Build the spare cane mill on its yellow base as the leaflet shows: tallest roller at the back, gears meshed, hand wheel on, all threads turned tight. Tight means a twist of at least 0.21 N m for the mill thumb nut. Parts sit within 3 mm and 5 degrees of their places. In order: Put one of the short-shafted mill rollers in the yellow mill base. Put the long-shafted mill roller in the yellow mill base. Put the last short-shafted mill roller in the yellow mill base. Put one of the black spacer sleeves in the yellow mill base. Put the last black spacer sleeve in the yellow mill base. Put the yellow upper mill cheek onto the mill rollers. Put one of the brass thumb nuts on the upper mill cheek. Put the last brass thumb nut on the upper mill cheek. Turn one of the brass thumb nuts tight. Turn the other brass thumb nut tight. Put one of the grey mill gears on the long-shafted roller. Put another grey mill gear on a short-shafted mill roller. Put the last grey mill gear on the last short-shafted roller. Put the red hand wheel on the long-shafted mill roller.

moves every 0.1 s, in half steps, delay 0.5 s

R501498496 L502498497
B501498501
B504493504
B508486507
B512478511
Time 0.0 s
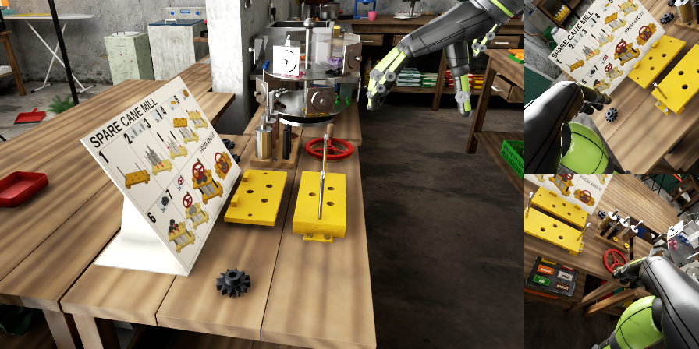C528 R626539448499600500411499546096t515488623i521606624m504606625r487607622l472604602e706537450 L557543385500600500588500453096t515512623i521394624m504394625r487393622l472396602e557512301

R500500507 B516472515
R501500506 L499500504 B520465518
B523460520
B526455523
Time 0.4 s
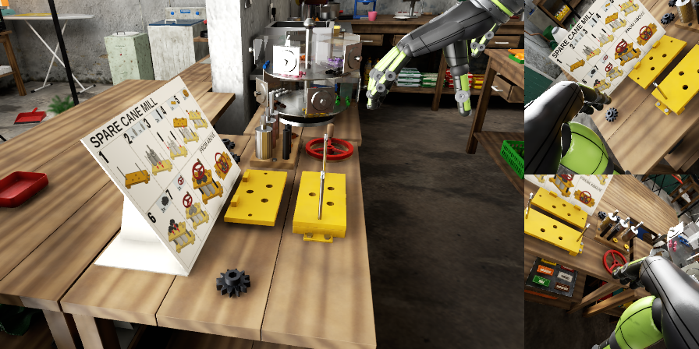C528 R625539449499600500411499545096t515488623i521606624m504606625r487607622l472604602e706537451 L557543386500600500589500454096t515512623i521394624m504394625r487393622l472396602e557512302

B529451526
B531448528
B532446529
B533443530
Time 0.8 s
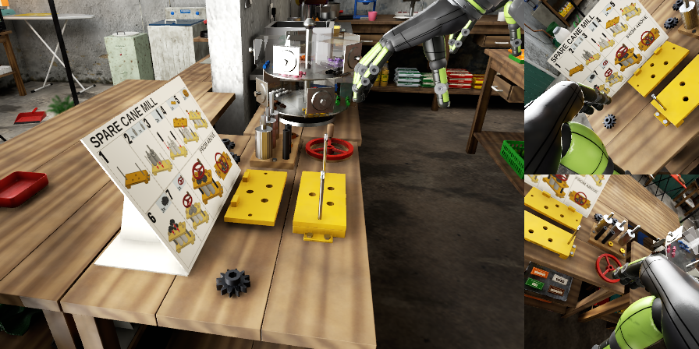C528 R619539461499600500409499542096t515488623i521606624m504606625r487607622l472604602e700537467 L554543395500600500591500457096t515512623i521394624m504394625r487393622l472396602e558512311

B534442530
B534443530
B534444530
B532446529
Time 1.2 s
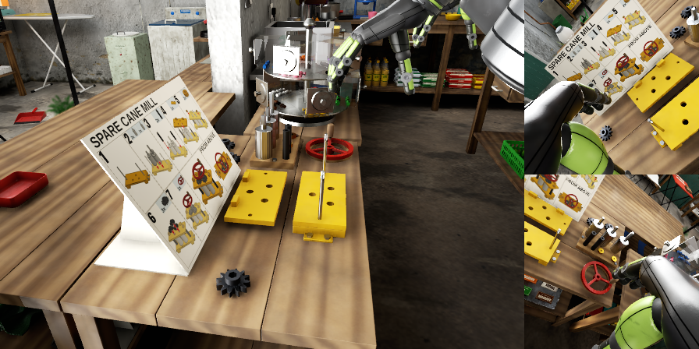C528 R606539485499600500406499534096t515488623i521606624m504606625r487607622l472604602e687537493 L546543413500600500594500466096t515512623i521394624m504394625r487393622l472396602e557512327

B530448527
B528451526
B526455524
B523461520
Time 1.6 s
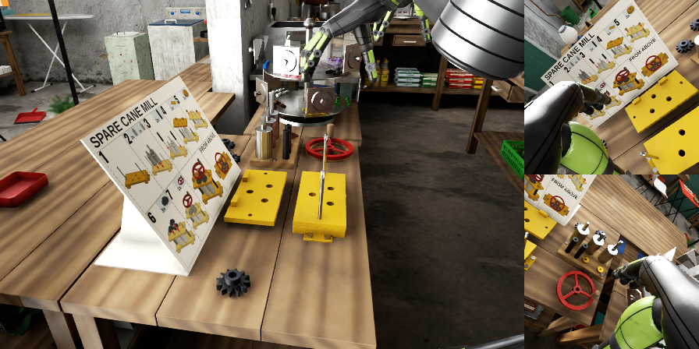C528 R591539506499600500403499526096t515488623i521606624m504606625r487607622l472604602e669538524 L537543429500600500596500473096t515512623i521394624m504394625r487393622l472396602e555512347

B520466517
B516472515
B512479512
B508486507
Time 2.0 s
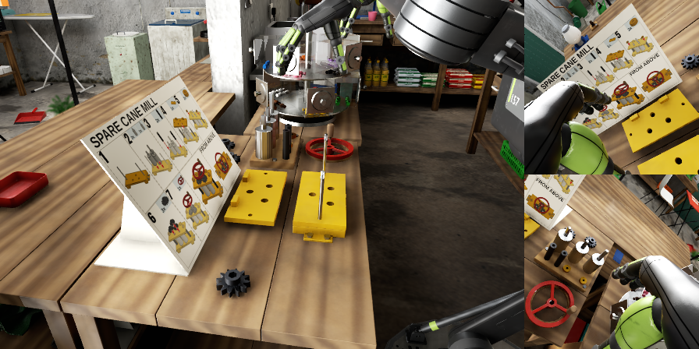C528 R572539527499600500401499517096t515488623i521606624m504606625r487607622l472604602e650538550 L526543446500600500598500483096t515512623i521394624m504394625r487393622l472396602e552512363

B504493503
hold
hold
hold
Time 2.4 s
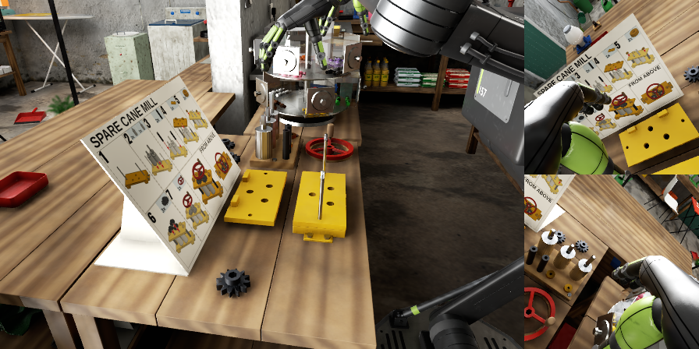C528 R560539539499600500401499512096t515488623i521606624m504606625r487607622l472604602e636538567 L518543455500600500599500488096t515512623i521394624m504394625r487393622l472396602e549512375

hold
hold
hold
hold
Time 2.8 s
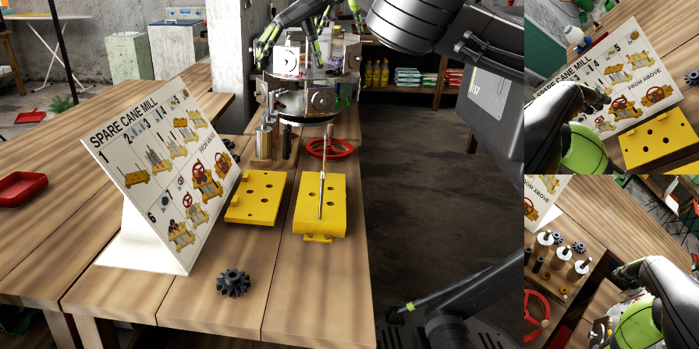C528 R558539540499600500401499511096t515488623i521606624m504606625r487607622l472604602e632538571 L517543457500600500599500489096t515512623i521394624m504394625r487393622l472396602e548512377

hold
hold
Lr500503501
R501498498 Li501500500m501500500r500525500l501510505
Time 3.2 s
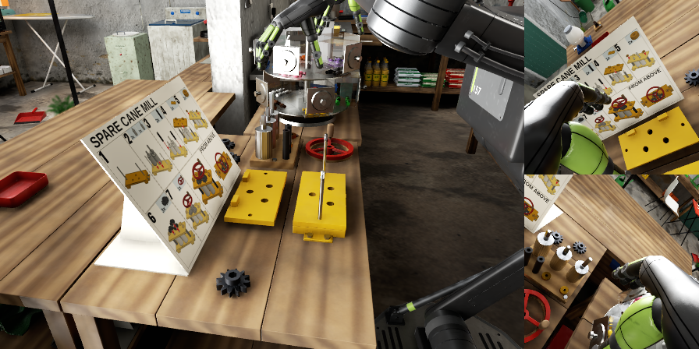C528 R558539540499600500401499511096t515488623i521606624m504606625r487607622l472604602e633537571 L517543457500600500599500489096t515512623i521394624m504394625r487393622l472396602e548512378

Li502500500m502500500r501555484l504540505
Lr502560458l507562484
Li502500500r503540446l506553457
Lr501514461l503526455
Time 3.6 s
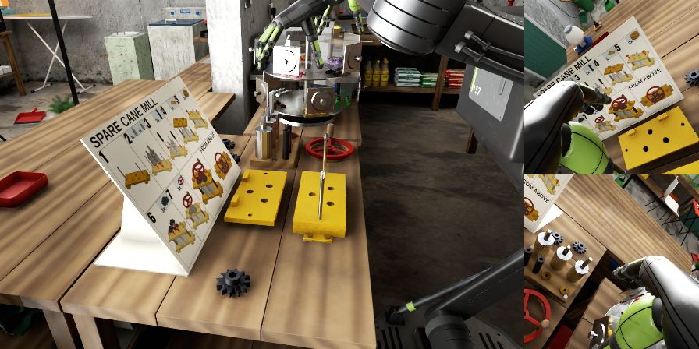C528 R558539540499600500401499511096t515488623i521606624m504606625r487607622l472604602e633537571 L517543457500600500599500488096t515512623i521394624m504394625r487393622l472396602e548512378

Lr501501483l500504472
Lr500500495l500500493
Ll501500498
Rr500498500 Ll501500498
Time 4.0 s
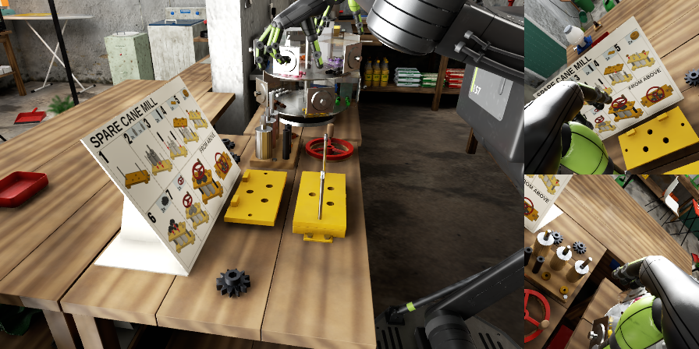C528 R558539540499600500401499511096t515488623i521606624m504606625r487607622l472604602e633537571 L517543457500600500599500489096t515512623i523395624m506394625r488446606l476435607e548512378

Ri501500500m501500500r500475500l501490505 Ll500499497
Ri502500500m502500500r501445484l504460505 Ll500500498
Rr502440459l507438484 Ll500500499
Ri502500500r503460446l506447457
Rr501486460l503474455
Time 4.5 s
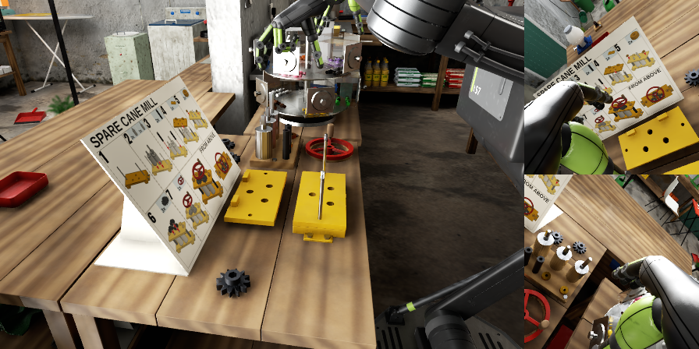C528 R558539540499600500401499511096t515488623i521606624m504606625r487607622l472604602e633537571 L517543457500600500599500488096t515512623i524395624m506394625r490460567l478462562e548512378

Rr501498483l500497472
Rr500500495l500500493
Rl501500498
R499498497l501500498
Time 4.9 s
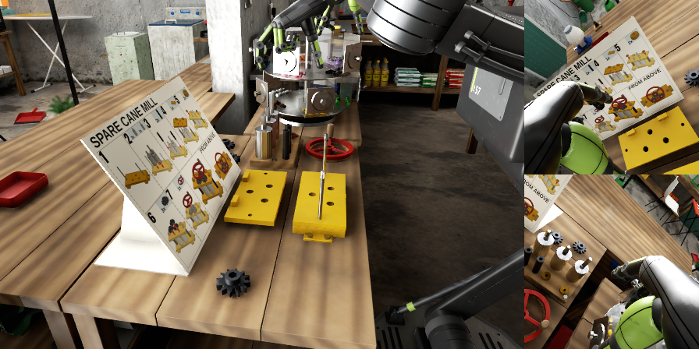C528 R558539540499600500401499511096t515488623i523605624m506606625r488554606l476565607e633537571 L517543457500600500599500488096t515512623i524395624m506394625r490460566l479461560e548512378

R493498500503498502500
R484498501507496507500
R476496503509494511500l500500499
R469496506513492514500
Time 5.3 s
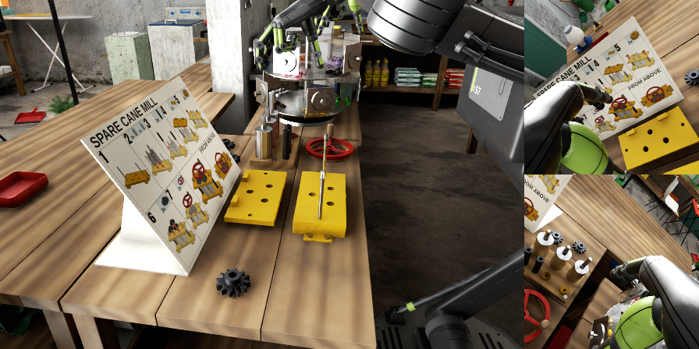C528 R558539540499600500401499511096t515488623i524605624m506606625r490540567l478539562e633537571 L517543457500600500599500488096t515512623i524395624m506394625r490460566l479461560e548512378

R460496509517490517500
R453494509524488519500
R447492510527486521500
R442490511530484523500e492504502
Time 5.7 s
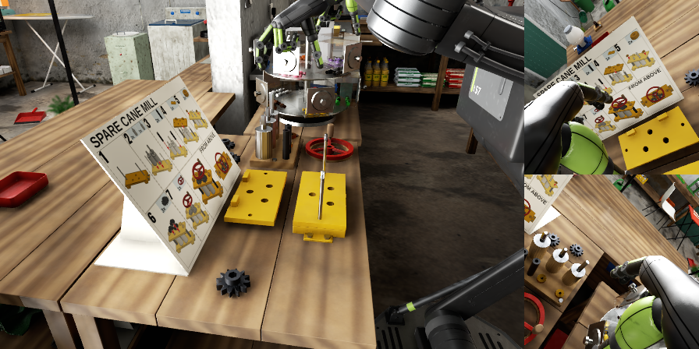C528 R555539541496600503400495509096t515488623i524605624m506606625r490540566l479539560e632538571 L517543457500600500599500488096t515512623i524395624m506394625r490460566l479461560e548512378

R437486510537482528500
R434480508543480530500
R433478502549478531500
R432474497556476531500e484508499
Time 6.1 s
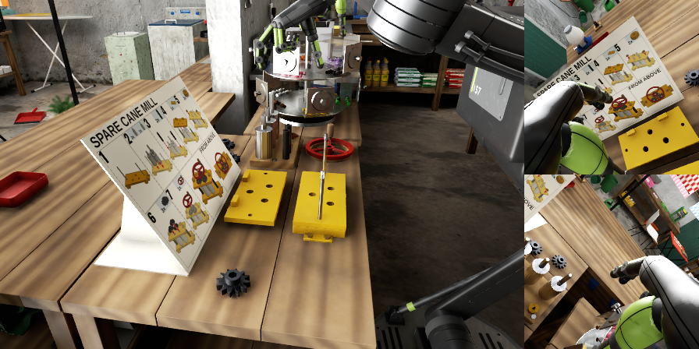C528 R545538544483597516402483499096t515488623i524605624m506606625r490540566l479539560e629539571 L517543457500600500599500489096t515512623i524395624m506394625r490460566l479461560e548512378

R434468491562474533500
R436462480568472535500
R441462466574472534500
R444462451580470536500
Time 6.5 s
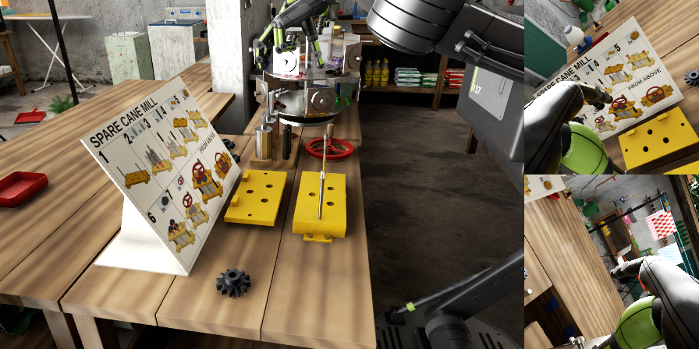C528 R530535547460583539408467478096t515488623i524605624m506606625r490540566l479539560e625541570 L517543457500600500599500488096t515512623i524395624m506394625r490460566l479461560e548512378

R451464437586468538500e476514493
R461472427599468537500e480512494
R472484427607472535500e488510496
R482500439608478531500
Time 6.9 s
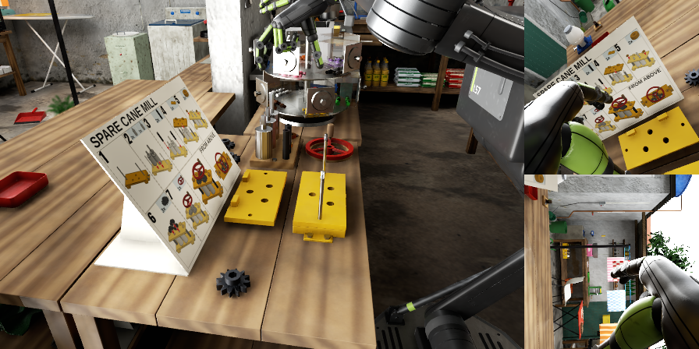C528 R514527546434545560425465444096t515488623i524605624m506606625r490540566l479539560e620544569 L517543457500600500599500489096t515512623i524395624m506394625r490460566l479461560e548512378

R487508452606482530500
R491506450608482533500
R498500428614478542500
R508498401620472551500
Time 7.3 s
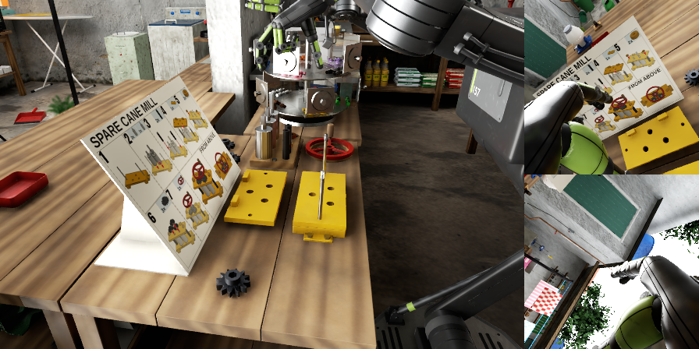C528 R503518532416483552447499415096t515488623i524605624m506606625r490540566l479539560e615548568 L517543457500600500599500488096t515512623i524395624m506394625r490460566l479461560e548512378

R518508383619468556500
R525528383612466556500
R530550394610464552500
R530572411610462549500
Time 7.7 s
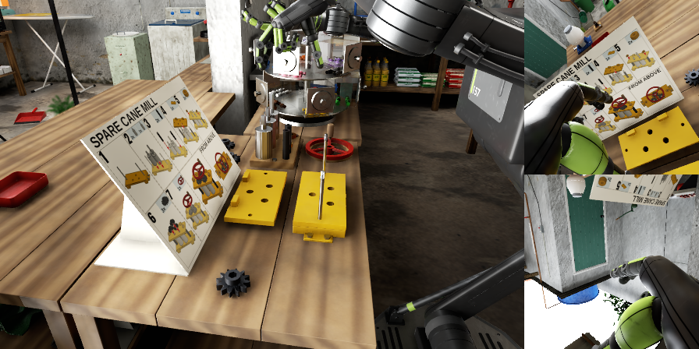C528 R500517518423436506451553430096t515488623i524605624m506606625r490540566l479539560e614547568 L517543457500600500599500488096t515512623i524395624m506394625r490460566l479461560e548512378

R527590433607462545500e469480488
R522604457605462541500e467472487
R519606484601462536500e472472488
R513602506598462531500e475474487
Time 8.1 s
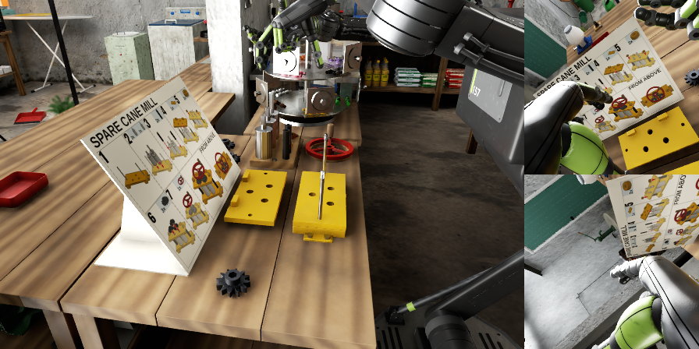C528 R506522491461439431434571475096t515488623i524605624m506606625r490540566l479539560e608545566 L517543457500600500599500488096t515512623i524395624m506394625r490460566l479461560e548512378

R506590526593466528500
R501574537586468523500
R494554544578472520500
R487536547571478520500
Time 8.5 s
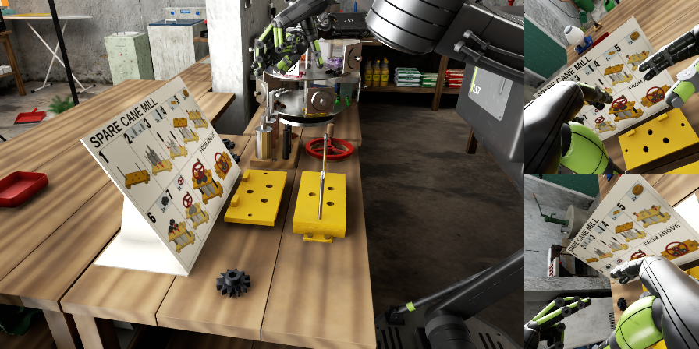C528 R511542478493495400417555503096t515488623i524605624m506606625r490540566l479539560e601540564 L517543457500600500599500488096t515512623i524395624m506394625r490460566l479461560e548512378

R484520545564482517500
R482506541557484515500
R481498538549488514500
R482490534543492512500
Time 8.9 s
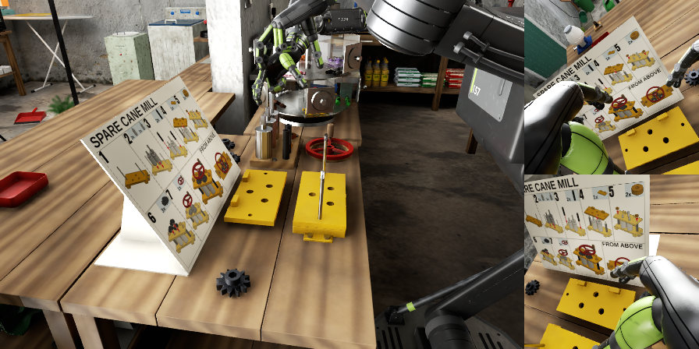C528 R513567486513567426404528509096t515488623i524605624m506606625r490540566l479539560e596535561 L517543457500600500599500488096t515512623i524395624m506394625r490460566l479461560e548512378

R484488530538494512500
R486484524532494510500
R489486519526496508500
R491486516520498506500
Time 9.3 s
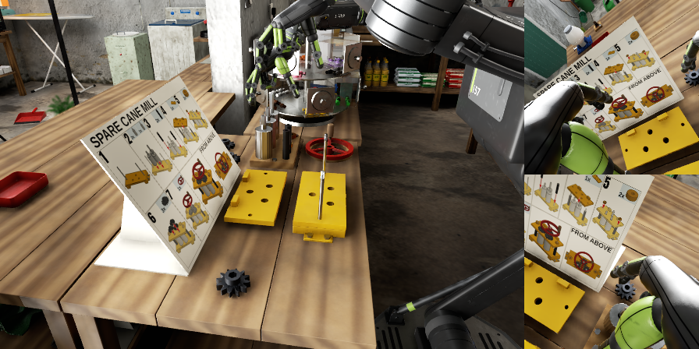C528 R509573497509593466401512505096t515488623i524605624m506606625r490540566l479539560e591530558 L517543457500600500599500489096t515512623i524395624m506394625r490460566l479461560e548512378

R494490508512498504500
R499494502506498502500
R501496498
hold
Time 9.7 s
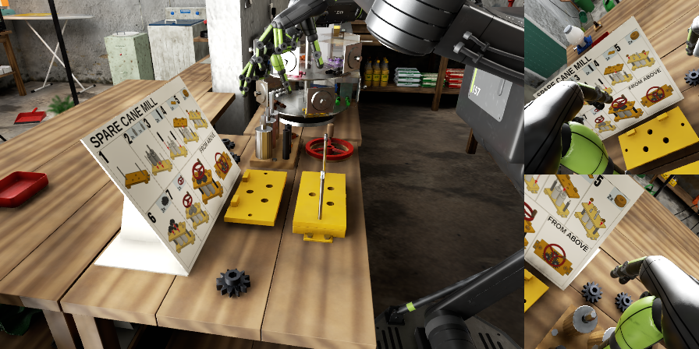C528 R505571504503599489400504502096t515488623i524605624m506606625r490540566l479539560e589526556 L517543457500600500599500488096t515512623i524395624m506394625r490460566l479461560e548512378

hold
hold
hold
hold
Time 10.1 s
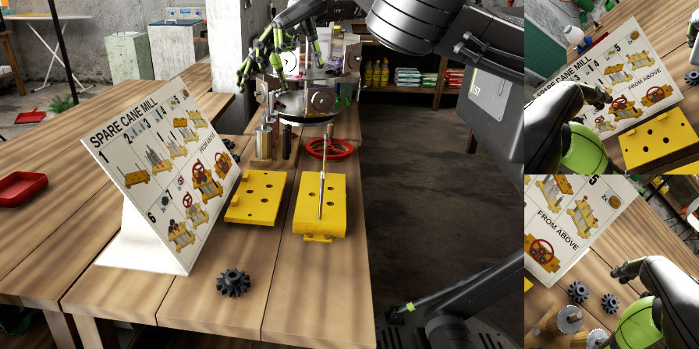C528 R503569508500600500400500501096t515488623i524605624m506606625r490540566l479539560e588524555 L517543457500600500599500488096t515512623i524395624m506394625r490460566l479461560e548512378

R503496495
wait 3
R504514498502494501500t500508501i500489501m500492500 L503506475500506500500t500492501i500511501m500508500
R504534498502486501500t500512501i500485501m500488500 L504516449500512500500t500488501i500515501m500512500
R502550497500480500500t500512501i500486500m500488500e503520507 L503526422500518500500t500488501i500514500m500512500
R502554497500478500500t500512500i500491500m500488500e503522507 L504532406500524500500t500488500i500511500m500512500
R501544498500482500500t500506500m500495500e502516504 L505534399501526498500t500487500i500512500m500512500
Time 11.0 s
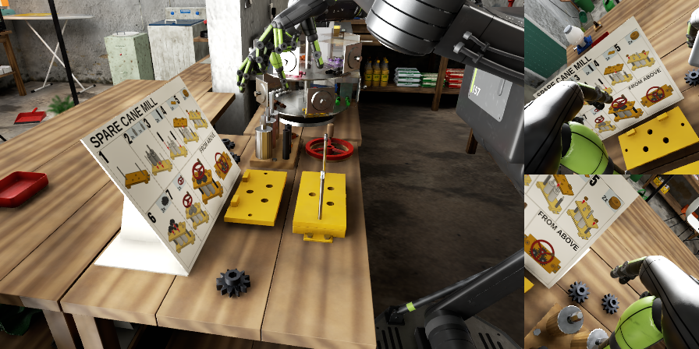C528 R503569507500600500400500501096t515488623i524605624m506606625r490540566l479539560e588524555 L517543457500600500599500488096t515512623i524395624m506394625r490460566l479461560e548512378

R503530499500488500500t500506500m500495500e501516503 L507534405501524498500t500487500i500513500m500512500
R503512499t500504500i500498500 L507520441500514500500t500488500i500511500m500512500
R503502499t500514500i499493500m500493500r500500498l500500498 L504504481t500491500i500505500m500510500
Rt500505500i500498500m500498500r500501500l500500499 Lt500497500i500502500m500505500
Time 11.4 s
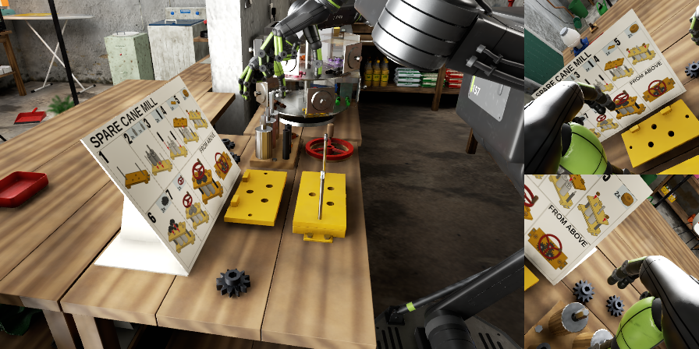C528 R503576507500600500400500492080t515499624i524591625m506596625r490540566l479539560e589527556 L517547447499600500598500480080t515501624i524409625m506405625r490460566l479461560e548516367

Rt500498500i500502500r500500501l501500500 Lt500498500i500501500m500503500
Rl500500501 Lt500498500i500503500m500502500
L502496497t501488498i499507499m500507498r500499498l500499498
L503496495t500495499i500502499m500503499r500499500l500499500
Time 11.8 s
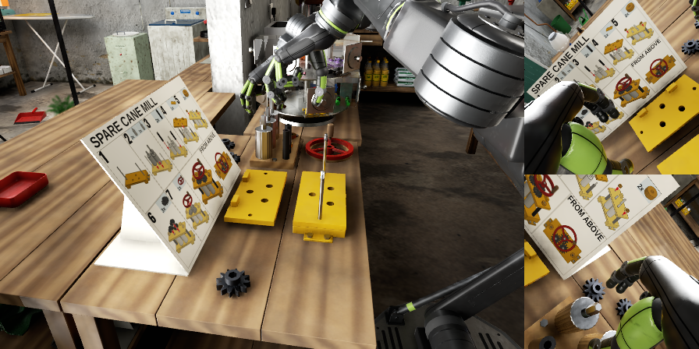C528 R503583507500600500402500482066t515506624i524586626m506589625r490540566l479539560e589530557 L518553429499600500594501465051t515487624i524423625m506419625r490460566l479461560e554523346

L503494495t500501500i500498500m501499500
L502494497r500500501l501500501
hold
hold
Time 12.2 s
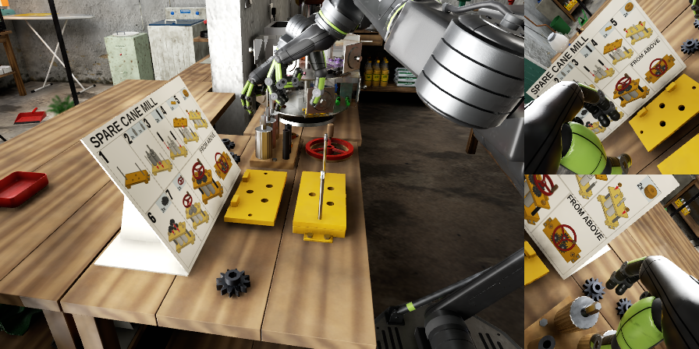C528 R503584507500600500402500482062t515509624i524586626m506586625r490540566l479539559e589530557 L518553429500600500594500465042t515482624i524426625m506425625r490460566l479461560e554523346

R499506487 L505514455500512500500
R498516479 L505530411500524500500
R499530480 L506538392501526498500
R501542491 L505536394501526498500
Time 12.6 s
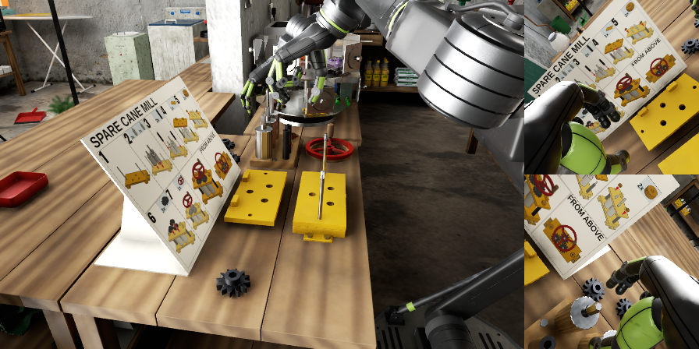C528 R503584507500600500402500482064t515508624i524587626m506586625r490540566l478539560e589530557 L518553429499600500594500465038t515479624i524427625m506427625r490459566l478460559e554523345

R503550499 L506534397500526500500
R502548504t500506500i500495500m500494500 L505534401500526500500
R503540502t500512500i500489500m500488500 L505536401500526500500
R502530501t500512500i500489500m500488500 L506536400500526500500
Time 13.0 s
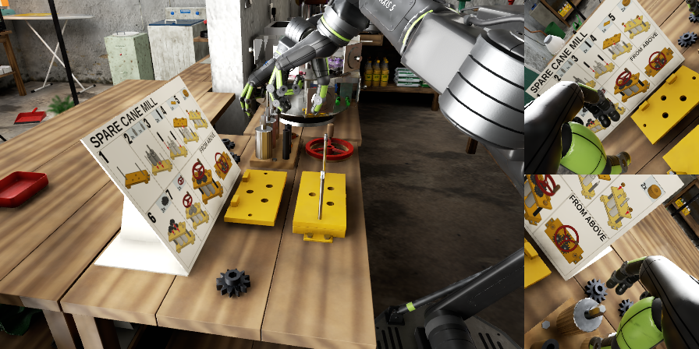C528 R503586505500600500402500482064t515507624i524587626m506586625r490540566l478539560e588531556 L518556420499600500590500457040t515481624i524426625m507426625r490459566l479461560e559527336

R500514500t500511500i500488500m501488500 L506532404498524499500
R503506499t500498500i500488500m501501500 L504530410498524499500
Rt501514498i499494499m500493498r500500498l501500499 L503522432500518500500
R504502501t502531491i498487496m499485494r500500497l501500497 L504514456500512500500
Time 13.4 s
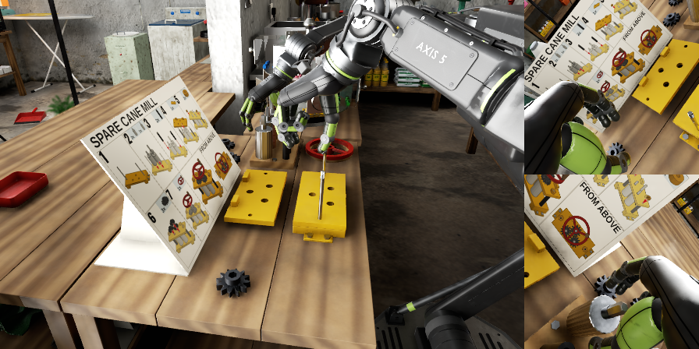C528 R503596504500600500402500482063t515508624i524586626m506586625r490540566l478539560e587535555 L519564397500600500580500440040t515481624i524426625m507426625r490459566l479461560e576535318

Rt504544484i497482494m499479492 L504506481
Ri498481495r500500497
Rt505543484i498478494m500476492r500500497l501501497
Rt505542484
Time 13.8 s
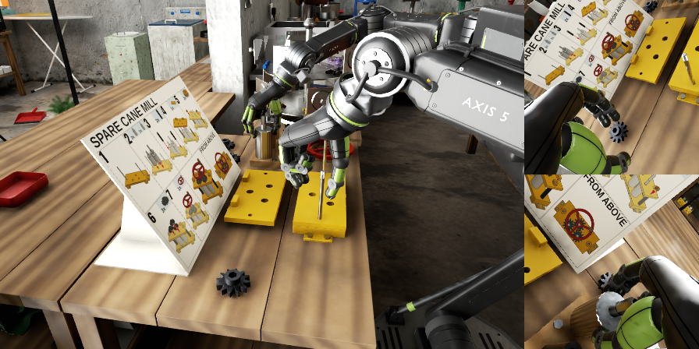C528 R502600504500600500402500482044t515516625i524575626m506576626r490540566l478539560e586537555 L520572376500600500568500426040t515481624i524426625m507426625r490459566l479461560e591539309

Rt504539486i497480495m500478493r500500497
Rt504540485i497479495m499477492r500500497l500500498
Rt504542483i497478494l500500498 L502498504
Rm499476492r500501497l500500498 L503498507
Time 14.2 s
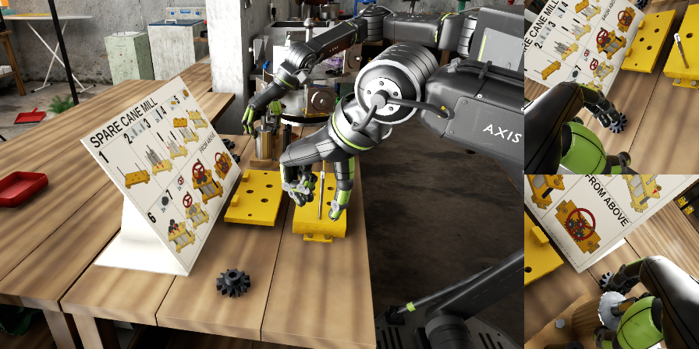C528 R503600504500600500402500482041t515519624i524574625m506576625r490540563l479539557e586537555 L520574370500600500564500423040t515481624i524426625m507426625r490459566l479461560e595539308

Rl500501498
L502498504
R502500501500500500500
Rt504542484r499501499l500501499
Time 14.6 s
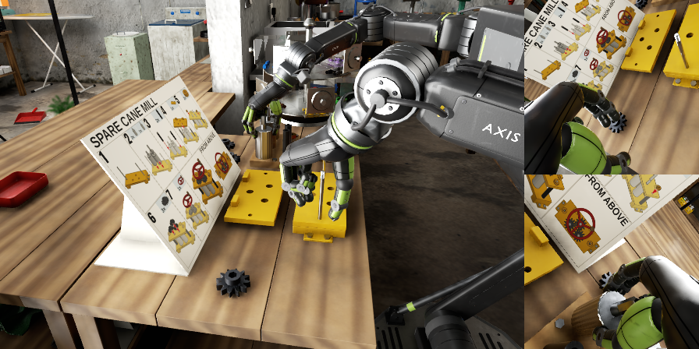C528 R503600504500600500402500482041t515519624i524574625m506576625r490540559l479540554e586537555 L520574370500600500564500423040t515481624i524426625m507426625r490459566l479461560e595539308

R502496501 L502498501
R502478501
R501452503r500502499
R500416500
R503390495e506450499
R514380480e504454498 Le496500499
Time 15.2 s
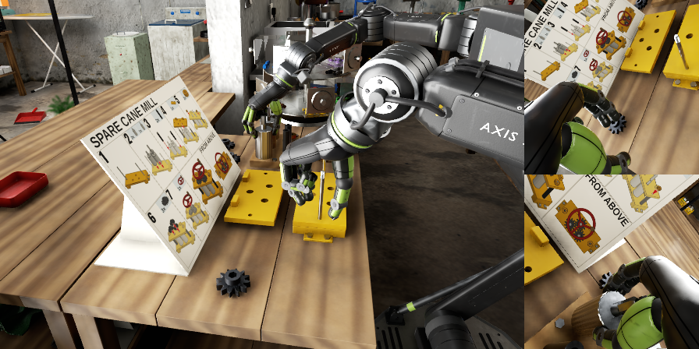C528 R503600504500600500402500482041t515519624i525574625m506576625r490541557l479541551e586537555 L520574370500600500564500423040t515481624i524426625m507426625r490459566l479461560e595539308

R525394464e501464496
R537426443500498500500e496466492
R551460426500498500500e491476489
R559472419500498500500e487480486
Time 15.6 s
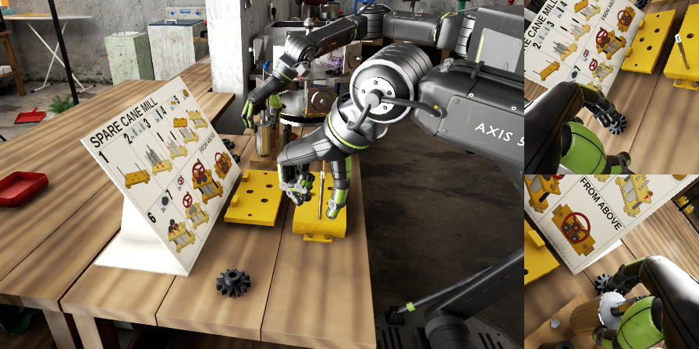C528 R502593505501600500402501482041t515519624i525573625m505576626r490543556l478542551e587534555 L519574371500600500564500423040t515481624i524426625m507426625r490459566l479461560e595539308

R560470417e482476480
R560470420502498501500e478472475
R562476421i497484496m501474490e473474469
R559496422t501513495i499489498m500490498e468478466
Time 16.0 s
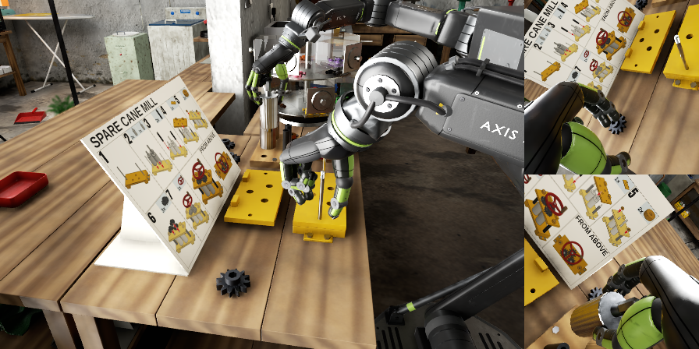C528 R508574498500600500402500481040t515519624i525573625m505576626r490543556l478542550e588526555 L520574371500600500564500423040t515481624i524426625m507426625r490459566l479461560e595539308

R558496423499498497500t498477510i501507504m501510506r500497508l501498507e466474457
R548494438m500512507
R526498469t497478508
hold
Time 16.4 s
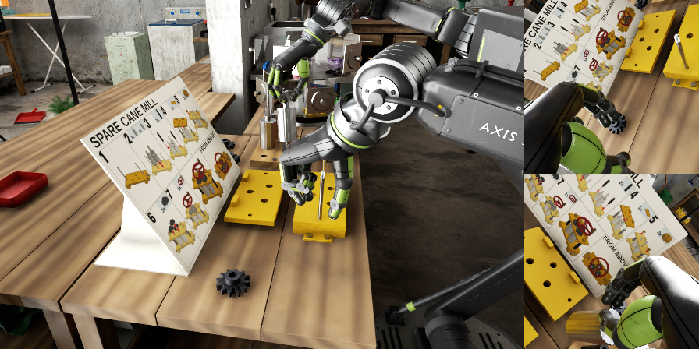C528 R520568480498600501402499480000t518549615i522557621m505558620r490543555l478542550e585521551 L520574370500600500564500423040t515481624i524426625m507426625r490459566l479461560e595539308

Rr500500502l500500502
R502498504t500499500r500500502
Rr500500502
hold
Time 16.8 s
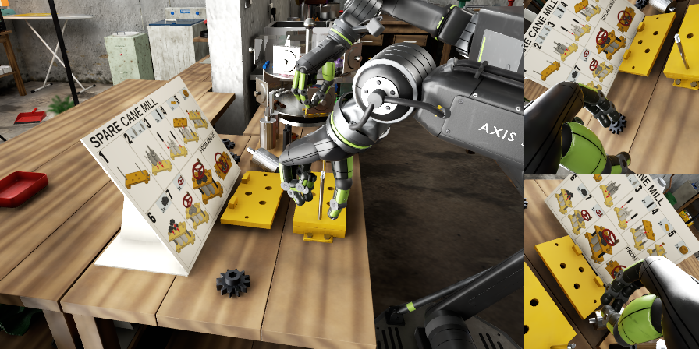C528 R532567464499600501402500479008t516538622i523562625m506560623r490540561l479540556e578516543 L520574370500600500564500423040t515481624i524426625m507426625r490459566l479461560e594539308

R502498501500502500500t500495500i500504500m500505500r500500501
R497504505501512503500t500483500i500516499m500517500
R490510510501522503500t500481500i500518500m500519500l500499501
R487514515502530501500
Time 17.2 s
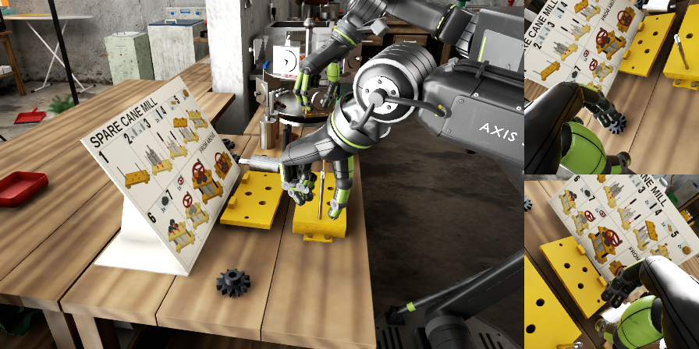C528 R533567463500600501402500479022t515529624i523565626m506565625r490540565l479540559e578515542 L520574371500600500564500423040t515481624i524426625m507426625r490459566l479461560e594539308

R486516517502534501500
R484516516502536501500t500498500
R483518517502536501500
R483518517502534501500
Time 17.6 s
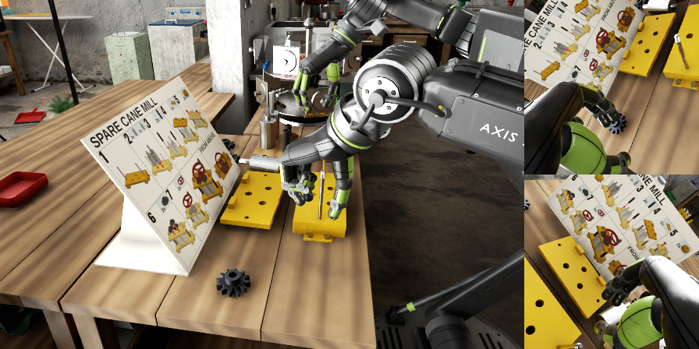C528 R532568463499600501401499483032t515524624i523570626m506570625r490540566l479540559e577515541 L520574370500600500564500423040t515481624i524426625m507426625r490459566l479461560e595539308

R484516516502536501500
R484516516501536503500
R484516516501536503500
R484516516502536501500
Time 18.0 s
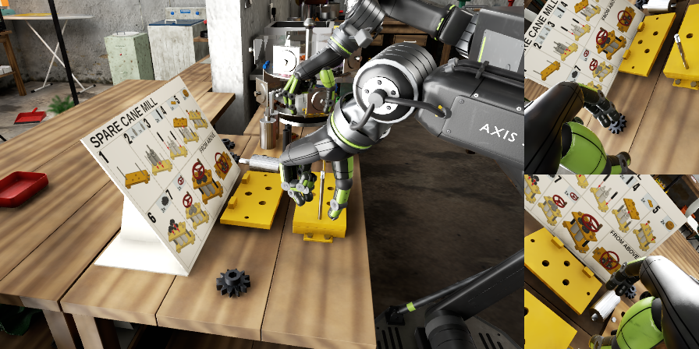C528 R529571466499600502400499507060t515509624i523584626m506584625r490540566l478539560e574516537 L520574370500600500564500423040t515481624i524426625m507426625r490459566l479461560e595539308

R484516516502534501500
R484518516502534501500
R485518519502536501500
R485516519502536501500
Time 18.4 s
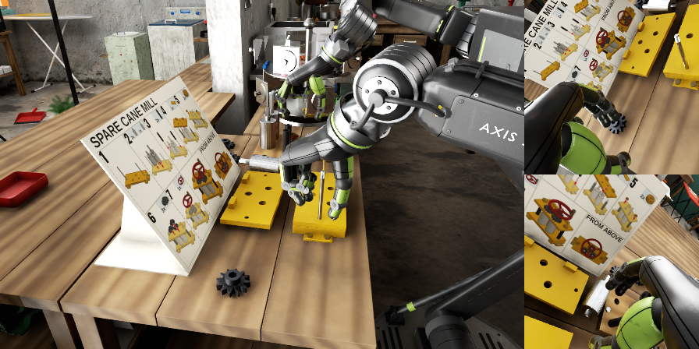C528 R524575469499600503406498534060t515509624i523584626m506584625r490540566l478539560e570517533 L520574370500600500564500423040t515481624i524426625m507426625r490459566l479461560e595539308

R484516516501534503500
R484516516501534503500e487506474
R484516516502536501500e487498469
R483514517502536501500e488504472
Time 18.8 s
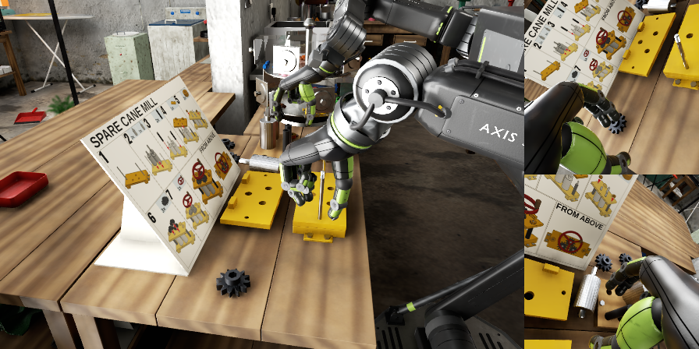C528 R520580472499600504418497558060t515509624i523584626m506584625r490540566l478539560e566519527 L520574370500600500564500423040t515481624i524426625m507426625r490459566l479461560e595539308

R484516516502536501500e487514474
R484518516500536500500
R483518517501536503500
R483516517501534503500
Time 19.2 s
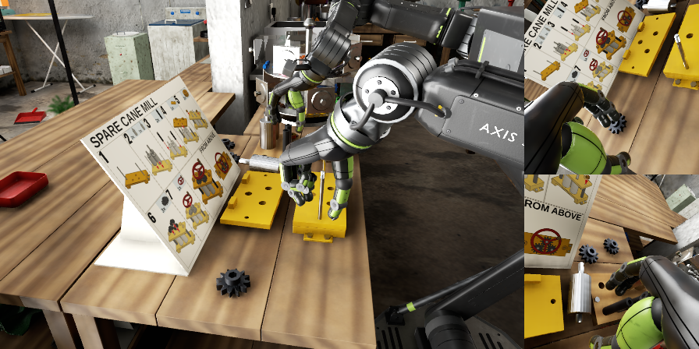C528 R516584476499600505437496577060t515509624i523584626m506585625r490540566l478539560e563521522 L520574370500600500564500423040t515481624i524426625m507426625r490459566l479461560e595539308

R484516516502534501500
R484516516502536501500
R486516517502536501500
R486516517502534501500
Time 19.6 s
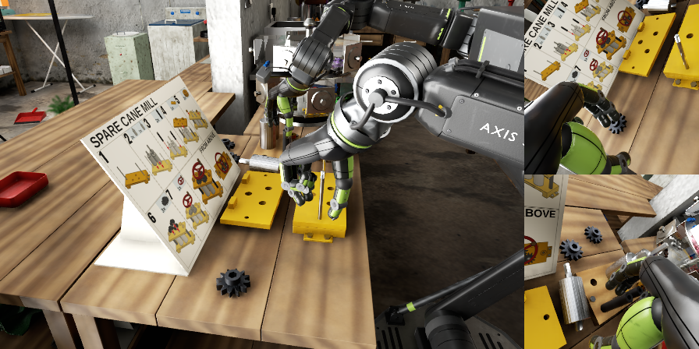C528 R512588479501600506461495592060t515509624i523584626m506585625r490540566l478539560e561524517 L520574370500600500564500423040t515481624i524426625m507426625r490459566l479461560e595539308

R483516517501534503500
R483516517501536503500
R484516516502536501500
R484516516502534501500
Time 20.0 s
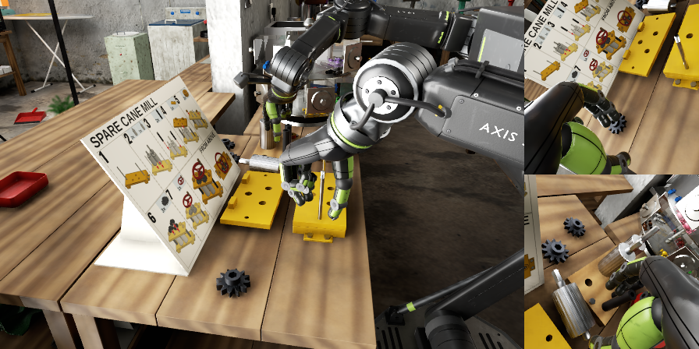C528 R508592482501600506487494599060t515509624i523584626m506585625r490540566l478539560e558528511 L520574370500600500564500423040t515481624i524426625m507426625r490459566l479461560e595539308

R484516516501534503500
R487514515501530503500
R492510512502522501500
R497504508502512501500
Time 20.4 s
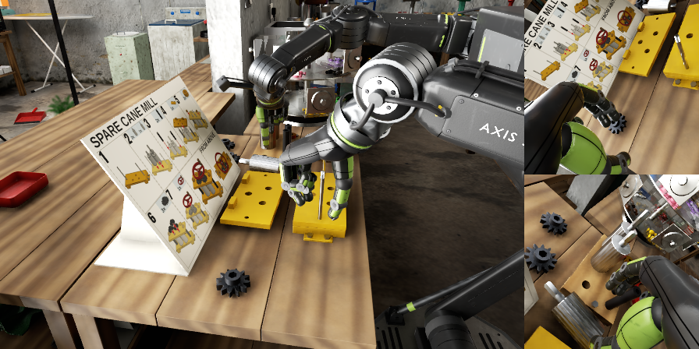C528 R504596486502600506514493599060t515509624i523584626m506585625r490540566l478539560e556533505 L520574370500600500564500423040t515481624i524426625m507426625r490459566l479461560e595539308

hold
hold
hold
hold
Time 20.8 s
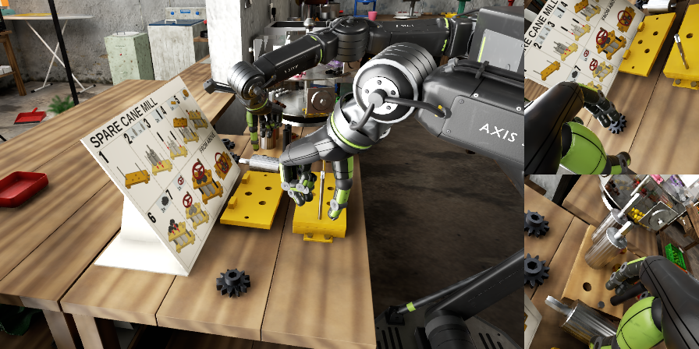C528 R500599488503600506536493593060t515509624i523584626m506585625r490540566l478539560e555539497 L520574370500600500564500423040t515481624i524426625m507426625r490459566l479461560e595539308

R502498504
R501498506
hold
hold
R506516499497498501500
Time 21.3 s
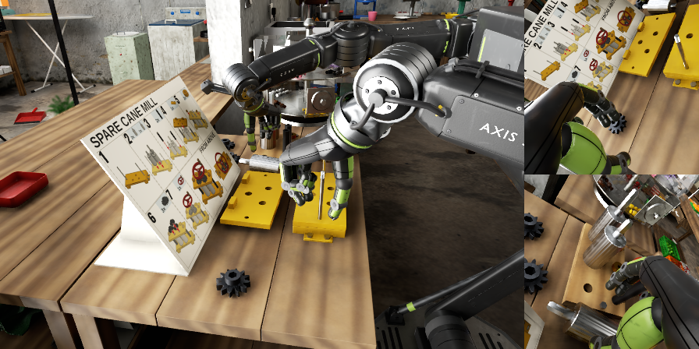C528 R499600489503600507543492590060t515509624i523584626m506585625r490540566l478539560e555541494 L520574370500600500564500423040t515481624i524426625m507426625r490459566l479461560e595539308

R508534496496496502500
R507540497496496502500
R506538499497496501500
R503534499
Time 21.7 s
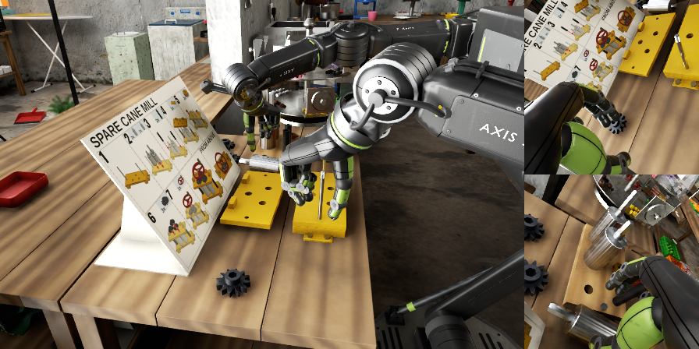C528 R499600490503600507543492590060t515509624i523584626m506585625r490540566l478539560e555541494 L520574370500600500564500423040t515481624i524426625m507426625r490459566l479461560e595539308

R502534501
R503530502
R503524502
R503512502
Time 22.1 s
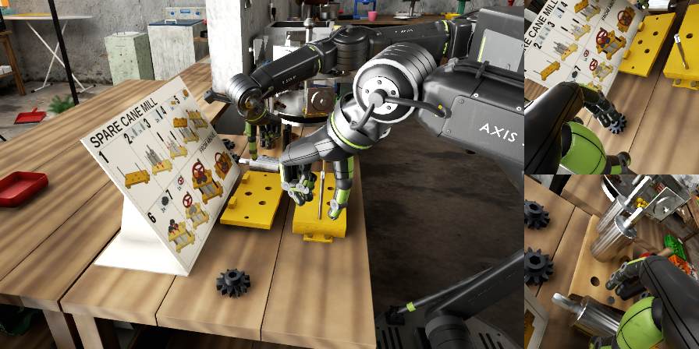C528 R500608489502600505541495591060t515509624i523584626m506585625r490540566l478539560e555544495 L520574370500600500564500423040t515481624i524426625m507426625r490459566l479461560e595539308

hold
hold
R503498499t500506500i500495500m500494500
Rt500512500i500489500m500488500
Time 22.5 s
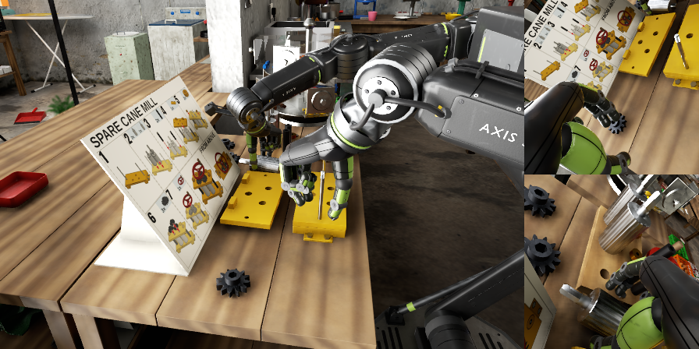C528 R500615489502600504540495591060t515509624i523584626m506585625r490540566l478539560e556548493 L520574370500600500564500423040t515481624i524426625m507426625r490459566l479461560e595539308

Rt500512500i500489500m500488500
Rt500511500i500491500
Rt501507499i500496499m500497499l500501499
Rt502524494i499489497m500490496r500500497l501501498
Rt504539486i498481494m500482493l501500497
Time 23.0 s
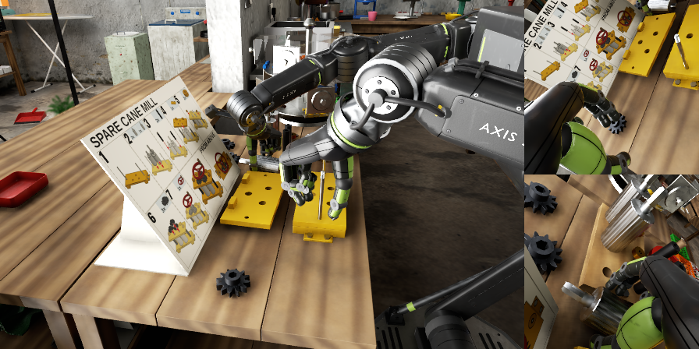C528 R500616489502600504540495591058t515511624i523583626m506584625r490540566l478539560e556549493 L520574370500600500564500423040t515481624i524426625m507426625r490459566l479461560e595539308

R503498502t504542484i498478494m500479492r500500497l501500497
Rt504543484i498476494m499477493r500500497
Rr500500497l501500498
Rr500500497l500500498
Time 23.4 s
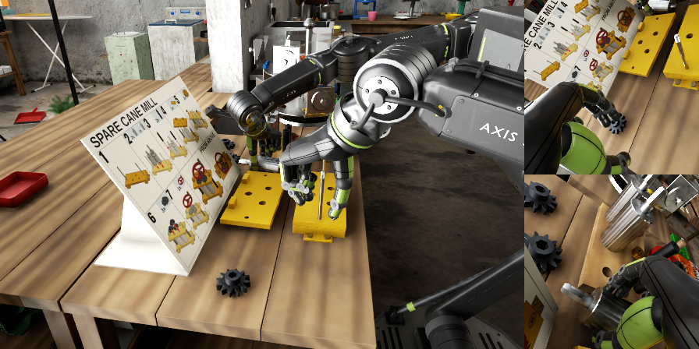C528 R500616489502600504540495591045t515517625i524577626m506577626r490540566l478539559e556549493 L520574370500600500564500423040t515481624i524426625m507426625r490459566l479461560e595539308

Rm499478492r500500497l500500498
hold
Rt505543483r500501497l500501498
hold
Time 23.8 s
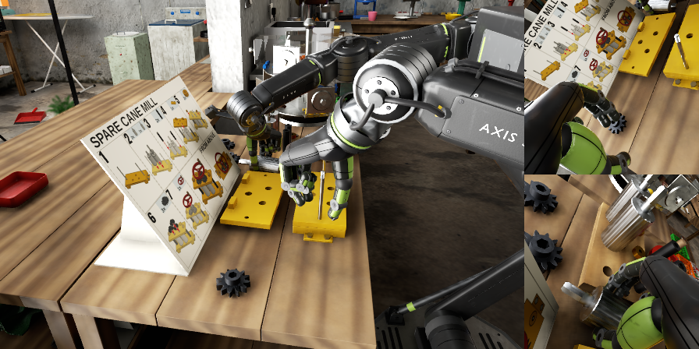C528 R500616489502600504540495591043t515519624i524576625m507577625r490540563l479539556e556549493 L520574370500600500564500423040t515481624i524426625m507426625r490459566l479461560e595539308

hold
R503484499r500501499l500501498e500502500 L503496507502502501500t500511500i500489500m500489500
R501470498 L503494514
R501452496 L502492518503504502500
R502436494r499501499l500501500 L502490521505506503500
R504418491499498502500 L505488525506506502500i500499500
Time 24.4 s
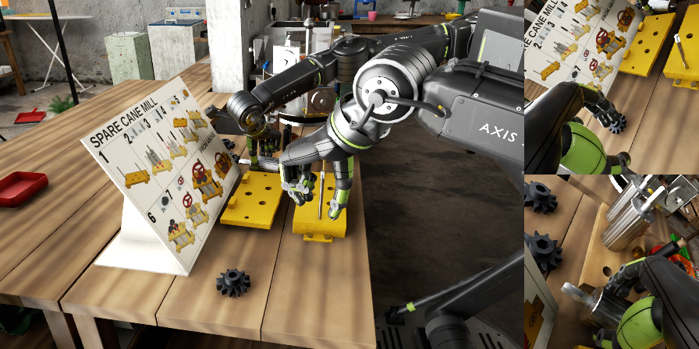C528 R500616489502600504540495591043t515519624i524576625m506576625r490541557l479540553e556549493 L520574370500600500564500423040t515481624i524426625m507426625r490459566l479461560e595539308

R504414488497492505500i497476494m500481493r499501499 L504486529506508502500i500499500
R509440484492482509500t502522490i498484496m500487497r500501499e503450538 L501486534508508503500e491502503
R514454483489474512500t500507499i499489498m500494501e508440552 L498488538508510503500
R515466486489478512500t498477510i501506503m501509506r500498507l501498506 L500490532506508502500
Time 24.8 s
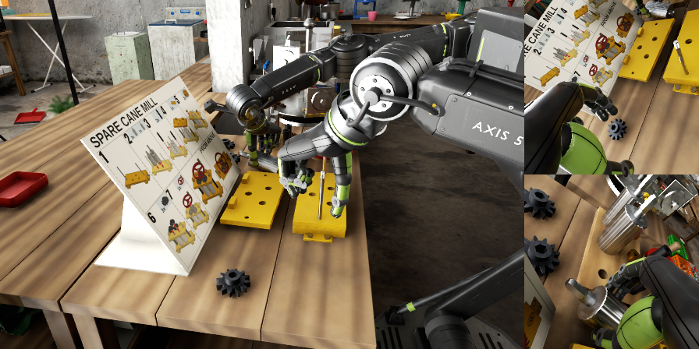C528 R499612488502600504540495591042t516519624i524576625m506575625r490541557l478541551e556548494 L519574373499600502562502422060t515490624i524416625m507416625r490459566l479461560e594539308

R510484492494488505500t498476509m501513506r500498507
R506496499 L502496504
Rr500500502
Rr500500502l500500502
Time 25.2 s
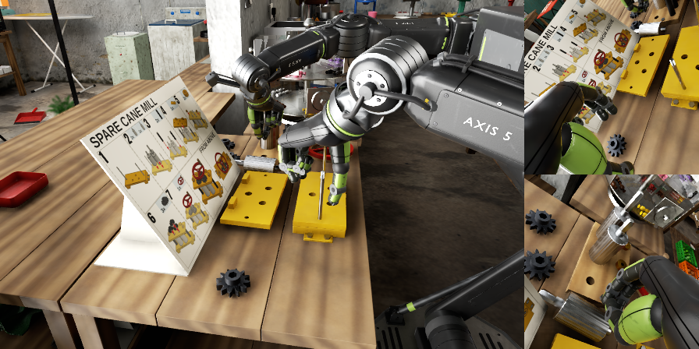C528 R500595484496600501531500595000t518553614i522559623m505553619r490543556l478542551e555537500 L520571380497600508557508418062t515492624i524415625m507415625r490459566l479461560e591539309

Rr500500502
R503498502500496500500t499491500i500508500m500508500r500500502
R502500504500488500500t499480500i500520500m500520500r500500502
R501502506500478500500t500469500i500531500m500530500l500499501
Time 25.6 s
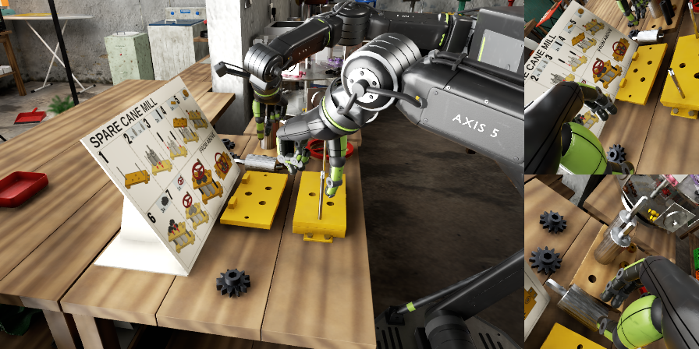C528 R501592482492600497523505597019t516530624i523564625m506565625r490541563l479540557e557531507 L519570383497599510555510417062t515492624i524415625m507415625r490459566l479461560e589540310

R501502506502472501500t501470500i500530500m500532500
R503502507503470499500i500519500
R503504507501470498500t500489499l501500500
R501504506501468498500i500503499
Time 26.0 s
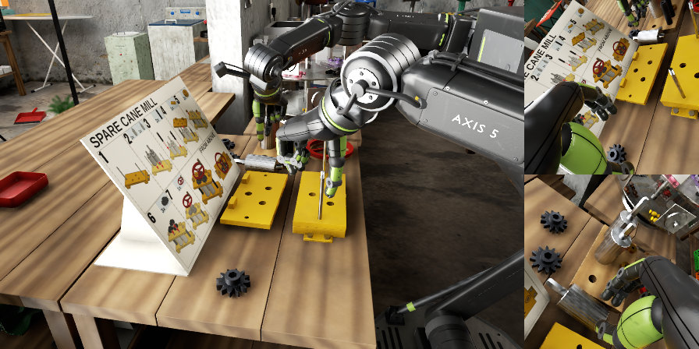C528 R502592483493600497521505598029t515525624i523569625m506569625r490541565l478540559e557531507 L519570383497599510555510417062t515492624i524415625m507415625r490459566l479461560e589540310

R501504506503468499500
R501504506500468500500
R501502506500470500500
R503502507503470499500
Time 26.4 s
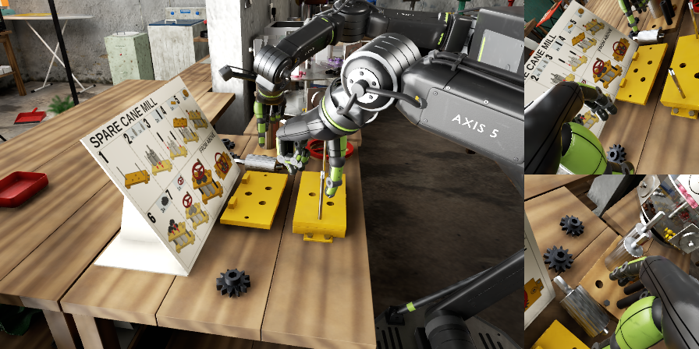C528 R501593484494600497500503600096t516492624i524602625m506603625r490541566l478539560e558529511 L519570383497599510555510417062t515492624i524415625m507415625r490459566l479461560e589540310

R503504507503468499500
R501504506500468500500
R500504507500470500500
R502504508501470498500
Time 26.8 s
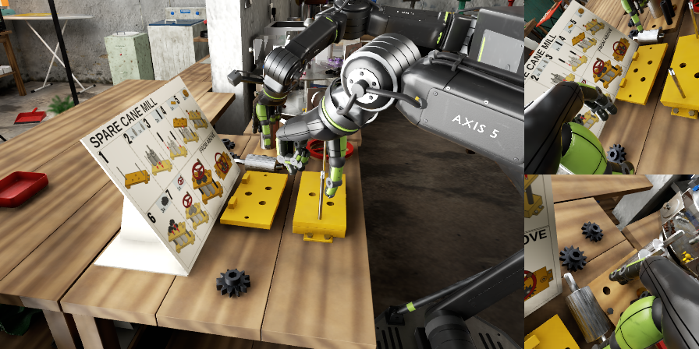C528 R501595484495600496476503597096t515489624i523600626m506605625r490541566l479539559e559528516 L519570383497599510555510417062t515492624i524415625m507415625r490459566l479461560e589540310

R503502507501468498500
R501502506502468501500
R501504506502470501500
R501504506501470498500
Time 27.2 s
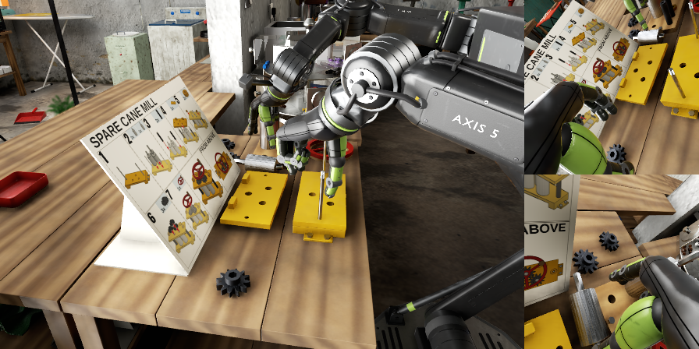C528 R501596485497600497454501589096t515489624i523600626m506605625r490541566l479539559e561527521 L519570383497599510555510417062t515492624i524415625m507415625r490459566l479461560e589540310

R501504506501468498500
R503504507501468498500
R503504507500468500500
R503504507500470500500
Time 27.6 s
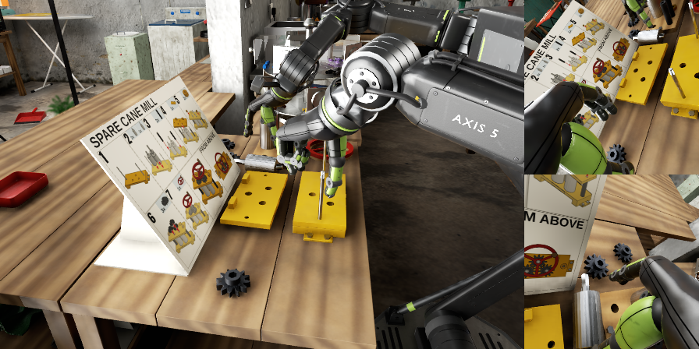C528 R501597487498600498434500575096t515489624i523600626m506605625r490541566l479539559e564527526 L519570383497599510555510417062t515492624i524415625m507415625r490459566l479461560e589540310

R501504506503470499500
R502502504503470499500
R501502506500476500500
R501500506500484500500
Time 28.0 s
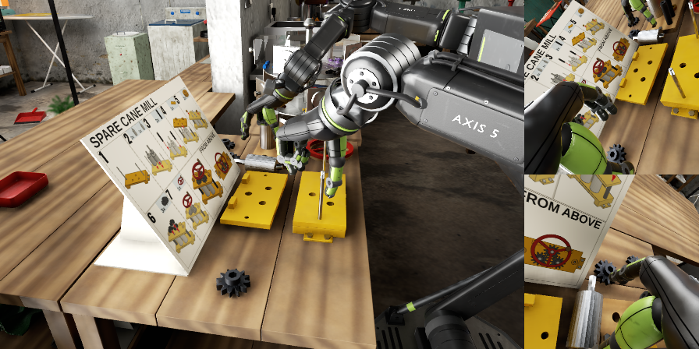C528 R501598488500600499418500557096t515489624i523600626m506605625r490541566l479539559e567527531 L519570383497599510555510417062t515492624i524415625m507415625r490459566l479461560e589540310

R502500504500492500500
hold
hold
hold
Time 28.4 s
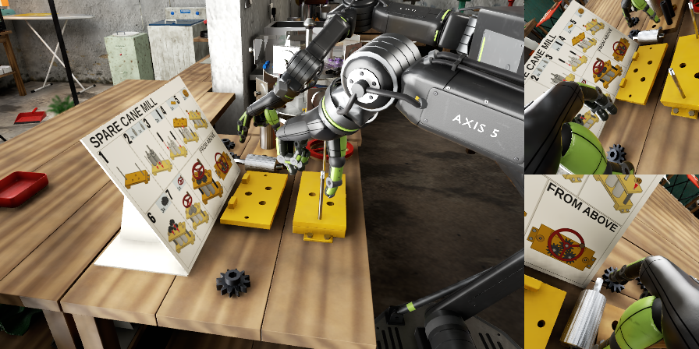C528 R501599488500600500407500537096t515489624i523600626m506605625r490541566l479539559e570527536 L519570383497599510555510417062t515492624i524415625m507415625r490459566l479461560e589540310

R504518501
R504538501
R503544502
R503540502
R502534501
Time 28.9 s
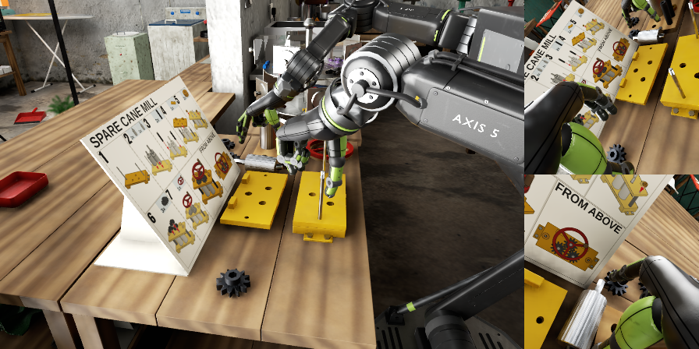C528 R501600489500600500405500532096t515489624i523600626m506605625r490541566l479539559e571527538 L519570383497599510555510417062t515492624i524415625m507415625r490459566l479461560e589540310

R502528501
R503516502
hold
Ri500505499
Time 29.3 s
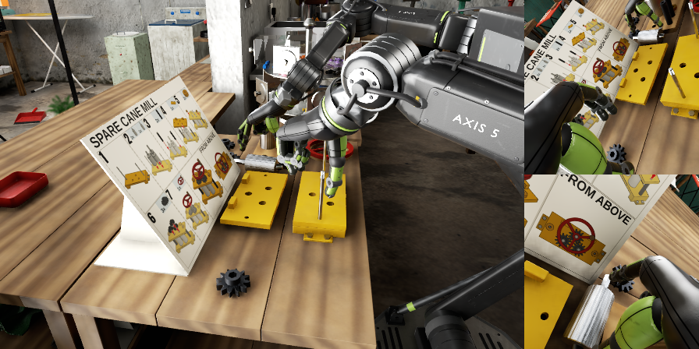C528 R501607489500600500405500533096t515489624i523600626m506605625r490541566l479539559e570531537 L519570383497599510555510417062t515492624i524415625m507415625r490459566l479461560e589540310

Rt500509501i500504499m500494500
Rt500514501m500488500
Rm500488500
Rt500507501i500492502m500497500r500500499l500500499
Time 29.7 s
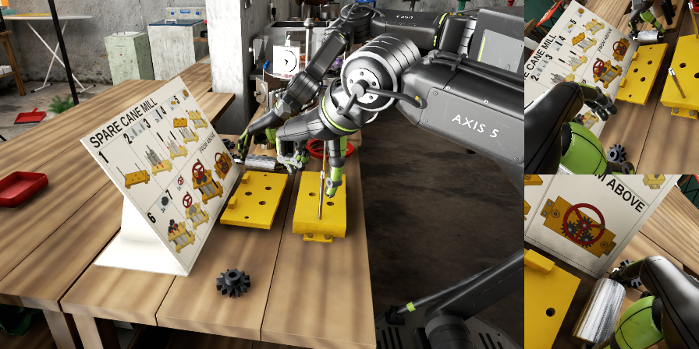C528 R501613489500600500405500533096t515489624i523601626m506605625r490541566l479539559e569534536 L519570383497599510555510417062t515492624i524415625m507415625r490459566l479461560e589540310

Rt500507502i500490502m500498501r500500498l500500498
Rt500510501i500489501m500496500r500500497
Rt500511500m500494500l500500498
Rt500512500m500493500r500500498
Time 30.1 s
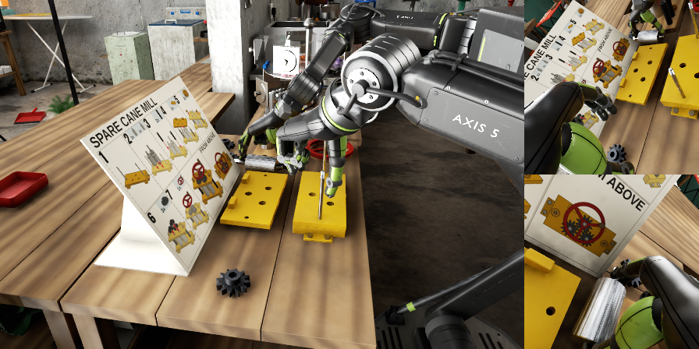C528 R501613489500600500405500533095t515494624i524605625m506603625r490541566l479539559e569534536 L519570383497599510555510417062t515492624i524415625m507415625r490459566l479461560e589540310

Rt500513501i500495501l500501499
Rt501516501i500493501m500492500r500501498l500501499
Rt501517500m500491500
hold
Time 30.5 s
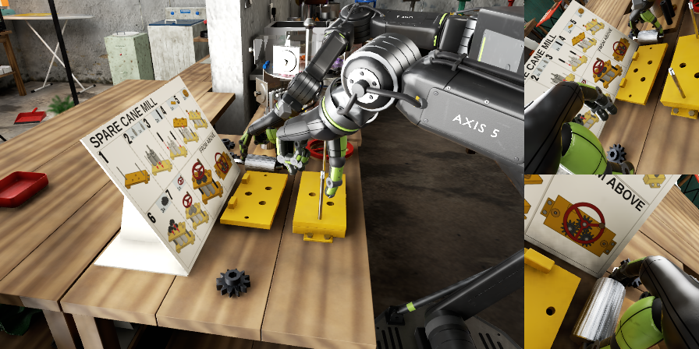C528 R501613489500600500405500533082t515500625i524597626m506597626r490541564l479539558e569534536 L519570383497599510555510417062t515492624i524415625m507415625r490459566l479461560e589540310

Rt501519500i499491501m500490500l501500499
hold
Rt501522500i499490501m500488500r500500499
R502496501t501523500i499489501l500500499
R503486499t501524499m500487499r500500499
R504474498t501526499i499488501
R502462497499500502500
R502454497t501528499i500487501m500485499r500501499l500500499
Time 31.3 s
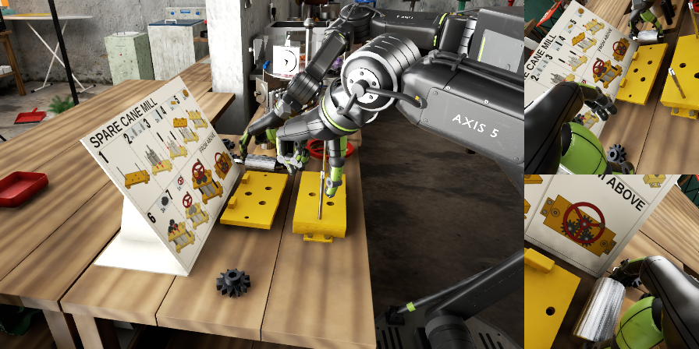C528 R501613489500600500405500533080t515501625i523596626m506596625r490541561l479540555e569534536 L519570383497599510555510417062t515492624i524415625m507415625r490459566l479461560e589540310

R503448495
R503456495t501530498i499485501m500484499
R504494501t499485499i500504499m500506500r500499504l500499503
Rm500509501
Ri501507499
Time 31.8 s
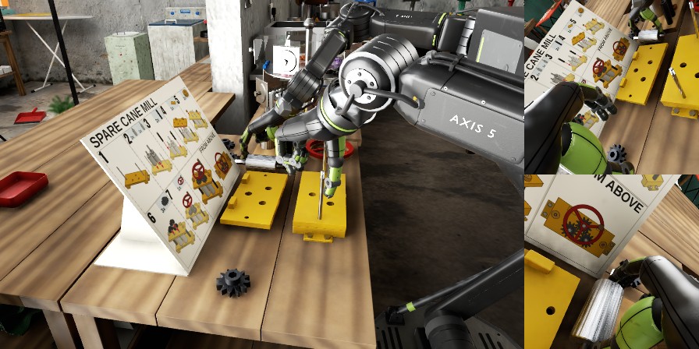C528 R501611489501600500405501533080t515501625i523596626m506596625r490541560l479540554e569533537 L519570383497599510555510417062t515492624i524415625m507415625r490459566l479461560e589540310

Rr500500502l501500502
Rr500500502
Rl501500502
R502498501r500500502l500500502
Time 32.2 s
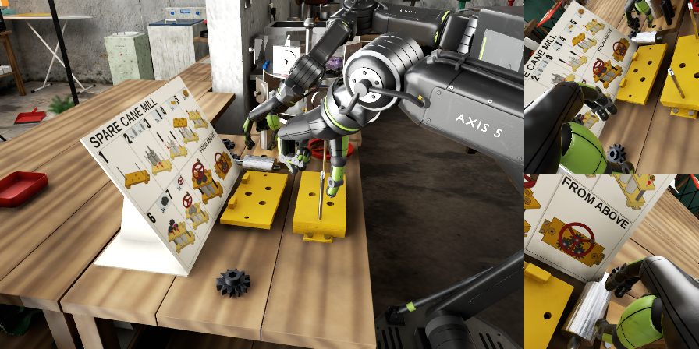C528 R502603487500600500405500533042t516526624i523583626m506582625r490542560l478540554e570529537 L520570383497599510555510417062t515492624i524415625m507415625r490459566l479461560e589540310

Rt500497500i500503500m500503500r500499501
R501498503t500486499i500515499m500515500
R499500504t500485499m500515500
R498500506
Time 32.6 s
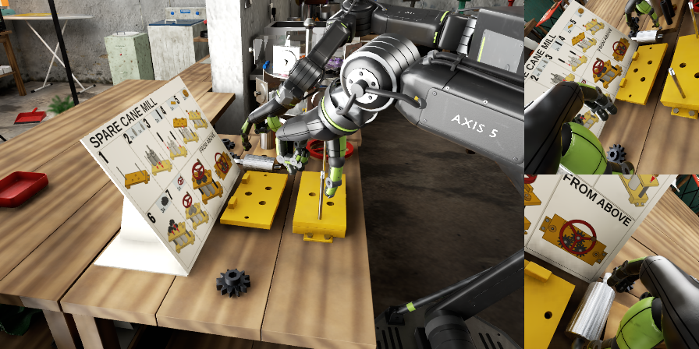C528 R502604488500600500405500533071t515504624i524590625m506590626r490541564l479539557e570530537 L519570383497599510555510417062t515492624i524415625m507415625r490459566l479461560e589540310

R498500506
R498500506
R497502505
hold
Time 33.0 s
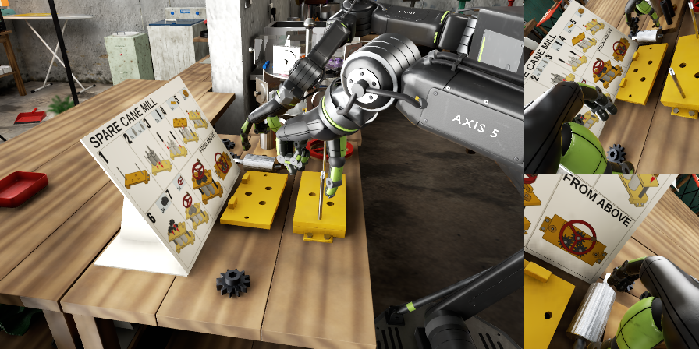C528 R502604488500600500405500533081t515499624i524595626m506595626r490540566l479539560e570530537 L519570383497599510555510417062t515492624i524415625m507415625r490459566l479461560e589540310

R499500504
hold
R499500504
R501506503
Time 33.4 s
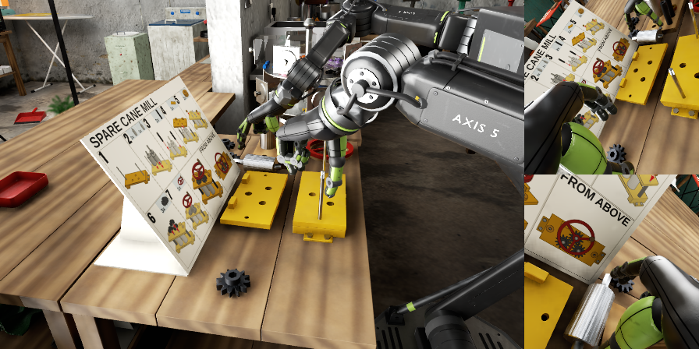C528 R501605488500600500405500533096t515488623i524605624m506606626r490540566l479539560e570530537 L519570383497599510555510417062t515492624i524415625m507415625r490459566l479461560e589540310

R502516501
R502522501
R502524501
R503522502
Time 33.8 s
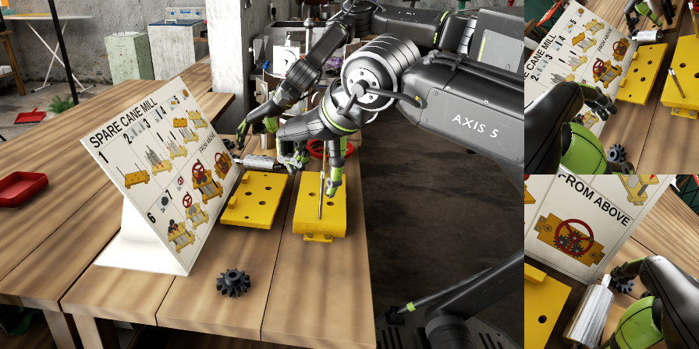C528 R500605489500600500405500533096t515488623i524605624m506606626r490540566l479539560e570531537 L519570383497599510555510417062t515492624i524415625m507415625r490459566l479461560e589540310

R503518502
R502510501
R502502501
hold
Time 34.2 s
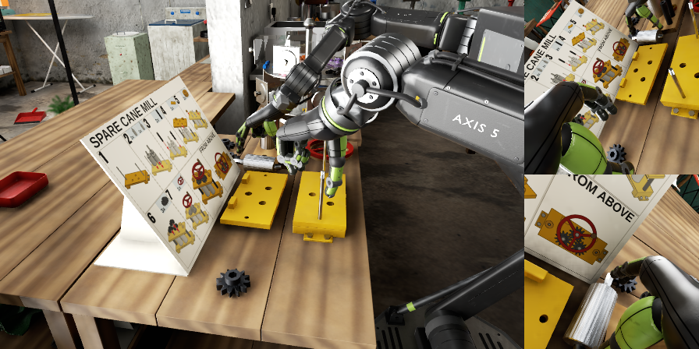C528 R500608489500600500405500532096t515488623i524605624m506606626r490540566l479539560e569532537 L519570383497599510555510417062t515492624i524415625m507415625r490459566l479461560e589540310

Rt500503501i500496501m500497500
Rt500511502i500486501m500489500
Ri500486501m500489500
Rt500513501i500489500m500495500
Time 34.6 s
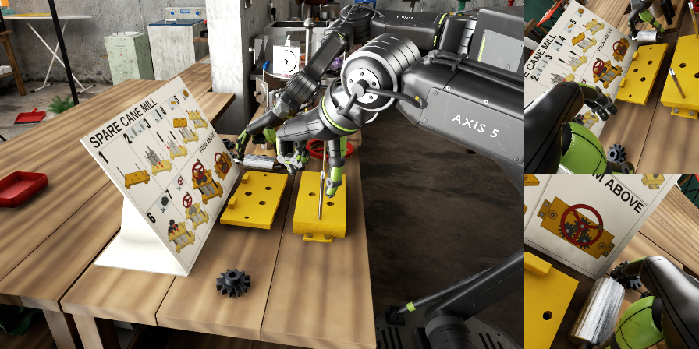C528 R500613489500600500405500533096t515488623i524605624m506606626r490540566l479539560e569535536 L519570383497599510555510417062t515492624i524415625m507415625r490459566l479461560e589540310

Rt500507500i500503500m500506500
Rt500511502i499494501m500494500r500500499l500500499
Rt501528501i499484501m500484499r500500497l500500497
Rt502544497i498473500m500474497l501500497
Rt503544496m500478497r500500497
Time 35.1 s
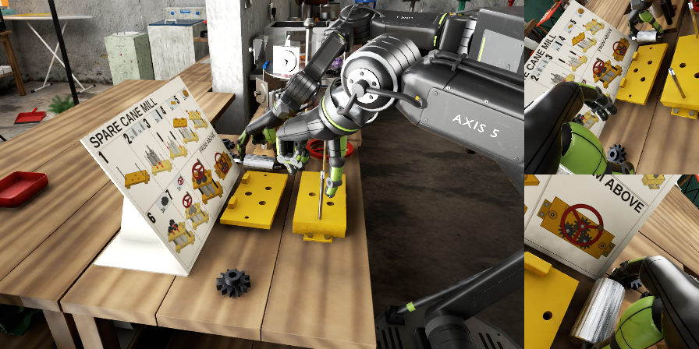C528 R500613489500600500405500533085t515496625i524595626m506597626r490540566l479539560e569535536 L519570383497599510555510417062t515492624i524415625m507415625r490459566l479461560e589540310

Rt503545495i499474499r500500497l501501498
Rl501501498
Rr500500497l500500498
Ri498475499m499479497r500500497l500500498
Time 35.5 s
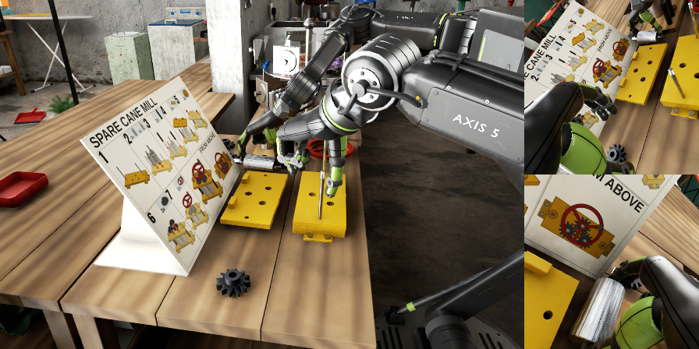C528 R500613489500600500405500533081t515500625i524595626m506595626r490540565l478539559e569535536 L519570383497599510555510417062t515492624i524415625m507415625r490459566l479461560e589540310

hold
Rr500501498l500501498
hold
hold
Rr499501499l500501499
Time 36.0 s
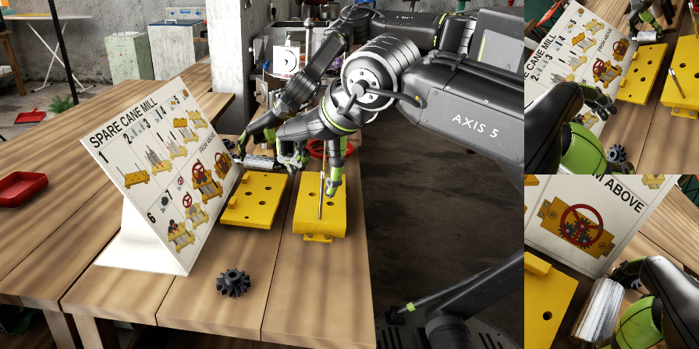C528 R500613489500600500405500533079t515500625i524594626m507594625r490540560l479540555e569535536 L519570383497599510555510417062t515492624i524415625m507415625r490459566l479461560e589540310

hold
hold
R502496501r500501499l500500499
R502492501
R502490501
R502488501
R502486501
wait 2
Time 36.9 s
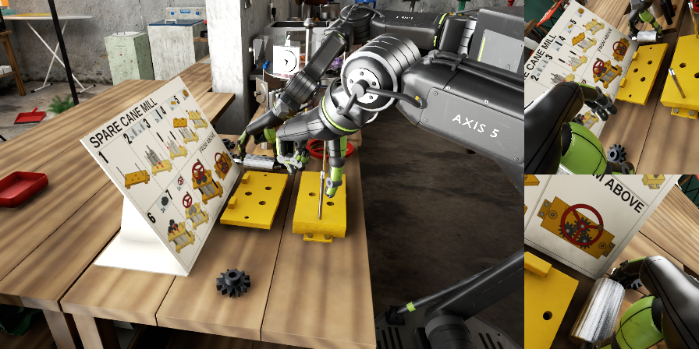C528 R500613489500600500405500533079t515500625i524594626m506594625r490542557l478542551e569535536 L519570383497599510555510417062t515492624i524415625m507415625r490459566l479461560e589540310

R502484501
R502482501
R500482500
R501482498
R503484499
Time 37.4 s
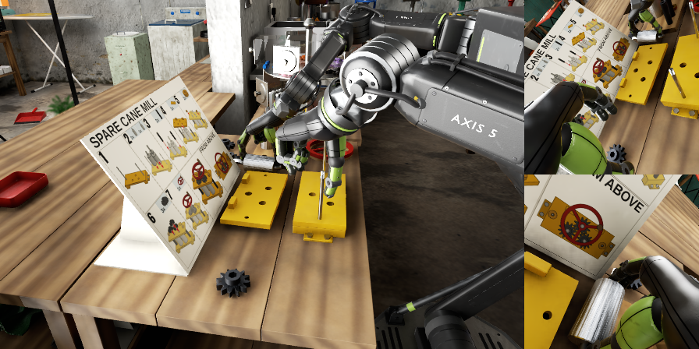C528 R500613489500600500405500533079t515500625i524594626m506594626r490542556l478541551e569535537 L519570383497599510555510417062t515492624i524415625m507415625r490459566l479461560e590540310

hold
R502482501
hold
hold
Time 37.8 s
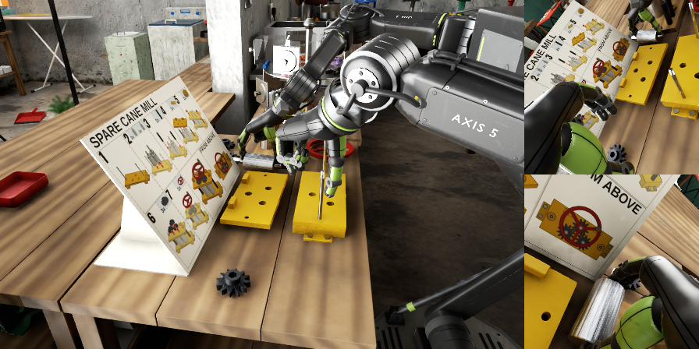C528 R500612489500600500405500533079t515500625i524594626m506594626r490542556l478541551e569534537 L519570383497599510555510417062t515492624i524415625m507415625r490459566l479461560e590540310

R507476500501500503500 L501494506500498500500
R508460498501500506500 L499488512500494500500
R508448496503498509500 L497484515500492500500
R510446492503496509500 L497480518501490498500
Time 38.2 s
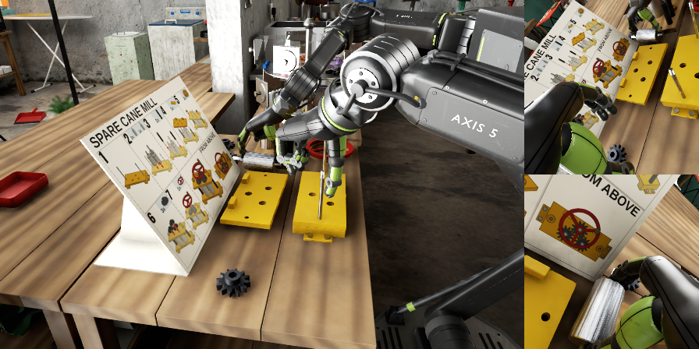C528 R500611489500600500405500533079t515500625i524594626m506594626r490542556l478541551e569534537 L519570383497599510555510417062t515492624i524415625m507415625r490459566l479461560e590540310

R514438487504488515500 L495478521499488497500
R513430482504482522500 L494478523499486497500
R513426477502476526500 L494476523498486499500
R514424476502474526500 L493474524498486499500
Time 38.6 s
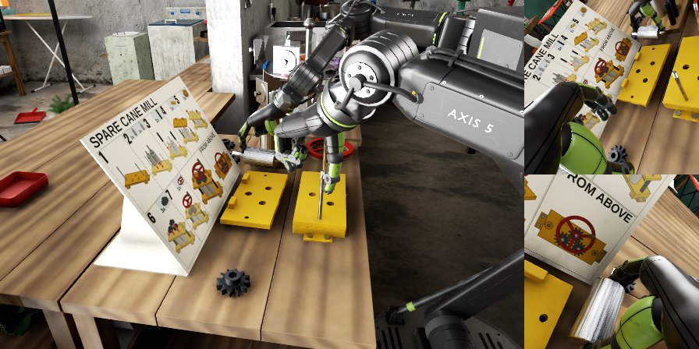C528 R500606489498600501405498532079t515500625i524594626m506594626r490542556l478541551e570532538 L519569384497599510557510418062t515492624i524415625m507415625r490459566l479461560e589540311

R513426475503474527500 L493474524501486498500
R513430475503474527500e520482516 L493476524501486498500
R514436473500472524500e522488518 L493476524499486497500
R512442472497472525500e522496520 L493474524499486497500
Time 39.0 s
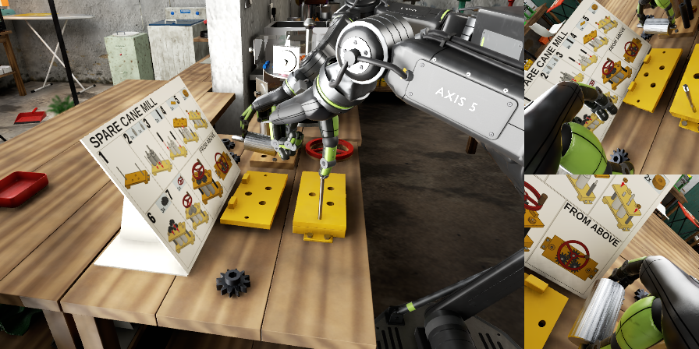C528 R502594486484599503404484522079t515500625i524594626m506594626r490542556l478541551e573527540 L517565389498600510565508424062t515492624i524415625m507415625r490459566l479461560e585539313

R511448474497472525500e521502519 L493474524500486500500
R511452474496472524500e519508518 L493476524500486500500
R510458475494472523500e519512518 L495478521499488497500
R508466474492474519500e515532517 L496480519499488497500
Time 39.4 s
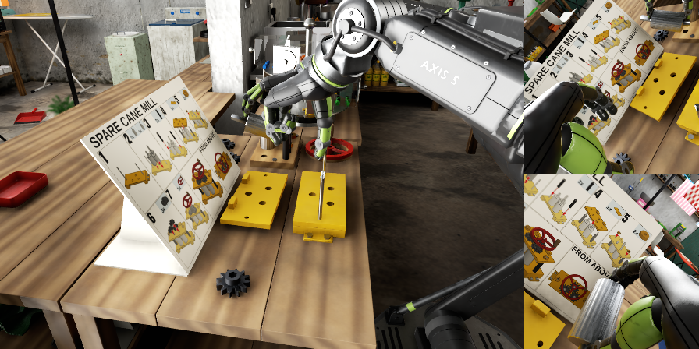C528 R503580480465594500406465503079t515500625i524594626m506593626r490542556l478541551e578523545 L515560394499600509572507431062t515492624i524415625m507415625r490459566l479461560e579537316

R508470474493478517500e515578525 L497482518500490500500
R509470477493478517500 L495480518500490500500
R506468480492478519500t501546495r500501499e518614513 L495480518499488497500e485494511
R505464475491474520500e518626505 L495478521499488497500e478482521
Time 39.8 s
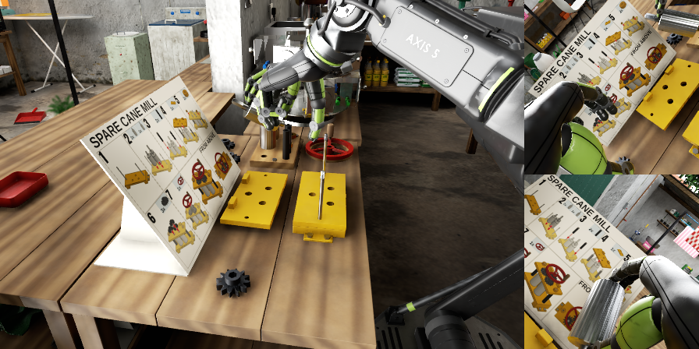C528 R505571473451586488415449484079t515499625i524593626m506593626r490542556l478541551e582524550 L512555399500600509579506440062t515492624i524415625m507415625r490459566l479461560e574534320

R507468476490472522500e518604495 L494476523498488499500
R505462472486472524500i499478499m500482497e513570492 L493474524500486500500
R507468466482470522500e505552486 L494474523501486498500
R505474465481470521500e501548484 L494476523499486497500
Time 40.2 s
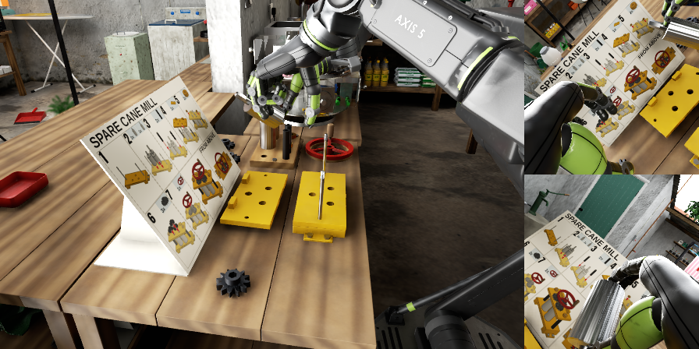C528 R505566468444579476426439473079t515498625i523592626m506592626r490542556l478541551e586535554 L511551403501600509584504446062t515492624i524415625m507415625r490459566l479461560e570532324

R503478463481472521500t504547495e498544482 L494476523499486497500
R503480463479472520500e493540475 L493476524501486498500
R502484465479470517500e488532475 L493474524501486498500
R503486463477470516500t505548496i498480500m499483498e481518475 L494476523499486497500
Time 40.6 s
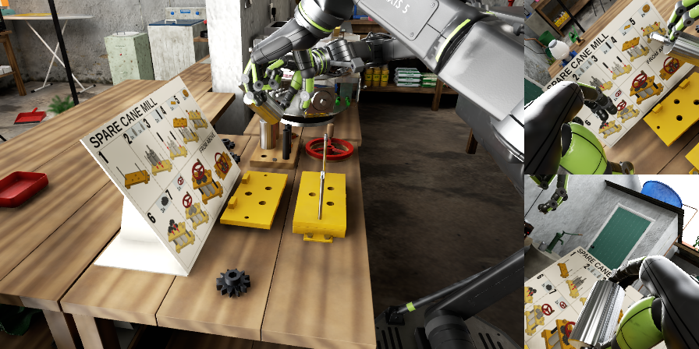C528 R505562461440568458442427464079t513498625i524591626m506592626r490543556l478541551e589557554 L509547408501600510589503455062t515492624i524415625m507415625r490459566l479461560e565528328

R501484464476472517500e473502476 L494474523498484499500
R505488462477470516500e464488475 L493474524500486500500
R502488462477472516500e457480470 L494474523501486498500
R502488462477472516500e456484462 L495478521499486497500
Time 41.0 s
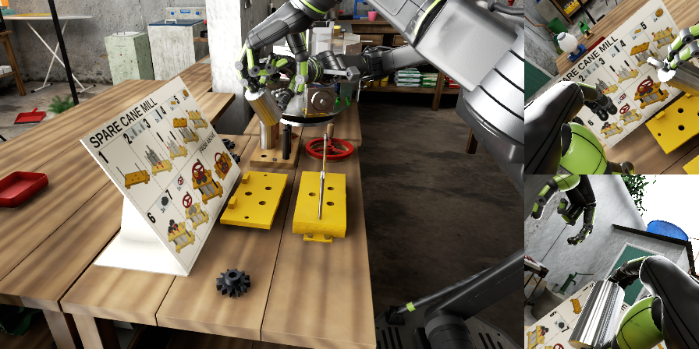C528 R505559453443556440458417464079t513497624i524591626m507591626r490543556l478541551e589566550 L507542412502599510593501464062t515492624i524415625m507415625r490459566l479461560e561524334

R502486462477472516500e454490454 L496478519498488499500
R501490464478472514500e453490448 L497482518500490500500
R501490467481474514500e455496442 L498484513500492500500
R502488472483480510500e466500450 L499486509500494500500
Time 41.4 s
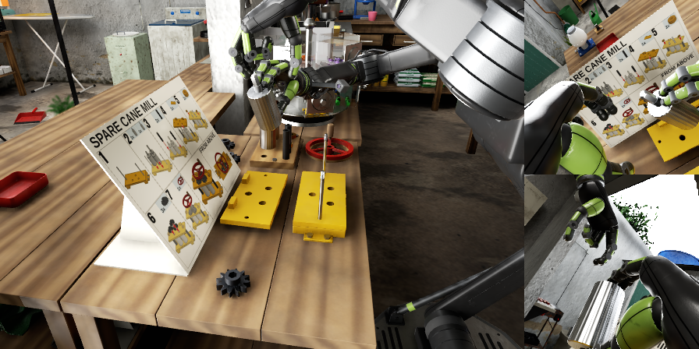C528 R505558443455536419477407472079t514496624i523590626m506590626r490543556l478541551e583568545 L504537418503599510597500475062t515492624i524415625m507415625r490459566l479461560e557519341

R504488481487486508500t505549496i499481499m500485498 L500490507500496500500
R504490491491492506500 L503494507500498500500
hold
hold
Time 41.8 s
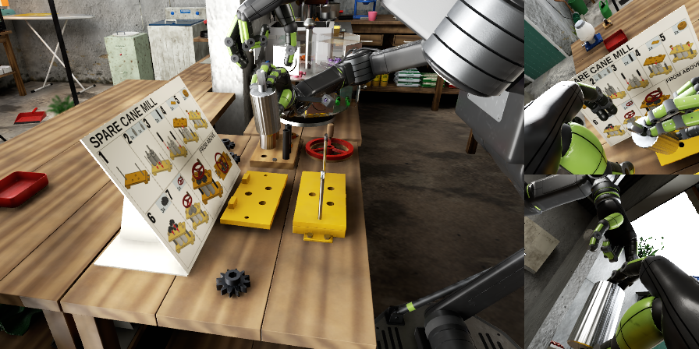C528 R504557435470519407491402483079t514496624i523590626m506590626r490543556l478541551e574565536 L503533423504599511599498484062t515492624i524415625m507415625r490459566l479461560e555515348

L504496501
hold
hold
R506492499 L506496499
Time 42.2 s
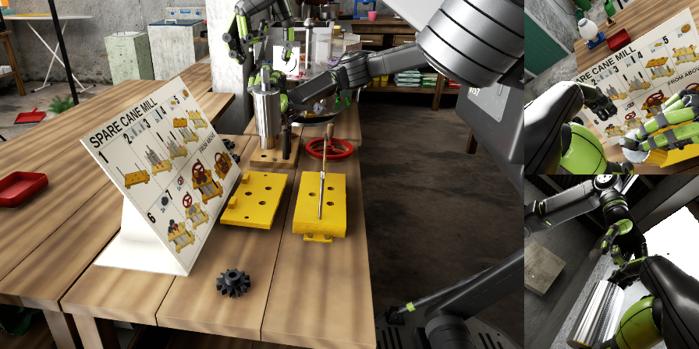C528 R504556431478511403498401489079t515496624i523590626m506590626r490543556l478541551e569565528 L502532424504599511599497487062t515492624i524415625m507415625r490459566l479461560e554514350

hold
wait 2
L509516501t500501500i500499500m500499500
L510534502503502499500
L509540504
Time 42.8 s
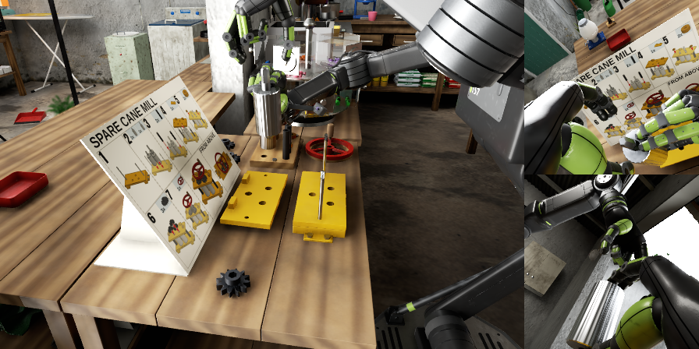C528 R505556431478511403497401489079t515496624i523590626m506590626r490543556l478541551e569565528 L502532424504599511599498487062t515492624i524415625m507415625r490459566l479461560e554514350

Rt502549496i499482499 L508538506
L508538506
L507538505
L505534506
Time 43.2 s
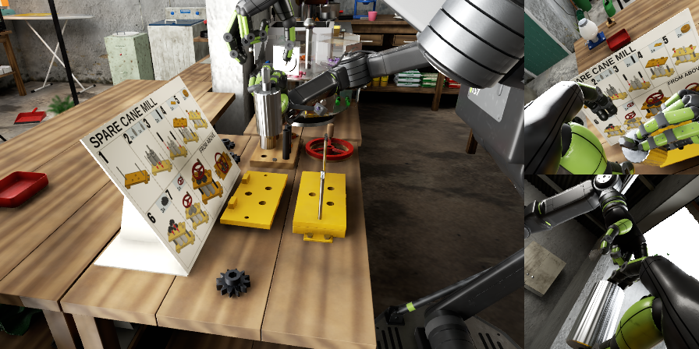C528 R505556431478511403498401489079t515496624i523590626m506590626r490543556l478541551e569565528 L503533424504599511599498487062t515492624i524415625m507415625r490459566l479461560e554514349

L505528506
L505514503
hold
hold
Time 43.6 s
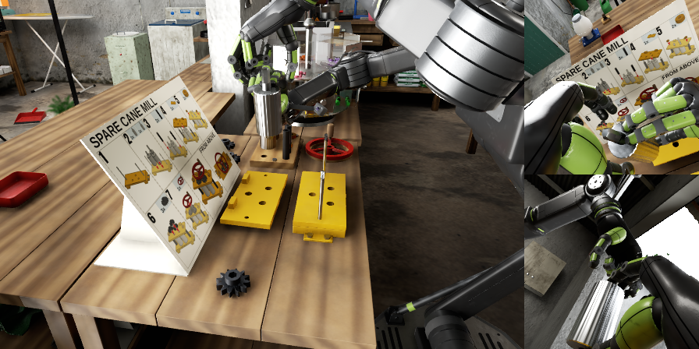C528 R505556431478511403497401489079t515496624i524590626m506590626r490543556l478541551e569565528 L504542424504599512599497486063t515492624i524414625m507414625r490459566l479461560e554520347

hold
L504504501502500501500
L503512502
L502514501e501506496
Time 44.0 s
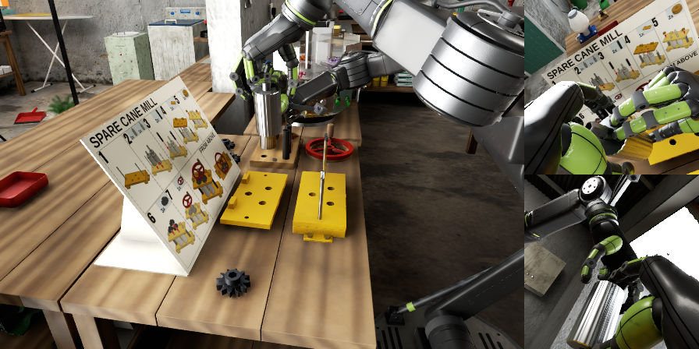C528 R505556431478511403497401489079t515496624i524590626m506590626r490543556l478541551e569565528 L504548425504599512599497486063t515492624i524414625m507414625r490459566l479461560e553523347

L503512502e500500500
L504506501
hold
hold
Lt500493500i500506500m499506500
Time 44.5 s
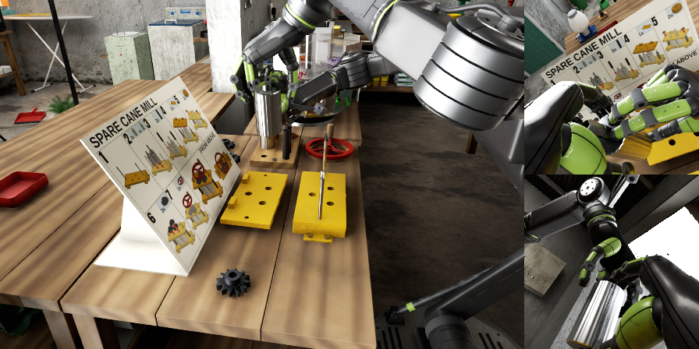C528 R505556431478511403498401489079t515496624i524590626m506590626r490543556l478541551e569565528 L504550425504599513599498486063t515492624i524414625m507414625r490459566l479461560e553524346

Lt500487500i500512500m499512500
Lt500487500i500512500m500512500
Lt500489500i500512500m500512500
Lt500495499i500503499m500503499
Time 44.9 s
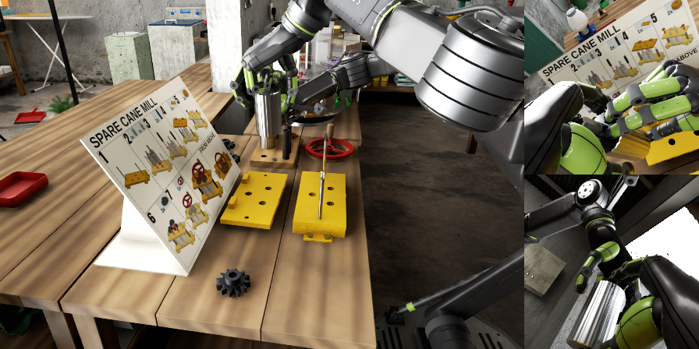C528 R505556431478511403497401489079t515496624i524590626m506590626r490543556l478541551e569565528 L504552425504599513599498486063t515492624i524414625m507414625r490459566l479461560e554524345

Lt501478495i499510498m500510497r500500498l500500498
L506498502500502500500t503462488i498517496m499516494r500500497
Lt504458485i498520495m499520493l500500497
Lt504458484i497523494m499523492r500500497
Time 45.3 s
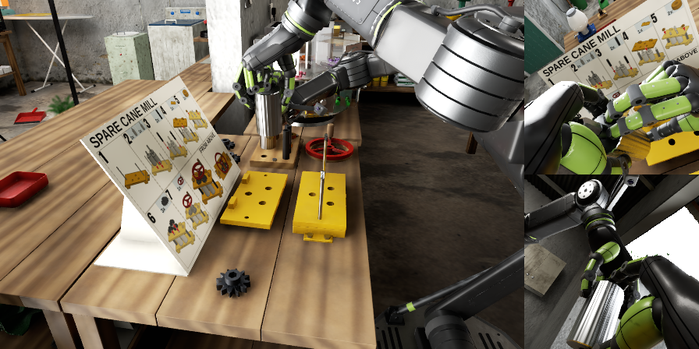C528 R505556431478511403498401489079t515496624i524590626m506590626r490543556l478541551e569565528 L504552425504599513599498486045t515483624i524424625m506423625r490459566l479461560e554524345

Rt502550495 Li497524494r500500497l501499498
Ll501499498
Lr500500497l501499498
hold
Lr500499497l500500498
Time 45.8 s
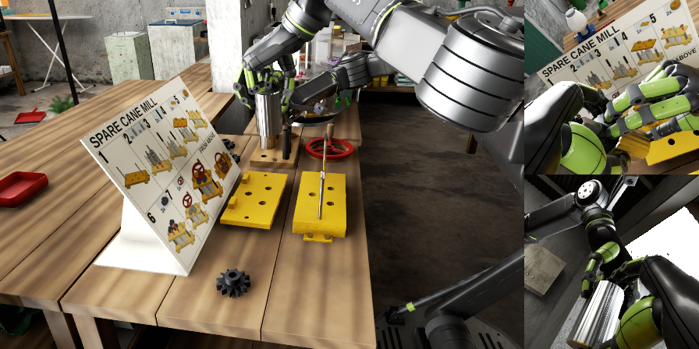C528 R505556431478511403497401489079t515496624i524590626m506590626r490543556l478541551e569565528 L504552425504599513599498485042t515481624i524424625m505424625r490459563l479460557e554524345

hold
Lr500499498l500500498
hold
Lr499499498l500499498
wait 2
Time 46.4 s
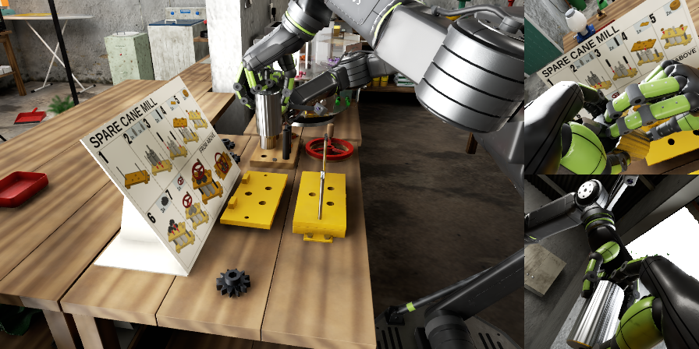C528 R505556431478511403497401489079t515496624i524590626m506590626r490543556l478541551e569565528 L504552425504599513599498485041t515481624i523424625m505424625r490459559l479459553e554524345

R503496502500500500500t501526501i500491500m500492499
Rt500501500i500500501m500499500
R503496502498500499500t500498500i500502500m500502500
Rt500497500i500505500m500505500
Rt500497500i500513499m500516500r500499502l500499501 L503490502
Ri500512498r500498506l501497503
Ri500508498m500510499r500499504l501498505
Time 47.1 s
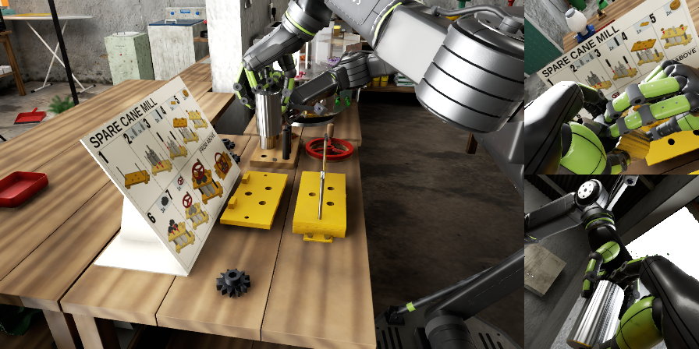C528 R505556431478511403497401489079t515496624i524590626m506590626r490543556l478541551e569565528 L504552425504599513599498485042t515481624i523424625m505424625r490458556l478458551e554524345

R504502501t500504501i500503499r500497504
Rr500499505
Rt500504501l500501503
Rl500500503
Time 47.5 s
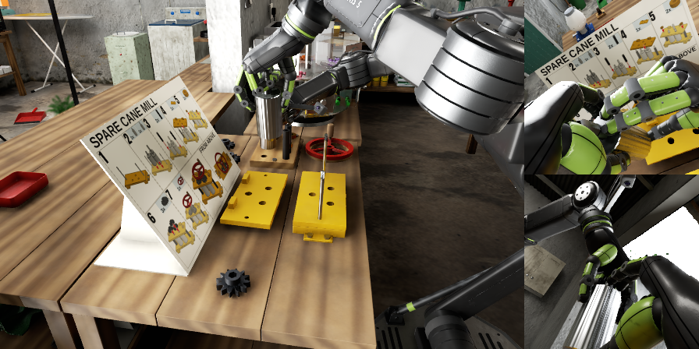C528 R505556431478511403497401490095t515486622i524596626m506595626r490543556l478541551e569565528 L504554425504599513599497485042t515481624i523425625m505424625r490458556l478458551e554524345

R504500501r500500502
Rr500500501
Rl500500501
hold
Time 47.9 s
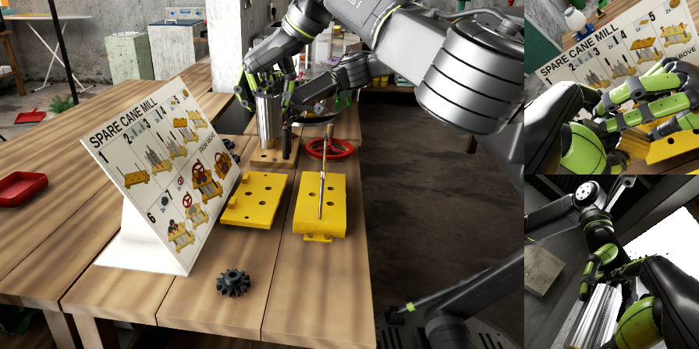C528 R505556431478511403497401490096t515487623i524603625m506605625r490539562l479539556e569565528 L504553425504599513599498485042t515481624i523425625m505424625r490458556l478458551e554524345

hold
Lt503458484r500499500
Rt500502500
hold
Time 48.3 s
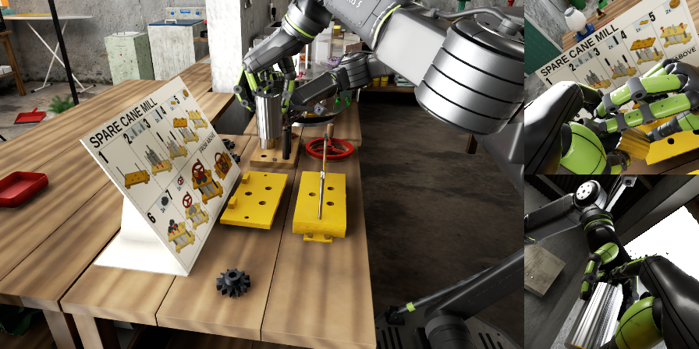C528 R505556431478511403497401490096t515488623i524605625m506605625r490540566l478539559e569566528 L504553425504599513599498485042t515481624i523425625m505424625r490458556l478458551e554524345

Rt500503500
hold
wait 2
Rt500502501
hold
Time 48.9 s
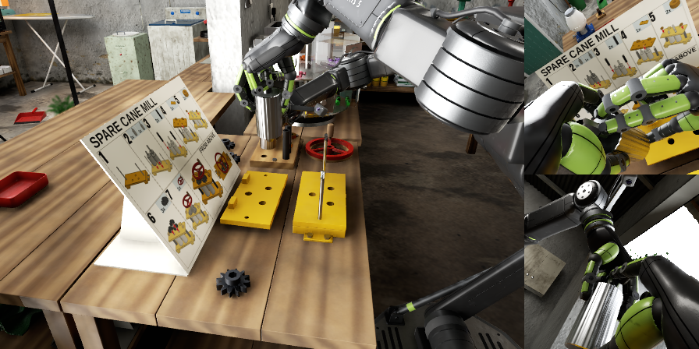C528 R505556431478511403497401490096t515490623i524605625m506605625r490540566l478539559e569566528 L504553425504599513599498485042t514481624i523425625m505424625r490457556l478458551e554524345

hold
R505496511t500501500
R508496523
R511496534
R512496540
R515494552t500498500
R518490566503502499500t500497500
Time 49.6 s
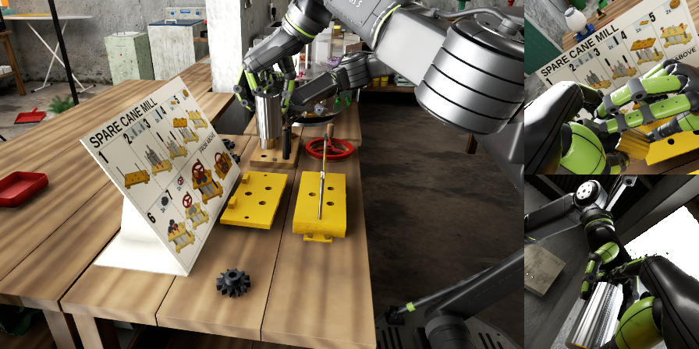C528 R505557431478511403497401490096t515491623i524605625m506605625r490540566l478539559e569566528 L504553425504599513599498485042t514481624i523425625m505424625r490457556l478458551e554524345

R519488571508510496500
R517488570516518491500 L503486502
R512490560521522488500 L504470501
R509490550522524486500 L504452501
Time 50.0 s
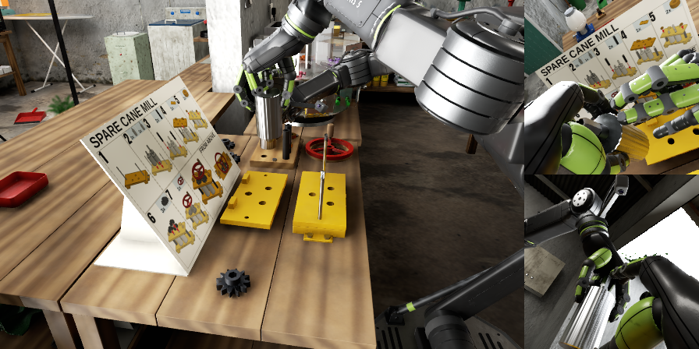C528 R506556437478511403497401490096t515492623i524605625m506605625r490540566l478539559e572565533 L504553425504599513599498485042t514481624i523425625m505424626r490457556l478458551e554524345

R508490545522524486500 L519468511499500502500
R508490542521526488500 L541496526496502502500t506458484m500524491
R508492542521526488500 L557532537495504504500
R506492543522524486500 L559552541495504504500
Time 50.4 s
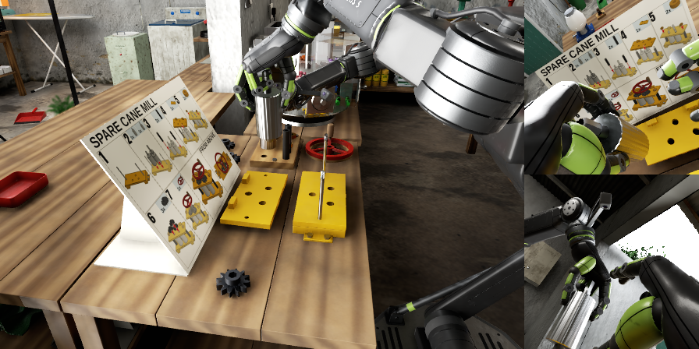C528 R509555452471518406492402484096t515489623i524605625m506605625r490540566l478539559e581561546 L504553426504599513599498485042t514481624i523425625m505424626r490457556l478458551e554524345

R505490542522524486500 L560566539494504501500
R506492541522526486500 L557564537494504501500e483522527
R506494541522526486500 L559564538494504501500e482520536
R504494539521524483500t500505501i499497501m500496500 L559562538496504502500e483520539
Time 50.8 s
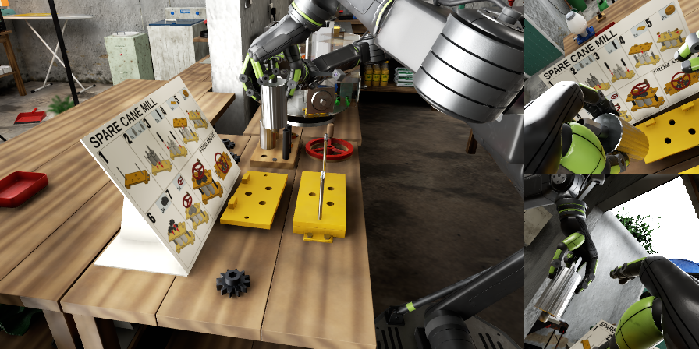C528 R509554463457536417478407471096t515489623i524605625m506605625r490540566l478539559e592554557 L508550428504599511599498484041t513481624i523425625m505424626r490457556l478458551e553522347

R504496539520524482500t500516501i499488501m500488500 L560564539495504504500e481524545
R503496541518524481500m500488500 L559564538495504504500e481530555
R502500543518524478500t500513500i500490499m500488500 L557560537496504502500
R500500542518524478500i501492499m500495500e508462498 L552554534496504502500e487526554
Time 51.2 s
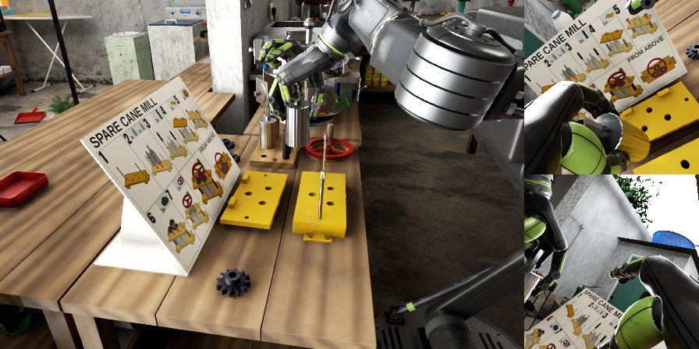C528 R510554473448554434461416462096t515489623i524605625m506605625r490540566l478539559e601547563 L521565437502600507598499481041t515481624i523425625m505424626r490457556l478458551e550527352

R502502540516524477500i501497500m500495500e508462498 L541540526496504502500e494518544
R502504540514524476500t500503500m500499500e505458496 L529524515497502501500e494514533
R499502540512524476500t499500500i500499500m500496500e502462494 L515504506e497504518
R499508540511522474500e496472492 L507498500e498500506
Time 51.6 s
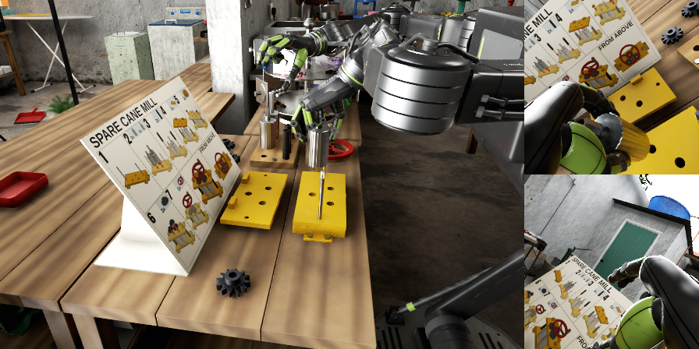C528 R510554483446569453443428460078t515502624i523594626m506596625r490540566l478539559e606535566 L533581446500600503598501478041t515481624i523425625m505424626r490457556l478458551e546533362

R499506540511522474500t500499500 Le499498502
R498508542511522474500i500499500
R498510545511522474500
R497510547511524474500
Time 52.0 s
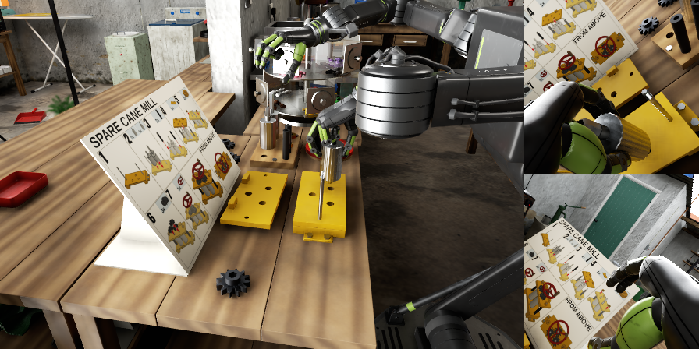C528 R510556494452583471425444465067t515507624i524589626m506589625r490540566l478539559e609526566 L541592453499600500597501476041t516481624i523425625m505425625r490457556l478458551e544538372

R498516552511524474500
R499520558510522475500 L502488497t503458484m501523491
R501530569509520477500
R501540579505518479500
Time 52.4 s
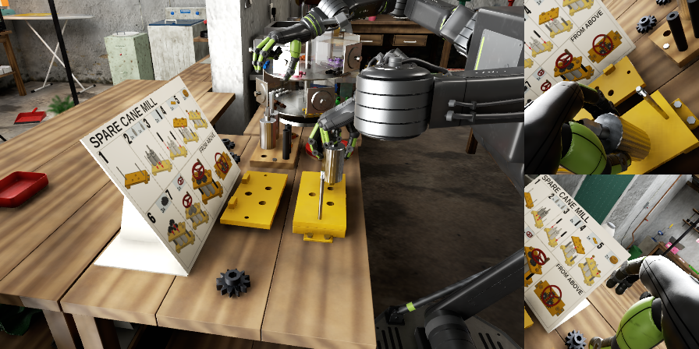C528 R509559504466593485410463475064t515507624i524587625m506586625r490540566l478539559e608521564 L542593453499600500597501476041t516481624i523425625m505425625r490457556l478458551e544539373

R502546582503514482500e501510503
R503546577502510487500
R504536561503508492500
R503524541502506494500
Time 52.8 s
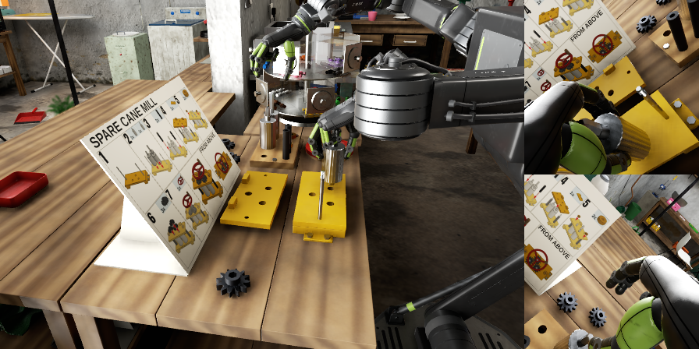C528 R509563516484599496402483489064t515507624i524586625m506586625r490540566l478539559e605518563 L542593453499600500597501476041t516481624i523425625m505425625r490457556l478458551e544539373

R504508519
R502500504
hold
R502496497
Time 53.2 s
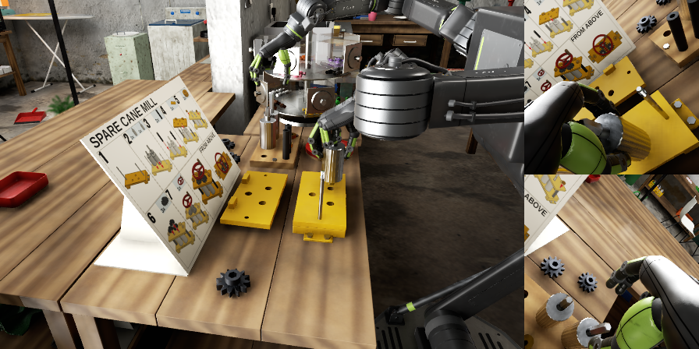C528 R509573534497600499400497500064t515507624i524586625m506586625r490540566l478539559e606520563 L542593453499600500597501476042t515481624i524425625m507424625r490457556l478458551e544539373

hold
hold
hold
R502496494 L499490497
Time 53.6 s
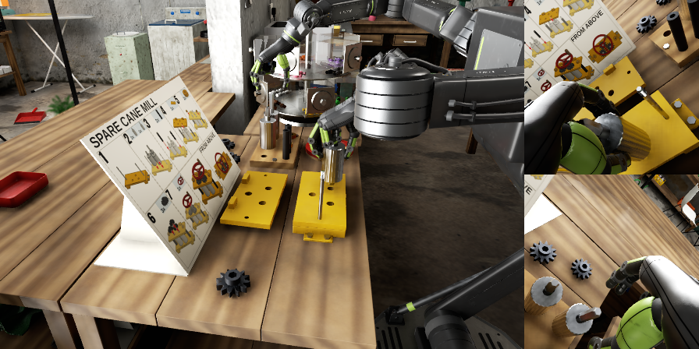C528 R509577540500600500400500502064t515507624i524586625m506586625r490540566l478539559e606522564 L542593453499600500597501476042t515481624i524425625m507424625r490457556l478458551e544539373

hold
L502490497
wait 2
L502498497
L502506497500498500500
L502508497
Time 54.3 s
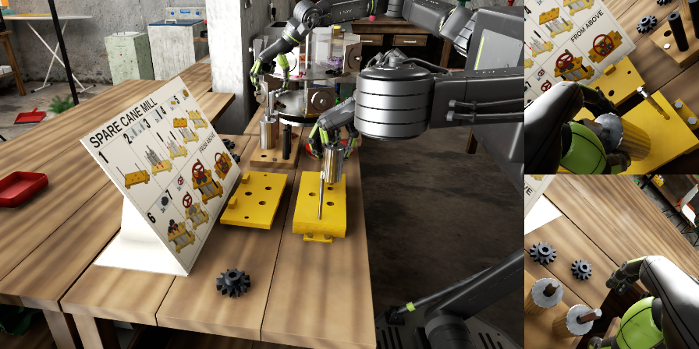C528 R509577540500600500400500502064t515507624i524586625m506586625r490540566l478539559e606522564 L542593453499600500597501476042t515481624i524425625m507424625r490457556l478458551e544539372

L501504498500498500500
L502502497e501502506
L504500498e501500503
Le501500503
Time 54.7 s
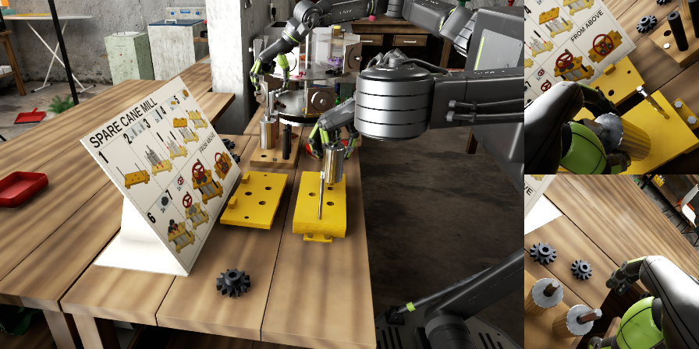C528 R509577540500600500400500502064t515507624i524586625m506586625r490540566l478539559e606522564 L542594453499600500597501476042t515481624i524425625m507424625r490457556l478458551e544539372

hold
hold
hold
hold
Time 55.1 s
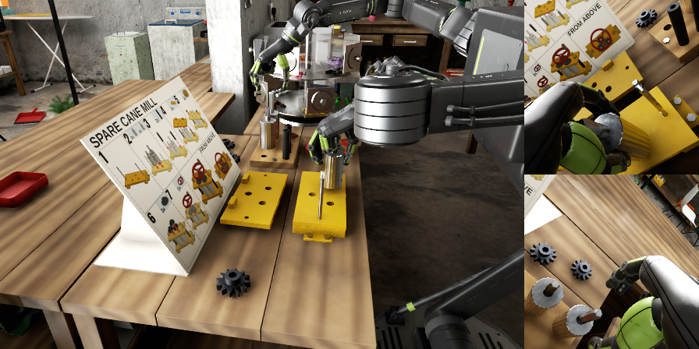C528 R509577540500600500400500502064t515507624i524586625m506586625r490540566l478539559e606522564 L542597452500600500597500478042t515481624i524425625m507424625r490457556l478458551e544541373

hold
L501500498
L501510498e501508503
L502506497e501504503
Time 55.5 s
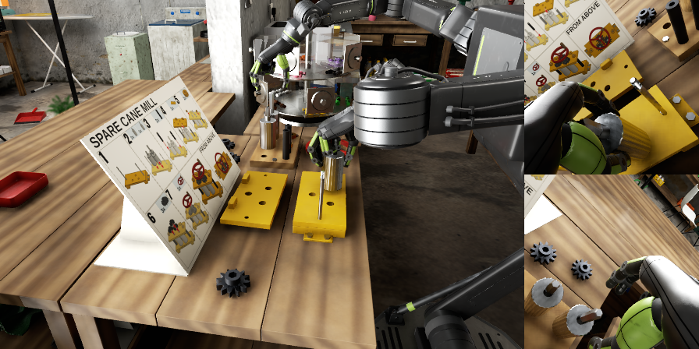C528 R509577540500600500400500502064t515507624i524586625m506586625r490540566l478539559e606521564 L542598452500600500597500478042t515481624i524425625m507424625r490457556l478458551e544542373

Le501498503
hold
Lt505457484i497522494m498523491
R502502497 L502502497t503467490i498517496m499518494
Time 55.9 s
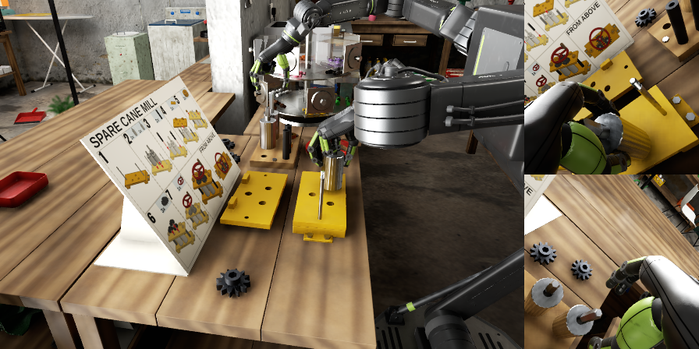C528 R509577540500600500400500502064t515507624i524586625m506586625r490540566l478539559e606521564 L542599452500600500597500477042t515481624i524425625m507424625r490457556l478458551e544542373

R502520494 Lt501488498i499506499m500506498
R503540492 L502502497500502500500t500501500i500499500m501499500
R502552494 Lt500503500i500497500m501497500
R501556496 Lt500505500i500495500m501495500
R502556497 Lt500514499i500486500m500486500r500502503l500501504
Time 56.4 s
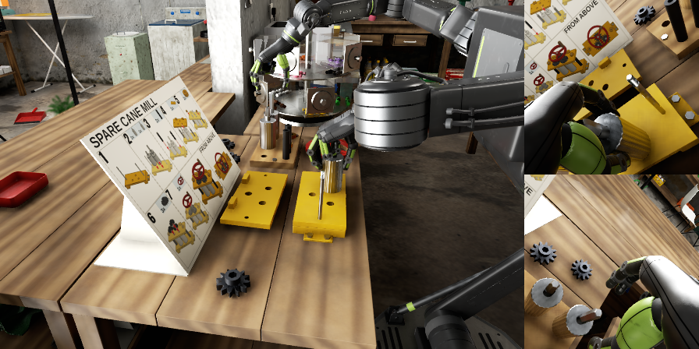C528 R509577540500600500400500502064t515507624i524586625m506586625r490540566l478539559e606521564 L542600452500600500597500478042t515481624i524425625m507424625r490457556l478458551e544543373

R504554498t500506500i500494500m500494500 Lt500511500i500489500m499489500r500502506l500501503
R504546498t500512500i500488500m500488500 Lt500506500i500495500m499495500r500501505l501502506
R502534497t500512500i500488500m500488500e491504496 L502494497t500499500m499502500r500500503l500501503
R501516498t500511500i500488500m500488500 L502474497r500500502l500500503e499478502
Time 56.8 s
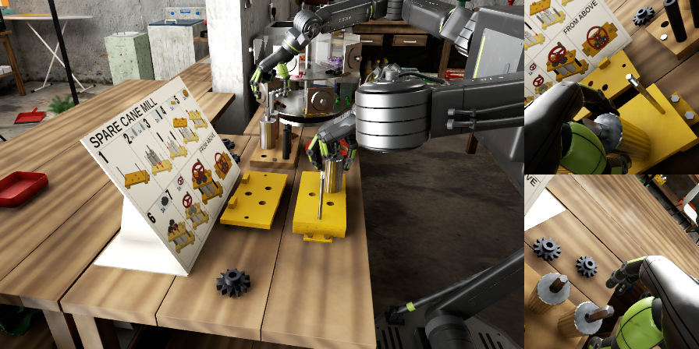C528 R509585539500600500400500502064t515507624i524586625m506586625r490540566l478539559e605524564 L542600452499600500597501477046t515484624i524423626m507423625r490457556l478458551e544543373

R504504498t500506500i499500500m500501500 L500452493t500494500i500505500m500505500r500501505l500501503
Rt501514498i499494499m500493498r500500499l501500499 L494438474500506500500t500487500i500511500m500512500r500501504
R504500498t502530492i498486497m500485495r500500497l501500497 L487440455500510500500i500511500
Rt504541485i498477494m499477492 L491460464500508500500t500495500i499501500m500502499
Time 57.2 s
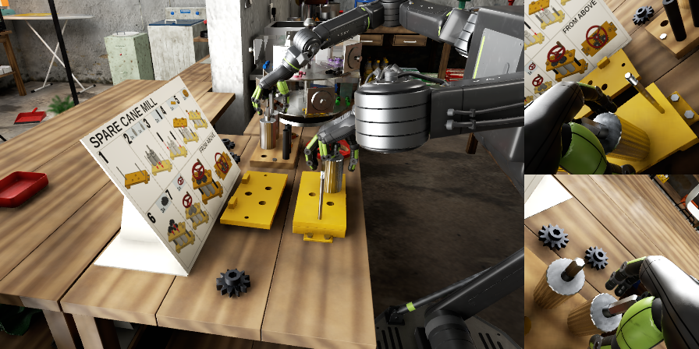C528 R509597539500600500400500502054t515512624i524581625m506581625r490540566l478539559e603528564 L542601452500600500597501477069t515495624i524412626m507411626r490459561l478460555e544544373

Rr500500497 Lt501482497i499508499m500508498r500500498l501499499
Rt504542484i497475493m499475491r500500497l501500498 L501498498t500498499i500504499m500503499r500499500l501499500
Rl501501498 Lt501484497i499512498m500511498r500500498l501499499
Rr500500497l500501498 Lt500507501i500499500m500498501r500500501l500500501
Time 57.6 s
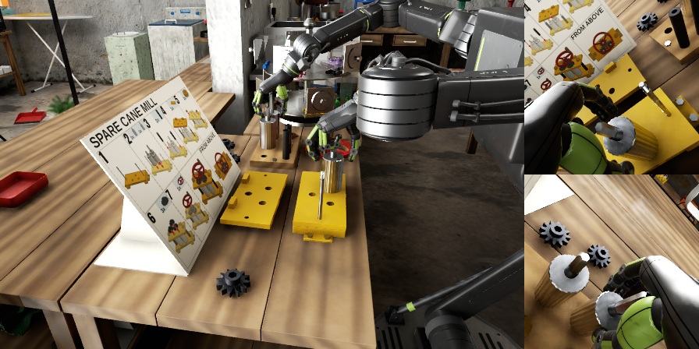C528 R509599539500600500400500502044t515518625i524576626m506578626r490540566l478539559e602528563 L541592450499600500597501475057t515489624i524418626m506417626r490460565l478461559e544538369

Rr500500497l500500498
Li501495501
Rt505542483r500501498l500501498
hold
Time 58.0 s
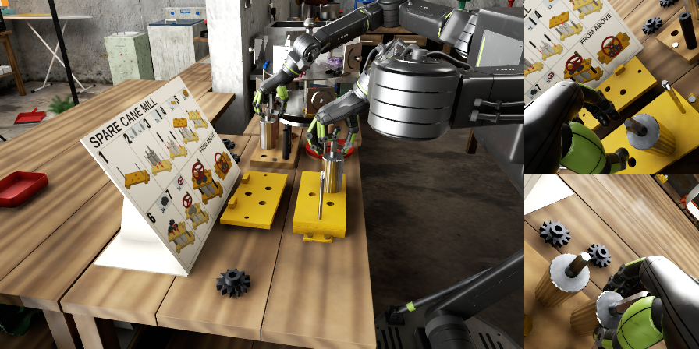C528 R509599539500600500400500503041t515520624i525575625m505577625r490540562l479539556e602528563 L540587446499600500596501471032t515474623i523427625m506427624r490460565l479461559e545535363

hold
R503474499m500476492r499501499l500501499 L489492456500508500500
R502444497 L477484414500518500500
R500406483t504538486i497478494m501478493r499501499l500501499 L475478395501522498500e558492370
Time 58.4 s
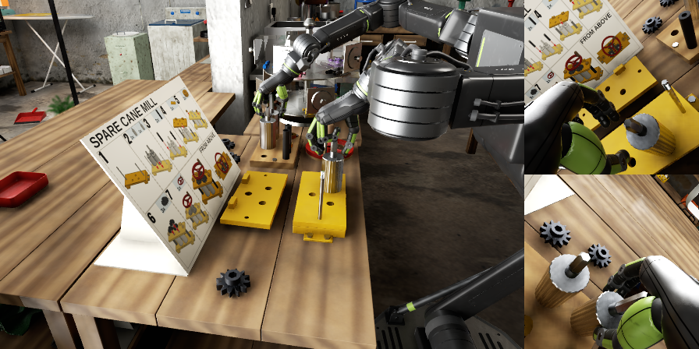C528 R509599539500600500400500502041t515519625i524574625m505576625r491540559l479540553e602528563 L540588446499600500596501471038t515479624i523427625m506426625r490460566l479461559e545535363

R504378469t504543483i497477493m501477491r500501499 L480478396501522498500e569488380
R508366464m500477491 L477480399502522501500
R508376460r500502499 L473482401500522500500
R509392445 L472480403500522500500
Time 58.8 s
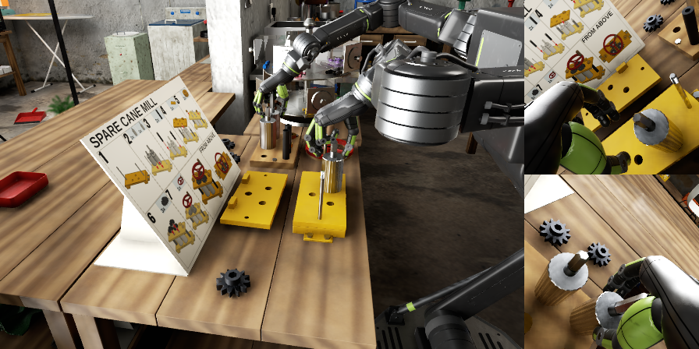C528 R510598540501600500400501503041t515519624i524574625m505576626r490541557l478541552e602528563 L538587440500600499595500467040t515480624i524426625m506425625r490460566l479461559e547535359

R512414430e486454481 L472482403500522500500
R515442411e479458478 L473482399500520500500
R521472396e469468474 L475480400500520500500
R525496391e463472469 L475480400500522500500
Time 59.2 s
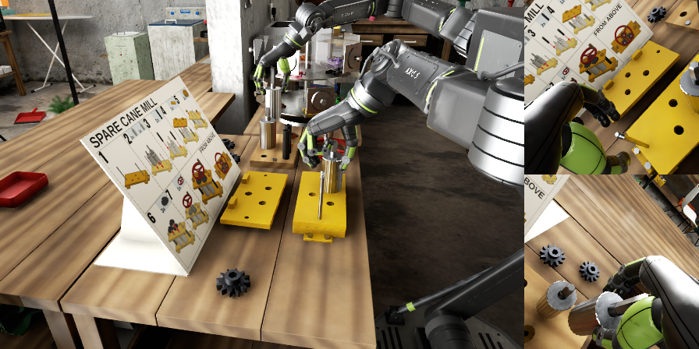C528 R511575533500600500400500503041t515519624i524574625m506576626r490542556l478542551e605522563 L532583418500600500588500452040t515480624i524426625m506425625r490460566l479461559e562534331

R524500392e457472463 L473482401500522500500
R522502394502500501500e454472458 L476482408500522500500
R524504392e449470450 L478484416500520500500
R524504392e447470444 L484486435499516502500
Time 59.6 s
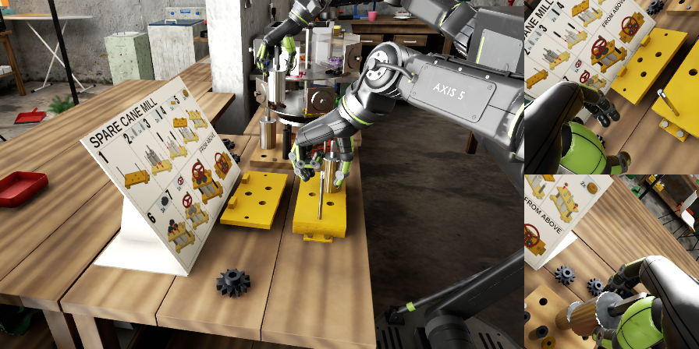C528 R514562517500600500400500502041t515519624i524574625m505576626r490543556l478542551e603513560 L525579397500600500579500439040t515480624i524426625m506425625r490460566l479461559e580534315

R525504393e446474438 L492490458497510501500
R525502393e446476431 L498494479
R524502395e447478422 L501496496500502500500
R523502397e450480417 L503498502
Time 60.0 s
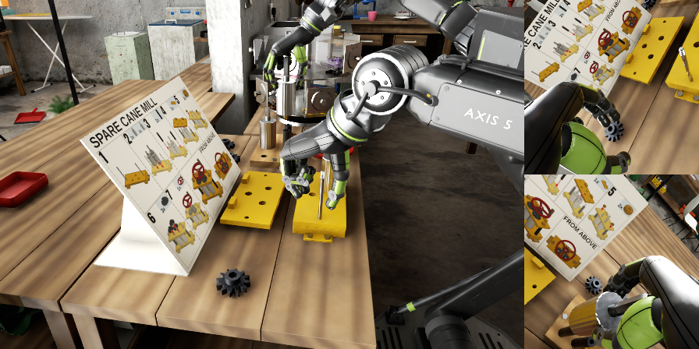C528 R518564494500600501400500502041t515519624i524574625m505576626r490543556l478542551e594508553 L519575376500600501568500427040t515480624i524426625m506425625r490460566l479461559e592536309

R525506398e452484411
R524516402e454494408
R521532413e457508414
R515558447e462528439
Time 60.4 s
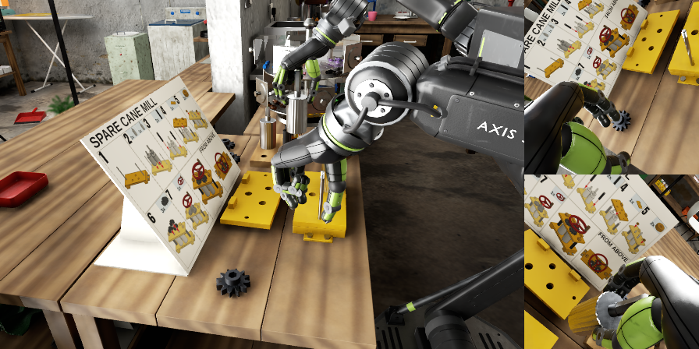C528 R523567470500600501400500502041t515519624i524574625m505576626r490543556l478542551e582502539 L517574368500600500564500423040t515480624i524426625m506425625r490460566l479461559e594536308

R507572483t503543483e468540466
R503564502e477538484
R504540505e485526490
R503512502e495510494
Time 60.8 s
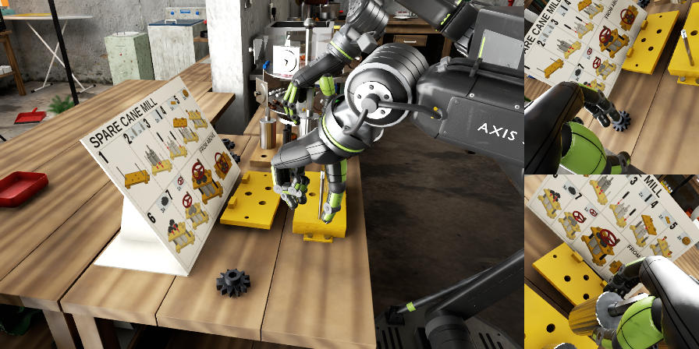C528 R528572447500600501400500503041t515519624i524574625m505576626r490543556l478542551e572499520 L517574368500600500563500423040t515480624i524426625m506425625r490460566l479461559e594536308

R503496502e499500494
Re501498498
R503488502
hold
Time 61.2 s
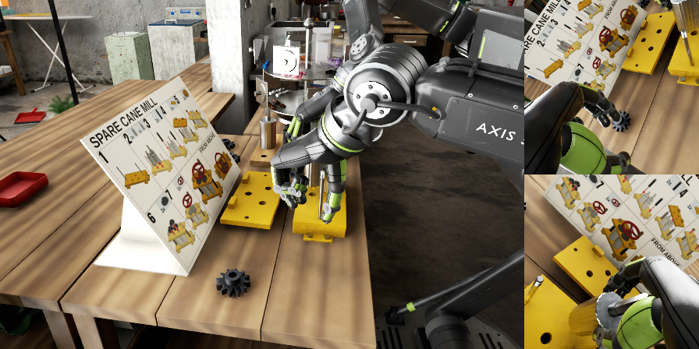C528 R529588442500600501400500503041t515519624i524574625m505576626r490543556l478542551e564506511 L517574368500600500563500423040t515480624i524426625m506425625r490460566l479461559e594536308

hold
R502490504 L502496504
R503490507 L504494505
L504494505
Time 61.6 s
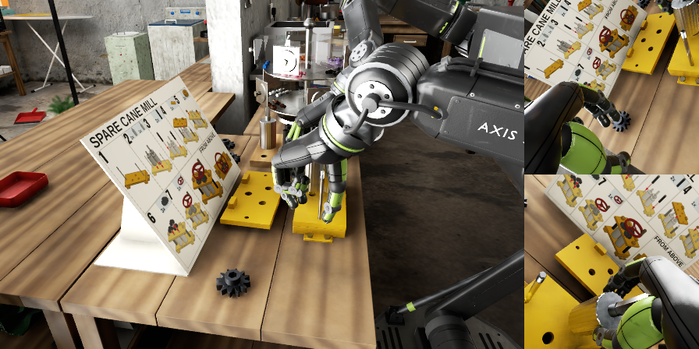C528 R529590442500600501400500503041t515519624i524574625m505576626r490543556l478542551e563508511 L517574368500600500563500423040t515480624i524426625m506425625r490460566l479461559e594536308

hold
hold
hold
R507494505503498499500
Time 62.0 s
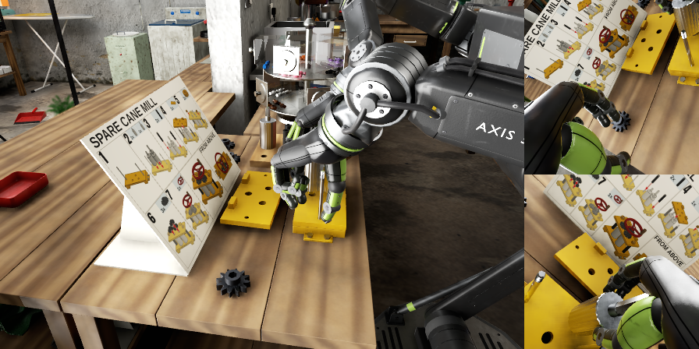C528 R529590443500600501400500503041t515519624i524574625m505576626r490543556l478542551e564508511 L517574368500600500563500423040t515480624i524426625m506425625r490460566l479461559e594536308

R510500507503496499500
R510504507503496499500
R504504505
R503502502 L503498502
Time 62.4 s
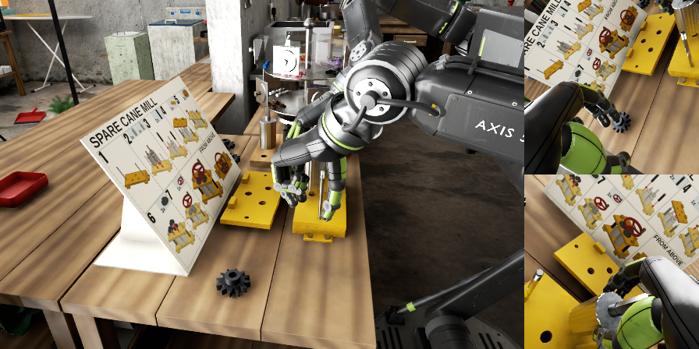C528 R529590443500600501400500503041t515519624i524574625m505576626r490543556l478542551e564508511 L517574369500600500563500423040t515480624i524426625m506425625r490460566l479461559e594536308

R504500501
R504496501
Rt502542484
hold
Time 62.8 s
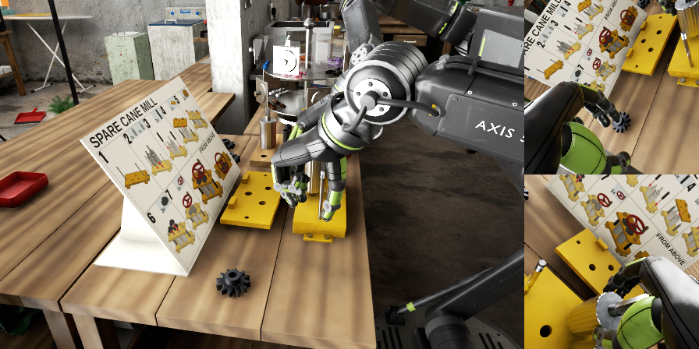C528 R530592444501600503400501500041t515519624i524574625m505576626r490543556l478542551e563509512 L517574369500600500563500423040t515480624i524426625m506425625r490460566l479461559e594536308

hold
R502500501
R503508502501502503500e492522497
R503506502e493520500
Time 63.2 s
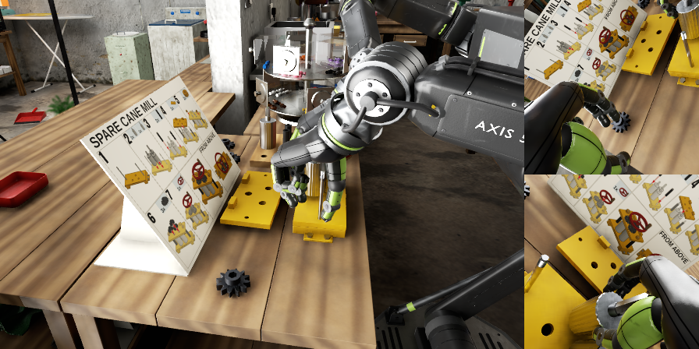C528 R530594444501600503400501500041t515519624i524574625m505576626r490543556l478542551e563510511 L517574369500600500563500423040t515480624i524426625m506425625r490460566l479461559e594536308

Re498506499
hold
hold
R503500502t503533490i498483496m500482494
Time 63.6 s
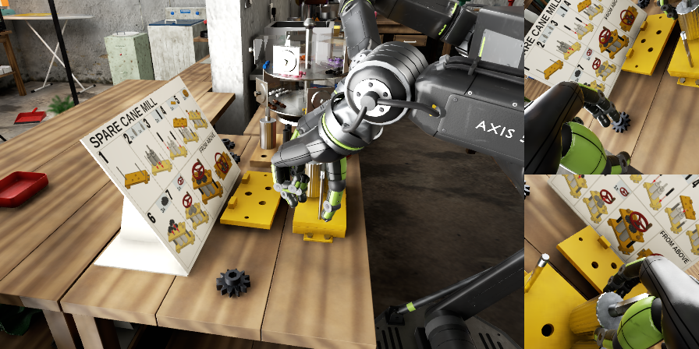C528 R530595444501600503400501500041t514519624i524574625m505576626r490543556l478542551e563511511 L517574369500600500563500423040t515480624i524426625m506425625r490460566l479461559e594536308

R503500502500502500500t501512498i499494499m501493498
Rt500499500i500501500m500501500
R503500502t500497500i500503500m500503500
Rt500496500i500505500m499505500
R505496503t500485499i500515500m500514499r500498504l501498503
R505478503t501485499i500511500m501511499r500499503l500499503
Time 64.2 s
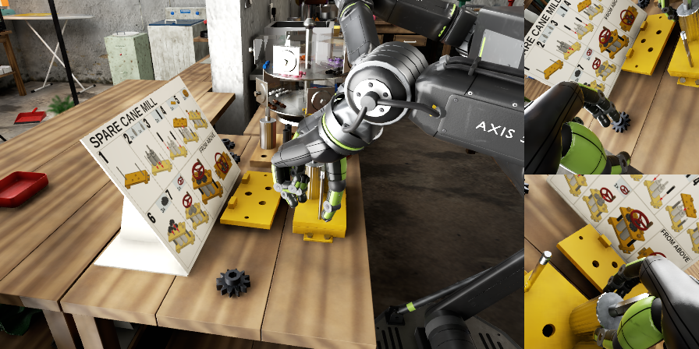C528 R530596444500600503400500501041t514519624i524574625m505576626r490543556l478542551e562514511 L517574369500600500563500423040t515480624i524426625m506425625r490460566l479461559e594536308

R502454504t500486499i500506500m501504500r500498507l500499504
R499428509t499493499m501498500r500500504l500499502
R496418519t499500500r500499503l501497504 L503496502
R487438550498502499500t500505501r500500502l501499504e534466550
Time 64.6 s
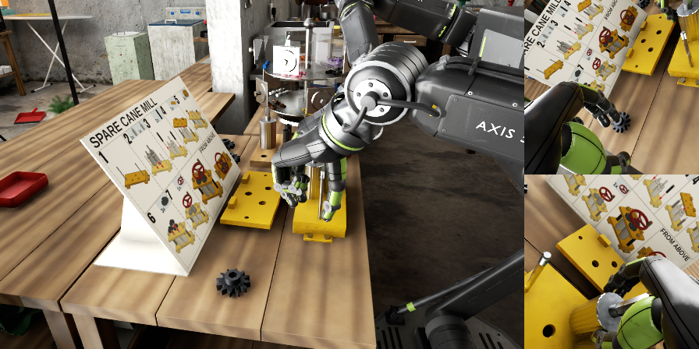C528 R530596444500600503400500502047t514516625i524577625m505579626r490543556l478542551e561514511 L517574369500600500563500423040t515480624i524426625m506425625r490460566l479461559e594536309

R478472582t500506501r500500502e537488569
R472492597r500500502l500500502
R472500600499502502500r500500502l500500501
R473502598
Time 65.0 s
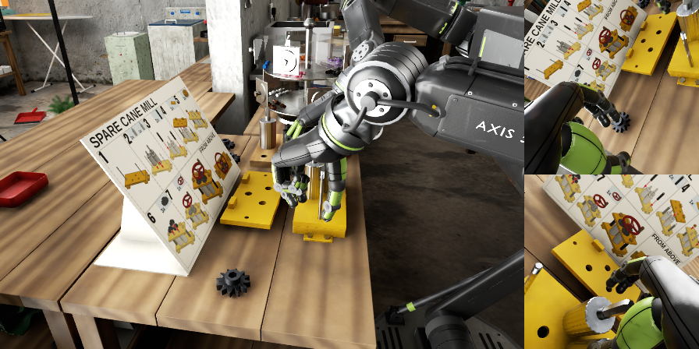C528 R530587445500600503400500502071t515501624i524587626m506588626r490541562l478541555e564508513 L517574369500600500563500423040t515480624i524426625m506425625r490460566l479461559e594536309

R473502598500502500500r500499501
R473502598500502500500
R473502598e543516554
R473504598498502499500
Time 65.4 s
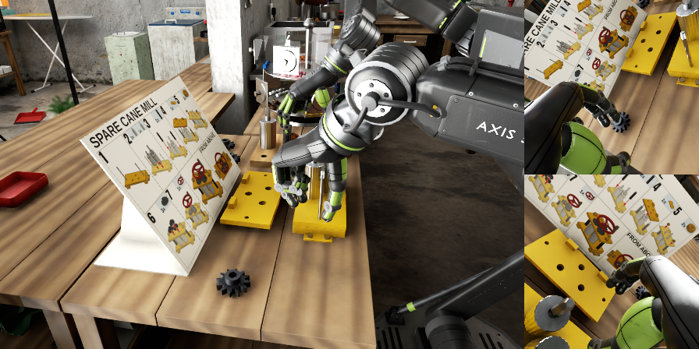C528 R525579460500600503400500503066t515506624i524587626m506587625r490541564l479539559e572505528 L517574369500600500563500423040t515480624i524426625m506425625r490460566l479461559e594536309

R471502599497504501500
R473504598
R474502597500502500500
R475502592500502500500
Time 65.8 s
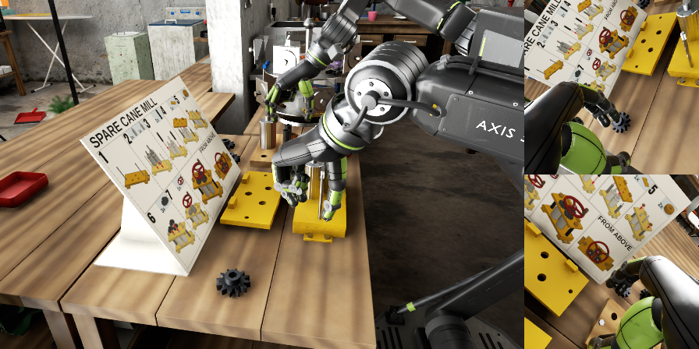C528 R519580481500600502400500505065t515507624i524587626m506587625r490540566l479539559e581510543 L517574369500600500563500423040t515480624i524426625m506425625r490460566l479461559e594536308

R475500585
R483500564499502502500e513506509
R490500542
R496498519502502501500
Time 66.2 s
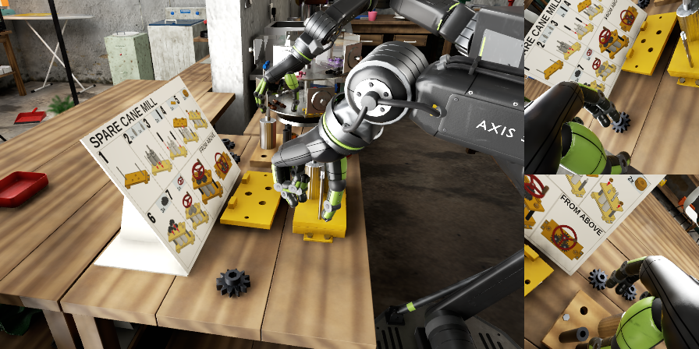C528 R512581502500600500400500506065t515507624i524587626m506587625r490540566l479539559e590514553 L517574369500600500563500423040t515480624i524426625m506425625r490460566l479461559e594536308

hold
hold
R502498501
R502500501
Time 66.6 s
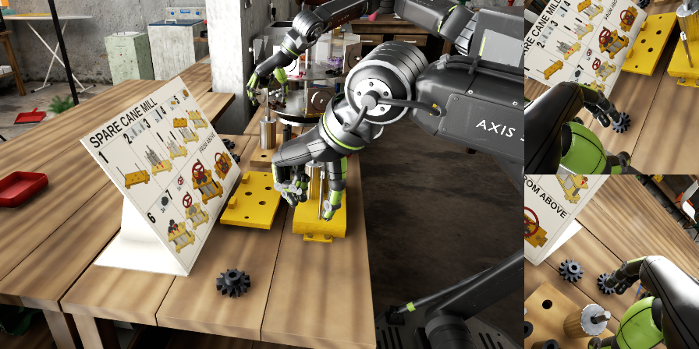C528 R507582520500600500400500507065t515507624i524587626m506587625r490540566l479539559e595517557 L517574369500600500563500423040t515480624i524426625m506425625r490460566l479461559e594536308

R504514498e499514504
R503530495e495530507
R504544498
R503548499
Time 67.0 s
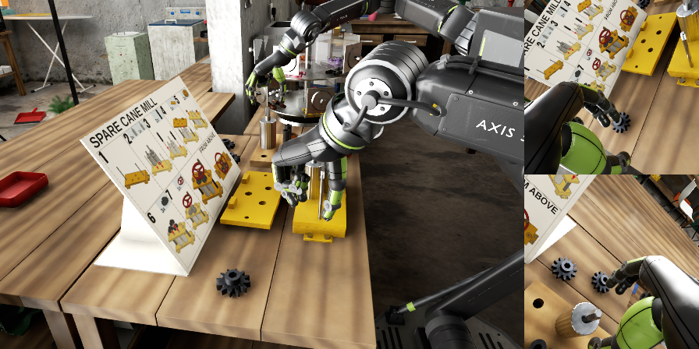C528 R506582522500600500400500508065t515507624i524587626m506587625r490540566l479539559e596517557 L517574369500600500563500423040t515480624i524426625m506425625r490460566l479461559e594536308

R503548499
R503546499t500505500i500495500m500494500
R503538499t500512500i500489500m500488500
R503526499i500489500m500488500
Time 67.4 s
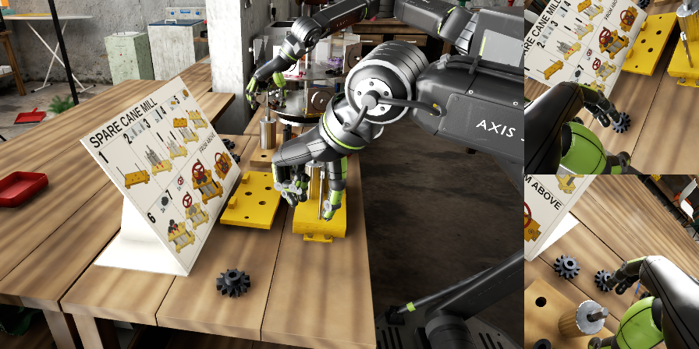C528 R506587522500600500400500508065t515507624i524587626m506587625r490540566l479539559e595521558 L517573369500600500563500423040t515480624i524426625m506425625r490460566l479461559e594536308

R503512499t500511500i500488500m500488500
Rt500510500i500487500m500501500
R504502501t501513498i499493499m500493498r500500499l500500499
Rt503530491i498487496m500485494r500500497l501500497
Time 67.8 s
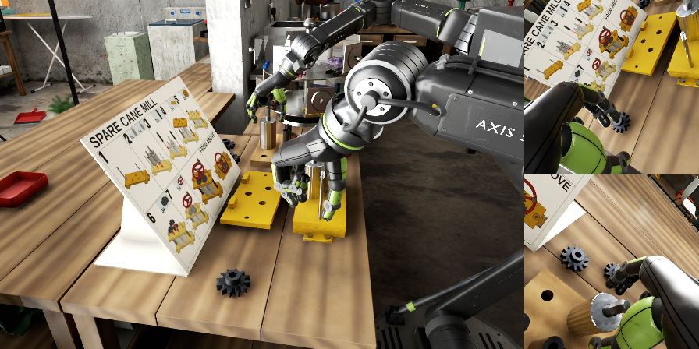C528 R506597522500600500400500508060t515509625i524584626m506584625r490540566l479539559e593525558 L517574369500600500563500423040t515480624i524426625m506425625r490460566l479461559e594536308

Rt505542484i497480493m499477491
Rt505540485i497479494m499478492r500500497
Rt505542484i497476494m500475492r500500497l501500498
Rl501500498
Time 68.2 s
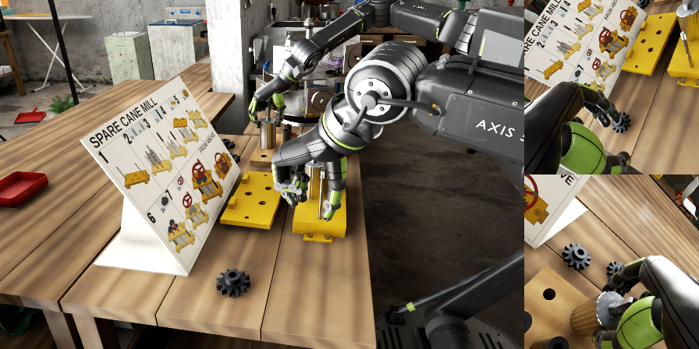C528 R506600522500600500400500508044t515517625i525575626m506577626r490540566l479539559e592527558 L517574369500600500563500423040t515480624i524426625m506425625r490460566l479461559e594536308

R502496501r500500497l500500498
R503476499r500500497l500500498
R504452498499498502500
R504416483498494503500r500501498l500501498
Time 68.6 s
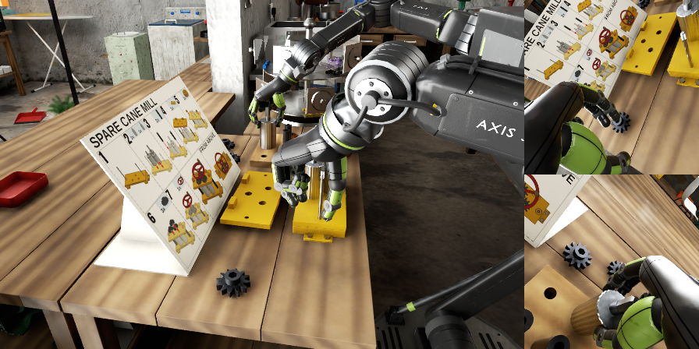C528 R506600522500600500400500508041t515520624i525575625m505576625r490540563l479539557e592527558 L517574369500600500563500423040t515480624i524426625m506425625r490460566l479461559e594536308

R511392466499490502500e512454496
R520382450499486502500
R525396439500482500500t505543483r499501499l500501499
R528420424500476500500
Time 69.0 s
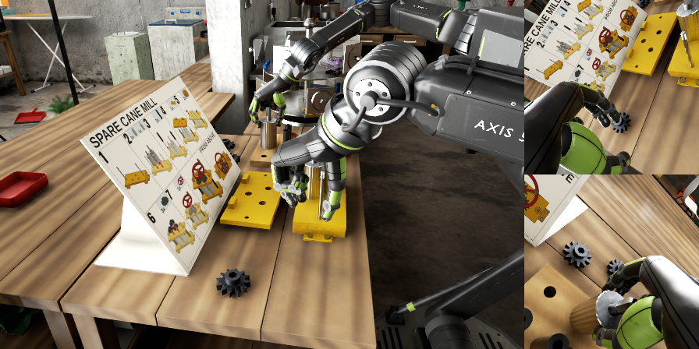C528 R506600522501600501400501508041t515519625i526574626m507576626r490540560l479539554e593527558 L517574369500600500563500423040t515480624i524426625m506425625r490460566l479461559e594536308

R531444412500472500500
R535454407500470500500r500501499l500501499
R537456409499470502500e483472479
R538458407499468502500
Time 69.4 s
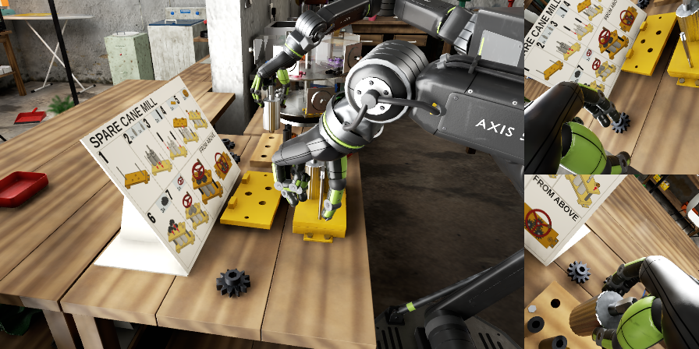C528 R509579514500600500400500500041t515519625i526574626m507576626r490541558l479540552e596519558 L518573369500600500563500423040t515480624i524426625m506425625r490460566l479461559e594536308

R538460407499468502500r500501499
R539460405500470500500
R538458407500470500500
R537460409499470502500e472474463
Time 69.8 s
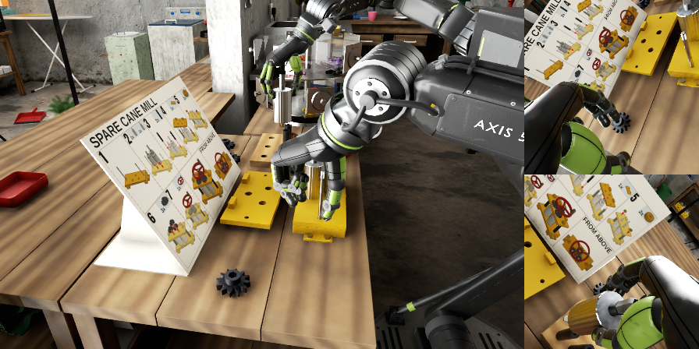C528 R516569496500600500402500478041t516519625i526574626m507575626r490542557l478541551e595514556 L517574369500600500563500423040t515480624i524426625m506425625r490460566l479461559e594536308

R538460410497470501500e472472459
R538460410498470499500e470474455
R539462408500470500500e468478451
R538474410499470502500e466484447
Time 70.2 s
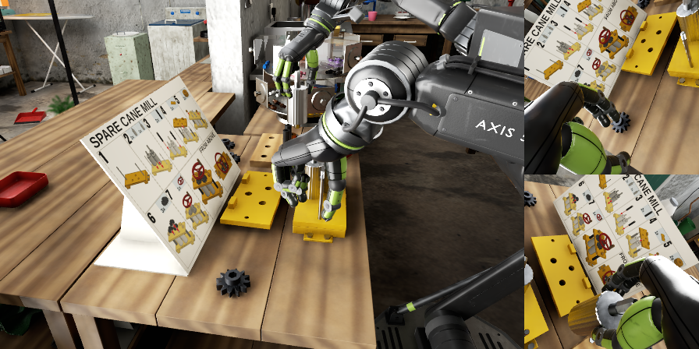C528 R524563475499600500410500456041t516519625i526574626m507575626r490543556l478542551e590509550 L517574369500600500563500423040t515480624i524426625m506425625r490460566l479461559e594536308

R536494413499470502500e465492449
R531532431497476501500e464508458
R524566451497484501500e462524467
R517586473500490500500e463534472
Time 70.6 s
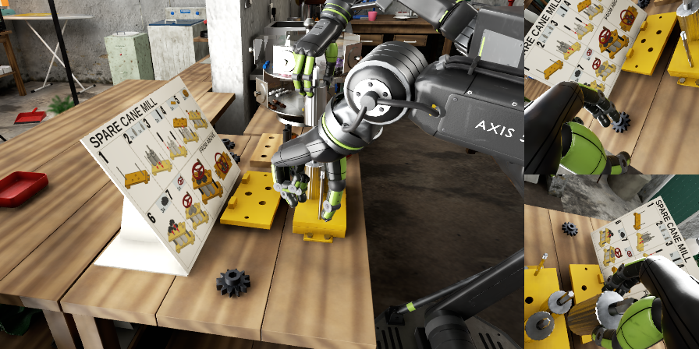C528 R532556455499600500423500437041t516519625i526574626m507575626r490543556l478542551e584503541 L517574369500600500563500423040t515480624i524426625m506425625r490460566l479461559e594536308

R511590484500494500500e467540477
R507590493e471544485
R506582499497498501500e476546488
R506560502e483538493
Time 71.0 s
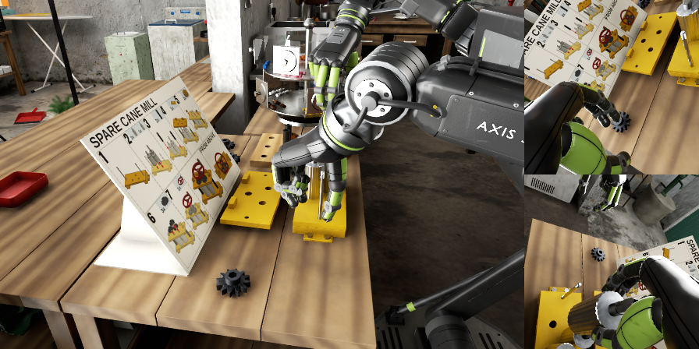C528 R539561437499600500437499422041t516519625i526574626m507575626r490543556l478542551e576502531 L517574368500600500563500423040t515480624i524426625m506425625r490460566l479461559e594536308

R505536503e489526495
R503510502e495510497
R503496502e499500497
Re501498498
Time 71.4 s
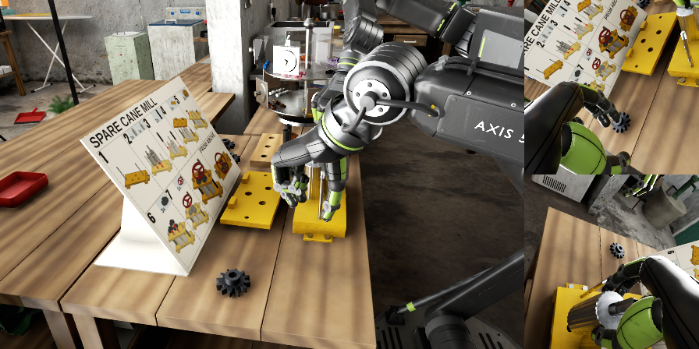C528 R540582433499600500440499420041t516519625i526574626m507575626r490543556l478542551e568510526 L517574369500600500563500423040t515480624i524426625m506425625r490460566l479461559e594536308

hold
R502490504502500501500
R498494506505500503500
R496498509508500506500
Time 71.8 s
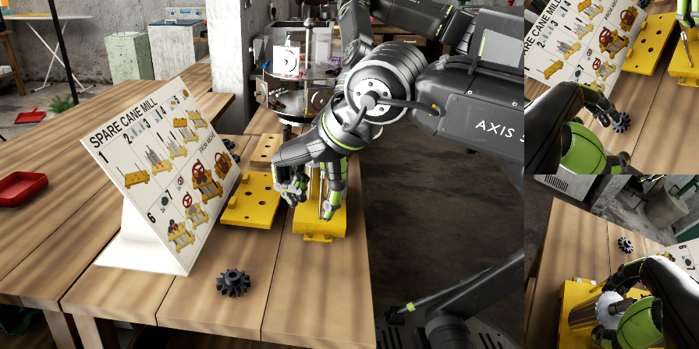C528 R540590433499600499440499420041t516518625i526574626m507575626r490543556l478542551e566517525 L517574369500600500563500423040t515480624i524426625m506425625r490460566l479461559e594536308

R497502508
R502502504502500504500
R504502501
R504500501
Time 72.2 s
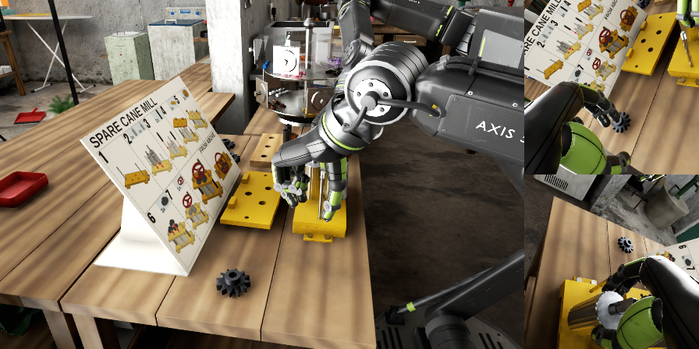C528 R540591434498600500440499420041t516518625i526574626m507575626r490543556l478542551e566517525 L517574369500600500563500423040t515480624i524426625m506425625r490460566l479461559e594536308

hold
hold
hold
hold
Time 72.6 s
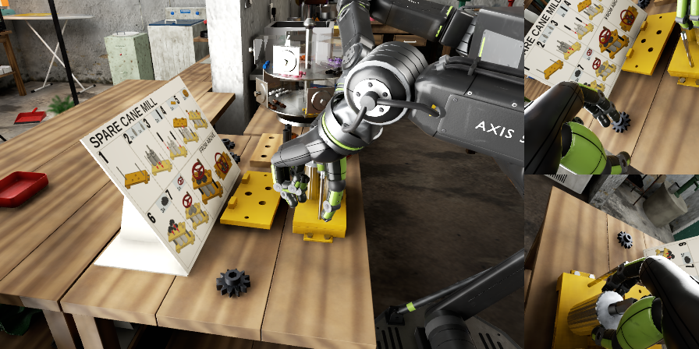C528 R539593435496600504440500420041t516519625i526574626m507575626r490543556l478542551e565518524 L517574369500600500563500423040t515480624i524426625m506425625r490460566l479461559e594536308

hold
R503490499500500500500
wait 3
R503502502
R503512502
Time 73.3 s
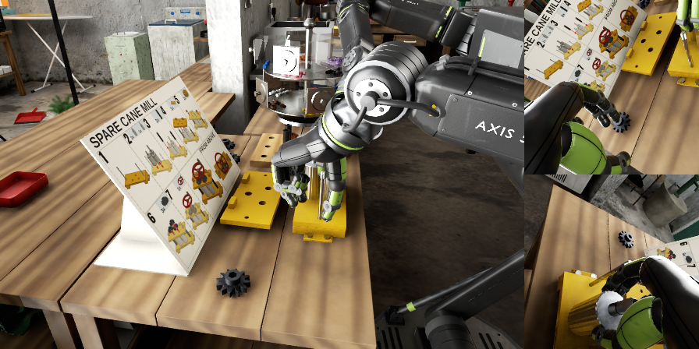C528 R539594435495600504440500420041t516518625i526574626m507575626r490543556l478542551e565519524 L517574369500600500563500423040t515480624i524426625m506425625r490460566l479461559e594536308

R503508502
hold
hold
R503502502498502499500t502524494i497488497m499488496
Rt501500500i500500501m500499500
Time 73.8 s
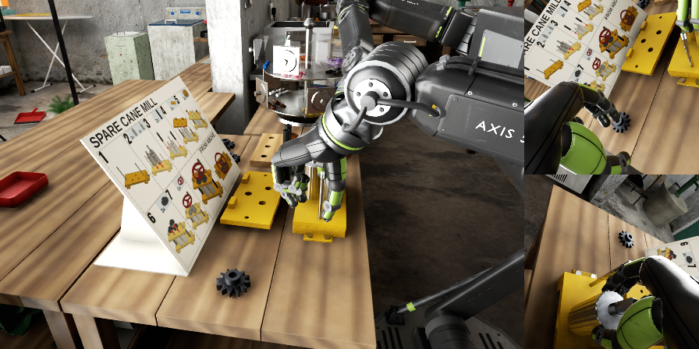C528 R539595435495600504440500420041t516519625i526574626m507575626r490543556l478542551e564519524 L517574369500600500563500423040t515480624i524426625m506425625r490460566l479461559e594536308

R503500502500502500500t500498500i500502500m500502500
Rt501496500i501504500m501504500
Rt500491499i500510499m500510499r500499502l500499501
R503496502t500487499i499514499m500514499r500497503l501497503
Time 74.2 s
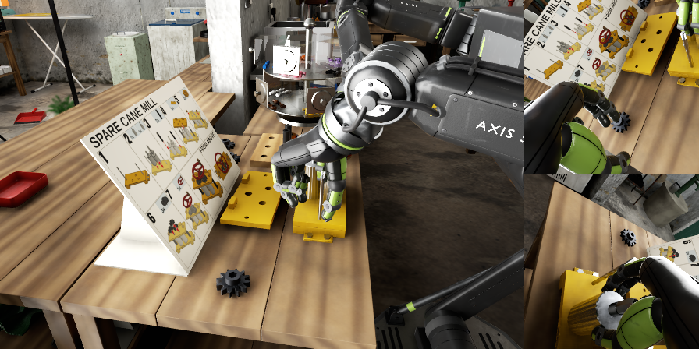C528 R539597435496600504440500420041t516518625i526574626m507575626r490543556l478542551e564521524 L517574369500600500563500423040t515480624i524426625m506425625r490460566l479461559e594536308

R503476502t499491500i498509500m499507500r500498506l500499504e505474496
R501450503t499510500i498491500m499492500r500499509l501498508e512458501
R498424510500504500500
R495410525500510500500m500488500
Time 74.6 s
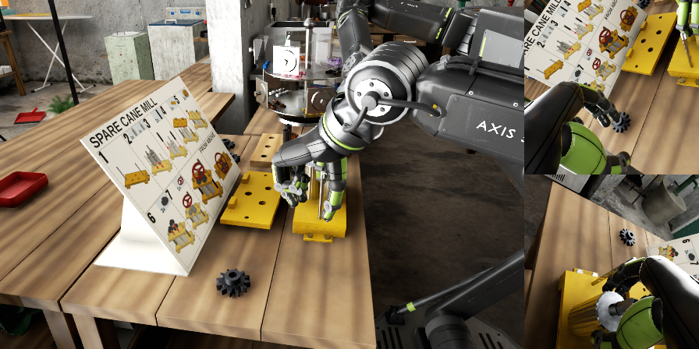C528 R539597435496600503439500421048t516514625i526577626m507578626r490543556l478542551e564521524 L517574369500600500563500423040t515480624i524426625m506425625r490460566l479461559e594536309

R486416551498518499500t500503499i499498499m500497499r500500501l500500501
R479436576498528499500t501516497i499492498m500491497r500500498l500501498
R475464589498534499500t500502500i500497500m500496500r500500499l500501500
R474490594498536499500t500499501i500500501m500500501r500500501e542498551
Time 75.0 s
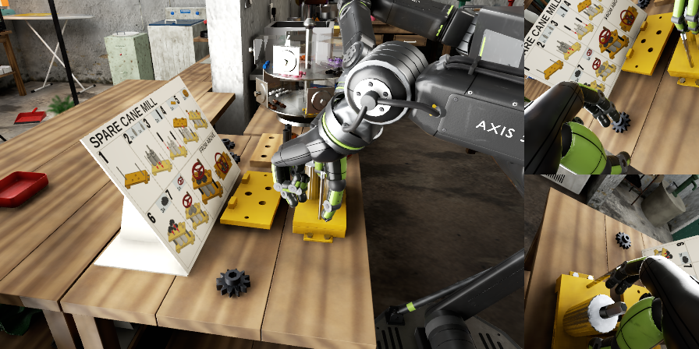C528 R539590435496600503439500421057t515510625i524582626m506583626r490540564l479539557e565517524 L517574369500600500563500423040t515480624i524426625m506425625r490460566l479461559e594536309

R473512596498536499500t500511498i500494499m500494499r500500499l501500500e537508548
R473526596498536499500t500500501i500499500m500499500r500500501l500499500
R473536596499536497500t500498500i501500500m500500501
R473538596500538500500i500504501m500503501l500500501
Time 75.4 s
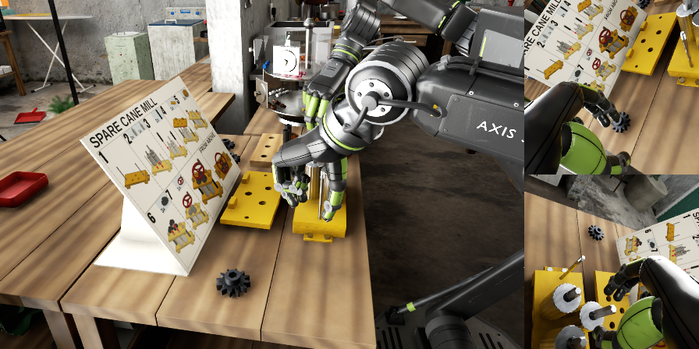C528 R535574447496600503427499432033t516524623i523572624m506573624r490540565l479539559e574508533 L517574369500600500563500423040t515480624i524426625m506425625r490460566l479461559e594536308

R473538596500538500500
R476538595498536499500m500501500
R475536592498534499500e525522527
R478534585500532500500
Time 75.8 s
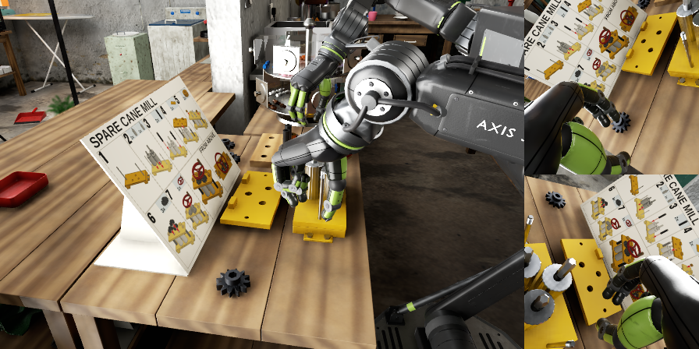C528 R530577465498600502413499451024t515529623i523568624m506569624r490540565l479539559e583510544 L517573369500600500563500423040t515480624i524426625m506425625r490460566l479461559e594536309

R483522564500524500500
R489516544500516500500
R495506521
R500500507
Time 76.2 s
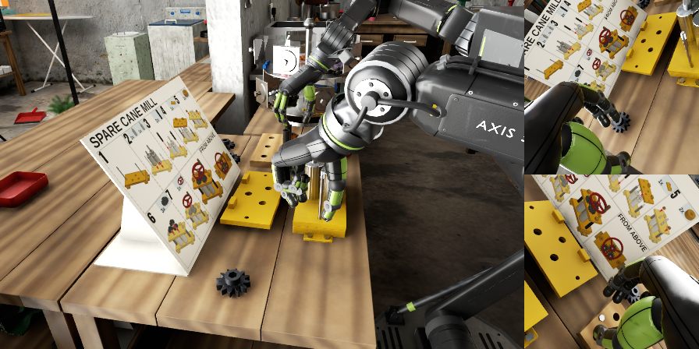C528 R522587488500600500402500481036t515521624i523572625m506572625r490540566l479539560e589517553 L517574369500600500563500423040t515480624i524426625m506425625r490460566l479461559e594536308

hold
hold
hold
R503498499500502500500
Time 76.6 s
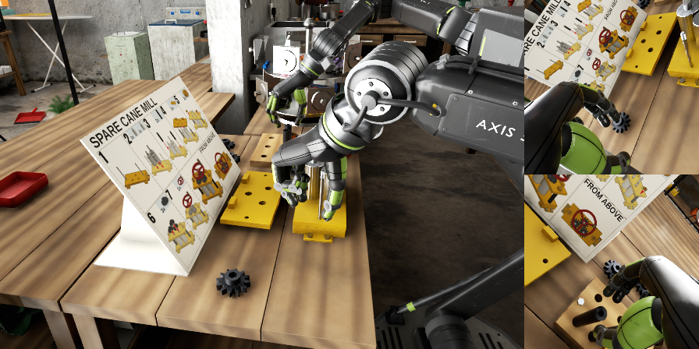C528 R519592501501600500400501497036t515521624i523572625m506572625r490540566l479539560e592521556 L517574369500600500563500423040t515480624i524426625m506425625r490460566l479461559e594536308

R501506498
R501522498
R502536501
R502542501
R502538501t500504500i500496500m500495500
R503530499
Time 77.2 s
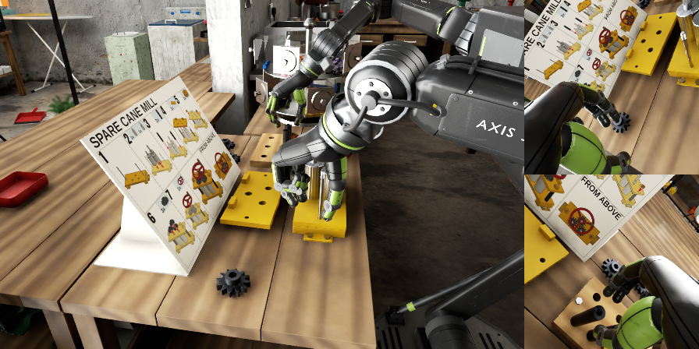C528 R519592501500600500400500498036t515521624i523572625m506572625r490540566l479539560e592521557 L517574369500600500563500423040t515480624i524426625m506425625r490460566l479461559e594536308

R504518501i500495500m500495500
Rt500503500i500495500m500495500
Rt500503500m500495500
Ri500495500m500495500
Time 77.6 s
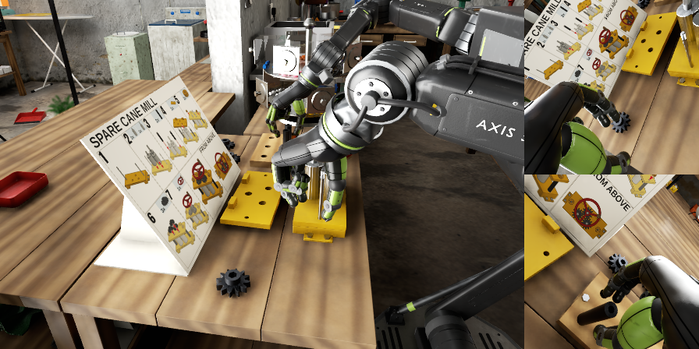C528 R518600501501600500400501498036t515521624i523572625m506572625r490540566l479539560e590524556 L517574369500600500563500423040t515480624i524426625m506425625r490460566l479461559e594536308

Rt500503500i500495500m500494500
Rt500503500i500495500m500495500
Rt500503501i500495500m500495500
Rt499504501i500495500
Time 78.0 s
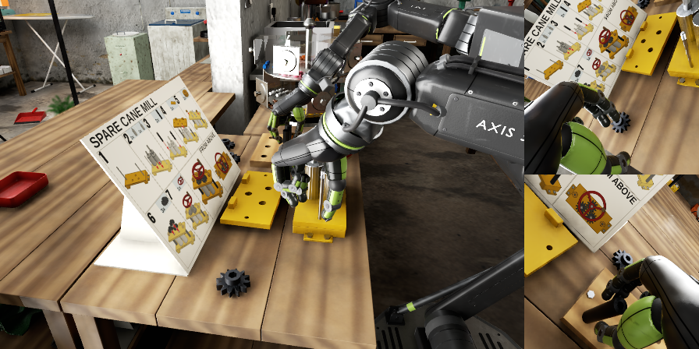C528 R519603501501600500400501498027t515525624i523567625m506567626r490540566l479539560e589527556 L517574369500600500563500423040t515480624i524426625m506425625r490460566l479461559e594536308

Rt500501500i500499500m500499499
Rt500506498i500498499m500497498r500500499l500500499
R502500501t501511496i499496498m500494497r500500497l500500497
R500500500t501514495i499494497m500493497l501500497
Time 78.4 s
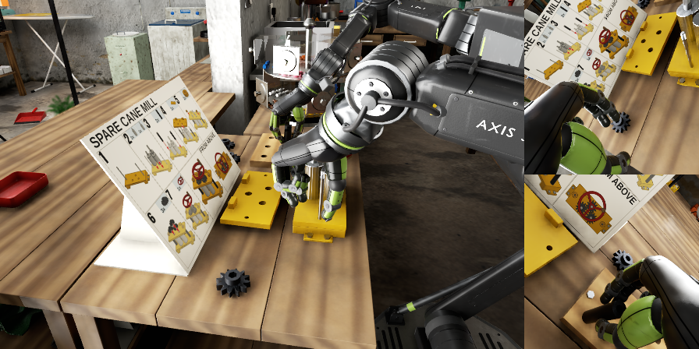C528 R519603501500600500400500498016t516529624i523560625m506559626r490540566l479539560e589527556 L517574369500600500563500423040t515480624i524426625m506425625r490460566l479461559e594536308

R500500500r500500497
Rt501513496i499492497m500492497r500500497l501501497
Ri499492498
Rr500500497
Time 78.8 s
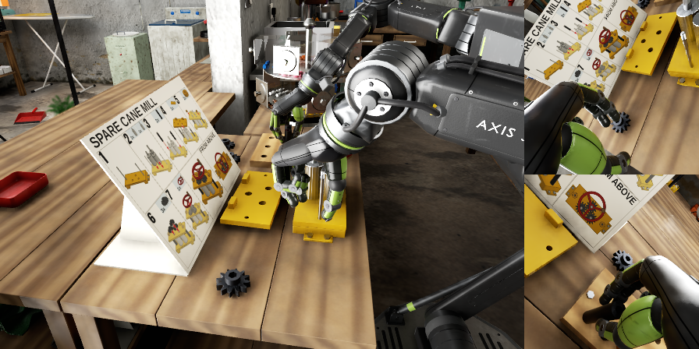C528 R519603501500600500400500498014t515530624i524559626m506558625r490540566l479539559e589527556 L517574369500600500563500423040t515480624i524426625m506425625r490460566l479461559e594536308

R503494499i498493498r500500497l500500498
R503476499e504486501
R502450501r500501497l500500498e508470498
R502424501
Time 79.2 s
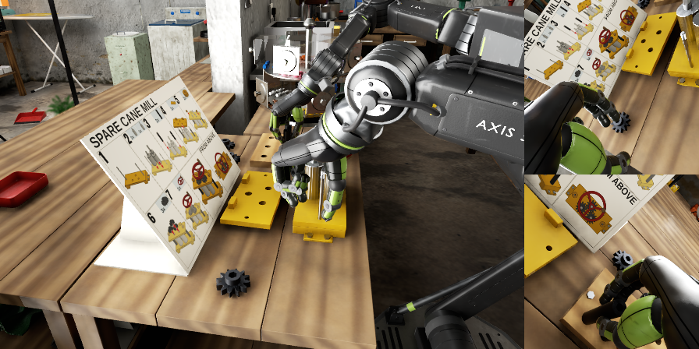C528 R518604501500600500400500498011t516532624i524558625m507557625r490540562l479540556e589527556 L517574369500600500563500423040t515480624i524426625m506425625r490460566l479461559e594536308

R502408497
R504406481m499493497r499501499l500501499
R507414459500500500500
R511436432
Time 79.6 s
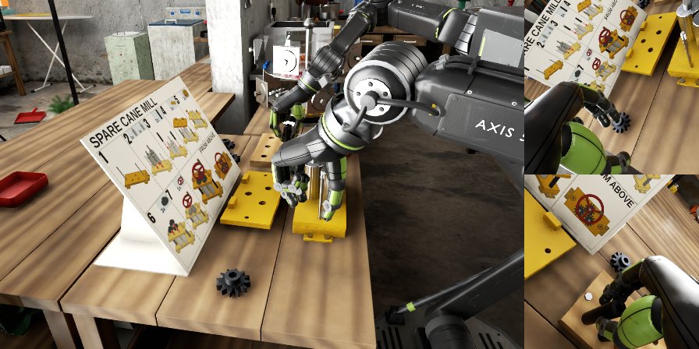C528 R518600501500600500400500498012t516531624i524558625m507557625r490540559l479540553e590526556 L517574369500600500563500423040t515480624i524426625m506425625r490460566l479461559e594536308

R513454411r500501499l500501499e459456450
R514462403
R516462404
R516466407
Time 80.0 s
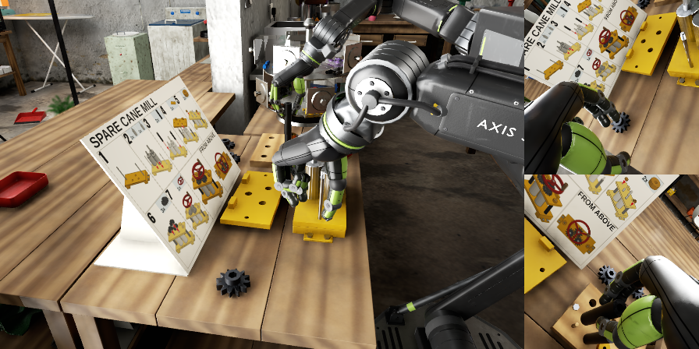C528 R519581498500600500400500498011t516531624i524558625m507557625r490541557l479541552e593517556 L517573369500600500563500423040t515480624i524426625m506425625r490460566l479461559e594536308

R514464405498500499500
R514464405e465462424
R517466405
R517472405
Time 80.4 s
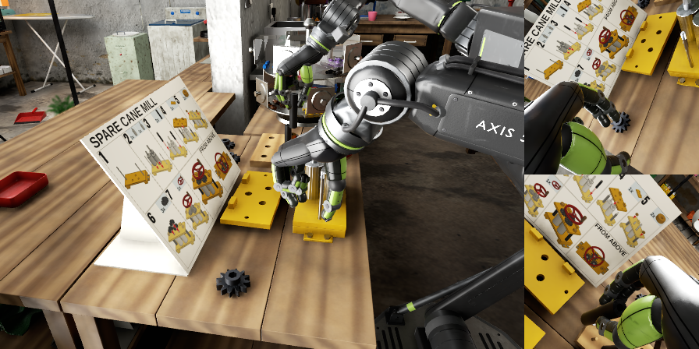C528 R521572478500600500400500498011t516531624i524558625m506557625r490542556l478542551e585508546 L517574369500600500563500423040t515480624i524426625m506425625r490460566l479461559e594536309

R516480404498500499500
R516496404
R517514405
R515528411e478504409
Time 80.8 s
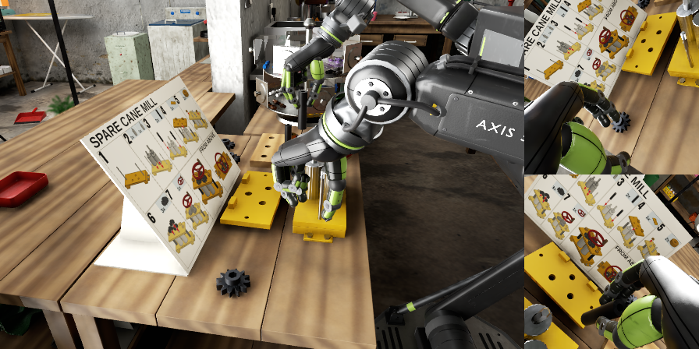C528 R524565460501600500400501498011t516531624i524558625m506557625r490542556l478542551e577500531 L517573369500600500563500423040t515480624i524426625m506425625r490460566l479461559e594536308

R513534421
R512530448
R508524474
R503512492
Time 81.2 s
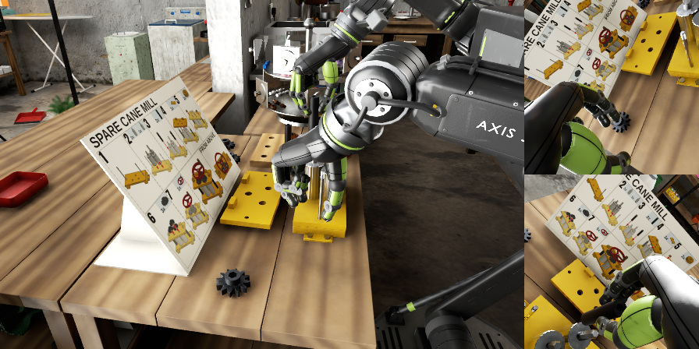C528 R528562436502600500400502498011t516531624i524558625m506557625r490542556l478542551e570496512 L517574369500600500563500423040t515480624i524426625m506425625r490460566l479461559e594536309

hold
hold
hold
R504504501502500501500
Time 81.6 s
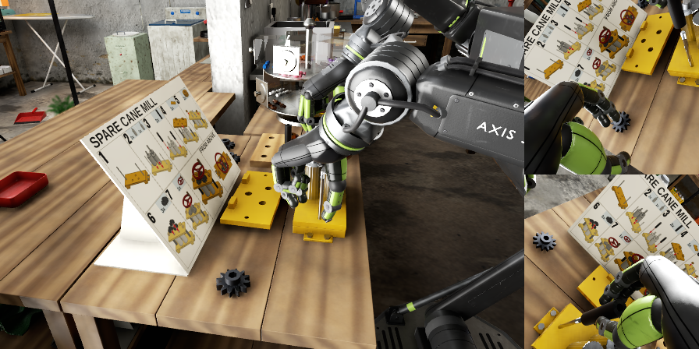C528 R530569421502600500400502498011t516531624i524558625m506557625r490542556l478542551e566498496 L517574368500600500563500423040t515480624i524426625m506425625r490460566l479461559e594536309

R506510502
R505512503502500501500
R505510503
R503508502
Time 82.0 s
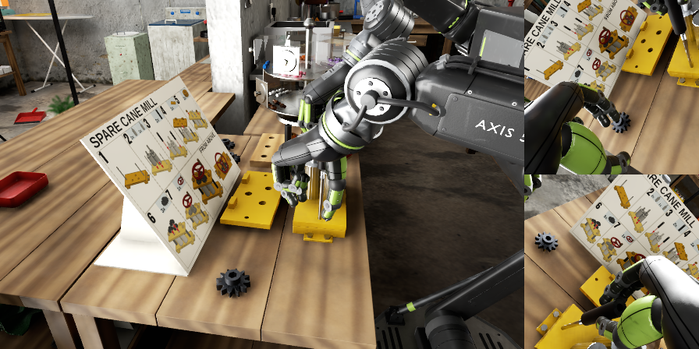C528 R530570420502600499400501498011t516531624i524558625m506557625r490542556l478542551e566499494 L517573369500600500563500423040t515480624i524426625m506425625r490460566l479461559e594536309

R502506501
R502504501
hold
hold
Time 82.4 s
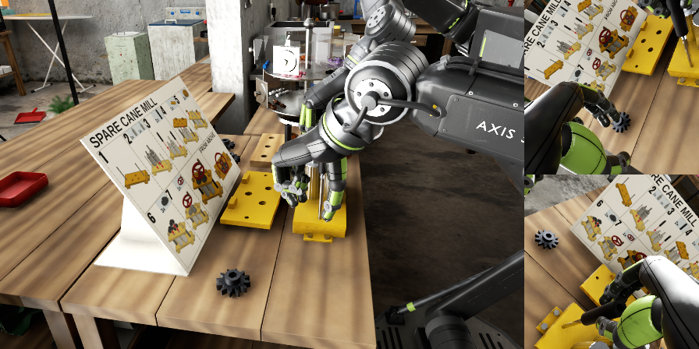C528 R530573420501600501400501498011t516531624i524558625m506557625r490542556l478542551e565500493 L517574369500600500563500423040t515480624i524426625m506425625r490460566l479461559e594536309

hold
hold
hold
R502496504
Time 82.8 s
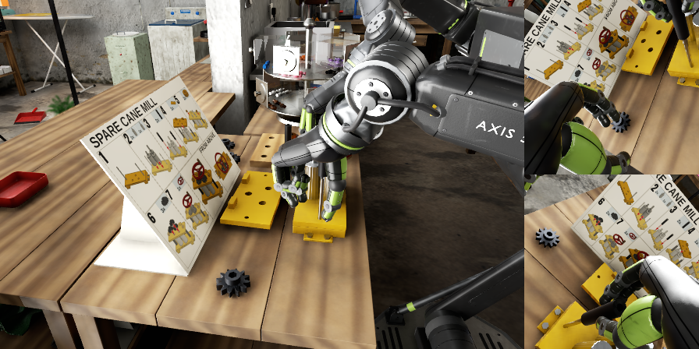C528 R530574420501600501400501498011t516531624i524558625m506557625r490542556l478542551e565500493 L517574369500600500563500423040t515480624i524426625m506425625r490460566l479461559e594536309

hold
R503496502
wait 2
R503504502
R504512501502500501500e491518496
R504518501e485528497
R504522501e485530497
R503536502e486530495
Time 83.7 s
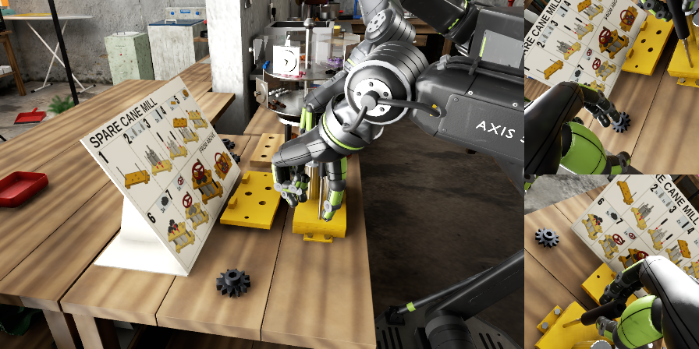C528 R531574420501600501400501498011t516531624i524558625m506557625r490542556l478542551e565500493 L517574369500600500563500423040t515480624i524426625m506425625r490460566l479461559e594536309

R503550502e481544496
R504562501e474568499
R504566501e473584503
R504562501e479582502
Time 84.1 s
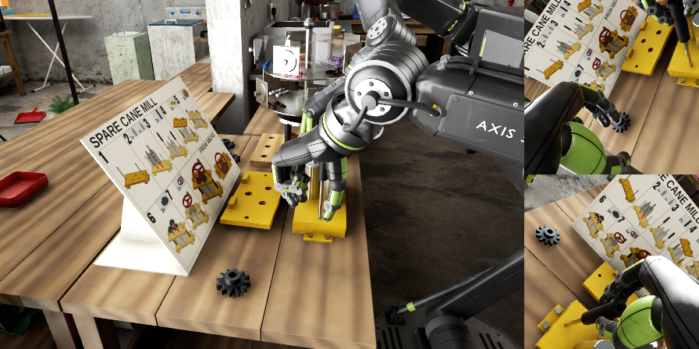C528 R531577420500600502400500498011t516531624i524558625m506557625r490542556l478542551e563503493 L517573369500600500563500423040t515480624i524426625m506425625r490460566l479461559e594536309

R506552502e486568503
R506540502e492546497
R506528502t499512497r500501500
R504514501
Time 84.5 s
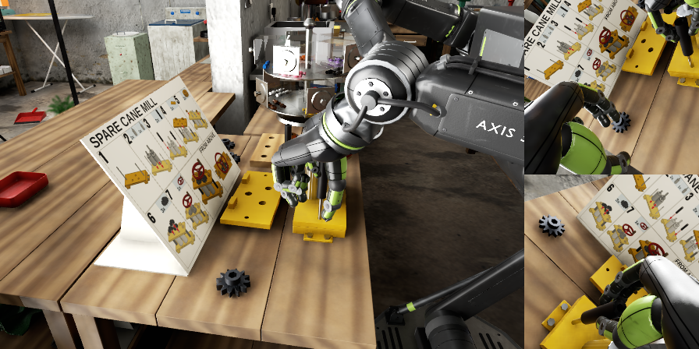C528 R531587420500600502400500498011t516531624i524558625m506557625r490542556l478542551e559513493 L517573369500600500563500423040t515480624i524426625m506425625r490460566l479461559e594536309

R504504501
hold
hold
R504500501500502500500t500506499i499496499m500496499 L496504512499488497500
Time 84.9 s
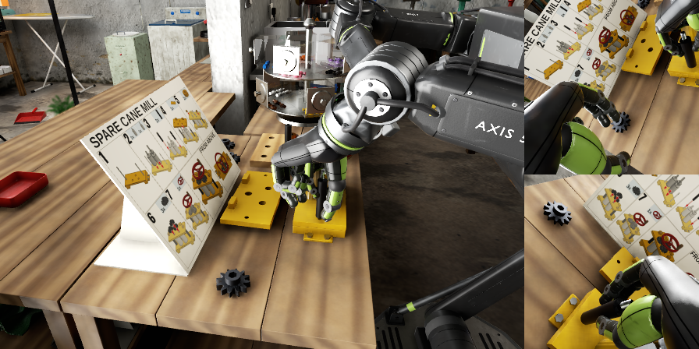C528 R531599420500600502400500498011t516532624i524559625m506557626r490542556l478542551e556527494 L517574369500600500563500423040t515480624i524426625m506425625r490460566l479461559e594536309

Rt500500499i500499500m500499500 L488508524500476493500
Rt500498500i500502500m500502500 L484512530501468491500
Rt500496500i500504500m500504500 L483514532502466490500
Rt500489500i500512499m500514499r500499502l500499501 L483514532501466491500
R504494501i500514499m500516499r500500504l501497503 L483512532501466491500
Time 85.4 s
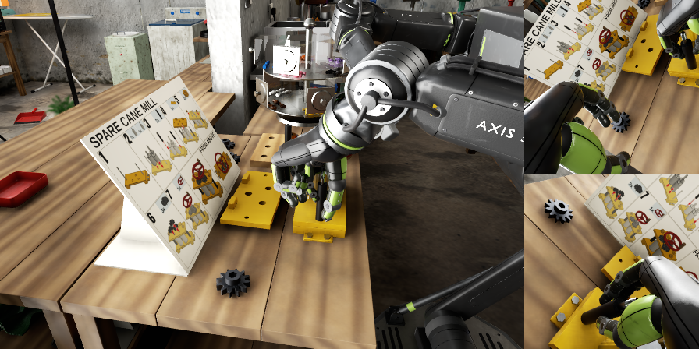C528 R531601420500600501400500498011t516532624i524559625m506557626r490543556l478542551e556529494 L517574369500600500563500423040t515480624i524426625m506425625r490460566l479461559e594536309

R502474501t499494500i500510499m500512499r500499504l500499504 L483512532502466490500
R499450504i500503500m500503500r500497504l500499503 L484514530502464490500
R500426514r500497504l500501504 L484514530501464491500e469490520
R500412529500502500500r500498504l501499504 L483514532501466491500
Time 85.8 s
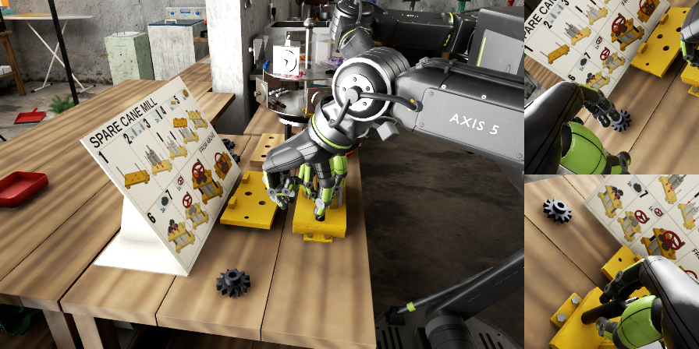C528 R531601420500600501400500499016t516530624i524561626m506560626r490543556l478542551e556529493 L514577374507600502578496438040t515480624i524426625m506425625r490460566l479461559e588535311

R496416551m500499500r500500502l501499504 L483512532501466491500
R493430573500502500500r500500502 L483512532501466491500
R492448589498502499500 L483514532501466491500
R492462596498502499500r500501502 L484514530502466490500
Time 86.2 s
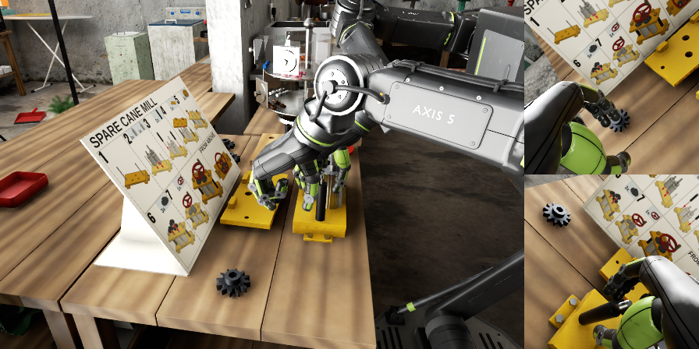C528 R531596420500600501400500499038t515521624i524574625m506574625r490541560l478540555e556526494 L510580381514599507591490461040t515480624i524426625m506425625r490460566l479461559e581535315

R491482601500504500500 L484514530502464490500
R491502601 L484514530501464491500
R490518602500502500500 L484514530501466491500
R491524601500502500500 L484514530501466491500
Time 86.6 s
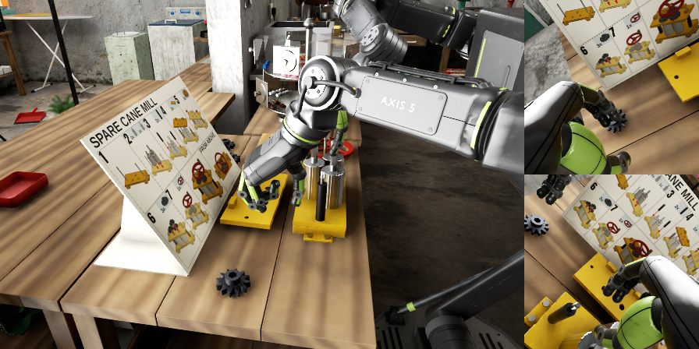C528 R530579430500600501400500500036t515521624i524573625m506573625r490539564l479539559e560516506 L506583388519597513597483485040t515480624i524426625m506425625r490460566l479461559e573533321

R493528602 L484514530501466491500
R491528601500504500500 L484514530502466490500
R491528601 L484514530502466490500e470496543
R492528599500502500500 L485512529501466491500e472496544
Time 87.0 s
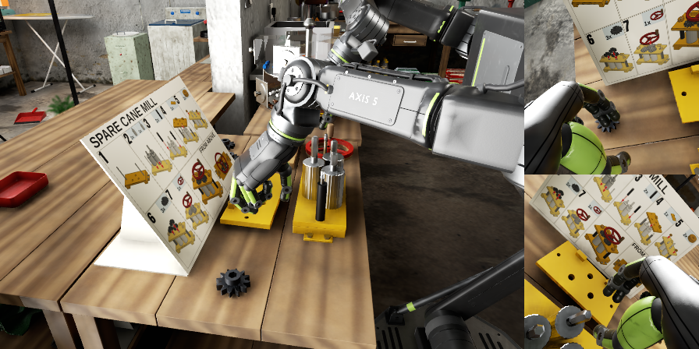C528 R527575452500600501400500503036t515521624i524573625m506573625r490540566l479539559e567515526 L502587394522596520596475511040t515480624i524426625m506425625r490460566l479461559e565534328

R492528599500502500500e559520555 L485512529501466491500
R492528599500504500500 L485514529502466490500
R491524594 L485514529502466490500
R494526586500502500500 L485518529501466491500
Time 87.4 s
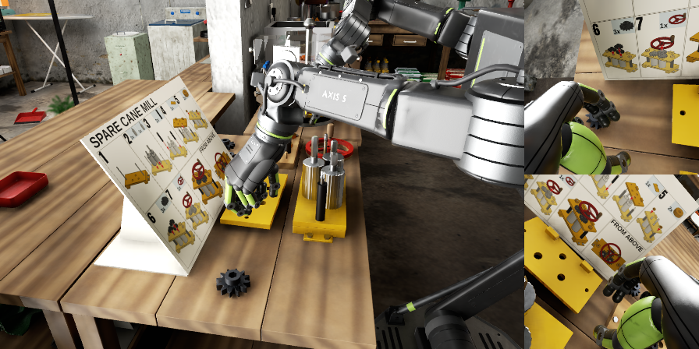C528 R525581474500600500400500504036t515521624i524573625m506573625r490540566l479539559e577521544 L498591401523593527588468535040t515480624i524426625m506425625r490460566l479461559e558534336

R494516564 L485514529501466491500
R498510542502502501500 L485514529502466490500
R499504519 L483514527502466490500
R499500504 L485514526501466491500
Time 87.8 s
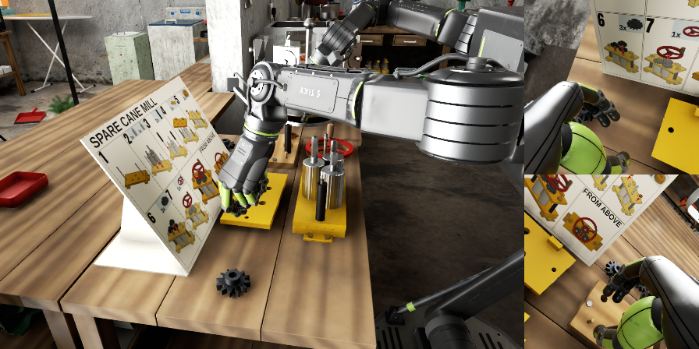C528 R522586493500600500400500506036t515521624i524573625m506573625r490540566l479539559e591526557 L495593407523591534576461553040t515480624i524426625m506425625r490460566l479461559e552534346

R501498498 L485514526501466491500
L486514527503466492500
L488512524503470492500
L490508518502478494500
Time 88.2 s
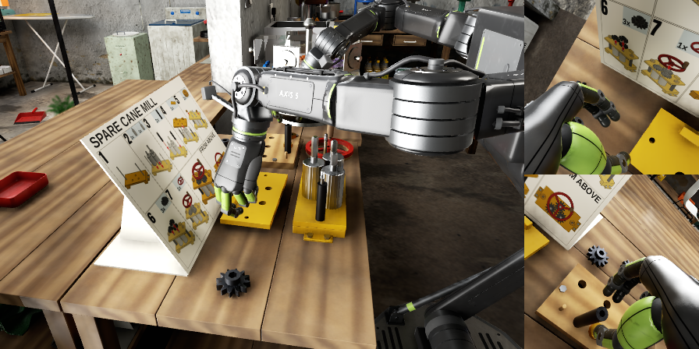C528 R521592510500600500400500508036t515521624i524573625m506573625r490540566l479539559e599530562 L490598415520589542553454571040t515480624i524426625m506425625r490460566l479461559e548536356

hold
L502500501500496500500
hold
L502498497500500500500
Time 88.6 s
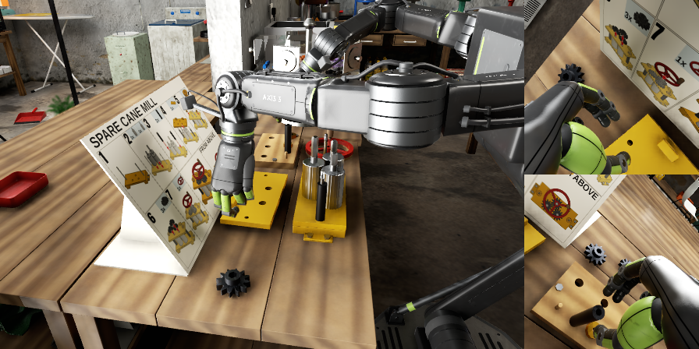C528 R520592511500600500400500508036t515521624i524573625m506573625r490540566l479539559e599530562 L486601421515587548530450581040t515480624i524426625m506425625r490460566l479461559e544540367

hold
hold
hold
R502498497 L502498497
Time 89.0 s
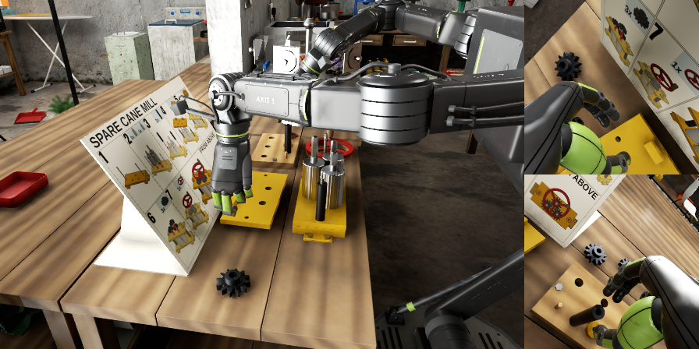C528 R520592511500600500400500508036t515521624i524573625m506573625r490540566l479539559e599530562 L485603424512586550519449584040t515480624i524426625m506425625r490460566l479461559e544541372

R502498494 L502498494
hold
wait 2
R502512497 L501498498
R502528497
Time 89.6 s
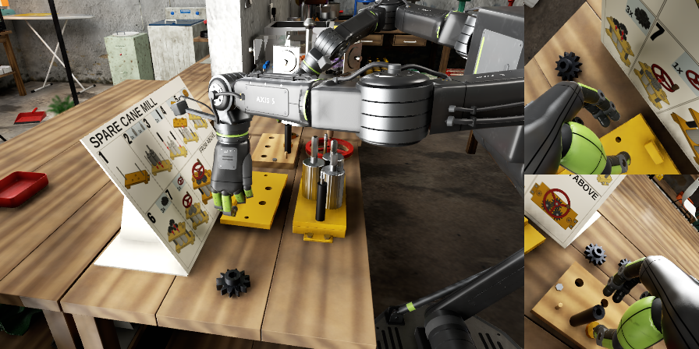C528 R520592511500600500400500508036t515521624i524573625m506573625r490540566l479539559e599530562 L485603424512586550519449584040t515480624i524426625m506425625r490460566l479461559e544541372

R501536498
R501538498t500504500i500496500m500495500
R502532497
R504524498i500496500m500495500
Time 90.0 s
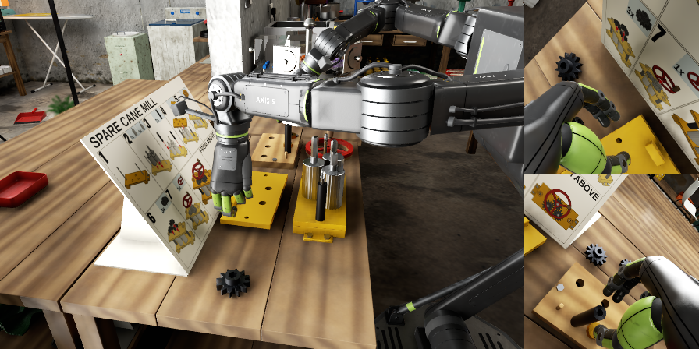C528 R520592511500600500400500508036t515521624i524573625m506573625r490540566l479539559e599530562 L485603423512586550519449584040t515480624i524426625m506425625r490460566l479461559e544541372

Rt500503500i500496500m500495500
Rt500503500i500496500m500495500
R501498498t500503500i500496500m500495500
R501498498t500503500i500496500m500495500
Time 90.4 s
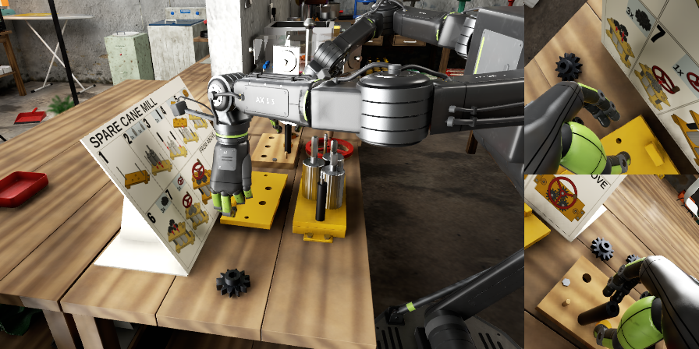C528 R520601511500600500400500508033t515523624i524571625m506570625r490540566l479539559e598533562 L484603423512586550519449584040t515480624i524426625m506425625r490460566l479461559e544541372

Rt500503500i500496500m500495500
Rt500504500i500496500m500495500
Rt500504500i500496500m500496500
Rt500504500i500496500
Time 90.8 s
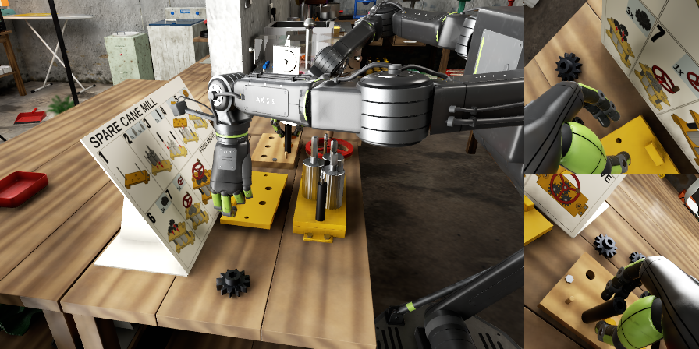C528 R520603511500600500400500508023t515527624i524566625m506564625r490540566l479539559e597535562 L484603424512586550519449584040t515480624i524426625m506425625r490460566l479461559e544541372

R501494498t500499500i500498500m500500499
R501474498t500505498m500497498r500500499e502484501
R503452495t501511497i499496499m500494498r500500497l500500498e503476499
R512438476498500499500t501516496i498495498m499493498l501500497e499472497
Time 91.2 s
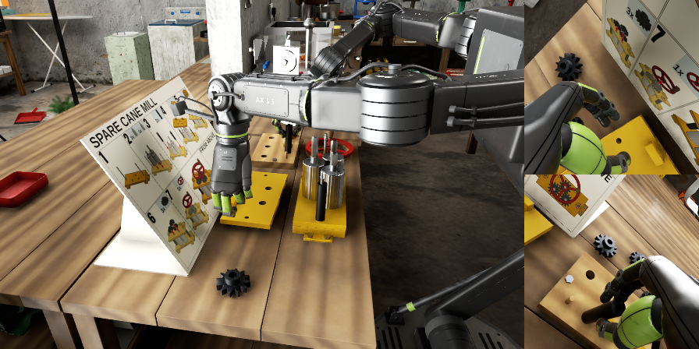C528 R520603511500600500400500508015t515530624i524561625m506559626r490540566l479539559e597535562 L484603423512586550519449584040t515480624i524426625m506425625r490460566l479461559e544541372

R523432453t501514496i498494497m499493497r500500497
R529432433t501514496i499492497m499492496r500500497l501501497
R535442422501502498500r500500497
R535448417499502497500i499492498m500493497r500500497l500500498
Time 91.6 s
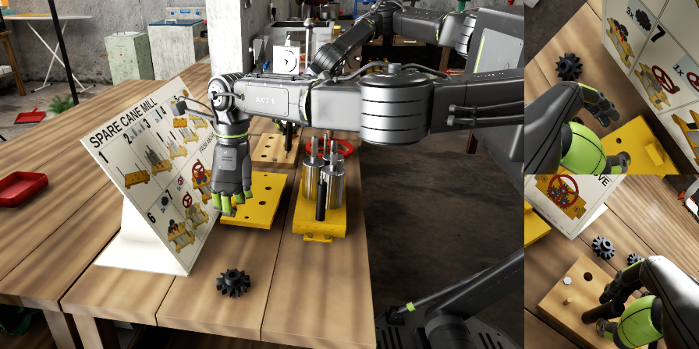C528 R520601511500600500400500508014t515530624i524560626m506558625r490540566l479539559e598534562 L484603423512586550519449584040t515480624i524426625m506425625r490460566l479461559e544541372

R536448416r500500497l500500498
R538446417499500497500e458456459
R537446419r500501497l500501498e458452452
R536452423
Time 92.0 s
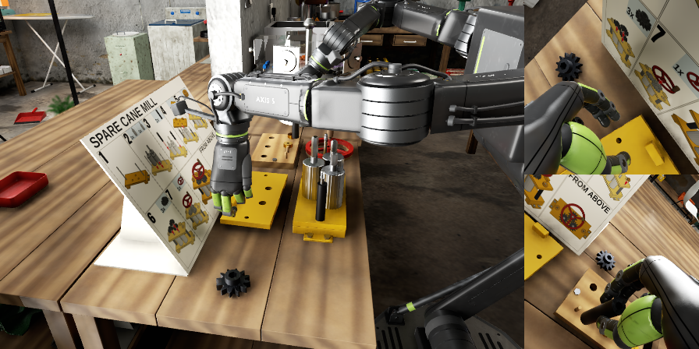C528 R525586500500600500400500508011t516533624i524560625m506557625r490540562l479540556e596528560 L484603423512586550519449584040t515480624i524426625m506425625r490460566l479461559e544541372

R533458428499500497500
R524480448t500513496r499501499l500501499
R516500467
hold
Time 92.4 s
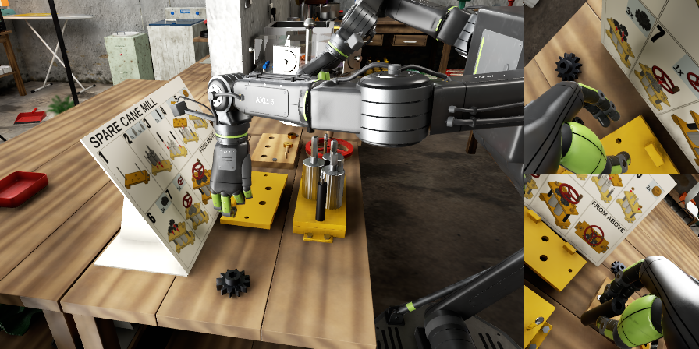C528 R533575482502600499400502509011t516532624i524560625m506557625r491540559l479540553e587520553 L484603423512586550519449584040t515480624i524426625m506425625r490460566l479461559e544541372

R502500497r500501499
hold
R503498499
hold
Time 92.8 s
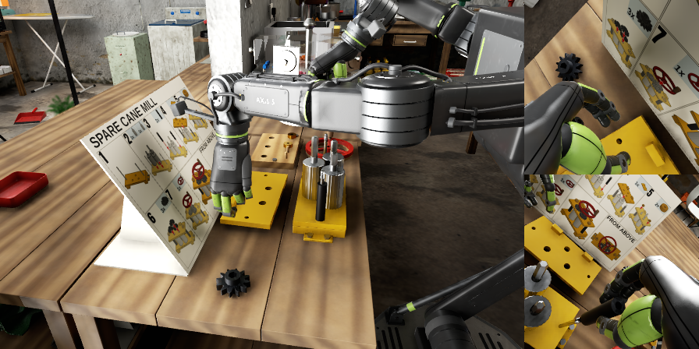C528 R539569469503600499400503509011t515532624i524560625m506557625r490541557l479541552e580512543 L484603423512586550519449584040t515480624i524426625m506425625r490460566l479461559e544541372

hold
R503504502499500504500
R505508503499500509500
R505512503500500507500
R504512501
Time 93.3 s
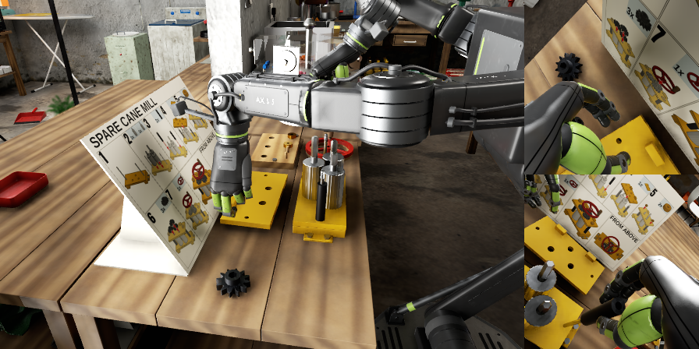C528 R540570468503600499400503509011t515532624i524560625m506557625r490542556l478541551e578512541 L484603423512586550519449584040t515480624i524426625m506425625r490460566l479461559e544541372

R503510499
R503508499
hold
hold
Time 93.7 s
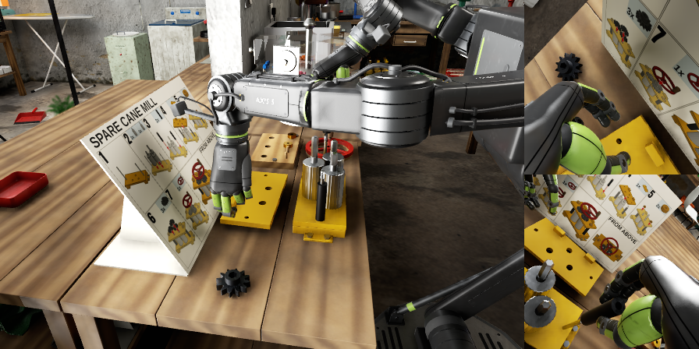C528 R540571468499600498400499509011t515532624i524560625m506557625r490542556l478541551e579513542 L484603423512586550519449584040t515480624i524426625m506425625r490460566l479461559e544541372

hold
R503506499
R503512499
R503518499
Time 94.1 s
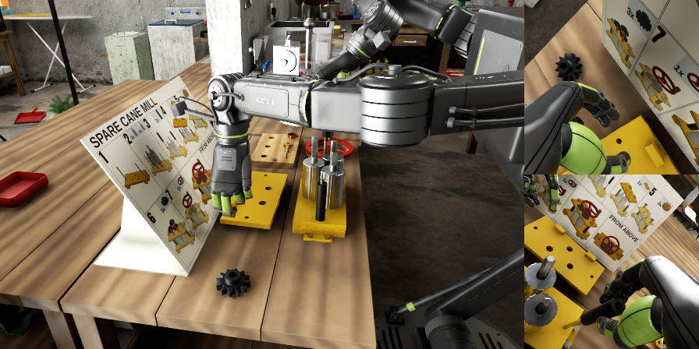C528 R540574469499600499400499509011t515532624i524560625m506557625r490542556l478541551e578514542 L484603423512586550519449584040t515480624i524426625m506425625r490460566l479461559e544541372

R503522499
R504536498i498492497m500494498r500501500
R504558498
R501566498e483536496
R503566499e485536494
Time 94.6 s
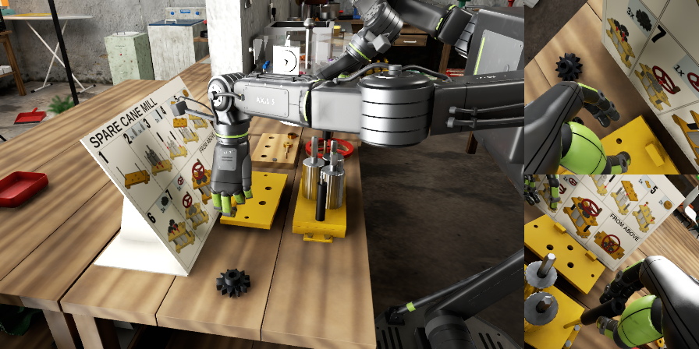C528 R540575469499600499400499509011t515532624i524560625m506557625r490542556l478541551e578515542 L484603423512586550519449584040t515480624i524426625m506425625r490460566l479461559e544541372

R506560499e486534493
R507552497
R505540496
R505530496
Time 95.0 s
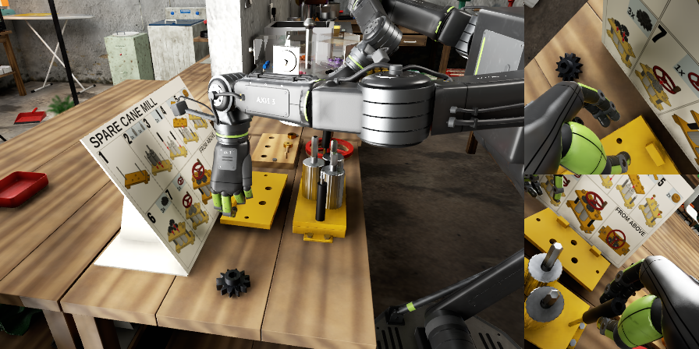C528 R540583468499600499400499509011t514532624i523560625m506556625r490543556l478541551e576520542 L484603423512586550519449584040t515480624i524426625m506425625r490460566l479461559e544541372

R504516498
hold
hold
hold
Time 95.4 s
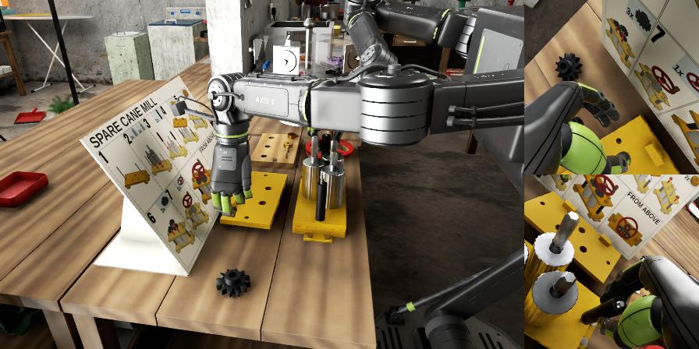C528 R540595469499600499400499509011t514533624i523560625m506557626r490543556l478541551e573527540 L484603423512586550519449584040t515480624i524426625m506425625r490460566l479461559e544541372

Rt501506499i500495499m500497499
Rt500499500i500499500m500499500
R504496498500502500500t500498500i500502500m500502500
Rt500496500i499504500m500504500
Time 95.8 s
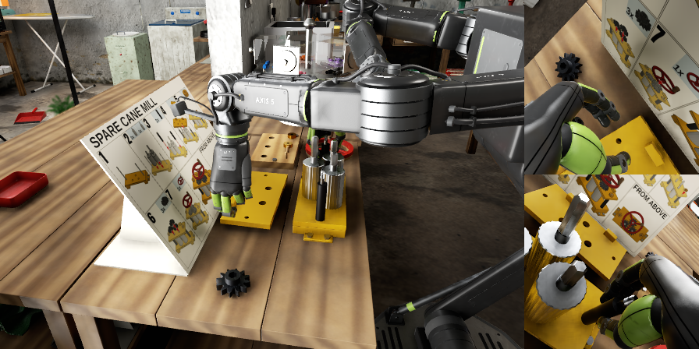C528 R540601469499600499400499509011t514533624i523560625m506557626r490543556l478541551e572530540 L484603423512586550519449584040t515480624i524426625m506425625r490460566l479461559e544541372

Rt500490500i500510500m500515499r500499502l500499501
R504494498i500512499m500517498r500500504l500499504
R501474498t501493500i500508500m500513499r500499504l500499503
R500450500i500503500m500503500r500497504l501499506
R497430501498504499500t501497500i500502500m500500501r500498504
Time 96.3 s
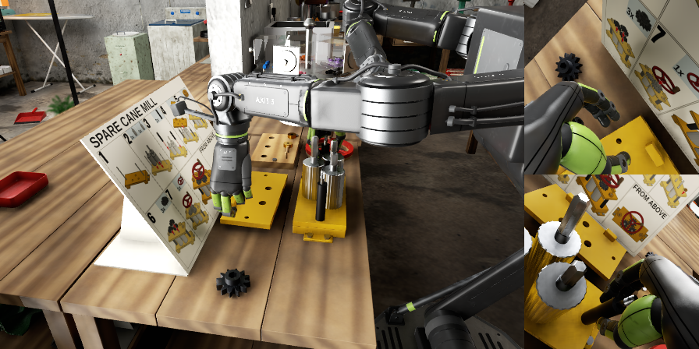C528 R540601469499600499400499510014t514531624i524561626m506558626r490543556l478541551e572530540 L484603423512586550519449584040t515480624i524426625m506425625r490460566l479461559e544541372

R494420501497510498500i500501500r500498504
R488434504493520495500r500500502l500500502
R482460505492528494500r500500502
R479482505490534493500
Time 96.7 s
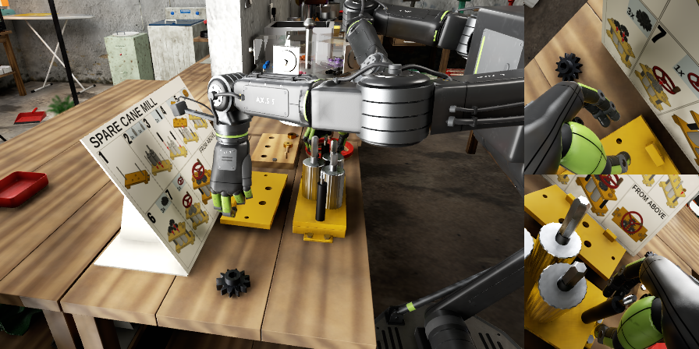C528 R541600468499600499401499510034t514523624i524572625m506573625r490542559l478540554e572529540 L484603423512586550519449584040t515480624i524426625m506425625r490460566l479461559e544541372

R478494504490534493500r500500502
R478502507491534492500e490500486
R479504505491534492500
R479504505490534493500
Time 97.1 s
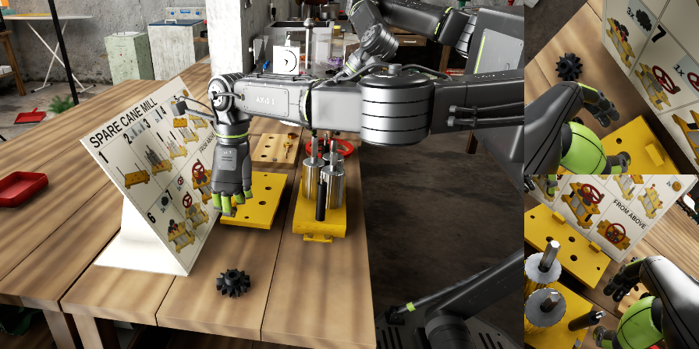C528 R539584469500600496402501518040t515520624i523574625m506574626r490540564l479540559e575521541 L484603423512586550519449584040t515480624i524426625m506425625r490460566l479461559e544541372

R481506506490532493500
R481510506490532493500
R479510505490534493500
R479514505490534493500
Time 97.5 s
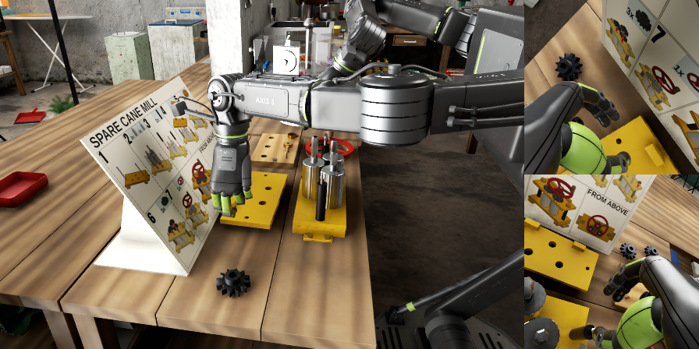C528 R534582470504599488410509542040t515519624i523574625m506574626r490540566l479540559e573520539 L484603423512586550519449584040t515480624i524426625m506425625r490460566l479461559e544541372

R481516506490532493500
R481518506490532493500
R481518506491534492500
R481520506491534492500
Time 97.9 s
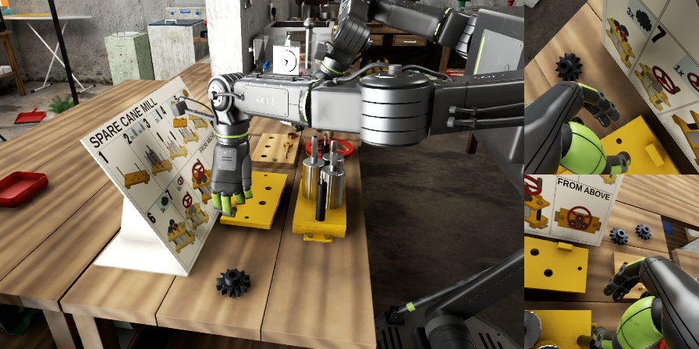C528 R530584471506598480421517560040t515519624i523574625m506574626r490540566l479540559e571522537 L484603423512586550519449584040t515480624i524426625m506425625r490460566l479461559e544541372

R481520506490534493500
R481520506490534493500
R482520505490532493500
R482518505490532493500
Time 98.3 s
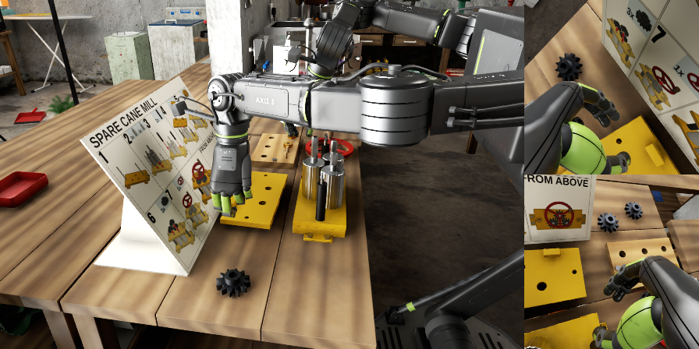C528 R524588472505595470443527577040t515519624i523574625m506574626r490540566l479540559e569526535 L484603423512586550519449584040t515480624i524426625m506425625r490460566l479461559e544541372

R481518506490534493500
R481520506490534493500
R482520505490534493500
R482520505490534493500
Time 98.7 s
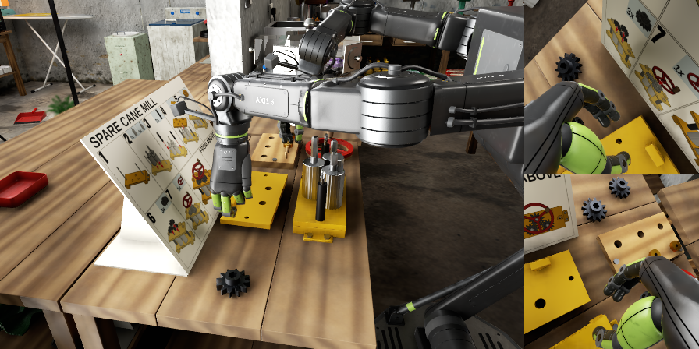C528 R519593473502593462466536587040t515519624i523574625m506574626r490540566l479540559e567530533 L484603423512586550519449584040t515480624i524426625m506425625r490460566l479461559e544541372

R482520505490532493500
R485514504492526494500
R489510505495520497500
R496504502497512498500
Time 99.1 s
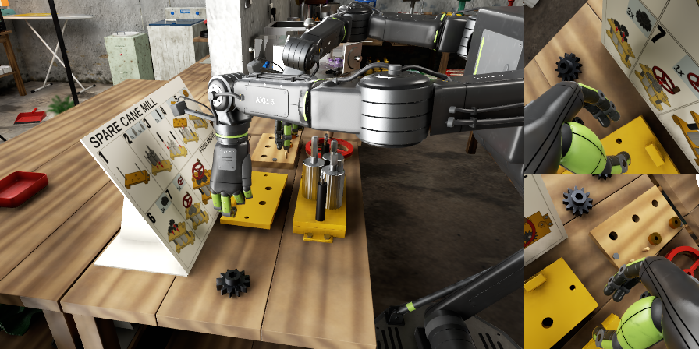C528 R515597474497589455491544589040t515519624i523574625m506574626r490540566l479540559e566534531 L484603423512586550519449584040t515480624i524426625m506425625r490460566l479461559e544541372

R500500500
hold
hold
hold
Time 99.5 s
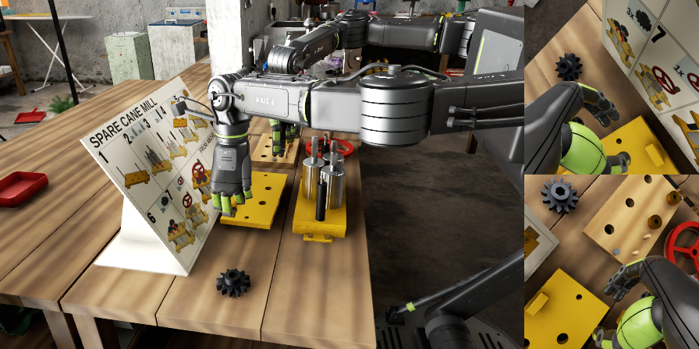C528 R510601474491586450514550585040t515519624i523574625m506574626r490540566l479540559e565538529 L484603423512586550519449584040t515480624i524426625m506425625r490460566l479461559e544541372

hold
hold
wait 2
R504518501501502503500 L504516501502502501500
R503536499 L506536502
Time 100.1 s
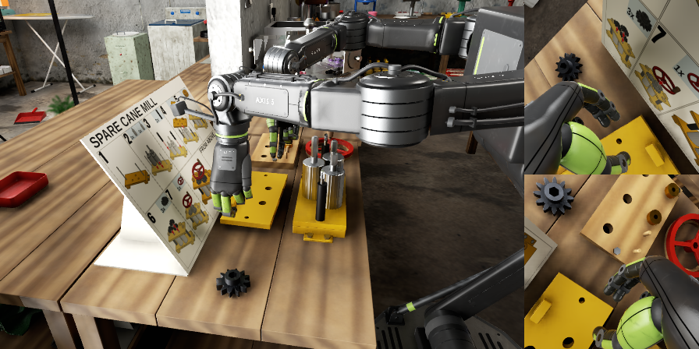C528 R509602475489586450519552583040t515519624i523574625m506574626r490540566l479540559e564539529 L484603423512586550519449584040t515480624i524426625m506425625r490460566l479461559e544541372

R502546497 L508544503502502501500
R501546496499502502500e495520489 L505544506
R502544494 L504542505
R500536493 L504536508
R500522490 L506520509
R499504487 L507504515
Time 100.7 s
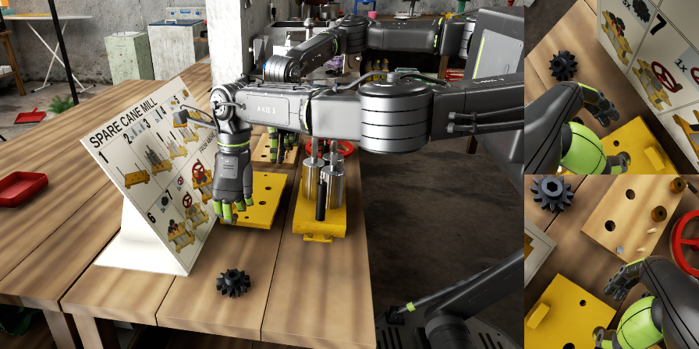C528 R509607475488586450520552583040t515519624i523574625m506574626r490540566l479540559e564541529 L485608424512585551520448583040t515480624i524426625m506425625r490460566l479461559e544543372

R500498483 L507496515
R499498484 L506496512
L503496507m500501500
R502496497 L502496504
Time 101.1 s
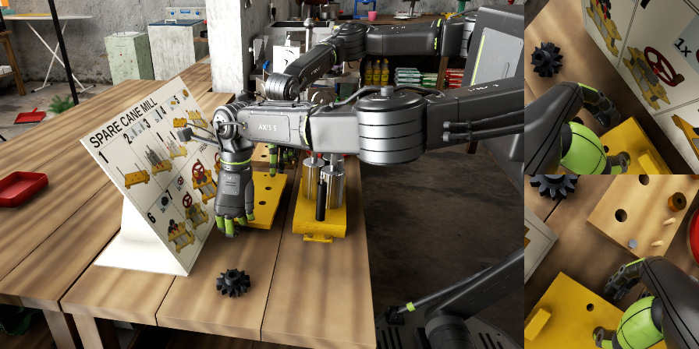C528 R509617473487585450520552583040t515519624i523574625m506574626r490540566l479540559e564545527 L485617425512585551521448583040t515480624i524426625m506425625r490460566l479461559e544548374

Rm500499499
R501496498
R501494498 L503494499i499503500
R502478497i500498499 L503478502m500502500
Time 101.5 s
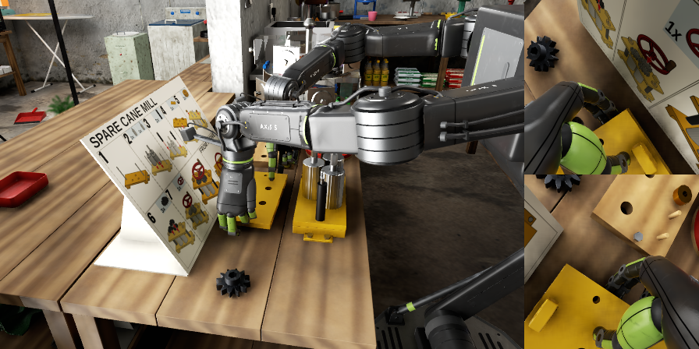C528 R508617470487585450520552583041t515519624i523575626m506575626r490540566l479540559e563546525 L486617428512585551521448583041t515480624i524424625m506424626r490460566l479461559e544549375

R503458495t500505500i500499499m500499499 L505460503t500496501i500501500
R508438496502498501500i500499500m500499500 L512438501m500501499
R514424497i500499500m500499500 L522424496500498500500t500496500e498460479
R517412497500498500500i500497500m500497500e503458509 L525412495t500497499i499504499m500504498e500450476
R519408496500496500500t501514496i499490498m500490497r500501498l500500498e506450509 L526408494500498500500t501485496i499511498m500511497r500500498l500500498
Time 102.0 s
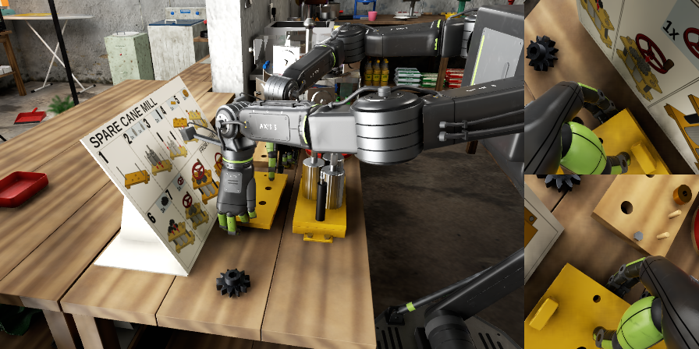C528 R508617470487585450520552583042t515519624i524577626m506576625r490540566l479540559e563546524 L486617428512585551521448583042t515481624i524423626m506424626r490460566l479461559e544549375

R518404498t503529490i498482497m499483495r500500497 L523404494500496500500t503471490i498519496m499518495r500500497
R518408498500498500500t504537484i498477495m499479492l501500497 L525410495t504464484i498523495m499522493l501500497
R518404498500496500500t504531486r500500497 L525406495500498500500t504470486i498521495m499520492r500500497
R525410495t504528487i498476494m499477491r500500497l501501498 L531412494t504473488i498523494m499523491r500500497l501499498
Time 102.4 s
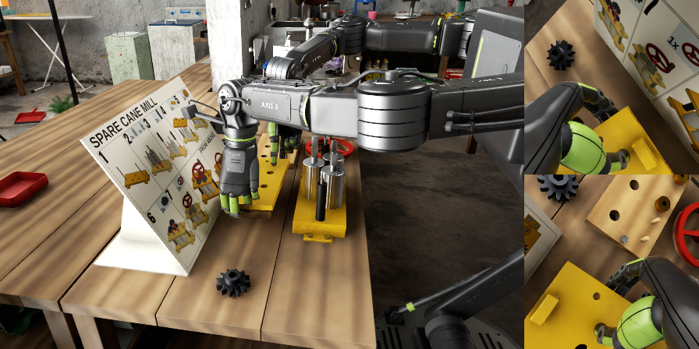C528 R510604470487586450519552583040t515524624i524580626m506578626r490540566l479540559e563540526 L489604428512585551520448583039t515477625i524421626m506423626r490460566l479461559e544542372

R543424494t504524489r500500497l500500498 L548426494497498501500t503480492i498522494m499522491l501499498e510462478
R563444493503498499500t503521491i498477495m500478492r500500497l500500498 L567446495t502485495i498518496m500517494r500500497l500500498e513468470
R579468491t503517493i499482496m500483493r500500497l500500498 L583470496t502491497i498514497m500514494l500500498e513482467
R586488492t502512496i499485497m500486495l500501498 L590490497t501498500i499510498m500510496r500499497l500500498e513494467
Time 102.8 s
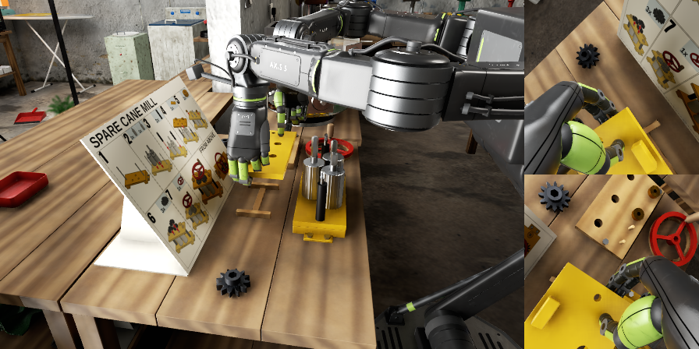C528 R514585469488585449517553583024t515537621i523576625m506575625r490540563l479540557e565530529 L493585427510585552518447583023t516464621i524425625m506427626r490460563l479461557e545533366

R581498488t501506499i499489498m499490496r500501497l500501498 L586500496t501503502i499508499m500508497l500499498e513498467
R573504485t501501500i500491498m500492497l500501498 L575508494t500505502i499507499m500507497r500499498l500499498e510500475
R558506487t501498501i500493499m500493497 L559510495m500508497r500499498
R542506488i500492499r499501499l500501499 L546508497t501501501i499510498m499511496l500499499
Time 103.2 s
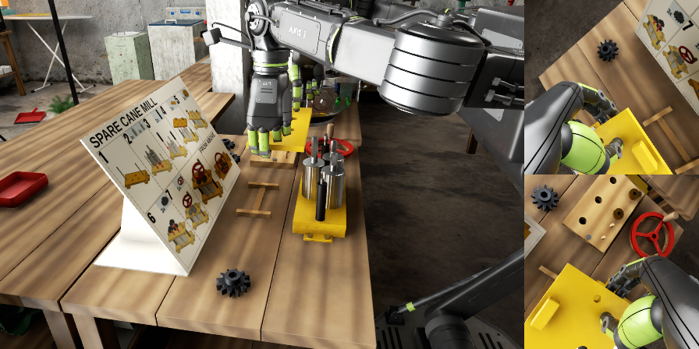C528 R522572469488584447516554583022t515537621i523575625m506573626r491540560l479540555e568523533 L502572425509584553517446582021t515463621i524426625m506428626r490460560l479460555e548525359

R525502493t501502500i499490498m500490496 L526502501t501494499i499511498m499512496r499499499l500499499
Rt502508498i499487497m500487495r499502499 L510498502t502490497i499512497m499513495r499498499
Rt502511497i499485497m500485495
Rt502512496 Lt502491498
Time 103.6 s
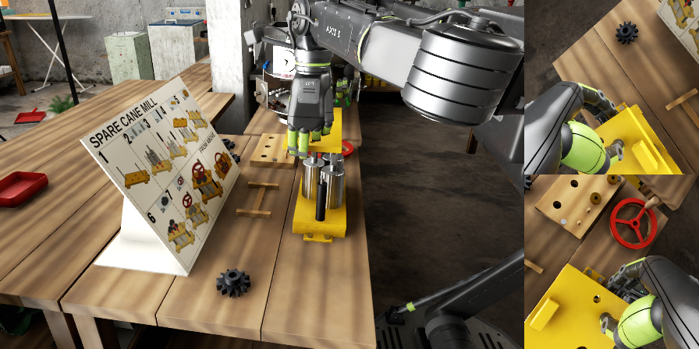C528 R541572467488584448516553583023t515537621i523575625m506574626r491541557l478541552e572522538 L521572423509585553517447583025t515466622i524425626m507427626r490459557l478459552e551525350

R501498498t502511496i499486497 L504498505t502492498i498511498m500512495
R501504498t501509497i498487497m499487495 L504504505t502491497i498512498
R500512500501500498500t501507498i499488498m499488495 L503512507496500499500
R500516500 L503516507
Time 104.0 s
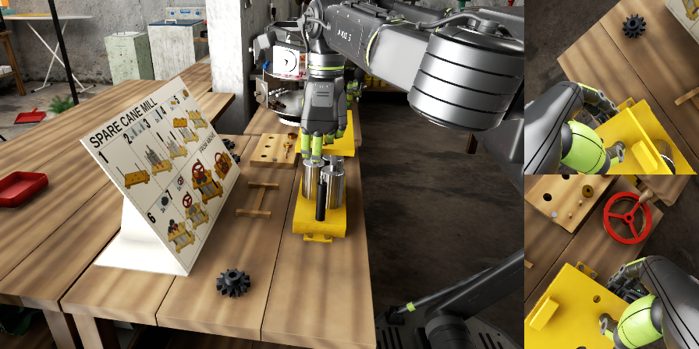C528 R545573466489585448516553583024t515536621i524575625m506574626r490542556l478542551e573522539 L525573422510585552517447583026t515467622i524426625m506427626r490457556l478458551e552525348

R500516500t502506499i499489498 L503516507
R501514498 L504514505t502489497i499513498m499514495
R502514497 L502514504
R501518496t501505499m500489496 L502518504i499513497
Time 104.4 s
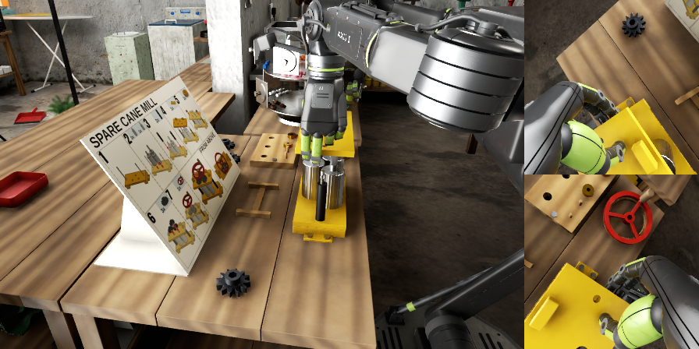C528 R545574466489584448516553583023t515536621i523575625m506573626r490543556l478542551e573523539 L525574422510585552517447583026t516467622i524426625m507427626r490457556l478458551e552526348

R501520496 L504522505
R501520496t501504499 L504520505t502490498m499513495
R502518497i499490498 L504518505t502491498i498512498
R502516497 L505516503
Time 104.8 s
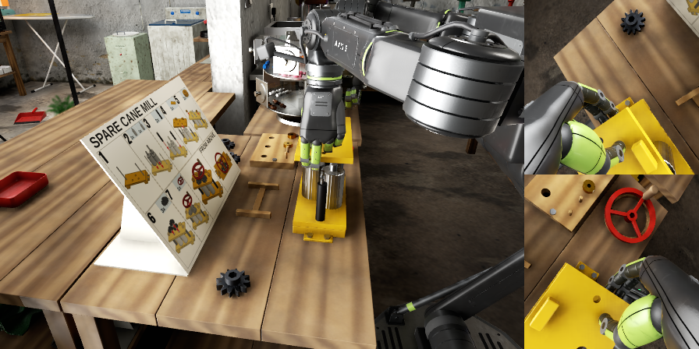C528 R545578467489584447517554583024t515536622i523575625m506573626r490543556l478542551e573525540 L525578423510585552517447583026t516467622i524426626m506428626r490457556l478458551e551527349

R499514497 L505514503t503492498i498511498m500512495
R499512497t502505499i499488498 L502514504t503493499i499511498m500511496
R499508497t502506498m499488495 L502512504t502495499i499510498
R501504496
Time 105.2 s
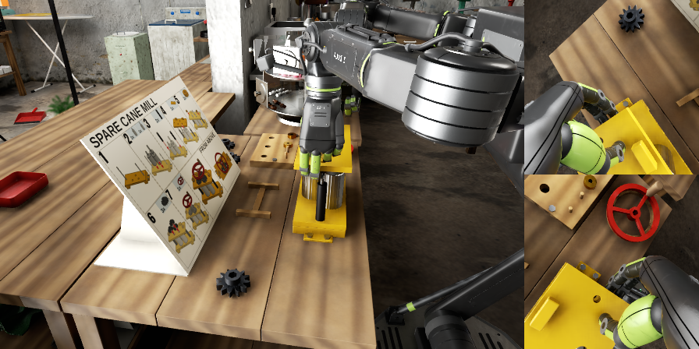C528 R545583466490584447517554583024t515536622i523575625m506573626r490543556l478542551e572527540 L525583423510585552517447583025t515467622i524426625m506427626r490457556l478458551e551530348

L504500505t502496499i499509498m500510496
Rt502507498m500487495 Lt502498499
Rt502509498i499486497m500486495
Rt502510497m500486494 Lt502495499i499511498m499512495
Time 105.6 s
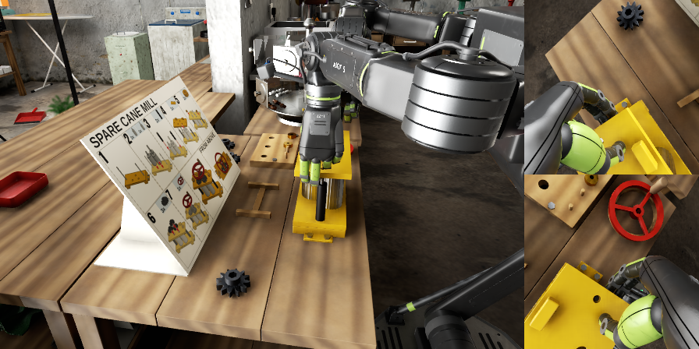C528 R545586466490584447517554583024t515536622i523575625m506573626r490543556l478542551e572530540 L525586423510585552517447583026t515467623i523426626m506427626r490457556l478458551e551532348

R499500497504498501500 L505502503499500502500t503490497i499513497m499514494
R499506497505498503500t502509497 L505506503501498503500t503487497i498514497m499515494
R502508497 L505508503
R502506497t502508498i499487497m500487495 L505508503
Lt503489496
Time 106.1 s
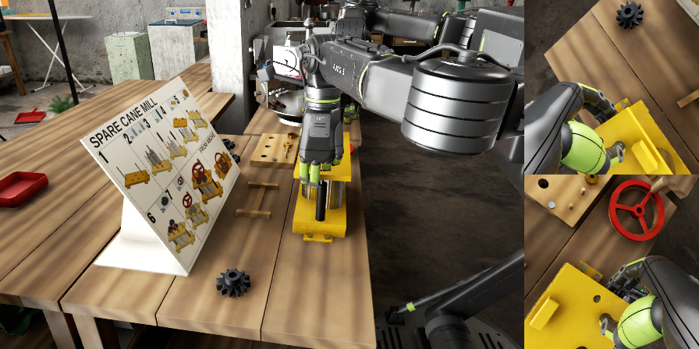C528 R545587466490584447517554583024t515536621i523575625m506573626r490543556l478542551e572530540 L525587423510585552517447583026t516467622i524425625m507427626r490457556l478458551e551532348

R502500497 Lt503491498i499512498m499513495
Lt503493498i499511498m499512495
Lt503494499
Rt501507499 L504498505t503495499i499510498m500511496
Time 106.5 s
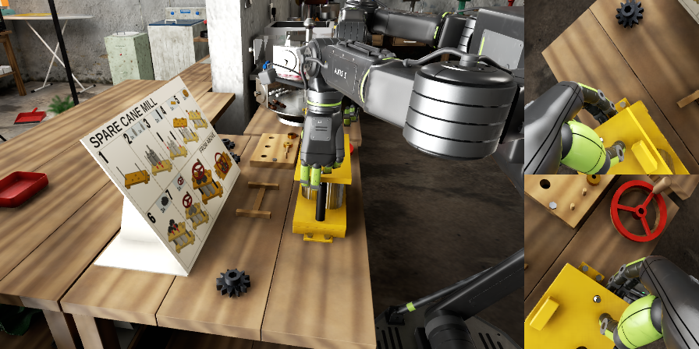C528 R545589466489584448515553583023t515536621i523575625m506573626r490543556l478542551e572531540 L525589423509584553516446583025t515467622i524426625m506428625r490457556l478458551e551533347

R499502497 L504502505t503496499
R499506497 L504508505
R501508496t502506498i499488498m499488495 L504508505m499512495
R501506496t501504499i499489498m499489496 L504506505t503495499
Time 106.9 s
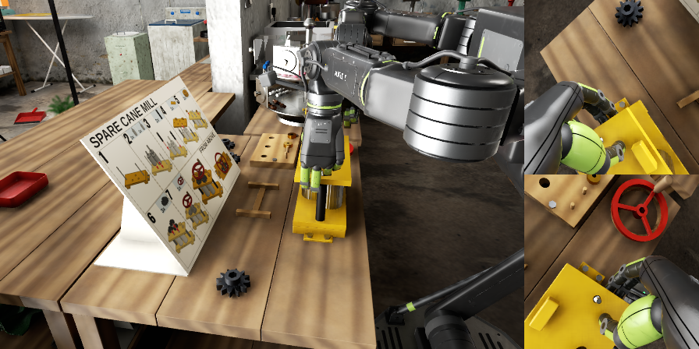C528 R545589466489584448515554583023t515536622i523575625m507573626r490543556l478542551e572531540 L525589423509584553516446583025t515467623i524426625m506428625r490457556l478458551e551534347

Rt501502499i499490498 L504502505t503492498i498512498m499514494
R502500497t501501500i500492499m500492497 Lt502494498i499509498m500510496
R502502497t500501500i500497500m500497499 L504502505t501498500i500503500m500503499
R501504498t500499500i500501500m500501500 L503504502t500501500i500499500m500499500
R503502509t500497501i500503500m500503500 L501502491t500503500i500497500m500497500
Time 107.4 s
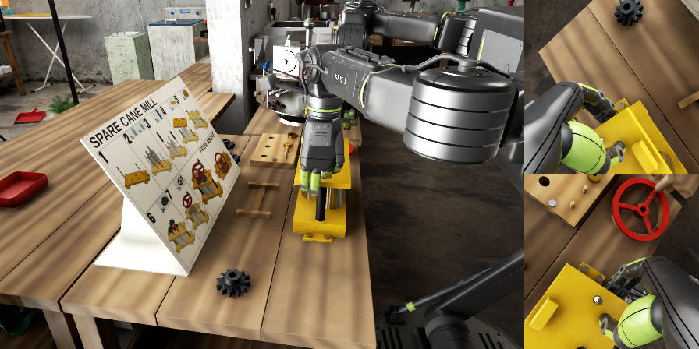C528 R545591466489584448515554583023t515536622i523575625m506573626r490543556l478542551e572532540 L525591423509584553516447583026t516467622i524426625m507427626r490457556l478458551e551535347

R505498521i500503500m500503500 L499500480i500497500m500497500
R506486523t500498500i500502500 L498486479t500502500i500498500
R505472518503498499500i500498500m500499500 L499470484i500502500m500501500e506480492
R499468519504490501500t500492501i500496500r500498503l500500502 L500458490499504502500t500506501i500503500m500501500r500501502l500501501
R491472523507480505500t500490502r500498506l501498505 L500454490498510503500t500508502i500503500r500502506l501502505
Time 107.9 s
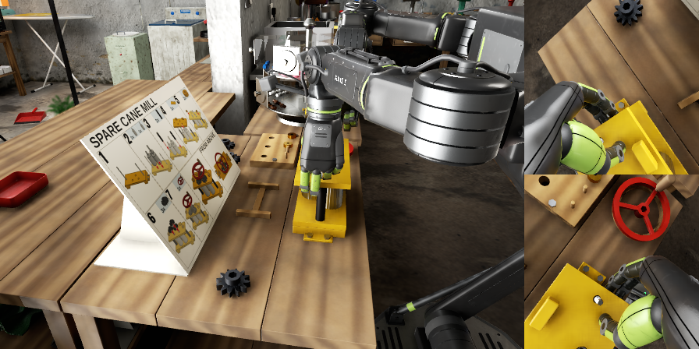C528 R545591466488584448515554583025t515535621i523576626m506574626r490543556l478542551e571532540 L525591423509584553516446583026t516467622i524425626m506427625r490457556l478458551e551535347

R485484529508472506500t500490502r500499505l500499503 L499464484498520506500t499508502r500502504l500502504
R482494534510466507500t500494501r500500503l501498505 L496478478497528508500r500503504l501502504
R482504536512466508500r500500502l500499504e516494516 L497488473496532509500t500503500r500502504l501501504
R483510535512466508500t500498501r500500502l501498503 L497492473498534510500t500502500
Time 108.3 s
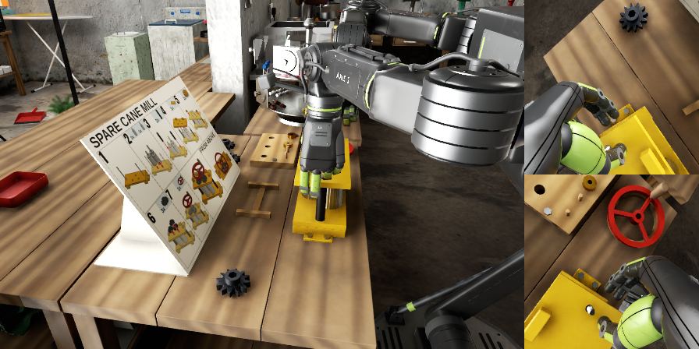C528 R545589471489585449515552584031t515532622i523578626m506577626r490543556l478542551e574531542 L525589419509585552517447583032t516470622i524423625m506424626r490457556l478458551e553533345

R483512535512466508500r500500502l500500502 L497492473498534510500
R483514535510466510500t500499500r500500502 L498492474498534510500r500500502l500500502
R485516536510466510500r500500502l500500501 L498494474498534510500r500499502
R485518536512464508500r500500502 L497494476498534510500
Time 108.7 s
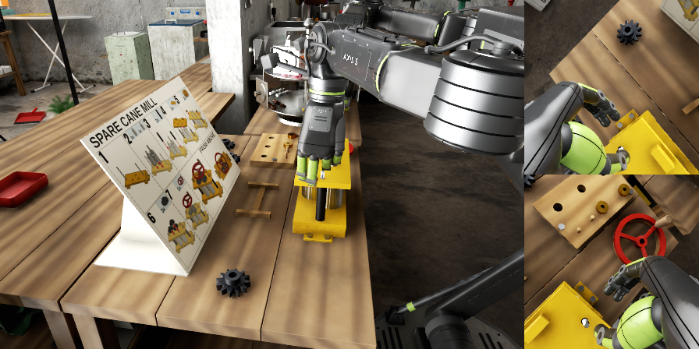C528 R542585477496588452496547588038t515522624i523575626m506575626r490541561l478540555e577529545 L524582415512586549530450581038t515479624i524426625m506425625r490459561l478460555e555529342

R483518535512466508500 L495492475498534510500
R483516535512466508500 L497492473498534510500
R483516535510466510500 L498494474498534510500
R485516536510466510500 L498494474498534510500e525498474
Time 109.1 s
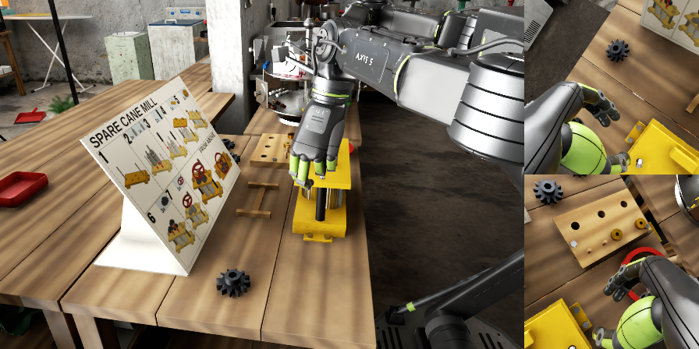C528 R538588485502591460470539587040t515520625i523574626m506575626r490541564l478539559e580529549 L523580409517589543554455571040t515480624i524426625m506425625r490461564l479461559e559530336

R485516536510466507500 L498494474498534510500
R483516535510466507500 L498492474498534510500
R483518535510466510500 L498494474498534510500
R486518534510466510500 L498494474498534510500
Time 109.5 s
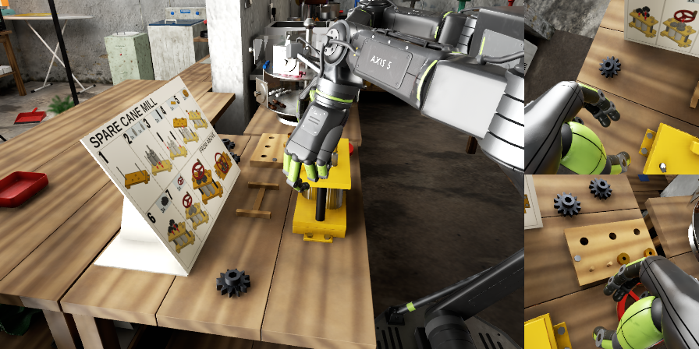C528 R535593493506595468446530579040t515519624i523574626m506575626r490541566l478539560e585531553 L522579403521591536574461555040t515480624i524426625m506425625r490460566l479461560e564530330

R486516534512464508500 L498494474498534510500
R485516536512464508500 L498492474498534510500
R485516536510466510500 L499492473498534510500
R486518534509466508500e524502512 L499494473498534510500
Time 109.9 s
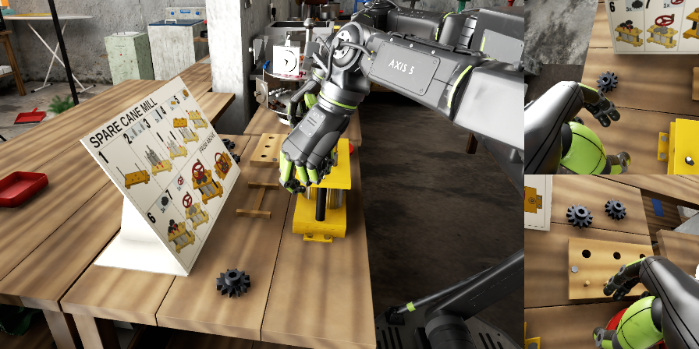C528 R530597501508597478426521563040t515519624i523574626m506575626r490541566l478539560e590533557 L521578397522593529588469534040t515480624i524426625m506425625r490460566l479461560e570531324

R486516534510466507500 L500494476498534510500
R485516536512468508500 L498492474498534510500
R488514528509472508500 L498494474498532510500
R491510523505478506500 L500494476497530508500
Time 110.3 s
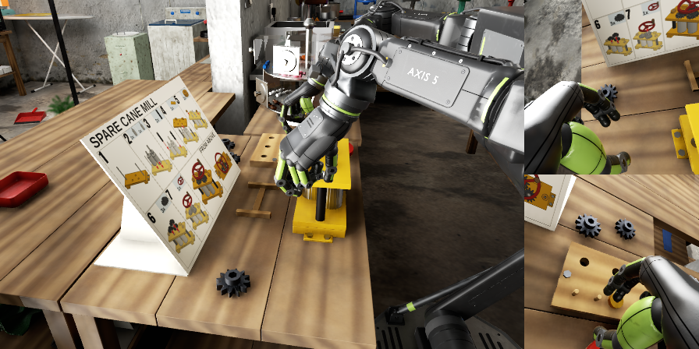C528 R527601509507599488410511542040t515519624i523574626m506575626r490541566l478539560e596535561 L520577392521595521597476511040t515480624i524426625m506425625r490460566l479461560e576532319

R496504512503488502500 L501496484498520506500
R499500504502496501500
hold
R503498499
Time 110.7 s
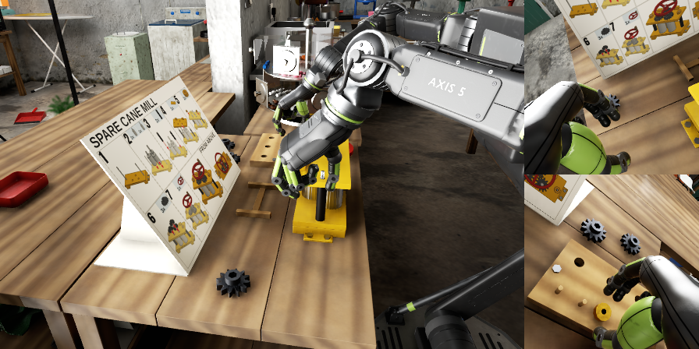C528 R523605517503600497402503519040t515519624i523574626m506575626r490541566l478539560e601536564 L520576386518597514598484486040t515480624i524426625m506425625r490460566l479461560e582534314

hold
hold
L503496502
hold
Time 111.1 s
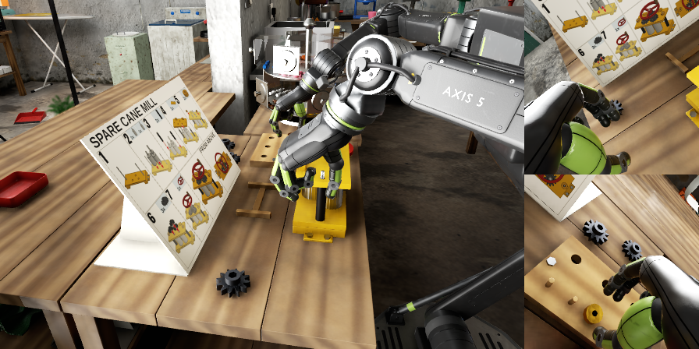C528 R521607520501600500400501508040t515519624i523574626m506575626r490541566l478539560e603537564 L519576382515598510595488471040t515480624i524426625m506425625r490460566l479461560e586535312

hold
L502498501
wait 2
R501518498 L501496488499514504500
R499536497t500506500i500493500m500493499 L500494478497530508500
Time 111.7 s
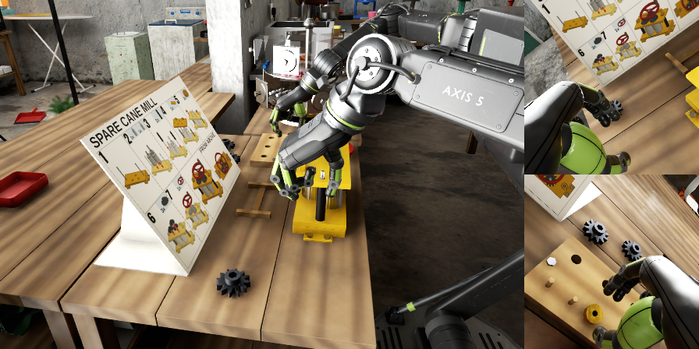C528 R521607520500600500400500508040t515519624i523574626m506575626r490541566l478539560e603537565 L519576382515598510595488472040t515480624i524426625m506425625r490460566l479461560e586535312

R501540498t500512500i500487500m500487499 L499494473498534510500
R500532500499500502500 L499494473498534510500
R503516499t500504500m500495500 L499494473498534510500
R503504499t501505498i500496498m500498499 L499494473498534510500
Rt503522492i498488496m500492496r500500498l501500498 L501494474498534510500
Rt505536484i497481492m499484492r500500497 L500494476499534509500
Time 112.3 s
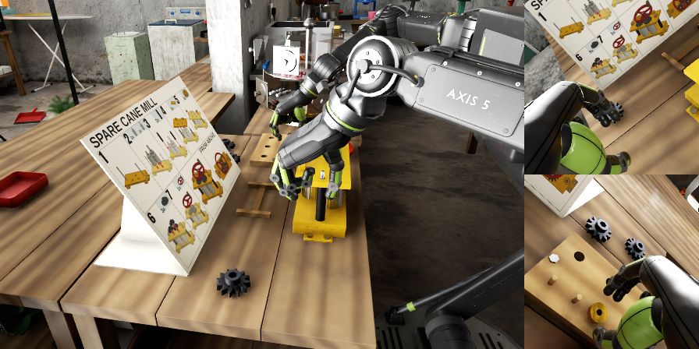C528 R521611520500600500400500508038t515520624i523573626m506574626r490541566l478539560e602538564 L519575380513599507592491462040t515480624i524426625m506425625r490460566l479461560e587535311

Rt505537484i497480493l501501497 L500494478497528508500
Rt504528489i498483494m500488495r500500497 L500496483498522506500
Rt504527490r500500497l501501497 L501496491498512503500
Rt505530488i497482494m500488495
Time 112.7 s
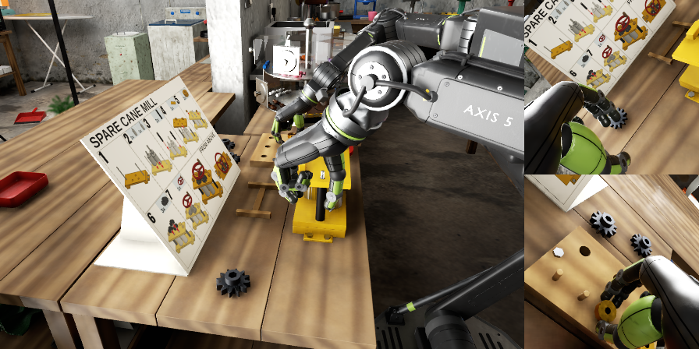C528 R521615520500600500400500508022t514527624i524564626m506564625r490541566l478539560e602540564 L518574374506600503580497439040t515480624i524426625m506425625r490460566l479461560e592536309

Rt504525491i497485495m499490496r500500497l500500498 L502496501500500500500
Rl500500498
Rt504526490i497484494r500501497l500500498
R502496501t503520493i498487496m501493497r500501497l500501498
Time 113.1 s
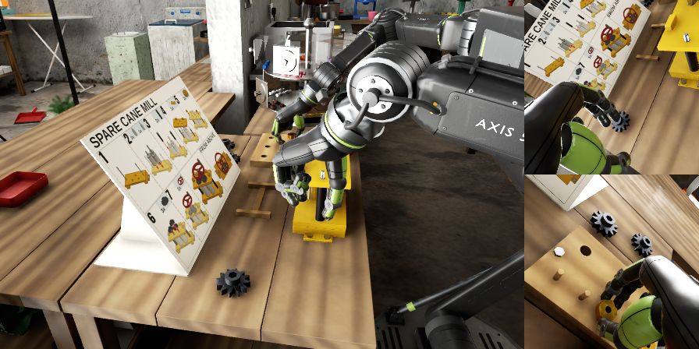C528 R521615520500600500400500508018t514530623i524564625m505562624r490541563l479540557e601540564 L518574369500600500565500424040t515480624i524426625m506425625r490460566l479461560e594537309

R502476494t503519494l500501498
R503454482500498500500r500501498
R506442453500496500500r500501499l500501499 L503498499
R509440424500492500500e468474483
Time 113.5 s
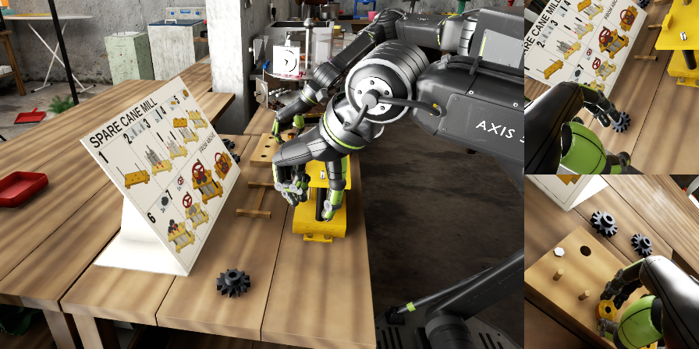C528 R521615520500600500400500508018t514530624i524564626m505562624r490541559l479540554e601540564 L518573369500600500564500423040t515480624i524426625m506425625r490460566l479461560e594537309

R509438409500492500500 Le502496501
R509440406500492500500t504520493r499501500
R509440406500490500500t504523492i497486495m499491497
R510444408498490499500t505526490i497484494m499490496
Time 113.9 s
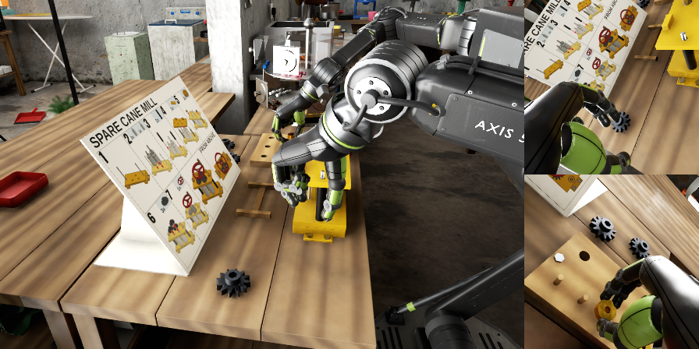C528 R521611518500600500400500507019t515530624i525563626m507563624r490542556l478541551e602539564 L517573369500600500564500423040t515480624i524426625m506425625r490460566l479461560e594537309

R510440408498492499500t504525491i497485495
R510442408500492500500t504527490i497484494m499490496
R511446403500490500500t503521493i497487495m500493497
R511450403500490500500
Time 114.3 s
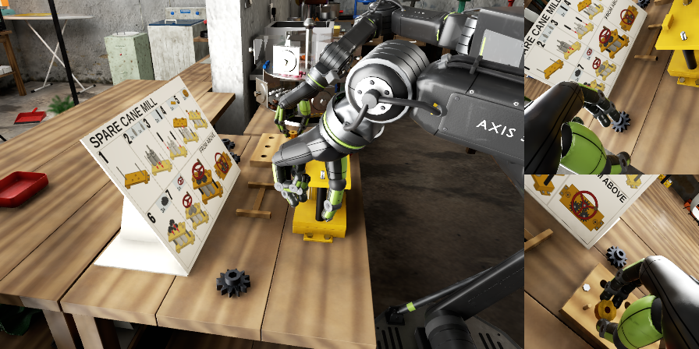C528 R523598499499600500400499502019t515529624i525563626m507563624r490542556l478542551e593533559 L517573368500600500564500423040t515480624i524426625m506425625r490460566l479461560e594536308

R511452403499492502500t503520493
R511454400499490502500t502521493e454462427
R512462399498490499500t502522492i499486495
R513474397498490499500t502523492
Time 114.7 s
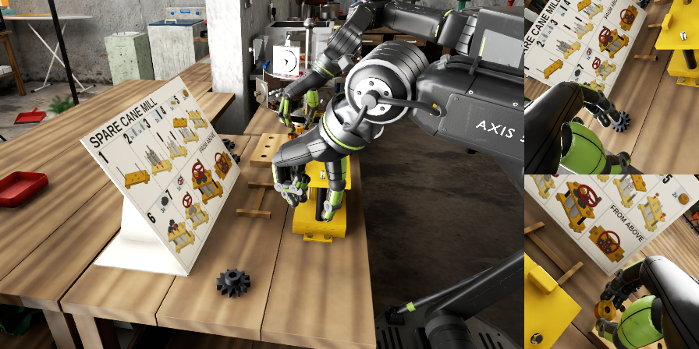C528 R525586479500600500400500495018t516530624i524564626m506562624r490543556l478542551e582526550 L517574369500600500564500423040t515480624i524426625m506425625r490460566l479461560e594536308

R513492397499490502500
R511508396499490502500
R511526403500490500500
R512536416499492502500t502524491i497485495m499492496
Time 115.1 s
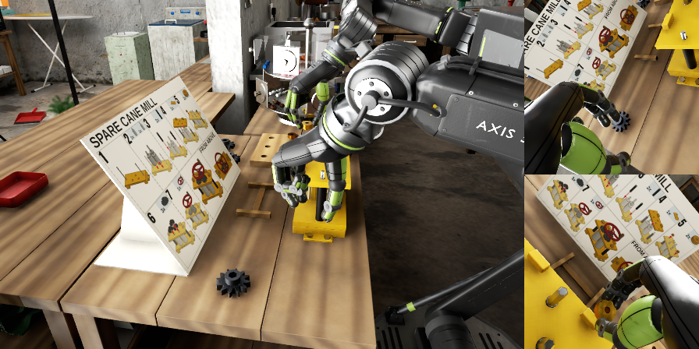C528 R527577460500600500401500489019t516529624i523564625m506562624r490543556l478542551e571519535 L517574368500600500564500423040t515480624i524426625m506425625r490460566l479461560e594536308

R510536444499494502500t503527490i497484495m499490496
R505530472t503530488i497482494m499489495
R504516491t503528489
Rt502521492i497486495m500493497
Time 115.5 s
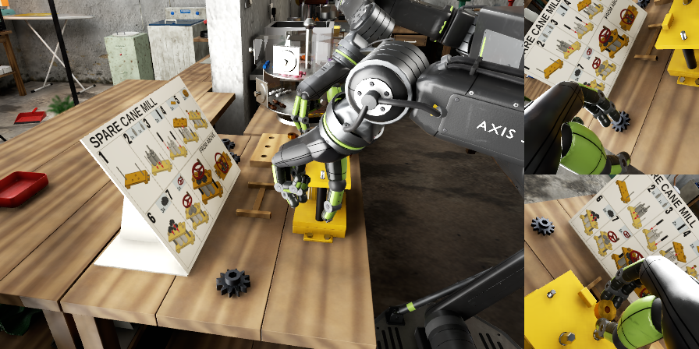C528 R529574434500600500402500480018t516530624i524564625m506562624r490543556l478542551e562516516 L517574368500600500564500423040t515480624i524426625m506425625r490460566l479461560e594536308

R503498502t503521493
Rt503520493
Ri498487496
hold
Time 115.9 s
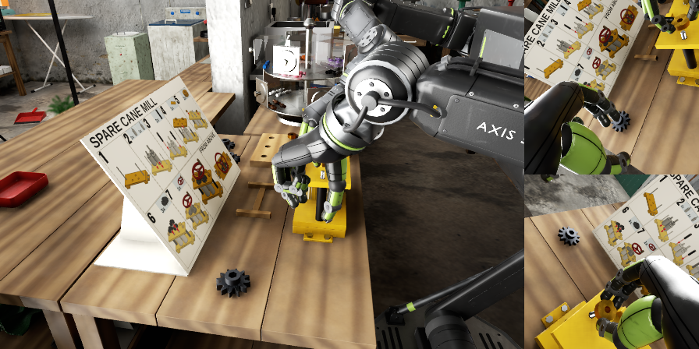C528 R531582420500600500403500476018t515530624i524564626m506562624r490543556l478542551e558521503 L517574368500600500564500423040t515480624i524426625m506425625r490460566l479461560e594536309

R502498504
hold
R502498504
hold
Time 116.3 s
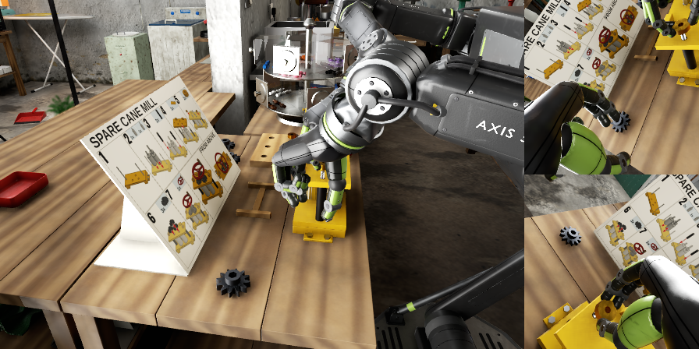C528 R531582420500600499403500476018t515530624i523564626m506562624r490543556l478542551e558521503 L517573368500600500564500423040t515480624i524426625m506425625r490460566l479461560e594536309

hold
R501504503
R501510503
R501512503
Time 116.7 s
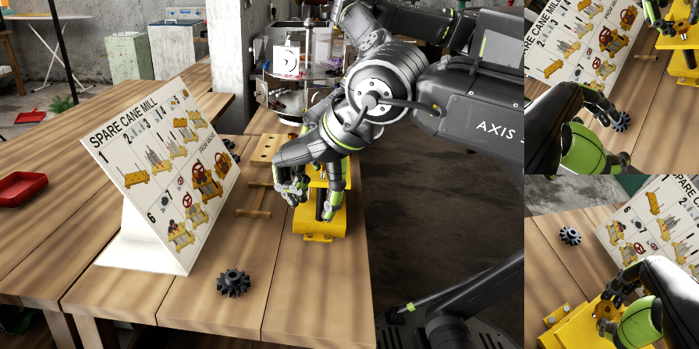C528 R531582420500600499403500476018t515530624i524564626m506562624r490543556l478542551e558521503 L517574368500600500564500423040t515480624i524426625m506425625r490460566l479461560e594536308

R503512502
R503512502
R502510501
R502504501i498486495
hold
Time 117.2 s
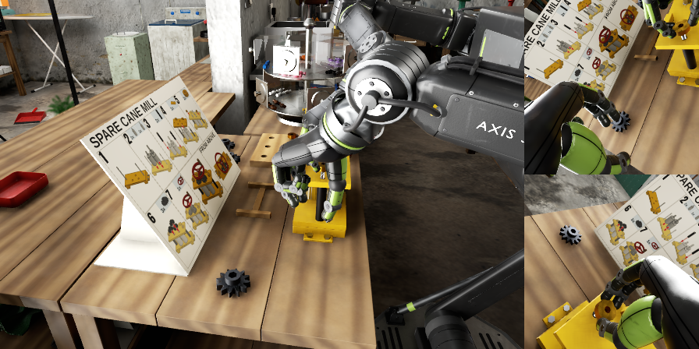C528 R531584421500600499403500476018t515530624i524564626m506562624r490543556l478542551e558522503 L517574368500600500564500423040t515480624i524426625m506425625r490460566l479461560e594536308

Rt502523492i498484494m500492497
Rt502521493i498486495m500493498
Rt501516495i498489497m500495498
Rt500506499i499497499m500498499
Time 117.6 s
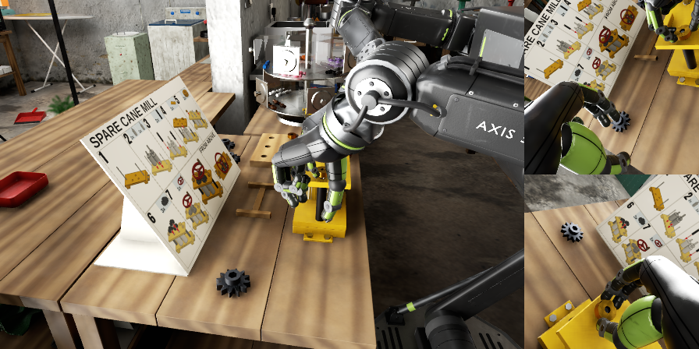C528 R531587421500600499403500476018t515530624i524564626m506562624r490543556l478542551e557524503 L517574368500600500564500423040t515480624i524426625m506425625r490460566l479461560e594536308

R503500502498502499500t500499500i500501500m500501500
Rt500497500i500503500m500503500
Rt500495500i500505500m500505500 L504498505
Rt500490500i500511500m500511500r500498503l501498502 L507498525
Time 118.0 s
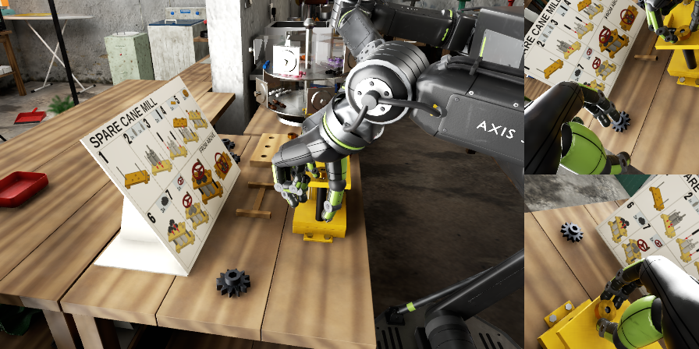C528 R531587421500600499403499476018t515530624i524564625m506562625r490543556l478542551e557524503 L517574368500600500564500423040t515480624i524426625m506425625r490460566l479461560e594536309

R502494501t500492500i500509499r500498506l500499503 L513500548500498500500
R501474506i500505500m500506501r500500505l501498506 L520502572500494500500
R500452517t500499501r500500503l500499504 L525502590499494502500
R501448552502502501500i500499500r500500502 L525502600499494502500e455490523
R499456587502504501500t500501500r500500502l500500502 L526502603500492500500e449484528
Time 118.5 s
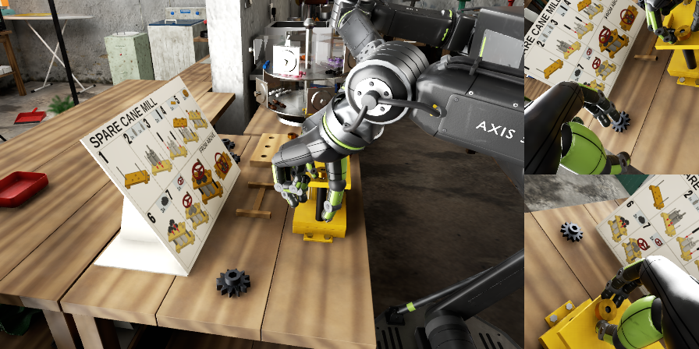C528 R531587421500600499403500477025t515526624i524567626m506565625r490543556l478542551e557524503 L518574369500600500564500423040t515480624i524426625m506425625r490460566l479461560e594536309

R497464603500506500500r500500502 L529502603500492500500e441490537
R498474605498506499500r500500502 L529504603500494500500e437494542
R496498604500506500500r500500502l501500501 L524504595502494501500e439490546
R499526604l501500501 L522504584500494500500e443492548
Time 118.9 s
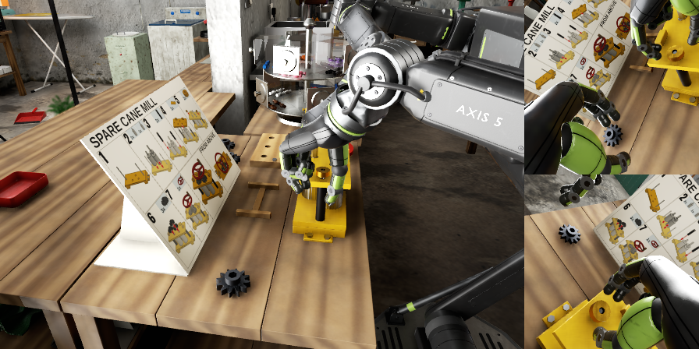C528 R531582422500600499403500477041t515519624i524575625m506574625r490542562l478540556e558521505 L521575383500600500566500425040t515480624i524426625m506425625r490460566l479461560e588536311

R499532604501504498500r500499501 L518500566500494500500e452492545
R499536604501506498500l500500501 L515500545e468494532
R497532603500506500500r500499501 L508498523
R499534604502506501500
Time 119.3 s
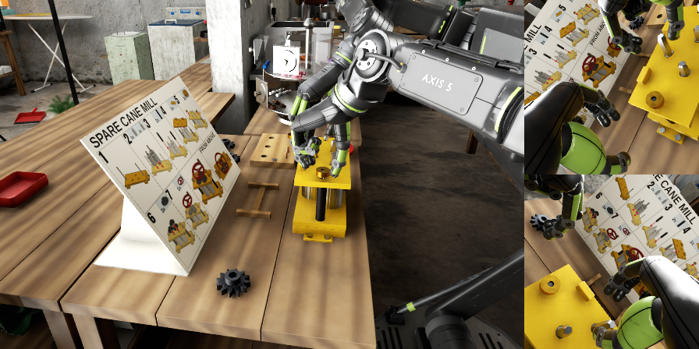C528 R530574442499600499402499481040t515520624i524574625m506574625r490541564l478540558e565517524 L526575405500600500570500428040t515480624i524426625m506425625r490460566l479461560e575533319

R499534604502506501500
R499534604500506500500
R499536604501506498500e567518547
R497534603
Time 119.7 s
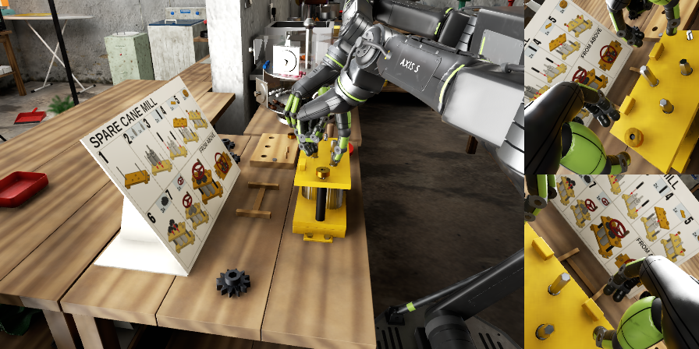C528 R529581465500600499401500484040t515520624i524574625m506574625r490541565l479539559e576523542 L530576420500600500572499431040t515480624i524426625m506425625r490460566l479461560e565531328

R497534603500504500500
R497534603500506500500
R497534603502506501500
R498534601502506501500
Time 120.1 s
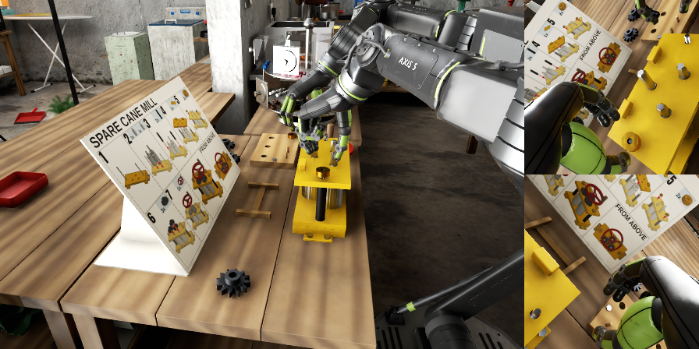C528 R528588485500600499401500488040t515520624i524574625m506574625r490540566l478539560e591530557 L530576421500600500572500431040t515480624i524426625m506425625r490460566l479461560e565531328

R499534597500506500500
R499528589500506500500
R499520568
R501514544502502501500
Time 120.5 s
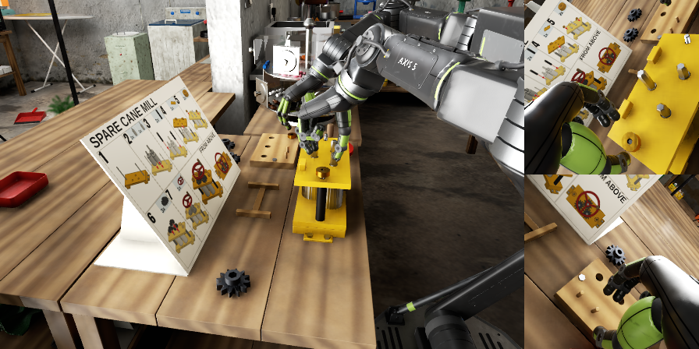C528 R527597510500600499400500492040t515520624i524574625m506574625r490540566l478539560e605534565 L530576421500600500572500431040t515480624i524426625m506425625r490460566l479461560e565531328

R500506522
hold
hold
hold
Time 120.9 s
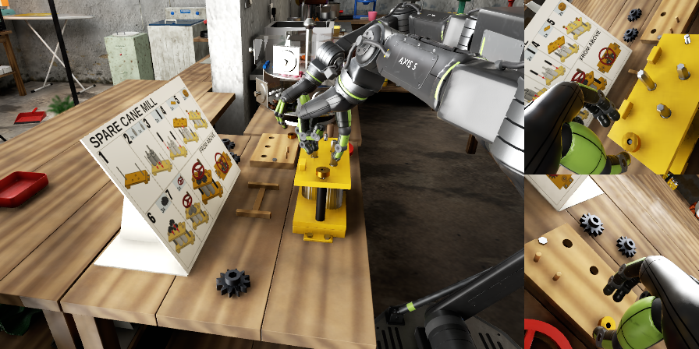C528 R526605532500600499400500497040t515520624i524574625m506574625r490540566l478539560e615537569 L530576421500600500572500431040t515480624i524426625m506425625r490460566l479461560e565531328

hold
hold
R502496497
R502496494 L502500497
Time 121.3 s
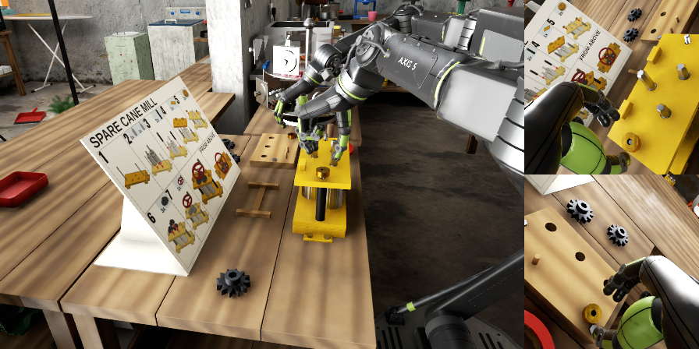C528 R525607538500600500400500497040t515520624i524574625m506574625r490540566l478539560e617538569 L530576421500600500572500431040t515480624i524426625m506425625r490460566l479461560e565531329

hold
hold
hold
R501518498e491498496 L501498498
R501536498t500505500i500495500m500494500
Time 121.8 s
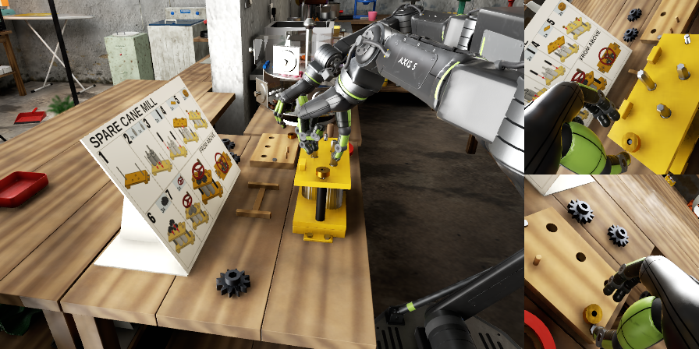C528 R525607538500600500400500497040t515520624i524574625m506574625r490540566l478539560e617538569 L530576421500600500572500431040t515480624i524426625m506425625r490460566l479461560e565531329

R501540498t500511500i500489500m500488500
R501534498t500511500i500489500m500488500
R503516499500500500500t500508500i500495500m500494499
Rt500499500
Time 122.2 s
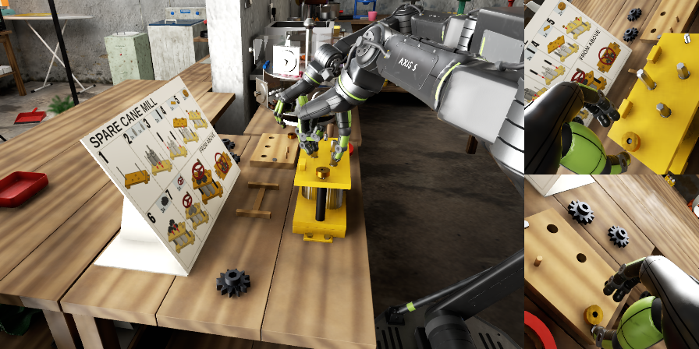C528 R525607538500600500400500498040t515520624i524574625m506574625r490540566l478539560e617538569 L530577421500600500572500431040t515480624i524426625m506425625r490460566l479461560e565531328

Rt502514496i499493498m500493497r500500499l501500499
Rt503529488i497484494m500485493r500500497l501500497
Rt505540480i497479492m499480490
Rt505538481r500500497
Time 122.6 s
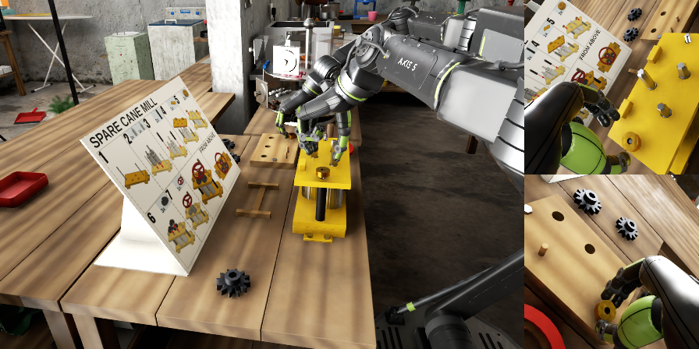C528 R525615538500600500400500498021t515528624i524565625m506563626r490540566l478539560e614539568 L530577421500600500572499431040t515480624i524426625m506425625r490460566l479461560e565531328

Rt505538481i497478492m499481491r500500497l501500498
Rt505536482m500482492l501500498
R501494498t505533485i495480493m500484493r500500497l500500498 L502500497
R502478494t504529488i495483494m499486494r500500497l500500498 L502512497
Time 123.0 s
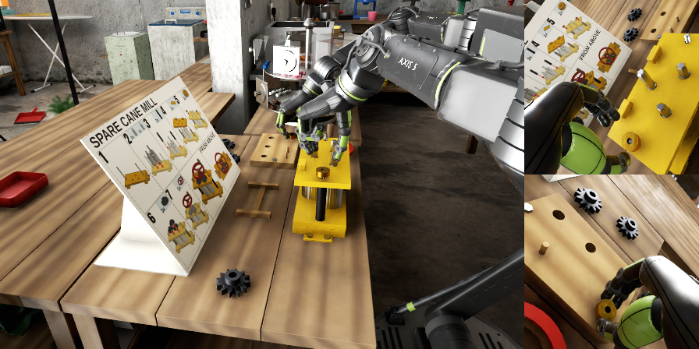C528 R525615538500600500400500497018t515530624i524564625m507562625r490540564l479539558e614539568 L530577421500600500572500431040t515480624i524426625m506425625r490460566l479461560e565531328

R504460483500498500500t504524491i496486495m500488495l500500498 L501526498502500501500
R510452458500492500500t503520493i498487496m500490496r500501497l500501498 L501532498
R515452430500486500500t502518494i498488496m500491497l500501498 L502532497
R518454415500484500500t501517494m500493497 L502528497
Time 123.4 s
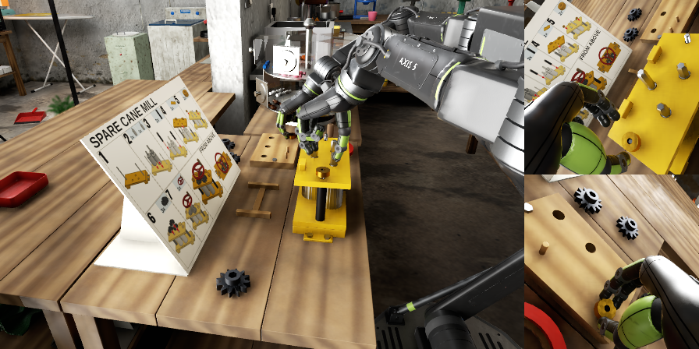C528 R525615538500600500400500497016t515532623i526564625m506561625r490540561l479539555e614539568 L530577421500600500572500431040t515480624i524426625m506425625r490460566l479461560e565531328

R520456412500482500500r500501499l500501499 L502522497
R520456412500482500500t501519494m500492497l500501499e474480492 L501512498
R520456412498482499500t501524491i498486495m500490495r500501499 L503502499
R520458412498482499500t502527490i498484495m499489495r500501499
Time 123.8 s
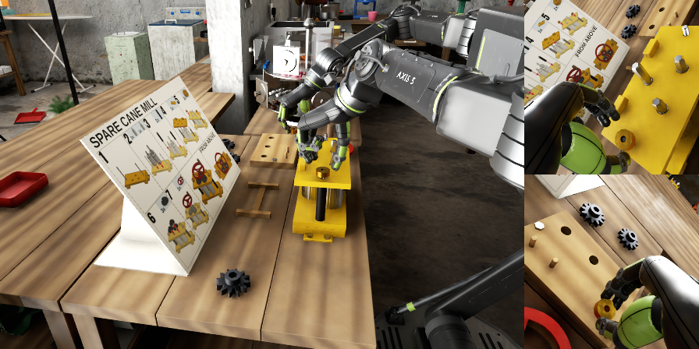C528 R527608532500600500400500493017t516531624i524565626m506561625r490540558l479540553e615538569 L530582421500600500572500431040t515480624i524426625m506425625r490460566l479461560e565534328

R521458410498482499500t502528489r500502499
R520456412500482500500t503528489m499488495
R520456412500482500500t503527489i496484494e453472477
R520456412500482500500t503526490m501489495e451466473
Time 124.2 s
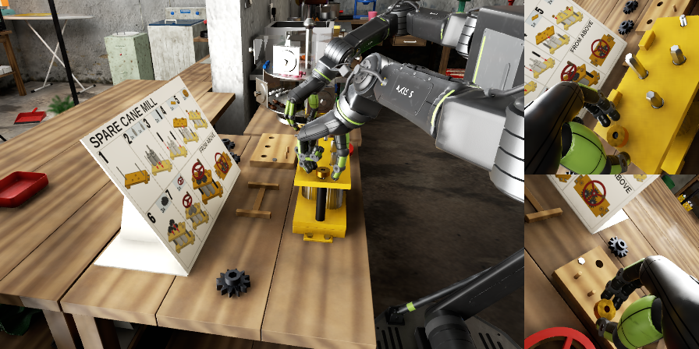C528 R531598513500600500402500480018t516530624i524564625m506561625r490541557l478541551e612535568 L530587420500600500572500431040t515480624i524426625m506425625r490460566l479461560e565536328

R519458413498484499500t503524491i497485495
R519462416498484499500m500490496
R518474425500484500500t503523492i498486495m500491496
R513492446500488500500t502522492
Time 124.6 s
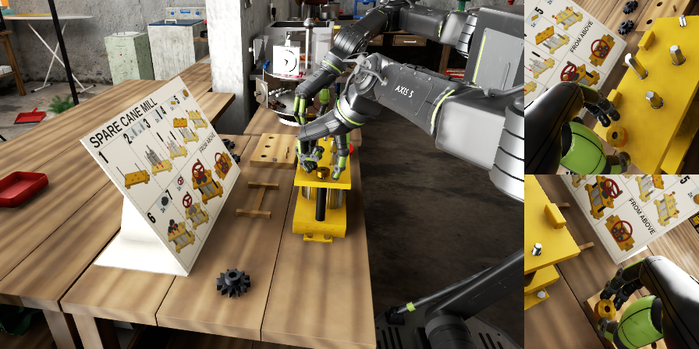C528 R535590493500600500406500467017t515531624i525564625m505561625r490543556l478542551e603531564 L530587420500600500572500431040t515480624i524426625m506425625r490460566l479461560e565536328

R509506470t502521493i497487496
R505506486497498501500t502520493m500492497
Ri498488496
hold
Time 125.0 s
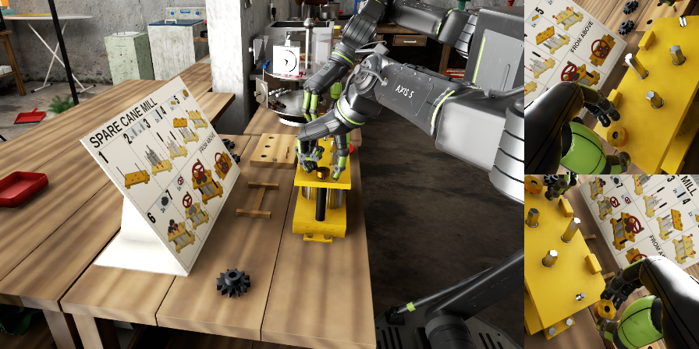C528 R539581475501600500411501455017t515530624i524564625m506561625r490543556l478542551e592525557 L530587420500600500572500431040t515480624i524426625m506425625r490460566l479461560e565537328

hold
Rt502521493i497487495m499491496
hold
R502500501
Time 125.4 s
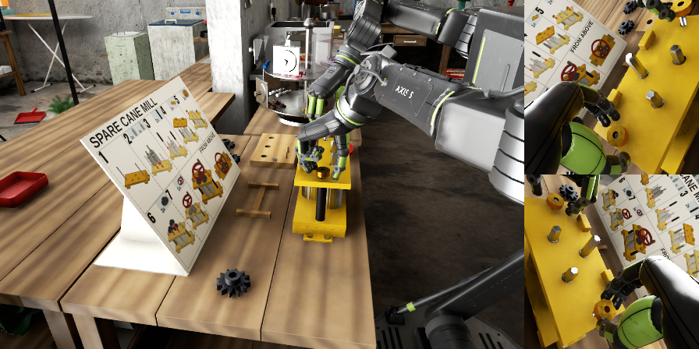C528 R540582468501600499413500452018t515530624i524564625m506561625r490543556l478542551e586524553 L530587420500600500572500431040t515480624i524426625m506425625r490460566l479461560e565537328

R502500504t503524491i498485495m500490495
Rt503526490i498484495m500489495
Rt503527489
Rt503528489i497483494
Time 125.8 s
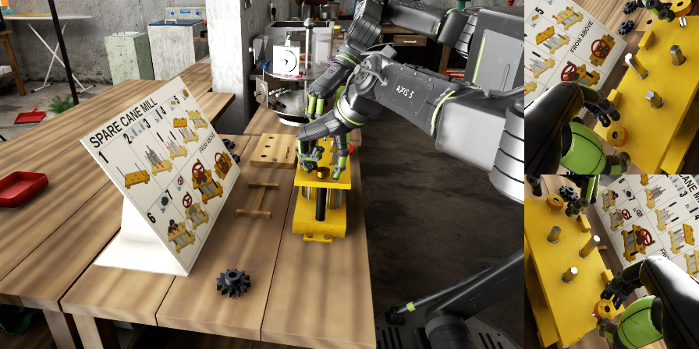C528 R540582469501600499413500452018t515530624i524564625m506561625r490543556l478542551e586524553 L530587420500600500572500431040t515480624i524426625m506425625r490460566l479461560e565537328

Rt503527489
R498502499t503526490i497484494 Lt500488500i500512500m500512500
R497508498502498501500t503525491m500490496 L502498501500498500500
R497512498t503524491 Lt500491500i500509500m500509500
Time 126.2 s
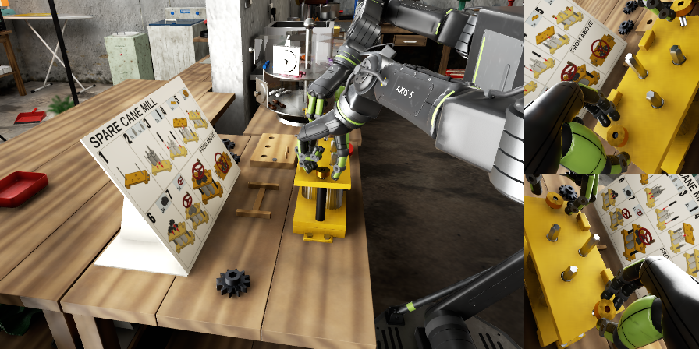C528 R540583469501600499413500452017t515530624i524564625m506561625r490543556l478542551e587525554 L530587420500600500572500431040t515480624i524426625m506425625r490460566l479461560e565537328

R501512498i497485495m500491496 Lt501489497i499506498m500505498r500500499l500500499
R503512499t503523492i498486495 Lt503474490i498512495m499510494r500500497l501500497
R503514499 Lt505462481i497519492m499517491
R500508500t502522492m500492497 Lt506462481i497520492m499517491r500500497
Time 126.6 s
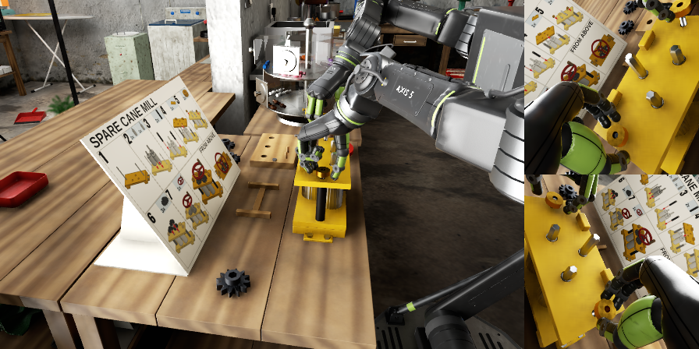C528 R540583469501600499412500452017t515531624i524564625m506561625r490543556l478542551e587525553 L530587420500600500572500431037t515479625i524428626m506427626r490460566l479461560e565537328

R500502500 Lt506461481i496521492m499518492r500500497l501499497
Ri497487496
Rt503524492 L500496500t507463482m499517492r500500497
Lt506466484i498520493m500515493r500499497l500500498
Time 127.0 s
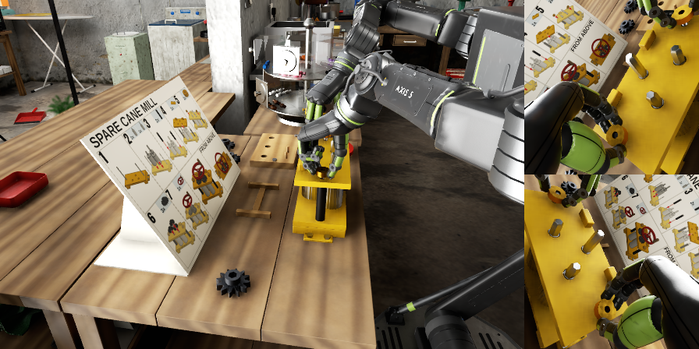C528 R540586469501600500413500451017t515530624i524564625m506561625r490543556l478542551e586526553 L530587420500600500573500432019t514470624i524436625m506437624r490460564l479461558e565537328

R502500501500520500500t502519494i498489497m500495498 L500496500500514500500t505473489i499515495m501511495l500500498
R503500499500558500500t501515496i498491497m501497499e467492467 L500498500500540500500t504480493i500511497m501508497r500499497l500500498
R501500498500586500500t501510497i499493498m501499500 L503498499500558500500t502486496i499508498m501504499l500499498
R501500498502594501500t501508498i499494498m501500500 L503498499500564500500t500488496i499507498m500503499r500499498
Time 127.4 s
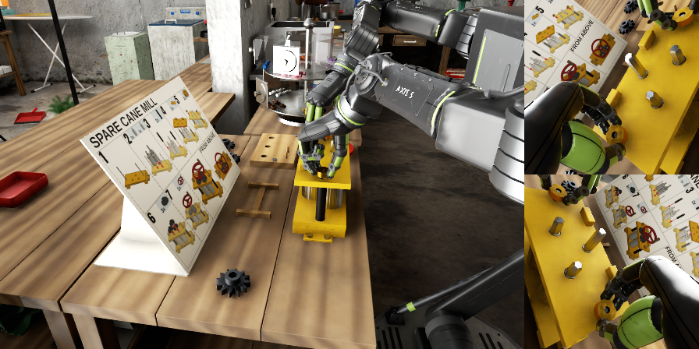C528 R540587469500600500413500451017t515529624i524563625m506560625r490543556l478542551e585527553 L530587420500600500573500432017t514469624i522435625m505437624r490460561l479460555e565537328

R501500498503596499500t503508498i499496499 L504498501500568500500t500491497i499507498m500503499
R501500498503598499500t504510498i499496499m500499500e435490411 L504498501500568500500t500491498m500503499r500499499l500499499
R503498499502598501500t505514496i499495498m500497499e446478409 L503498499500568500500t500487497i499510498m500505498r499498499
R503498499502598501500t505517496i499494498m499495499e461446405 L504500498501568498500t501480494i498512497m500508497
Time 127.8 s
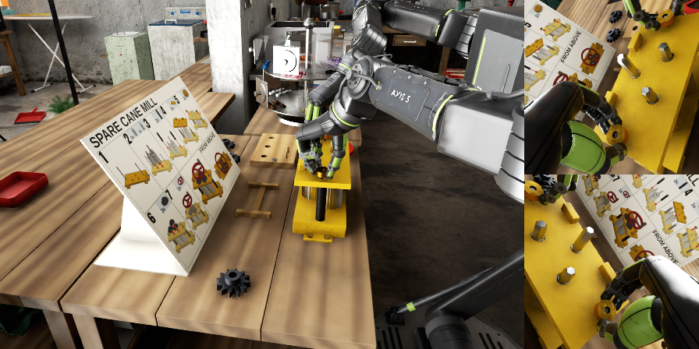C528 R540587469500600499403500477018t514529624i524563625m506561625r490543556l478542551e582526550 L530587420500600500558500419018t516469624i524435625m506437624r490459558l479460553e566537327

R501500498503596499500i499493498e477420399 L506500499501568498500t502480493i498513496m500509496
R500498500503598499500t506519495i499491498m500494498e489422403 L506500499500568500500t502481494m500509497
R500496500502598501500t506518495e490462427 L504500498500568500500t503484495i499511497m500508497
R500498500502598501500t506516496i498492498m500495498 L504500498500568500500t503485495
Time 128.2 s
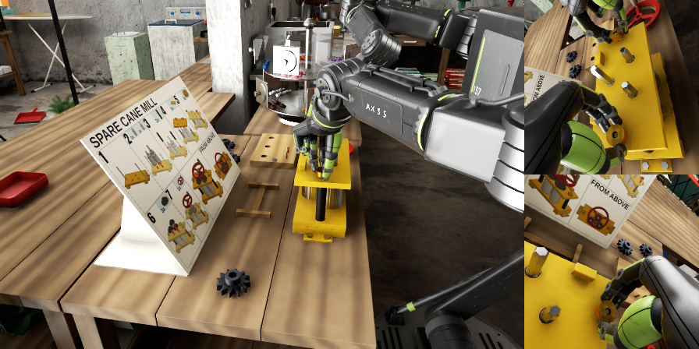C528 R540587469501600499408501538020t513528624i524563625m507562625r490543556l478542551e569524534 L530587420500600500518500402020t515470624i524435625m506436625r490458556l478459551e565538328

R499498502502580501500t506513496i498493498m500496498 L504500498498554499500t504486496i499509497m500507497
R499498502500542500500t506511497i499495498m500497498 L504498498497528501500t504487497m500507498
Rt506509498m500498499 L505498496t504487497m500506498
Ri499496499
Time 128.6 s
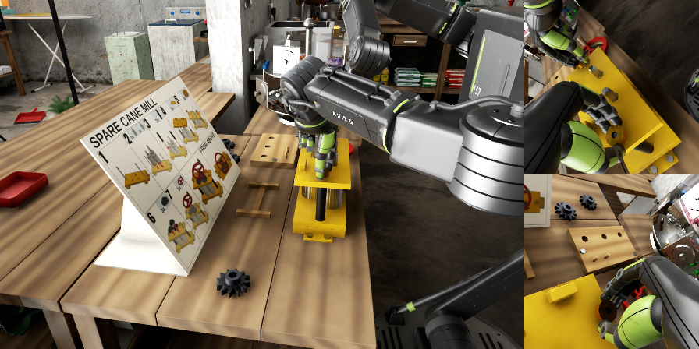C528 R540587468501600500457501590019t513529624i524563625m506562626r490543556l478542551e564510514 L530587420500600501468501405019t513469624i524435626m506436625r490457556l478458551e559541335

Rt506514496i499494498m500495498 Li499508498
R499498502502522501500i499493498 L505500496498512499500t502492498i499504499m500503499
R499498502502564501500t506513497i499494498m500496499 L505500496498536499500t500499500i500501500m500501500
R499498502502596501500t506512497e493518493 L502500497497554501500t500499500e476494545
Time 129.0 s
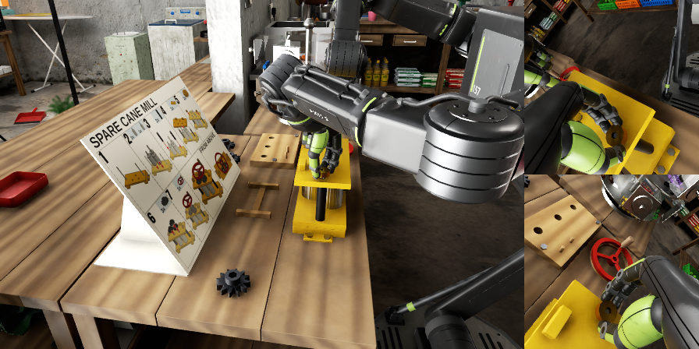C528 R540587468501600500510500600019t513528624i524563625m506562625r490543556l478542551e561512507 L530587421500600501435501424019t513470624i524436625m506436625r490457556l478458551e554543343

R501498503501608503500 L501500498499560502500t501499500i500501500m500501500
R501498503501610503500t506511497 L501498498499562502500i500501500
R499498504500610500500 L501500498497562501500
R501500503500612500500t505510498m500497499e508512542 L501500498497562501500e482490551
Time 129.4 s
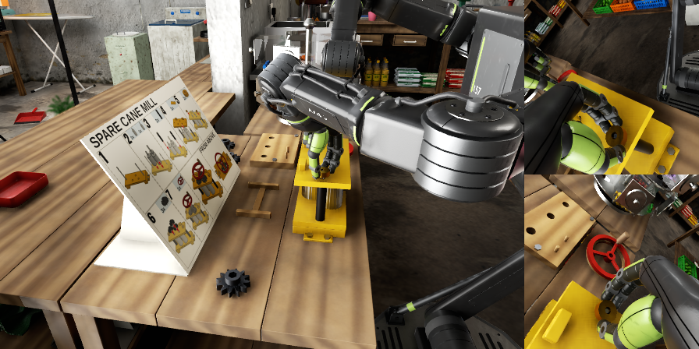C528 R540587468501600500516500599019t514529624i524563625m506562625r490543556l478542551e561512507 L530587421500600501432501426020t513470624i524436625m506436625r490457556l478458551e553543344

R502500504500610500500 L500498500498560499500t501498499e484470547
R502498504500610500500t504511497 L502498501500560500500t501497499i500501499m501503498
R502498504500612500500 L502498501499560502500
R502500504500610500500 L500498500499560502500i500502499m501504498e495428545
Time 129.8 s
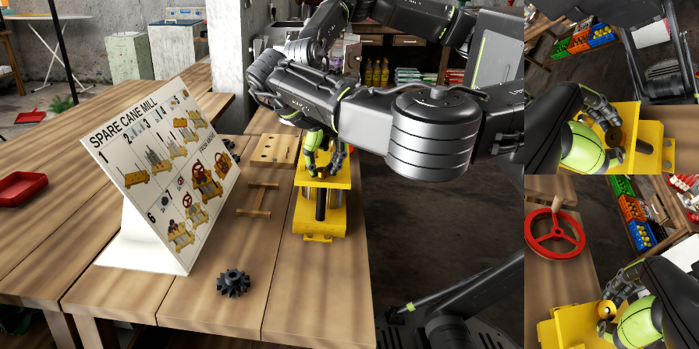C528 R540587468500600500585500553019t515529624i523564625m506562626r490543556l478542551e560516508 L530587420500600501406500467022t512472625i524435626m506435626r490457556l478458551e549542354

R504500505500610500500 L501496498500560500500t503494499i499503500r501503510l501503509e497406549
R505498503499610502500t503512497i499493498m500496498 L501494498500560500500t503487497i498506499m499506498r500503508l501502507e502436543
R506500502499610502500t504513496i499492498 L501496498500562500500t504479493i498510497m499511495r500501504l501501503e502464536
R506500502500608500500t504514496m500495498 L501496498500560500500t502477493i498510497m499511496r500500497l501499498
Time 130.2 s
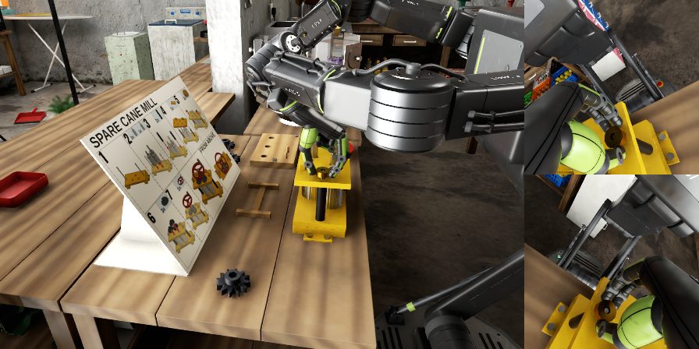C528 R540587468500600501596500473019t515529624i523564625m506562626r490543556l478542551e563518519 L530587420500600501401500513022t513472624i524435625m506435626r490457556l478458551e545539364

R504498501500608500500e557454534 L501496498500558500500t501482495i499508498m500509497r500500497e501486520
R506498499497590501500t505515496i499491498m499494498 L501496498502548501500r500500497l500500498
R507498497497548501500 L502496497500526500500t500488497i499505499m501506498r500499497l500500498
R507498497500514500500t503509498i499494499m500496499 L501496496500508500500t500494498i499503499m500503499r500500499l500500499
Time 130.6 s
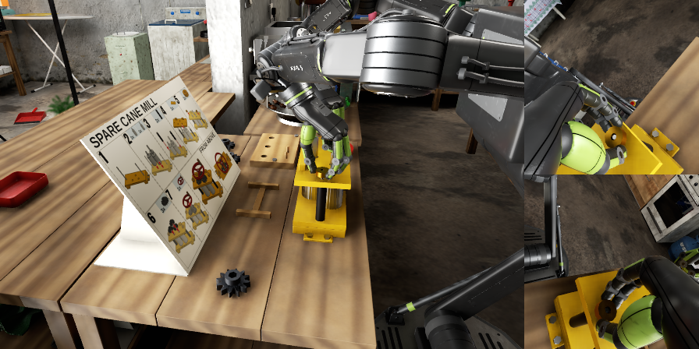C528 R540587468499600501546501411019t515529624i523564625m506562625r490543556l478542551e573515536 L530587421500600500417500556020t514471624i524436625m506435625r490460563l479461558e545525373

R505498496501504498500t500501500i500499500m501499500 L499498497500502500500t500498500i500501500m500501500r500500501l500500501
Rt500498500i500502500m501502500 Lt500501500i500498500m500498500
Rt500496500i500504500m500504500e498506503 Lt501503500i500496500m500496500
Rt501494500i500507500m500509500r500499501l500499501 L501498498502500501500t501506499i500493499m500493499r500500502l501500501
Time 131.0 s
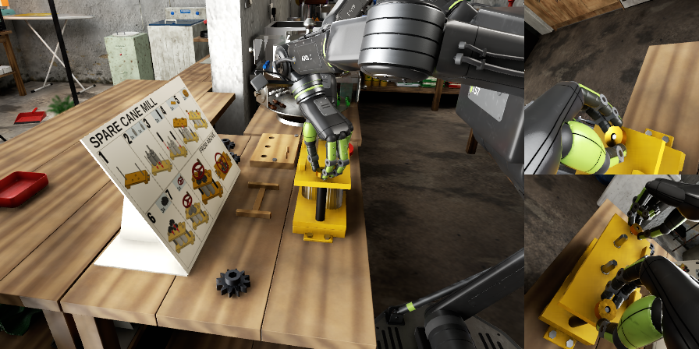C528 R540587468500600500479500402019t515530624i524565625m506562626r490543556l478542551e584505543 L530587421500600500444500583019t514470624i524437625m505435626r490459560l479460554e545521377

Rt501494500i500505500m500509499r500499502 Lt501506499i500494500m500494499l500500502
Rt500497500m500506499r500498506l501498505 Lt501504500m501497500r500500503l500500503
Rm500501500r500499504l501499504 Lm501500500r500500503
Rr500497504l501498504
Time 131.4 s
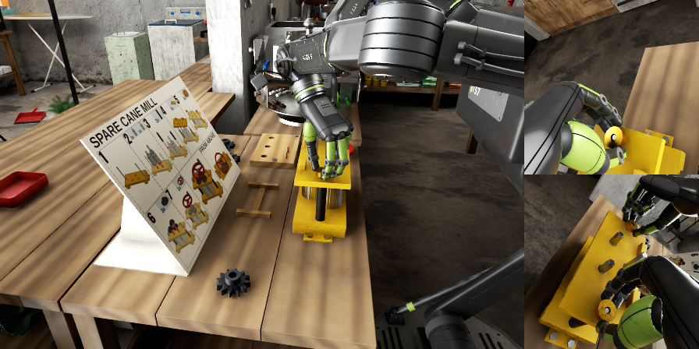C528 R540587468500600500476500403022t514527624i524566626m507563626r490543556l478542551e585503542 L530587421500600500446501584023t514472625i524435626m505434626r490459560l478460555e545521378

R502498497r500499505l500500504 Lr500500502l500500501
Rl500500504 Lr500500502l500500501
hold
hold
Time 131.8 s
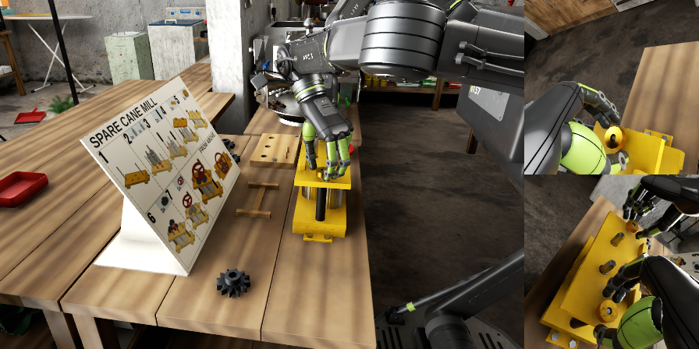C528 R540587468500600500476500403035t515522624i524571626m506572625r490541560l478540554e585503543 L530587421500600500446500584035t515478624i524429625m506428625r490459563l478460557e545521377

R501498498500460500500r500500501 L502498497500456500500l501501501
R501498498500420500500 L502498497499412502500e498514482
R500500500498406499500 L499500497500396500500
R502498497500404500500 L501500498500394500500e505508455
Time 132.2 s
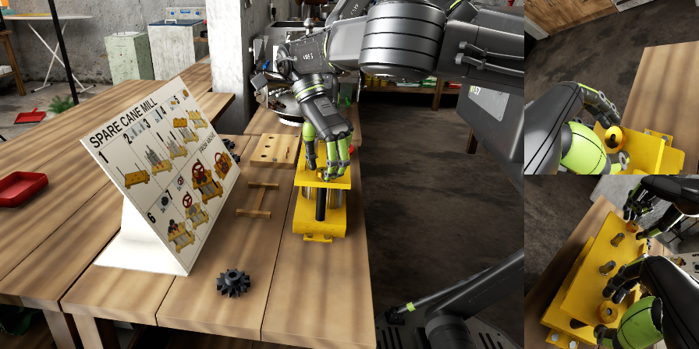C528 R540587468500600500476500403034t515522624i524571626m506571626r490540565l478539559e585503542 L530587421500600500446500584035t515478624i524429626m506428625r490459565l478460559e545521377

R503498495500404500500 L503498495500392500500
R505496496500404500500 L503496495500394500500e516500428
R504498498501404498500 L504498498502394501500
R503498499501404498500 L503498499502394501500e529494416
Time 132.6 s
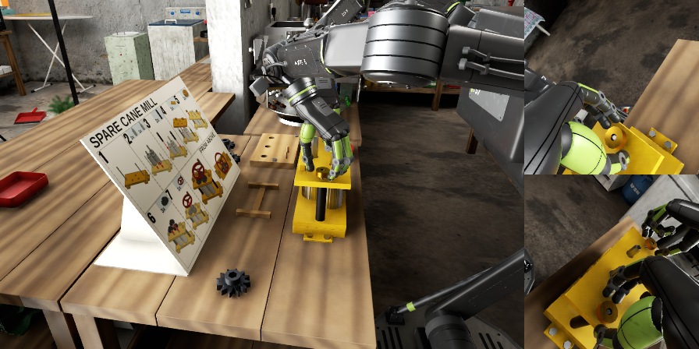C528 R540587468500600500513500401034t515522624i524571626m506571626r490540566l479539560e581511544 L530587421499600500416500555035t515478624i524429626m506428625r490459566l479461560e545523375

R503500499500406500500 L504498498500394500500
R503498499502406501500e470498428 L504496498500396500500e544482419
R503498499502406501500 L504498501501396503500
R502498501502408501500 L506498502501398503500e547482435
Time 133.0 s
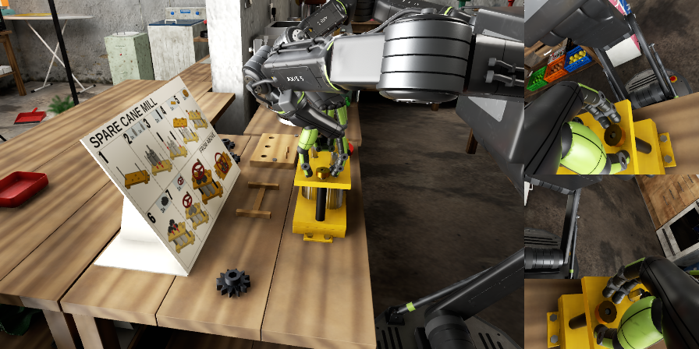C528 R540587468500600499576500435034t515522624i524571626m506571626r490540566l479539560e570520534 L529587420500600499403500477035t515478624i524429626m506428625r490459566l479461560e547524363

R502498501502416501500 L506498502502408501500
R502498501502422501500 L505496503502414501500
R502498501500432500500 L504496505501426503500e528430502
R502498504500450500500 L504496505499444502500
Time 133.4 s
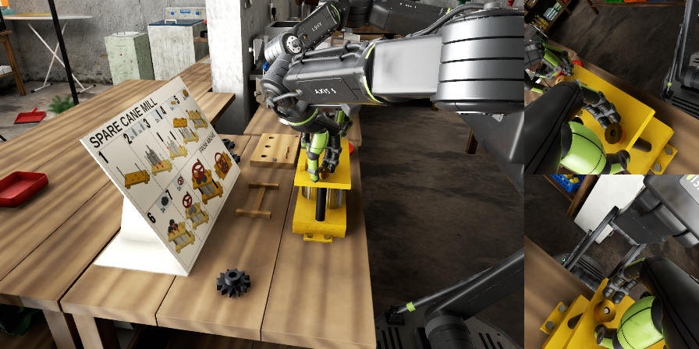C528 R540587467500600499600500501034t515522624i524571626m506571626r490540566l479539560e562521519 L529587420501600499449499414035t515478624i524429626m506428625r490459566l479461560e555521345

R502498504500464500500 L505498503500458500500
R502500501500468500500e501488488 L503500502500464500500
R503498499501468503500e504476483 L503498499500464500500e511446537
R502498501501470503500e505472486 L504496501498464499500e508474520
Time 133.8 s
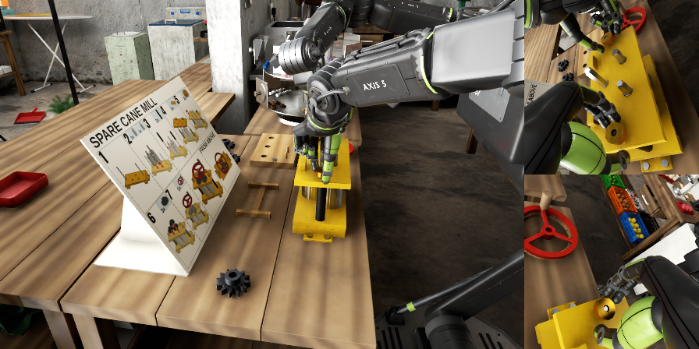C528 R540587467500600500581500559034t515522624i524571626m506571626r490540566l479539560e559520510 L530587420500600500515500401035t515478624i524429626m506428625r490459566l479461560e564514334

R502498501500474500500t500504500i500494500m500494500 L504498501500470500500t500495500i500506500m500505500e502492508
R502498501500484500500 L502496501501482503500
R502498501500494500500t500504501i500494500m500494500 L501498503500492500500t500495500i500506500m500505500e496510495
Rt500504500i500499499m500496499 Lt500495500i500501500m500505500
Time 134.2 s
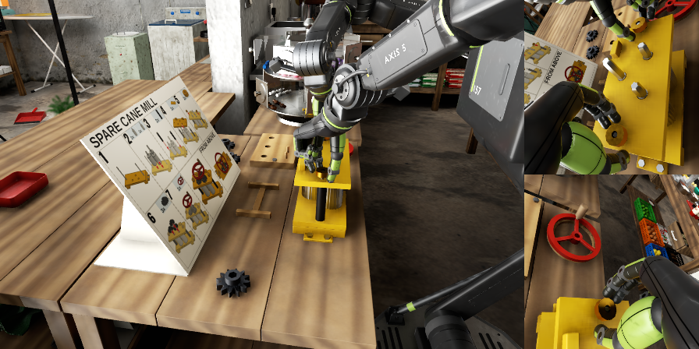C528 R540587467501600500560500580034t515522624i524571626m506571626r490540566l479539560e559518507 L530587420500600500545500411035t515478624i524429626m506428625r490459566l479461560e568499341

R502498501500506500500t500504500m500499499 L503498499500506500500t500498499i499503499m500501499e498508496
R503498499500520500500t501505499i499495499m500496499 L503498499499522502500t501487496i499508497m500506497r500500498l500499498e496518485
R503498499500534500500t502515495i498490498m499491497r500500498l500500498 L502500501500536500500t502478492i498514496m499510495r500500497l500500497e490548469
R502498501500538500500t503527489i498484495m499485493r500500497l501500497 L502498501500542500500t503473489i498517494m499513494l501500497e486574456
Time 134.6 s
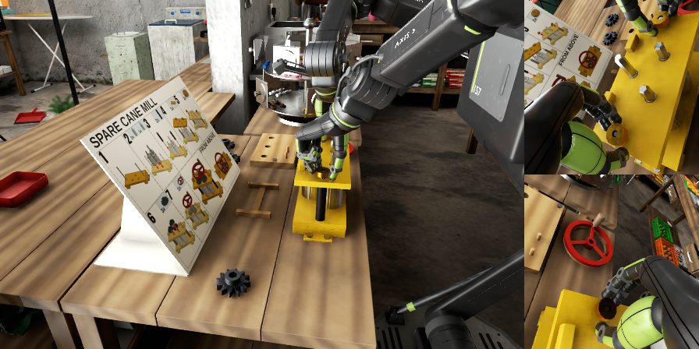C528 R540587467500600500546500589027t515525624i524567626m506566626r490540566l479539560e560514506 L530587420500600500560500420027t515474624i524432626m506433625r490459566l479461560e569495343

R502498501500538500500t502523492i498486496m499487495 L503498499500542500500t504467485i497520493m499515494r500500497l501500497e487582459
R502498501500542500500t502519494i498489497m500490496r500500497l501501497 L502498501500548500500i497519493m500514494r500500497e484584470
R503498502499556502500i498489497r500500497 L503496502500564500500t504467485i497521493m500515494l500500498e478600480
R503498502499570502500t502515495i498490497m500492496l500500498 L502498501502580501500t503470487i498520494m500513495r500500497l500500498e471602497
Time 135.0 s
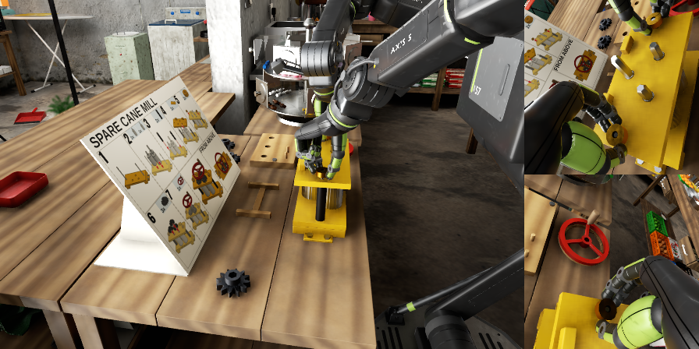C528 R540587468500600500555500583022t515528624i524566625m507565626r490540566l479539560e560515506 L530587420500600500552500414020t516470623i524434625m506435624r490459565l479461559e568498341

R502498501500580500500t501513496i499492498m500493497r500500497l500500498 L503498499502590501500t503473489i498517494m499512495l500500498
R503498502500590500500t501511497i499493498m500494498l500500498 L503498499500600500500t502478492i498515495m499510496r500499497l500499498
R503498502500594500500r500500497l500501498 L502498501500606500500t502484495i497513496m500508497l500499498e448522576
R503498502500594500500r499501498l500501498e523496558 L502498501500608500500t502488497i498510497m501506498r499499498
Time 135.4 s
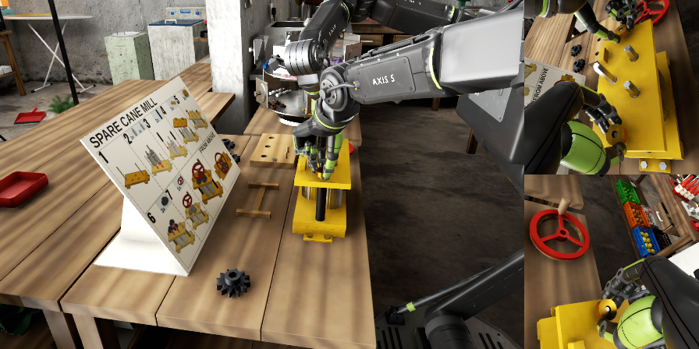C528 R540587468500600500579499562020t515530624i524565625m506564625r491540562l479540556e560516507 L530587420500600499519499402018t515468623i523435625m506437624r490460561l479461555e566514333

R503498502499596502500t502514496m500493497 L503496499500608500500t502490497i498509497m501504498r499499498l500499499
R502498501501596503500t503517495i498493498m500493497r499501499l500501498 L503498499500608500500t502490498i499509498m500504499l500499499
R502498501500594500500i498492498m500492497r500501499 L503498499499606502500t502490497m500504498r500499499e469494590
R502498501500594500500t504518495m499491497 L504496498499606502500t502486496i499510497m500506498r500498499
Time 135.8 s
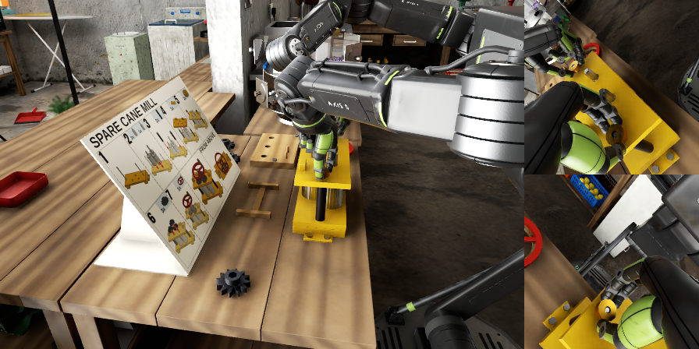C528 R540587468500600500599500512020t515529624i524564625m506564625r491540559l479540554e561518514 L530587420500600500460500408018t515468623i524434626m505436625r491460559l479460553e558530337

R502498501501596503500t504519494i498491497r500501499 L504498498499608502500m500505498e483478581
R502498501501596503500t504518494r500501499 L503498499498606499500t503487496e494452576
R502498501501594503500t503516495m500492497r500502499e551472542 L503496499498604499500e500450563
R502498501501592503500e547470530 L503496499500602500500e504454547
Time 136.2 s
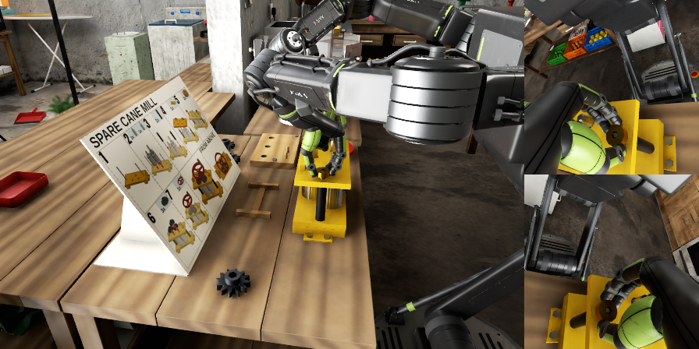C528 R540587468500600501577500436020t514529624i524563625m507564625r490541557l478541551e567517528 L530587421500600501403501475019t515470624i524435626m506436625r490458556l478459551e548533355

R503498499499566502500 L501496498500574500500t502485495e507464529
R501498498499528502500t502516495 L501496498500532500500
R501498498502506501500t501508498i499495499m500496498 L499496497500508500500t501493498i499505499m500502499
R501498498502502501500t501500500i500501500m500501500 L499496497t500501500i500499500m500499500
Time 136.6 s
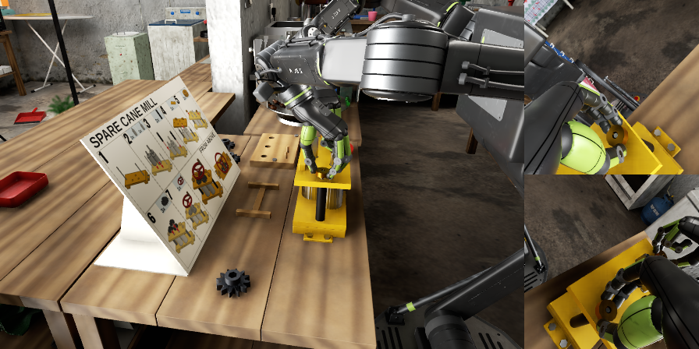C528 R540587468501600500515500401020t515529624i524564625m506564625r490542556l478542551e578511540 L530587421500600500415500553019t515470624i524435625m506437625r490457556l478459551e545526372

Rt500498500i500503500m500502500 Lt500503500i500498500m500498500
Rt500496500i500505500m500504500 Lt500504500i500496500m500496500
Rt500495500i500506500m500507500r500498502l500499502 L501498498500500500500t500506500i500495500m500494500r500502502l500501502
Rt500495500r500499503l500499503 Lm500494500r500501504l500501503
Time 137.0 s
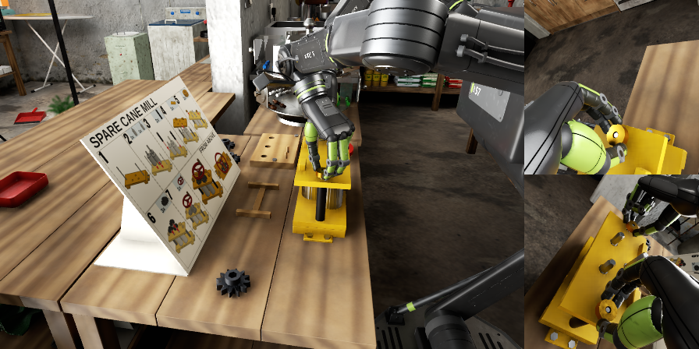C528 R540587468500600499476499403020t515529624i524564625m506564625r490543556l478542551e585506544 L531587421500600500445500584019t516470624i524435625m506437625r490457556l478459551e545520379

Rt500497500i500502500m500503500r500498507l501498506 Lr500502507l501503504
R504498498501476498500r500499504l500500504 L504498498502472501500l501501505
R504498498501436498500l500499502 L502498497502430501500m500500501r500500504e497512483
R501500498500412500500r500500502l500500502 L499500497500402500500r500500502l500500503
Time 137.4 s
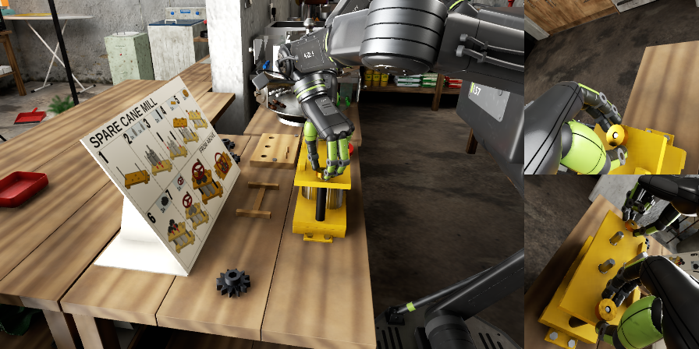C528 R540587468500600500475500403027t515526624i524568625m506567625r490543556l478542551e585505544 L530587421500600500446500584026t515473624i524432626m506433625r490457556l478459551e545519379

R499500497498406499500 L499500497500396500500m500501500r500500502e501512460
R502498494498404499500 L502498494500394500500l500500502
R505496493500402500500r500500502l500500502 L502496494500394500500e512500433
R505496496502404501500 L503498495500396500500r500501501
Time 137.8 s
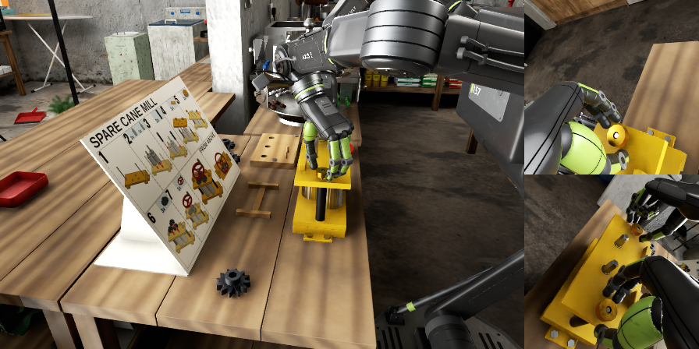C528 R540587468500600501489501401034t514522624i524571625m506571625r490541562l478540556e584507544 L531587421500600500433500574034t515477624i524428626m506428625r490459563l479461556e545520378

R504498498500404500500r500500502 L504498498500394500500
R503500499501404498500r500499501 L504498498502394501500r500501501
R503498499503404499500r500499501l501499501e465500424 L501498498501394503500
R503498499502404501500 L504498498501394503500
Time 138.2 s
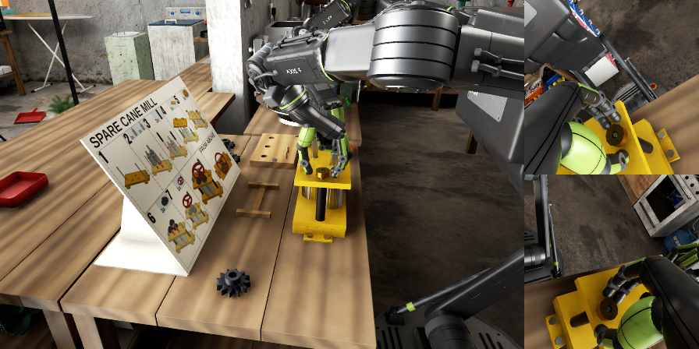C528 R540587468500600499557499418034t514522624i524571625m506571625r490541563l478540558e574519539 L530587421500600500400500505034t515478624i524428626m506429625r490459565l478461559e546522369

R503498499502404501500 L506498499501394503500
R503498499502408501500 L506498502502398501500e548462448
R502498501502416501500 L505496503502406501500
R503498502500424500500 L505496503500418500500e534422504
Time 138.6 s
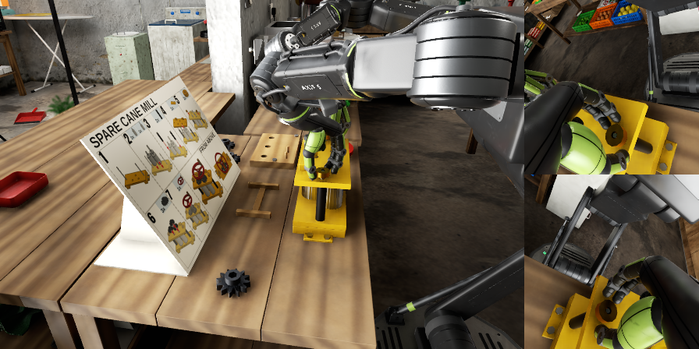C528 R540587468501600499597499477034t514522624i524571625m506571625r490540566l478540559e564523525 L530587420500600499427500432034t515478624i524428626m506429625r490460566l478461559e551522351

R503498502500444500500e499484480 L505496503500440500500
R502498501500462500500e503476482 L503498502499458502500
R501498503500470500500e504472483 L502498501499464502500e512444535
R502498501500470500500 L503498499500466500500e508470520
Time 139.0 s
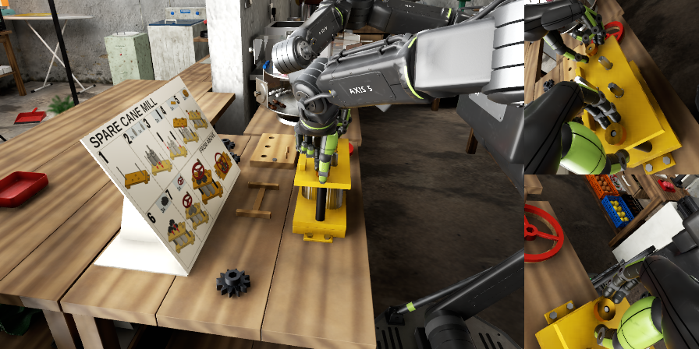C528 R540587467500600500589500545034t514522624i524571625m506571625r490540566l479539560e560522512 L530587420500600500496500400034t515478624i524428626m506429625r490460566l478461559e562516336

R503498499499470502500 L504498501500466500500e503486509
R503498499499472502500t501504500i500495500m500495500 L503498502500468500500t500496500i499507499m500505500e500492507
R502498501500482500500 L502496504500478500500
R503498502500492500500i500495500m500495500 Li500506500e497510493
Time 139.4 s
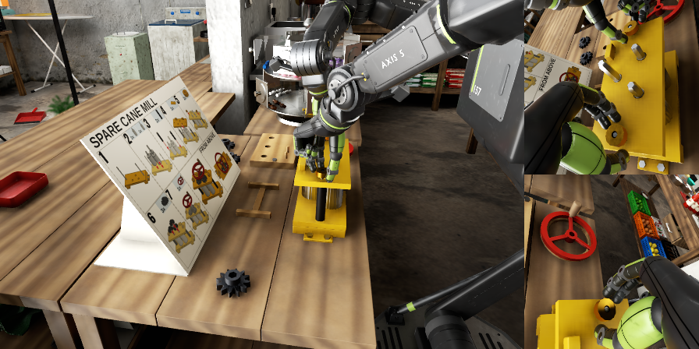C528 R540587468501600500565500576034t514522624i524571625m506571625r490540566l479539560e559518508 L530587420500600500538500407034t515478624i524428626m506429625r490460566l478461559e567500340

Rt500503501i499500500m500496500 L502498501499498502500t500497500i500499500m500504500
R502498501500502500500i500501500 L501500498499502502500t500498501
R502498501500516500500t500503500 L503500499500516500500t500497501e497514491
R502500501502530501500t500503499i500497499m500498499 L502498501500532500500t500499500i500501500m500501500e492540473
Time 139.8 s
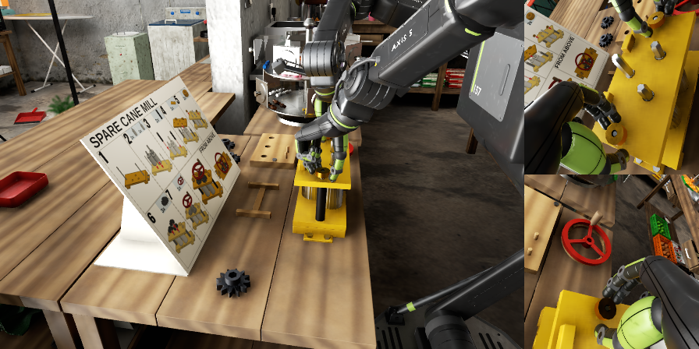C528 R540587467500600500548500588030t515524624i524569625m506569625r490540566l479539560e560515506 L530587420501600500558500419030t515476624i524431625m506431625r490460566l478461559e569495343

R502500501502536501500t501515496i499490498m500492497r500501498l500501498 L501498503500540500500t500492498i499506499m500505498r500500499l501500499e488568458
R502498501500538500500t502522493i499486497m500489496r500500497l501500497 L503498502500542500500t502481493i499511497m500510496r500500497l501500497
R502498501500540500500i499489497 L504498501500546500500t501485495i499509498m500508497e486586464
R502498501499552502500t503521493i498489497m500489496r500500497l501500497 L503498502500560500500t501486496i499510498m500509497r500500497e479602474
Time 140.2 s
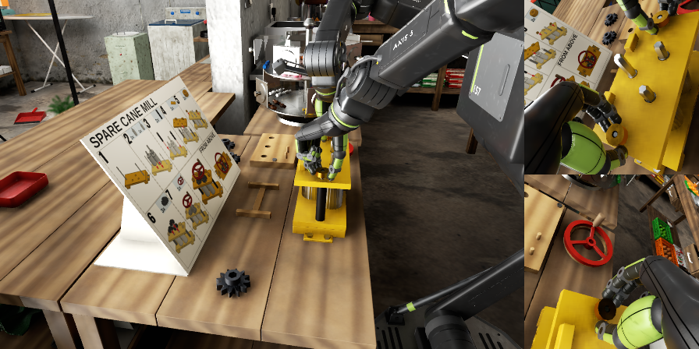C528 R540587467500600500548500588024t515527625i523568626m506565625r490540566l479539560e560515506 L530587420500600500558500419025t515473624i524432625m506435626r490460566l478461559e569496342

R502498504499568502500t504519494i498490497m499490496r500500497 L503498502501576498500t501483494i499511497m499510496r500500497l501500498e472606491
R502498504500578500500t504517494i498491497m499491496l500500497 L503498499500586500500t502482494m499511496l501500498
R502498504500588500500t504516495i499492498m499493497r500500497l500500498 L503498499500598500500t502480493i498512496r500500497l500500498
R502498504499592502500t504515495i499493498l500500498 L502498501500606500500i498513496m500512495r500500497l500500498
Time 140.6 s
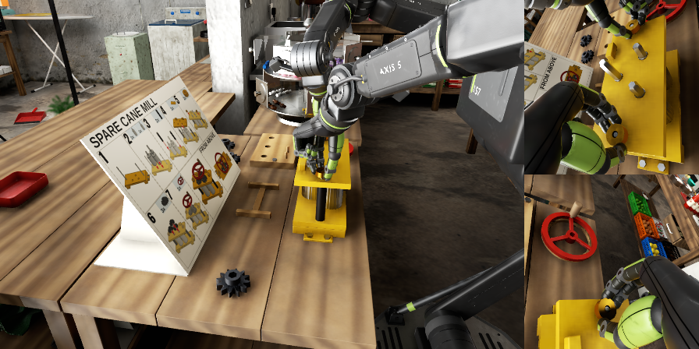C528 R540587467500600501570499571018t514531624i524565625m506563625r490540564l479539558e560516507 L530587420500600499532499405019t515469624i524433625m506436625r490460564l479461558e567508335

R502498504499594502500t503513496m500495498r499500497l500501498e521498558 L502496501500606500500t503479493m500513495l500500498e450518582
R505498503500596500500i499494498r499501498 L504496501500608500500t502482494i498512497m500511496r500499497l500499498
R505498503500596500500t503512496l500501498 L504496501500606500500t502488497i498508498m501508497l500499498e460504589
R503498502500596500500r500501499 L503496499500606500500t501489497m501507497e467488594
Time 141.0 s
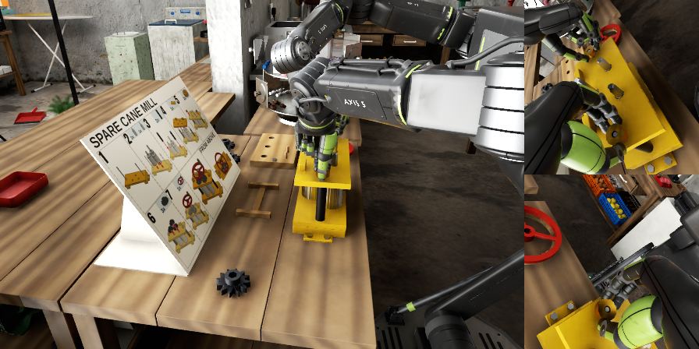C528 R540587467500600501597500526018t514530624i524565625m506562625r491540561l479539555e560518511 L530587420500600500475500403018t515468623i524434625m505436625r490460561l479461555e561528334

R505498503499596502500t504514496r500501499l500501499 L503496499499606502500t501490497i499507498m501506497r499499499l500499499
R505498503499596502500t504516495i499492498m500493497r500501499e553478564 L504496498499606502500t501491498i499506499m500505498e482484582
R503498502500596500500t505520494i499491498m500491497 L503496499500606500500t501492498r500498499l500499499e491456576
R504498501502596501500t505521493i498490497m500491496r500501499 L501496498500606500500i499505499e498450567
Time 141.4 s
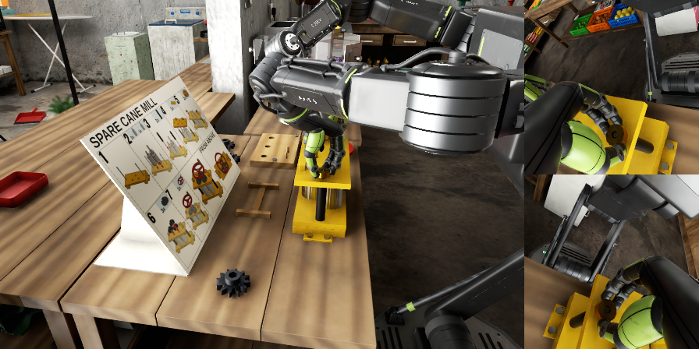C528 R540587468500600501590500456019t514530624i524564625m506562625r490540558l479540552e564518523 L530587421500600501413500451018t515469624i524435625m505437625r490460558l479460552e551533349

R504498501501596503500i498489497m500490496r500502499e550458530 L503496499500606500500m500504498r500498499e504454554
R506498499499576502500t504518494m500491496 L501496498500584500500m500505498e504462539
R506498499499538502500t504517495i499490497m500492497 L501496498500544500500t500494498i499505498m500504498
R504498498502510501500t502510498i499494499m500495499 L501496498500512500500t500497499i500503499m500502499
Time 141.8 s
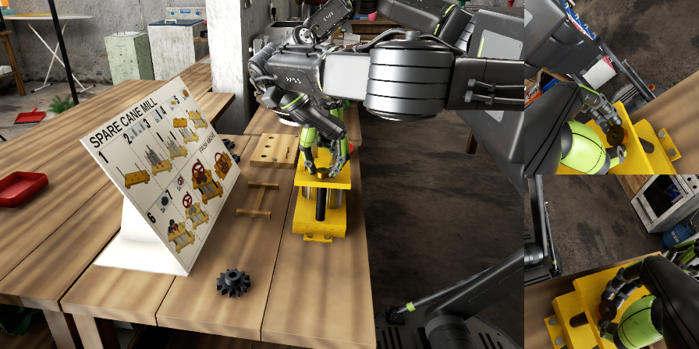C528 R539587468500600500538500408018t514530624i524565625m506562625r490541557l478541551e574515538 L530587421500600501404500529020t515470624i524434626m506437625r490459557l478459551e545530367

Rt500501500i500499500m500499500r500499500 L498496499500502500500t500499500i500501500m500501500
R506498499502500501500t500498500i500502500m500502500 L500496500t500502500i500498500m500498500
Rt500497500i500504500m500504500 Lt500504500i500496500m500496500
R504498498500500500500t500494500i500506500m500508500r500499502l500499501 Lt500507500i500494500m500493499r500501502l500501501
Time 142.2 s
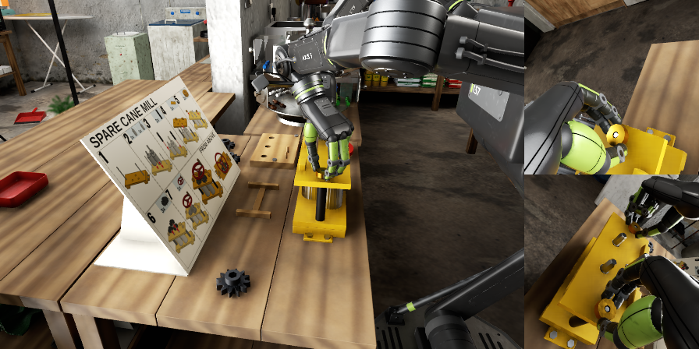C528 R539587468500600499478500403018t515531624i524565625m506562625r490543556l478541551e584505543 L530587421500600500443500582020t516470624i524434626m506437625r490457556l478458551e545520378

Rt501494500i500506500m500508500r500499504 Li500495500m500493499r500502505l501503503
Ri500502500l501498505 Li500498500r500501504l501502505
Rm500502500r500499507 Lt500501500i500501499m500499500r500502506
R501500498500482500500r500499505l500499503 L502500497500480500500l500499504
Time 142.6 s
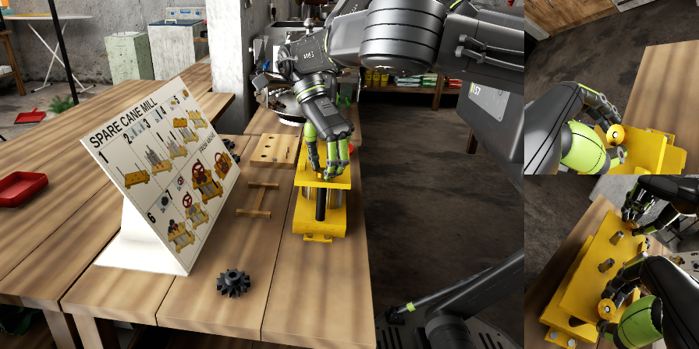C528 R540587468500600500475500403022t514529624i524567625m506564625r490542556l478541551e585503543 L530587421501600500446500584023t515472624i524432626m506435626r490457556l478458551e545520379

R501500498500444500500m500499500r500499505l500500502 L502500497500440500500i500501500r500501505l500499503
R501500498500414500500l500500502 L502500497500406500500r500500502l500500503e499512473
R501498498500404500500 L501500496499394502500r500500502
R502498497500404500500l500500502 L501498496499394502500e506506446
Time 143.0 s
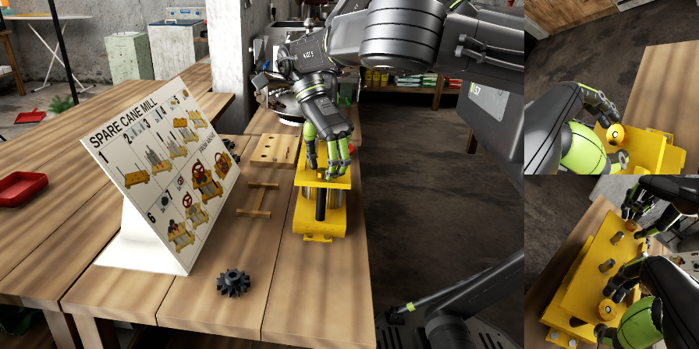C528 R540587468500600500475500403035t515523624i524572625m506572625r490541560l479539554e585503543 L530587422500600500445500584035t515478624i524427626m506427625r490458560l479461554e545519379

R503498495500404500500 L502498494502394501500r500500501l500500501
R505498496501402498500l500500502 L503496495502394501500e516500424
R505498496501402498500 L504498498500394500500
R502498497500404500500 L502498497500394500500
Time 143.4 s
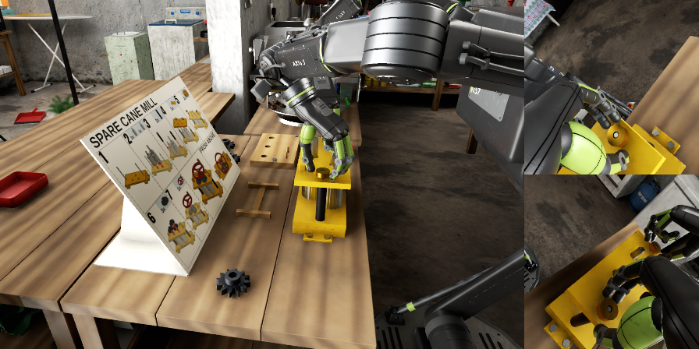C528 R540588469500600500521500402034t515522624i524571625m506571625r490540566l479539557e580513544 L530587421500600500412500547034t515478624i524428625m506428625r490460565l478460558e545522376

R503498499502404501500 L502498497502394501500
R503498499502404501500e471496429 L504498498501394503500
R503498499502404501500 L504498501501394503500
R502498501502408501500 L504498501502398501500
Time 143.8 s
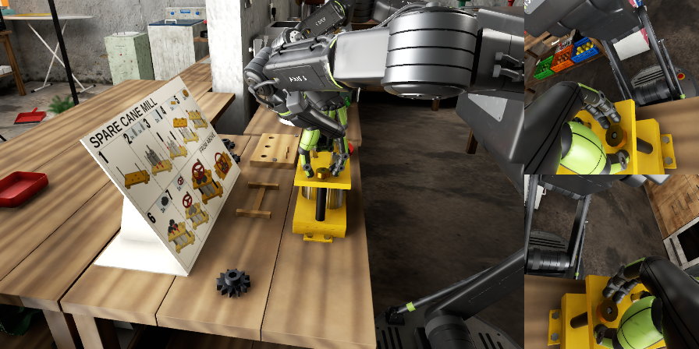C528 R540587468500600500581500442034t515522624i524571625m506571625r490540566l478539559e569520532 L530587421500600499405500469034t515478624i524429625m506428625r490460566l478461559e548522361

R502498501502416501500 L504498501502408501500e543448469
R502498501502424501500 L505496503499418502500
R503498502500440500500 L504496505499434502500
R503498502500458500500 L504496505502454501500
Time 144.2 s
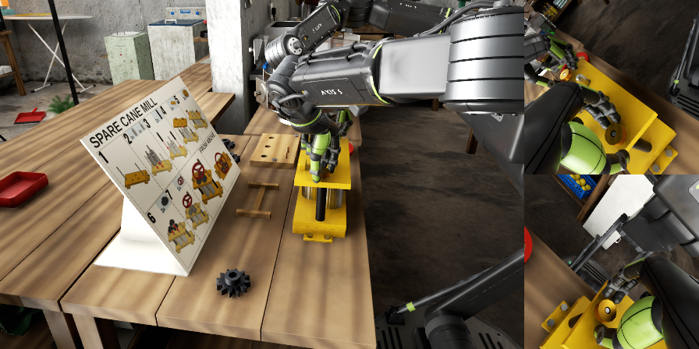C528 R540587468500600499599500510034t515522624i524571625m506571625r490540566l478539560e561521518 L530587420500600499457499410034t515478624i524429625m506428625r490460566l478461559e556521343

R502498501500468500500 L504498501500464500500e512440535
R502498501500470500500 L503498499498466499500e508458527
R502498501500470500500e502482490 L503498499500466500500e504478515
R503498499502470501500e506472485 L504500501500466500500e501494506
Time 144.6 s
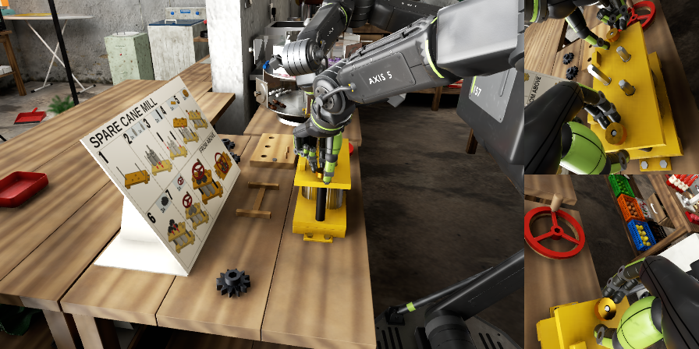C528 R540587467500600500576500566034t515522624i524571625m506571625r490540566l478539560e559520509 L530587420500600499522499402034t515478624i524429625m506428625r490460566l478461559e565509336

R503498499502476501500t500504500i500495500m500495500e506474487 L503496502499474502500t500496500i500505500m500504500
R502498501500488500500 L501496503499484502500e496510495
Ri500495500m500495500 Lt500496500i500506500m500504500
Rt500503500i500499500m500495500 L502500501t500496500i500501500m500504500
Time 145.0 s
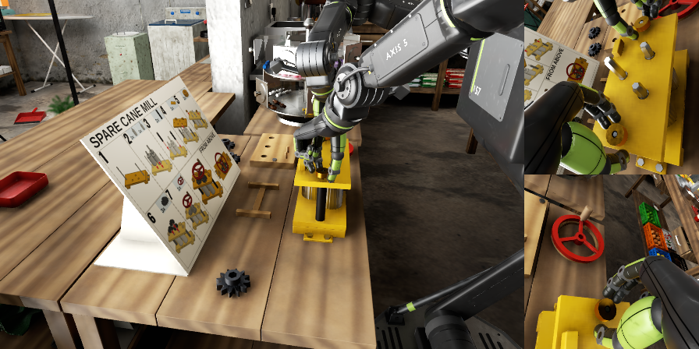C528 R540588468501600500556500583034t515522624i524571625m506571625r490540566l478539560e559519508 L530587420501600500548500412034t515478624i524429625m506428625r490460566l478461559e568496343

R503500502499508502500t500503500m500497500 L503500499500510500500m500504500e498510492
R503498502499524502500t500503501m500499500 L503500499500526500500t500497500e495524482
R503498499500534500500t500505499i499496499m500496499 L502498501500538500500t500493498i499507498m500503498r500500499e492546470
R500498500500538500500t502518495i498489497m499490496r500501498l501500497 L502498501500542500500t502480493i498514496m500509496r500500497l501500498e490570459
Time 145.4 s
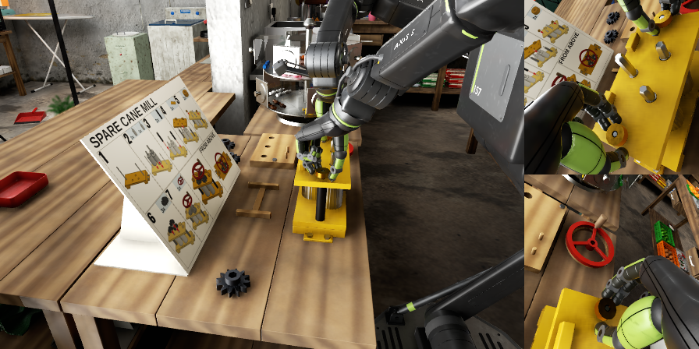C528 R540587467500600501544499590027t515525624i524568626m506567625r490540566l478539560e560514505 L530587420500600500561500421028t515474624i524432626m506432625r490460566l478461559e568496343

R502498501500538500500t502521493i498488497m499488495r500500497 L503498502500542500500t502477492i498515496m500510496e487584459
R502498501500544500500t503522492i498486496m499486494 L503498502500550500500r500500497l501499497e483586471
R503498502500558500500t503521493m500488495r500500497l501500497 L503498502500566500500r500500497e477598484
R503498502499570502500t502517494i498488496m500490496r500500497 L503496499502578501500t502481493i498512496m500507497l500500498e472592502
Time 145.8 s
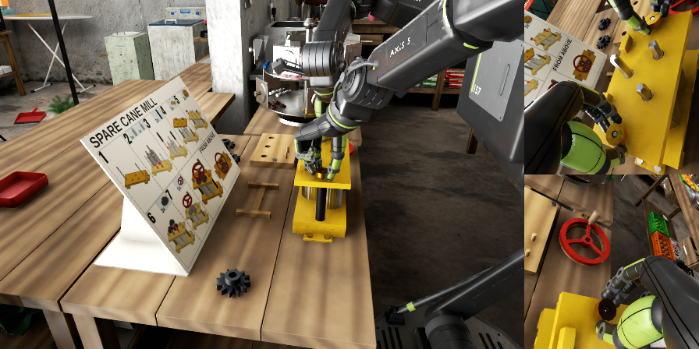C528 R540587468500600500554500584024t515527625i524567626m507565626r490540566l478539560e560514506 L530587420500600500551500414023t515471624i524432626m506435625r490460566l478461559e568499340

R503498502499582502500t502516495i498489497m500492497 L503498499503590499500t502482494r500500497l500500498
R502498504500590500500t502515496i499491498m500493498r500500497l500500498 L502498501500602500500
R502498504500594500500t502514496l500500498 L503496502500608500500t502482493i498513496m500509496r500499497l500499498
R503498502500596500500i499492498m500494498r499500497l500500498e522496559 L503496502500608500500t501488496i498510497m500506497r500499497l500499498e450514587
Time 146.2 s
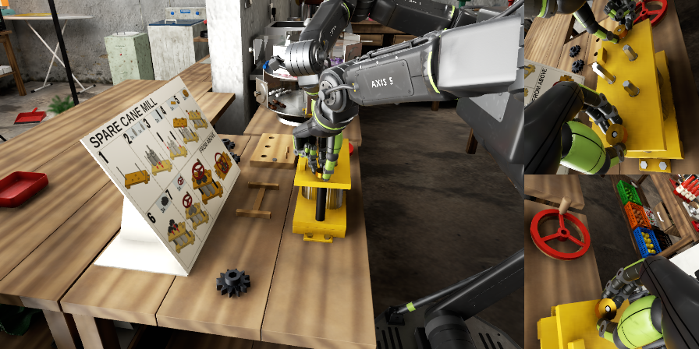C528 R540588467500600500578499562019t515530624i524565625m506563625r491540563l479539557e560516507 L530588420500600499517499402018t515469624i524434625m506437624r490460563l479460557e565515333

R503498502500598500500t503512497i498493498r499501498l500501498 L504496501500608500500t501489497m500506498l500499498
R503498502499596502500t503510497i498495498m500496498 L504496501500606500500r499499498l500499498e462492593
R503498502501596503500t503508498i498496499r500501499 L503496499500606500500t502487496l500499498
R503498502501596503500t503507498i499496499m500497499r500501499l500501499 L503496499499606502500e477490586
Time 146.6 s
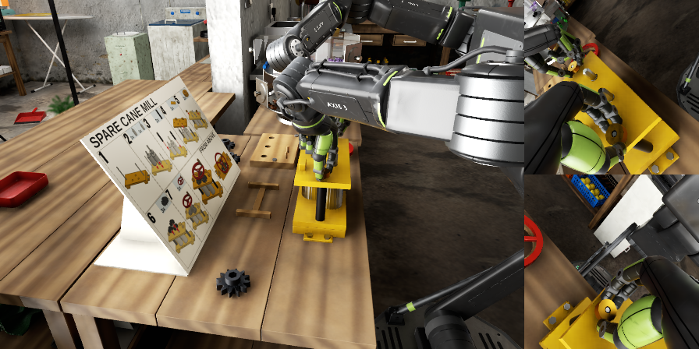C528 R540588468500600500600500503019t514529624i524564625m506562625r491540560l479539554e561518514 L530588420500600500450500414018t515468623i524434625m505436624r490460560l479460554e557531338

R503498502499596502500t503510498i499494499m500496499r500502499 L503496499499608502500m501505498r500498499e486472580
R503498502500596500500t503514496i499492498m500494498 L503494499500606500500t502486496e494448576
R503498502502596501500l500501500e551472542 L503494499500604500500t502483494i498511497m501507497
R503498502501590503500t503512497r500501499e546466529 L501494498500600500500t502480492i498512496m500508496e504462544
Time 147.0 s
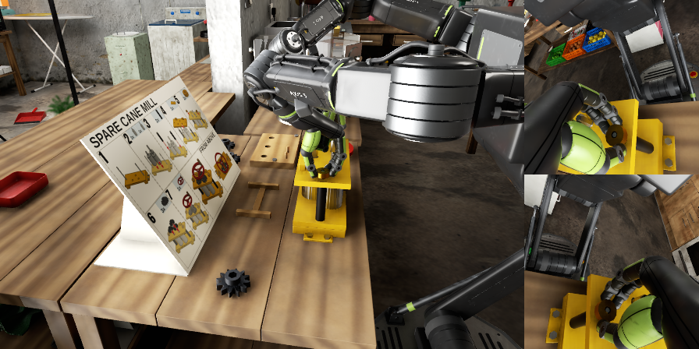C528 R540588468500600500577500436020t514529624i524564625m506563625r490541557l479540552e567517528 L530588421500600501403500476019t515469624i524435625m505436624r490459557l478458552e548532356

R504498501499564502500t503510498i498493498 L501494498498572499500t502479492i498513496m500509496e506464531
R504498501499526502500t502509498m500495498 L501494498500530500500t502482494i498511497m500508497
R503498499502506501500t501504499i499497499m500497499 Lt501492498i499505499m500503499
Rt500500499i501500500m500501500r500499500 L499494497500502500500t500501500i500499500m500499500
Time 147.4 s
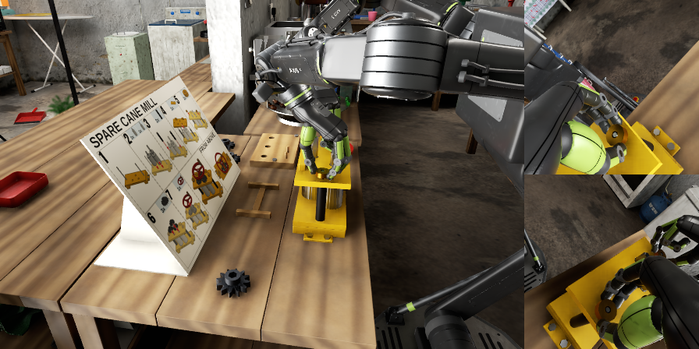C528 R540587468501600501514500401020t514529624i524565626m506563625r490542556l478541551e578511541 L530588421500600501416500553019t515469624i524434625m506436625r490457556l478458551e545526373

R504498498502500501500t500498500i500502500m500503500 Lt500503500i500497500m500497500
Rt500496500i500504500m500505500 Lt500504500i500496500m500496500
Rt500493500i499507499m500508499r500499503l500499501 Lt500506501i499495500m501495500r500501502l500501501
Rt500495500m501507499r500499504l501498505 Li499497500m501495500r500502506l501502505
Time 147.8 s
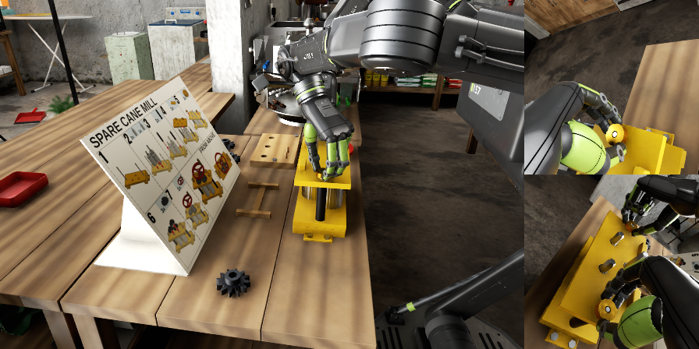C528 R540587468501600499476499403020t515529624i524565626m506563625r490543556l478542551e585505544 L530588421501600500445500584019t515469623i524434625m506436625r490457556l478458551e545520379

Ri500503500m501504500r500497505l500499503 Lr500502504l500502504
R501498498500498500500i500500501m500500501r500499506l501499506 L504500498500498500500t500502500m500499500r500503504l501502506
R501498498500470500500i500499500 L504500498500468500500r500502504
R503500499500432500500m500499500r500501503l501499504 L502500497499426502500l501501504e500512483
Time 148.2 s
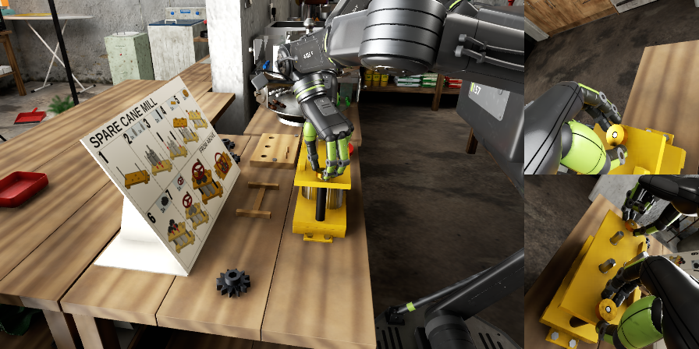C528 R540587468500600500475500403026t514526624i524568626m506567626r490542556l478542551e585504543 L530587421500600500446500584026t515472624i524431625m506432625r490457556l478458551e545520379

R501500498500408500500r500500502 L499500497499400502500
R502498497500404500500r500500502 L499498497500394500500r500500502e503510453
R502496494500402500500 L502498494502392501500
R503498495500402500500 L505498493502394501500r500499501e513500429
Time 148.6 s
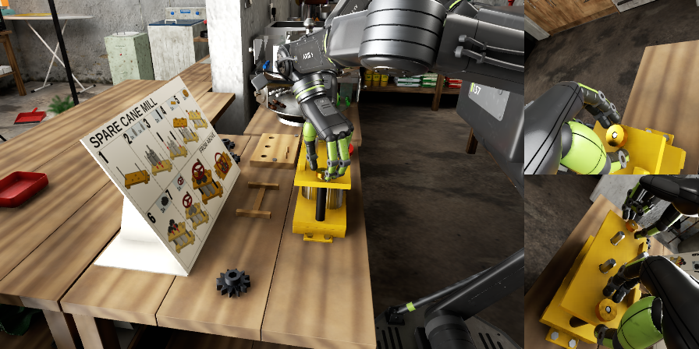C528 R540587468500600500479500402035t514522624i524572626m506572626r490540563l478540557e585504544 L530587421500600500443500582034t515477624i523429625m506428625r490460561l478461556e545520379

R505500496500402500500 L505498496500394500500r500499501e520498422
R504498498501402498500 L502498497500394500500e527508412
R503498499503402499500 L501498498502394501500
R501500498502402501500 L504498498501394503500
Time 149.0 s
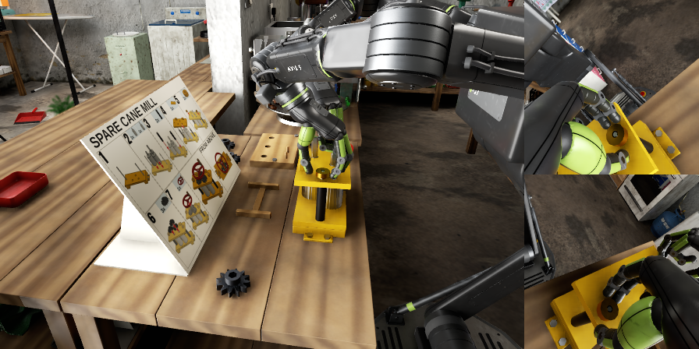C528 R540587469500600500544500410034t514522624i524572625m506571625r490540566l479539559e576517541 L530587421500600499403500522034t515477624i523429625m506429625r490461565l479461559e545522372

R501498498502402501500 L506496499501394503500e549480419
R503498499502402501500 L504498501502394501500
R502498501502408501500 L504498501502400501500e546456454
R502498501502420501500 L506498502502412501500
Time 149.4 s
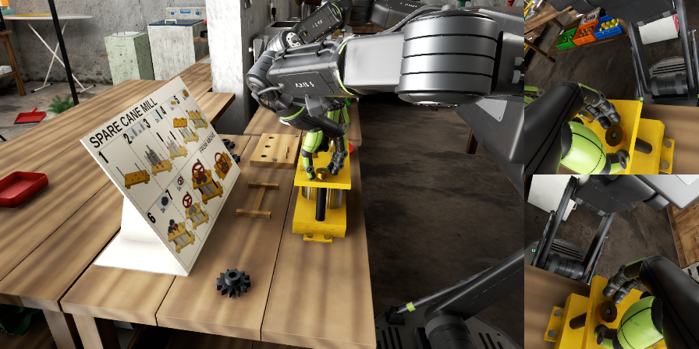C528 R540588468500600499593499463035t514522624i524572625m506571625r490540566l479539559e566522528 L530588420500600499416500445034t515477624i523429625m506429625r490460566l479461559e549523355

R503498502502428501500e498484472 L505496503499422502500e530420509
R503498502500446500500 L504498505499440502500
R501498503500462500500e501480484 L503496502499458502500
R501498503500468500500e504472483 L502498501500466500500e510450531
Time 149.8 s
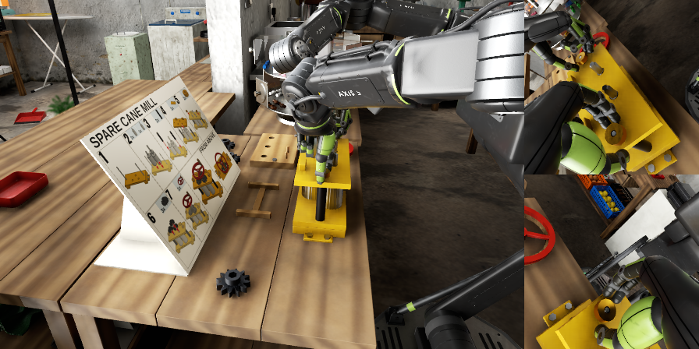C528 R540588467500600499594500535035t514522624i524572625m506571625r490540566l479539559e560522514 L530588420501600500481500402034t515477624i523429625m506429625r490460566l479461559e560519338

R502498501500468500500 L503498499500466500500e507472517
R503498499500470500500 L504500501500466500500e503488509
R503498499500472500500t501503500i500497500m500496500 L503498502500466500500t500497500i500504500m500503500e499498502
R502498501499480502500t501504500i500496500m500495500 L501496503500476500500t500495500i500505500m500505500
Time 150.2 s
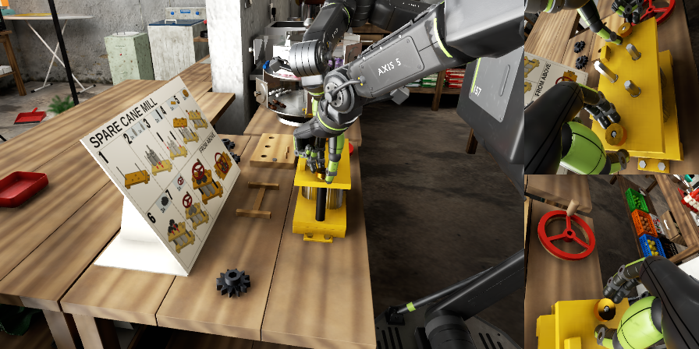C528 R540588468501600500567500574035t514522624i524572625m506571625r490540566l479539559e559520508 L530588420500600500532500405034t515477624i523429625m506429625r490460566l479461559e567503338

R502498501499490502500i500496500m500495500 L501496503i500505500e497512491
Rt500503500i500496500m500495500 L502498501500496500500t500496500i500501500m500505500
Rt500503500i500496500 L503498499499500502500t500499500i500502500m500501500
R502498501502514501500i500501500 L504500501499514502500t501488497i499508498m500505498r500500499l500500499e498506496
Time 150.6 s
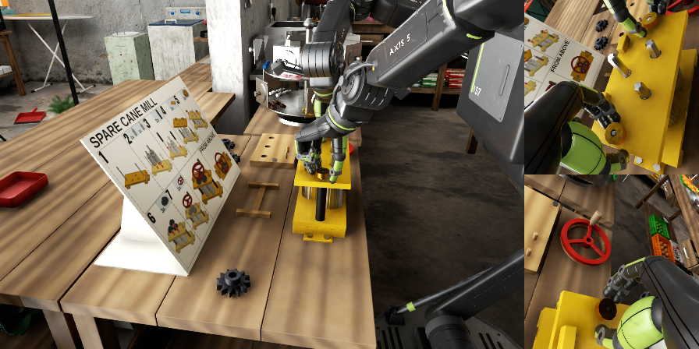C528 R540588467501600500548499588034t514522624i524572625m506571625r490540566l479539559e560516506 L530588420500600500555500416034t515477624i523429625m506429625r490460566l479461559e569496343

R502498501502528501500t500503501m500500499 L503500502500530500500t502474490i498515495m499512494r500500497l500500498e495526482
R503500499500536500500t500505499i499496499m500496498 L502498501501540498500t504467485i498520493m499516493l501500497e492554465
R502500501500538500500t502517495i499489498m499490496r500500497l500500498 L502498501500542500500r500500497e488576458
R502498501500540500500t502519493i499488497m499489496 L502498501500544500500t503473489i498517495m500512495r500500497l501499497
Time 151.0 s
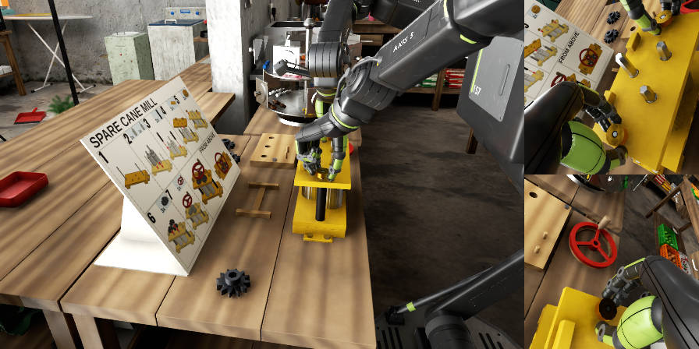C528 R540588468500600500541500591025t515526624i524568625m506566626r490540566l479539559e560515506 L530588420500600500561500421024t515472624i524432626m506434625r490460566l479461559e568498341

R503498502500550500500t502516495i499491498l501500497 L502496501500554500500t501480493i497513496m501509497e483592471
R502498504499564502500t502517494i498490497r500500497l501501497 L502496504500570500500t501482494i497512497m501509497r500500497l500500498e475602487
R502498504499574502500 L502498501502582501500t501485495i498510497m501507498r500500497l500500498
R502498504500584500500t503521493i498488497m500489497r500500497l500500498 L502498501502596501500t500488496i498509498m500506498l500500498
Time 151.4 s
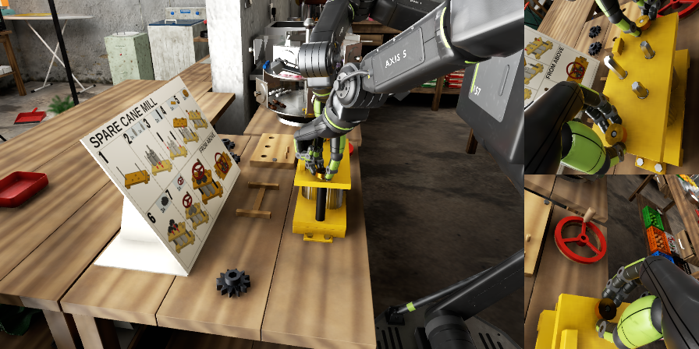C528 R540588467500600500559500581021t515530624i524567625m506564625r490540566l479539559e560516506 L530588420501600500542500409018t516468623i524434625m505436624r490460563l479461557e567503338

R502498504500594500500t504522492m500489496r500500497l500500498e512502542 L503498502500604500500r500499498l500499498
R502498504499596502500t504523492l500500498 L503498502500606500500t501487496i498510497m500507497
R502498504499598502500t504520494i499490497m500491497r500501497l500501498 L504496501500608500500t501489497i498509498m500506498r500499498l500499499
R504498505500598500500t503515495i499492497m500493497l500501498 L504496501500608500500t501490497i498508498m500505498r499499499l500499499e456508591
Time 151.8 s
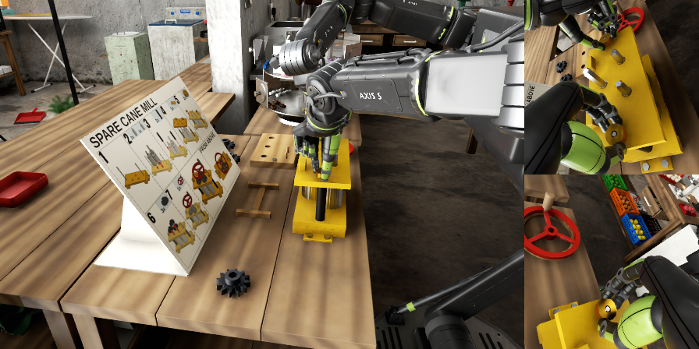C528 R540588467500600500587500549018t514530624i524565625m506562624r490540562l479540556e560518509 L530588420501600500498500400018t516468624i524434625m506436625r490460560l479461554e563523332

R504498505500598500500t503512497i499494498m500495498 L504496501500608500500e463490596
R505498503499598502500t503509498i499496499m500496499r499501499 L503496499500608500500i499507498r499499499l500499499
R505498503499598502500t503507498i499496499m500496499r499501499l500501499 L503496499499606502500r500498499e479490583
R505498503502598501500t503508498 L504496501499606502500e487462581
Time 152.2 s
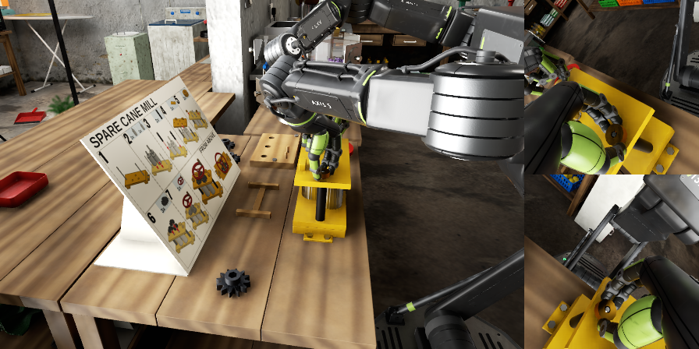C528 R540588467500600501600500491018t514530624i524564625m506561625r491540559l479540554e562519518 L530588420500600500437500422019t515469623i524434626m506435625r490459558l479460552e554531343

R503498502502598501500r500501499 L503494499500606500500t501488496e496446573
R505498503501598503500t503509498r500502499e553460536 L503494499500606500500t501487496
R506498502499588502500t503510498i499495499m500495498 L503494499500596500500e504462539
R504498501499552502500i499494499 L503494499498558499500t501485495i498509497m501506497
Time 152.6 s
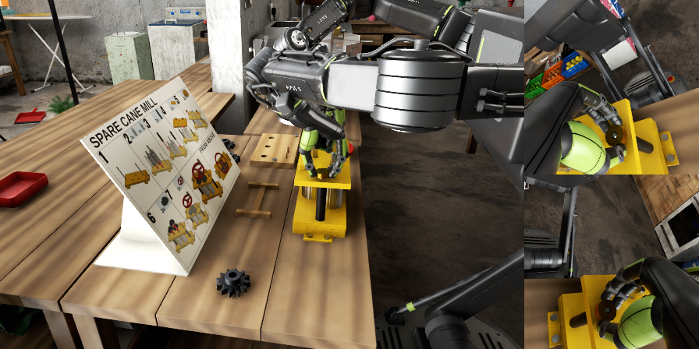C528 R540588468500600500560500420019t514529624i524564625m506562625r490541557l479541552e570517533 L530588421500600501400500503019t515469624i524435626m505436625r490458556l478459551e546532362

Rt502507498i499495499m500496498 L501494498t501488497i499507498m500505498
R504498498502502501500t500502499i500498499m500499499r500499500 L501494498500504500500t500497499i500502499m500501499
Rt499498500i500501500m500501500 Lt500501500i500499500m500499500
R506498499500500500500t500497500i500504500m500504501 Lt500504500i500496500m500497500
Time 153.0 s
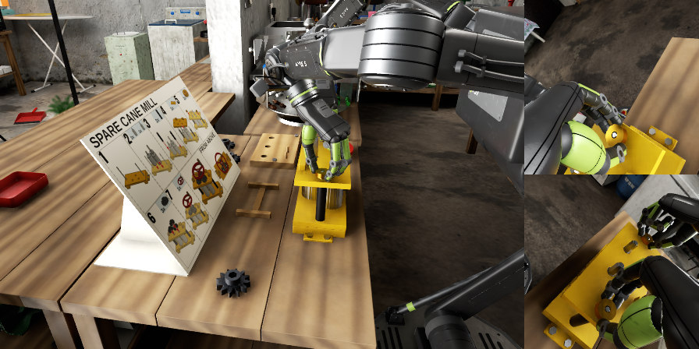C528 R539588468501600500491500400019t515530624i524565625m506563626r490543556l478542551e582509543 L530588421500600501432500573019t515470624i524435626m505436625r490457556l478458551e545524376

Rt500495500i500506500m500507500 L501496498t500506500i500494500m500495500
Rt500494500i500506500m500509500r500499502l500499501 Lt500506500i499494500m500494500r500501502l500501501
R501498498502500501500t500496500i500503499r500498506l501498505 Li499497500r500502506l501502505
Ri500501500m500502500r500499505l500498504 Li499500500m501498501r500502505l500502504
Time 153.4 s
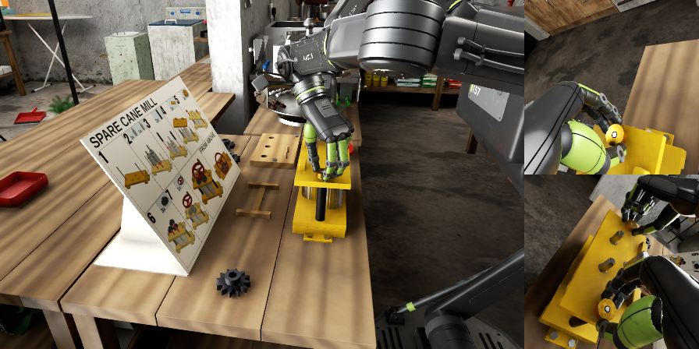C528 R539588468500600500476500403020t515529624i524565626m506563625r490543556l478542551e585504543 L530588421501600500446501584020t516470624i524434626m505436625r490457556l478458551e545520379

Ri500499500l501498504 Lt500501501i500501500r500503505l501501506
R501498498500490500500r500500502l501498503 L503500499500490500500r500502503
R502500497500454500500r500500502 L504500498500452500500r500501503l501500504e500504493
R502500497500420500500r500500502l500500502 L502498497499414502500l500500502
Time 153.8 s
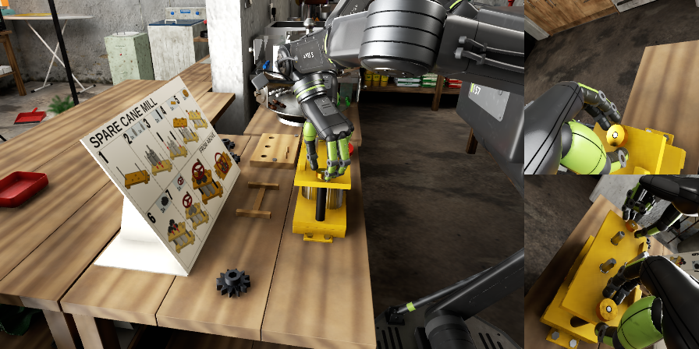C528 R540588469501600500476500403033t514524624i524572626m506571625r490542557l478541551e585504543 L530587421500600500446500584032t515476624i524428626m506429625r490458557l478459551e545520379

R501500498500404500500r500500502 L498498496499396502500r500500502e501514460
R501498496498400499500r500500502 L501500496502394501500r500499501e504506449
R503498495499402497500r500500502l500500501 L502498494502394501500r500499501
R505498496500400500500r500500502 L503498495500392500500r500499501e515502425
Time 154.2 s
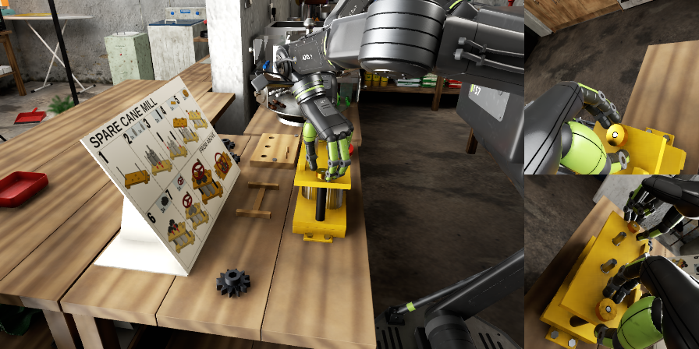C528 R540588468500600500483500401034t514523624i524571625m506572625r490541562l479538557e585504543 L530587422500600500440500580034t515478625i524428626m506428626r490461563l479461558e545520379

R504498498500400500500l500501501 L503498495500394500500
R502498497502402501500 L502498497502394501500e528514407
R502498497502400501500 L503498499502392501500
R503498499503400499500 L504498498501394503500e545490414
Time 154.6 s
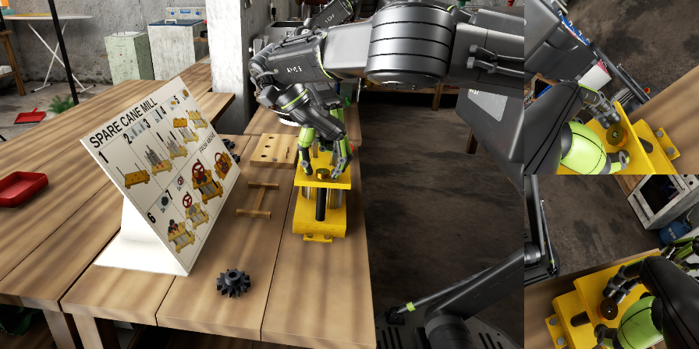C528 R540588468500600500552500414034t514523624i524571625m506572625r490541564l479539558e575517540 L530588421500600500401500515034t515477625i524428626m506428626r490460565l478461559e546522371

R503498499503402499500e478496434 L504498498501396503500
R503498499502402501500 L504498501501396503500e550460442
R502498501502410501500 L504496501502404501500
R503498502500420500500 L505496503502414501500e536430491
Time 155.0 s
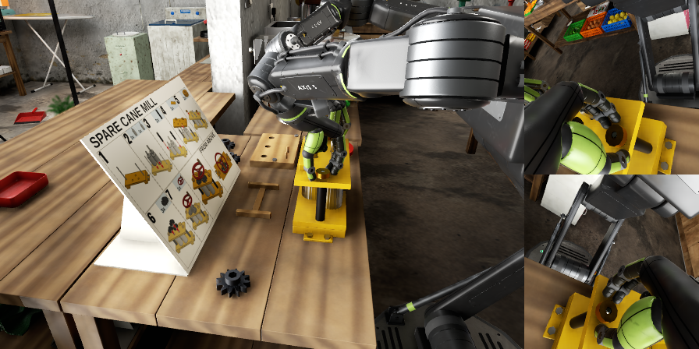C528 R540588468500600499593500463034t514523624i524571625m506572625r490541566l478539559e565521525 L530588421500600499415500447034t515477625i524428626m506428626r490460566l478461559e550523353

R501498503500434500500 L505498503500430500500
R501498503500452500500 L504496505499448502500
R502500501500466500500 L503498502499462502500e514436536
R503498499499470502500 L503498499500466500500e511458527
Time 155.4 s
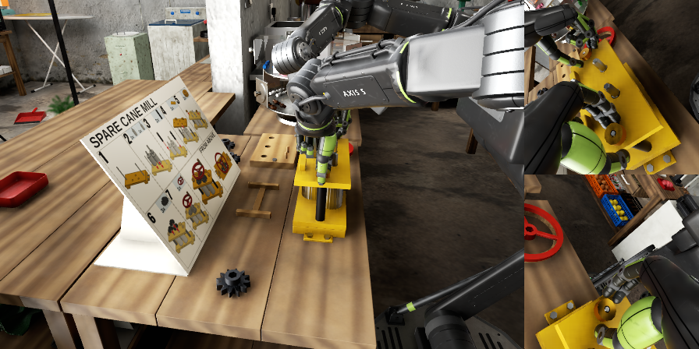C528 R540588467500600500590500545034t514523624i524571625m506572625r490541566l478539559e560521512 L530588420500600499488499401034t515477625i524428626m506428626r490460566l478461559e560518337

R503498499501470503500e503484492 L503498499500466500500e505480513
R503498499502468501500e505474489 L504498501500466500500e501492506
R502498501500472500500t501504500i500495500m500495500e506472487 L502498501500470500500t500494500i500506500m500506500
R502498501500484500500 L501496503500482500500e497510493
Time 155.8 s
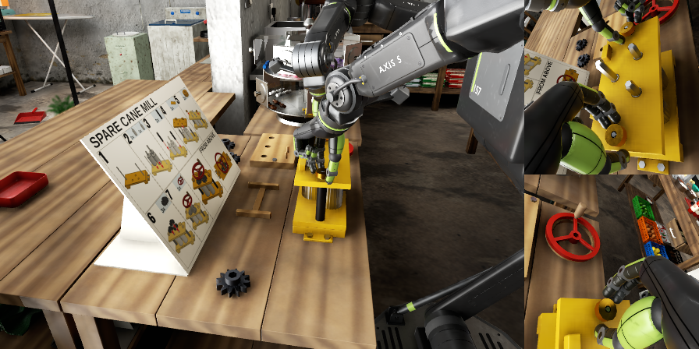C528 R540588468501600500562499579034t514523624i524571625m506572625r490541566l478539559e559519508 L530588420500600500535500406034t515477625i524428626m506428626r490460566l478461559e567502339

R503498502500494500500i500495500m500495500 L501496503500492500500t500494500i500506500m500506500
Rt500503500i500498500m500495500 L502498501t500498499i500502499m500502499
R502498501500506500500t500503501i500500499 L504500501499504502500t501489497i499506498m500505497r500500498l501500499e498506496
R502498501500520500500i500500499m500499500 L504500501499520502500t501481494i498510497m499509496r500500497l501500497e498516489
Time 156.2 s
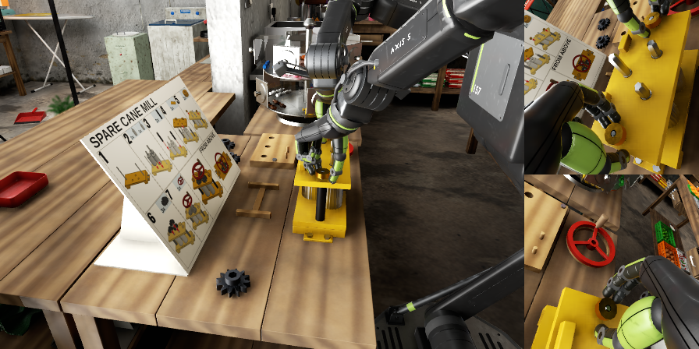C528 R540588467500600500541500591034t514523624i524571625m506572625r490541566l478539559e560516506 L531588420500600500556500417034t515477625i524429626m507428626r490460566l478461559e568496343

R502498501500532500500t500504499i499496499m500497498 L503498499500536500500t503473489i498515495m499513494e494536477
R503498499500538500500t501514495i499491498m500492496r500500497l501500498 L502498501500542500500t503469486i498518494m499515493r500500497e490562462
R502498501500540500500t502521492i498488497m500488495 L502498501500542500500t503471487m500514494r500500497l500500498e487578459
R502498501500542500500t502519493l501500497 L502496501500546500500i497518494m500515494l500500498e486584468
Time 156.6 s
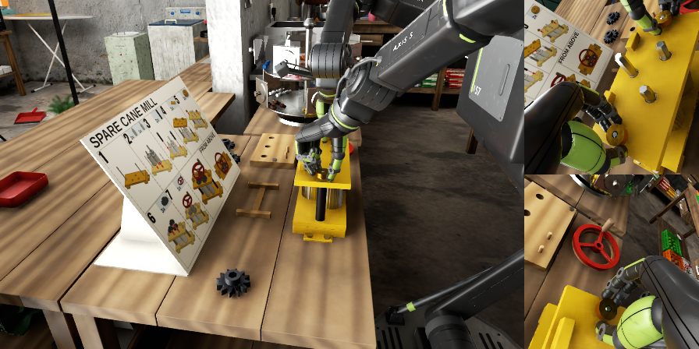C528 R540588468500600500537500593024t515527624i524567626m506565626r490541566l478539559e560513505 L530588420500600500561500421023t515471624i524433626m506434626r490460566l478461559e568497342

R503498502499556502500t502519493i498488497m500488495r500500497 L502496504500560500500t502473489i497517495m500514495r500500497l500500498e480600476
R503498502499570502500l500500498 L503496502500576500500t502475490i497516495m500513495r500500497l500499498e472602495
R503498502500580500500m499489496r500500497l500500498 L502496501501588498500t501479492i498513496m500510496l500499498
R503498502500590500500t503519494i498490497m499490496r500500497l500500498 L502498501502598501500t501484494i498510497m500508497r500499498l500499498
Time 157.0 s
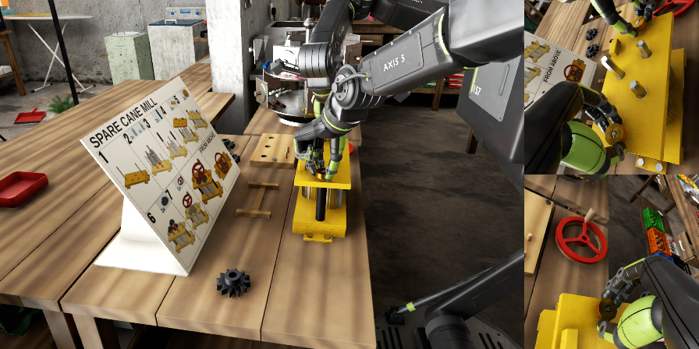C528 R540588467500600500558499581021t515530624i524566625m506565625r490541565l479539558e560515506 L530588420500600500539500408018t516468623i524434625m505436624r490460562l479460556e567505337

R503498502499598502500t503518494i498491497l500501498 L502496501502606501500t500487496i498509498m500506498l500499498
R503498502499598502500t503517495i498492498m500493497r500501497l500501498e519500557 L503496502500608500500t500489497i498508498r500499498e449516584
R503498502500598500500t502516495i499493498m500494498l500501498 L503496502500608500500r499499499
R503498502500598500500t502518495i499492498m500493498l500501498 L504496501500608500500r499499499e458498595
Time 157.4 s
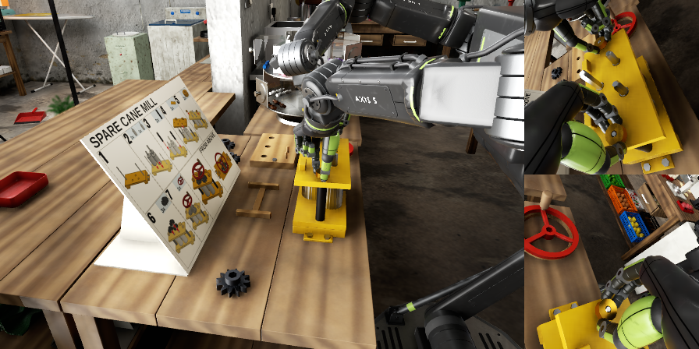C528 R540588468500600500588500547019t515530623i524564625m506564625r490540562l479540556e560517508 L530588420500600499492499400018t516468624i525434625m506436625r490460559l479460554e563525332

R503498502499598502500t503519494i499491497m500492497r499501498 L503496499500606500500r499498499e467488594
R503498502499598502500t503521493i498490497m500491496l500501499 L503496499499606502500
R503498502502600501500i498489497m500490496 L503494499500606500500e483482581
R502498501502598501500t504520494i498490497m500490497r500501499 L503494499500606500500e490458578
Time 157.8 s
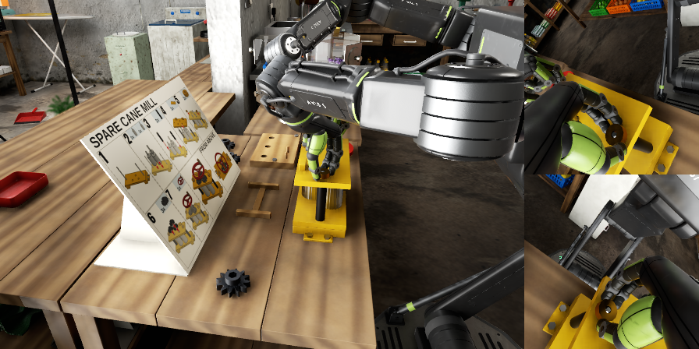C528 R540588468500600500597500476019t515529624i524564625m505563625r490541558l479540553e563518519 L530588421500600500424500436019t515469624i524434626m505436625r490459557l478459552e553533345

R502498501501598503500e554468545 L503494499500606500500e496450565
R502496501501598503500t505518495m500491497 L503494499500606500500e502454553
R503496499499576502500t504516496i498491498m500492497 L503494499500582500500e505458538
R503496499499536502500t504513496i498492498m501494497 L501494498500540500500
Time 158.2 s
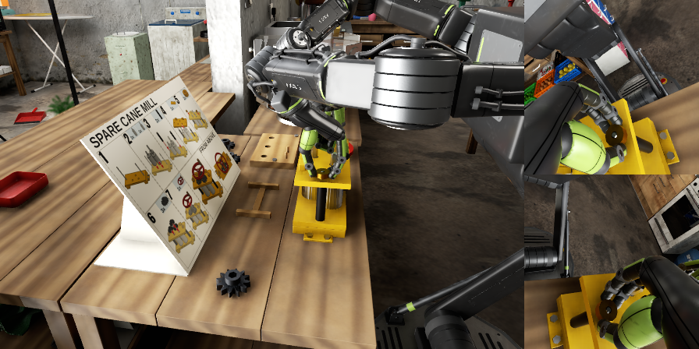C528 R540588468500600500562500422019t514529624i524564625m505563625r490542556l478541551e571516534 L530588421500600501400500501019t515469624i524434625m505436625r490457556l478459551e546532363

R503498499502510501500t501507498i499496499m500497499 Lt500493498i499504499m500503499
Rt500501500i500500499m500499500e499502502 L501494498500502500500t499500500i500499500m500499500
R503498499502500501500t500498500i500502500m499502500 Lt500502500i500498500m500498500
R503498499t500497500i500504500m500504500 Lt500504500i500496500m500496500
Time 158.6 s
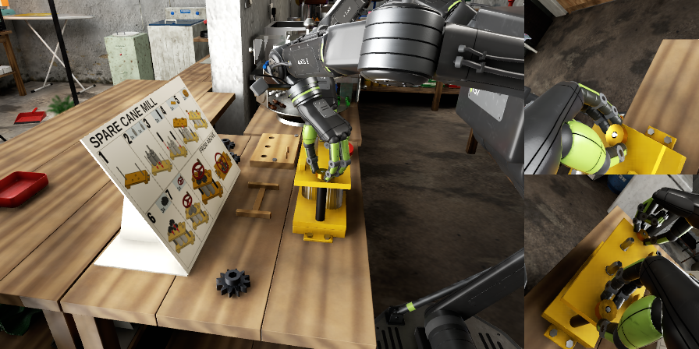C528 R540588468501600500485500401019t515530624i524564625m505563625r490543556l478542551e583507543 L530588421500600500437500578019t516470624i524434625m505436625r490457556l478459551e545522377

Rt500494499i500507500m500508499r500499502l500499501 Lt500507500i500494500m500494500r500501502l500501502
Rt500495500i499507500m501508499r500497503l500500503 Lm501494500r501503503l500501504
Ri499503500m501505500r500498506l500499504 Li500498500m501497500r500502506l500501503
R501498498500494500500m501501500r500499504l501497504 L501500498500492500500i500501500r500501504l501501505
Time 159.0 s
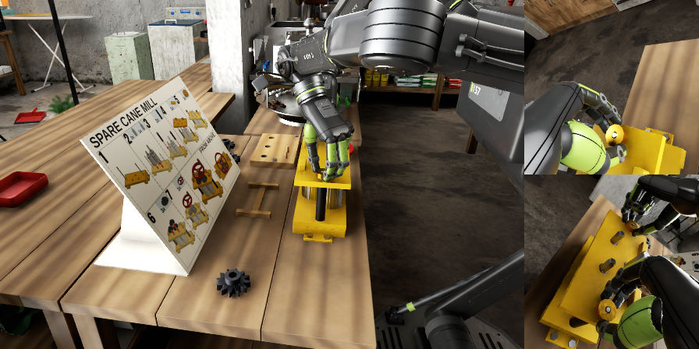C528 R540588468500600500476500403021t514528624i525565625m505564626r490543556l478542551e585503542 L530588421500600500446500584022t515471624i524433626m505435626r490457556l478459551e545519379

R502498497500458500500t501500500r500500503l501498505 L501500498499456502500r500500503
R502500497500418500500r500500502 L502500497499416502500r500500502l501501504e498516479
R501500498501402498500r500500502 L501500496500398500500r500500502
R501498498501398498500r500500502l500500502 L501500496500394500500r500500502e504508452
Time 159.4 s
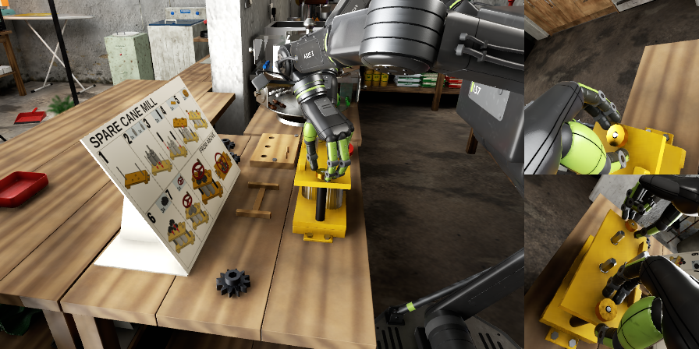C528 R540588468500600500475500403034t514523624i524572625m506572625r490541558l478541553e585503543 L530587421500600500446500584034t515477624i524427626m506428626r490459558l478460554e545519379

R503498495500398500500r500500502 L503500495500394500500r500500502l500500501
R506498495500398500500r500500502 L503498495502394501500r500500502e514502427
R505496496500398500500r500500502 L502498497502394501500
R502496497500398500500 L502498497502394501500e529512406
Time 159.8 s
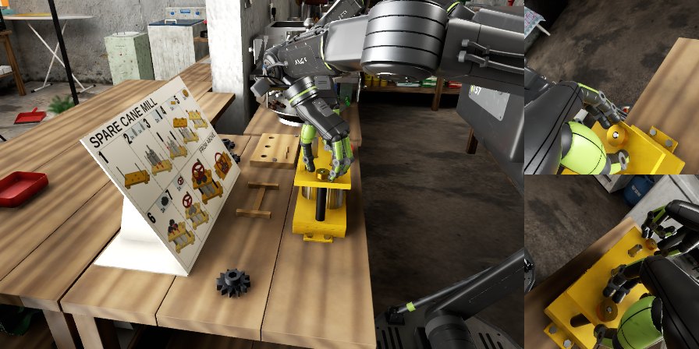C528 R540588468500600500516500401034t515522624i524572625m506572625r490540563l479539558e581512544 L530588421500600499416500554034t515478624i524429626m506428626r490460563l479461558e545521377

R501498498501398498500 L504498498502394501500
R501500498503398499500 L504498498500394500500e544488416
R503500499502396501500 L503498499500394500500
R504498501502398501500e485486444 L504498501501394503500e550466438
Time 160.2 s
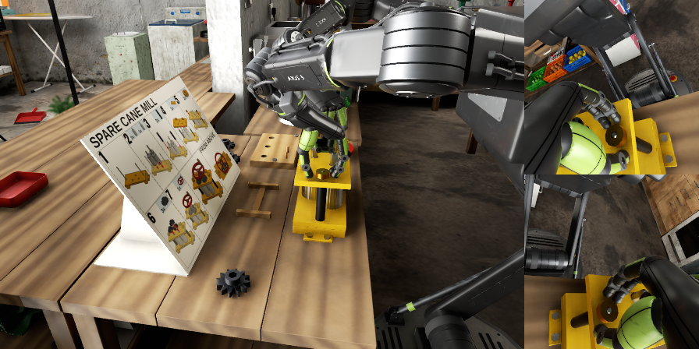C528 R540588468500600500580500440034t515522624i524571625m506572625r490540565l478539560e569520533 L530588421500600499403500477034t515478624i524429626m506428626r490460565l478461560e547522364

R503498499502406501500 L505498503501402503500
R502498501502414501500 L505496503501412503500e538430487
R501498503500428500500 L505498503502426501500
R502498504500450500500 L505496503500448500500
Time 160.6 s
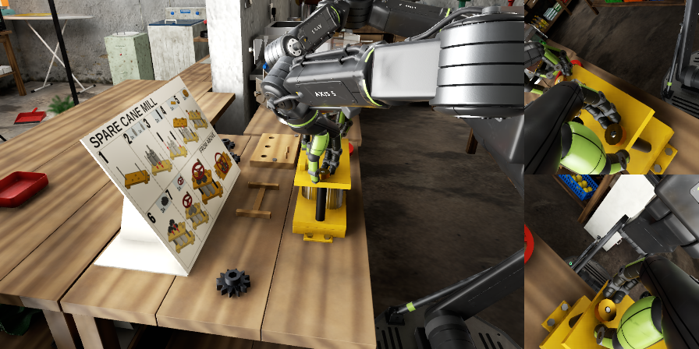C528 R540588468501600499599499513034t515522624i524571625m506572625r490540566l478539560e561522517 L530588420501600499449500414034t515478624i524429626m506428626r490460566l478461560e555522345

R502498501499464502500 L503498502500462500500
R502498501499468502500e503486492 L502498501499466502500e509450533
R503498499502470501500e504474488 L503498499497466501500e506474519
R503498499502468501500e506472487 L503498499498466499500e502488508
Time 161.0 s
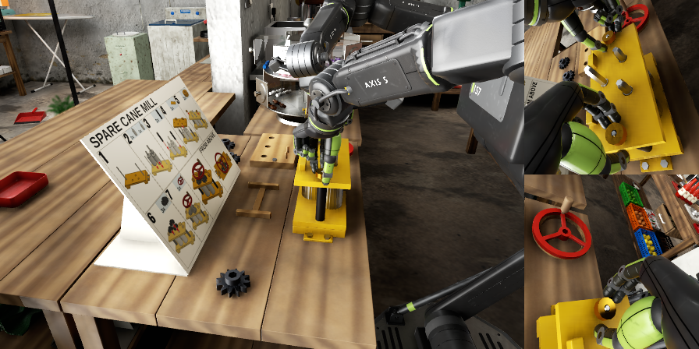C528 R540588467501600500573500568034t515522624i524571625m506572625r490540566l478539560e559519508 L530588420500600499510499401034t515478624i524429626m506428625r490460566l478461560e564511336

R503498499500472500500t500504500i500496500m500495500 L502498501500470500500t500495500i500506500m500505500e499500502
R502498501500484500500 L501498503502480501500
R501498503500494500500i500496500 Li500506500m500506500
Rt500503500i500501500m500495500 L502498501t500496500i499501500m500504500e499508494
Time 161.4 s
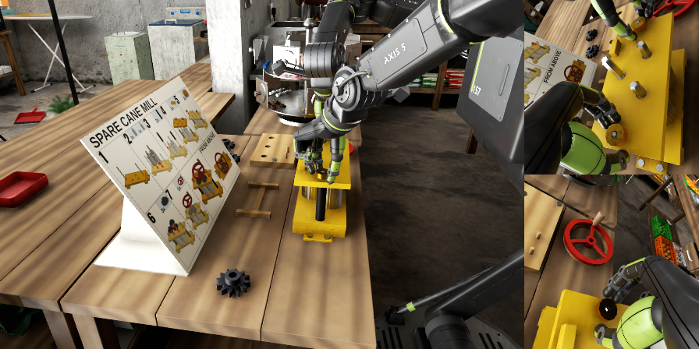C528 R540588468500600500545500589034t515522624i524571625m506572625r490540566l478539560e559517507 L530588420500600500545500411034t515478624i524429626m506429625r490460566l478461560e568497342

R503498499500504500500t500503500i500501500 L504498501498504499500t500499499i499503499m500501499e498508496
R503498499499520502500t500503500m500501500 L503498499498520499500t501489497i499508498m500505498r500500499l500500499e497514491
R503498499499534502500t499500500i500499500m500499499 L502498501500534500500t502479493i498514496m499510495r500500497l501500497e493536475
R502498501500538500500t501511497i499493498m500493497r500500499l501500499 L502498501502540501500t503469487i497519493m499516493e490564459
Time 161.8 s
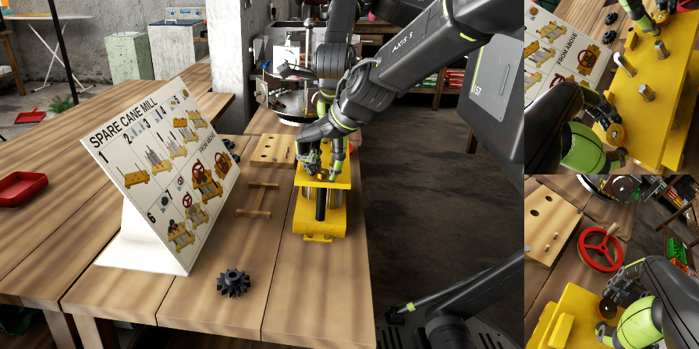C528 R540588467500600501530499595029t515525624i524569625m506568625r490540566l478539560e560513505 L530588420500600500560500420027t515475624i524432626m506432626r490460566l478461560e568497343

R502498501500538500500t502524491i499486496m499486494r500500497l501500497 L503498499502542501500t503471488i497518494m499514494r500500497e490576459
R502500501500542500500t503526490i498486496m499486495 L503498499500546500500t502479493i498513496m500509497r500500497l501499497e487584466
R502498504500556500500t503525490i498486496m499486494r500500497 L502498501500558500500t502478492i498515495m501509496e481600475
R502498504500570500500t504525490r500500497l501500497 L502498501500574500500t501481493i498514495m501508496r500500497e474602492
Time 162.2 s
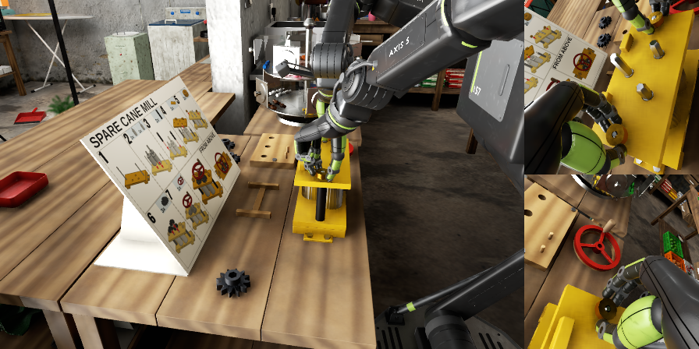C528 R540588468500600500539500592025t515529624i524569625m506567626r490540566l478539560e560514505 L530588420501600500552499415021t516470623i524434626m506435625r490460565l478461559e568499341

R502498504500582500500t504528489i498485496m500486495 L502498501500586500500t500487496i499511497m501506498r500499497l500500498
R502498504500592500500t505529488r500500497 L502498501500596500500t500487496m500507497l500500498
R504498505500598500500i498485495m500486494r500500497l500500498e511506547 L502498501502604501500t501486496i498512497m500508497r500499497l500500498
R504500505499600502500t504525490i499488496m499488495l500500498 L502498501502606501500i497512496l500499498
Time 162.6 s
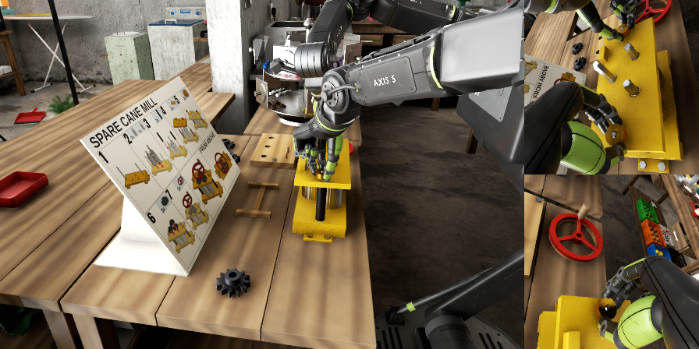C528 R540588467500600500566500575018t514532623i524566625m506563624r490540563l479539557e560516506 L530588420500600500521500402018t516469623i524434626m505437625r490460561l479460556e566514333

R505500503499602502500t504520493i499491497m499491496r500501497 L503496499500608500500t501488496i498511497m500507497r499499498e451508592
R505500503500602500500t503516495i499494498m499494497l500501498 L504496501498608499500t501487496m500508497
R505500503500602500500t504513496i499496499m500495498e539488571 L504496501499608502500t501492498i498508498m500505498r499498499l500499499e466490595
R503500502500602500500t504512497m500496498r499501499 L503496499500606500500
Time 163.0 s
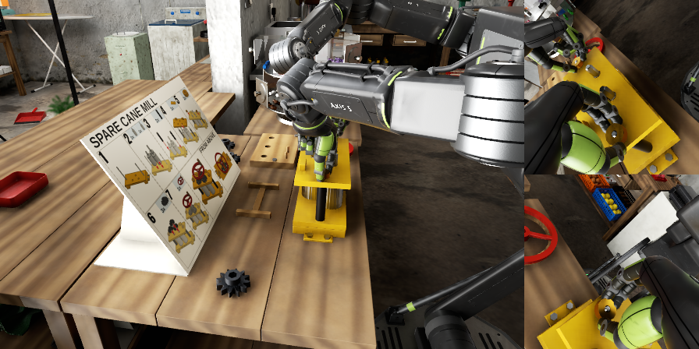C528 R540588467500600500598500521017t514531623i523565625m507562625r490540560l479539554e560518511 L530588420500600500457500410019t515469623i525434626m506435625r490459558l479460553e558530337

R504500501500602500500t504514496i499495499m500494498r499502499l500501499 L503494499500606500500t502491497e482482582
R506500502501602503500t504517495i499493498m500493497 L502496501500606500500t502488496i499509497m500506497e492458575
R506500502501602503500t504519494i499492498m500492497l500501500e558466550 L503494499499606502500m500505498e496450565
R504498501499602502500t504519494r500501500l500501500 L503494499500606500500t501485495i499511496m500507497e501464547
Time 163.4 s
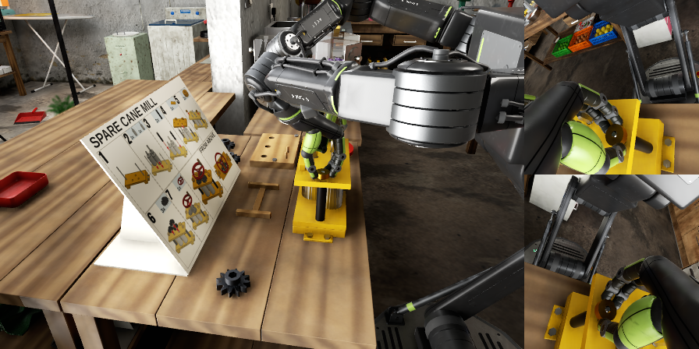C528 R540588468500600500585500447018t514530624i524565625m506562624r491540557l479540552e565518525 L530588421500600501405501469019t515469623i525435626m506436625r490458556l478459551e548533354

R506498499499580502500 L501494498500586500500t502479493i498514496m500510496
R504498498499542502500e518470498 L501494498500544500500t502477491i497515495m500511495
Rt502510497i499495498m500495498 L499494497500512500500t501487496i498508498m500506498
R504498498502502501500t500501500i500499500m500499500 Lt500499500i500501500m501500500
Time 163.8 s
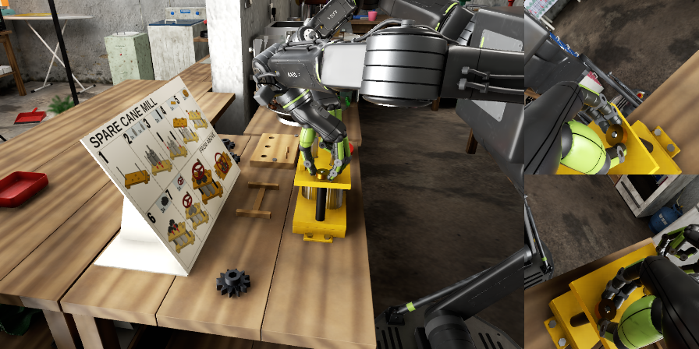C528 R539588468500600501533500405019t514530624i524565625m506562624r490542556l478541551e576512539 L530588421500600501408500538020t515469623i524434626m506436625r490457556l478458551e545528371

R505498496t500498500i500502500m500502500e499502502 L501494498500500500500t500502500i500498500m500498500
Rt500496500i500504500m500504500 Lt500505500i500496500m500496500
Rt501494500i500506500m500507500r500499502l500499501 Lt500504500i500495500m500496500
Rt501493500i500504500m500508500r500498503l501497503
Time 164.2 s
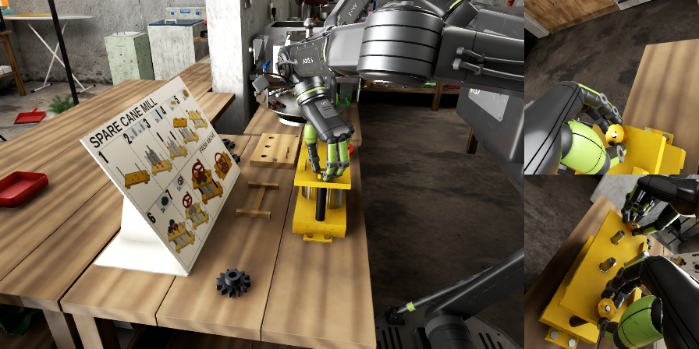C528 R539588468501600499476499403018t515531624i524566625m506563625r490543556l478542551e585503542 L530588421500600500445500584018t515469623i524435625m505437625r490457556l478458551e545523377

Rt501495500m500505500r500498506l500499504
R501498498500480500500m500501500r500500504l501498505 L501500498500480500500t500502501m500498500r500502504l500502504e502496501
R501500498500438500500r500500503l500500503 L502500497500438500500t500503501i499500500r500501504l500501503e502488497
R501500498500404500500r500500502 L501500498499404502500m501498500r500502507l501502506
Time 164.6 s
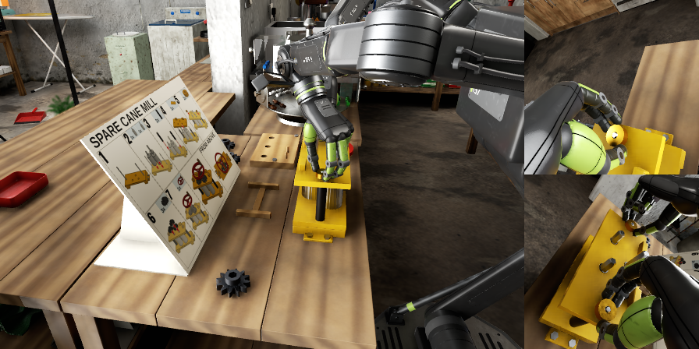C528 R540588468500600500475500403025t514528624i524569625m506566625r490543556l478542551e585503543 L530588421500600500446500584025t515472623i524432626m505433625r490457556l478458551e545523378

R501498498500394500500r500500502l500500502 L499498497499394502500e503504461
R502498497501392498500r500500502 L502500494500392500500r500500504l500500503
R503498495501392498500r500500502 L502498494502392501500t500501500r500500502l500500502
R505498493500392500500r500500502l501500502e444516420 L503498495502392501500r500500502l500500502
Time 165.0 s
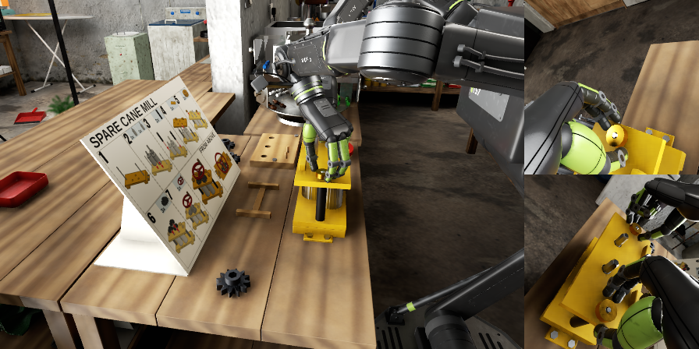C528 R540588468500600500488500401034t515522624i524572625m506572625r490541562l478539556e584505543 L530588421500600500436500576031t515475624i525429626m505430625r490458558l478459553e545522378

R503498495500392500500e450508414 L505498496502392501500
R504498498501392498500r500499501 L504498498500392500500r500500502
R503498499503392499500 L504498498500392500500
R502498501502390501500 L504500498502392501500
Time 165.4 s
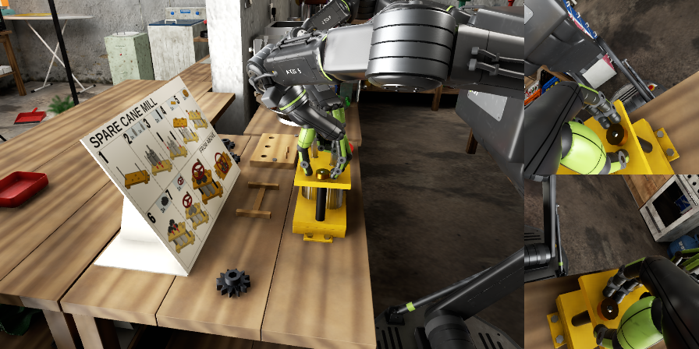C528 R540588469500600500562500422034t515522624i524572625m506571625r490541564l478539558e573518538 L530588421500600499400500507033t515477625i524429626m506429625r490459563l478460557e546522370

R501498498502392501500 L504498501501392503500e551472430
R503498499502398501500 L504498501501398503500
R503498502502410501500e497480466 L506496502502410501500e541444472
R502498501501418503500 L505498503502420501500
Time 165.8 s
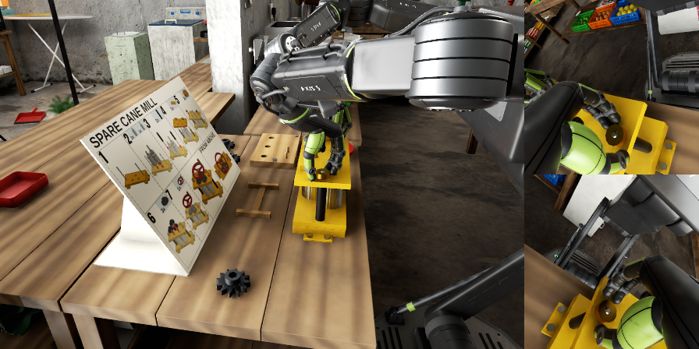C528 R540588468501600499600499492034t515522624i524572625m506571625r490540566l479539560e563521521 L530588421500600499426499432034t515478625i524429626m506429625r490459565l478460559e551523352

R501498503500434500500 L504498505500434500500e523410530
R502498501500452500500 L503498502500452500500e516418543
R502498501500464500500 L502498501499464502500e512446535
R502498501500468500500e506478492 L504498501499466502500e507474517
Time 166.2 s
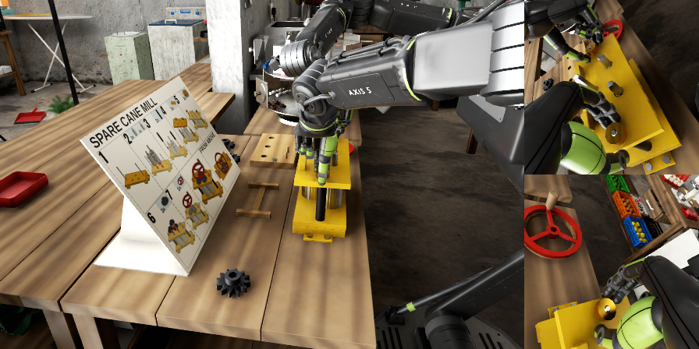C528 R540588467501600500576500565034t515522624i524572625m506571625r490540566l479539560e559521510 L530588420500600499496499400034t515478625i524429626m506429625r490459566l478460559e561517336

R502498501501468503500e508468488 L504498501500466500500e503490507
R503498499499468502500 L503498499500466500500e499500502
R503498499500470500500t500504500i500496500m500496500 L502498501500470500500t500494500i500506500m500505500
R502498501500482500500 L501498503500480500500e495520487
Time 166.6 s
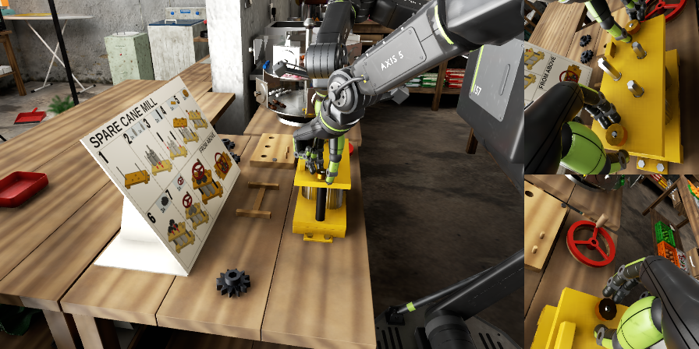C528 R540588468501600500541500591034t515522624i524572625m506571625r490540566l479539560e559517507 L530588420500600500539500408034t515478625i524429626m506429625r490459566l478460559e567500341

R502498501500492500500i500496500m500496500 L501498503t500494500i500507500m500505500
Rt500503500i500501500m500496500 Lt500499499i500503499m500501499
R502498501500504500500i500501500m500496500 L503498499500502500500t501490497i499507498m499504498r500500499l501500499e499508494
R502498501500522500500t500502501m500501500 L504498501500520500500t502481494i498511497m499508497r500500497l501500497e500512490
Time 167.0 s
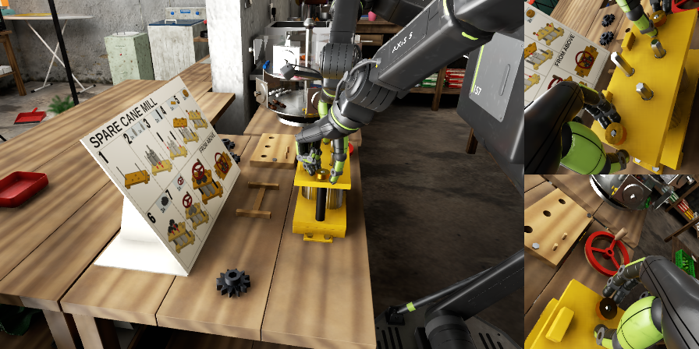C528 R540588467500600500517500598034t515522624i524571625m506571625r490540566l479539560e561512506 L530588420500600500560500420034t515478625i524429626m507429625r490459566l478460559e568496343

R503498499499538502500t500503501 L503498499500536500500t503472489i498516494m499512495e497522483
R503498499500542500500t500501500m500499500 L502498501500542500500t504468485i497521492m500515493r500500497e492544473
R502498501500544500500t500510497i499494499m500492498r500500499l500500499 L502498501500544500500t503473489i498519494m500512495r500500497l501499498e489568463
R503500502500548500500t502524491i498486497m499485495r500500497l500500497 L502498501500550500500t502478492i498516495m500510497l501499498e486586464
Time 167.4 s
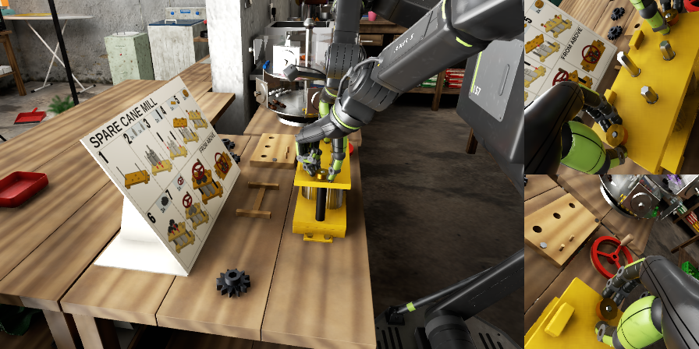C528 R540588468500600500511500599026t515526624i524569625m506566625r490540566l479539560e561512506 L530588420500600500565500424023t515472624i524433626m507434625r490459566l478460559e568499341

R502498504500558500500t504534485i498481495m499481492 L503498502500560500500t502482494i498514496m500507498r500500497l500499498e482598473
R502498504500570500500t504531486i498484495r500500497 L503498502502570501500t502484495i498512497r500499497l500500498e477598491
R502498504500578500500t503527489i498487496m499486494r500500497l501501497 L502498501502580501500t502488496i498510497m500505498l500500498e469588513
R502498504500592500500t503524491i498489497m499487495 L502498501500594500500r500499497l500499498
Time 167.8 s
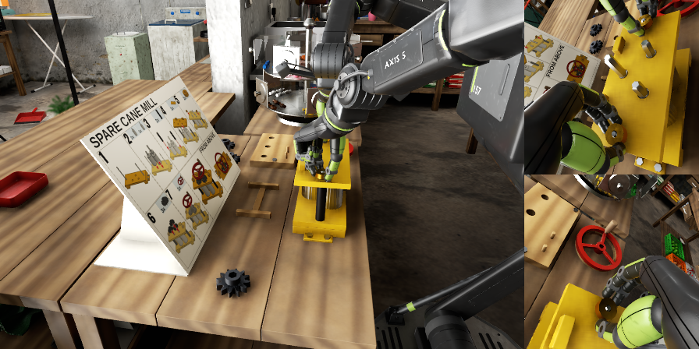C528 R540588467500600500537500593024t515529624i524569625m506567625r490540566l479539560e560513505 L530588420501600500543499410018t515468623i524434625m506437624r490459563l479460556e567504337

R502498504502604501500m500488495r500500497 L502498501500606500500i498511497l500499498
R504498505499606502500t503522492i499490497m500489496r500500497l500500498e514504554 L503496502500608500500t502486495i498513496m500507497r500499498
R504500505499608502500t502518494i499492497m500491496l500500498 L504496501500608500500t502488497i498512497m500506498
R505500503500608500500t502514496i499494498m500493497r500501497l500500498 L504496501500608500500t502487497r500499499e457500594
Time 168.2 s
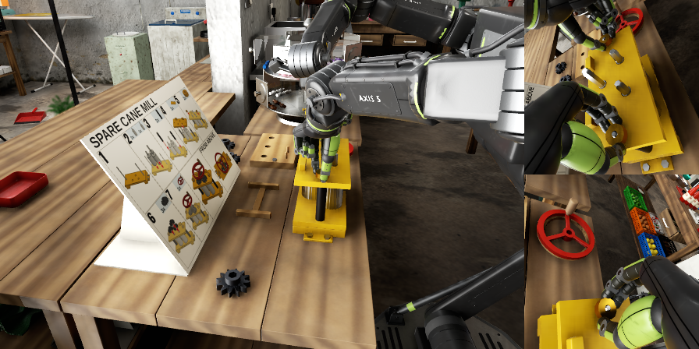C528 R540588467500600500576500566018t515531623i524565625m506563625r490540563l479539557e560516506 L530588420500600500498500400019t514469624i524434626m506436624r490459559l479459554e563524332

R505498503500608500500t502512497i499496499m500494498l500501498 L503496499500608500500t502486496e465490593
R505498503499608502500t502512497 L503496499500608500500
R505500503499608502500t503515496r499501499 L503496499500610500500i499510497e481478584
R505500503500608500500r499502499l500501499 L503496499499608502500i499511497e489448582
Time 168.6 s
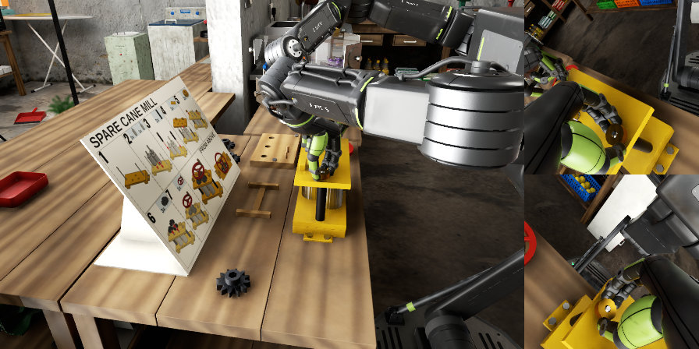C528 R540588467500600500600500494018t515531624i524565625m506563625r490540559l479540554e561518515 L530588421500600500428500431019t515469623i524434626m506436624r490458557l478458551e554534343

R505498503500608500500i499495499 L503494499499608502500t502489497i499509497m500504498e497442571
R504498501501608503500m500493497e555452536 L503494499500608500500t502488497i499510497m500505498e503452556
R506498499499590502500t503513496m500492497r500501500 L501494498500590500500t503487496
R504498498499550502500t502512496 L501494498500550500500t502486496
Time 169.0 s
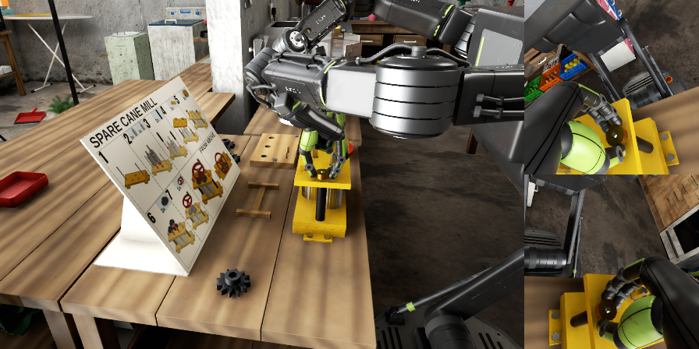C528 R539588468500600500564500423019t514530624i524565625m506563625r490541557l478541552e569516531 L530588421501600501400500505019t514469624i523434626m506436625r490457556l478458551e546534362

Rt501507498i500496499m500495498 Lt501492498i499506498m500503499
R504498498502502501500t500501500i500499500m500499500 L498496499500502500500t500499500i499501500m500501500
R504498498t500499500i500502500m500502500r500499500e501506506 L500494500500502500500t500502500i500498500m500498500
Rt500497500i500504500m500504500 L501496498t500504500i500496500m500496500
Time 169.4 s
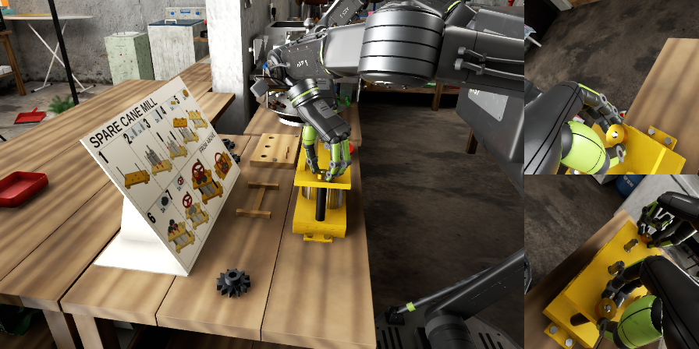C528 R539588468501600501498501400019t515531624i524566625m506564625r490542556l478542551e582508542 L530588421500600500428500569019t515470624i524434626m506436625r490457556l478458551e545523376

R504498498500500500500t500494500i500507500m500508500r500499501l500499501 Lt500507500i500494500m500494500r500501501l500501501
Rt500493500i500505500m500508500r500499504 Li499495499m500494500r500501504l500501504
Rt500495500i500501500m500504500l501498505 Lt501504500i499498499m500496500l500501503
Rt500498500i500499500r500499507l501499504 Lm500499500r500501507l501501505
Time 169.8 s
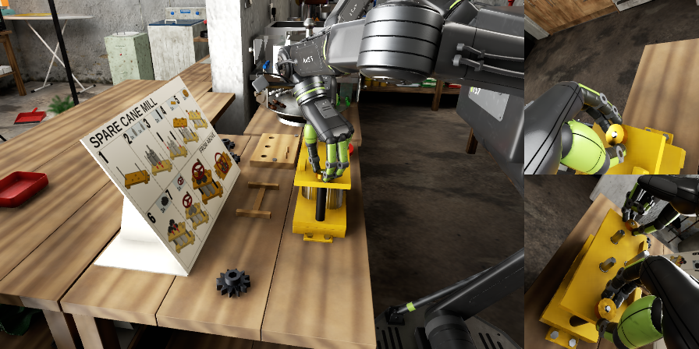C528 R540588468500600500475500403021t515529624i524566625m506564626r490543556l478542551e585503542 L530588421500600500446500584021t514470624i524433626m506435625r490457556l478458551e545522378

R501498498500496500500l501498504 L503498499500496500500i500501500m500501500l501501504
R501500498500464500500r500499504l501498503 L501498498500466500500r500501505l501501504e501502496
R503500499500422500500r500500502 L502498497500428500500
R501500498500398500500r500500502l500500502 L499500497500406500500l500500502e500512471
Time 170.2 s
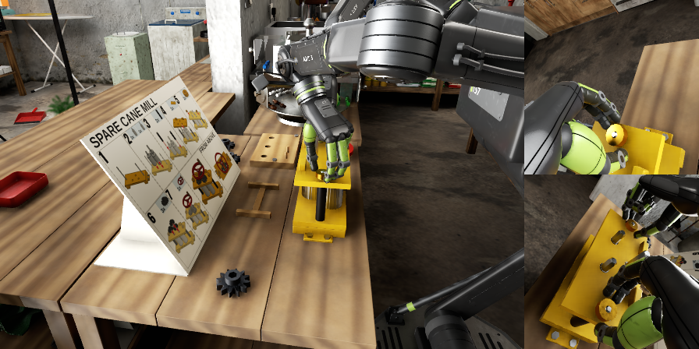C528 R540588468501600500475500403034t515523624i524573625m506572626r490541558l478541552e585503543 L530588421500600500446500584033t514476624i524428626m506428625r490459559l478459553e545522378

R501498496498392499500 L501500496500400500500l500500501
R503498495498392499500 L502498494499402502500e506504449
R505498496500392500500l500501501 L503498495500402500500
R505498496502392501500e446510416 L502496497502402501500e516502428
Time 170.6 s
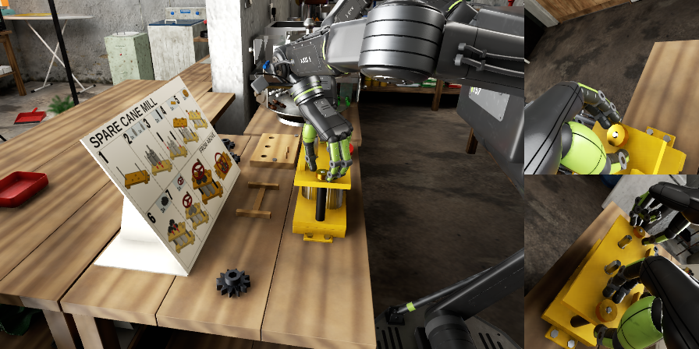C528 R540588468500600501494501400035t515522624i524571625m506572625r490540564l479538557e583507544 L530588421500600500432500573034t515477624i524428625m506429625r490460565l479461558e545522378

R502498497503392499500 L502498497502402501500
R502498497503392499500 L502498497500402500500e529490423
R502500497502392501500 L504498498500400500500
R503498499502392501500 L503498499501400503500e542484422
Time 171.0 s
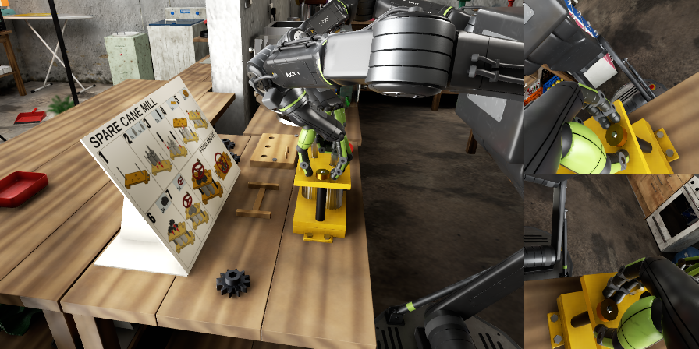C528 R540588468500600499568499427034t515522624i524571625m506572625r490540566l479539558e572519536 L530588421500600499400500507034t515477624i524428625m506429625r490460566l479461560e546524369

R503498499502392501500 L504498501501402503500
R503498499502392501500 L504498501501402503500e546484437
R502498501502396501500t500503500i500496500m500496500 L504498501502404501500t500498500i500503500m500503500
R502498501500428500500t500507500i500494500m500494500e501482481 L506496502502434501500t500494500i500506500m500505500
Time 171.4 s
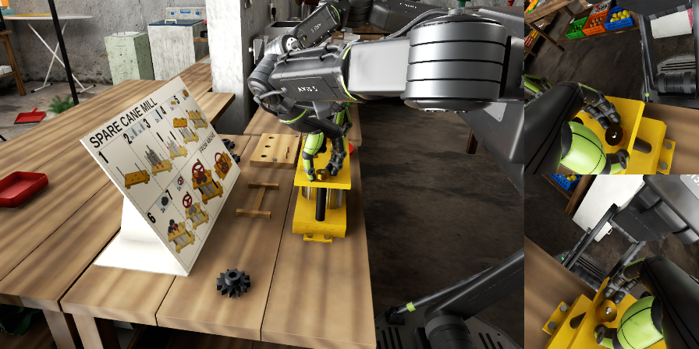C528 R540588468500600499600500500034t515522624i524571625m506572625r490540566l478539559e562521520 L530588420501600499422500437034t515477624i524428625m506429625r490460566l479461560e550523353

R502498501500470500500t501514497i499493499m500493498r500500499l500500499 L505496503500472500500t501487498i499506499m500506499r500500499l500500499
R501498503502492501500t503528491i498487496m499488495r500500497l501500497 Lt502472491i498513496m500513495r500500497l500500497
Rt504533486i498482494m499485493 Lt504462482i498519493m499519491l501500497
Rt503525490i498486495m500490495r500500497 Lr500500497
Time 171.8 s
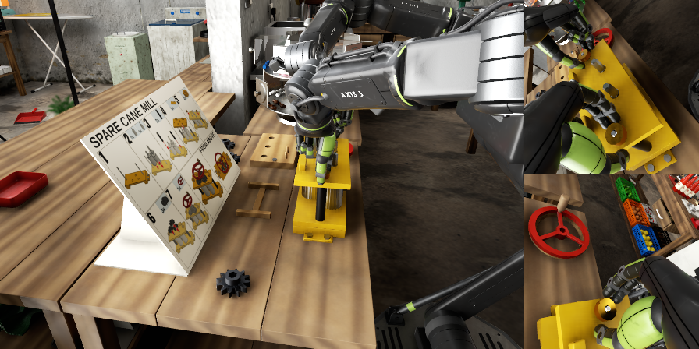C528 R540588467500600499576500565034t515522624i524571625m506572625r490540566l478539559e559520509 L530588420500600499476499403034t515477624i524428625m506429625r490460566l479461560e560519337

R502498504500502500500t503526490i498483495m500489496r500500497l501500498 L501498503501502503500t504464482i498519493m499518492r500500497l501499498
R502498504500526500500m500489496l500500498 L501496503501522503500t503465483m499519492l500500498
R502498504500556500500t503527489r500500497l500500498 L501496503500550500500r500500497l500500498e478534511
R501498503500572500500t504530487i497482494m500488495r500500497l500500498 L501498503500564500500m500519492r500500497l500500498
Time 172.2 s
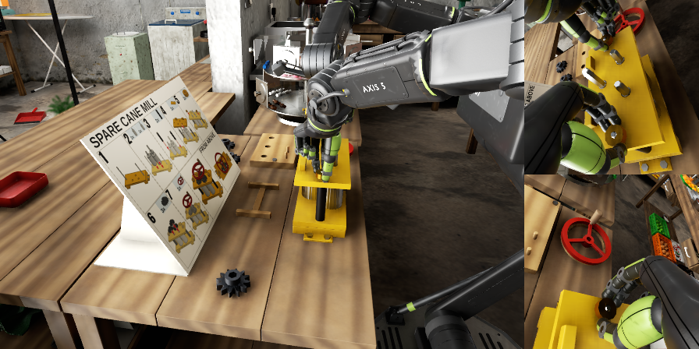C528 R540588467500600500550500587020t515531623i523567625m506564624r490540564l479539557e559517507 L530588420501600500507500400020t516469623i523435624m506434624r490460564l479461558e564515334

R502498504500574500500t506534484i497481493m500487494l500501498 L501498503500566500500
R503498502499576502500t507537482i496479492m500485493r500501497l500501498 L501496503500566500500r500499498l500499498e468524539
R503498502499576502500t508537482 L501496503500566500500
R505498503500576500500t509536482l500501499 L502498501500566500500e469510552
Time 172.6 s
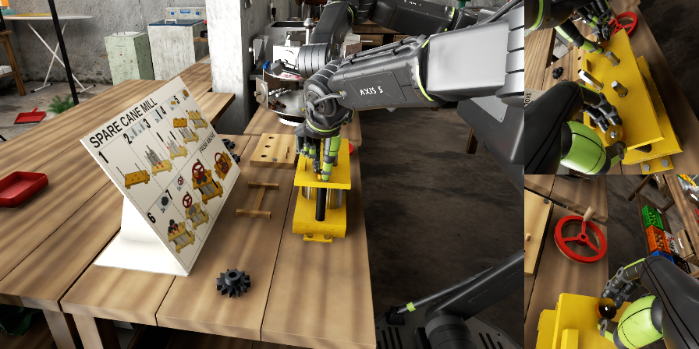C528 R540588467500600501562500579018t514531623i524566625m506563624r490540561l479539555e559518507 L530588420500600500495500400018t517468623i524435624m505435624r490460561l479460555e563517334

R503498502500576500500t510533484i497482493m499487494r500501499l500501499 L503498502500566500500t501465482r499499498l500499499
R503498502499574502500t512536482i497481492m499485493 L503496502500566500500
R503498502499574502500t512535483i498481493r499501499l500501499 L503496502500566500500e475506558
R504498501500576500500t513535483r499501499e525492551 L504496501500566500500t500465482r500498499l500499499
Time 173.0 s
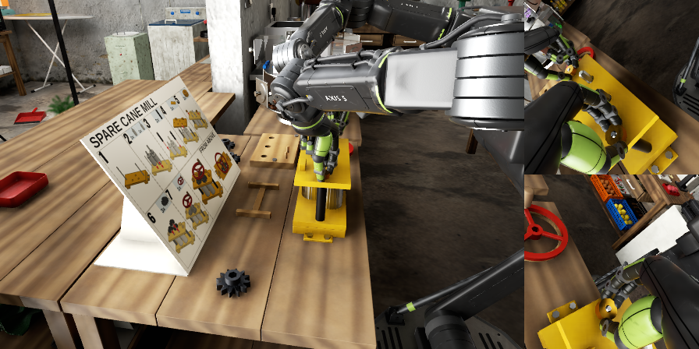C528 R540588468500600500594500534017t511532623i524565625m506563624r490541558l479540552e559521511 L530588420500600500449500414018t518468623i524435624m507435625r491459558l479460553e557523340

R504498501500574500500t513534483 L504496501500562500500
R506498502499550502500t514533484i496483493m499486494r500501500 L504496501498542499500
R506498502499520502500t515532485i495484494r500501500 L504496498498518499500t497464482i497520493m499516492
R504498501t517530486m499487494
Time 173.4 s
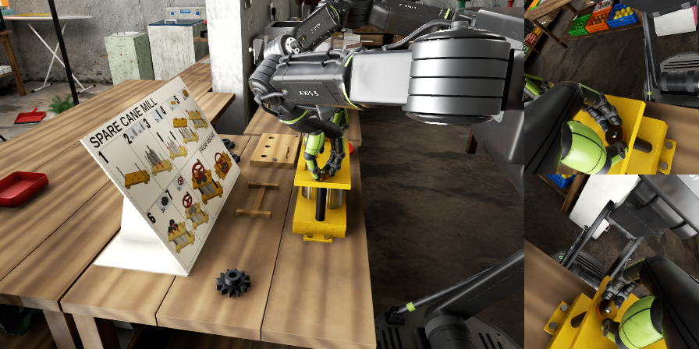C528 R540588468500600501598500478017t510532623i523564625m506563624r490542557l478541551e562522520 L530588421500600500414500449018t519468623i524435624m507435625r490458556l478459552e551526351

Ri496485494
R504498501500502500500t518530486 L505496496
R504498501500518500500 L505496496499518502500
R504498501500538500500t517532485i498483494 L505496496500538500500t498464482
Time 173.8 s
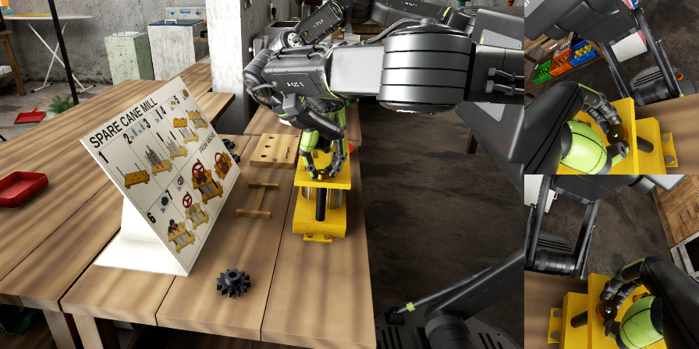C528 R540588468500600500580500440015t508533622i525563625m506563624r490542556l478542551e567520530 L530588421500600500401500483018t519468623i524434625m506437624r490457556l478458551e547526361

R506498502500548500500 L505496496500548500500e491498538
R506498502502550501500 L505496496499550502500
R506498502502534501500 L503496495499534502500
R506498502500516500500t518532484i496483493 Li499522492m500513494
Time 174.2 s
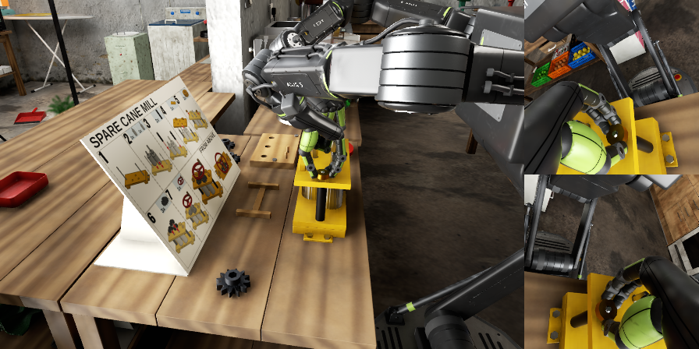C528 R539588468500600500578500437016t510532623i523564625m506562624r490543556l478542551e568520531 L530588421500600500401500485017t518468623i523434625m506437624r490457556l478458551e547527362

L503496492498504499500
hold
L503496495t497465483i496520493
Rt519533484i496481493m499485494 L503496495499502502500t497467484i496518494m500513494
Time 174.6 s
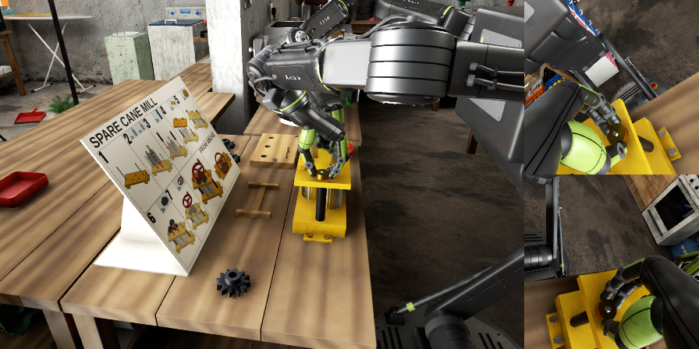C528 R539588468500600500554500416016t510533623i525564625m506563624r490543556l478542551e572519537 L530588422500600500402500519017t518468623i522433625m506439624r490457556l478458551e545526368

R507498500502518501500 L503496495499518502500t496468485i496517494m500512494
R507498500502538501500 L505496496500538500500
R509498501500550500500t519532484m501491496 L505496496500548500500t496469486e498496523
R509498501500552500500t519530485m501494497 L505496496500550500500t495470486
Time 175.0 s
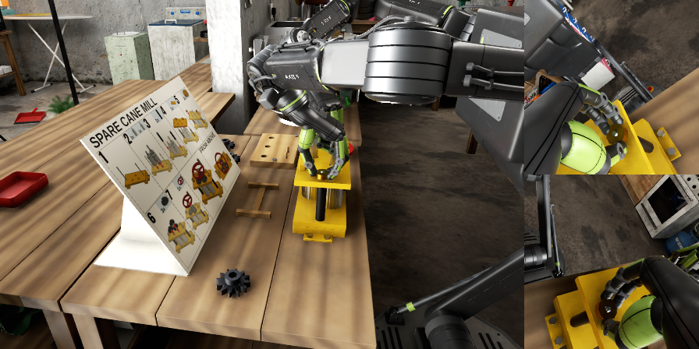C528 R539588468501600500551499414016t510533623i524564625m506563624r490543556l478542551e573519538 L530588422501600500402501522016t517468623i526435625m505438624r490457556l478458551e545527369

R509496501500534500500t519528486i496482493 L503496495499536502500
R510496500500514500500t520527487i496483493m500494497
R508498498t519526488i496481493 Lt492469485i496519493m502510495
Rt520527487m500492496 L503496492
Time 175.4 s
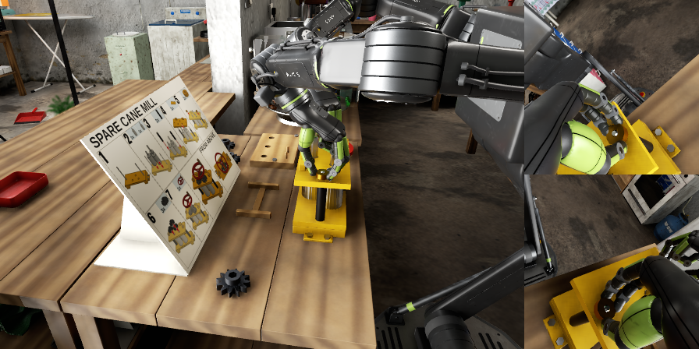C528 R539588468500600500539500408014t510533623i524565625m504559623r490543556l478542551e575517540 L530588422501600500406501535016t517467623i525435625m504438624r490457556l478458551e545527372

Rt517524490i497482494m500493497 Lt492472488i497517494m502509495
R508498498502502501500t508510497i498492498m500497499 Lt496488496i500508498m501504498
R508498498502504501500t500499500i500501500m500501500 L503496492502504501500t500501500i501500500m499499500
Rt500497500i500503500m500503500 Lt500503500i500497500m499497500
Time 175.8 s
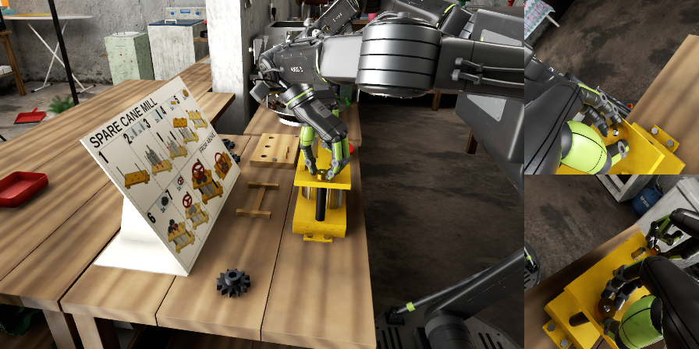C528 R539588468500600499515499401015t510534622i524566625m505561623r490543556l478542551e579515544 L530588422501600500417501556016t520467623i525434625m504440624r490457556l478458551e544526375

Rt501495500i500505500m500505500 L500496493499502502500t498504500i500495500m499494500
Rt504486501i500512500m500513501r500498503l500499503 Lt496512500i500489500m501486501r500502504l500502503
R506498499500496500500t506485501i500508500m501515501r500497504 L501498498500498500500t494513500i500494500m502486500l500501503
R503496499500468500500t506488501i500503500m501511501r500498506l501498506 L501498498500468500500t495509501i499497500m502490501r500502507l500501503e501498491
R501496498500430500500t503496501m501503501l500499503 L501496498500432500500t497503501m502497501l501501505
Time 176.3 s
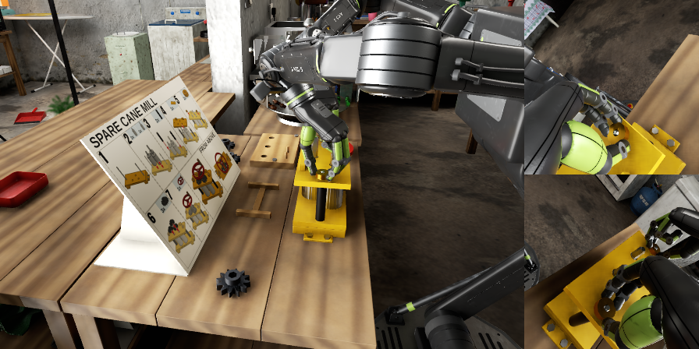C528 R539588468500600499514499401016t509533622i524567625m505561623r490543556l478542551e580515544 L530588422501600500418500557017t522469623i525433625m504440624r490457556l478458551e544526375

R501496496500408500500t501501501m500498501l500500503 L499496497501414503500r500500504
R501494496500404500500r500500502l500500502e445516432 L501496496500410500500r500500502l501501504e511500445
R502494497502404501500m500499500r500500502 L505494496500408500500r500500502l500501503
R504492498502404501500r500500502 L506492499502408501500r500500502l500500501
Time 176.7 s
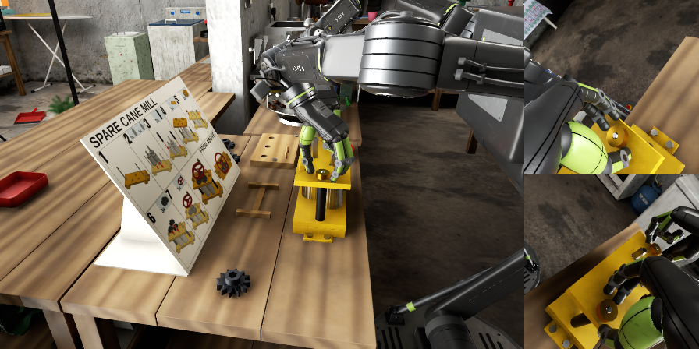C528 R540588468500600500514500401039t512521623i524577625m505573624r490541558l478541553e580515544 L530588421500600500418500557038t518479624i525424625m504427625r490459558l478459553e544526375

R504494498501404498500r500500502l501500501 L504492501502408501500l500500501e526496423
R501494498501404498500r500500502 L503494499500408500500r500500501e531488427
R501494498502404501500 L503494499500408500500
R503494499502404501500l500499501 L503494499500408500500e541484431
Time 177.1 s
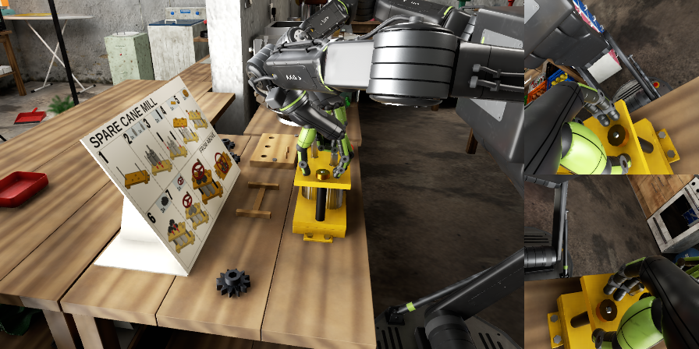C528 R540588468500600499568500427043t515517624i524575625m506576625r490540563l478540557e570520534 L530588421500600500400500502043t515482625i524425625m506424626r490459564l479460558e546526366

R503494499500402500500 L504494501501408503500
R502494501500404500500 L503494502501410503500e544462450
R503494502502410501500e499472466 L503492502500414500500
R503494502502414501500e506458470 L503492502500416500500
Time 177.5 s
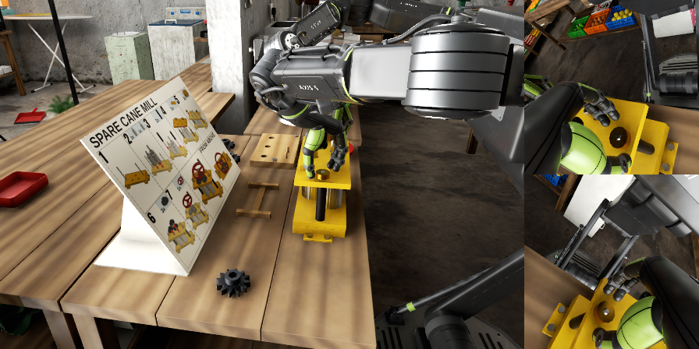C528 R540586468500600499600500491043t515518624i524575625m506576625r490540565l479540558e562521520 L530586421500600499422500437043t515482625i524425625m506424626r490459566l478461559e551524350

R502494501500426500500 L505494503499428502500
R502496501500446500500 L504494505502448501500
R501498503500460500500 L502496504500460500500e514432536
R501498503500462500500 L501498503498464499500e514428546
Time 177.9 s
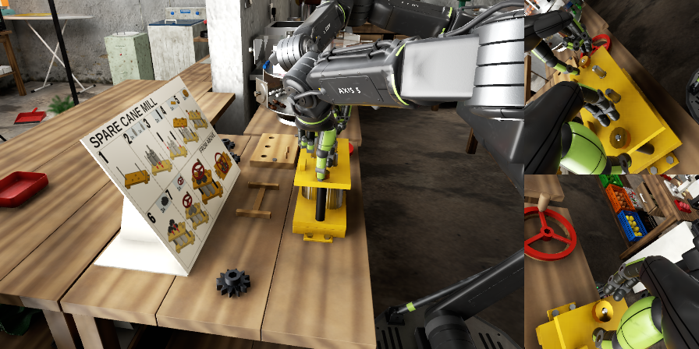C528 R540586468500600499580500560043t515518624i524575625m506576625r490540566l478539559e560519510 L530586421500600500480500402043t515482625i524425625m506424626r490459566l478461560e561519337

R502496501500462500500 L502496501499464502500e512444540
R497490505500468500500 L496490495499470502500e509482508
R485480511499476502500 L486480485500480500500e507512476
R471482521500478500500 L464488468500486500500e503542453
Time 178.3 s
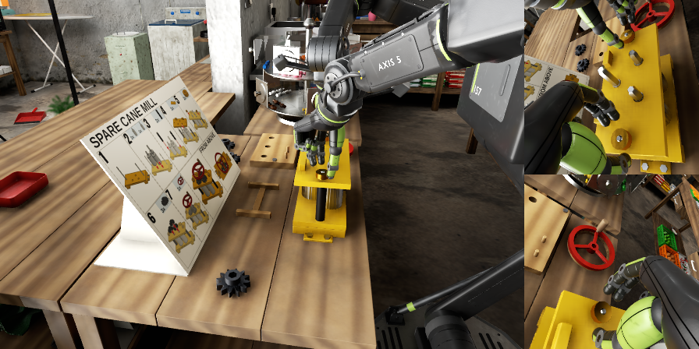C528 R540585468500600500538500593043t515518624i524575625m506576625r490540566l478539559e561513506 L530585421500600500532500405043t515482625i524425625m506424626r490459566l478461560e567505337

R455492530500472500500 L443506449500484500500e497566444
R445504537500466500500 L431528438500480500500e493582447
R444510539500464500500 L428540436500480500500e492584455
R445516540499466502500 L430546437500480500500e492582465
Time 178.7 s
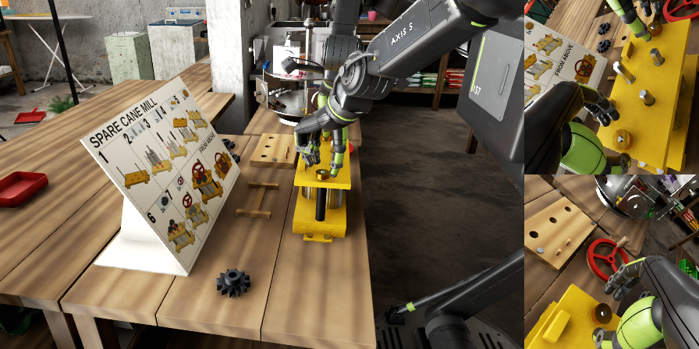C528 R539584468500600500511500599043t515518624i524575625m506576625r490540566l478539559e562511507 L530584421500600500554500416043t515482625i524425625m506424626r490459566l478461560e570494343

R448518540499466502500 L433548439499480502500e493578475
R448524540500464500500 L433550439499480502500e493576483
R447526538500464500500 L433550439499480502500e490562493
R445528537501466503500e502528528 L434550440499480502500
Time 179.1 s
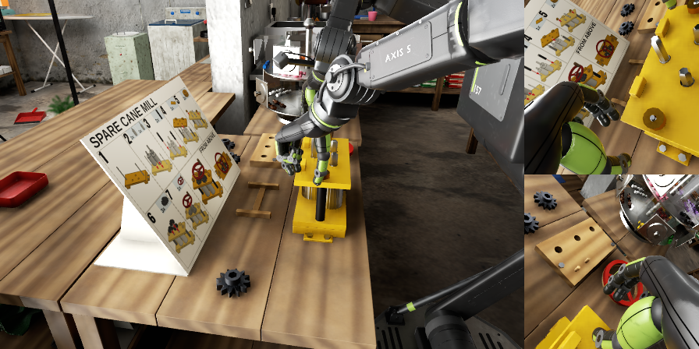C528 R530583474501600500490500599043t515518624i524575625m506576625r490540566l478539559e563510512 L518585410500600500565500424043t515482625i524425625m506424626r490459566l478461560e570506332

R445530537501466503500 L437548444499482502500
R445532540499464502500 L447540454499486502500
R445532540499464502500 L464526468499490502500
R447532538499466502500 L481514482499492502500
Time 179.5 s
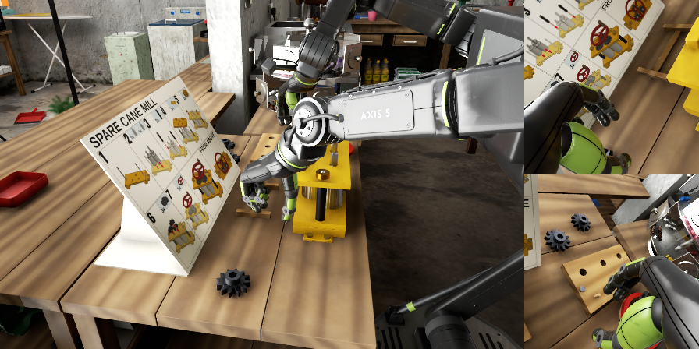C528 R517587482501600500464500593043t515518624i524575625m506576625r490540566l478539559e565512519 L502596396501600500575500434043t515482625i524425625m506424626r490459566l478461560e568524326

R447530538499466502500
R447530538499464502500
R447530538499464502500 L503496502
R447532538499466502500
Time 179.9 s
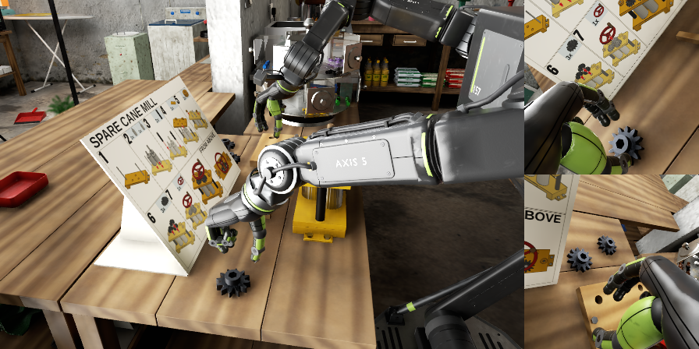C528 R505594490501600501440500580043t515518624i524575625m506576625r490540566l478539559e565518525 L488607384501600500584499445043t515482625i524425625m506424626r490459566l478461560e565532328

R445532537499466502500
R451526532499470502500
R464518524499476502500
R478510514499486502500
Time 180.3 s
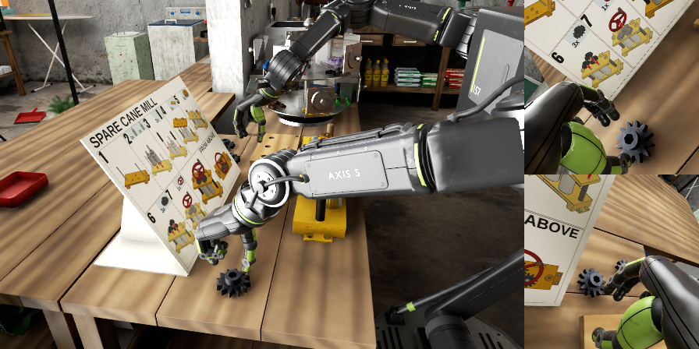C528 R492601498501600501421500561043t515518624i524575625m506576625r490540566l478539559e566524530 L486609381500600500585500448043t515482625i524425625m506424626r490459566l478461560e565533328

hold
hold
R503498499499500502500
hold
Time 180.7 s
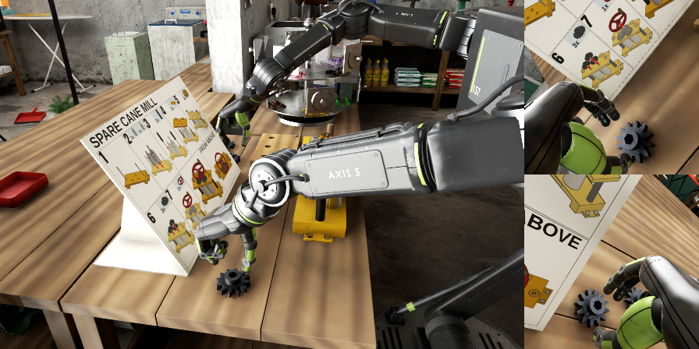C528 R480608506501600501408500540043t515518624i524575625m506576625r490540566l478539559e566531531 L486609381500600500585500448043t515482625i524425625m506424626r490459566l478461560e565533328

L502498501
hold
hold
R503498502 L502496504
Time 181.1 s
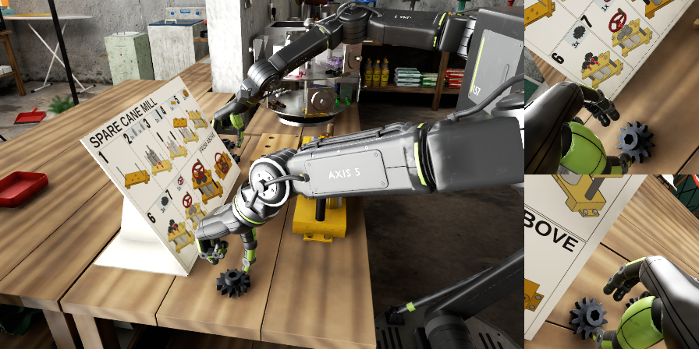C528 R477609508500600501406500534043t515518624i524575625m506576625r490540566l478539559e566533531 L486609381500600500585500448043t515482625i524425625m506424626r490459566l478461560e565533328

hold
R503498502
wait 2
R503518499
R504536498t500506500i500494500m500494500
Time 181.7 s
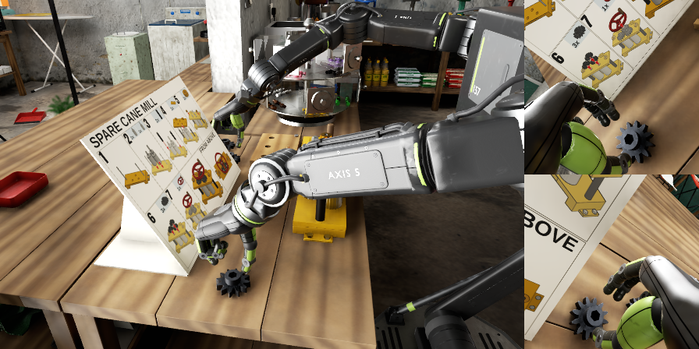C528 R477609508500600500406500534043t515518624i524575625m506576625r490540566l478539559e566533531 L486609381500600500585500448043t515482625i524425625m506424626r490459566l478461560e565533328

R504540498t500512500i500488500m500488500
R502528501500500500500t500512500i500488500m500488500
R504516501t500505499i499498499m500498499
Rt501517495i498492498m500493497r500500498l501500498
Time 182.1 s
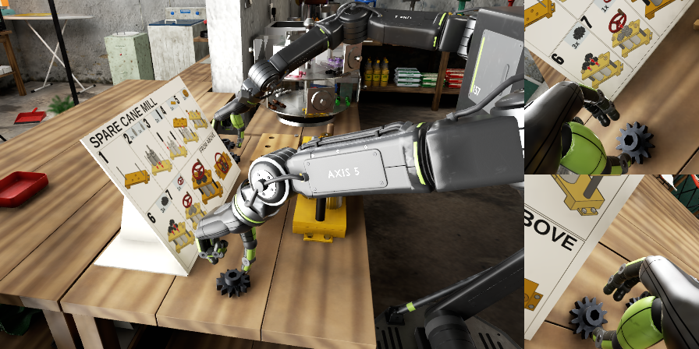C528 R477609508500600500406500534043t515518624i524575625m506576625r490540566l478539559e566533531 L486609382500600500585500448043t515482625i524425625m506424626r490459566l478461560e564533329

Rt503531487i497485494m499486493r500500497
Rt505538481i497478492m499480491l501501497
Rr500500497
R502498501t504536482m500480491r500500497l501500498
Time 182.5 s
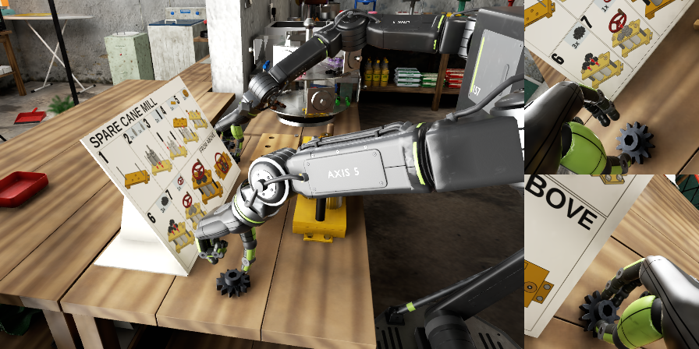C528 R477617508500600500406500534022t515528625i524565626m506565626r490540566l478539559e565538530 L485609382500600500585500448043t515482625i524425625m506424626r490459566l478461560e564533329

Rl500500498
R502498501r500500497l500500498
R502494501t503532485i498482494m499482492l500500498
R503474499t503530487i498484495m498483493r500501497l500501498
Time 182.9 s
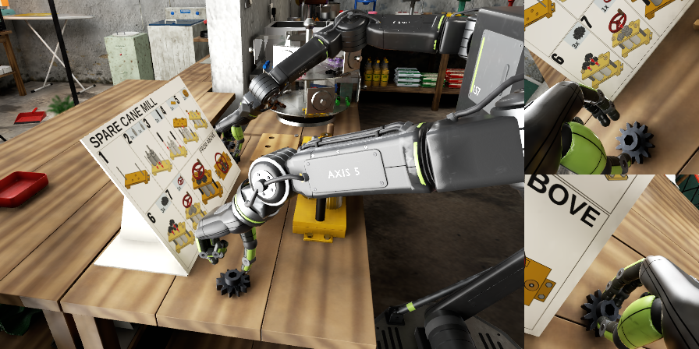C528 R477618508500600500406500534017t515532623i523564625m505565624r490540563l479540557e565538530 L486609382500600500585500448043t515482625i524425625m506424626r490459566l478461560e564533329

R506448495t503528488i498485495m498484493l500501498
R518424481t502526490i497487496m498485494r500501498l500501498
R532414464t502523491i497488496m500486494r500501498
R544412450t502521492i498489496m500487495l500501499
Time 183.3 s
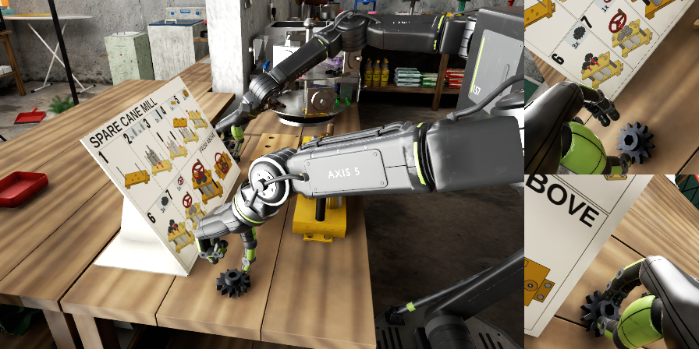C528 R477618508500600500406500534017t515532623i523563625m507565624r490540560l479540554e565538530 L486609382500600500585500448043t515482625i524425625m506424626r490459566l478461560e564533329

R550420442500502500500t502520493i498490497m501488496r500501499e510444500
R556436434r499501499e507446490
R561448426501502498500m500488495r499502499
R565454423
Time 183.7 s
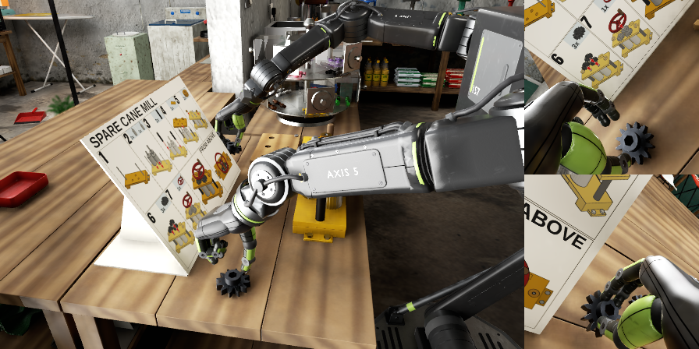C528 R480606505500600500406500534017t515532623i524563625m505565625r490541558l478541552e566532532 L485609382500600500585500448043t515482625i524425625m506424626r490459566l478461560e565533329

R565454423498502499500
R565456423498502499500
R567456425t502522492i498490496
R566456422501502498500
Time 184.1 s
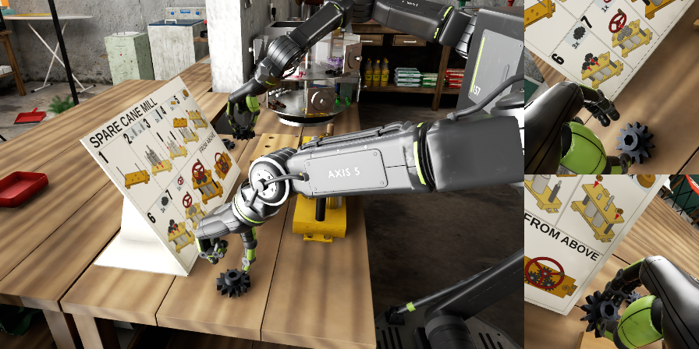C528 R491591492499600500406499535018t515531624i524563625m506565625r490542556l478542551e569520533 L486609382500600500585500448043t515482625i524425625m506424626r490459566l478461560e565533329

R565456423t502523491i498489496m500487494
R566456422500502500500t502525491
R565456423t502527490i498488496m500486494
R563466427t502527489i498487496
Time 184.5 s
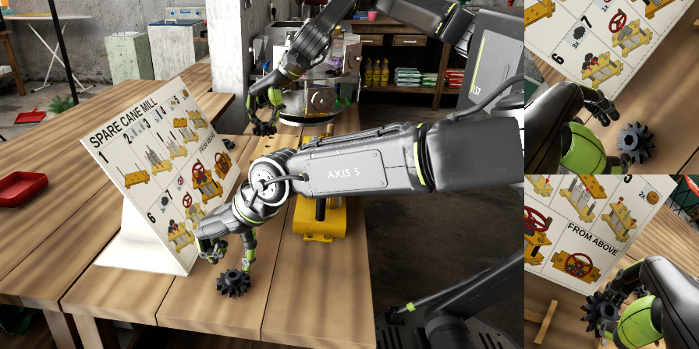C528 R505582475500600500407500536018t515531624i524563625m506564625r489543556l478542551e569512528 L486609382500600500585500448043t515482625i524425625m506424626r490459566l478461560e564533329

R559478432498502499500
R545496453t502525490i498488496e495486455
R524510475
R510510492t502523491i498489496m499487494 L502498504
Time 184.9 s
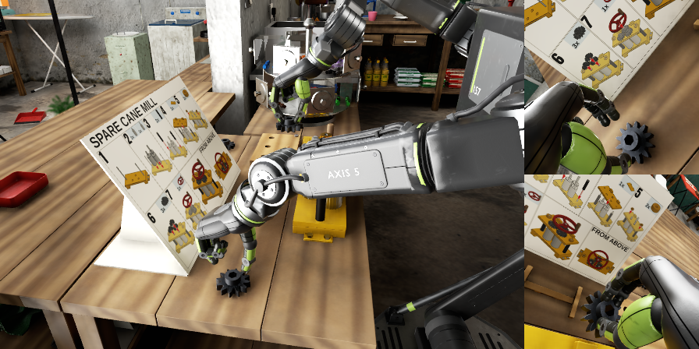C528 R519573458500600501407499537018t515531624i524563625m506564625r489543556l478542551e568504519 L486609381500600500585500448043t515482625i524425625m506424626r490459566l478461560e564533329

Rt502522492i498490497
Rm500488495
Rt502521493
hold
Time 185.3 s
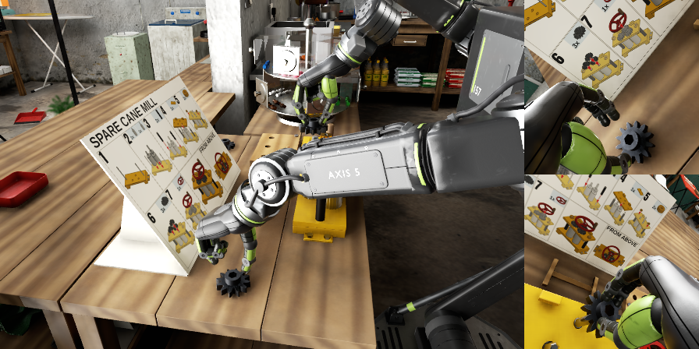C528 R529570446500600501408500538017t515531624i524562625m506565625r489543556l478542551e567499508 L486609381500600500585500448043t515482625i524425625m506424626r490459566l478461560e564533329

hold
Rt502520493i499491497m500489495
hold
Rt502519493i499492497
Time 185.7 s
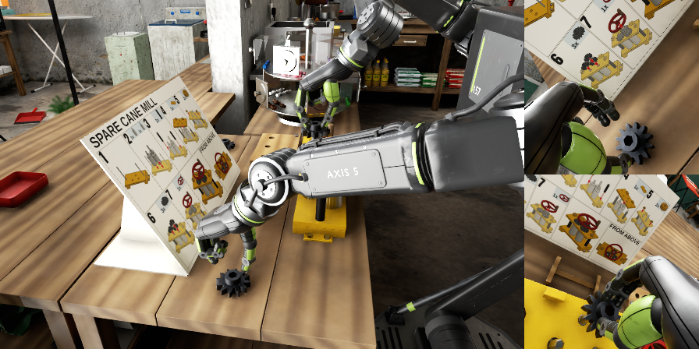C528 R530572445500600500408500538018t515531624i524563625m506564625r489543556l478542551e567500507 L486609382500600500585500448043t515482625i524425625m506424626r490459566l478461560e564533329

Rt502520493
hold
Rt502523491i498490496m499487494
R503500502502502501500t503525490m499486494 L503508502
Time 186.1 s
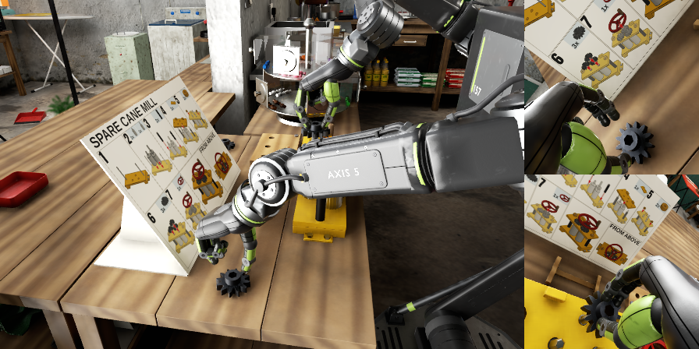C528 R530572445500600500408500538018t515531624i524562625m506564625r489543556l478542551e567500507 L486609382500600500585500448043t515482625i524425625m506424626r490459566l478461560e564533329

R503506502503506502500i497489496 L505526503502502501500
R503510502503508502500t503526489 L505536503t500488500i500512500m500512500
R502512501t503527489i497488496m500485493 L503534502500500500500
R502510501i498487496 L502522501t500488500i500511500m500512500
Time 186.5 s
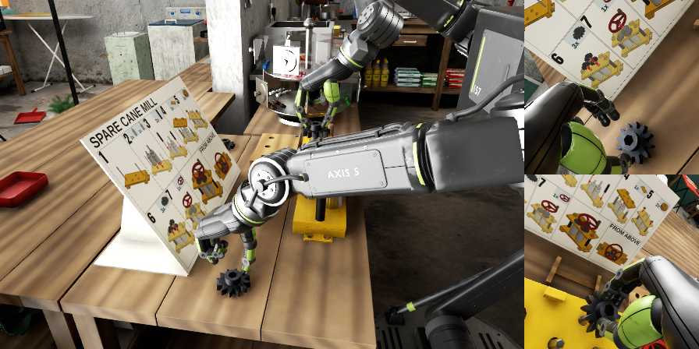C528 R530572445500600500408500538018t515531624i524562625m507565625r489543556l478542551e567500507 L486609382500600500585500448043t515482625i524425625m506424626r490459566l478461560e564533329

R503510502 Lt500490498i499505499m500505498r500500499l500500499
R503506502 Lt502476491i498510496m500510495r500500497l501500498
Rt502525490i498489496m499486494 Lt504463482i497517493m499516491l501500497
Rt502524491 L502498501t504465483r500500497
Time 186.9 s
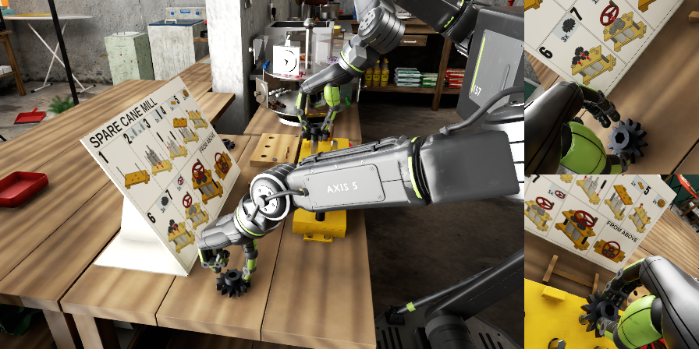C528 R530574445499600503409498542017t515531623i524563625m506565625r489543556l478542551e566500505 L486615382500600501585500447032t515477625i524430626m506430626r490459566l478461560e564535329

Rt502522492i498490497 Lt504465483i498518493m499518491r500500497l501500498
Ri498491497m499487494 Lt504465483i498519493l500500498
Lt503468485i498517493m500516492r500500497l500500498
Rt502521493m499488495 Lt501476490i497512496m500513494l500500498
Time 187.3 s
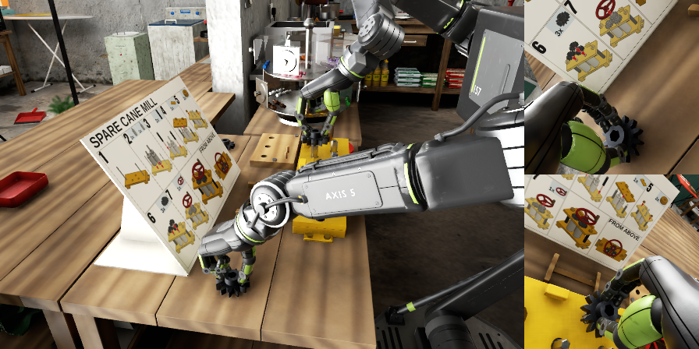C528 R530576445499600502409498542017t515531624i524562625m507565625r489543556l478542551e565501504 L486618382500600500585500447019t516470624i523436625m506436625r490459564l479461558e563537330

Lt501482493i497509497m500510496r500499497l500499498
Lt500483494i498508497m500509496l500499498
L505496503t501483495i499507498m500508497r500499497l500499498
Lt501482494i499508497m500509496l500499498
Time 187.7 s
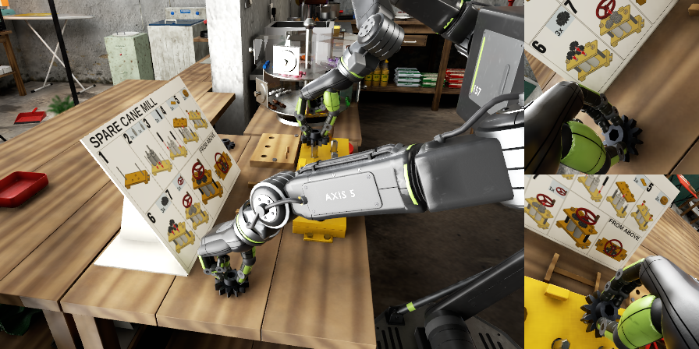C528 R530576445499600502409498542017t515531624i524562625m506564625r489543556l478542551e565501504 L486618382500600500585500447017t516468623i525437625m506436625r490459561l479461555e563537330

Lt502479493i498509497m499510496r499499498
Lt502478492i498510497m499511496l500499499
Lt502476491i498511496m499512495r499498499
R502500504 Lt502474490i498513496m500514494
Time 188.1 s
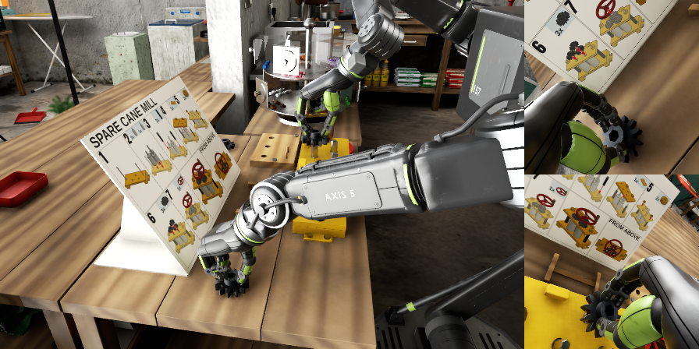C528 R530576445499600502409498542018t515531624i524562625m505564625r489543556l478542551e565501504 L486618382500600500585500447018t516470623i524437625m506436625r490459558l479460553e563537330

R503510502500498500500
R503522502
R503528502500498500500 Lm500514495
R503528502500498500500
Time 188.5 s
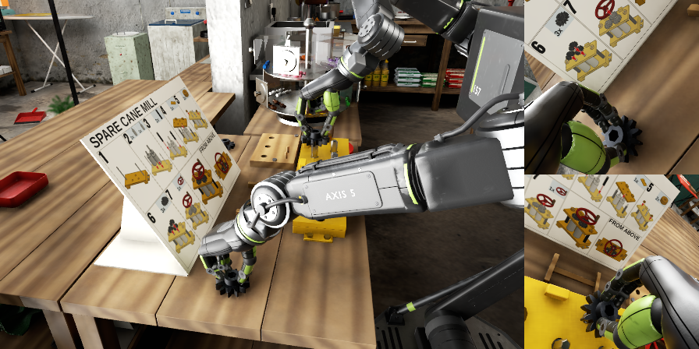C528 R530576445499600502409498542018t515531624i524562625m505564625r489543556l478542551e565501504 L486618382500600500585500447018t515469624i524437625m505436625r490458556l478458551e563537330

R503526502500498500500 Lt502476491i498511496m500513495
R503522502500498500500 Lt502477492i498511497m500512495
R503510502 Lt502478493i498510497
Rt502522492 Lt502479493m500511496
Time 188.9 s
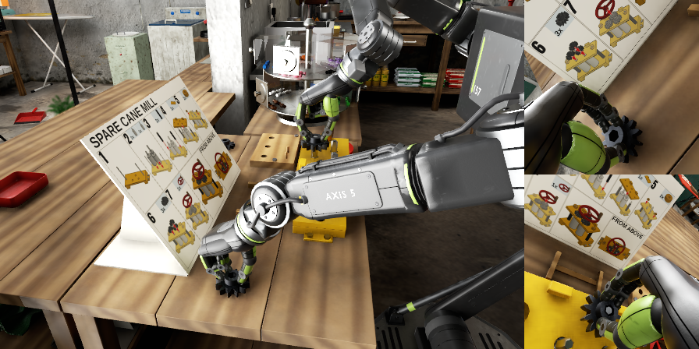C528 R530580445499600502409498541018t515531624i524562625m505564625r489543556l478542551e564503504 L486618382500600500585500447018t515469624i524438625m506436625r490457556l478458551e563537330

R503502502t502523491i498490496m500487494 Lt502480493i498509497m500510496
Lt501481494i498508497
Rt502518494i498492498m500490496 Lt501483495m499509497
R503500502t500506499i499497500m500496499
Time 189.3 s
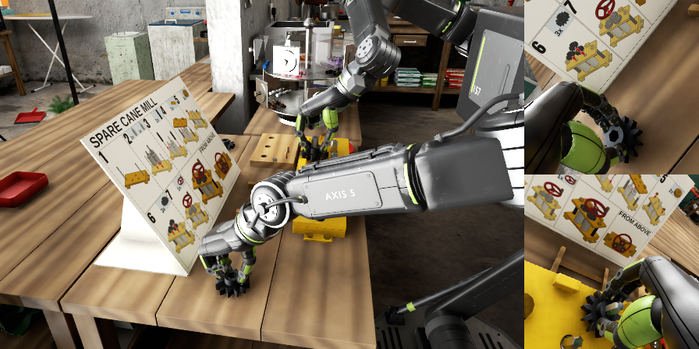C528 R530585445499600503408498540017t515531624i524562625m505564625r489543556l478542551e563506503 L486618382500600500585500447018t515470624i524438625m506436625r490457556l478458551e563537330

R503496502500502500500t500499500i500501500m500501500
Rt500497500i500503500m500503500 Lt502482494
Rt500495500i500505500m500505500 L502492501
Rt500488500i500512500m500511500r500498504l501498502 L503472502e500486500
R503492502m501508500r500499503l500499503 L509448508500498500500t502480494m500510496e505470496
R503472502t500493500i500507500r500498507l501498506 L527430528500492500500t502477492i498511497m500512495
R501452506500500500500i499501500r500500504l500500504 L549426549500488500500t503474490i498512496m500513494
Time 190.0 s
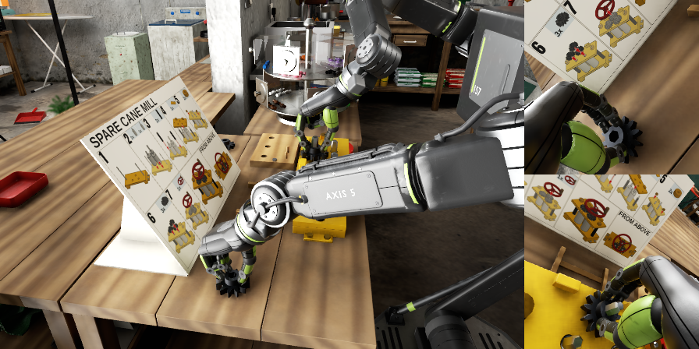C528 R530585445499600502408498540020t515530624i524563625m505565625r489543556l478542551e563506503 L486618382500600500585500447018t515470624i524438625m505436625r490457556l478458551e563537330

R487446525r500499503 L560426561500486500500t503472489i498514495m500515493
R471456548500498500500r500500502l500500502 L562432565500484500500t503473489i498513495m500514493
R457486570498496499500r500500502 L563432568500482500500t502474490m500514494
R451516581498494499500r500500502 L563434568499482497500
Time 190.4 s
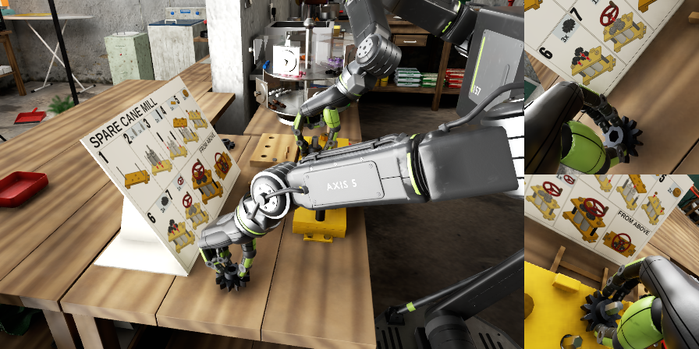C528 R530585445499600503409498540039t515520624i524574625m506575625r490542558l478540553e563506503 L486612383500600500585500448018t515470624i524437625m505436625r490457556l478458551e564533329

R450532587r500500502l501500501 L563434568499482497500t502476491i498511496m500513494
R449532584499496502500 L564434566500484500500e488454531
R450534582499494502500r500499501 L568442567500484500500t502478492i498510497m500512495
R451532585l500499501e515526549 L570452571499482497500t502479492m500511495
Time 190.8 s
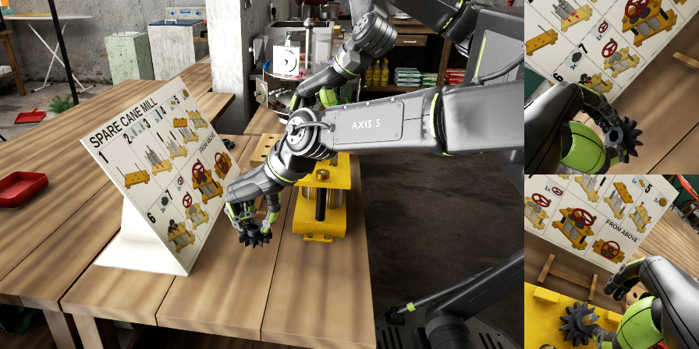C528 R527575450499600503408498540042t515518624i524575625m506576625r490541563l478540557e566502510 L498597394500600501590501457017t515469624i524438625m506436625r490457556l478458551e567525328

R451534585500496500500 L572466574499480497500t502479493
R449532584500494500500 L575478578498480499500t502480493i498510497
R449534584 L574486576500480500500e467464589
R450532582499496502500 L567488568501482498500e475466589
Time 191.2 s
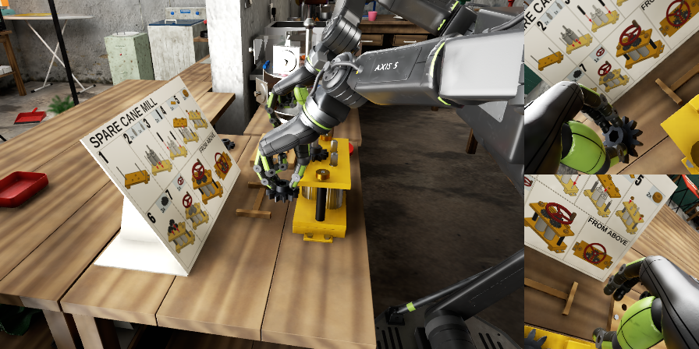C528 R515580467500600502407500537042t515518624i523575625m506576625r490541565l479540559e569507524 L512584409500600501595500469018t515470624i524438625m506436625r490457556l478458551e565517332

R451532581499494502500 L551496550501488498500e483478571
R450532582 L531502529500492500500
R450532582502496501500 L515502510
R450532580499494502500
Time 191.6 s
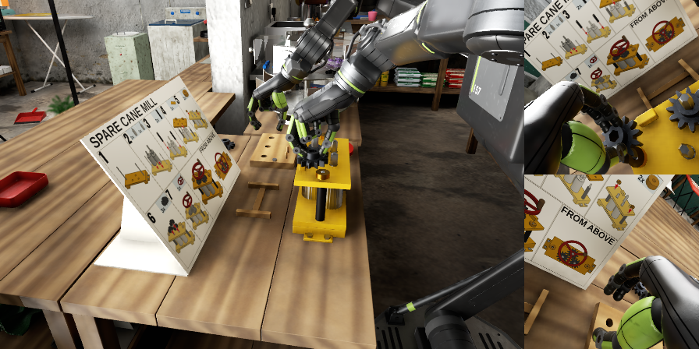C528 R504588486501600501405500533042t515518624i523575625m506576625r490540566l478539560e572514534 L527577424500600500599500483018t515470624i524437625m506436625r490457556l478458551e559508346

R450532580499496502500 L502498497
R451530578499496502500
R452530574
R457528570502496501500
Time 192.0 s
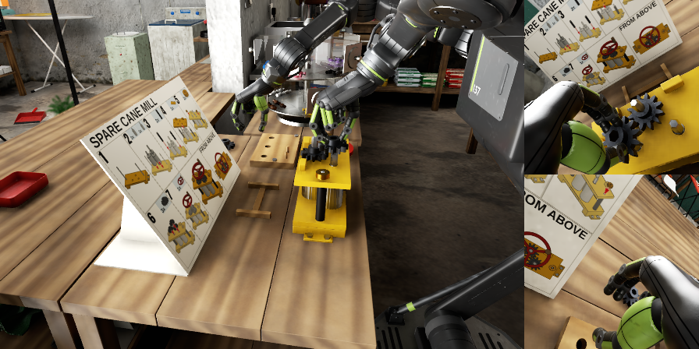C528 R492596504501600501404500530042t515518624i523575625m506576625r490540566l478539560e574521540 L538576436500600500600500494018t515470624i524437625m506436625r490457556l478458551e555502361

R466520552502496501500
R478510531
R492502512
R500498500
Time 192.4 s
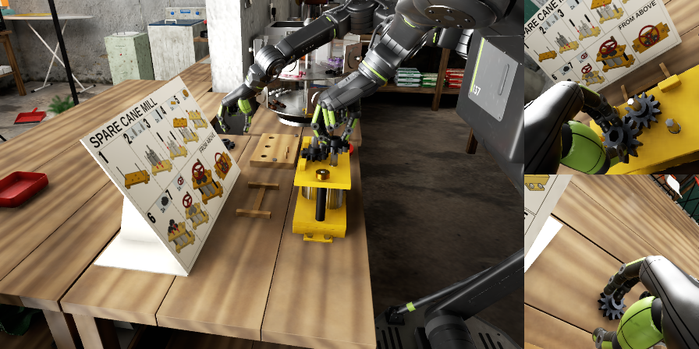C528 R481604522501600500403501526042t515518624i523575625m506576625r490540566l478539560e573530541 L539576436501600501600499494018t515470624i524437625m506436625r490457556l478458551e555502362

hold
hold
hold
hold
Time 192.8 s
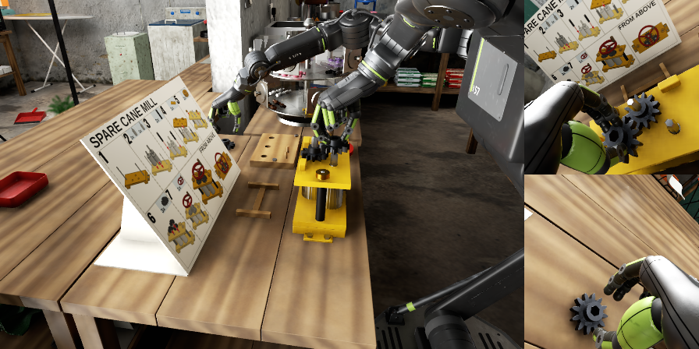C528 R473609535501600500403501524042t515518624i523575625m506576625r490540566l478539560e569538537 L539577436501600501600499494018t515470624i524437625m506436625r490457556l478458551e555502362

R501496496
R502496494 L501498496
R502496494
hold
L502498497
hold
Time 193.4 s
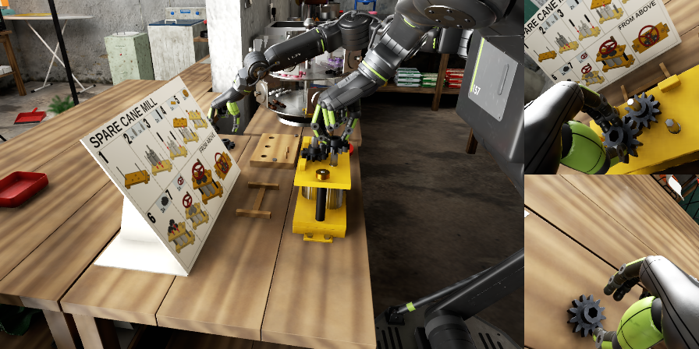C528 R472609535500600500403500524042t515518624i523575625m506576625r490540566l478539560e569539537 L539576436501600501600499494018t515470624i524437625m506436625r490457556l478458551e555502362

R504504498 L502500497
R502522497 L504504498502502501500
R502534494499498502500t500509500i500491500m500491500 L506510499
R502534494t500511500i500489500m500488500 L504512498
R502526497500500500500t500511500i500489500m500488500 L501510498
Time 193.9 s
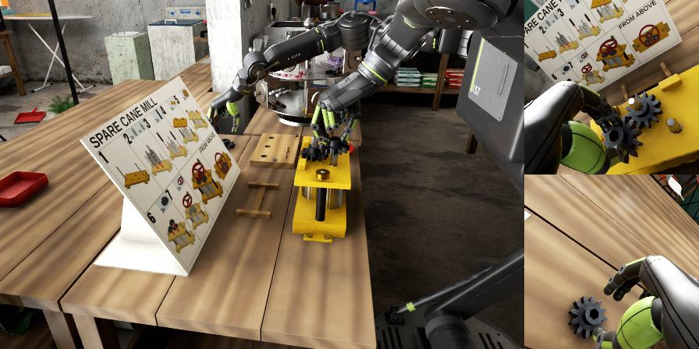C528 R472609534500600500403500524042t515518624i523575625m506576625r490540566l478539560e569539536 L539577436501600501600499494018t515470624i524437625m506436625r490457556l478458551e555503361

R502512497t500503500i500495500m500495500 L503508499
Ri500501500m499500500 L503506499
Rt501511497i499495498m500494497r500500499l501500499
Rt503527490i498487495m499487494r500500497l501501497
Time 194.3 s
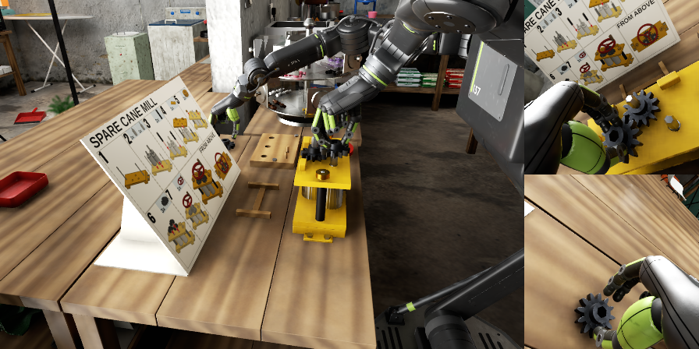C528 R472615534500600500403500523034t515522624i524571625m506572625r490540566l478539560e568542536 L539579436500600501600500493018t515470624i524437625m506436625r490457556l478458551e554504361

Rt505539481i497479492m499480490
R503496499r500500497
Rm500479490r500500497l501500498
Rt504536483i497481493l501500498
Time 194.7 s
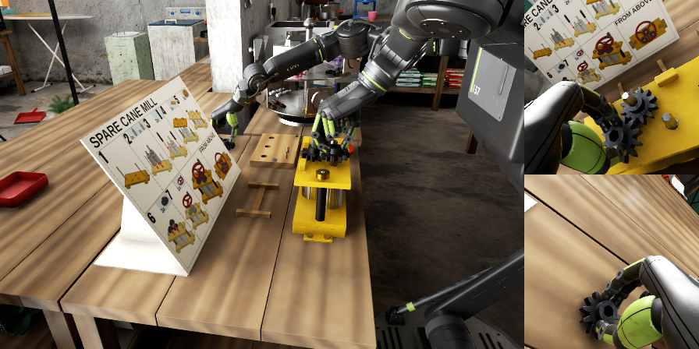C528 R472617534500600500403500523023t515527624i524565625m506565625r490540566l478539560e568544534 L539581436500600501600500493018t515470624i524437625m506436625r490457556l478458551e553505362

Rt503534484m500480491r500500497l500500498
Rt502532486i498484494m498482492r500501497l500500498 L502498497
Rt502527489i498486496m499485494l500500498 L502504497
Rt501524491i499489496m501486494r500501497l500501498 L501514498
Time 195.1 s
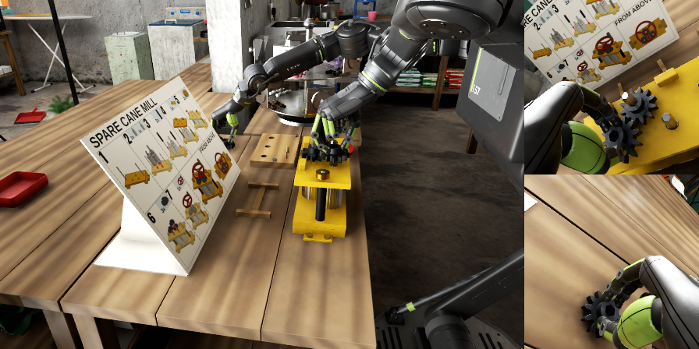C528 R472618534500600500403500523016t516532623i523562624m504564624r490540563l479540557e568544534 L539581436500600501600500493018t515470624i524437625m506436625r490457556l478458551e553505362

Rt501521492i498490497m501487495l500501498 L503518499
Rt500519494i499491497m501489496r500501498 L503518499498500499500
Rt500517495i499493498l500501499 L501510498
Rr500501499l500501499
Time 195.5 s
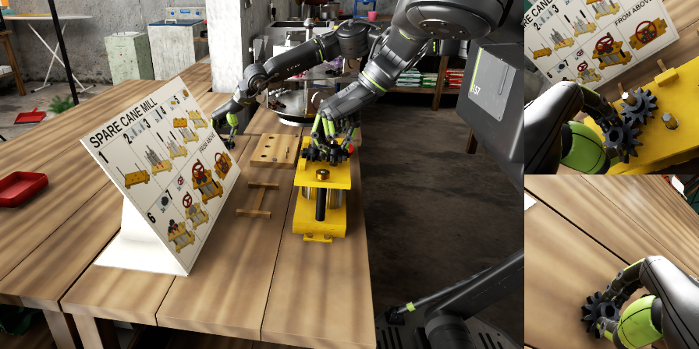C528 R472618534500600500403500523016t516531623i523562625m504563625r490540559l479540554e568544534 L539581436500600501600500493018t515470624i524437625m506436625r490457556l478458551e553505362

Rm500490496r500502499 Lt501478492i498511496
Lm500512495
R502496497t500518494m500489496 L502500497t501481494i499510497m500510496
R505478496t501519493i498492497m500489495 Lt501492498i499504499m500504499
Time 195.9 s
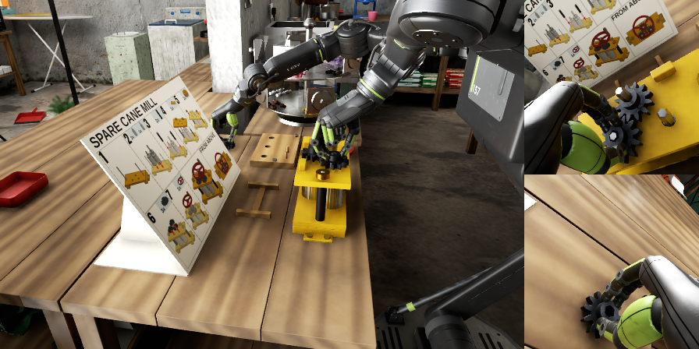C528 R472617534500600500403500523017t515530624i524561625m506564625r490541557l478541552e568544534 L539585436501600500600499493018t515470624i523438625m506436625r490457556l478458551e552508363

R507456493t501520493m499488495 L502498497501502498500t500501500i500499500m500499500
R520440475 L502496497t500502500i499497500m500497500
R542440446500502500500t501521492i498491497m499487494 Lt500504500i500495500m500495500
R559446432500504500500t501523492i498490497m500486494e523434526 Lt500510500i500488500m500488500r500502504l501502502
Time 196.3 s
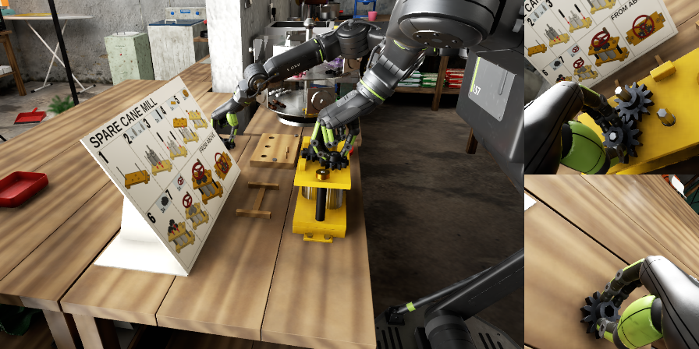C528 R472617534500600500403500523018t515530624i524561625m506564625r490543556l478542551e568544534 L539585436501600500600499493018t515470624i523438625m506436625r490457556l478458551e552508363

R566452426500504500500t502523491e522438518 Lt500511500i500488500m500491500l501502503
R565456423500504500500i498490496 L501480496501502503500t500507500i500492500r500502507l501502506
R563456422500504500500 L498462489501504503500t500502500i500498500r500500504
R563456422498504499500t501522492 L490462459500514500500r500500504e530486436
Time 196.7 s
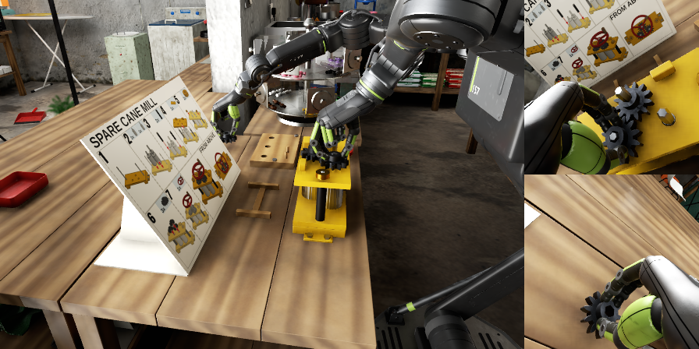C528 R475609530500600500403500523017t515530624i524562625m505564625r490543556l478542551e570538538 L539585436502600501600498492023t515473624i523436625m506434625r490457556l478458551e552508362

R565456421498504499500 L479476425500524500500l500500502e546504391
R563456420501504498500t502524491m500485493 L473486406500530500500r500500502l500500502e560524371
R563456420501504498500 L473490401500534500500r500500502e572536372
R563456422 L471490402500534500500e581542379
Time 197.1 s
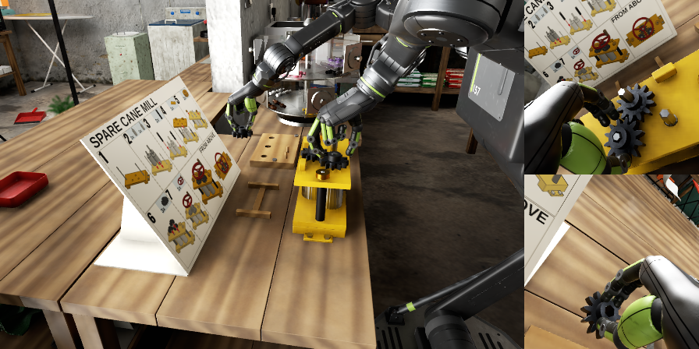C528 R487600516499600500403499526017t515531624i524561625m506564625r490543556l478542551e575525543 L539584435501600501600499491043t515482624i523424625m506425625r490459560l479460554e552507361

R564458425498504499500 L471492402500534500500r500501501l500500501e585546398
R565458423498504499500t501523492i498490497m500486494 L471492402500534500500
R565458423501504498500 L471490405499534502500r500501501
R563460422501504498500 L471490405499534502500l501500500
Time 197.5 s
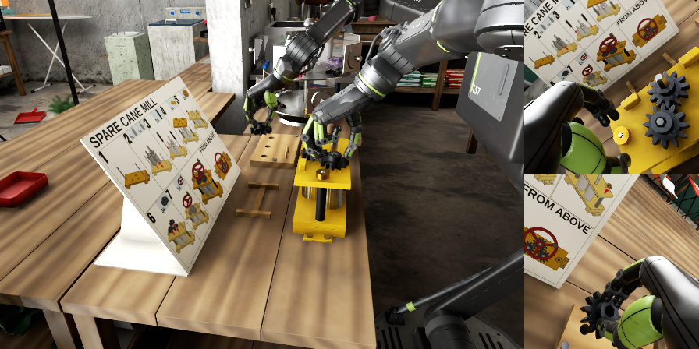C528 R502591498499600500404499529017t515531624i524561624m506564625r490543556l478542551e577517543 L534578419501600500596499473042t515482624i524425625m506425625r490459564l478461558e562508341

R563464422 L471492405500534500500
R566470422498504499500t502521492i498492497m499487494e484464443 L472492407499534502500
R568474423t502520493 L474490414499532502500
R567482425500504500500 L481492433499524502500
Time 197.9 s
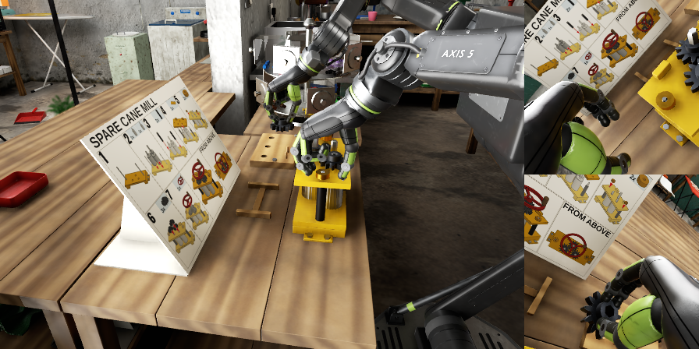C528 R516582481499600500405499532017t515531624i524561625m506564625r490543556l478542551e577510538 L527576398501600501586499450042t515482624i524425625m506425625r490460566l478461559e580518318

R561488430500504500500t501521492 L488494458499516502500
R547502450t501522492i499490497m500486494 L495496479497510501500
R527514475499502497500t501523492 L499496494
R511514491t502524491
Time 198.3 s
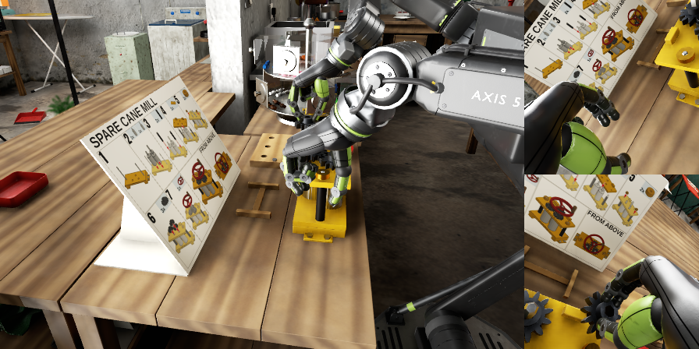C528 R530575464499600500406499535017t515530624i524561625m506564625r490543556l478542551e574502527 L520574377500600501571500430042t515482624i524425625m506425625r490460566l479461559e593527310

Rt502523491
Rt501522492i498491497
R503496502
Rt501520493i498492497m500487494
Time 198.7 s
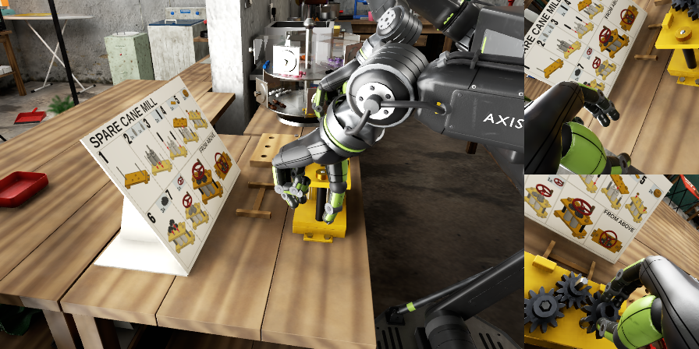C528 R541574452498600500407498537017t515530624i524561625m505564625r490543556l478542551e570498514 L517574368500600500564500423042t515482624i524425625m506425625r490460566l479461559e595529309

hold
hold
R501498506 L504496505
R503498507
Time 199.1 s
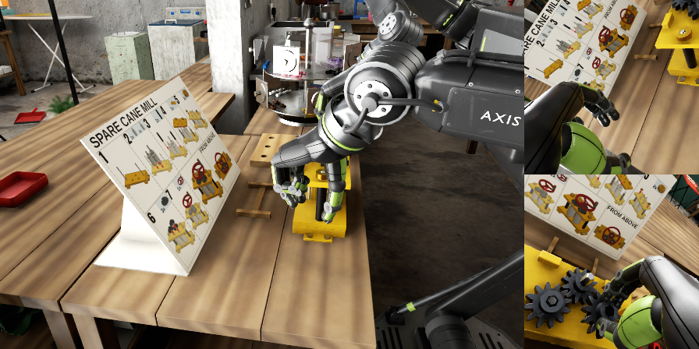C528 R542577450500600500407500538017t515531624i524561625m505564625r490543556l478542551e569499512 L517574368500600500563500423042t515482624i524425625m506425625r490460566l479461559e595529309

L502496504
hold
hold
R500504500
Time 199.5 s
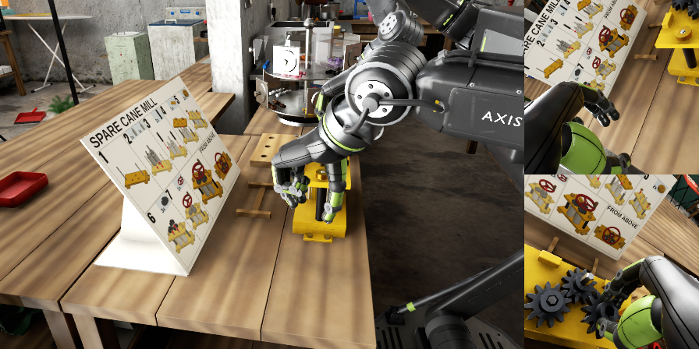C528 R542576451500600500407500537017t515531624i524561625m505564625r490543556l478542551e569499512 L517574368500600500564500423042t515482624i524425625m506425625r490460566l479461559e595529309

R500510500502500501500
R502514501
R502512501
R503510502
R503506502
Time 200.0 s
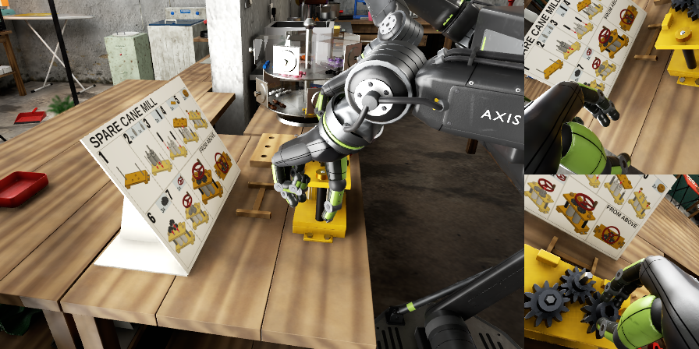C528 R542577451500600500407500537017t515531624i524561625m505564625r490543556l478542551e569499512 L517574368500600500563500423042t515482624i524425625m506425625r490460566l479461559e595529309

R502504501
R502500501
hold
hold
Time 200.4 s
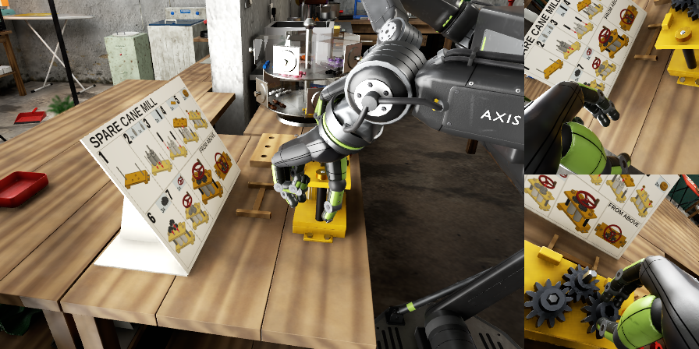C528 R542579451500600501407499537017t515531624i524561625m505564625r490543556l478542551e567500511 L517574368500600500563500423042t515482624i524425625m506425625r490460566l479461559e595529309

R503506502499500502500
R503514502
R502518501499500502500
R502516501499500502500
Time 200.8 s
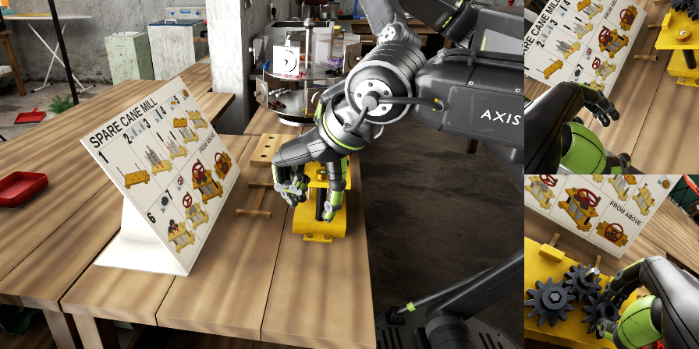C528 R542581451499600501407499537017t515531624i524561625m505564625r490543556l478542551e567501511 L517574368500600500563500423042t515482624i524425625m506425625r490460566l479461559e595529309

R503508502
R503500502499500502500
Rt501522492i498491497m500486494
hold
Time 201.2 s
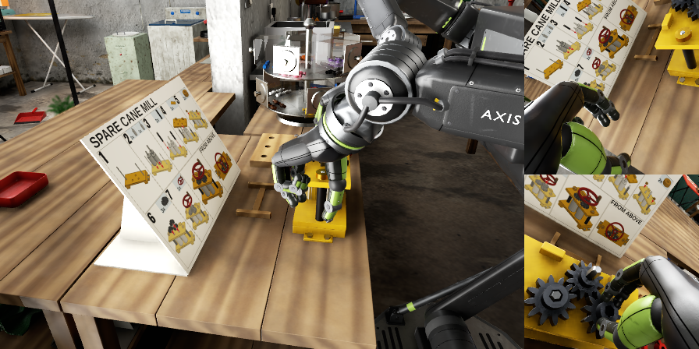C528 R542583451499600501407499537017t515531624i524561625m505564625r490543556l478542551e566502510 L517574368500600500563500423042t515482624i524425625m506425625r490460566l479461559e595529309

Rt501518494i498492497m500489495
Rt500506498i499497499m500496498
R502498501500502500500t500499500i500501500m500501500
R502496501t500497500i500503500m500503500e503494492
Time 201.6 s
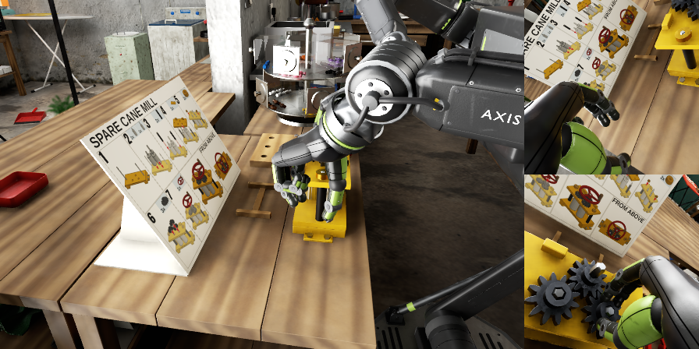C528 R542585451498600500407498537017t515530624i524561625m505564625r490543556l478542551e565503510 L517574368500600500563500423042t515482624i524425625m506425625r490460566l479461559e595529309

Rt500495500i500505500m500505500
Rt500489500i500513500m500511500r500498504l501499504
R502496504t500493500i500509500m501507500l500499503
R501486516500502500500t500484500i500517500m501515500r500498507l501498506
R503478531500504500500t500476501i500523501m501523500r500500504
R505484559500508500500t501475501i500527500m500527500r500500504l500500503
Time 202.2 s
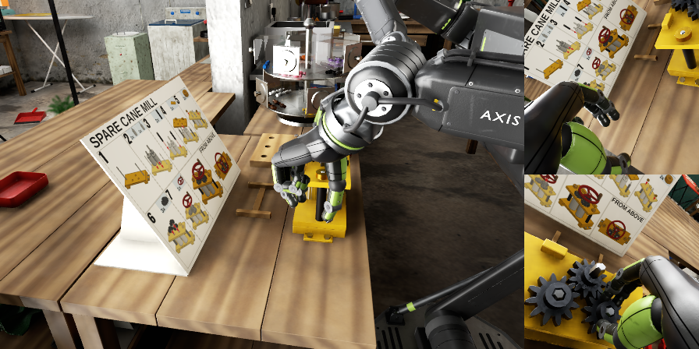C528 R542585451498600500408498538022t515528624i524564625m505566625r490543556l478542551e566503510 L517574368500600500563500423042t515482624i524425625m506425625r490460566l479461559e595529309

R507498585500512500500t501481500l500500502
R508510598498514499500t500490499i500509499r500500502l500500502
R512518598498514499500t500496499m500503500
R519526596501512498500r500499501e536514571
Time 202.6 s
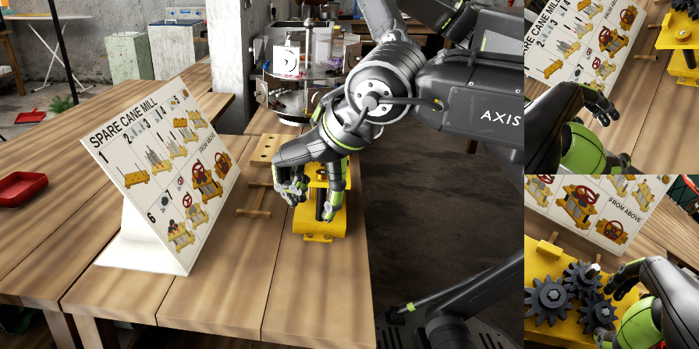C528 R542583453498600500408498539049t514515624i524579625m506579625r490541561l478540556e567502511 L517574368500600500563500423042t515482624i524425625m506425625r490460566l479461559e595529309

R524532592503512499500r500499501e536518564
R526536589501514498500e540530569
R529538588501514498500e545560582
R533540589500512500500e558584589
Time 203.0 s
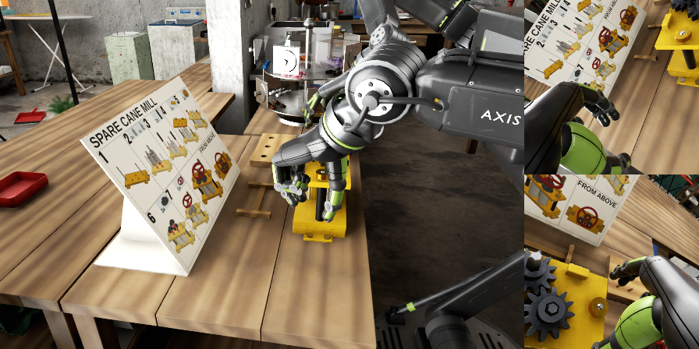C528 R543584471498600499412499547096t515491624i524603625m506603625r490541564l478539559e573502526 L517573369500600500563500423042t515482624i524425625m506425625r490460566l479461559e595529309

R536540586500512500500e570588585
R536536581501512498500e576578570
R536532571501510498500e577562553
R530524552500508500500e566542538
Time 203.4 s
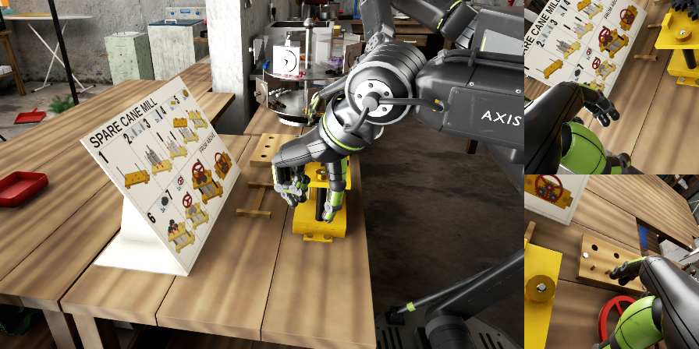C528 R547591491500600500417500556096t515491624i524603625m506604625r490540565l478539559e581507541 L517574368500600500564500423042t515482624i524425625m506425625r490460566l479461559e595529309

R520516534e547528523
R509506516502502501500e523514513
R504500505
hold
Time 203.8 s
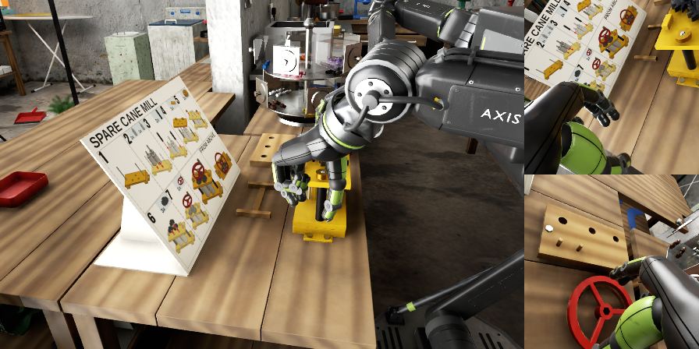C528 R554599507500600500422500562096t515490624i524603625m506604625r490540565l478539559e596525560 L517573369500600500563500423042t515482624i524425625m506425625r490460566l479461559e595529309

R500498500
R500502500
R500522500
R500542500
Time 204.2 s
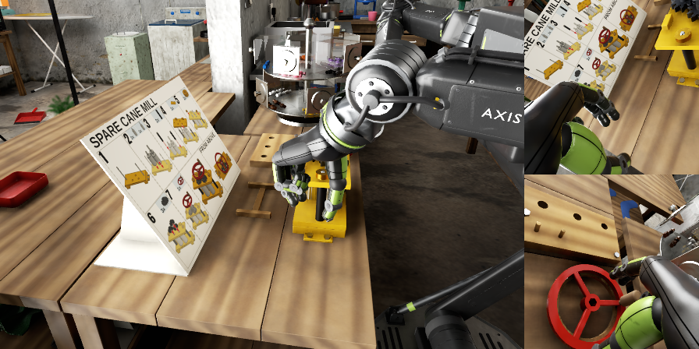C528 R558603515500600500424500565096t515490624i524603625m506604625r490540565l478539559e607532566 L517573369500600500564500423042t515482624i524425625m506425625r490460566l479461559e595529309

R500554500e487534498
R502556501t500507501i500494501m500494500e488538496
R503548502t500513501i500487501m500488500 Le503494499
R504538501i500488500
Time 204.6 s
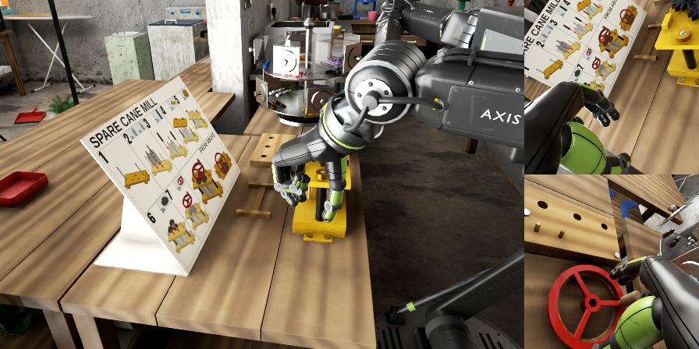C528 R558604515500600500424500565096t515490624i524603625m506604625r490540565l478539559e607532566 L517574369500600500563500423042t515482624i524425625m506425625r490460566l479461559e595529309

R503520499t500503501i499500500m500499500
Rt501506501i499502500m500502500r500500499l500500499
Rt501512501i499495501m500497500r500500498l500500498
Rt501513500m500494500
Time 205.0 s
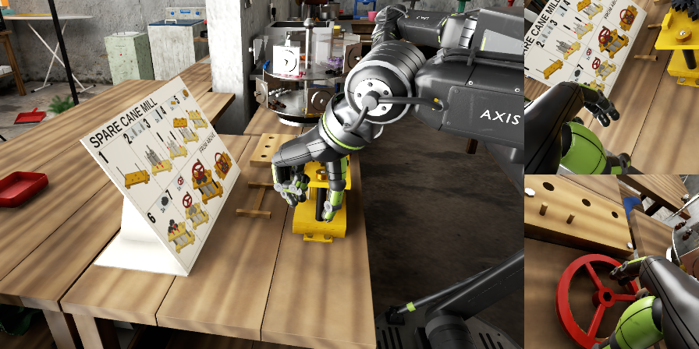C528 R558616515500600500424500565091t515494625i524600626m506601625r490540565l478539559e603538565 L517574369500600500563500423042t515482624i524425625m506425625r490460566l479461559e595529309

Rt500512500i500492500m500493500r500501498l501500498
Rt500513501r499501498
Rt500514501i500492501m500493500
Rt500516501l500500499
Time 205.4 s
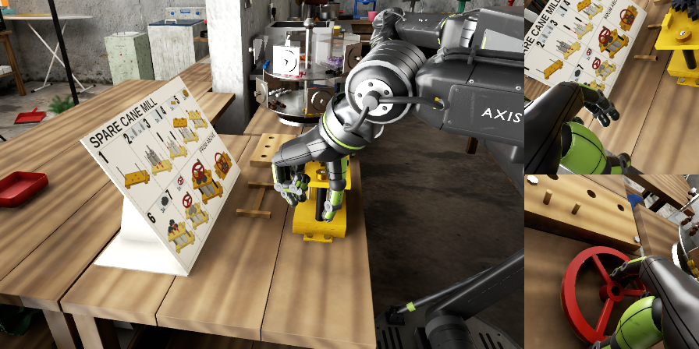C528 R558620515500600500424500565082t515499625i523596626m506596625r490540565l478539559e602540564 L517574369500600500563500423042t515482624i524425625m506425625r490460566l479461559e595528309

Rt500517500i500491501m500492500r500500499
Rt501518500
R500498500t501519500i499490501m500491500r500500499l500501499
Rt501521500i499489501
Rt501522500m499490500r500501499
hold
Rt501524499i499488500m500489499r500500499l501500499
Rt501526499i499487501r500500499
R503486499
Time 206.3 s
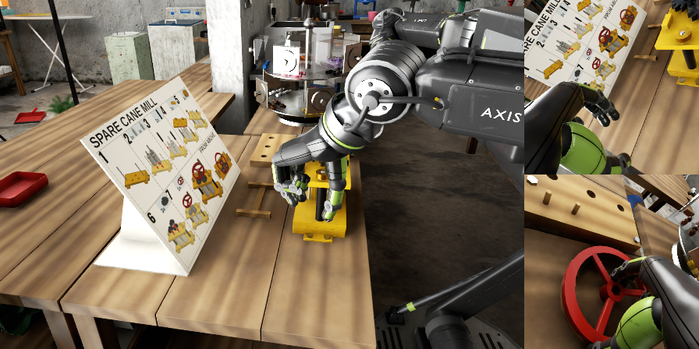C528 R557620515500600500424500565078t515501625i524594626m507594625r490541561l478540555e602540564 L517574369500600500563500423042t515482624i524425625m506425625r490460566l479461559e595528309

R501464498t501528499i500486501m500487499
R493444485500498500500
R483428464500492500500t501530499i499484501m500486499r500501499l500500499
R475424449500488500500t501531498i499483501m499485499
R470424438500486500500t501533498
R470428435500486500500
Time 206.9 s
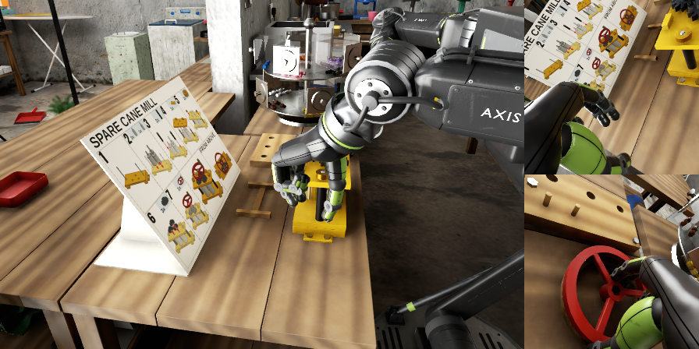C528 R557618515500600500424500565078t515501625i523594626m506594625r490541560l479540554e602540564 L517574369500600500564500423042t515482624i524425625m506425625r490460566l479461559e595528309

R470428435500486500500t501535497i499482500m500484498r500500499
R472428435500484500500
R475430431500484500500t502537496i499480500m500482498l500501499e454450454
R476438425501484503500t502538496r500500499e452454447
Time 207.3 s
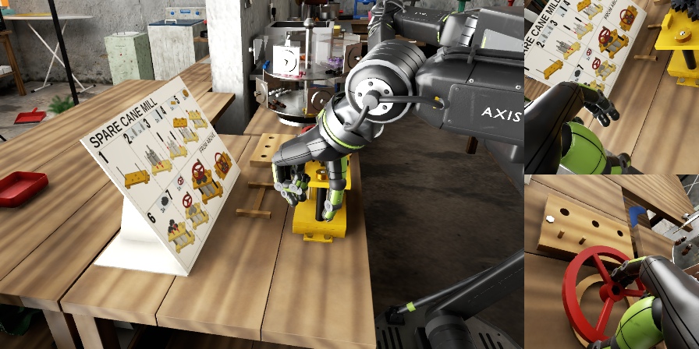C528 R553603507500600500420500560078t515501625i524594626m506594625r490542559l479541553e598534562 L517573369500600500564500423042t515482624i524425625m506425625r490460566l479461559e595528309

R476448418501482503500t502540495i499480500m499481498e451462441
R480456413500480500500e451470437
R479460410500480500500t503542494i498478500m499480497r500501499l500500499e453472431
R481466409499480502500e457478429
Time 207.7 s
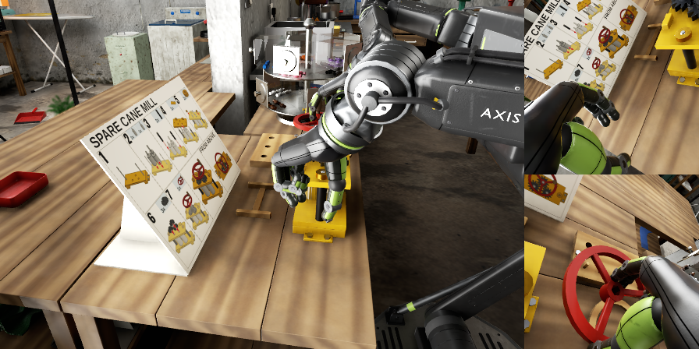C528 R547590494501600500415501552077t515502625i524594626m507594625r490542558l479540553e587525554 L517574368500600500563500423042t515482624i524425625m506425625r490460566l479461559e595528309

R486472405499478502500t503544493i499477500m499479497e460484428
R490480408499478502500e465486427
R494486413499480502500t503545493i499475500m500478497r499500499
R496490429499484502500
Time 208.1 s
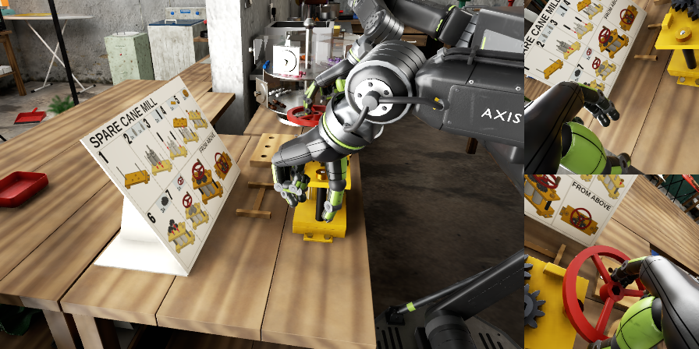C528 R541578473501600500408500538077t515502625i524594625m507594625r490542558l478541552e576517541 L517573368500600500563500423042t515482624i524425625m506425625r490460566l479461559e595528309

R499500456499490502500
R500504478499496502500
hold
hold
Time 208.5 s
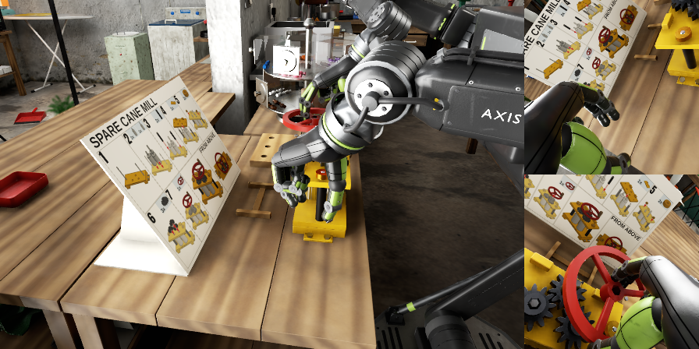C528 R538573453501600501403500523077t515502625i523594625m506594625r490543557l478541551e567512525 L517574368500600500563500423042t515482624i524425625m506425625r490460566l479461559e595528309

R502498504
hold
R503500502502500501500
R504506505506498499500
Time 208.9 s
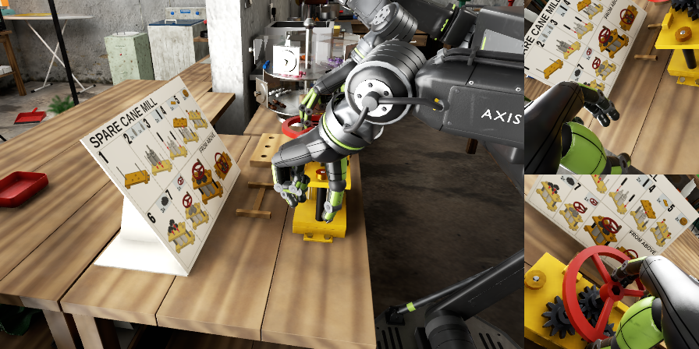C528 R537573443500600500401500516077t515502625i524594626m507594625r489543556l478541551e563512516 L517574368500600500563500423042t515482624i524425625m506425625r490460566l479461559e595528309

R504510505
R502510504503500499500
R503510502
R503508502
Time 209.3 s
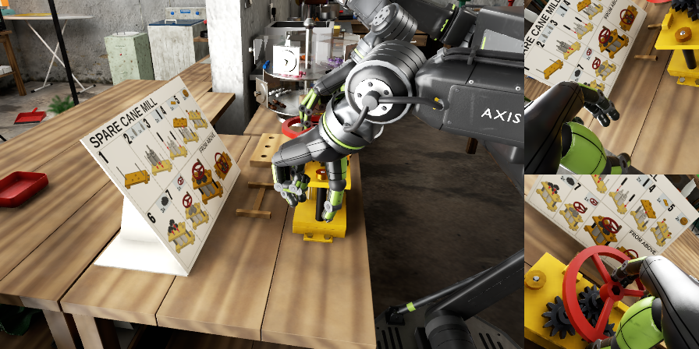C528 R537574444500600500401500517077t515502625i524594626m507594625r489543556l478541551e563513516 L517574368500600500563500423042t515482624i524425625m506425625r490460566l479461559e595528309

R503504502
R503500502
hold
hold
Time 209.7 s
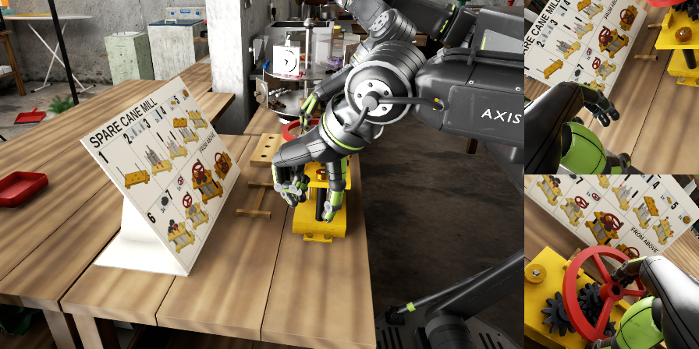C528 R538576444501600503401501516077t515502625i524594626m507594625r489543556l478541551e563513515 L517574368500600500564500423042t515482624i524425625m506425625r490460566l479461559e595528309

hold
hold
R503498502
hold
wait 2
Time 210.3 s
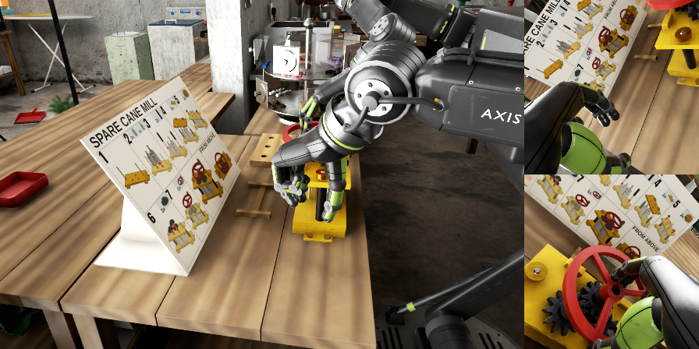C528 R538578444501600503401501516077t515502625i524594626m507594625r489543556l478541551e562514515 L517574368500600500563500423042t515482624i524425625m506425625r490460566l479461559e595528309

R503504502
R503512502
R503514502502500501500
R503512502
R503506502
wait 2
R503502502501502498500t503535496i499481500m499483498
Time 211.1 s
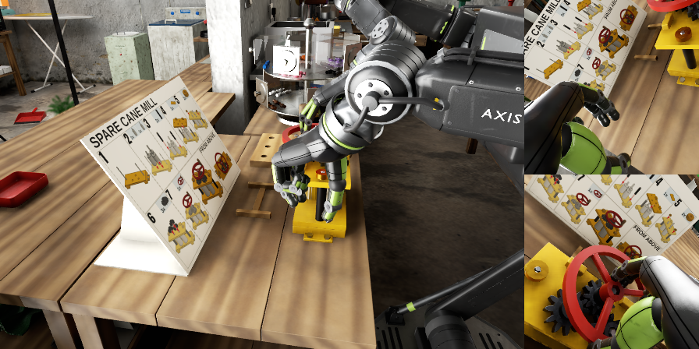C528 R538580444501600503401501516077t515502625i524594626m507594625r489543556l478541551e562515514 L517574368500600500563500423042t515482624i524425625m506425625r490460566l479461559e595528309

R503502502501504498500t501512501i500494501m500494500
Rt500499500i500501500m500501500
Rt500497500i500503500m500503500
Rt500495500i500505500m500505500
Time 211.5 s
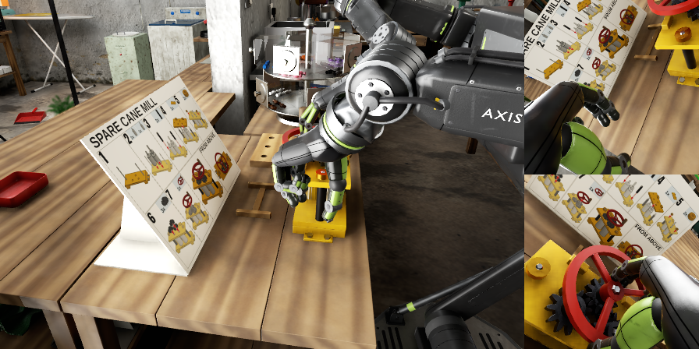C528 R538581444500600504401500516077t515502625i524594626m507594625r489543556l478541551e562516514 L517574368500600500563500423042t515482624i524425625m506425625r490460566l479461559e595528309

R503498502t500491499i499508499m499508500r500499502l500499501
R503476502i499506500m499507500r500498506l501498506
R502452504i500502500m499504500r500499505
R502430511r500499503l501499503
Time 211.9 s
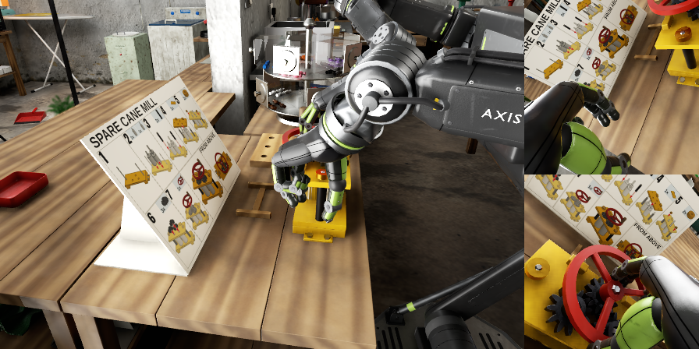C528 R538581444501600504402500517081t515500625i524596625m507596625r489543556l478541551e561516513 L517574368500600500563500423042t515482624i524425625m506425625r490460566l479461559e595528309

R503418524498498499500m500499500r500500502l500500502
R507430549498496499500
R512450574499494502500i500502499r500500502
R514470592497494501500r500500502l501500502
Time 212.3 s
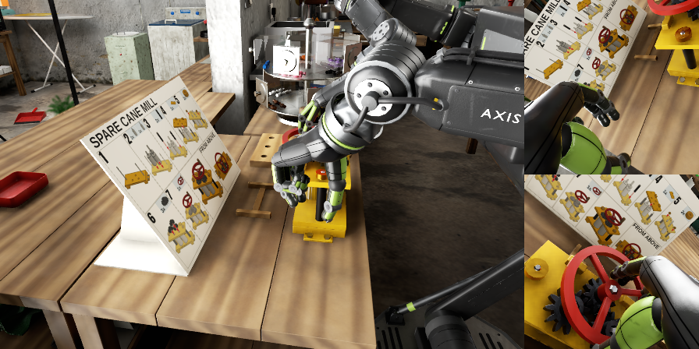C528 R538578444501600504402500517096t515492624i524605625m506604625r490541560l478540555e562515513 L517574368500600500563500423042t515482624i524425625m506425625r490460566l479461559e595528309

R513486597498494499500r500500502
R515494598500494500500
R515494598499494502500r500499501
R513492597497492501500
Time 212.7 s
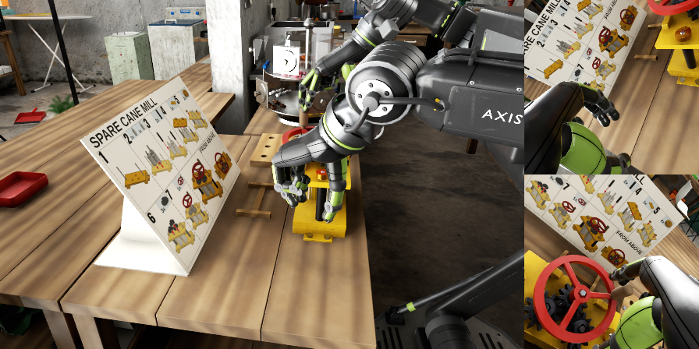C528 R539564452501600504401501515096t515491624i524601626m506603625r490541563l478539558e567508521 L517574368500600500563500423042t515482624i524425625m506425625r490460566l479461559e595528309

R515494598498492499500r500499501e592532578
R515494601500494500500e596532569
R515492598500494500500
R514494592498494499500
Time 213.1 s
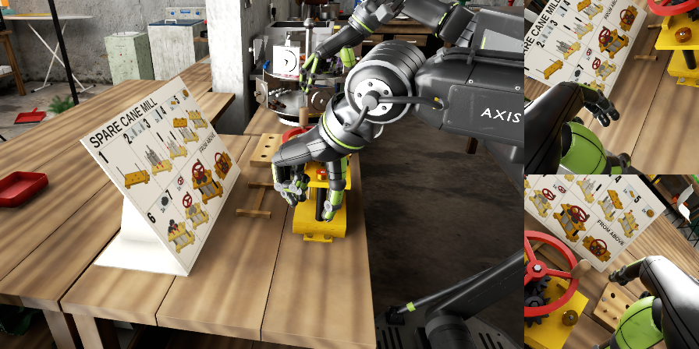C528 R541561470501600503401500511095t515491624i524599626m506603625r490541565l479539559e580511542 L517573369500600500563500423042t515482624i524425625m506425625r490460566l479461559e595528309

R511496583498494499500
R508496562500496500500
R508496542500498500500
R504496519
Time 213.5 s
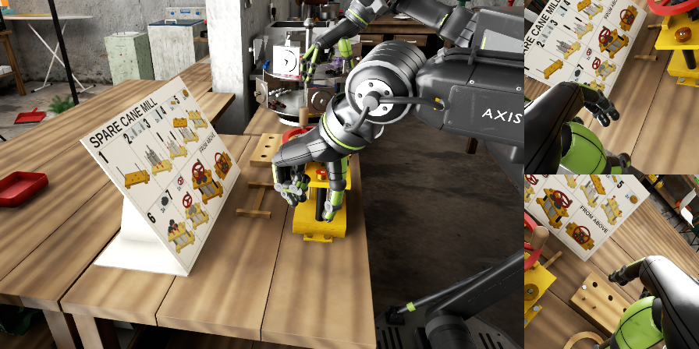C528 R544559494500600501400500505095t515491624i524599626m506603625r490540566l479539559e600518560 L517573368500600500564500423042t515482624i524425625m506425625r490460566l479461559e595528309

hold
hold
R503498499
hold
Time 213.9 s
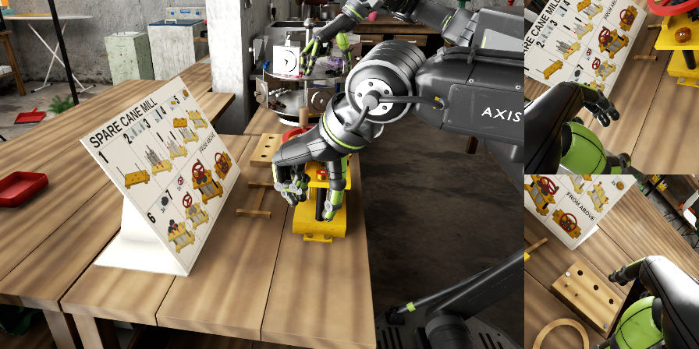C528 R546559510500600500400500501095t515491624i524599626m506603625r490540566l479539559e617526568 L517573369500600500564500423042t515482624i524425625m506425625r490460566l479461559e595528309

hold
hold
hold
hold
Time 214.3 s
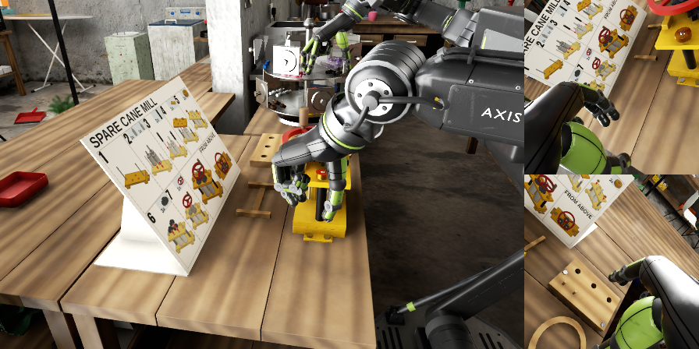C528 R546559511501600500400501501095t515491624i524599626m506603625r490540566l479539559e619527569 L517574369500600500563500423042t515482624i524425625m506425625r490460566l479461559e595528309

hold
hold
hold
hold
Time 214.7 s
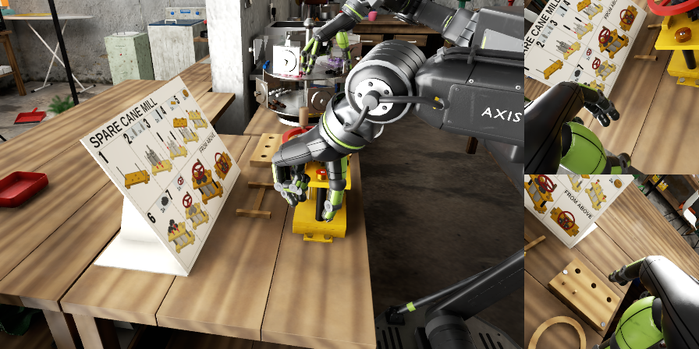C528 R546559512501600500400501501095t515491624i524599626m506603625r490540566l479539559e619527569 L517573369500600500563500423042t515482624i524425625m506425625r490460566l479461559e595528309

hold
hold
hold
hold
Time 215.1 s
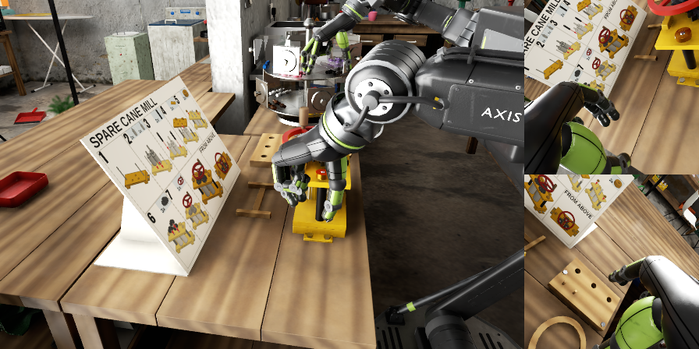C528 R546559511501600500400501501095t515491624i524599626m506603625r490540566l479539559e619527569 L517573369500600500563500423042t515482624i524425625m506425625r490460566l479461559e595528309

done
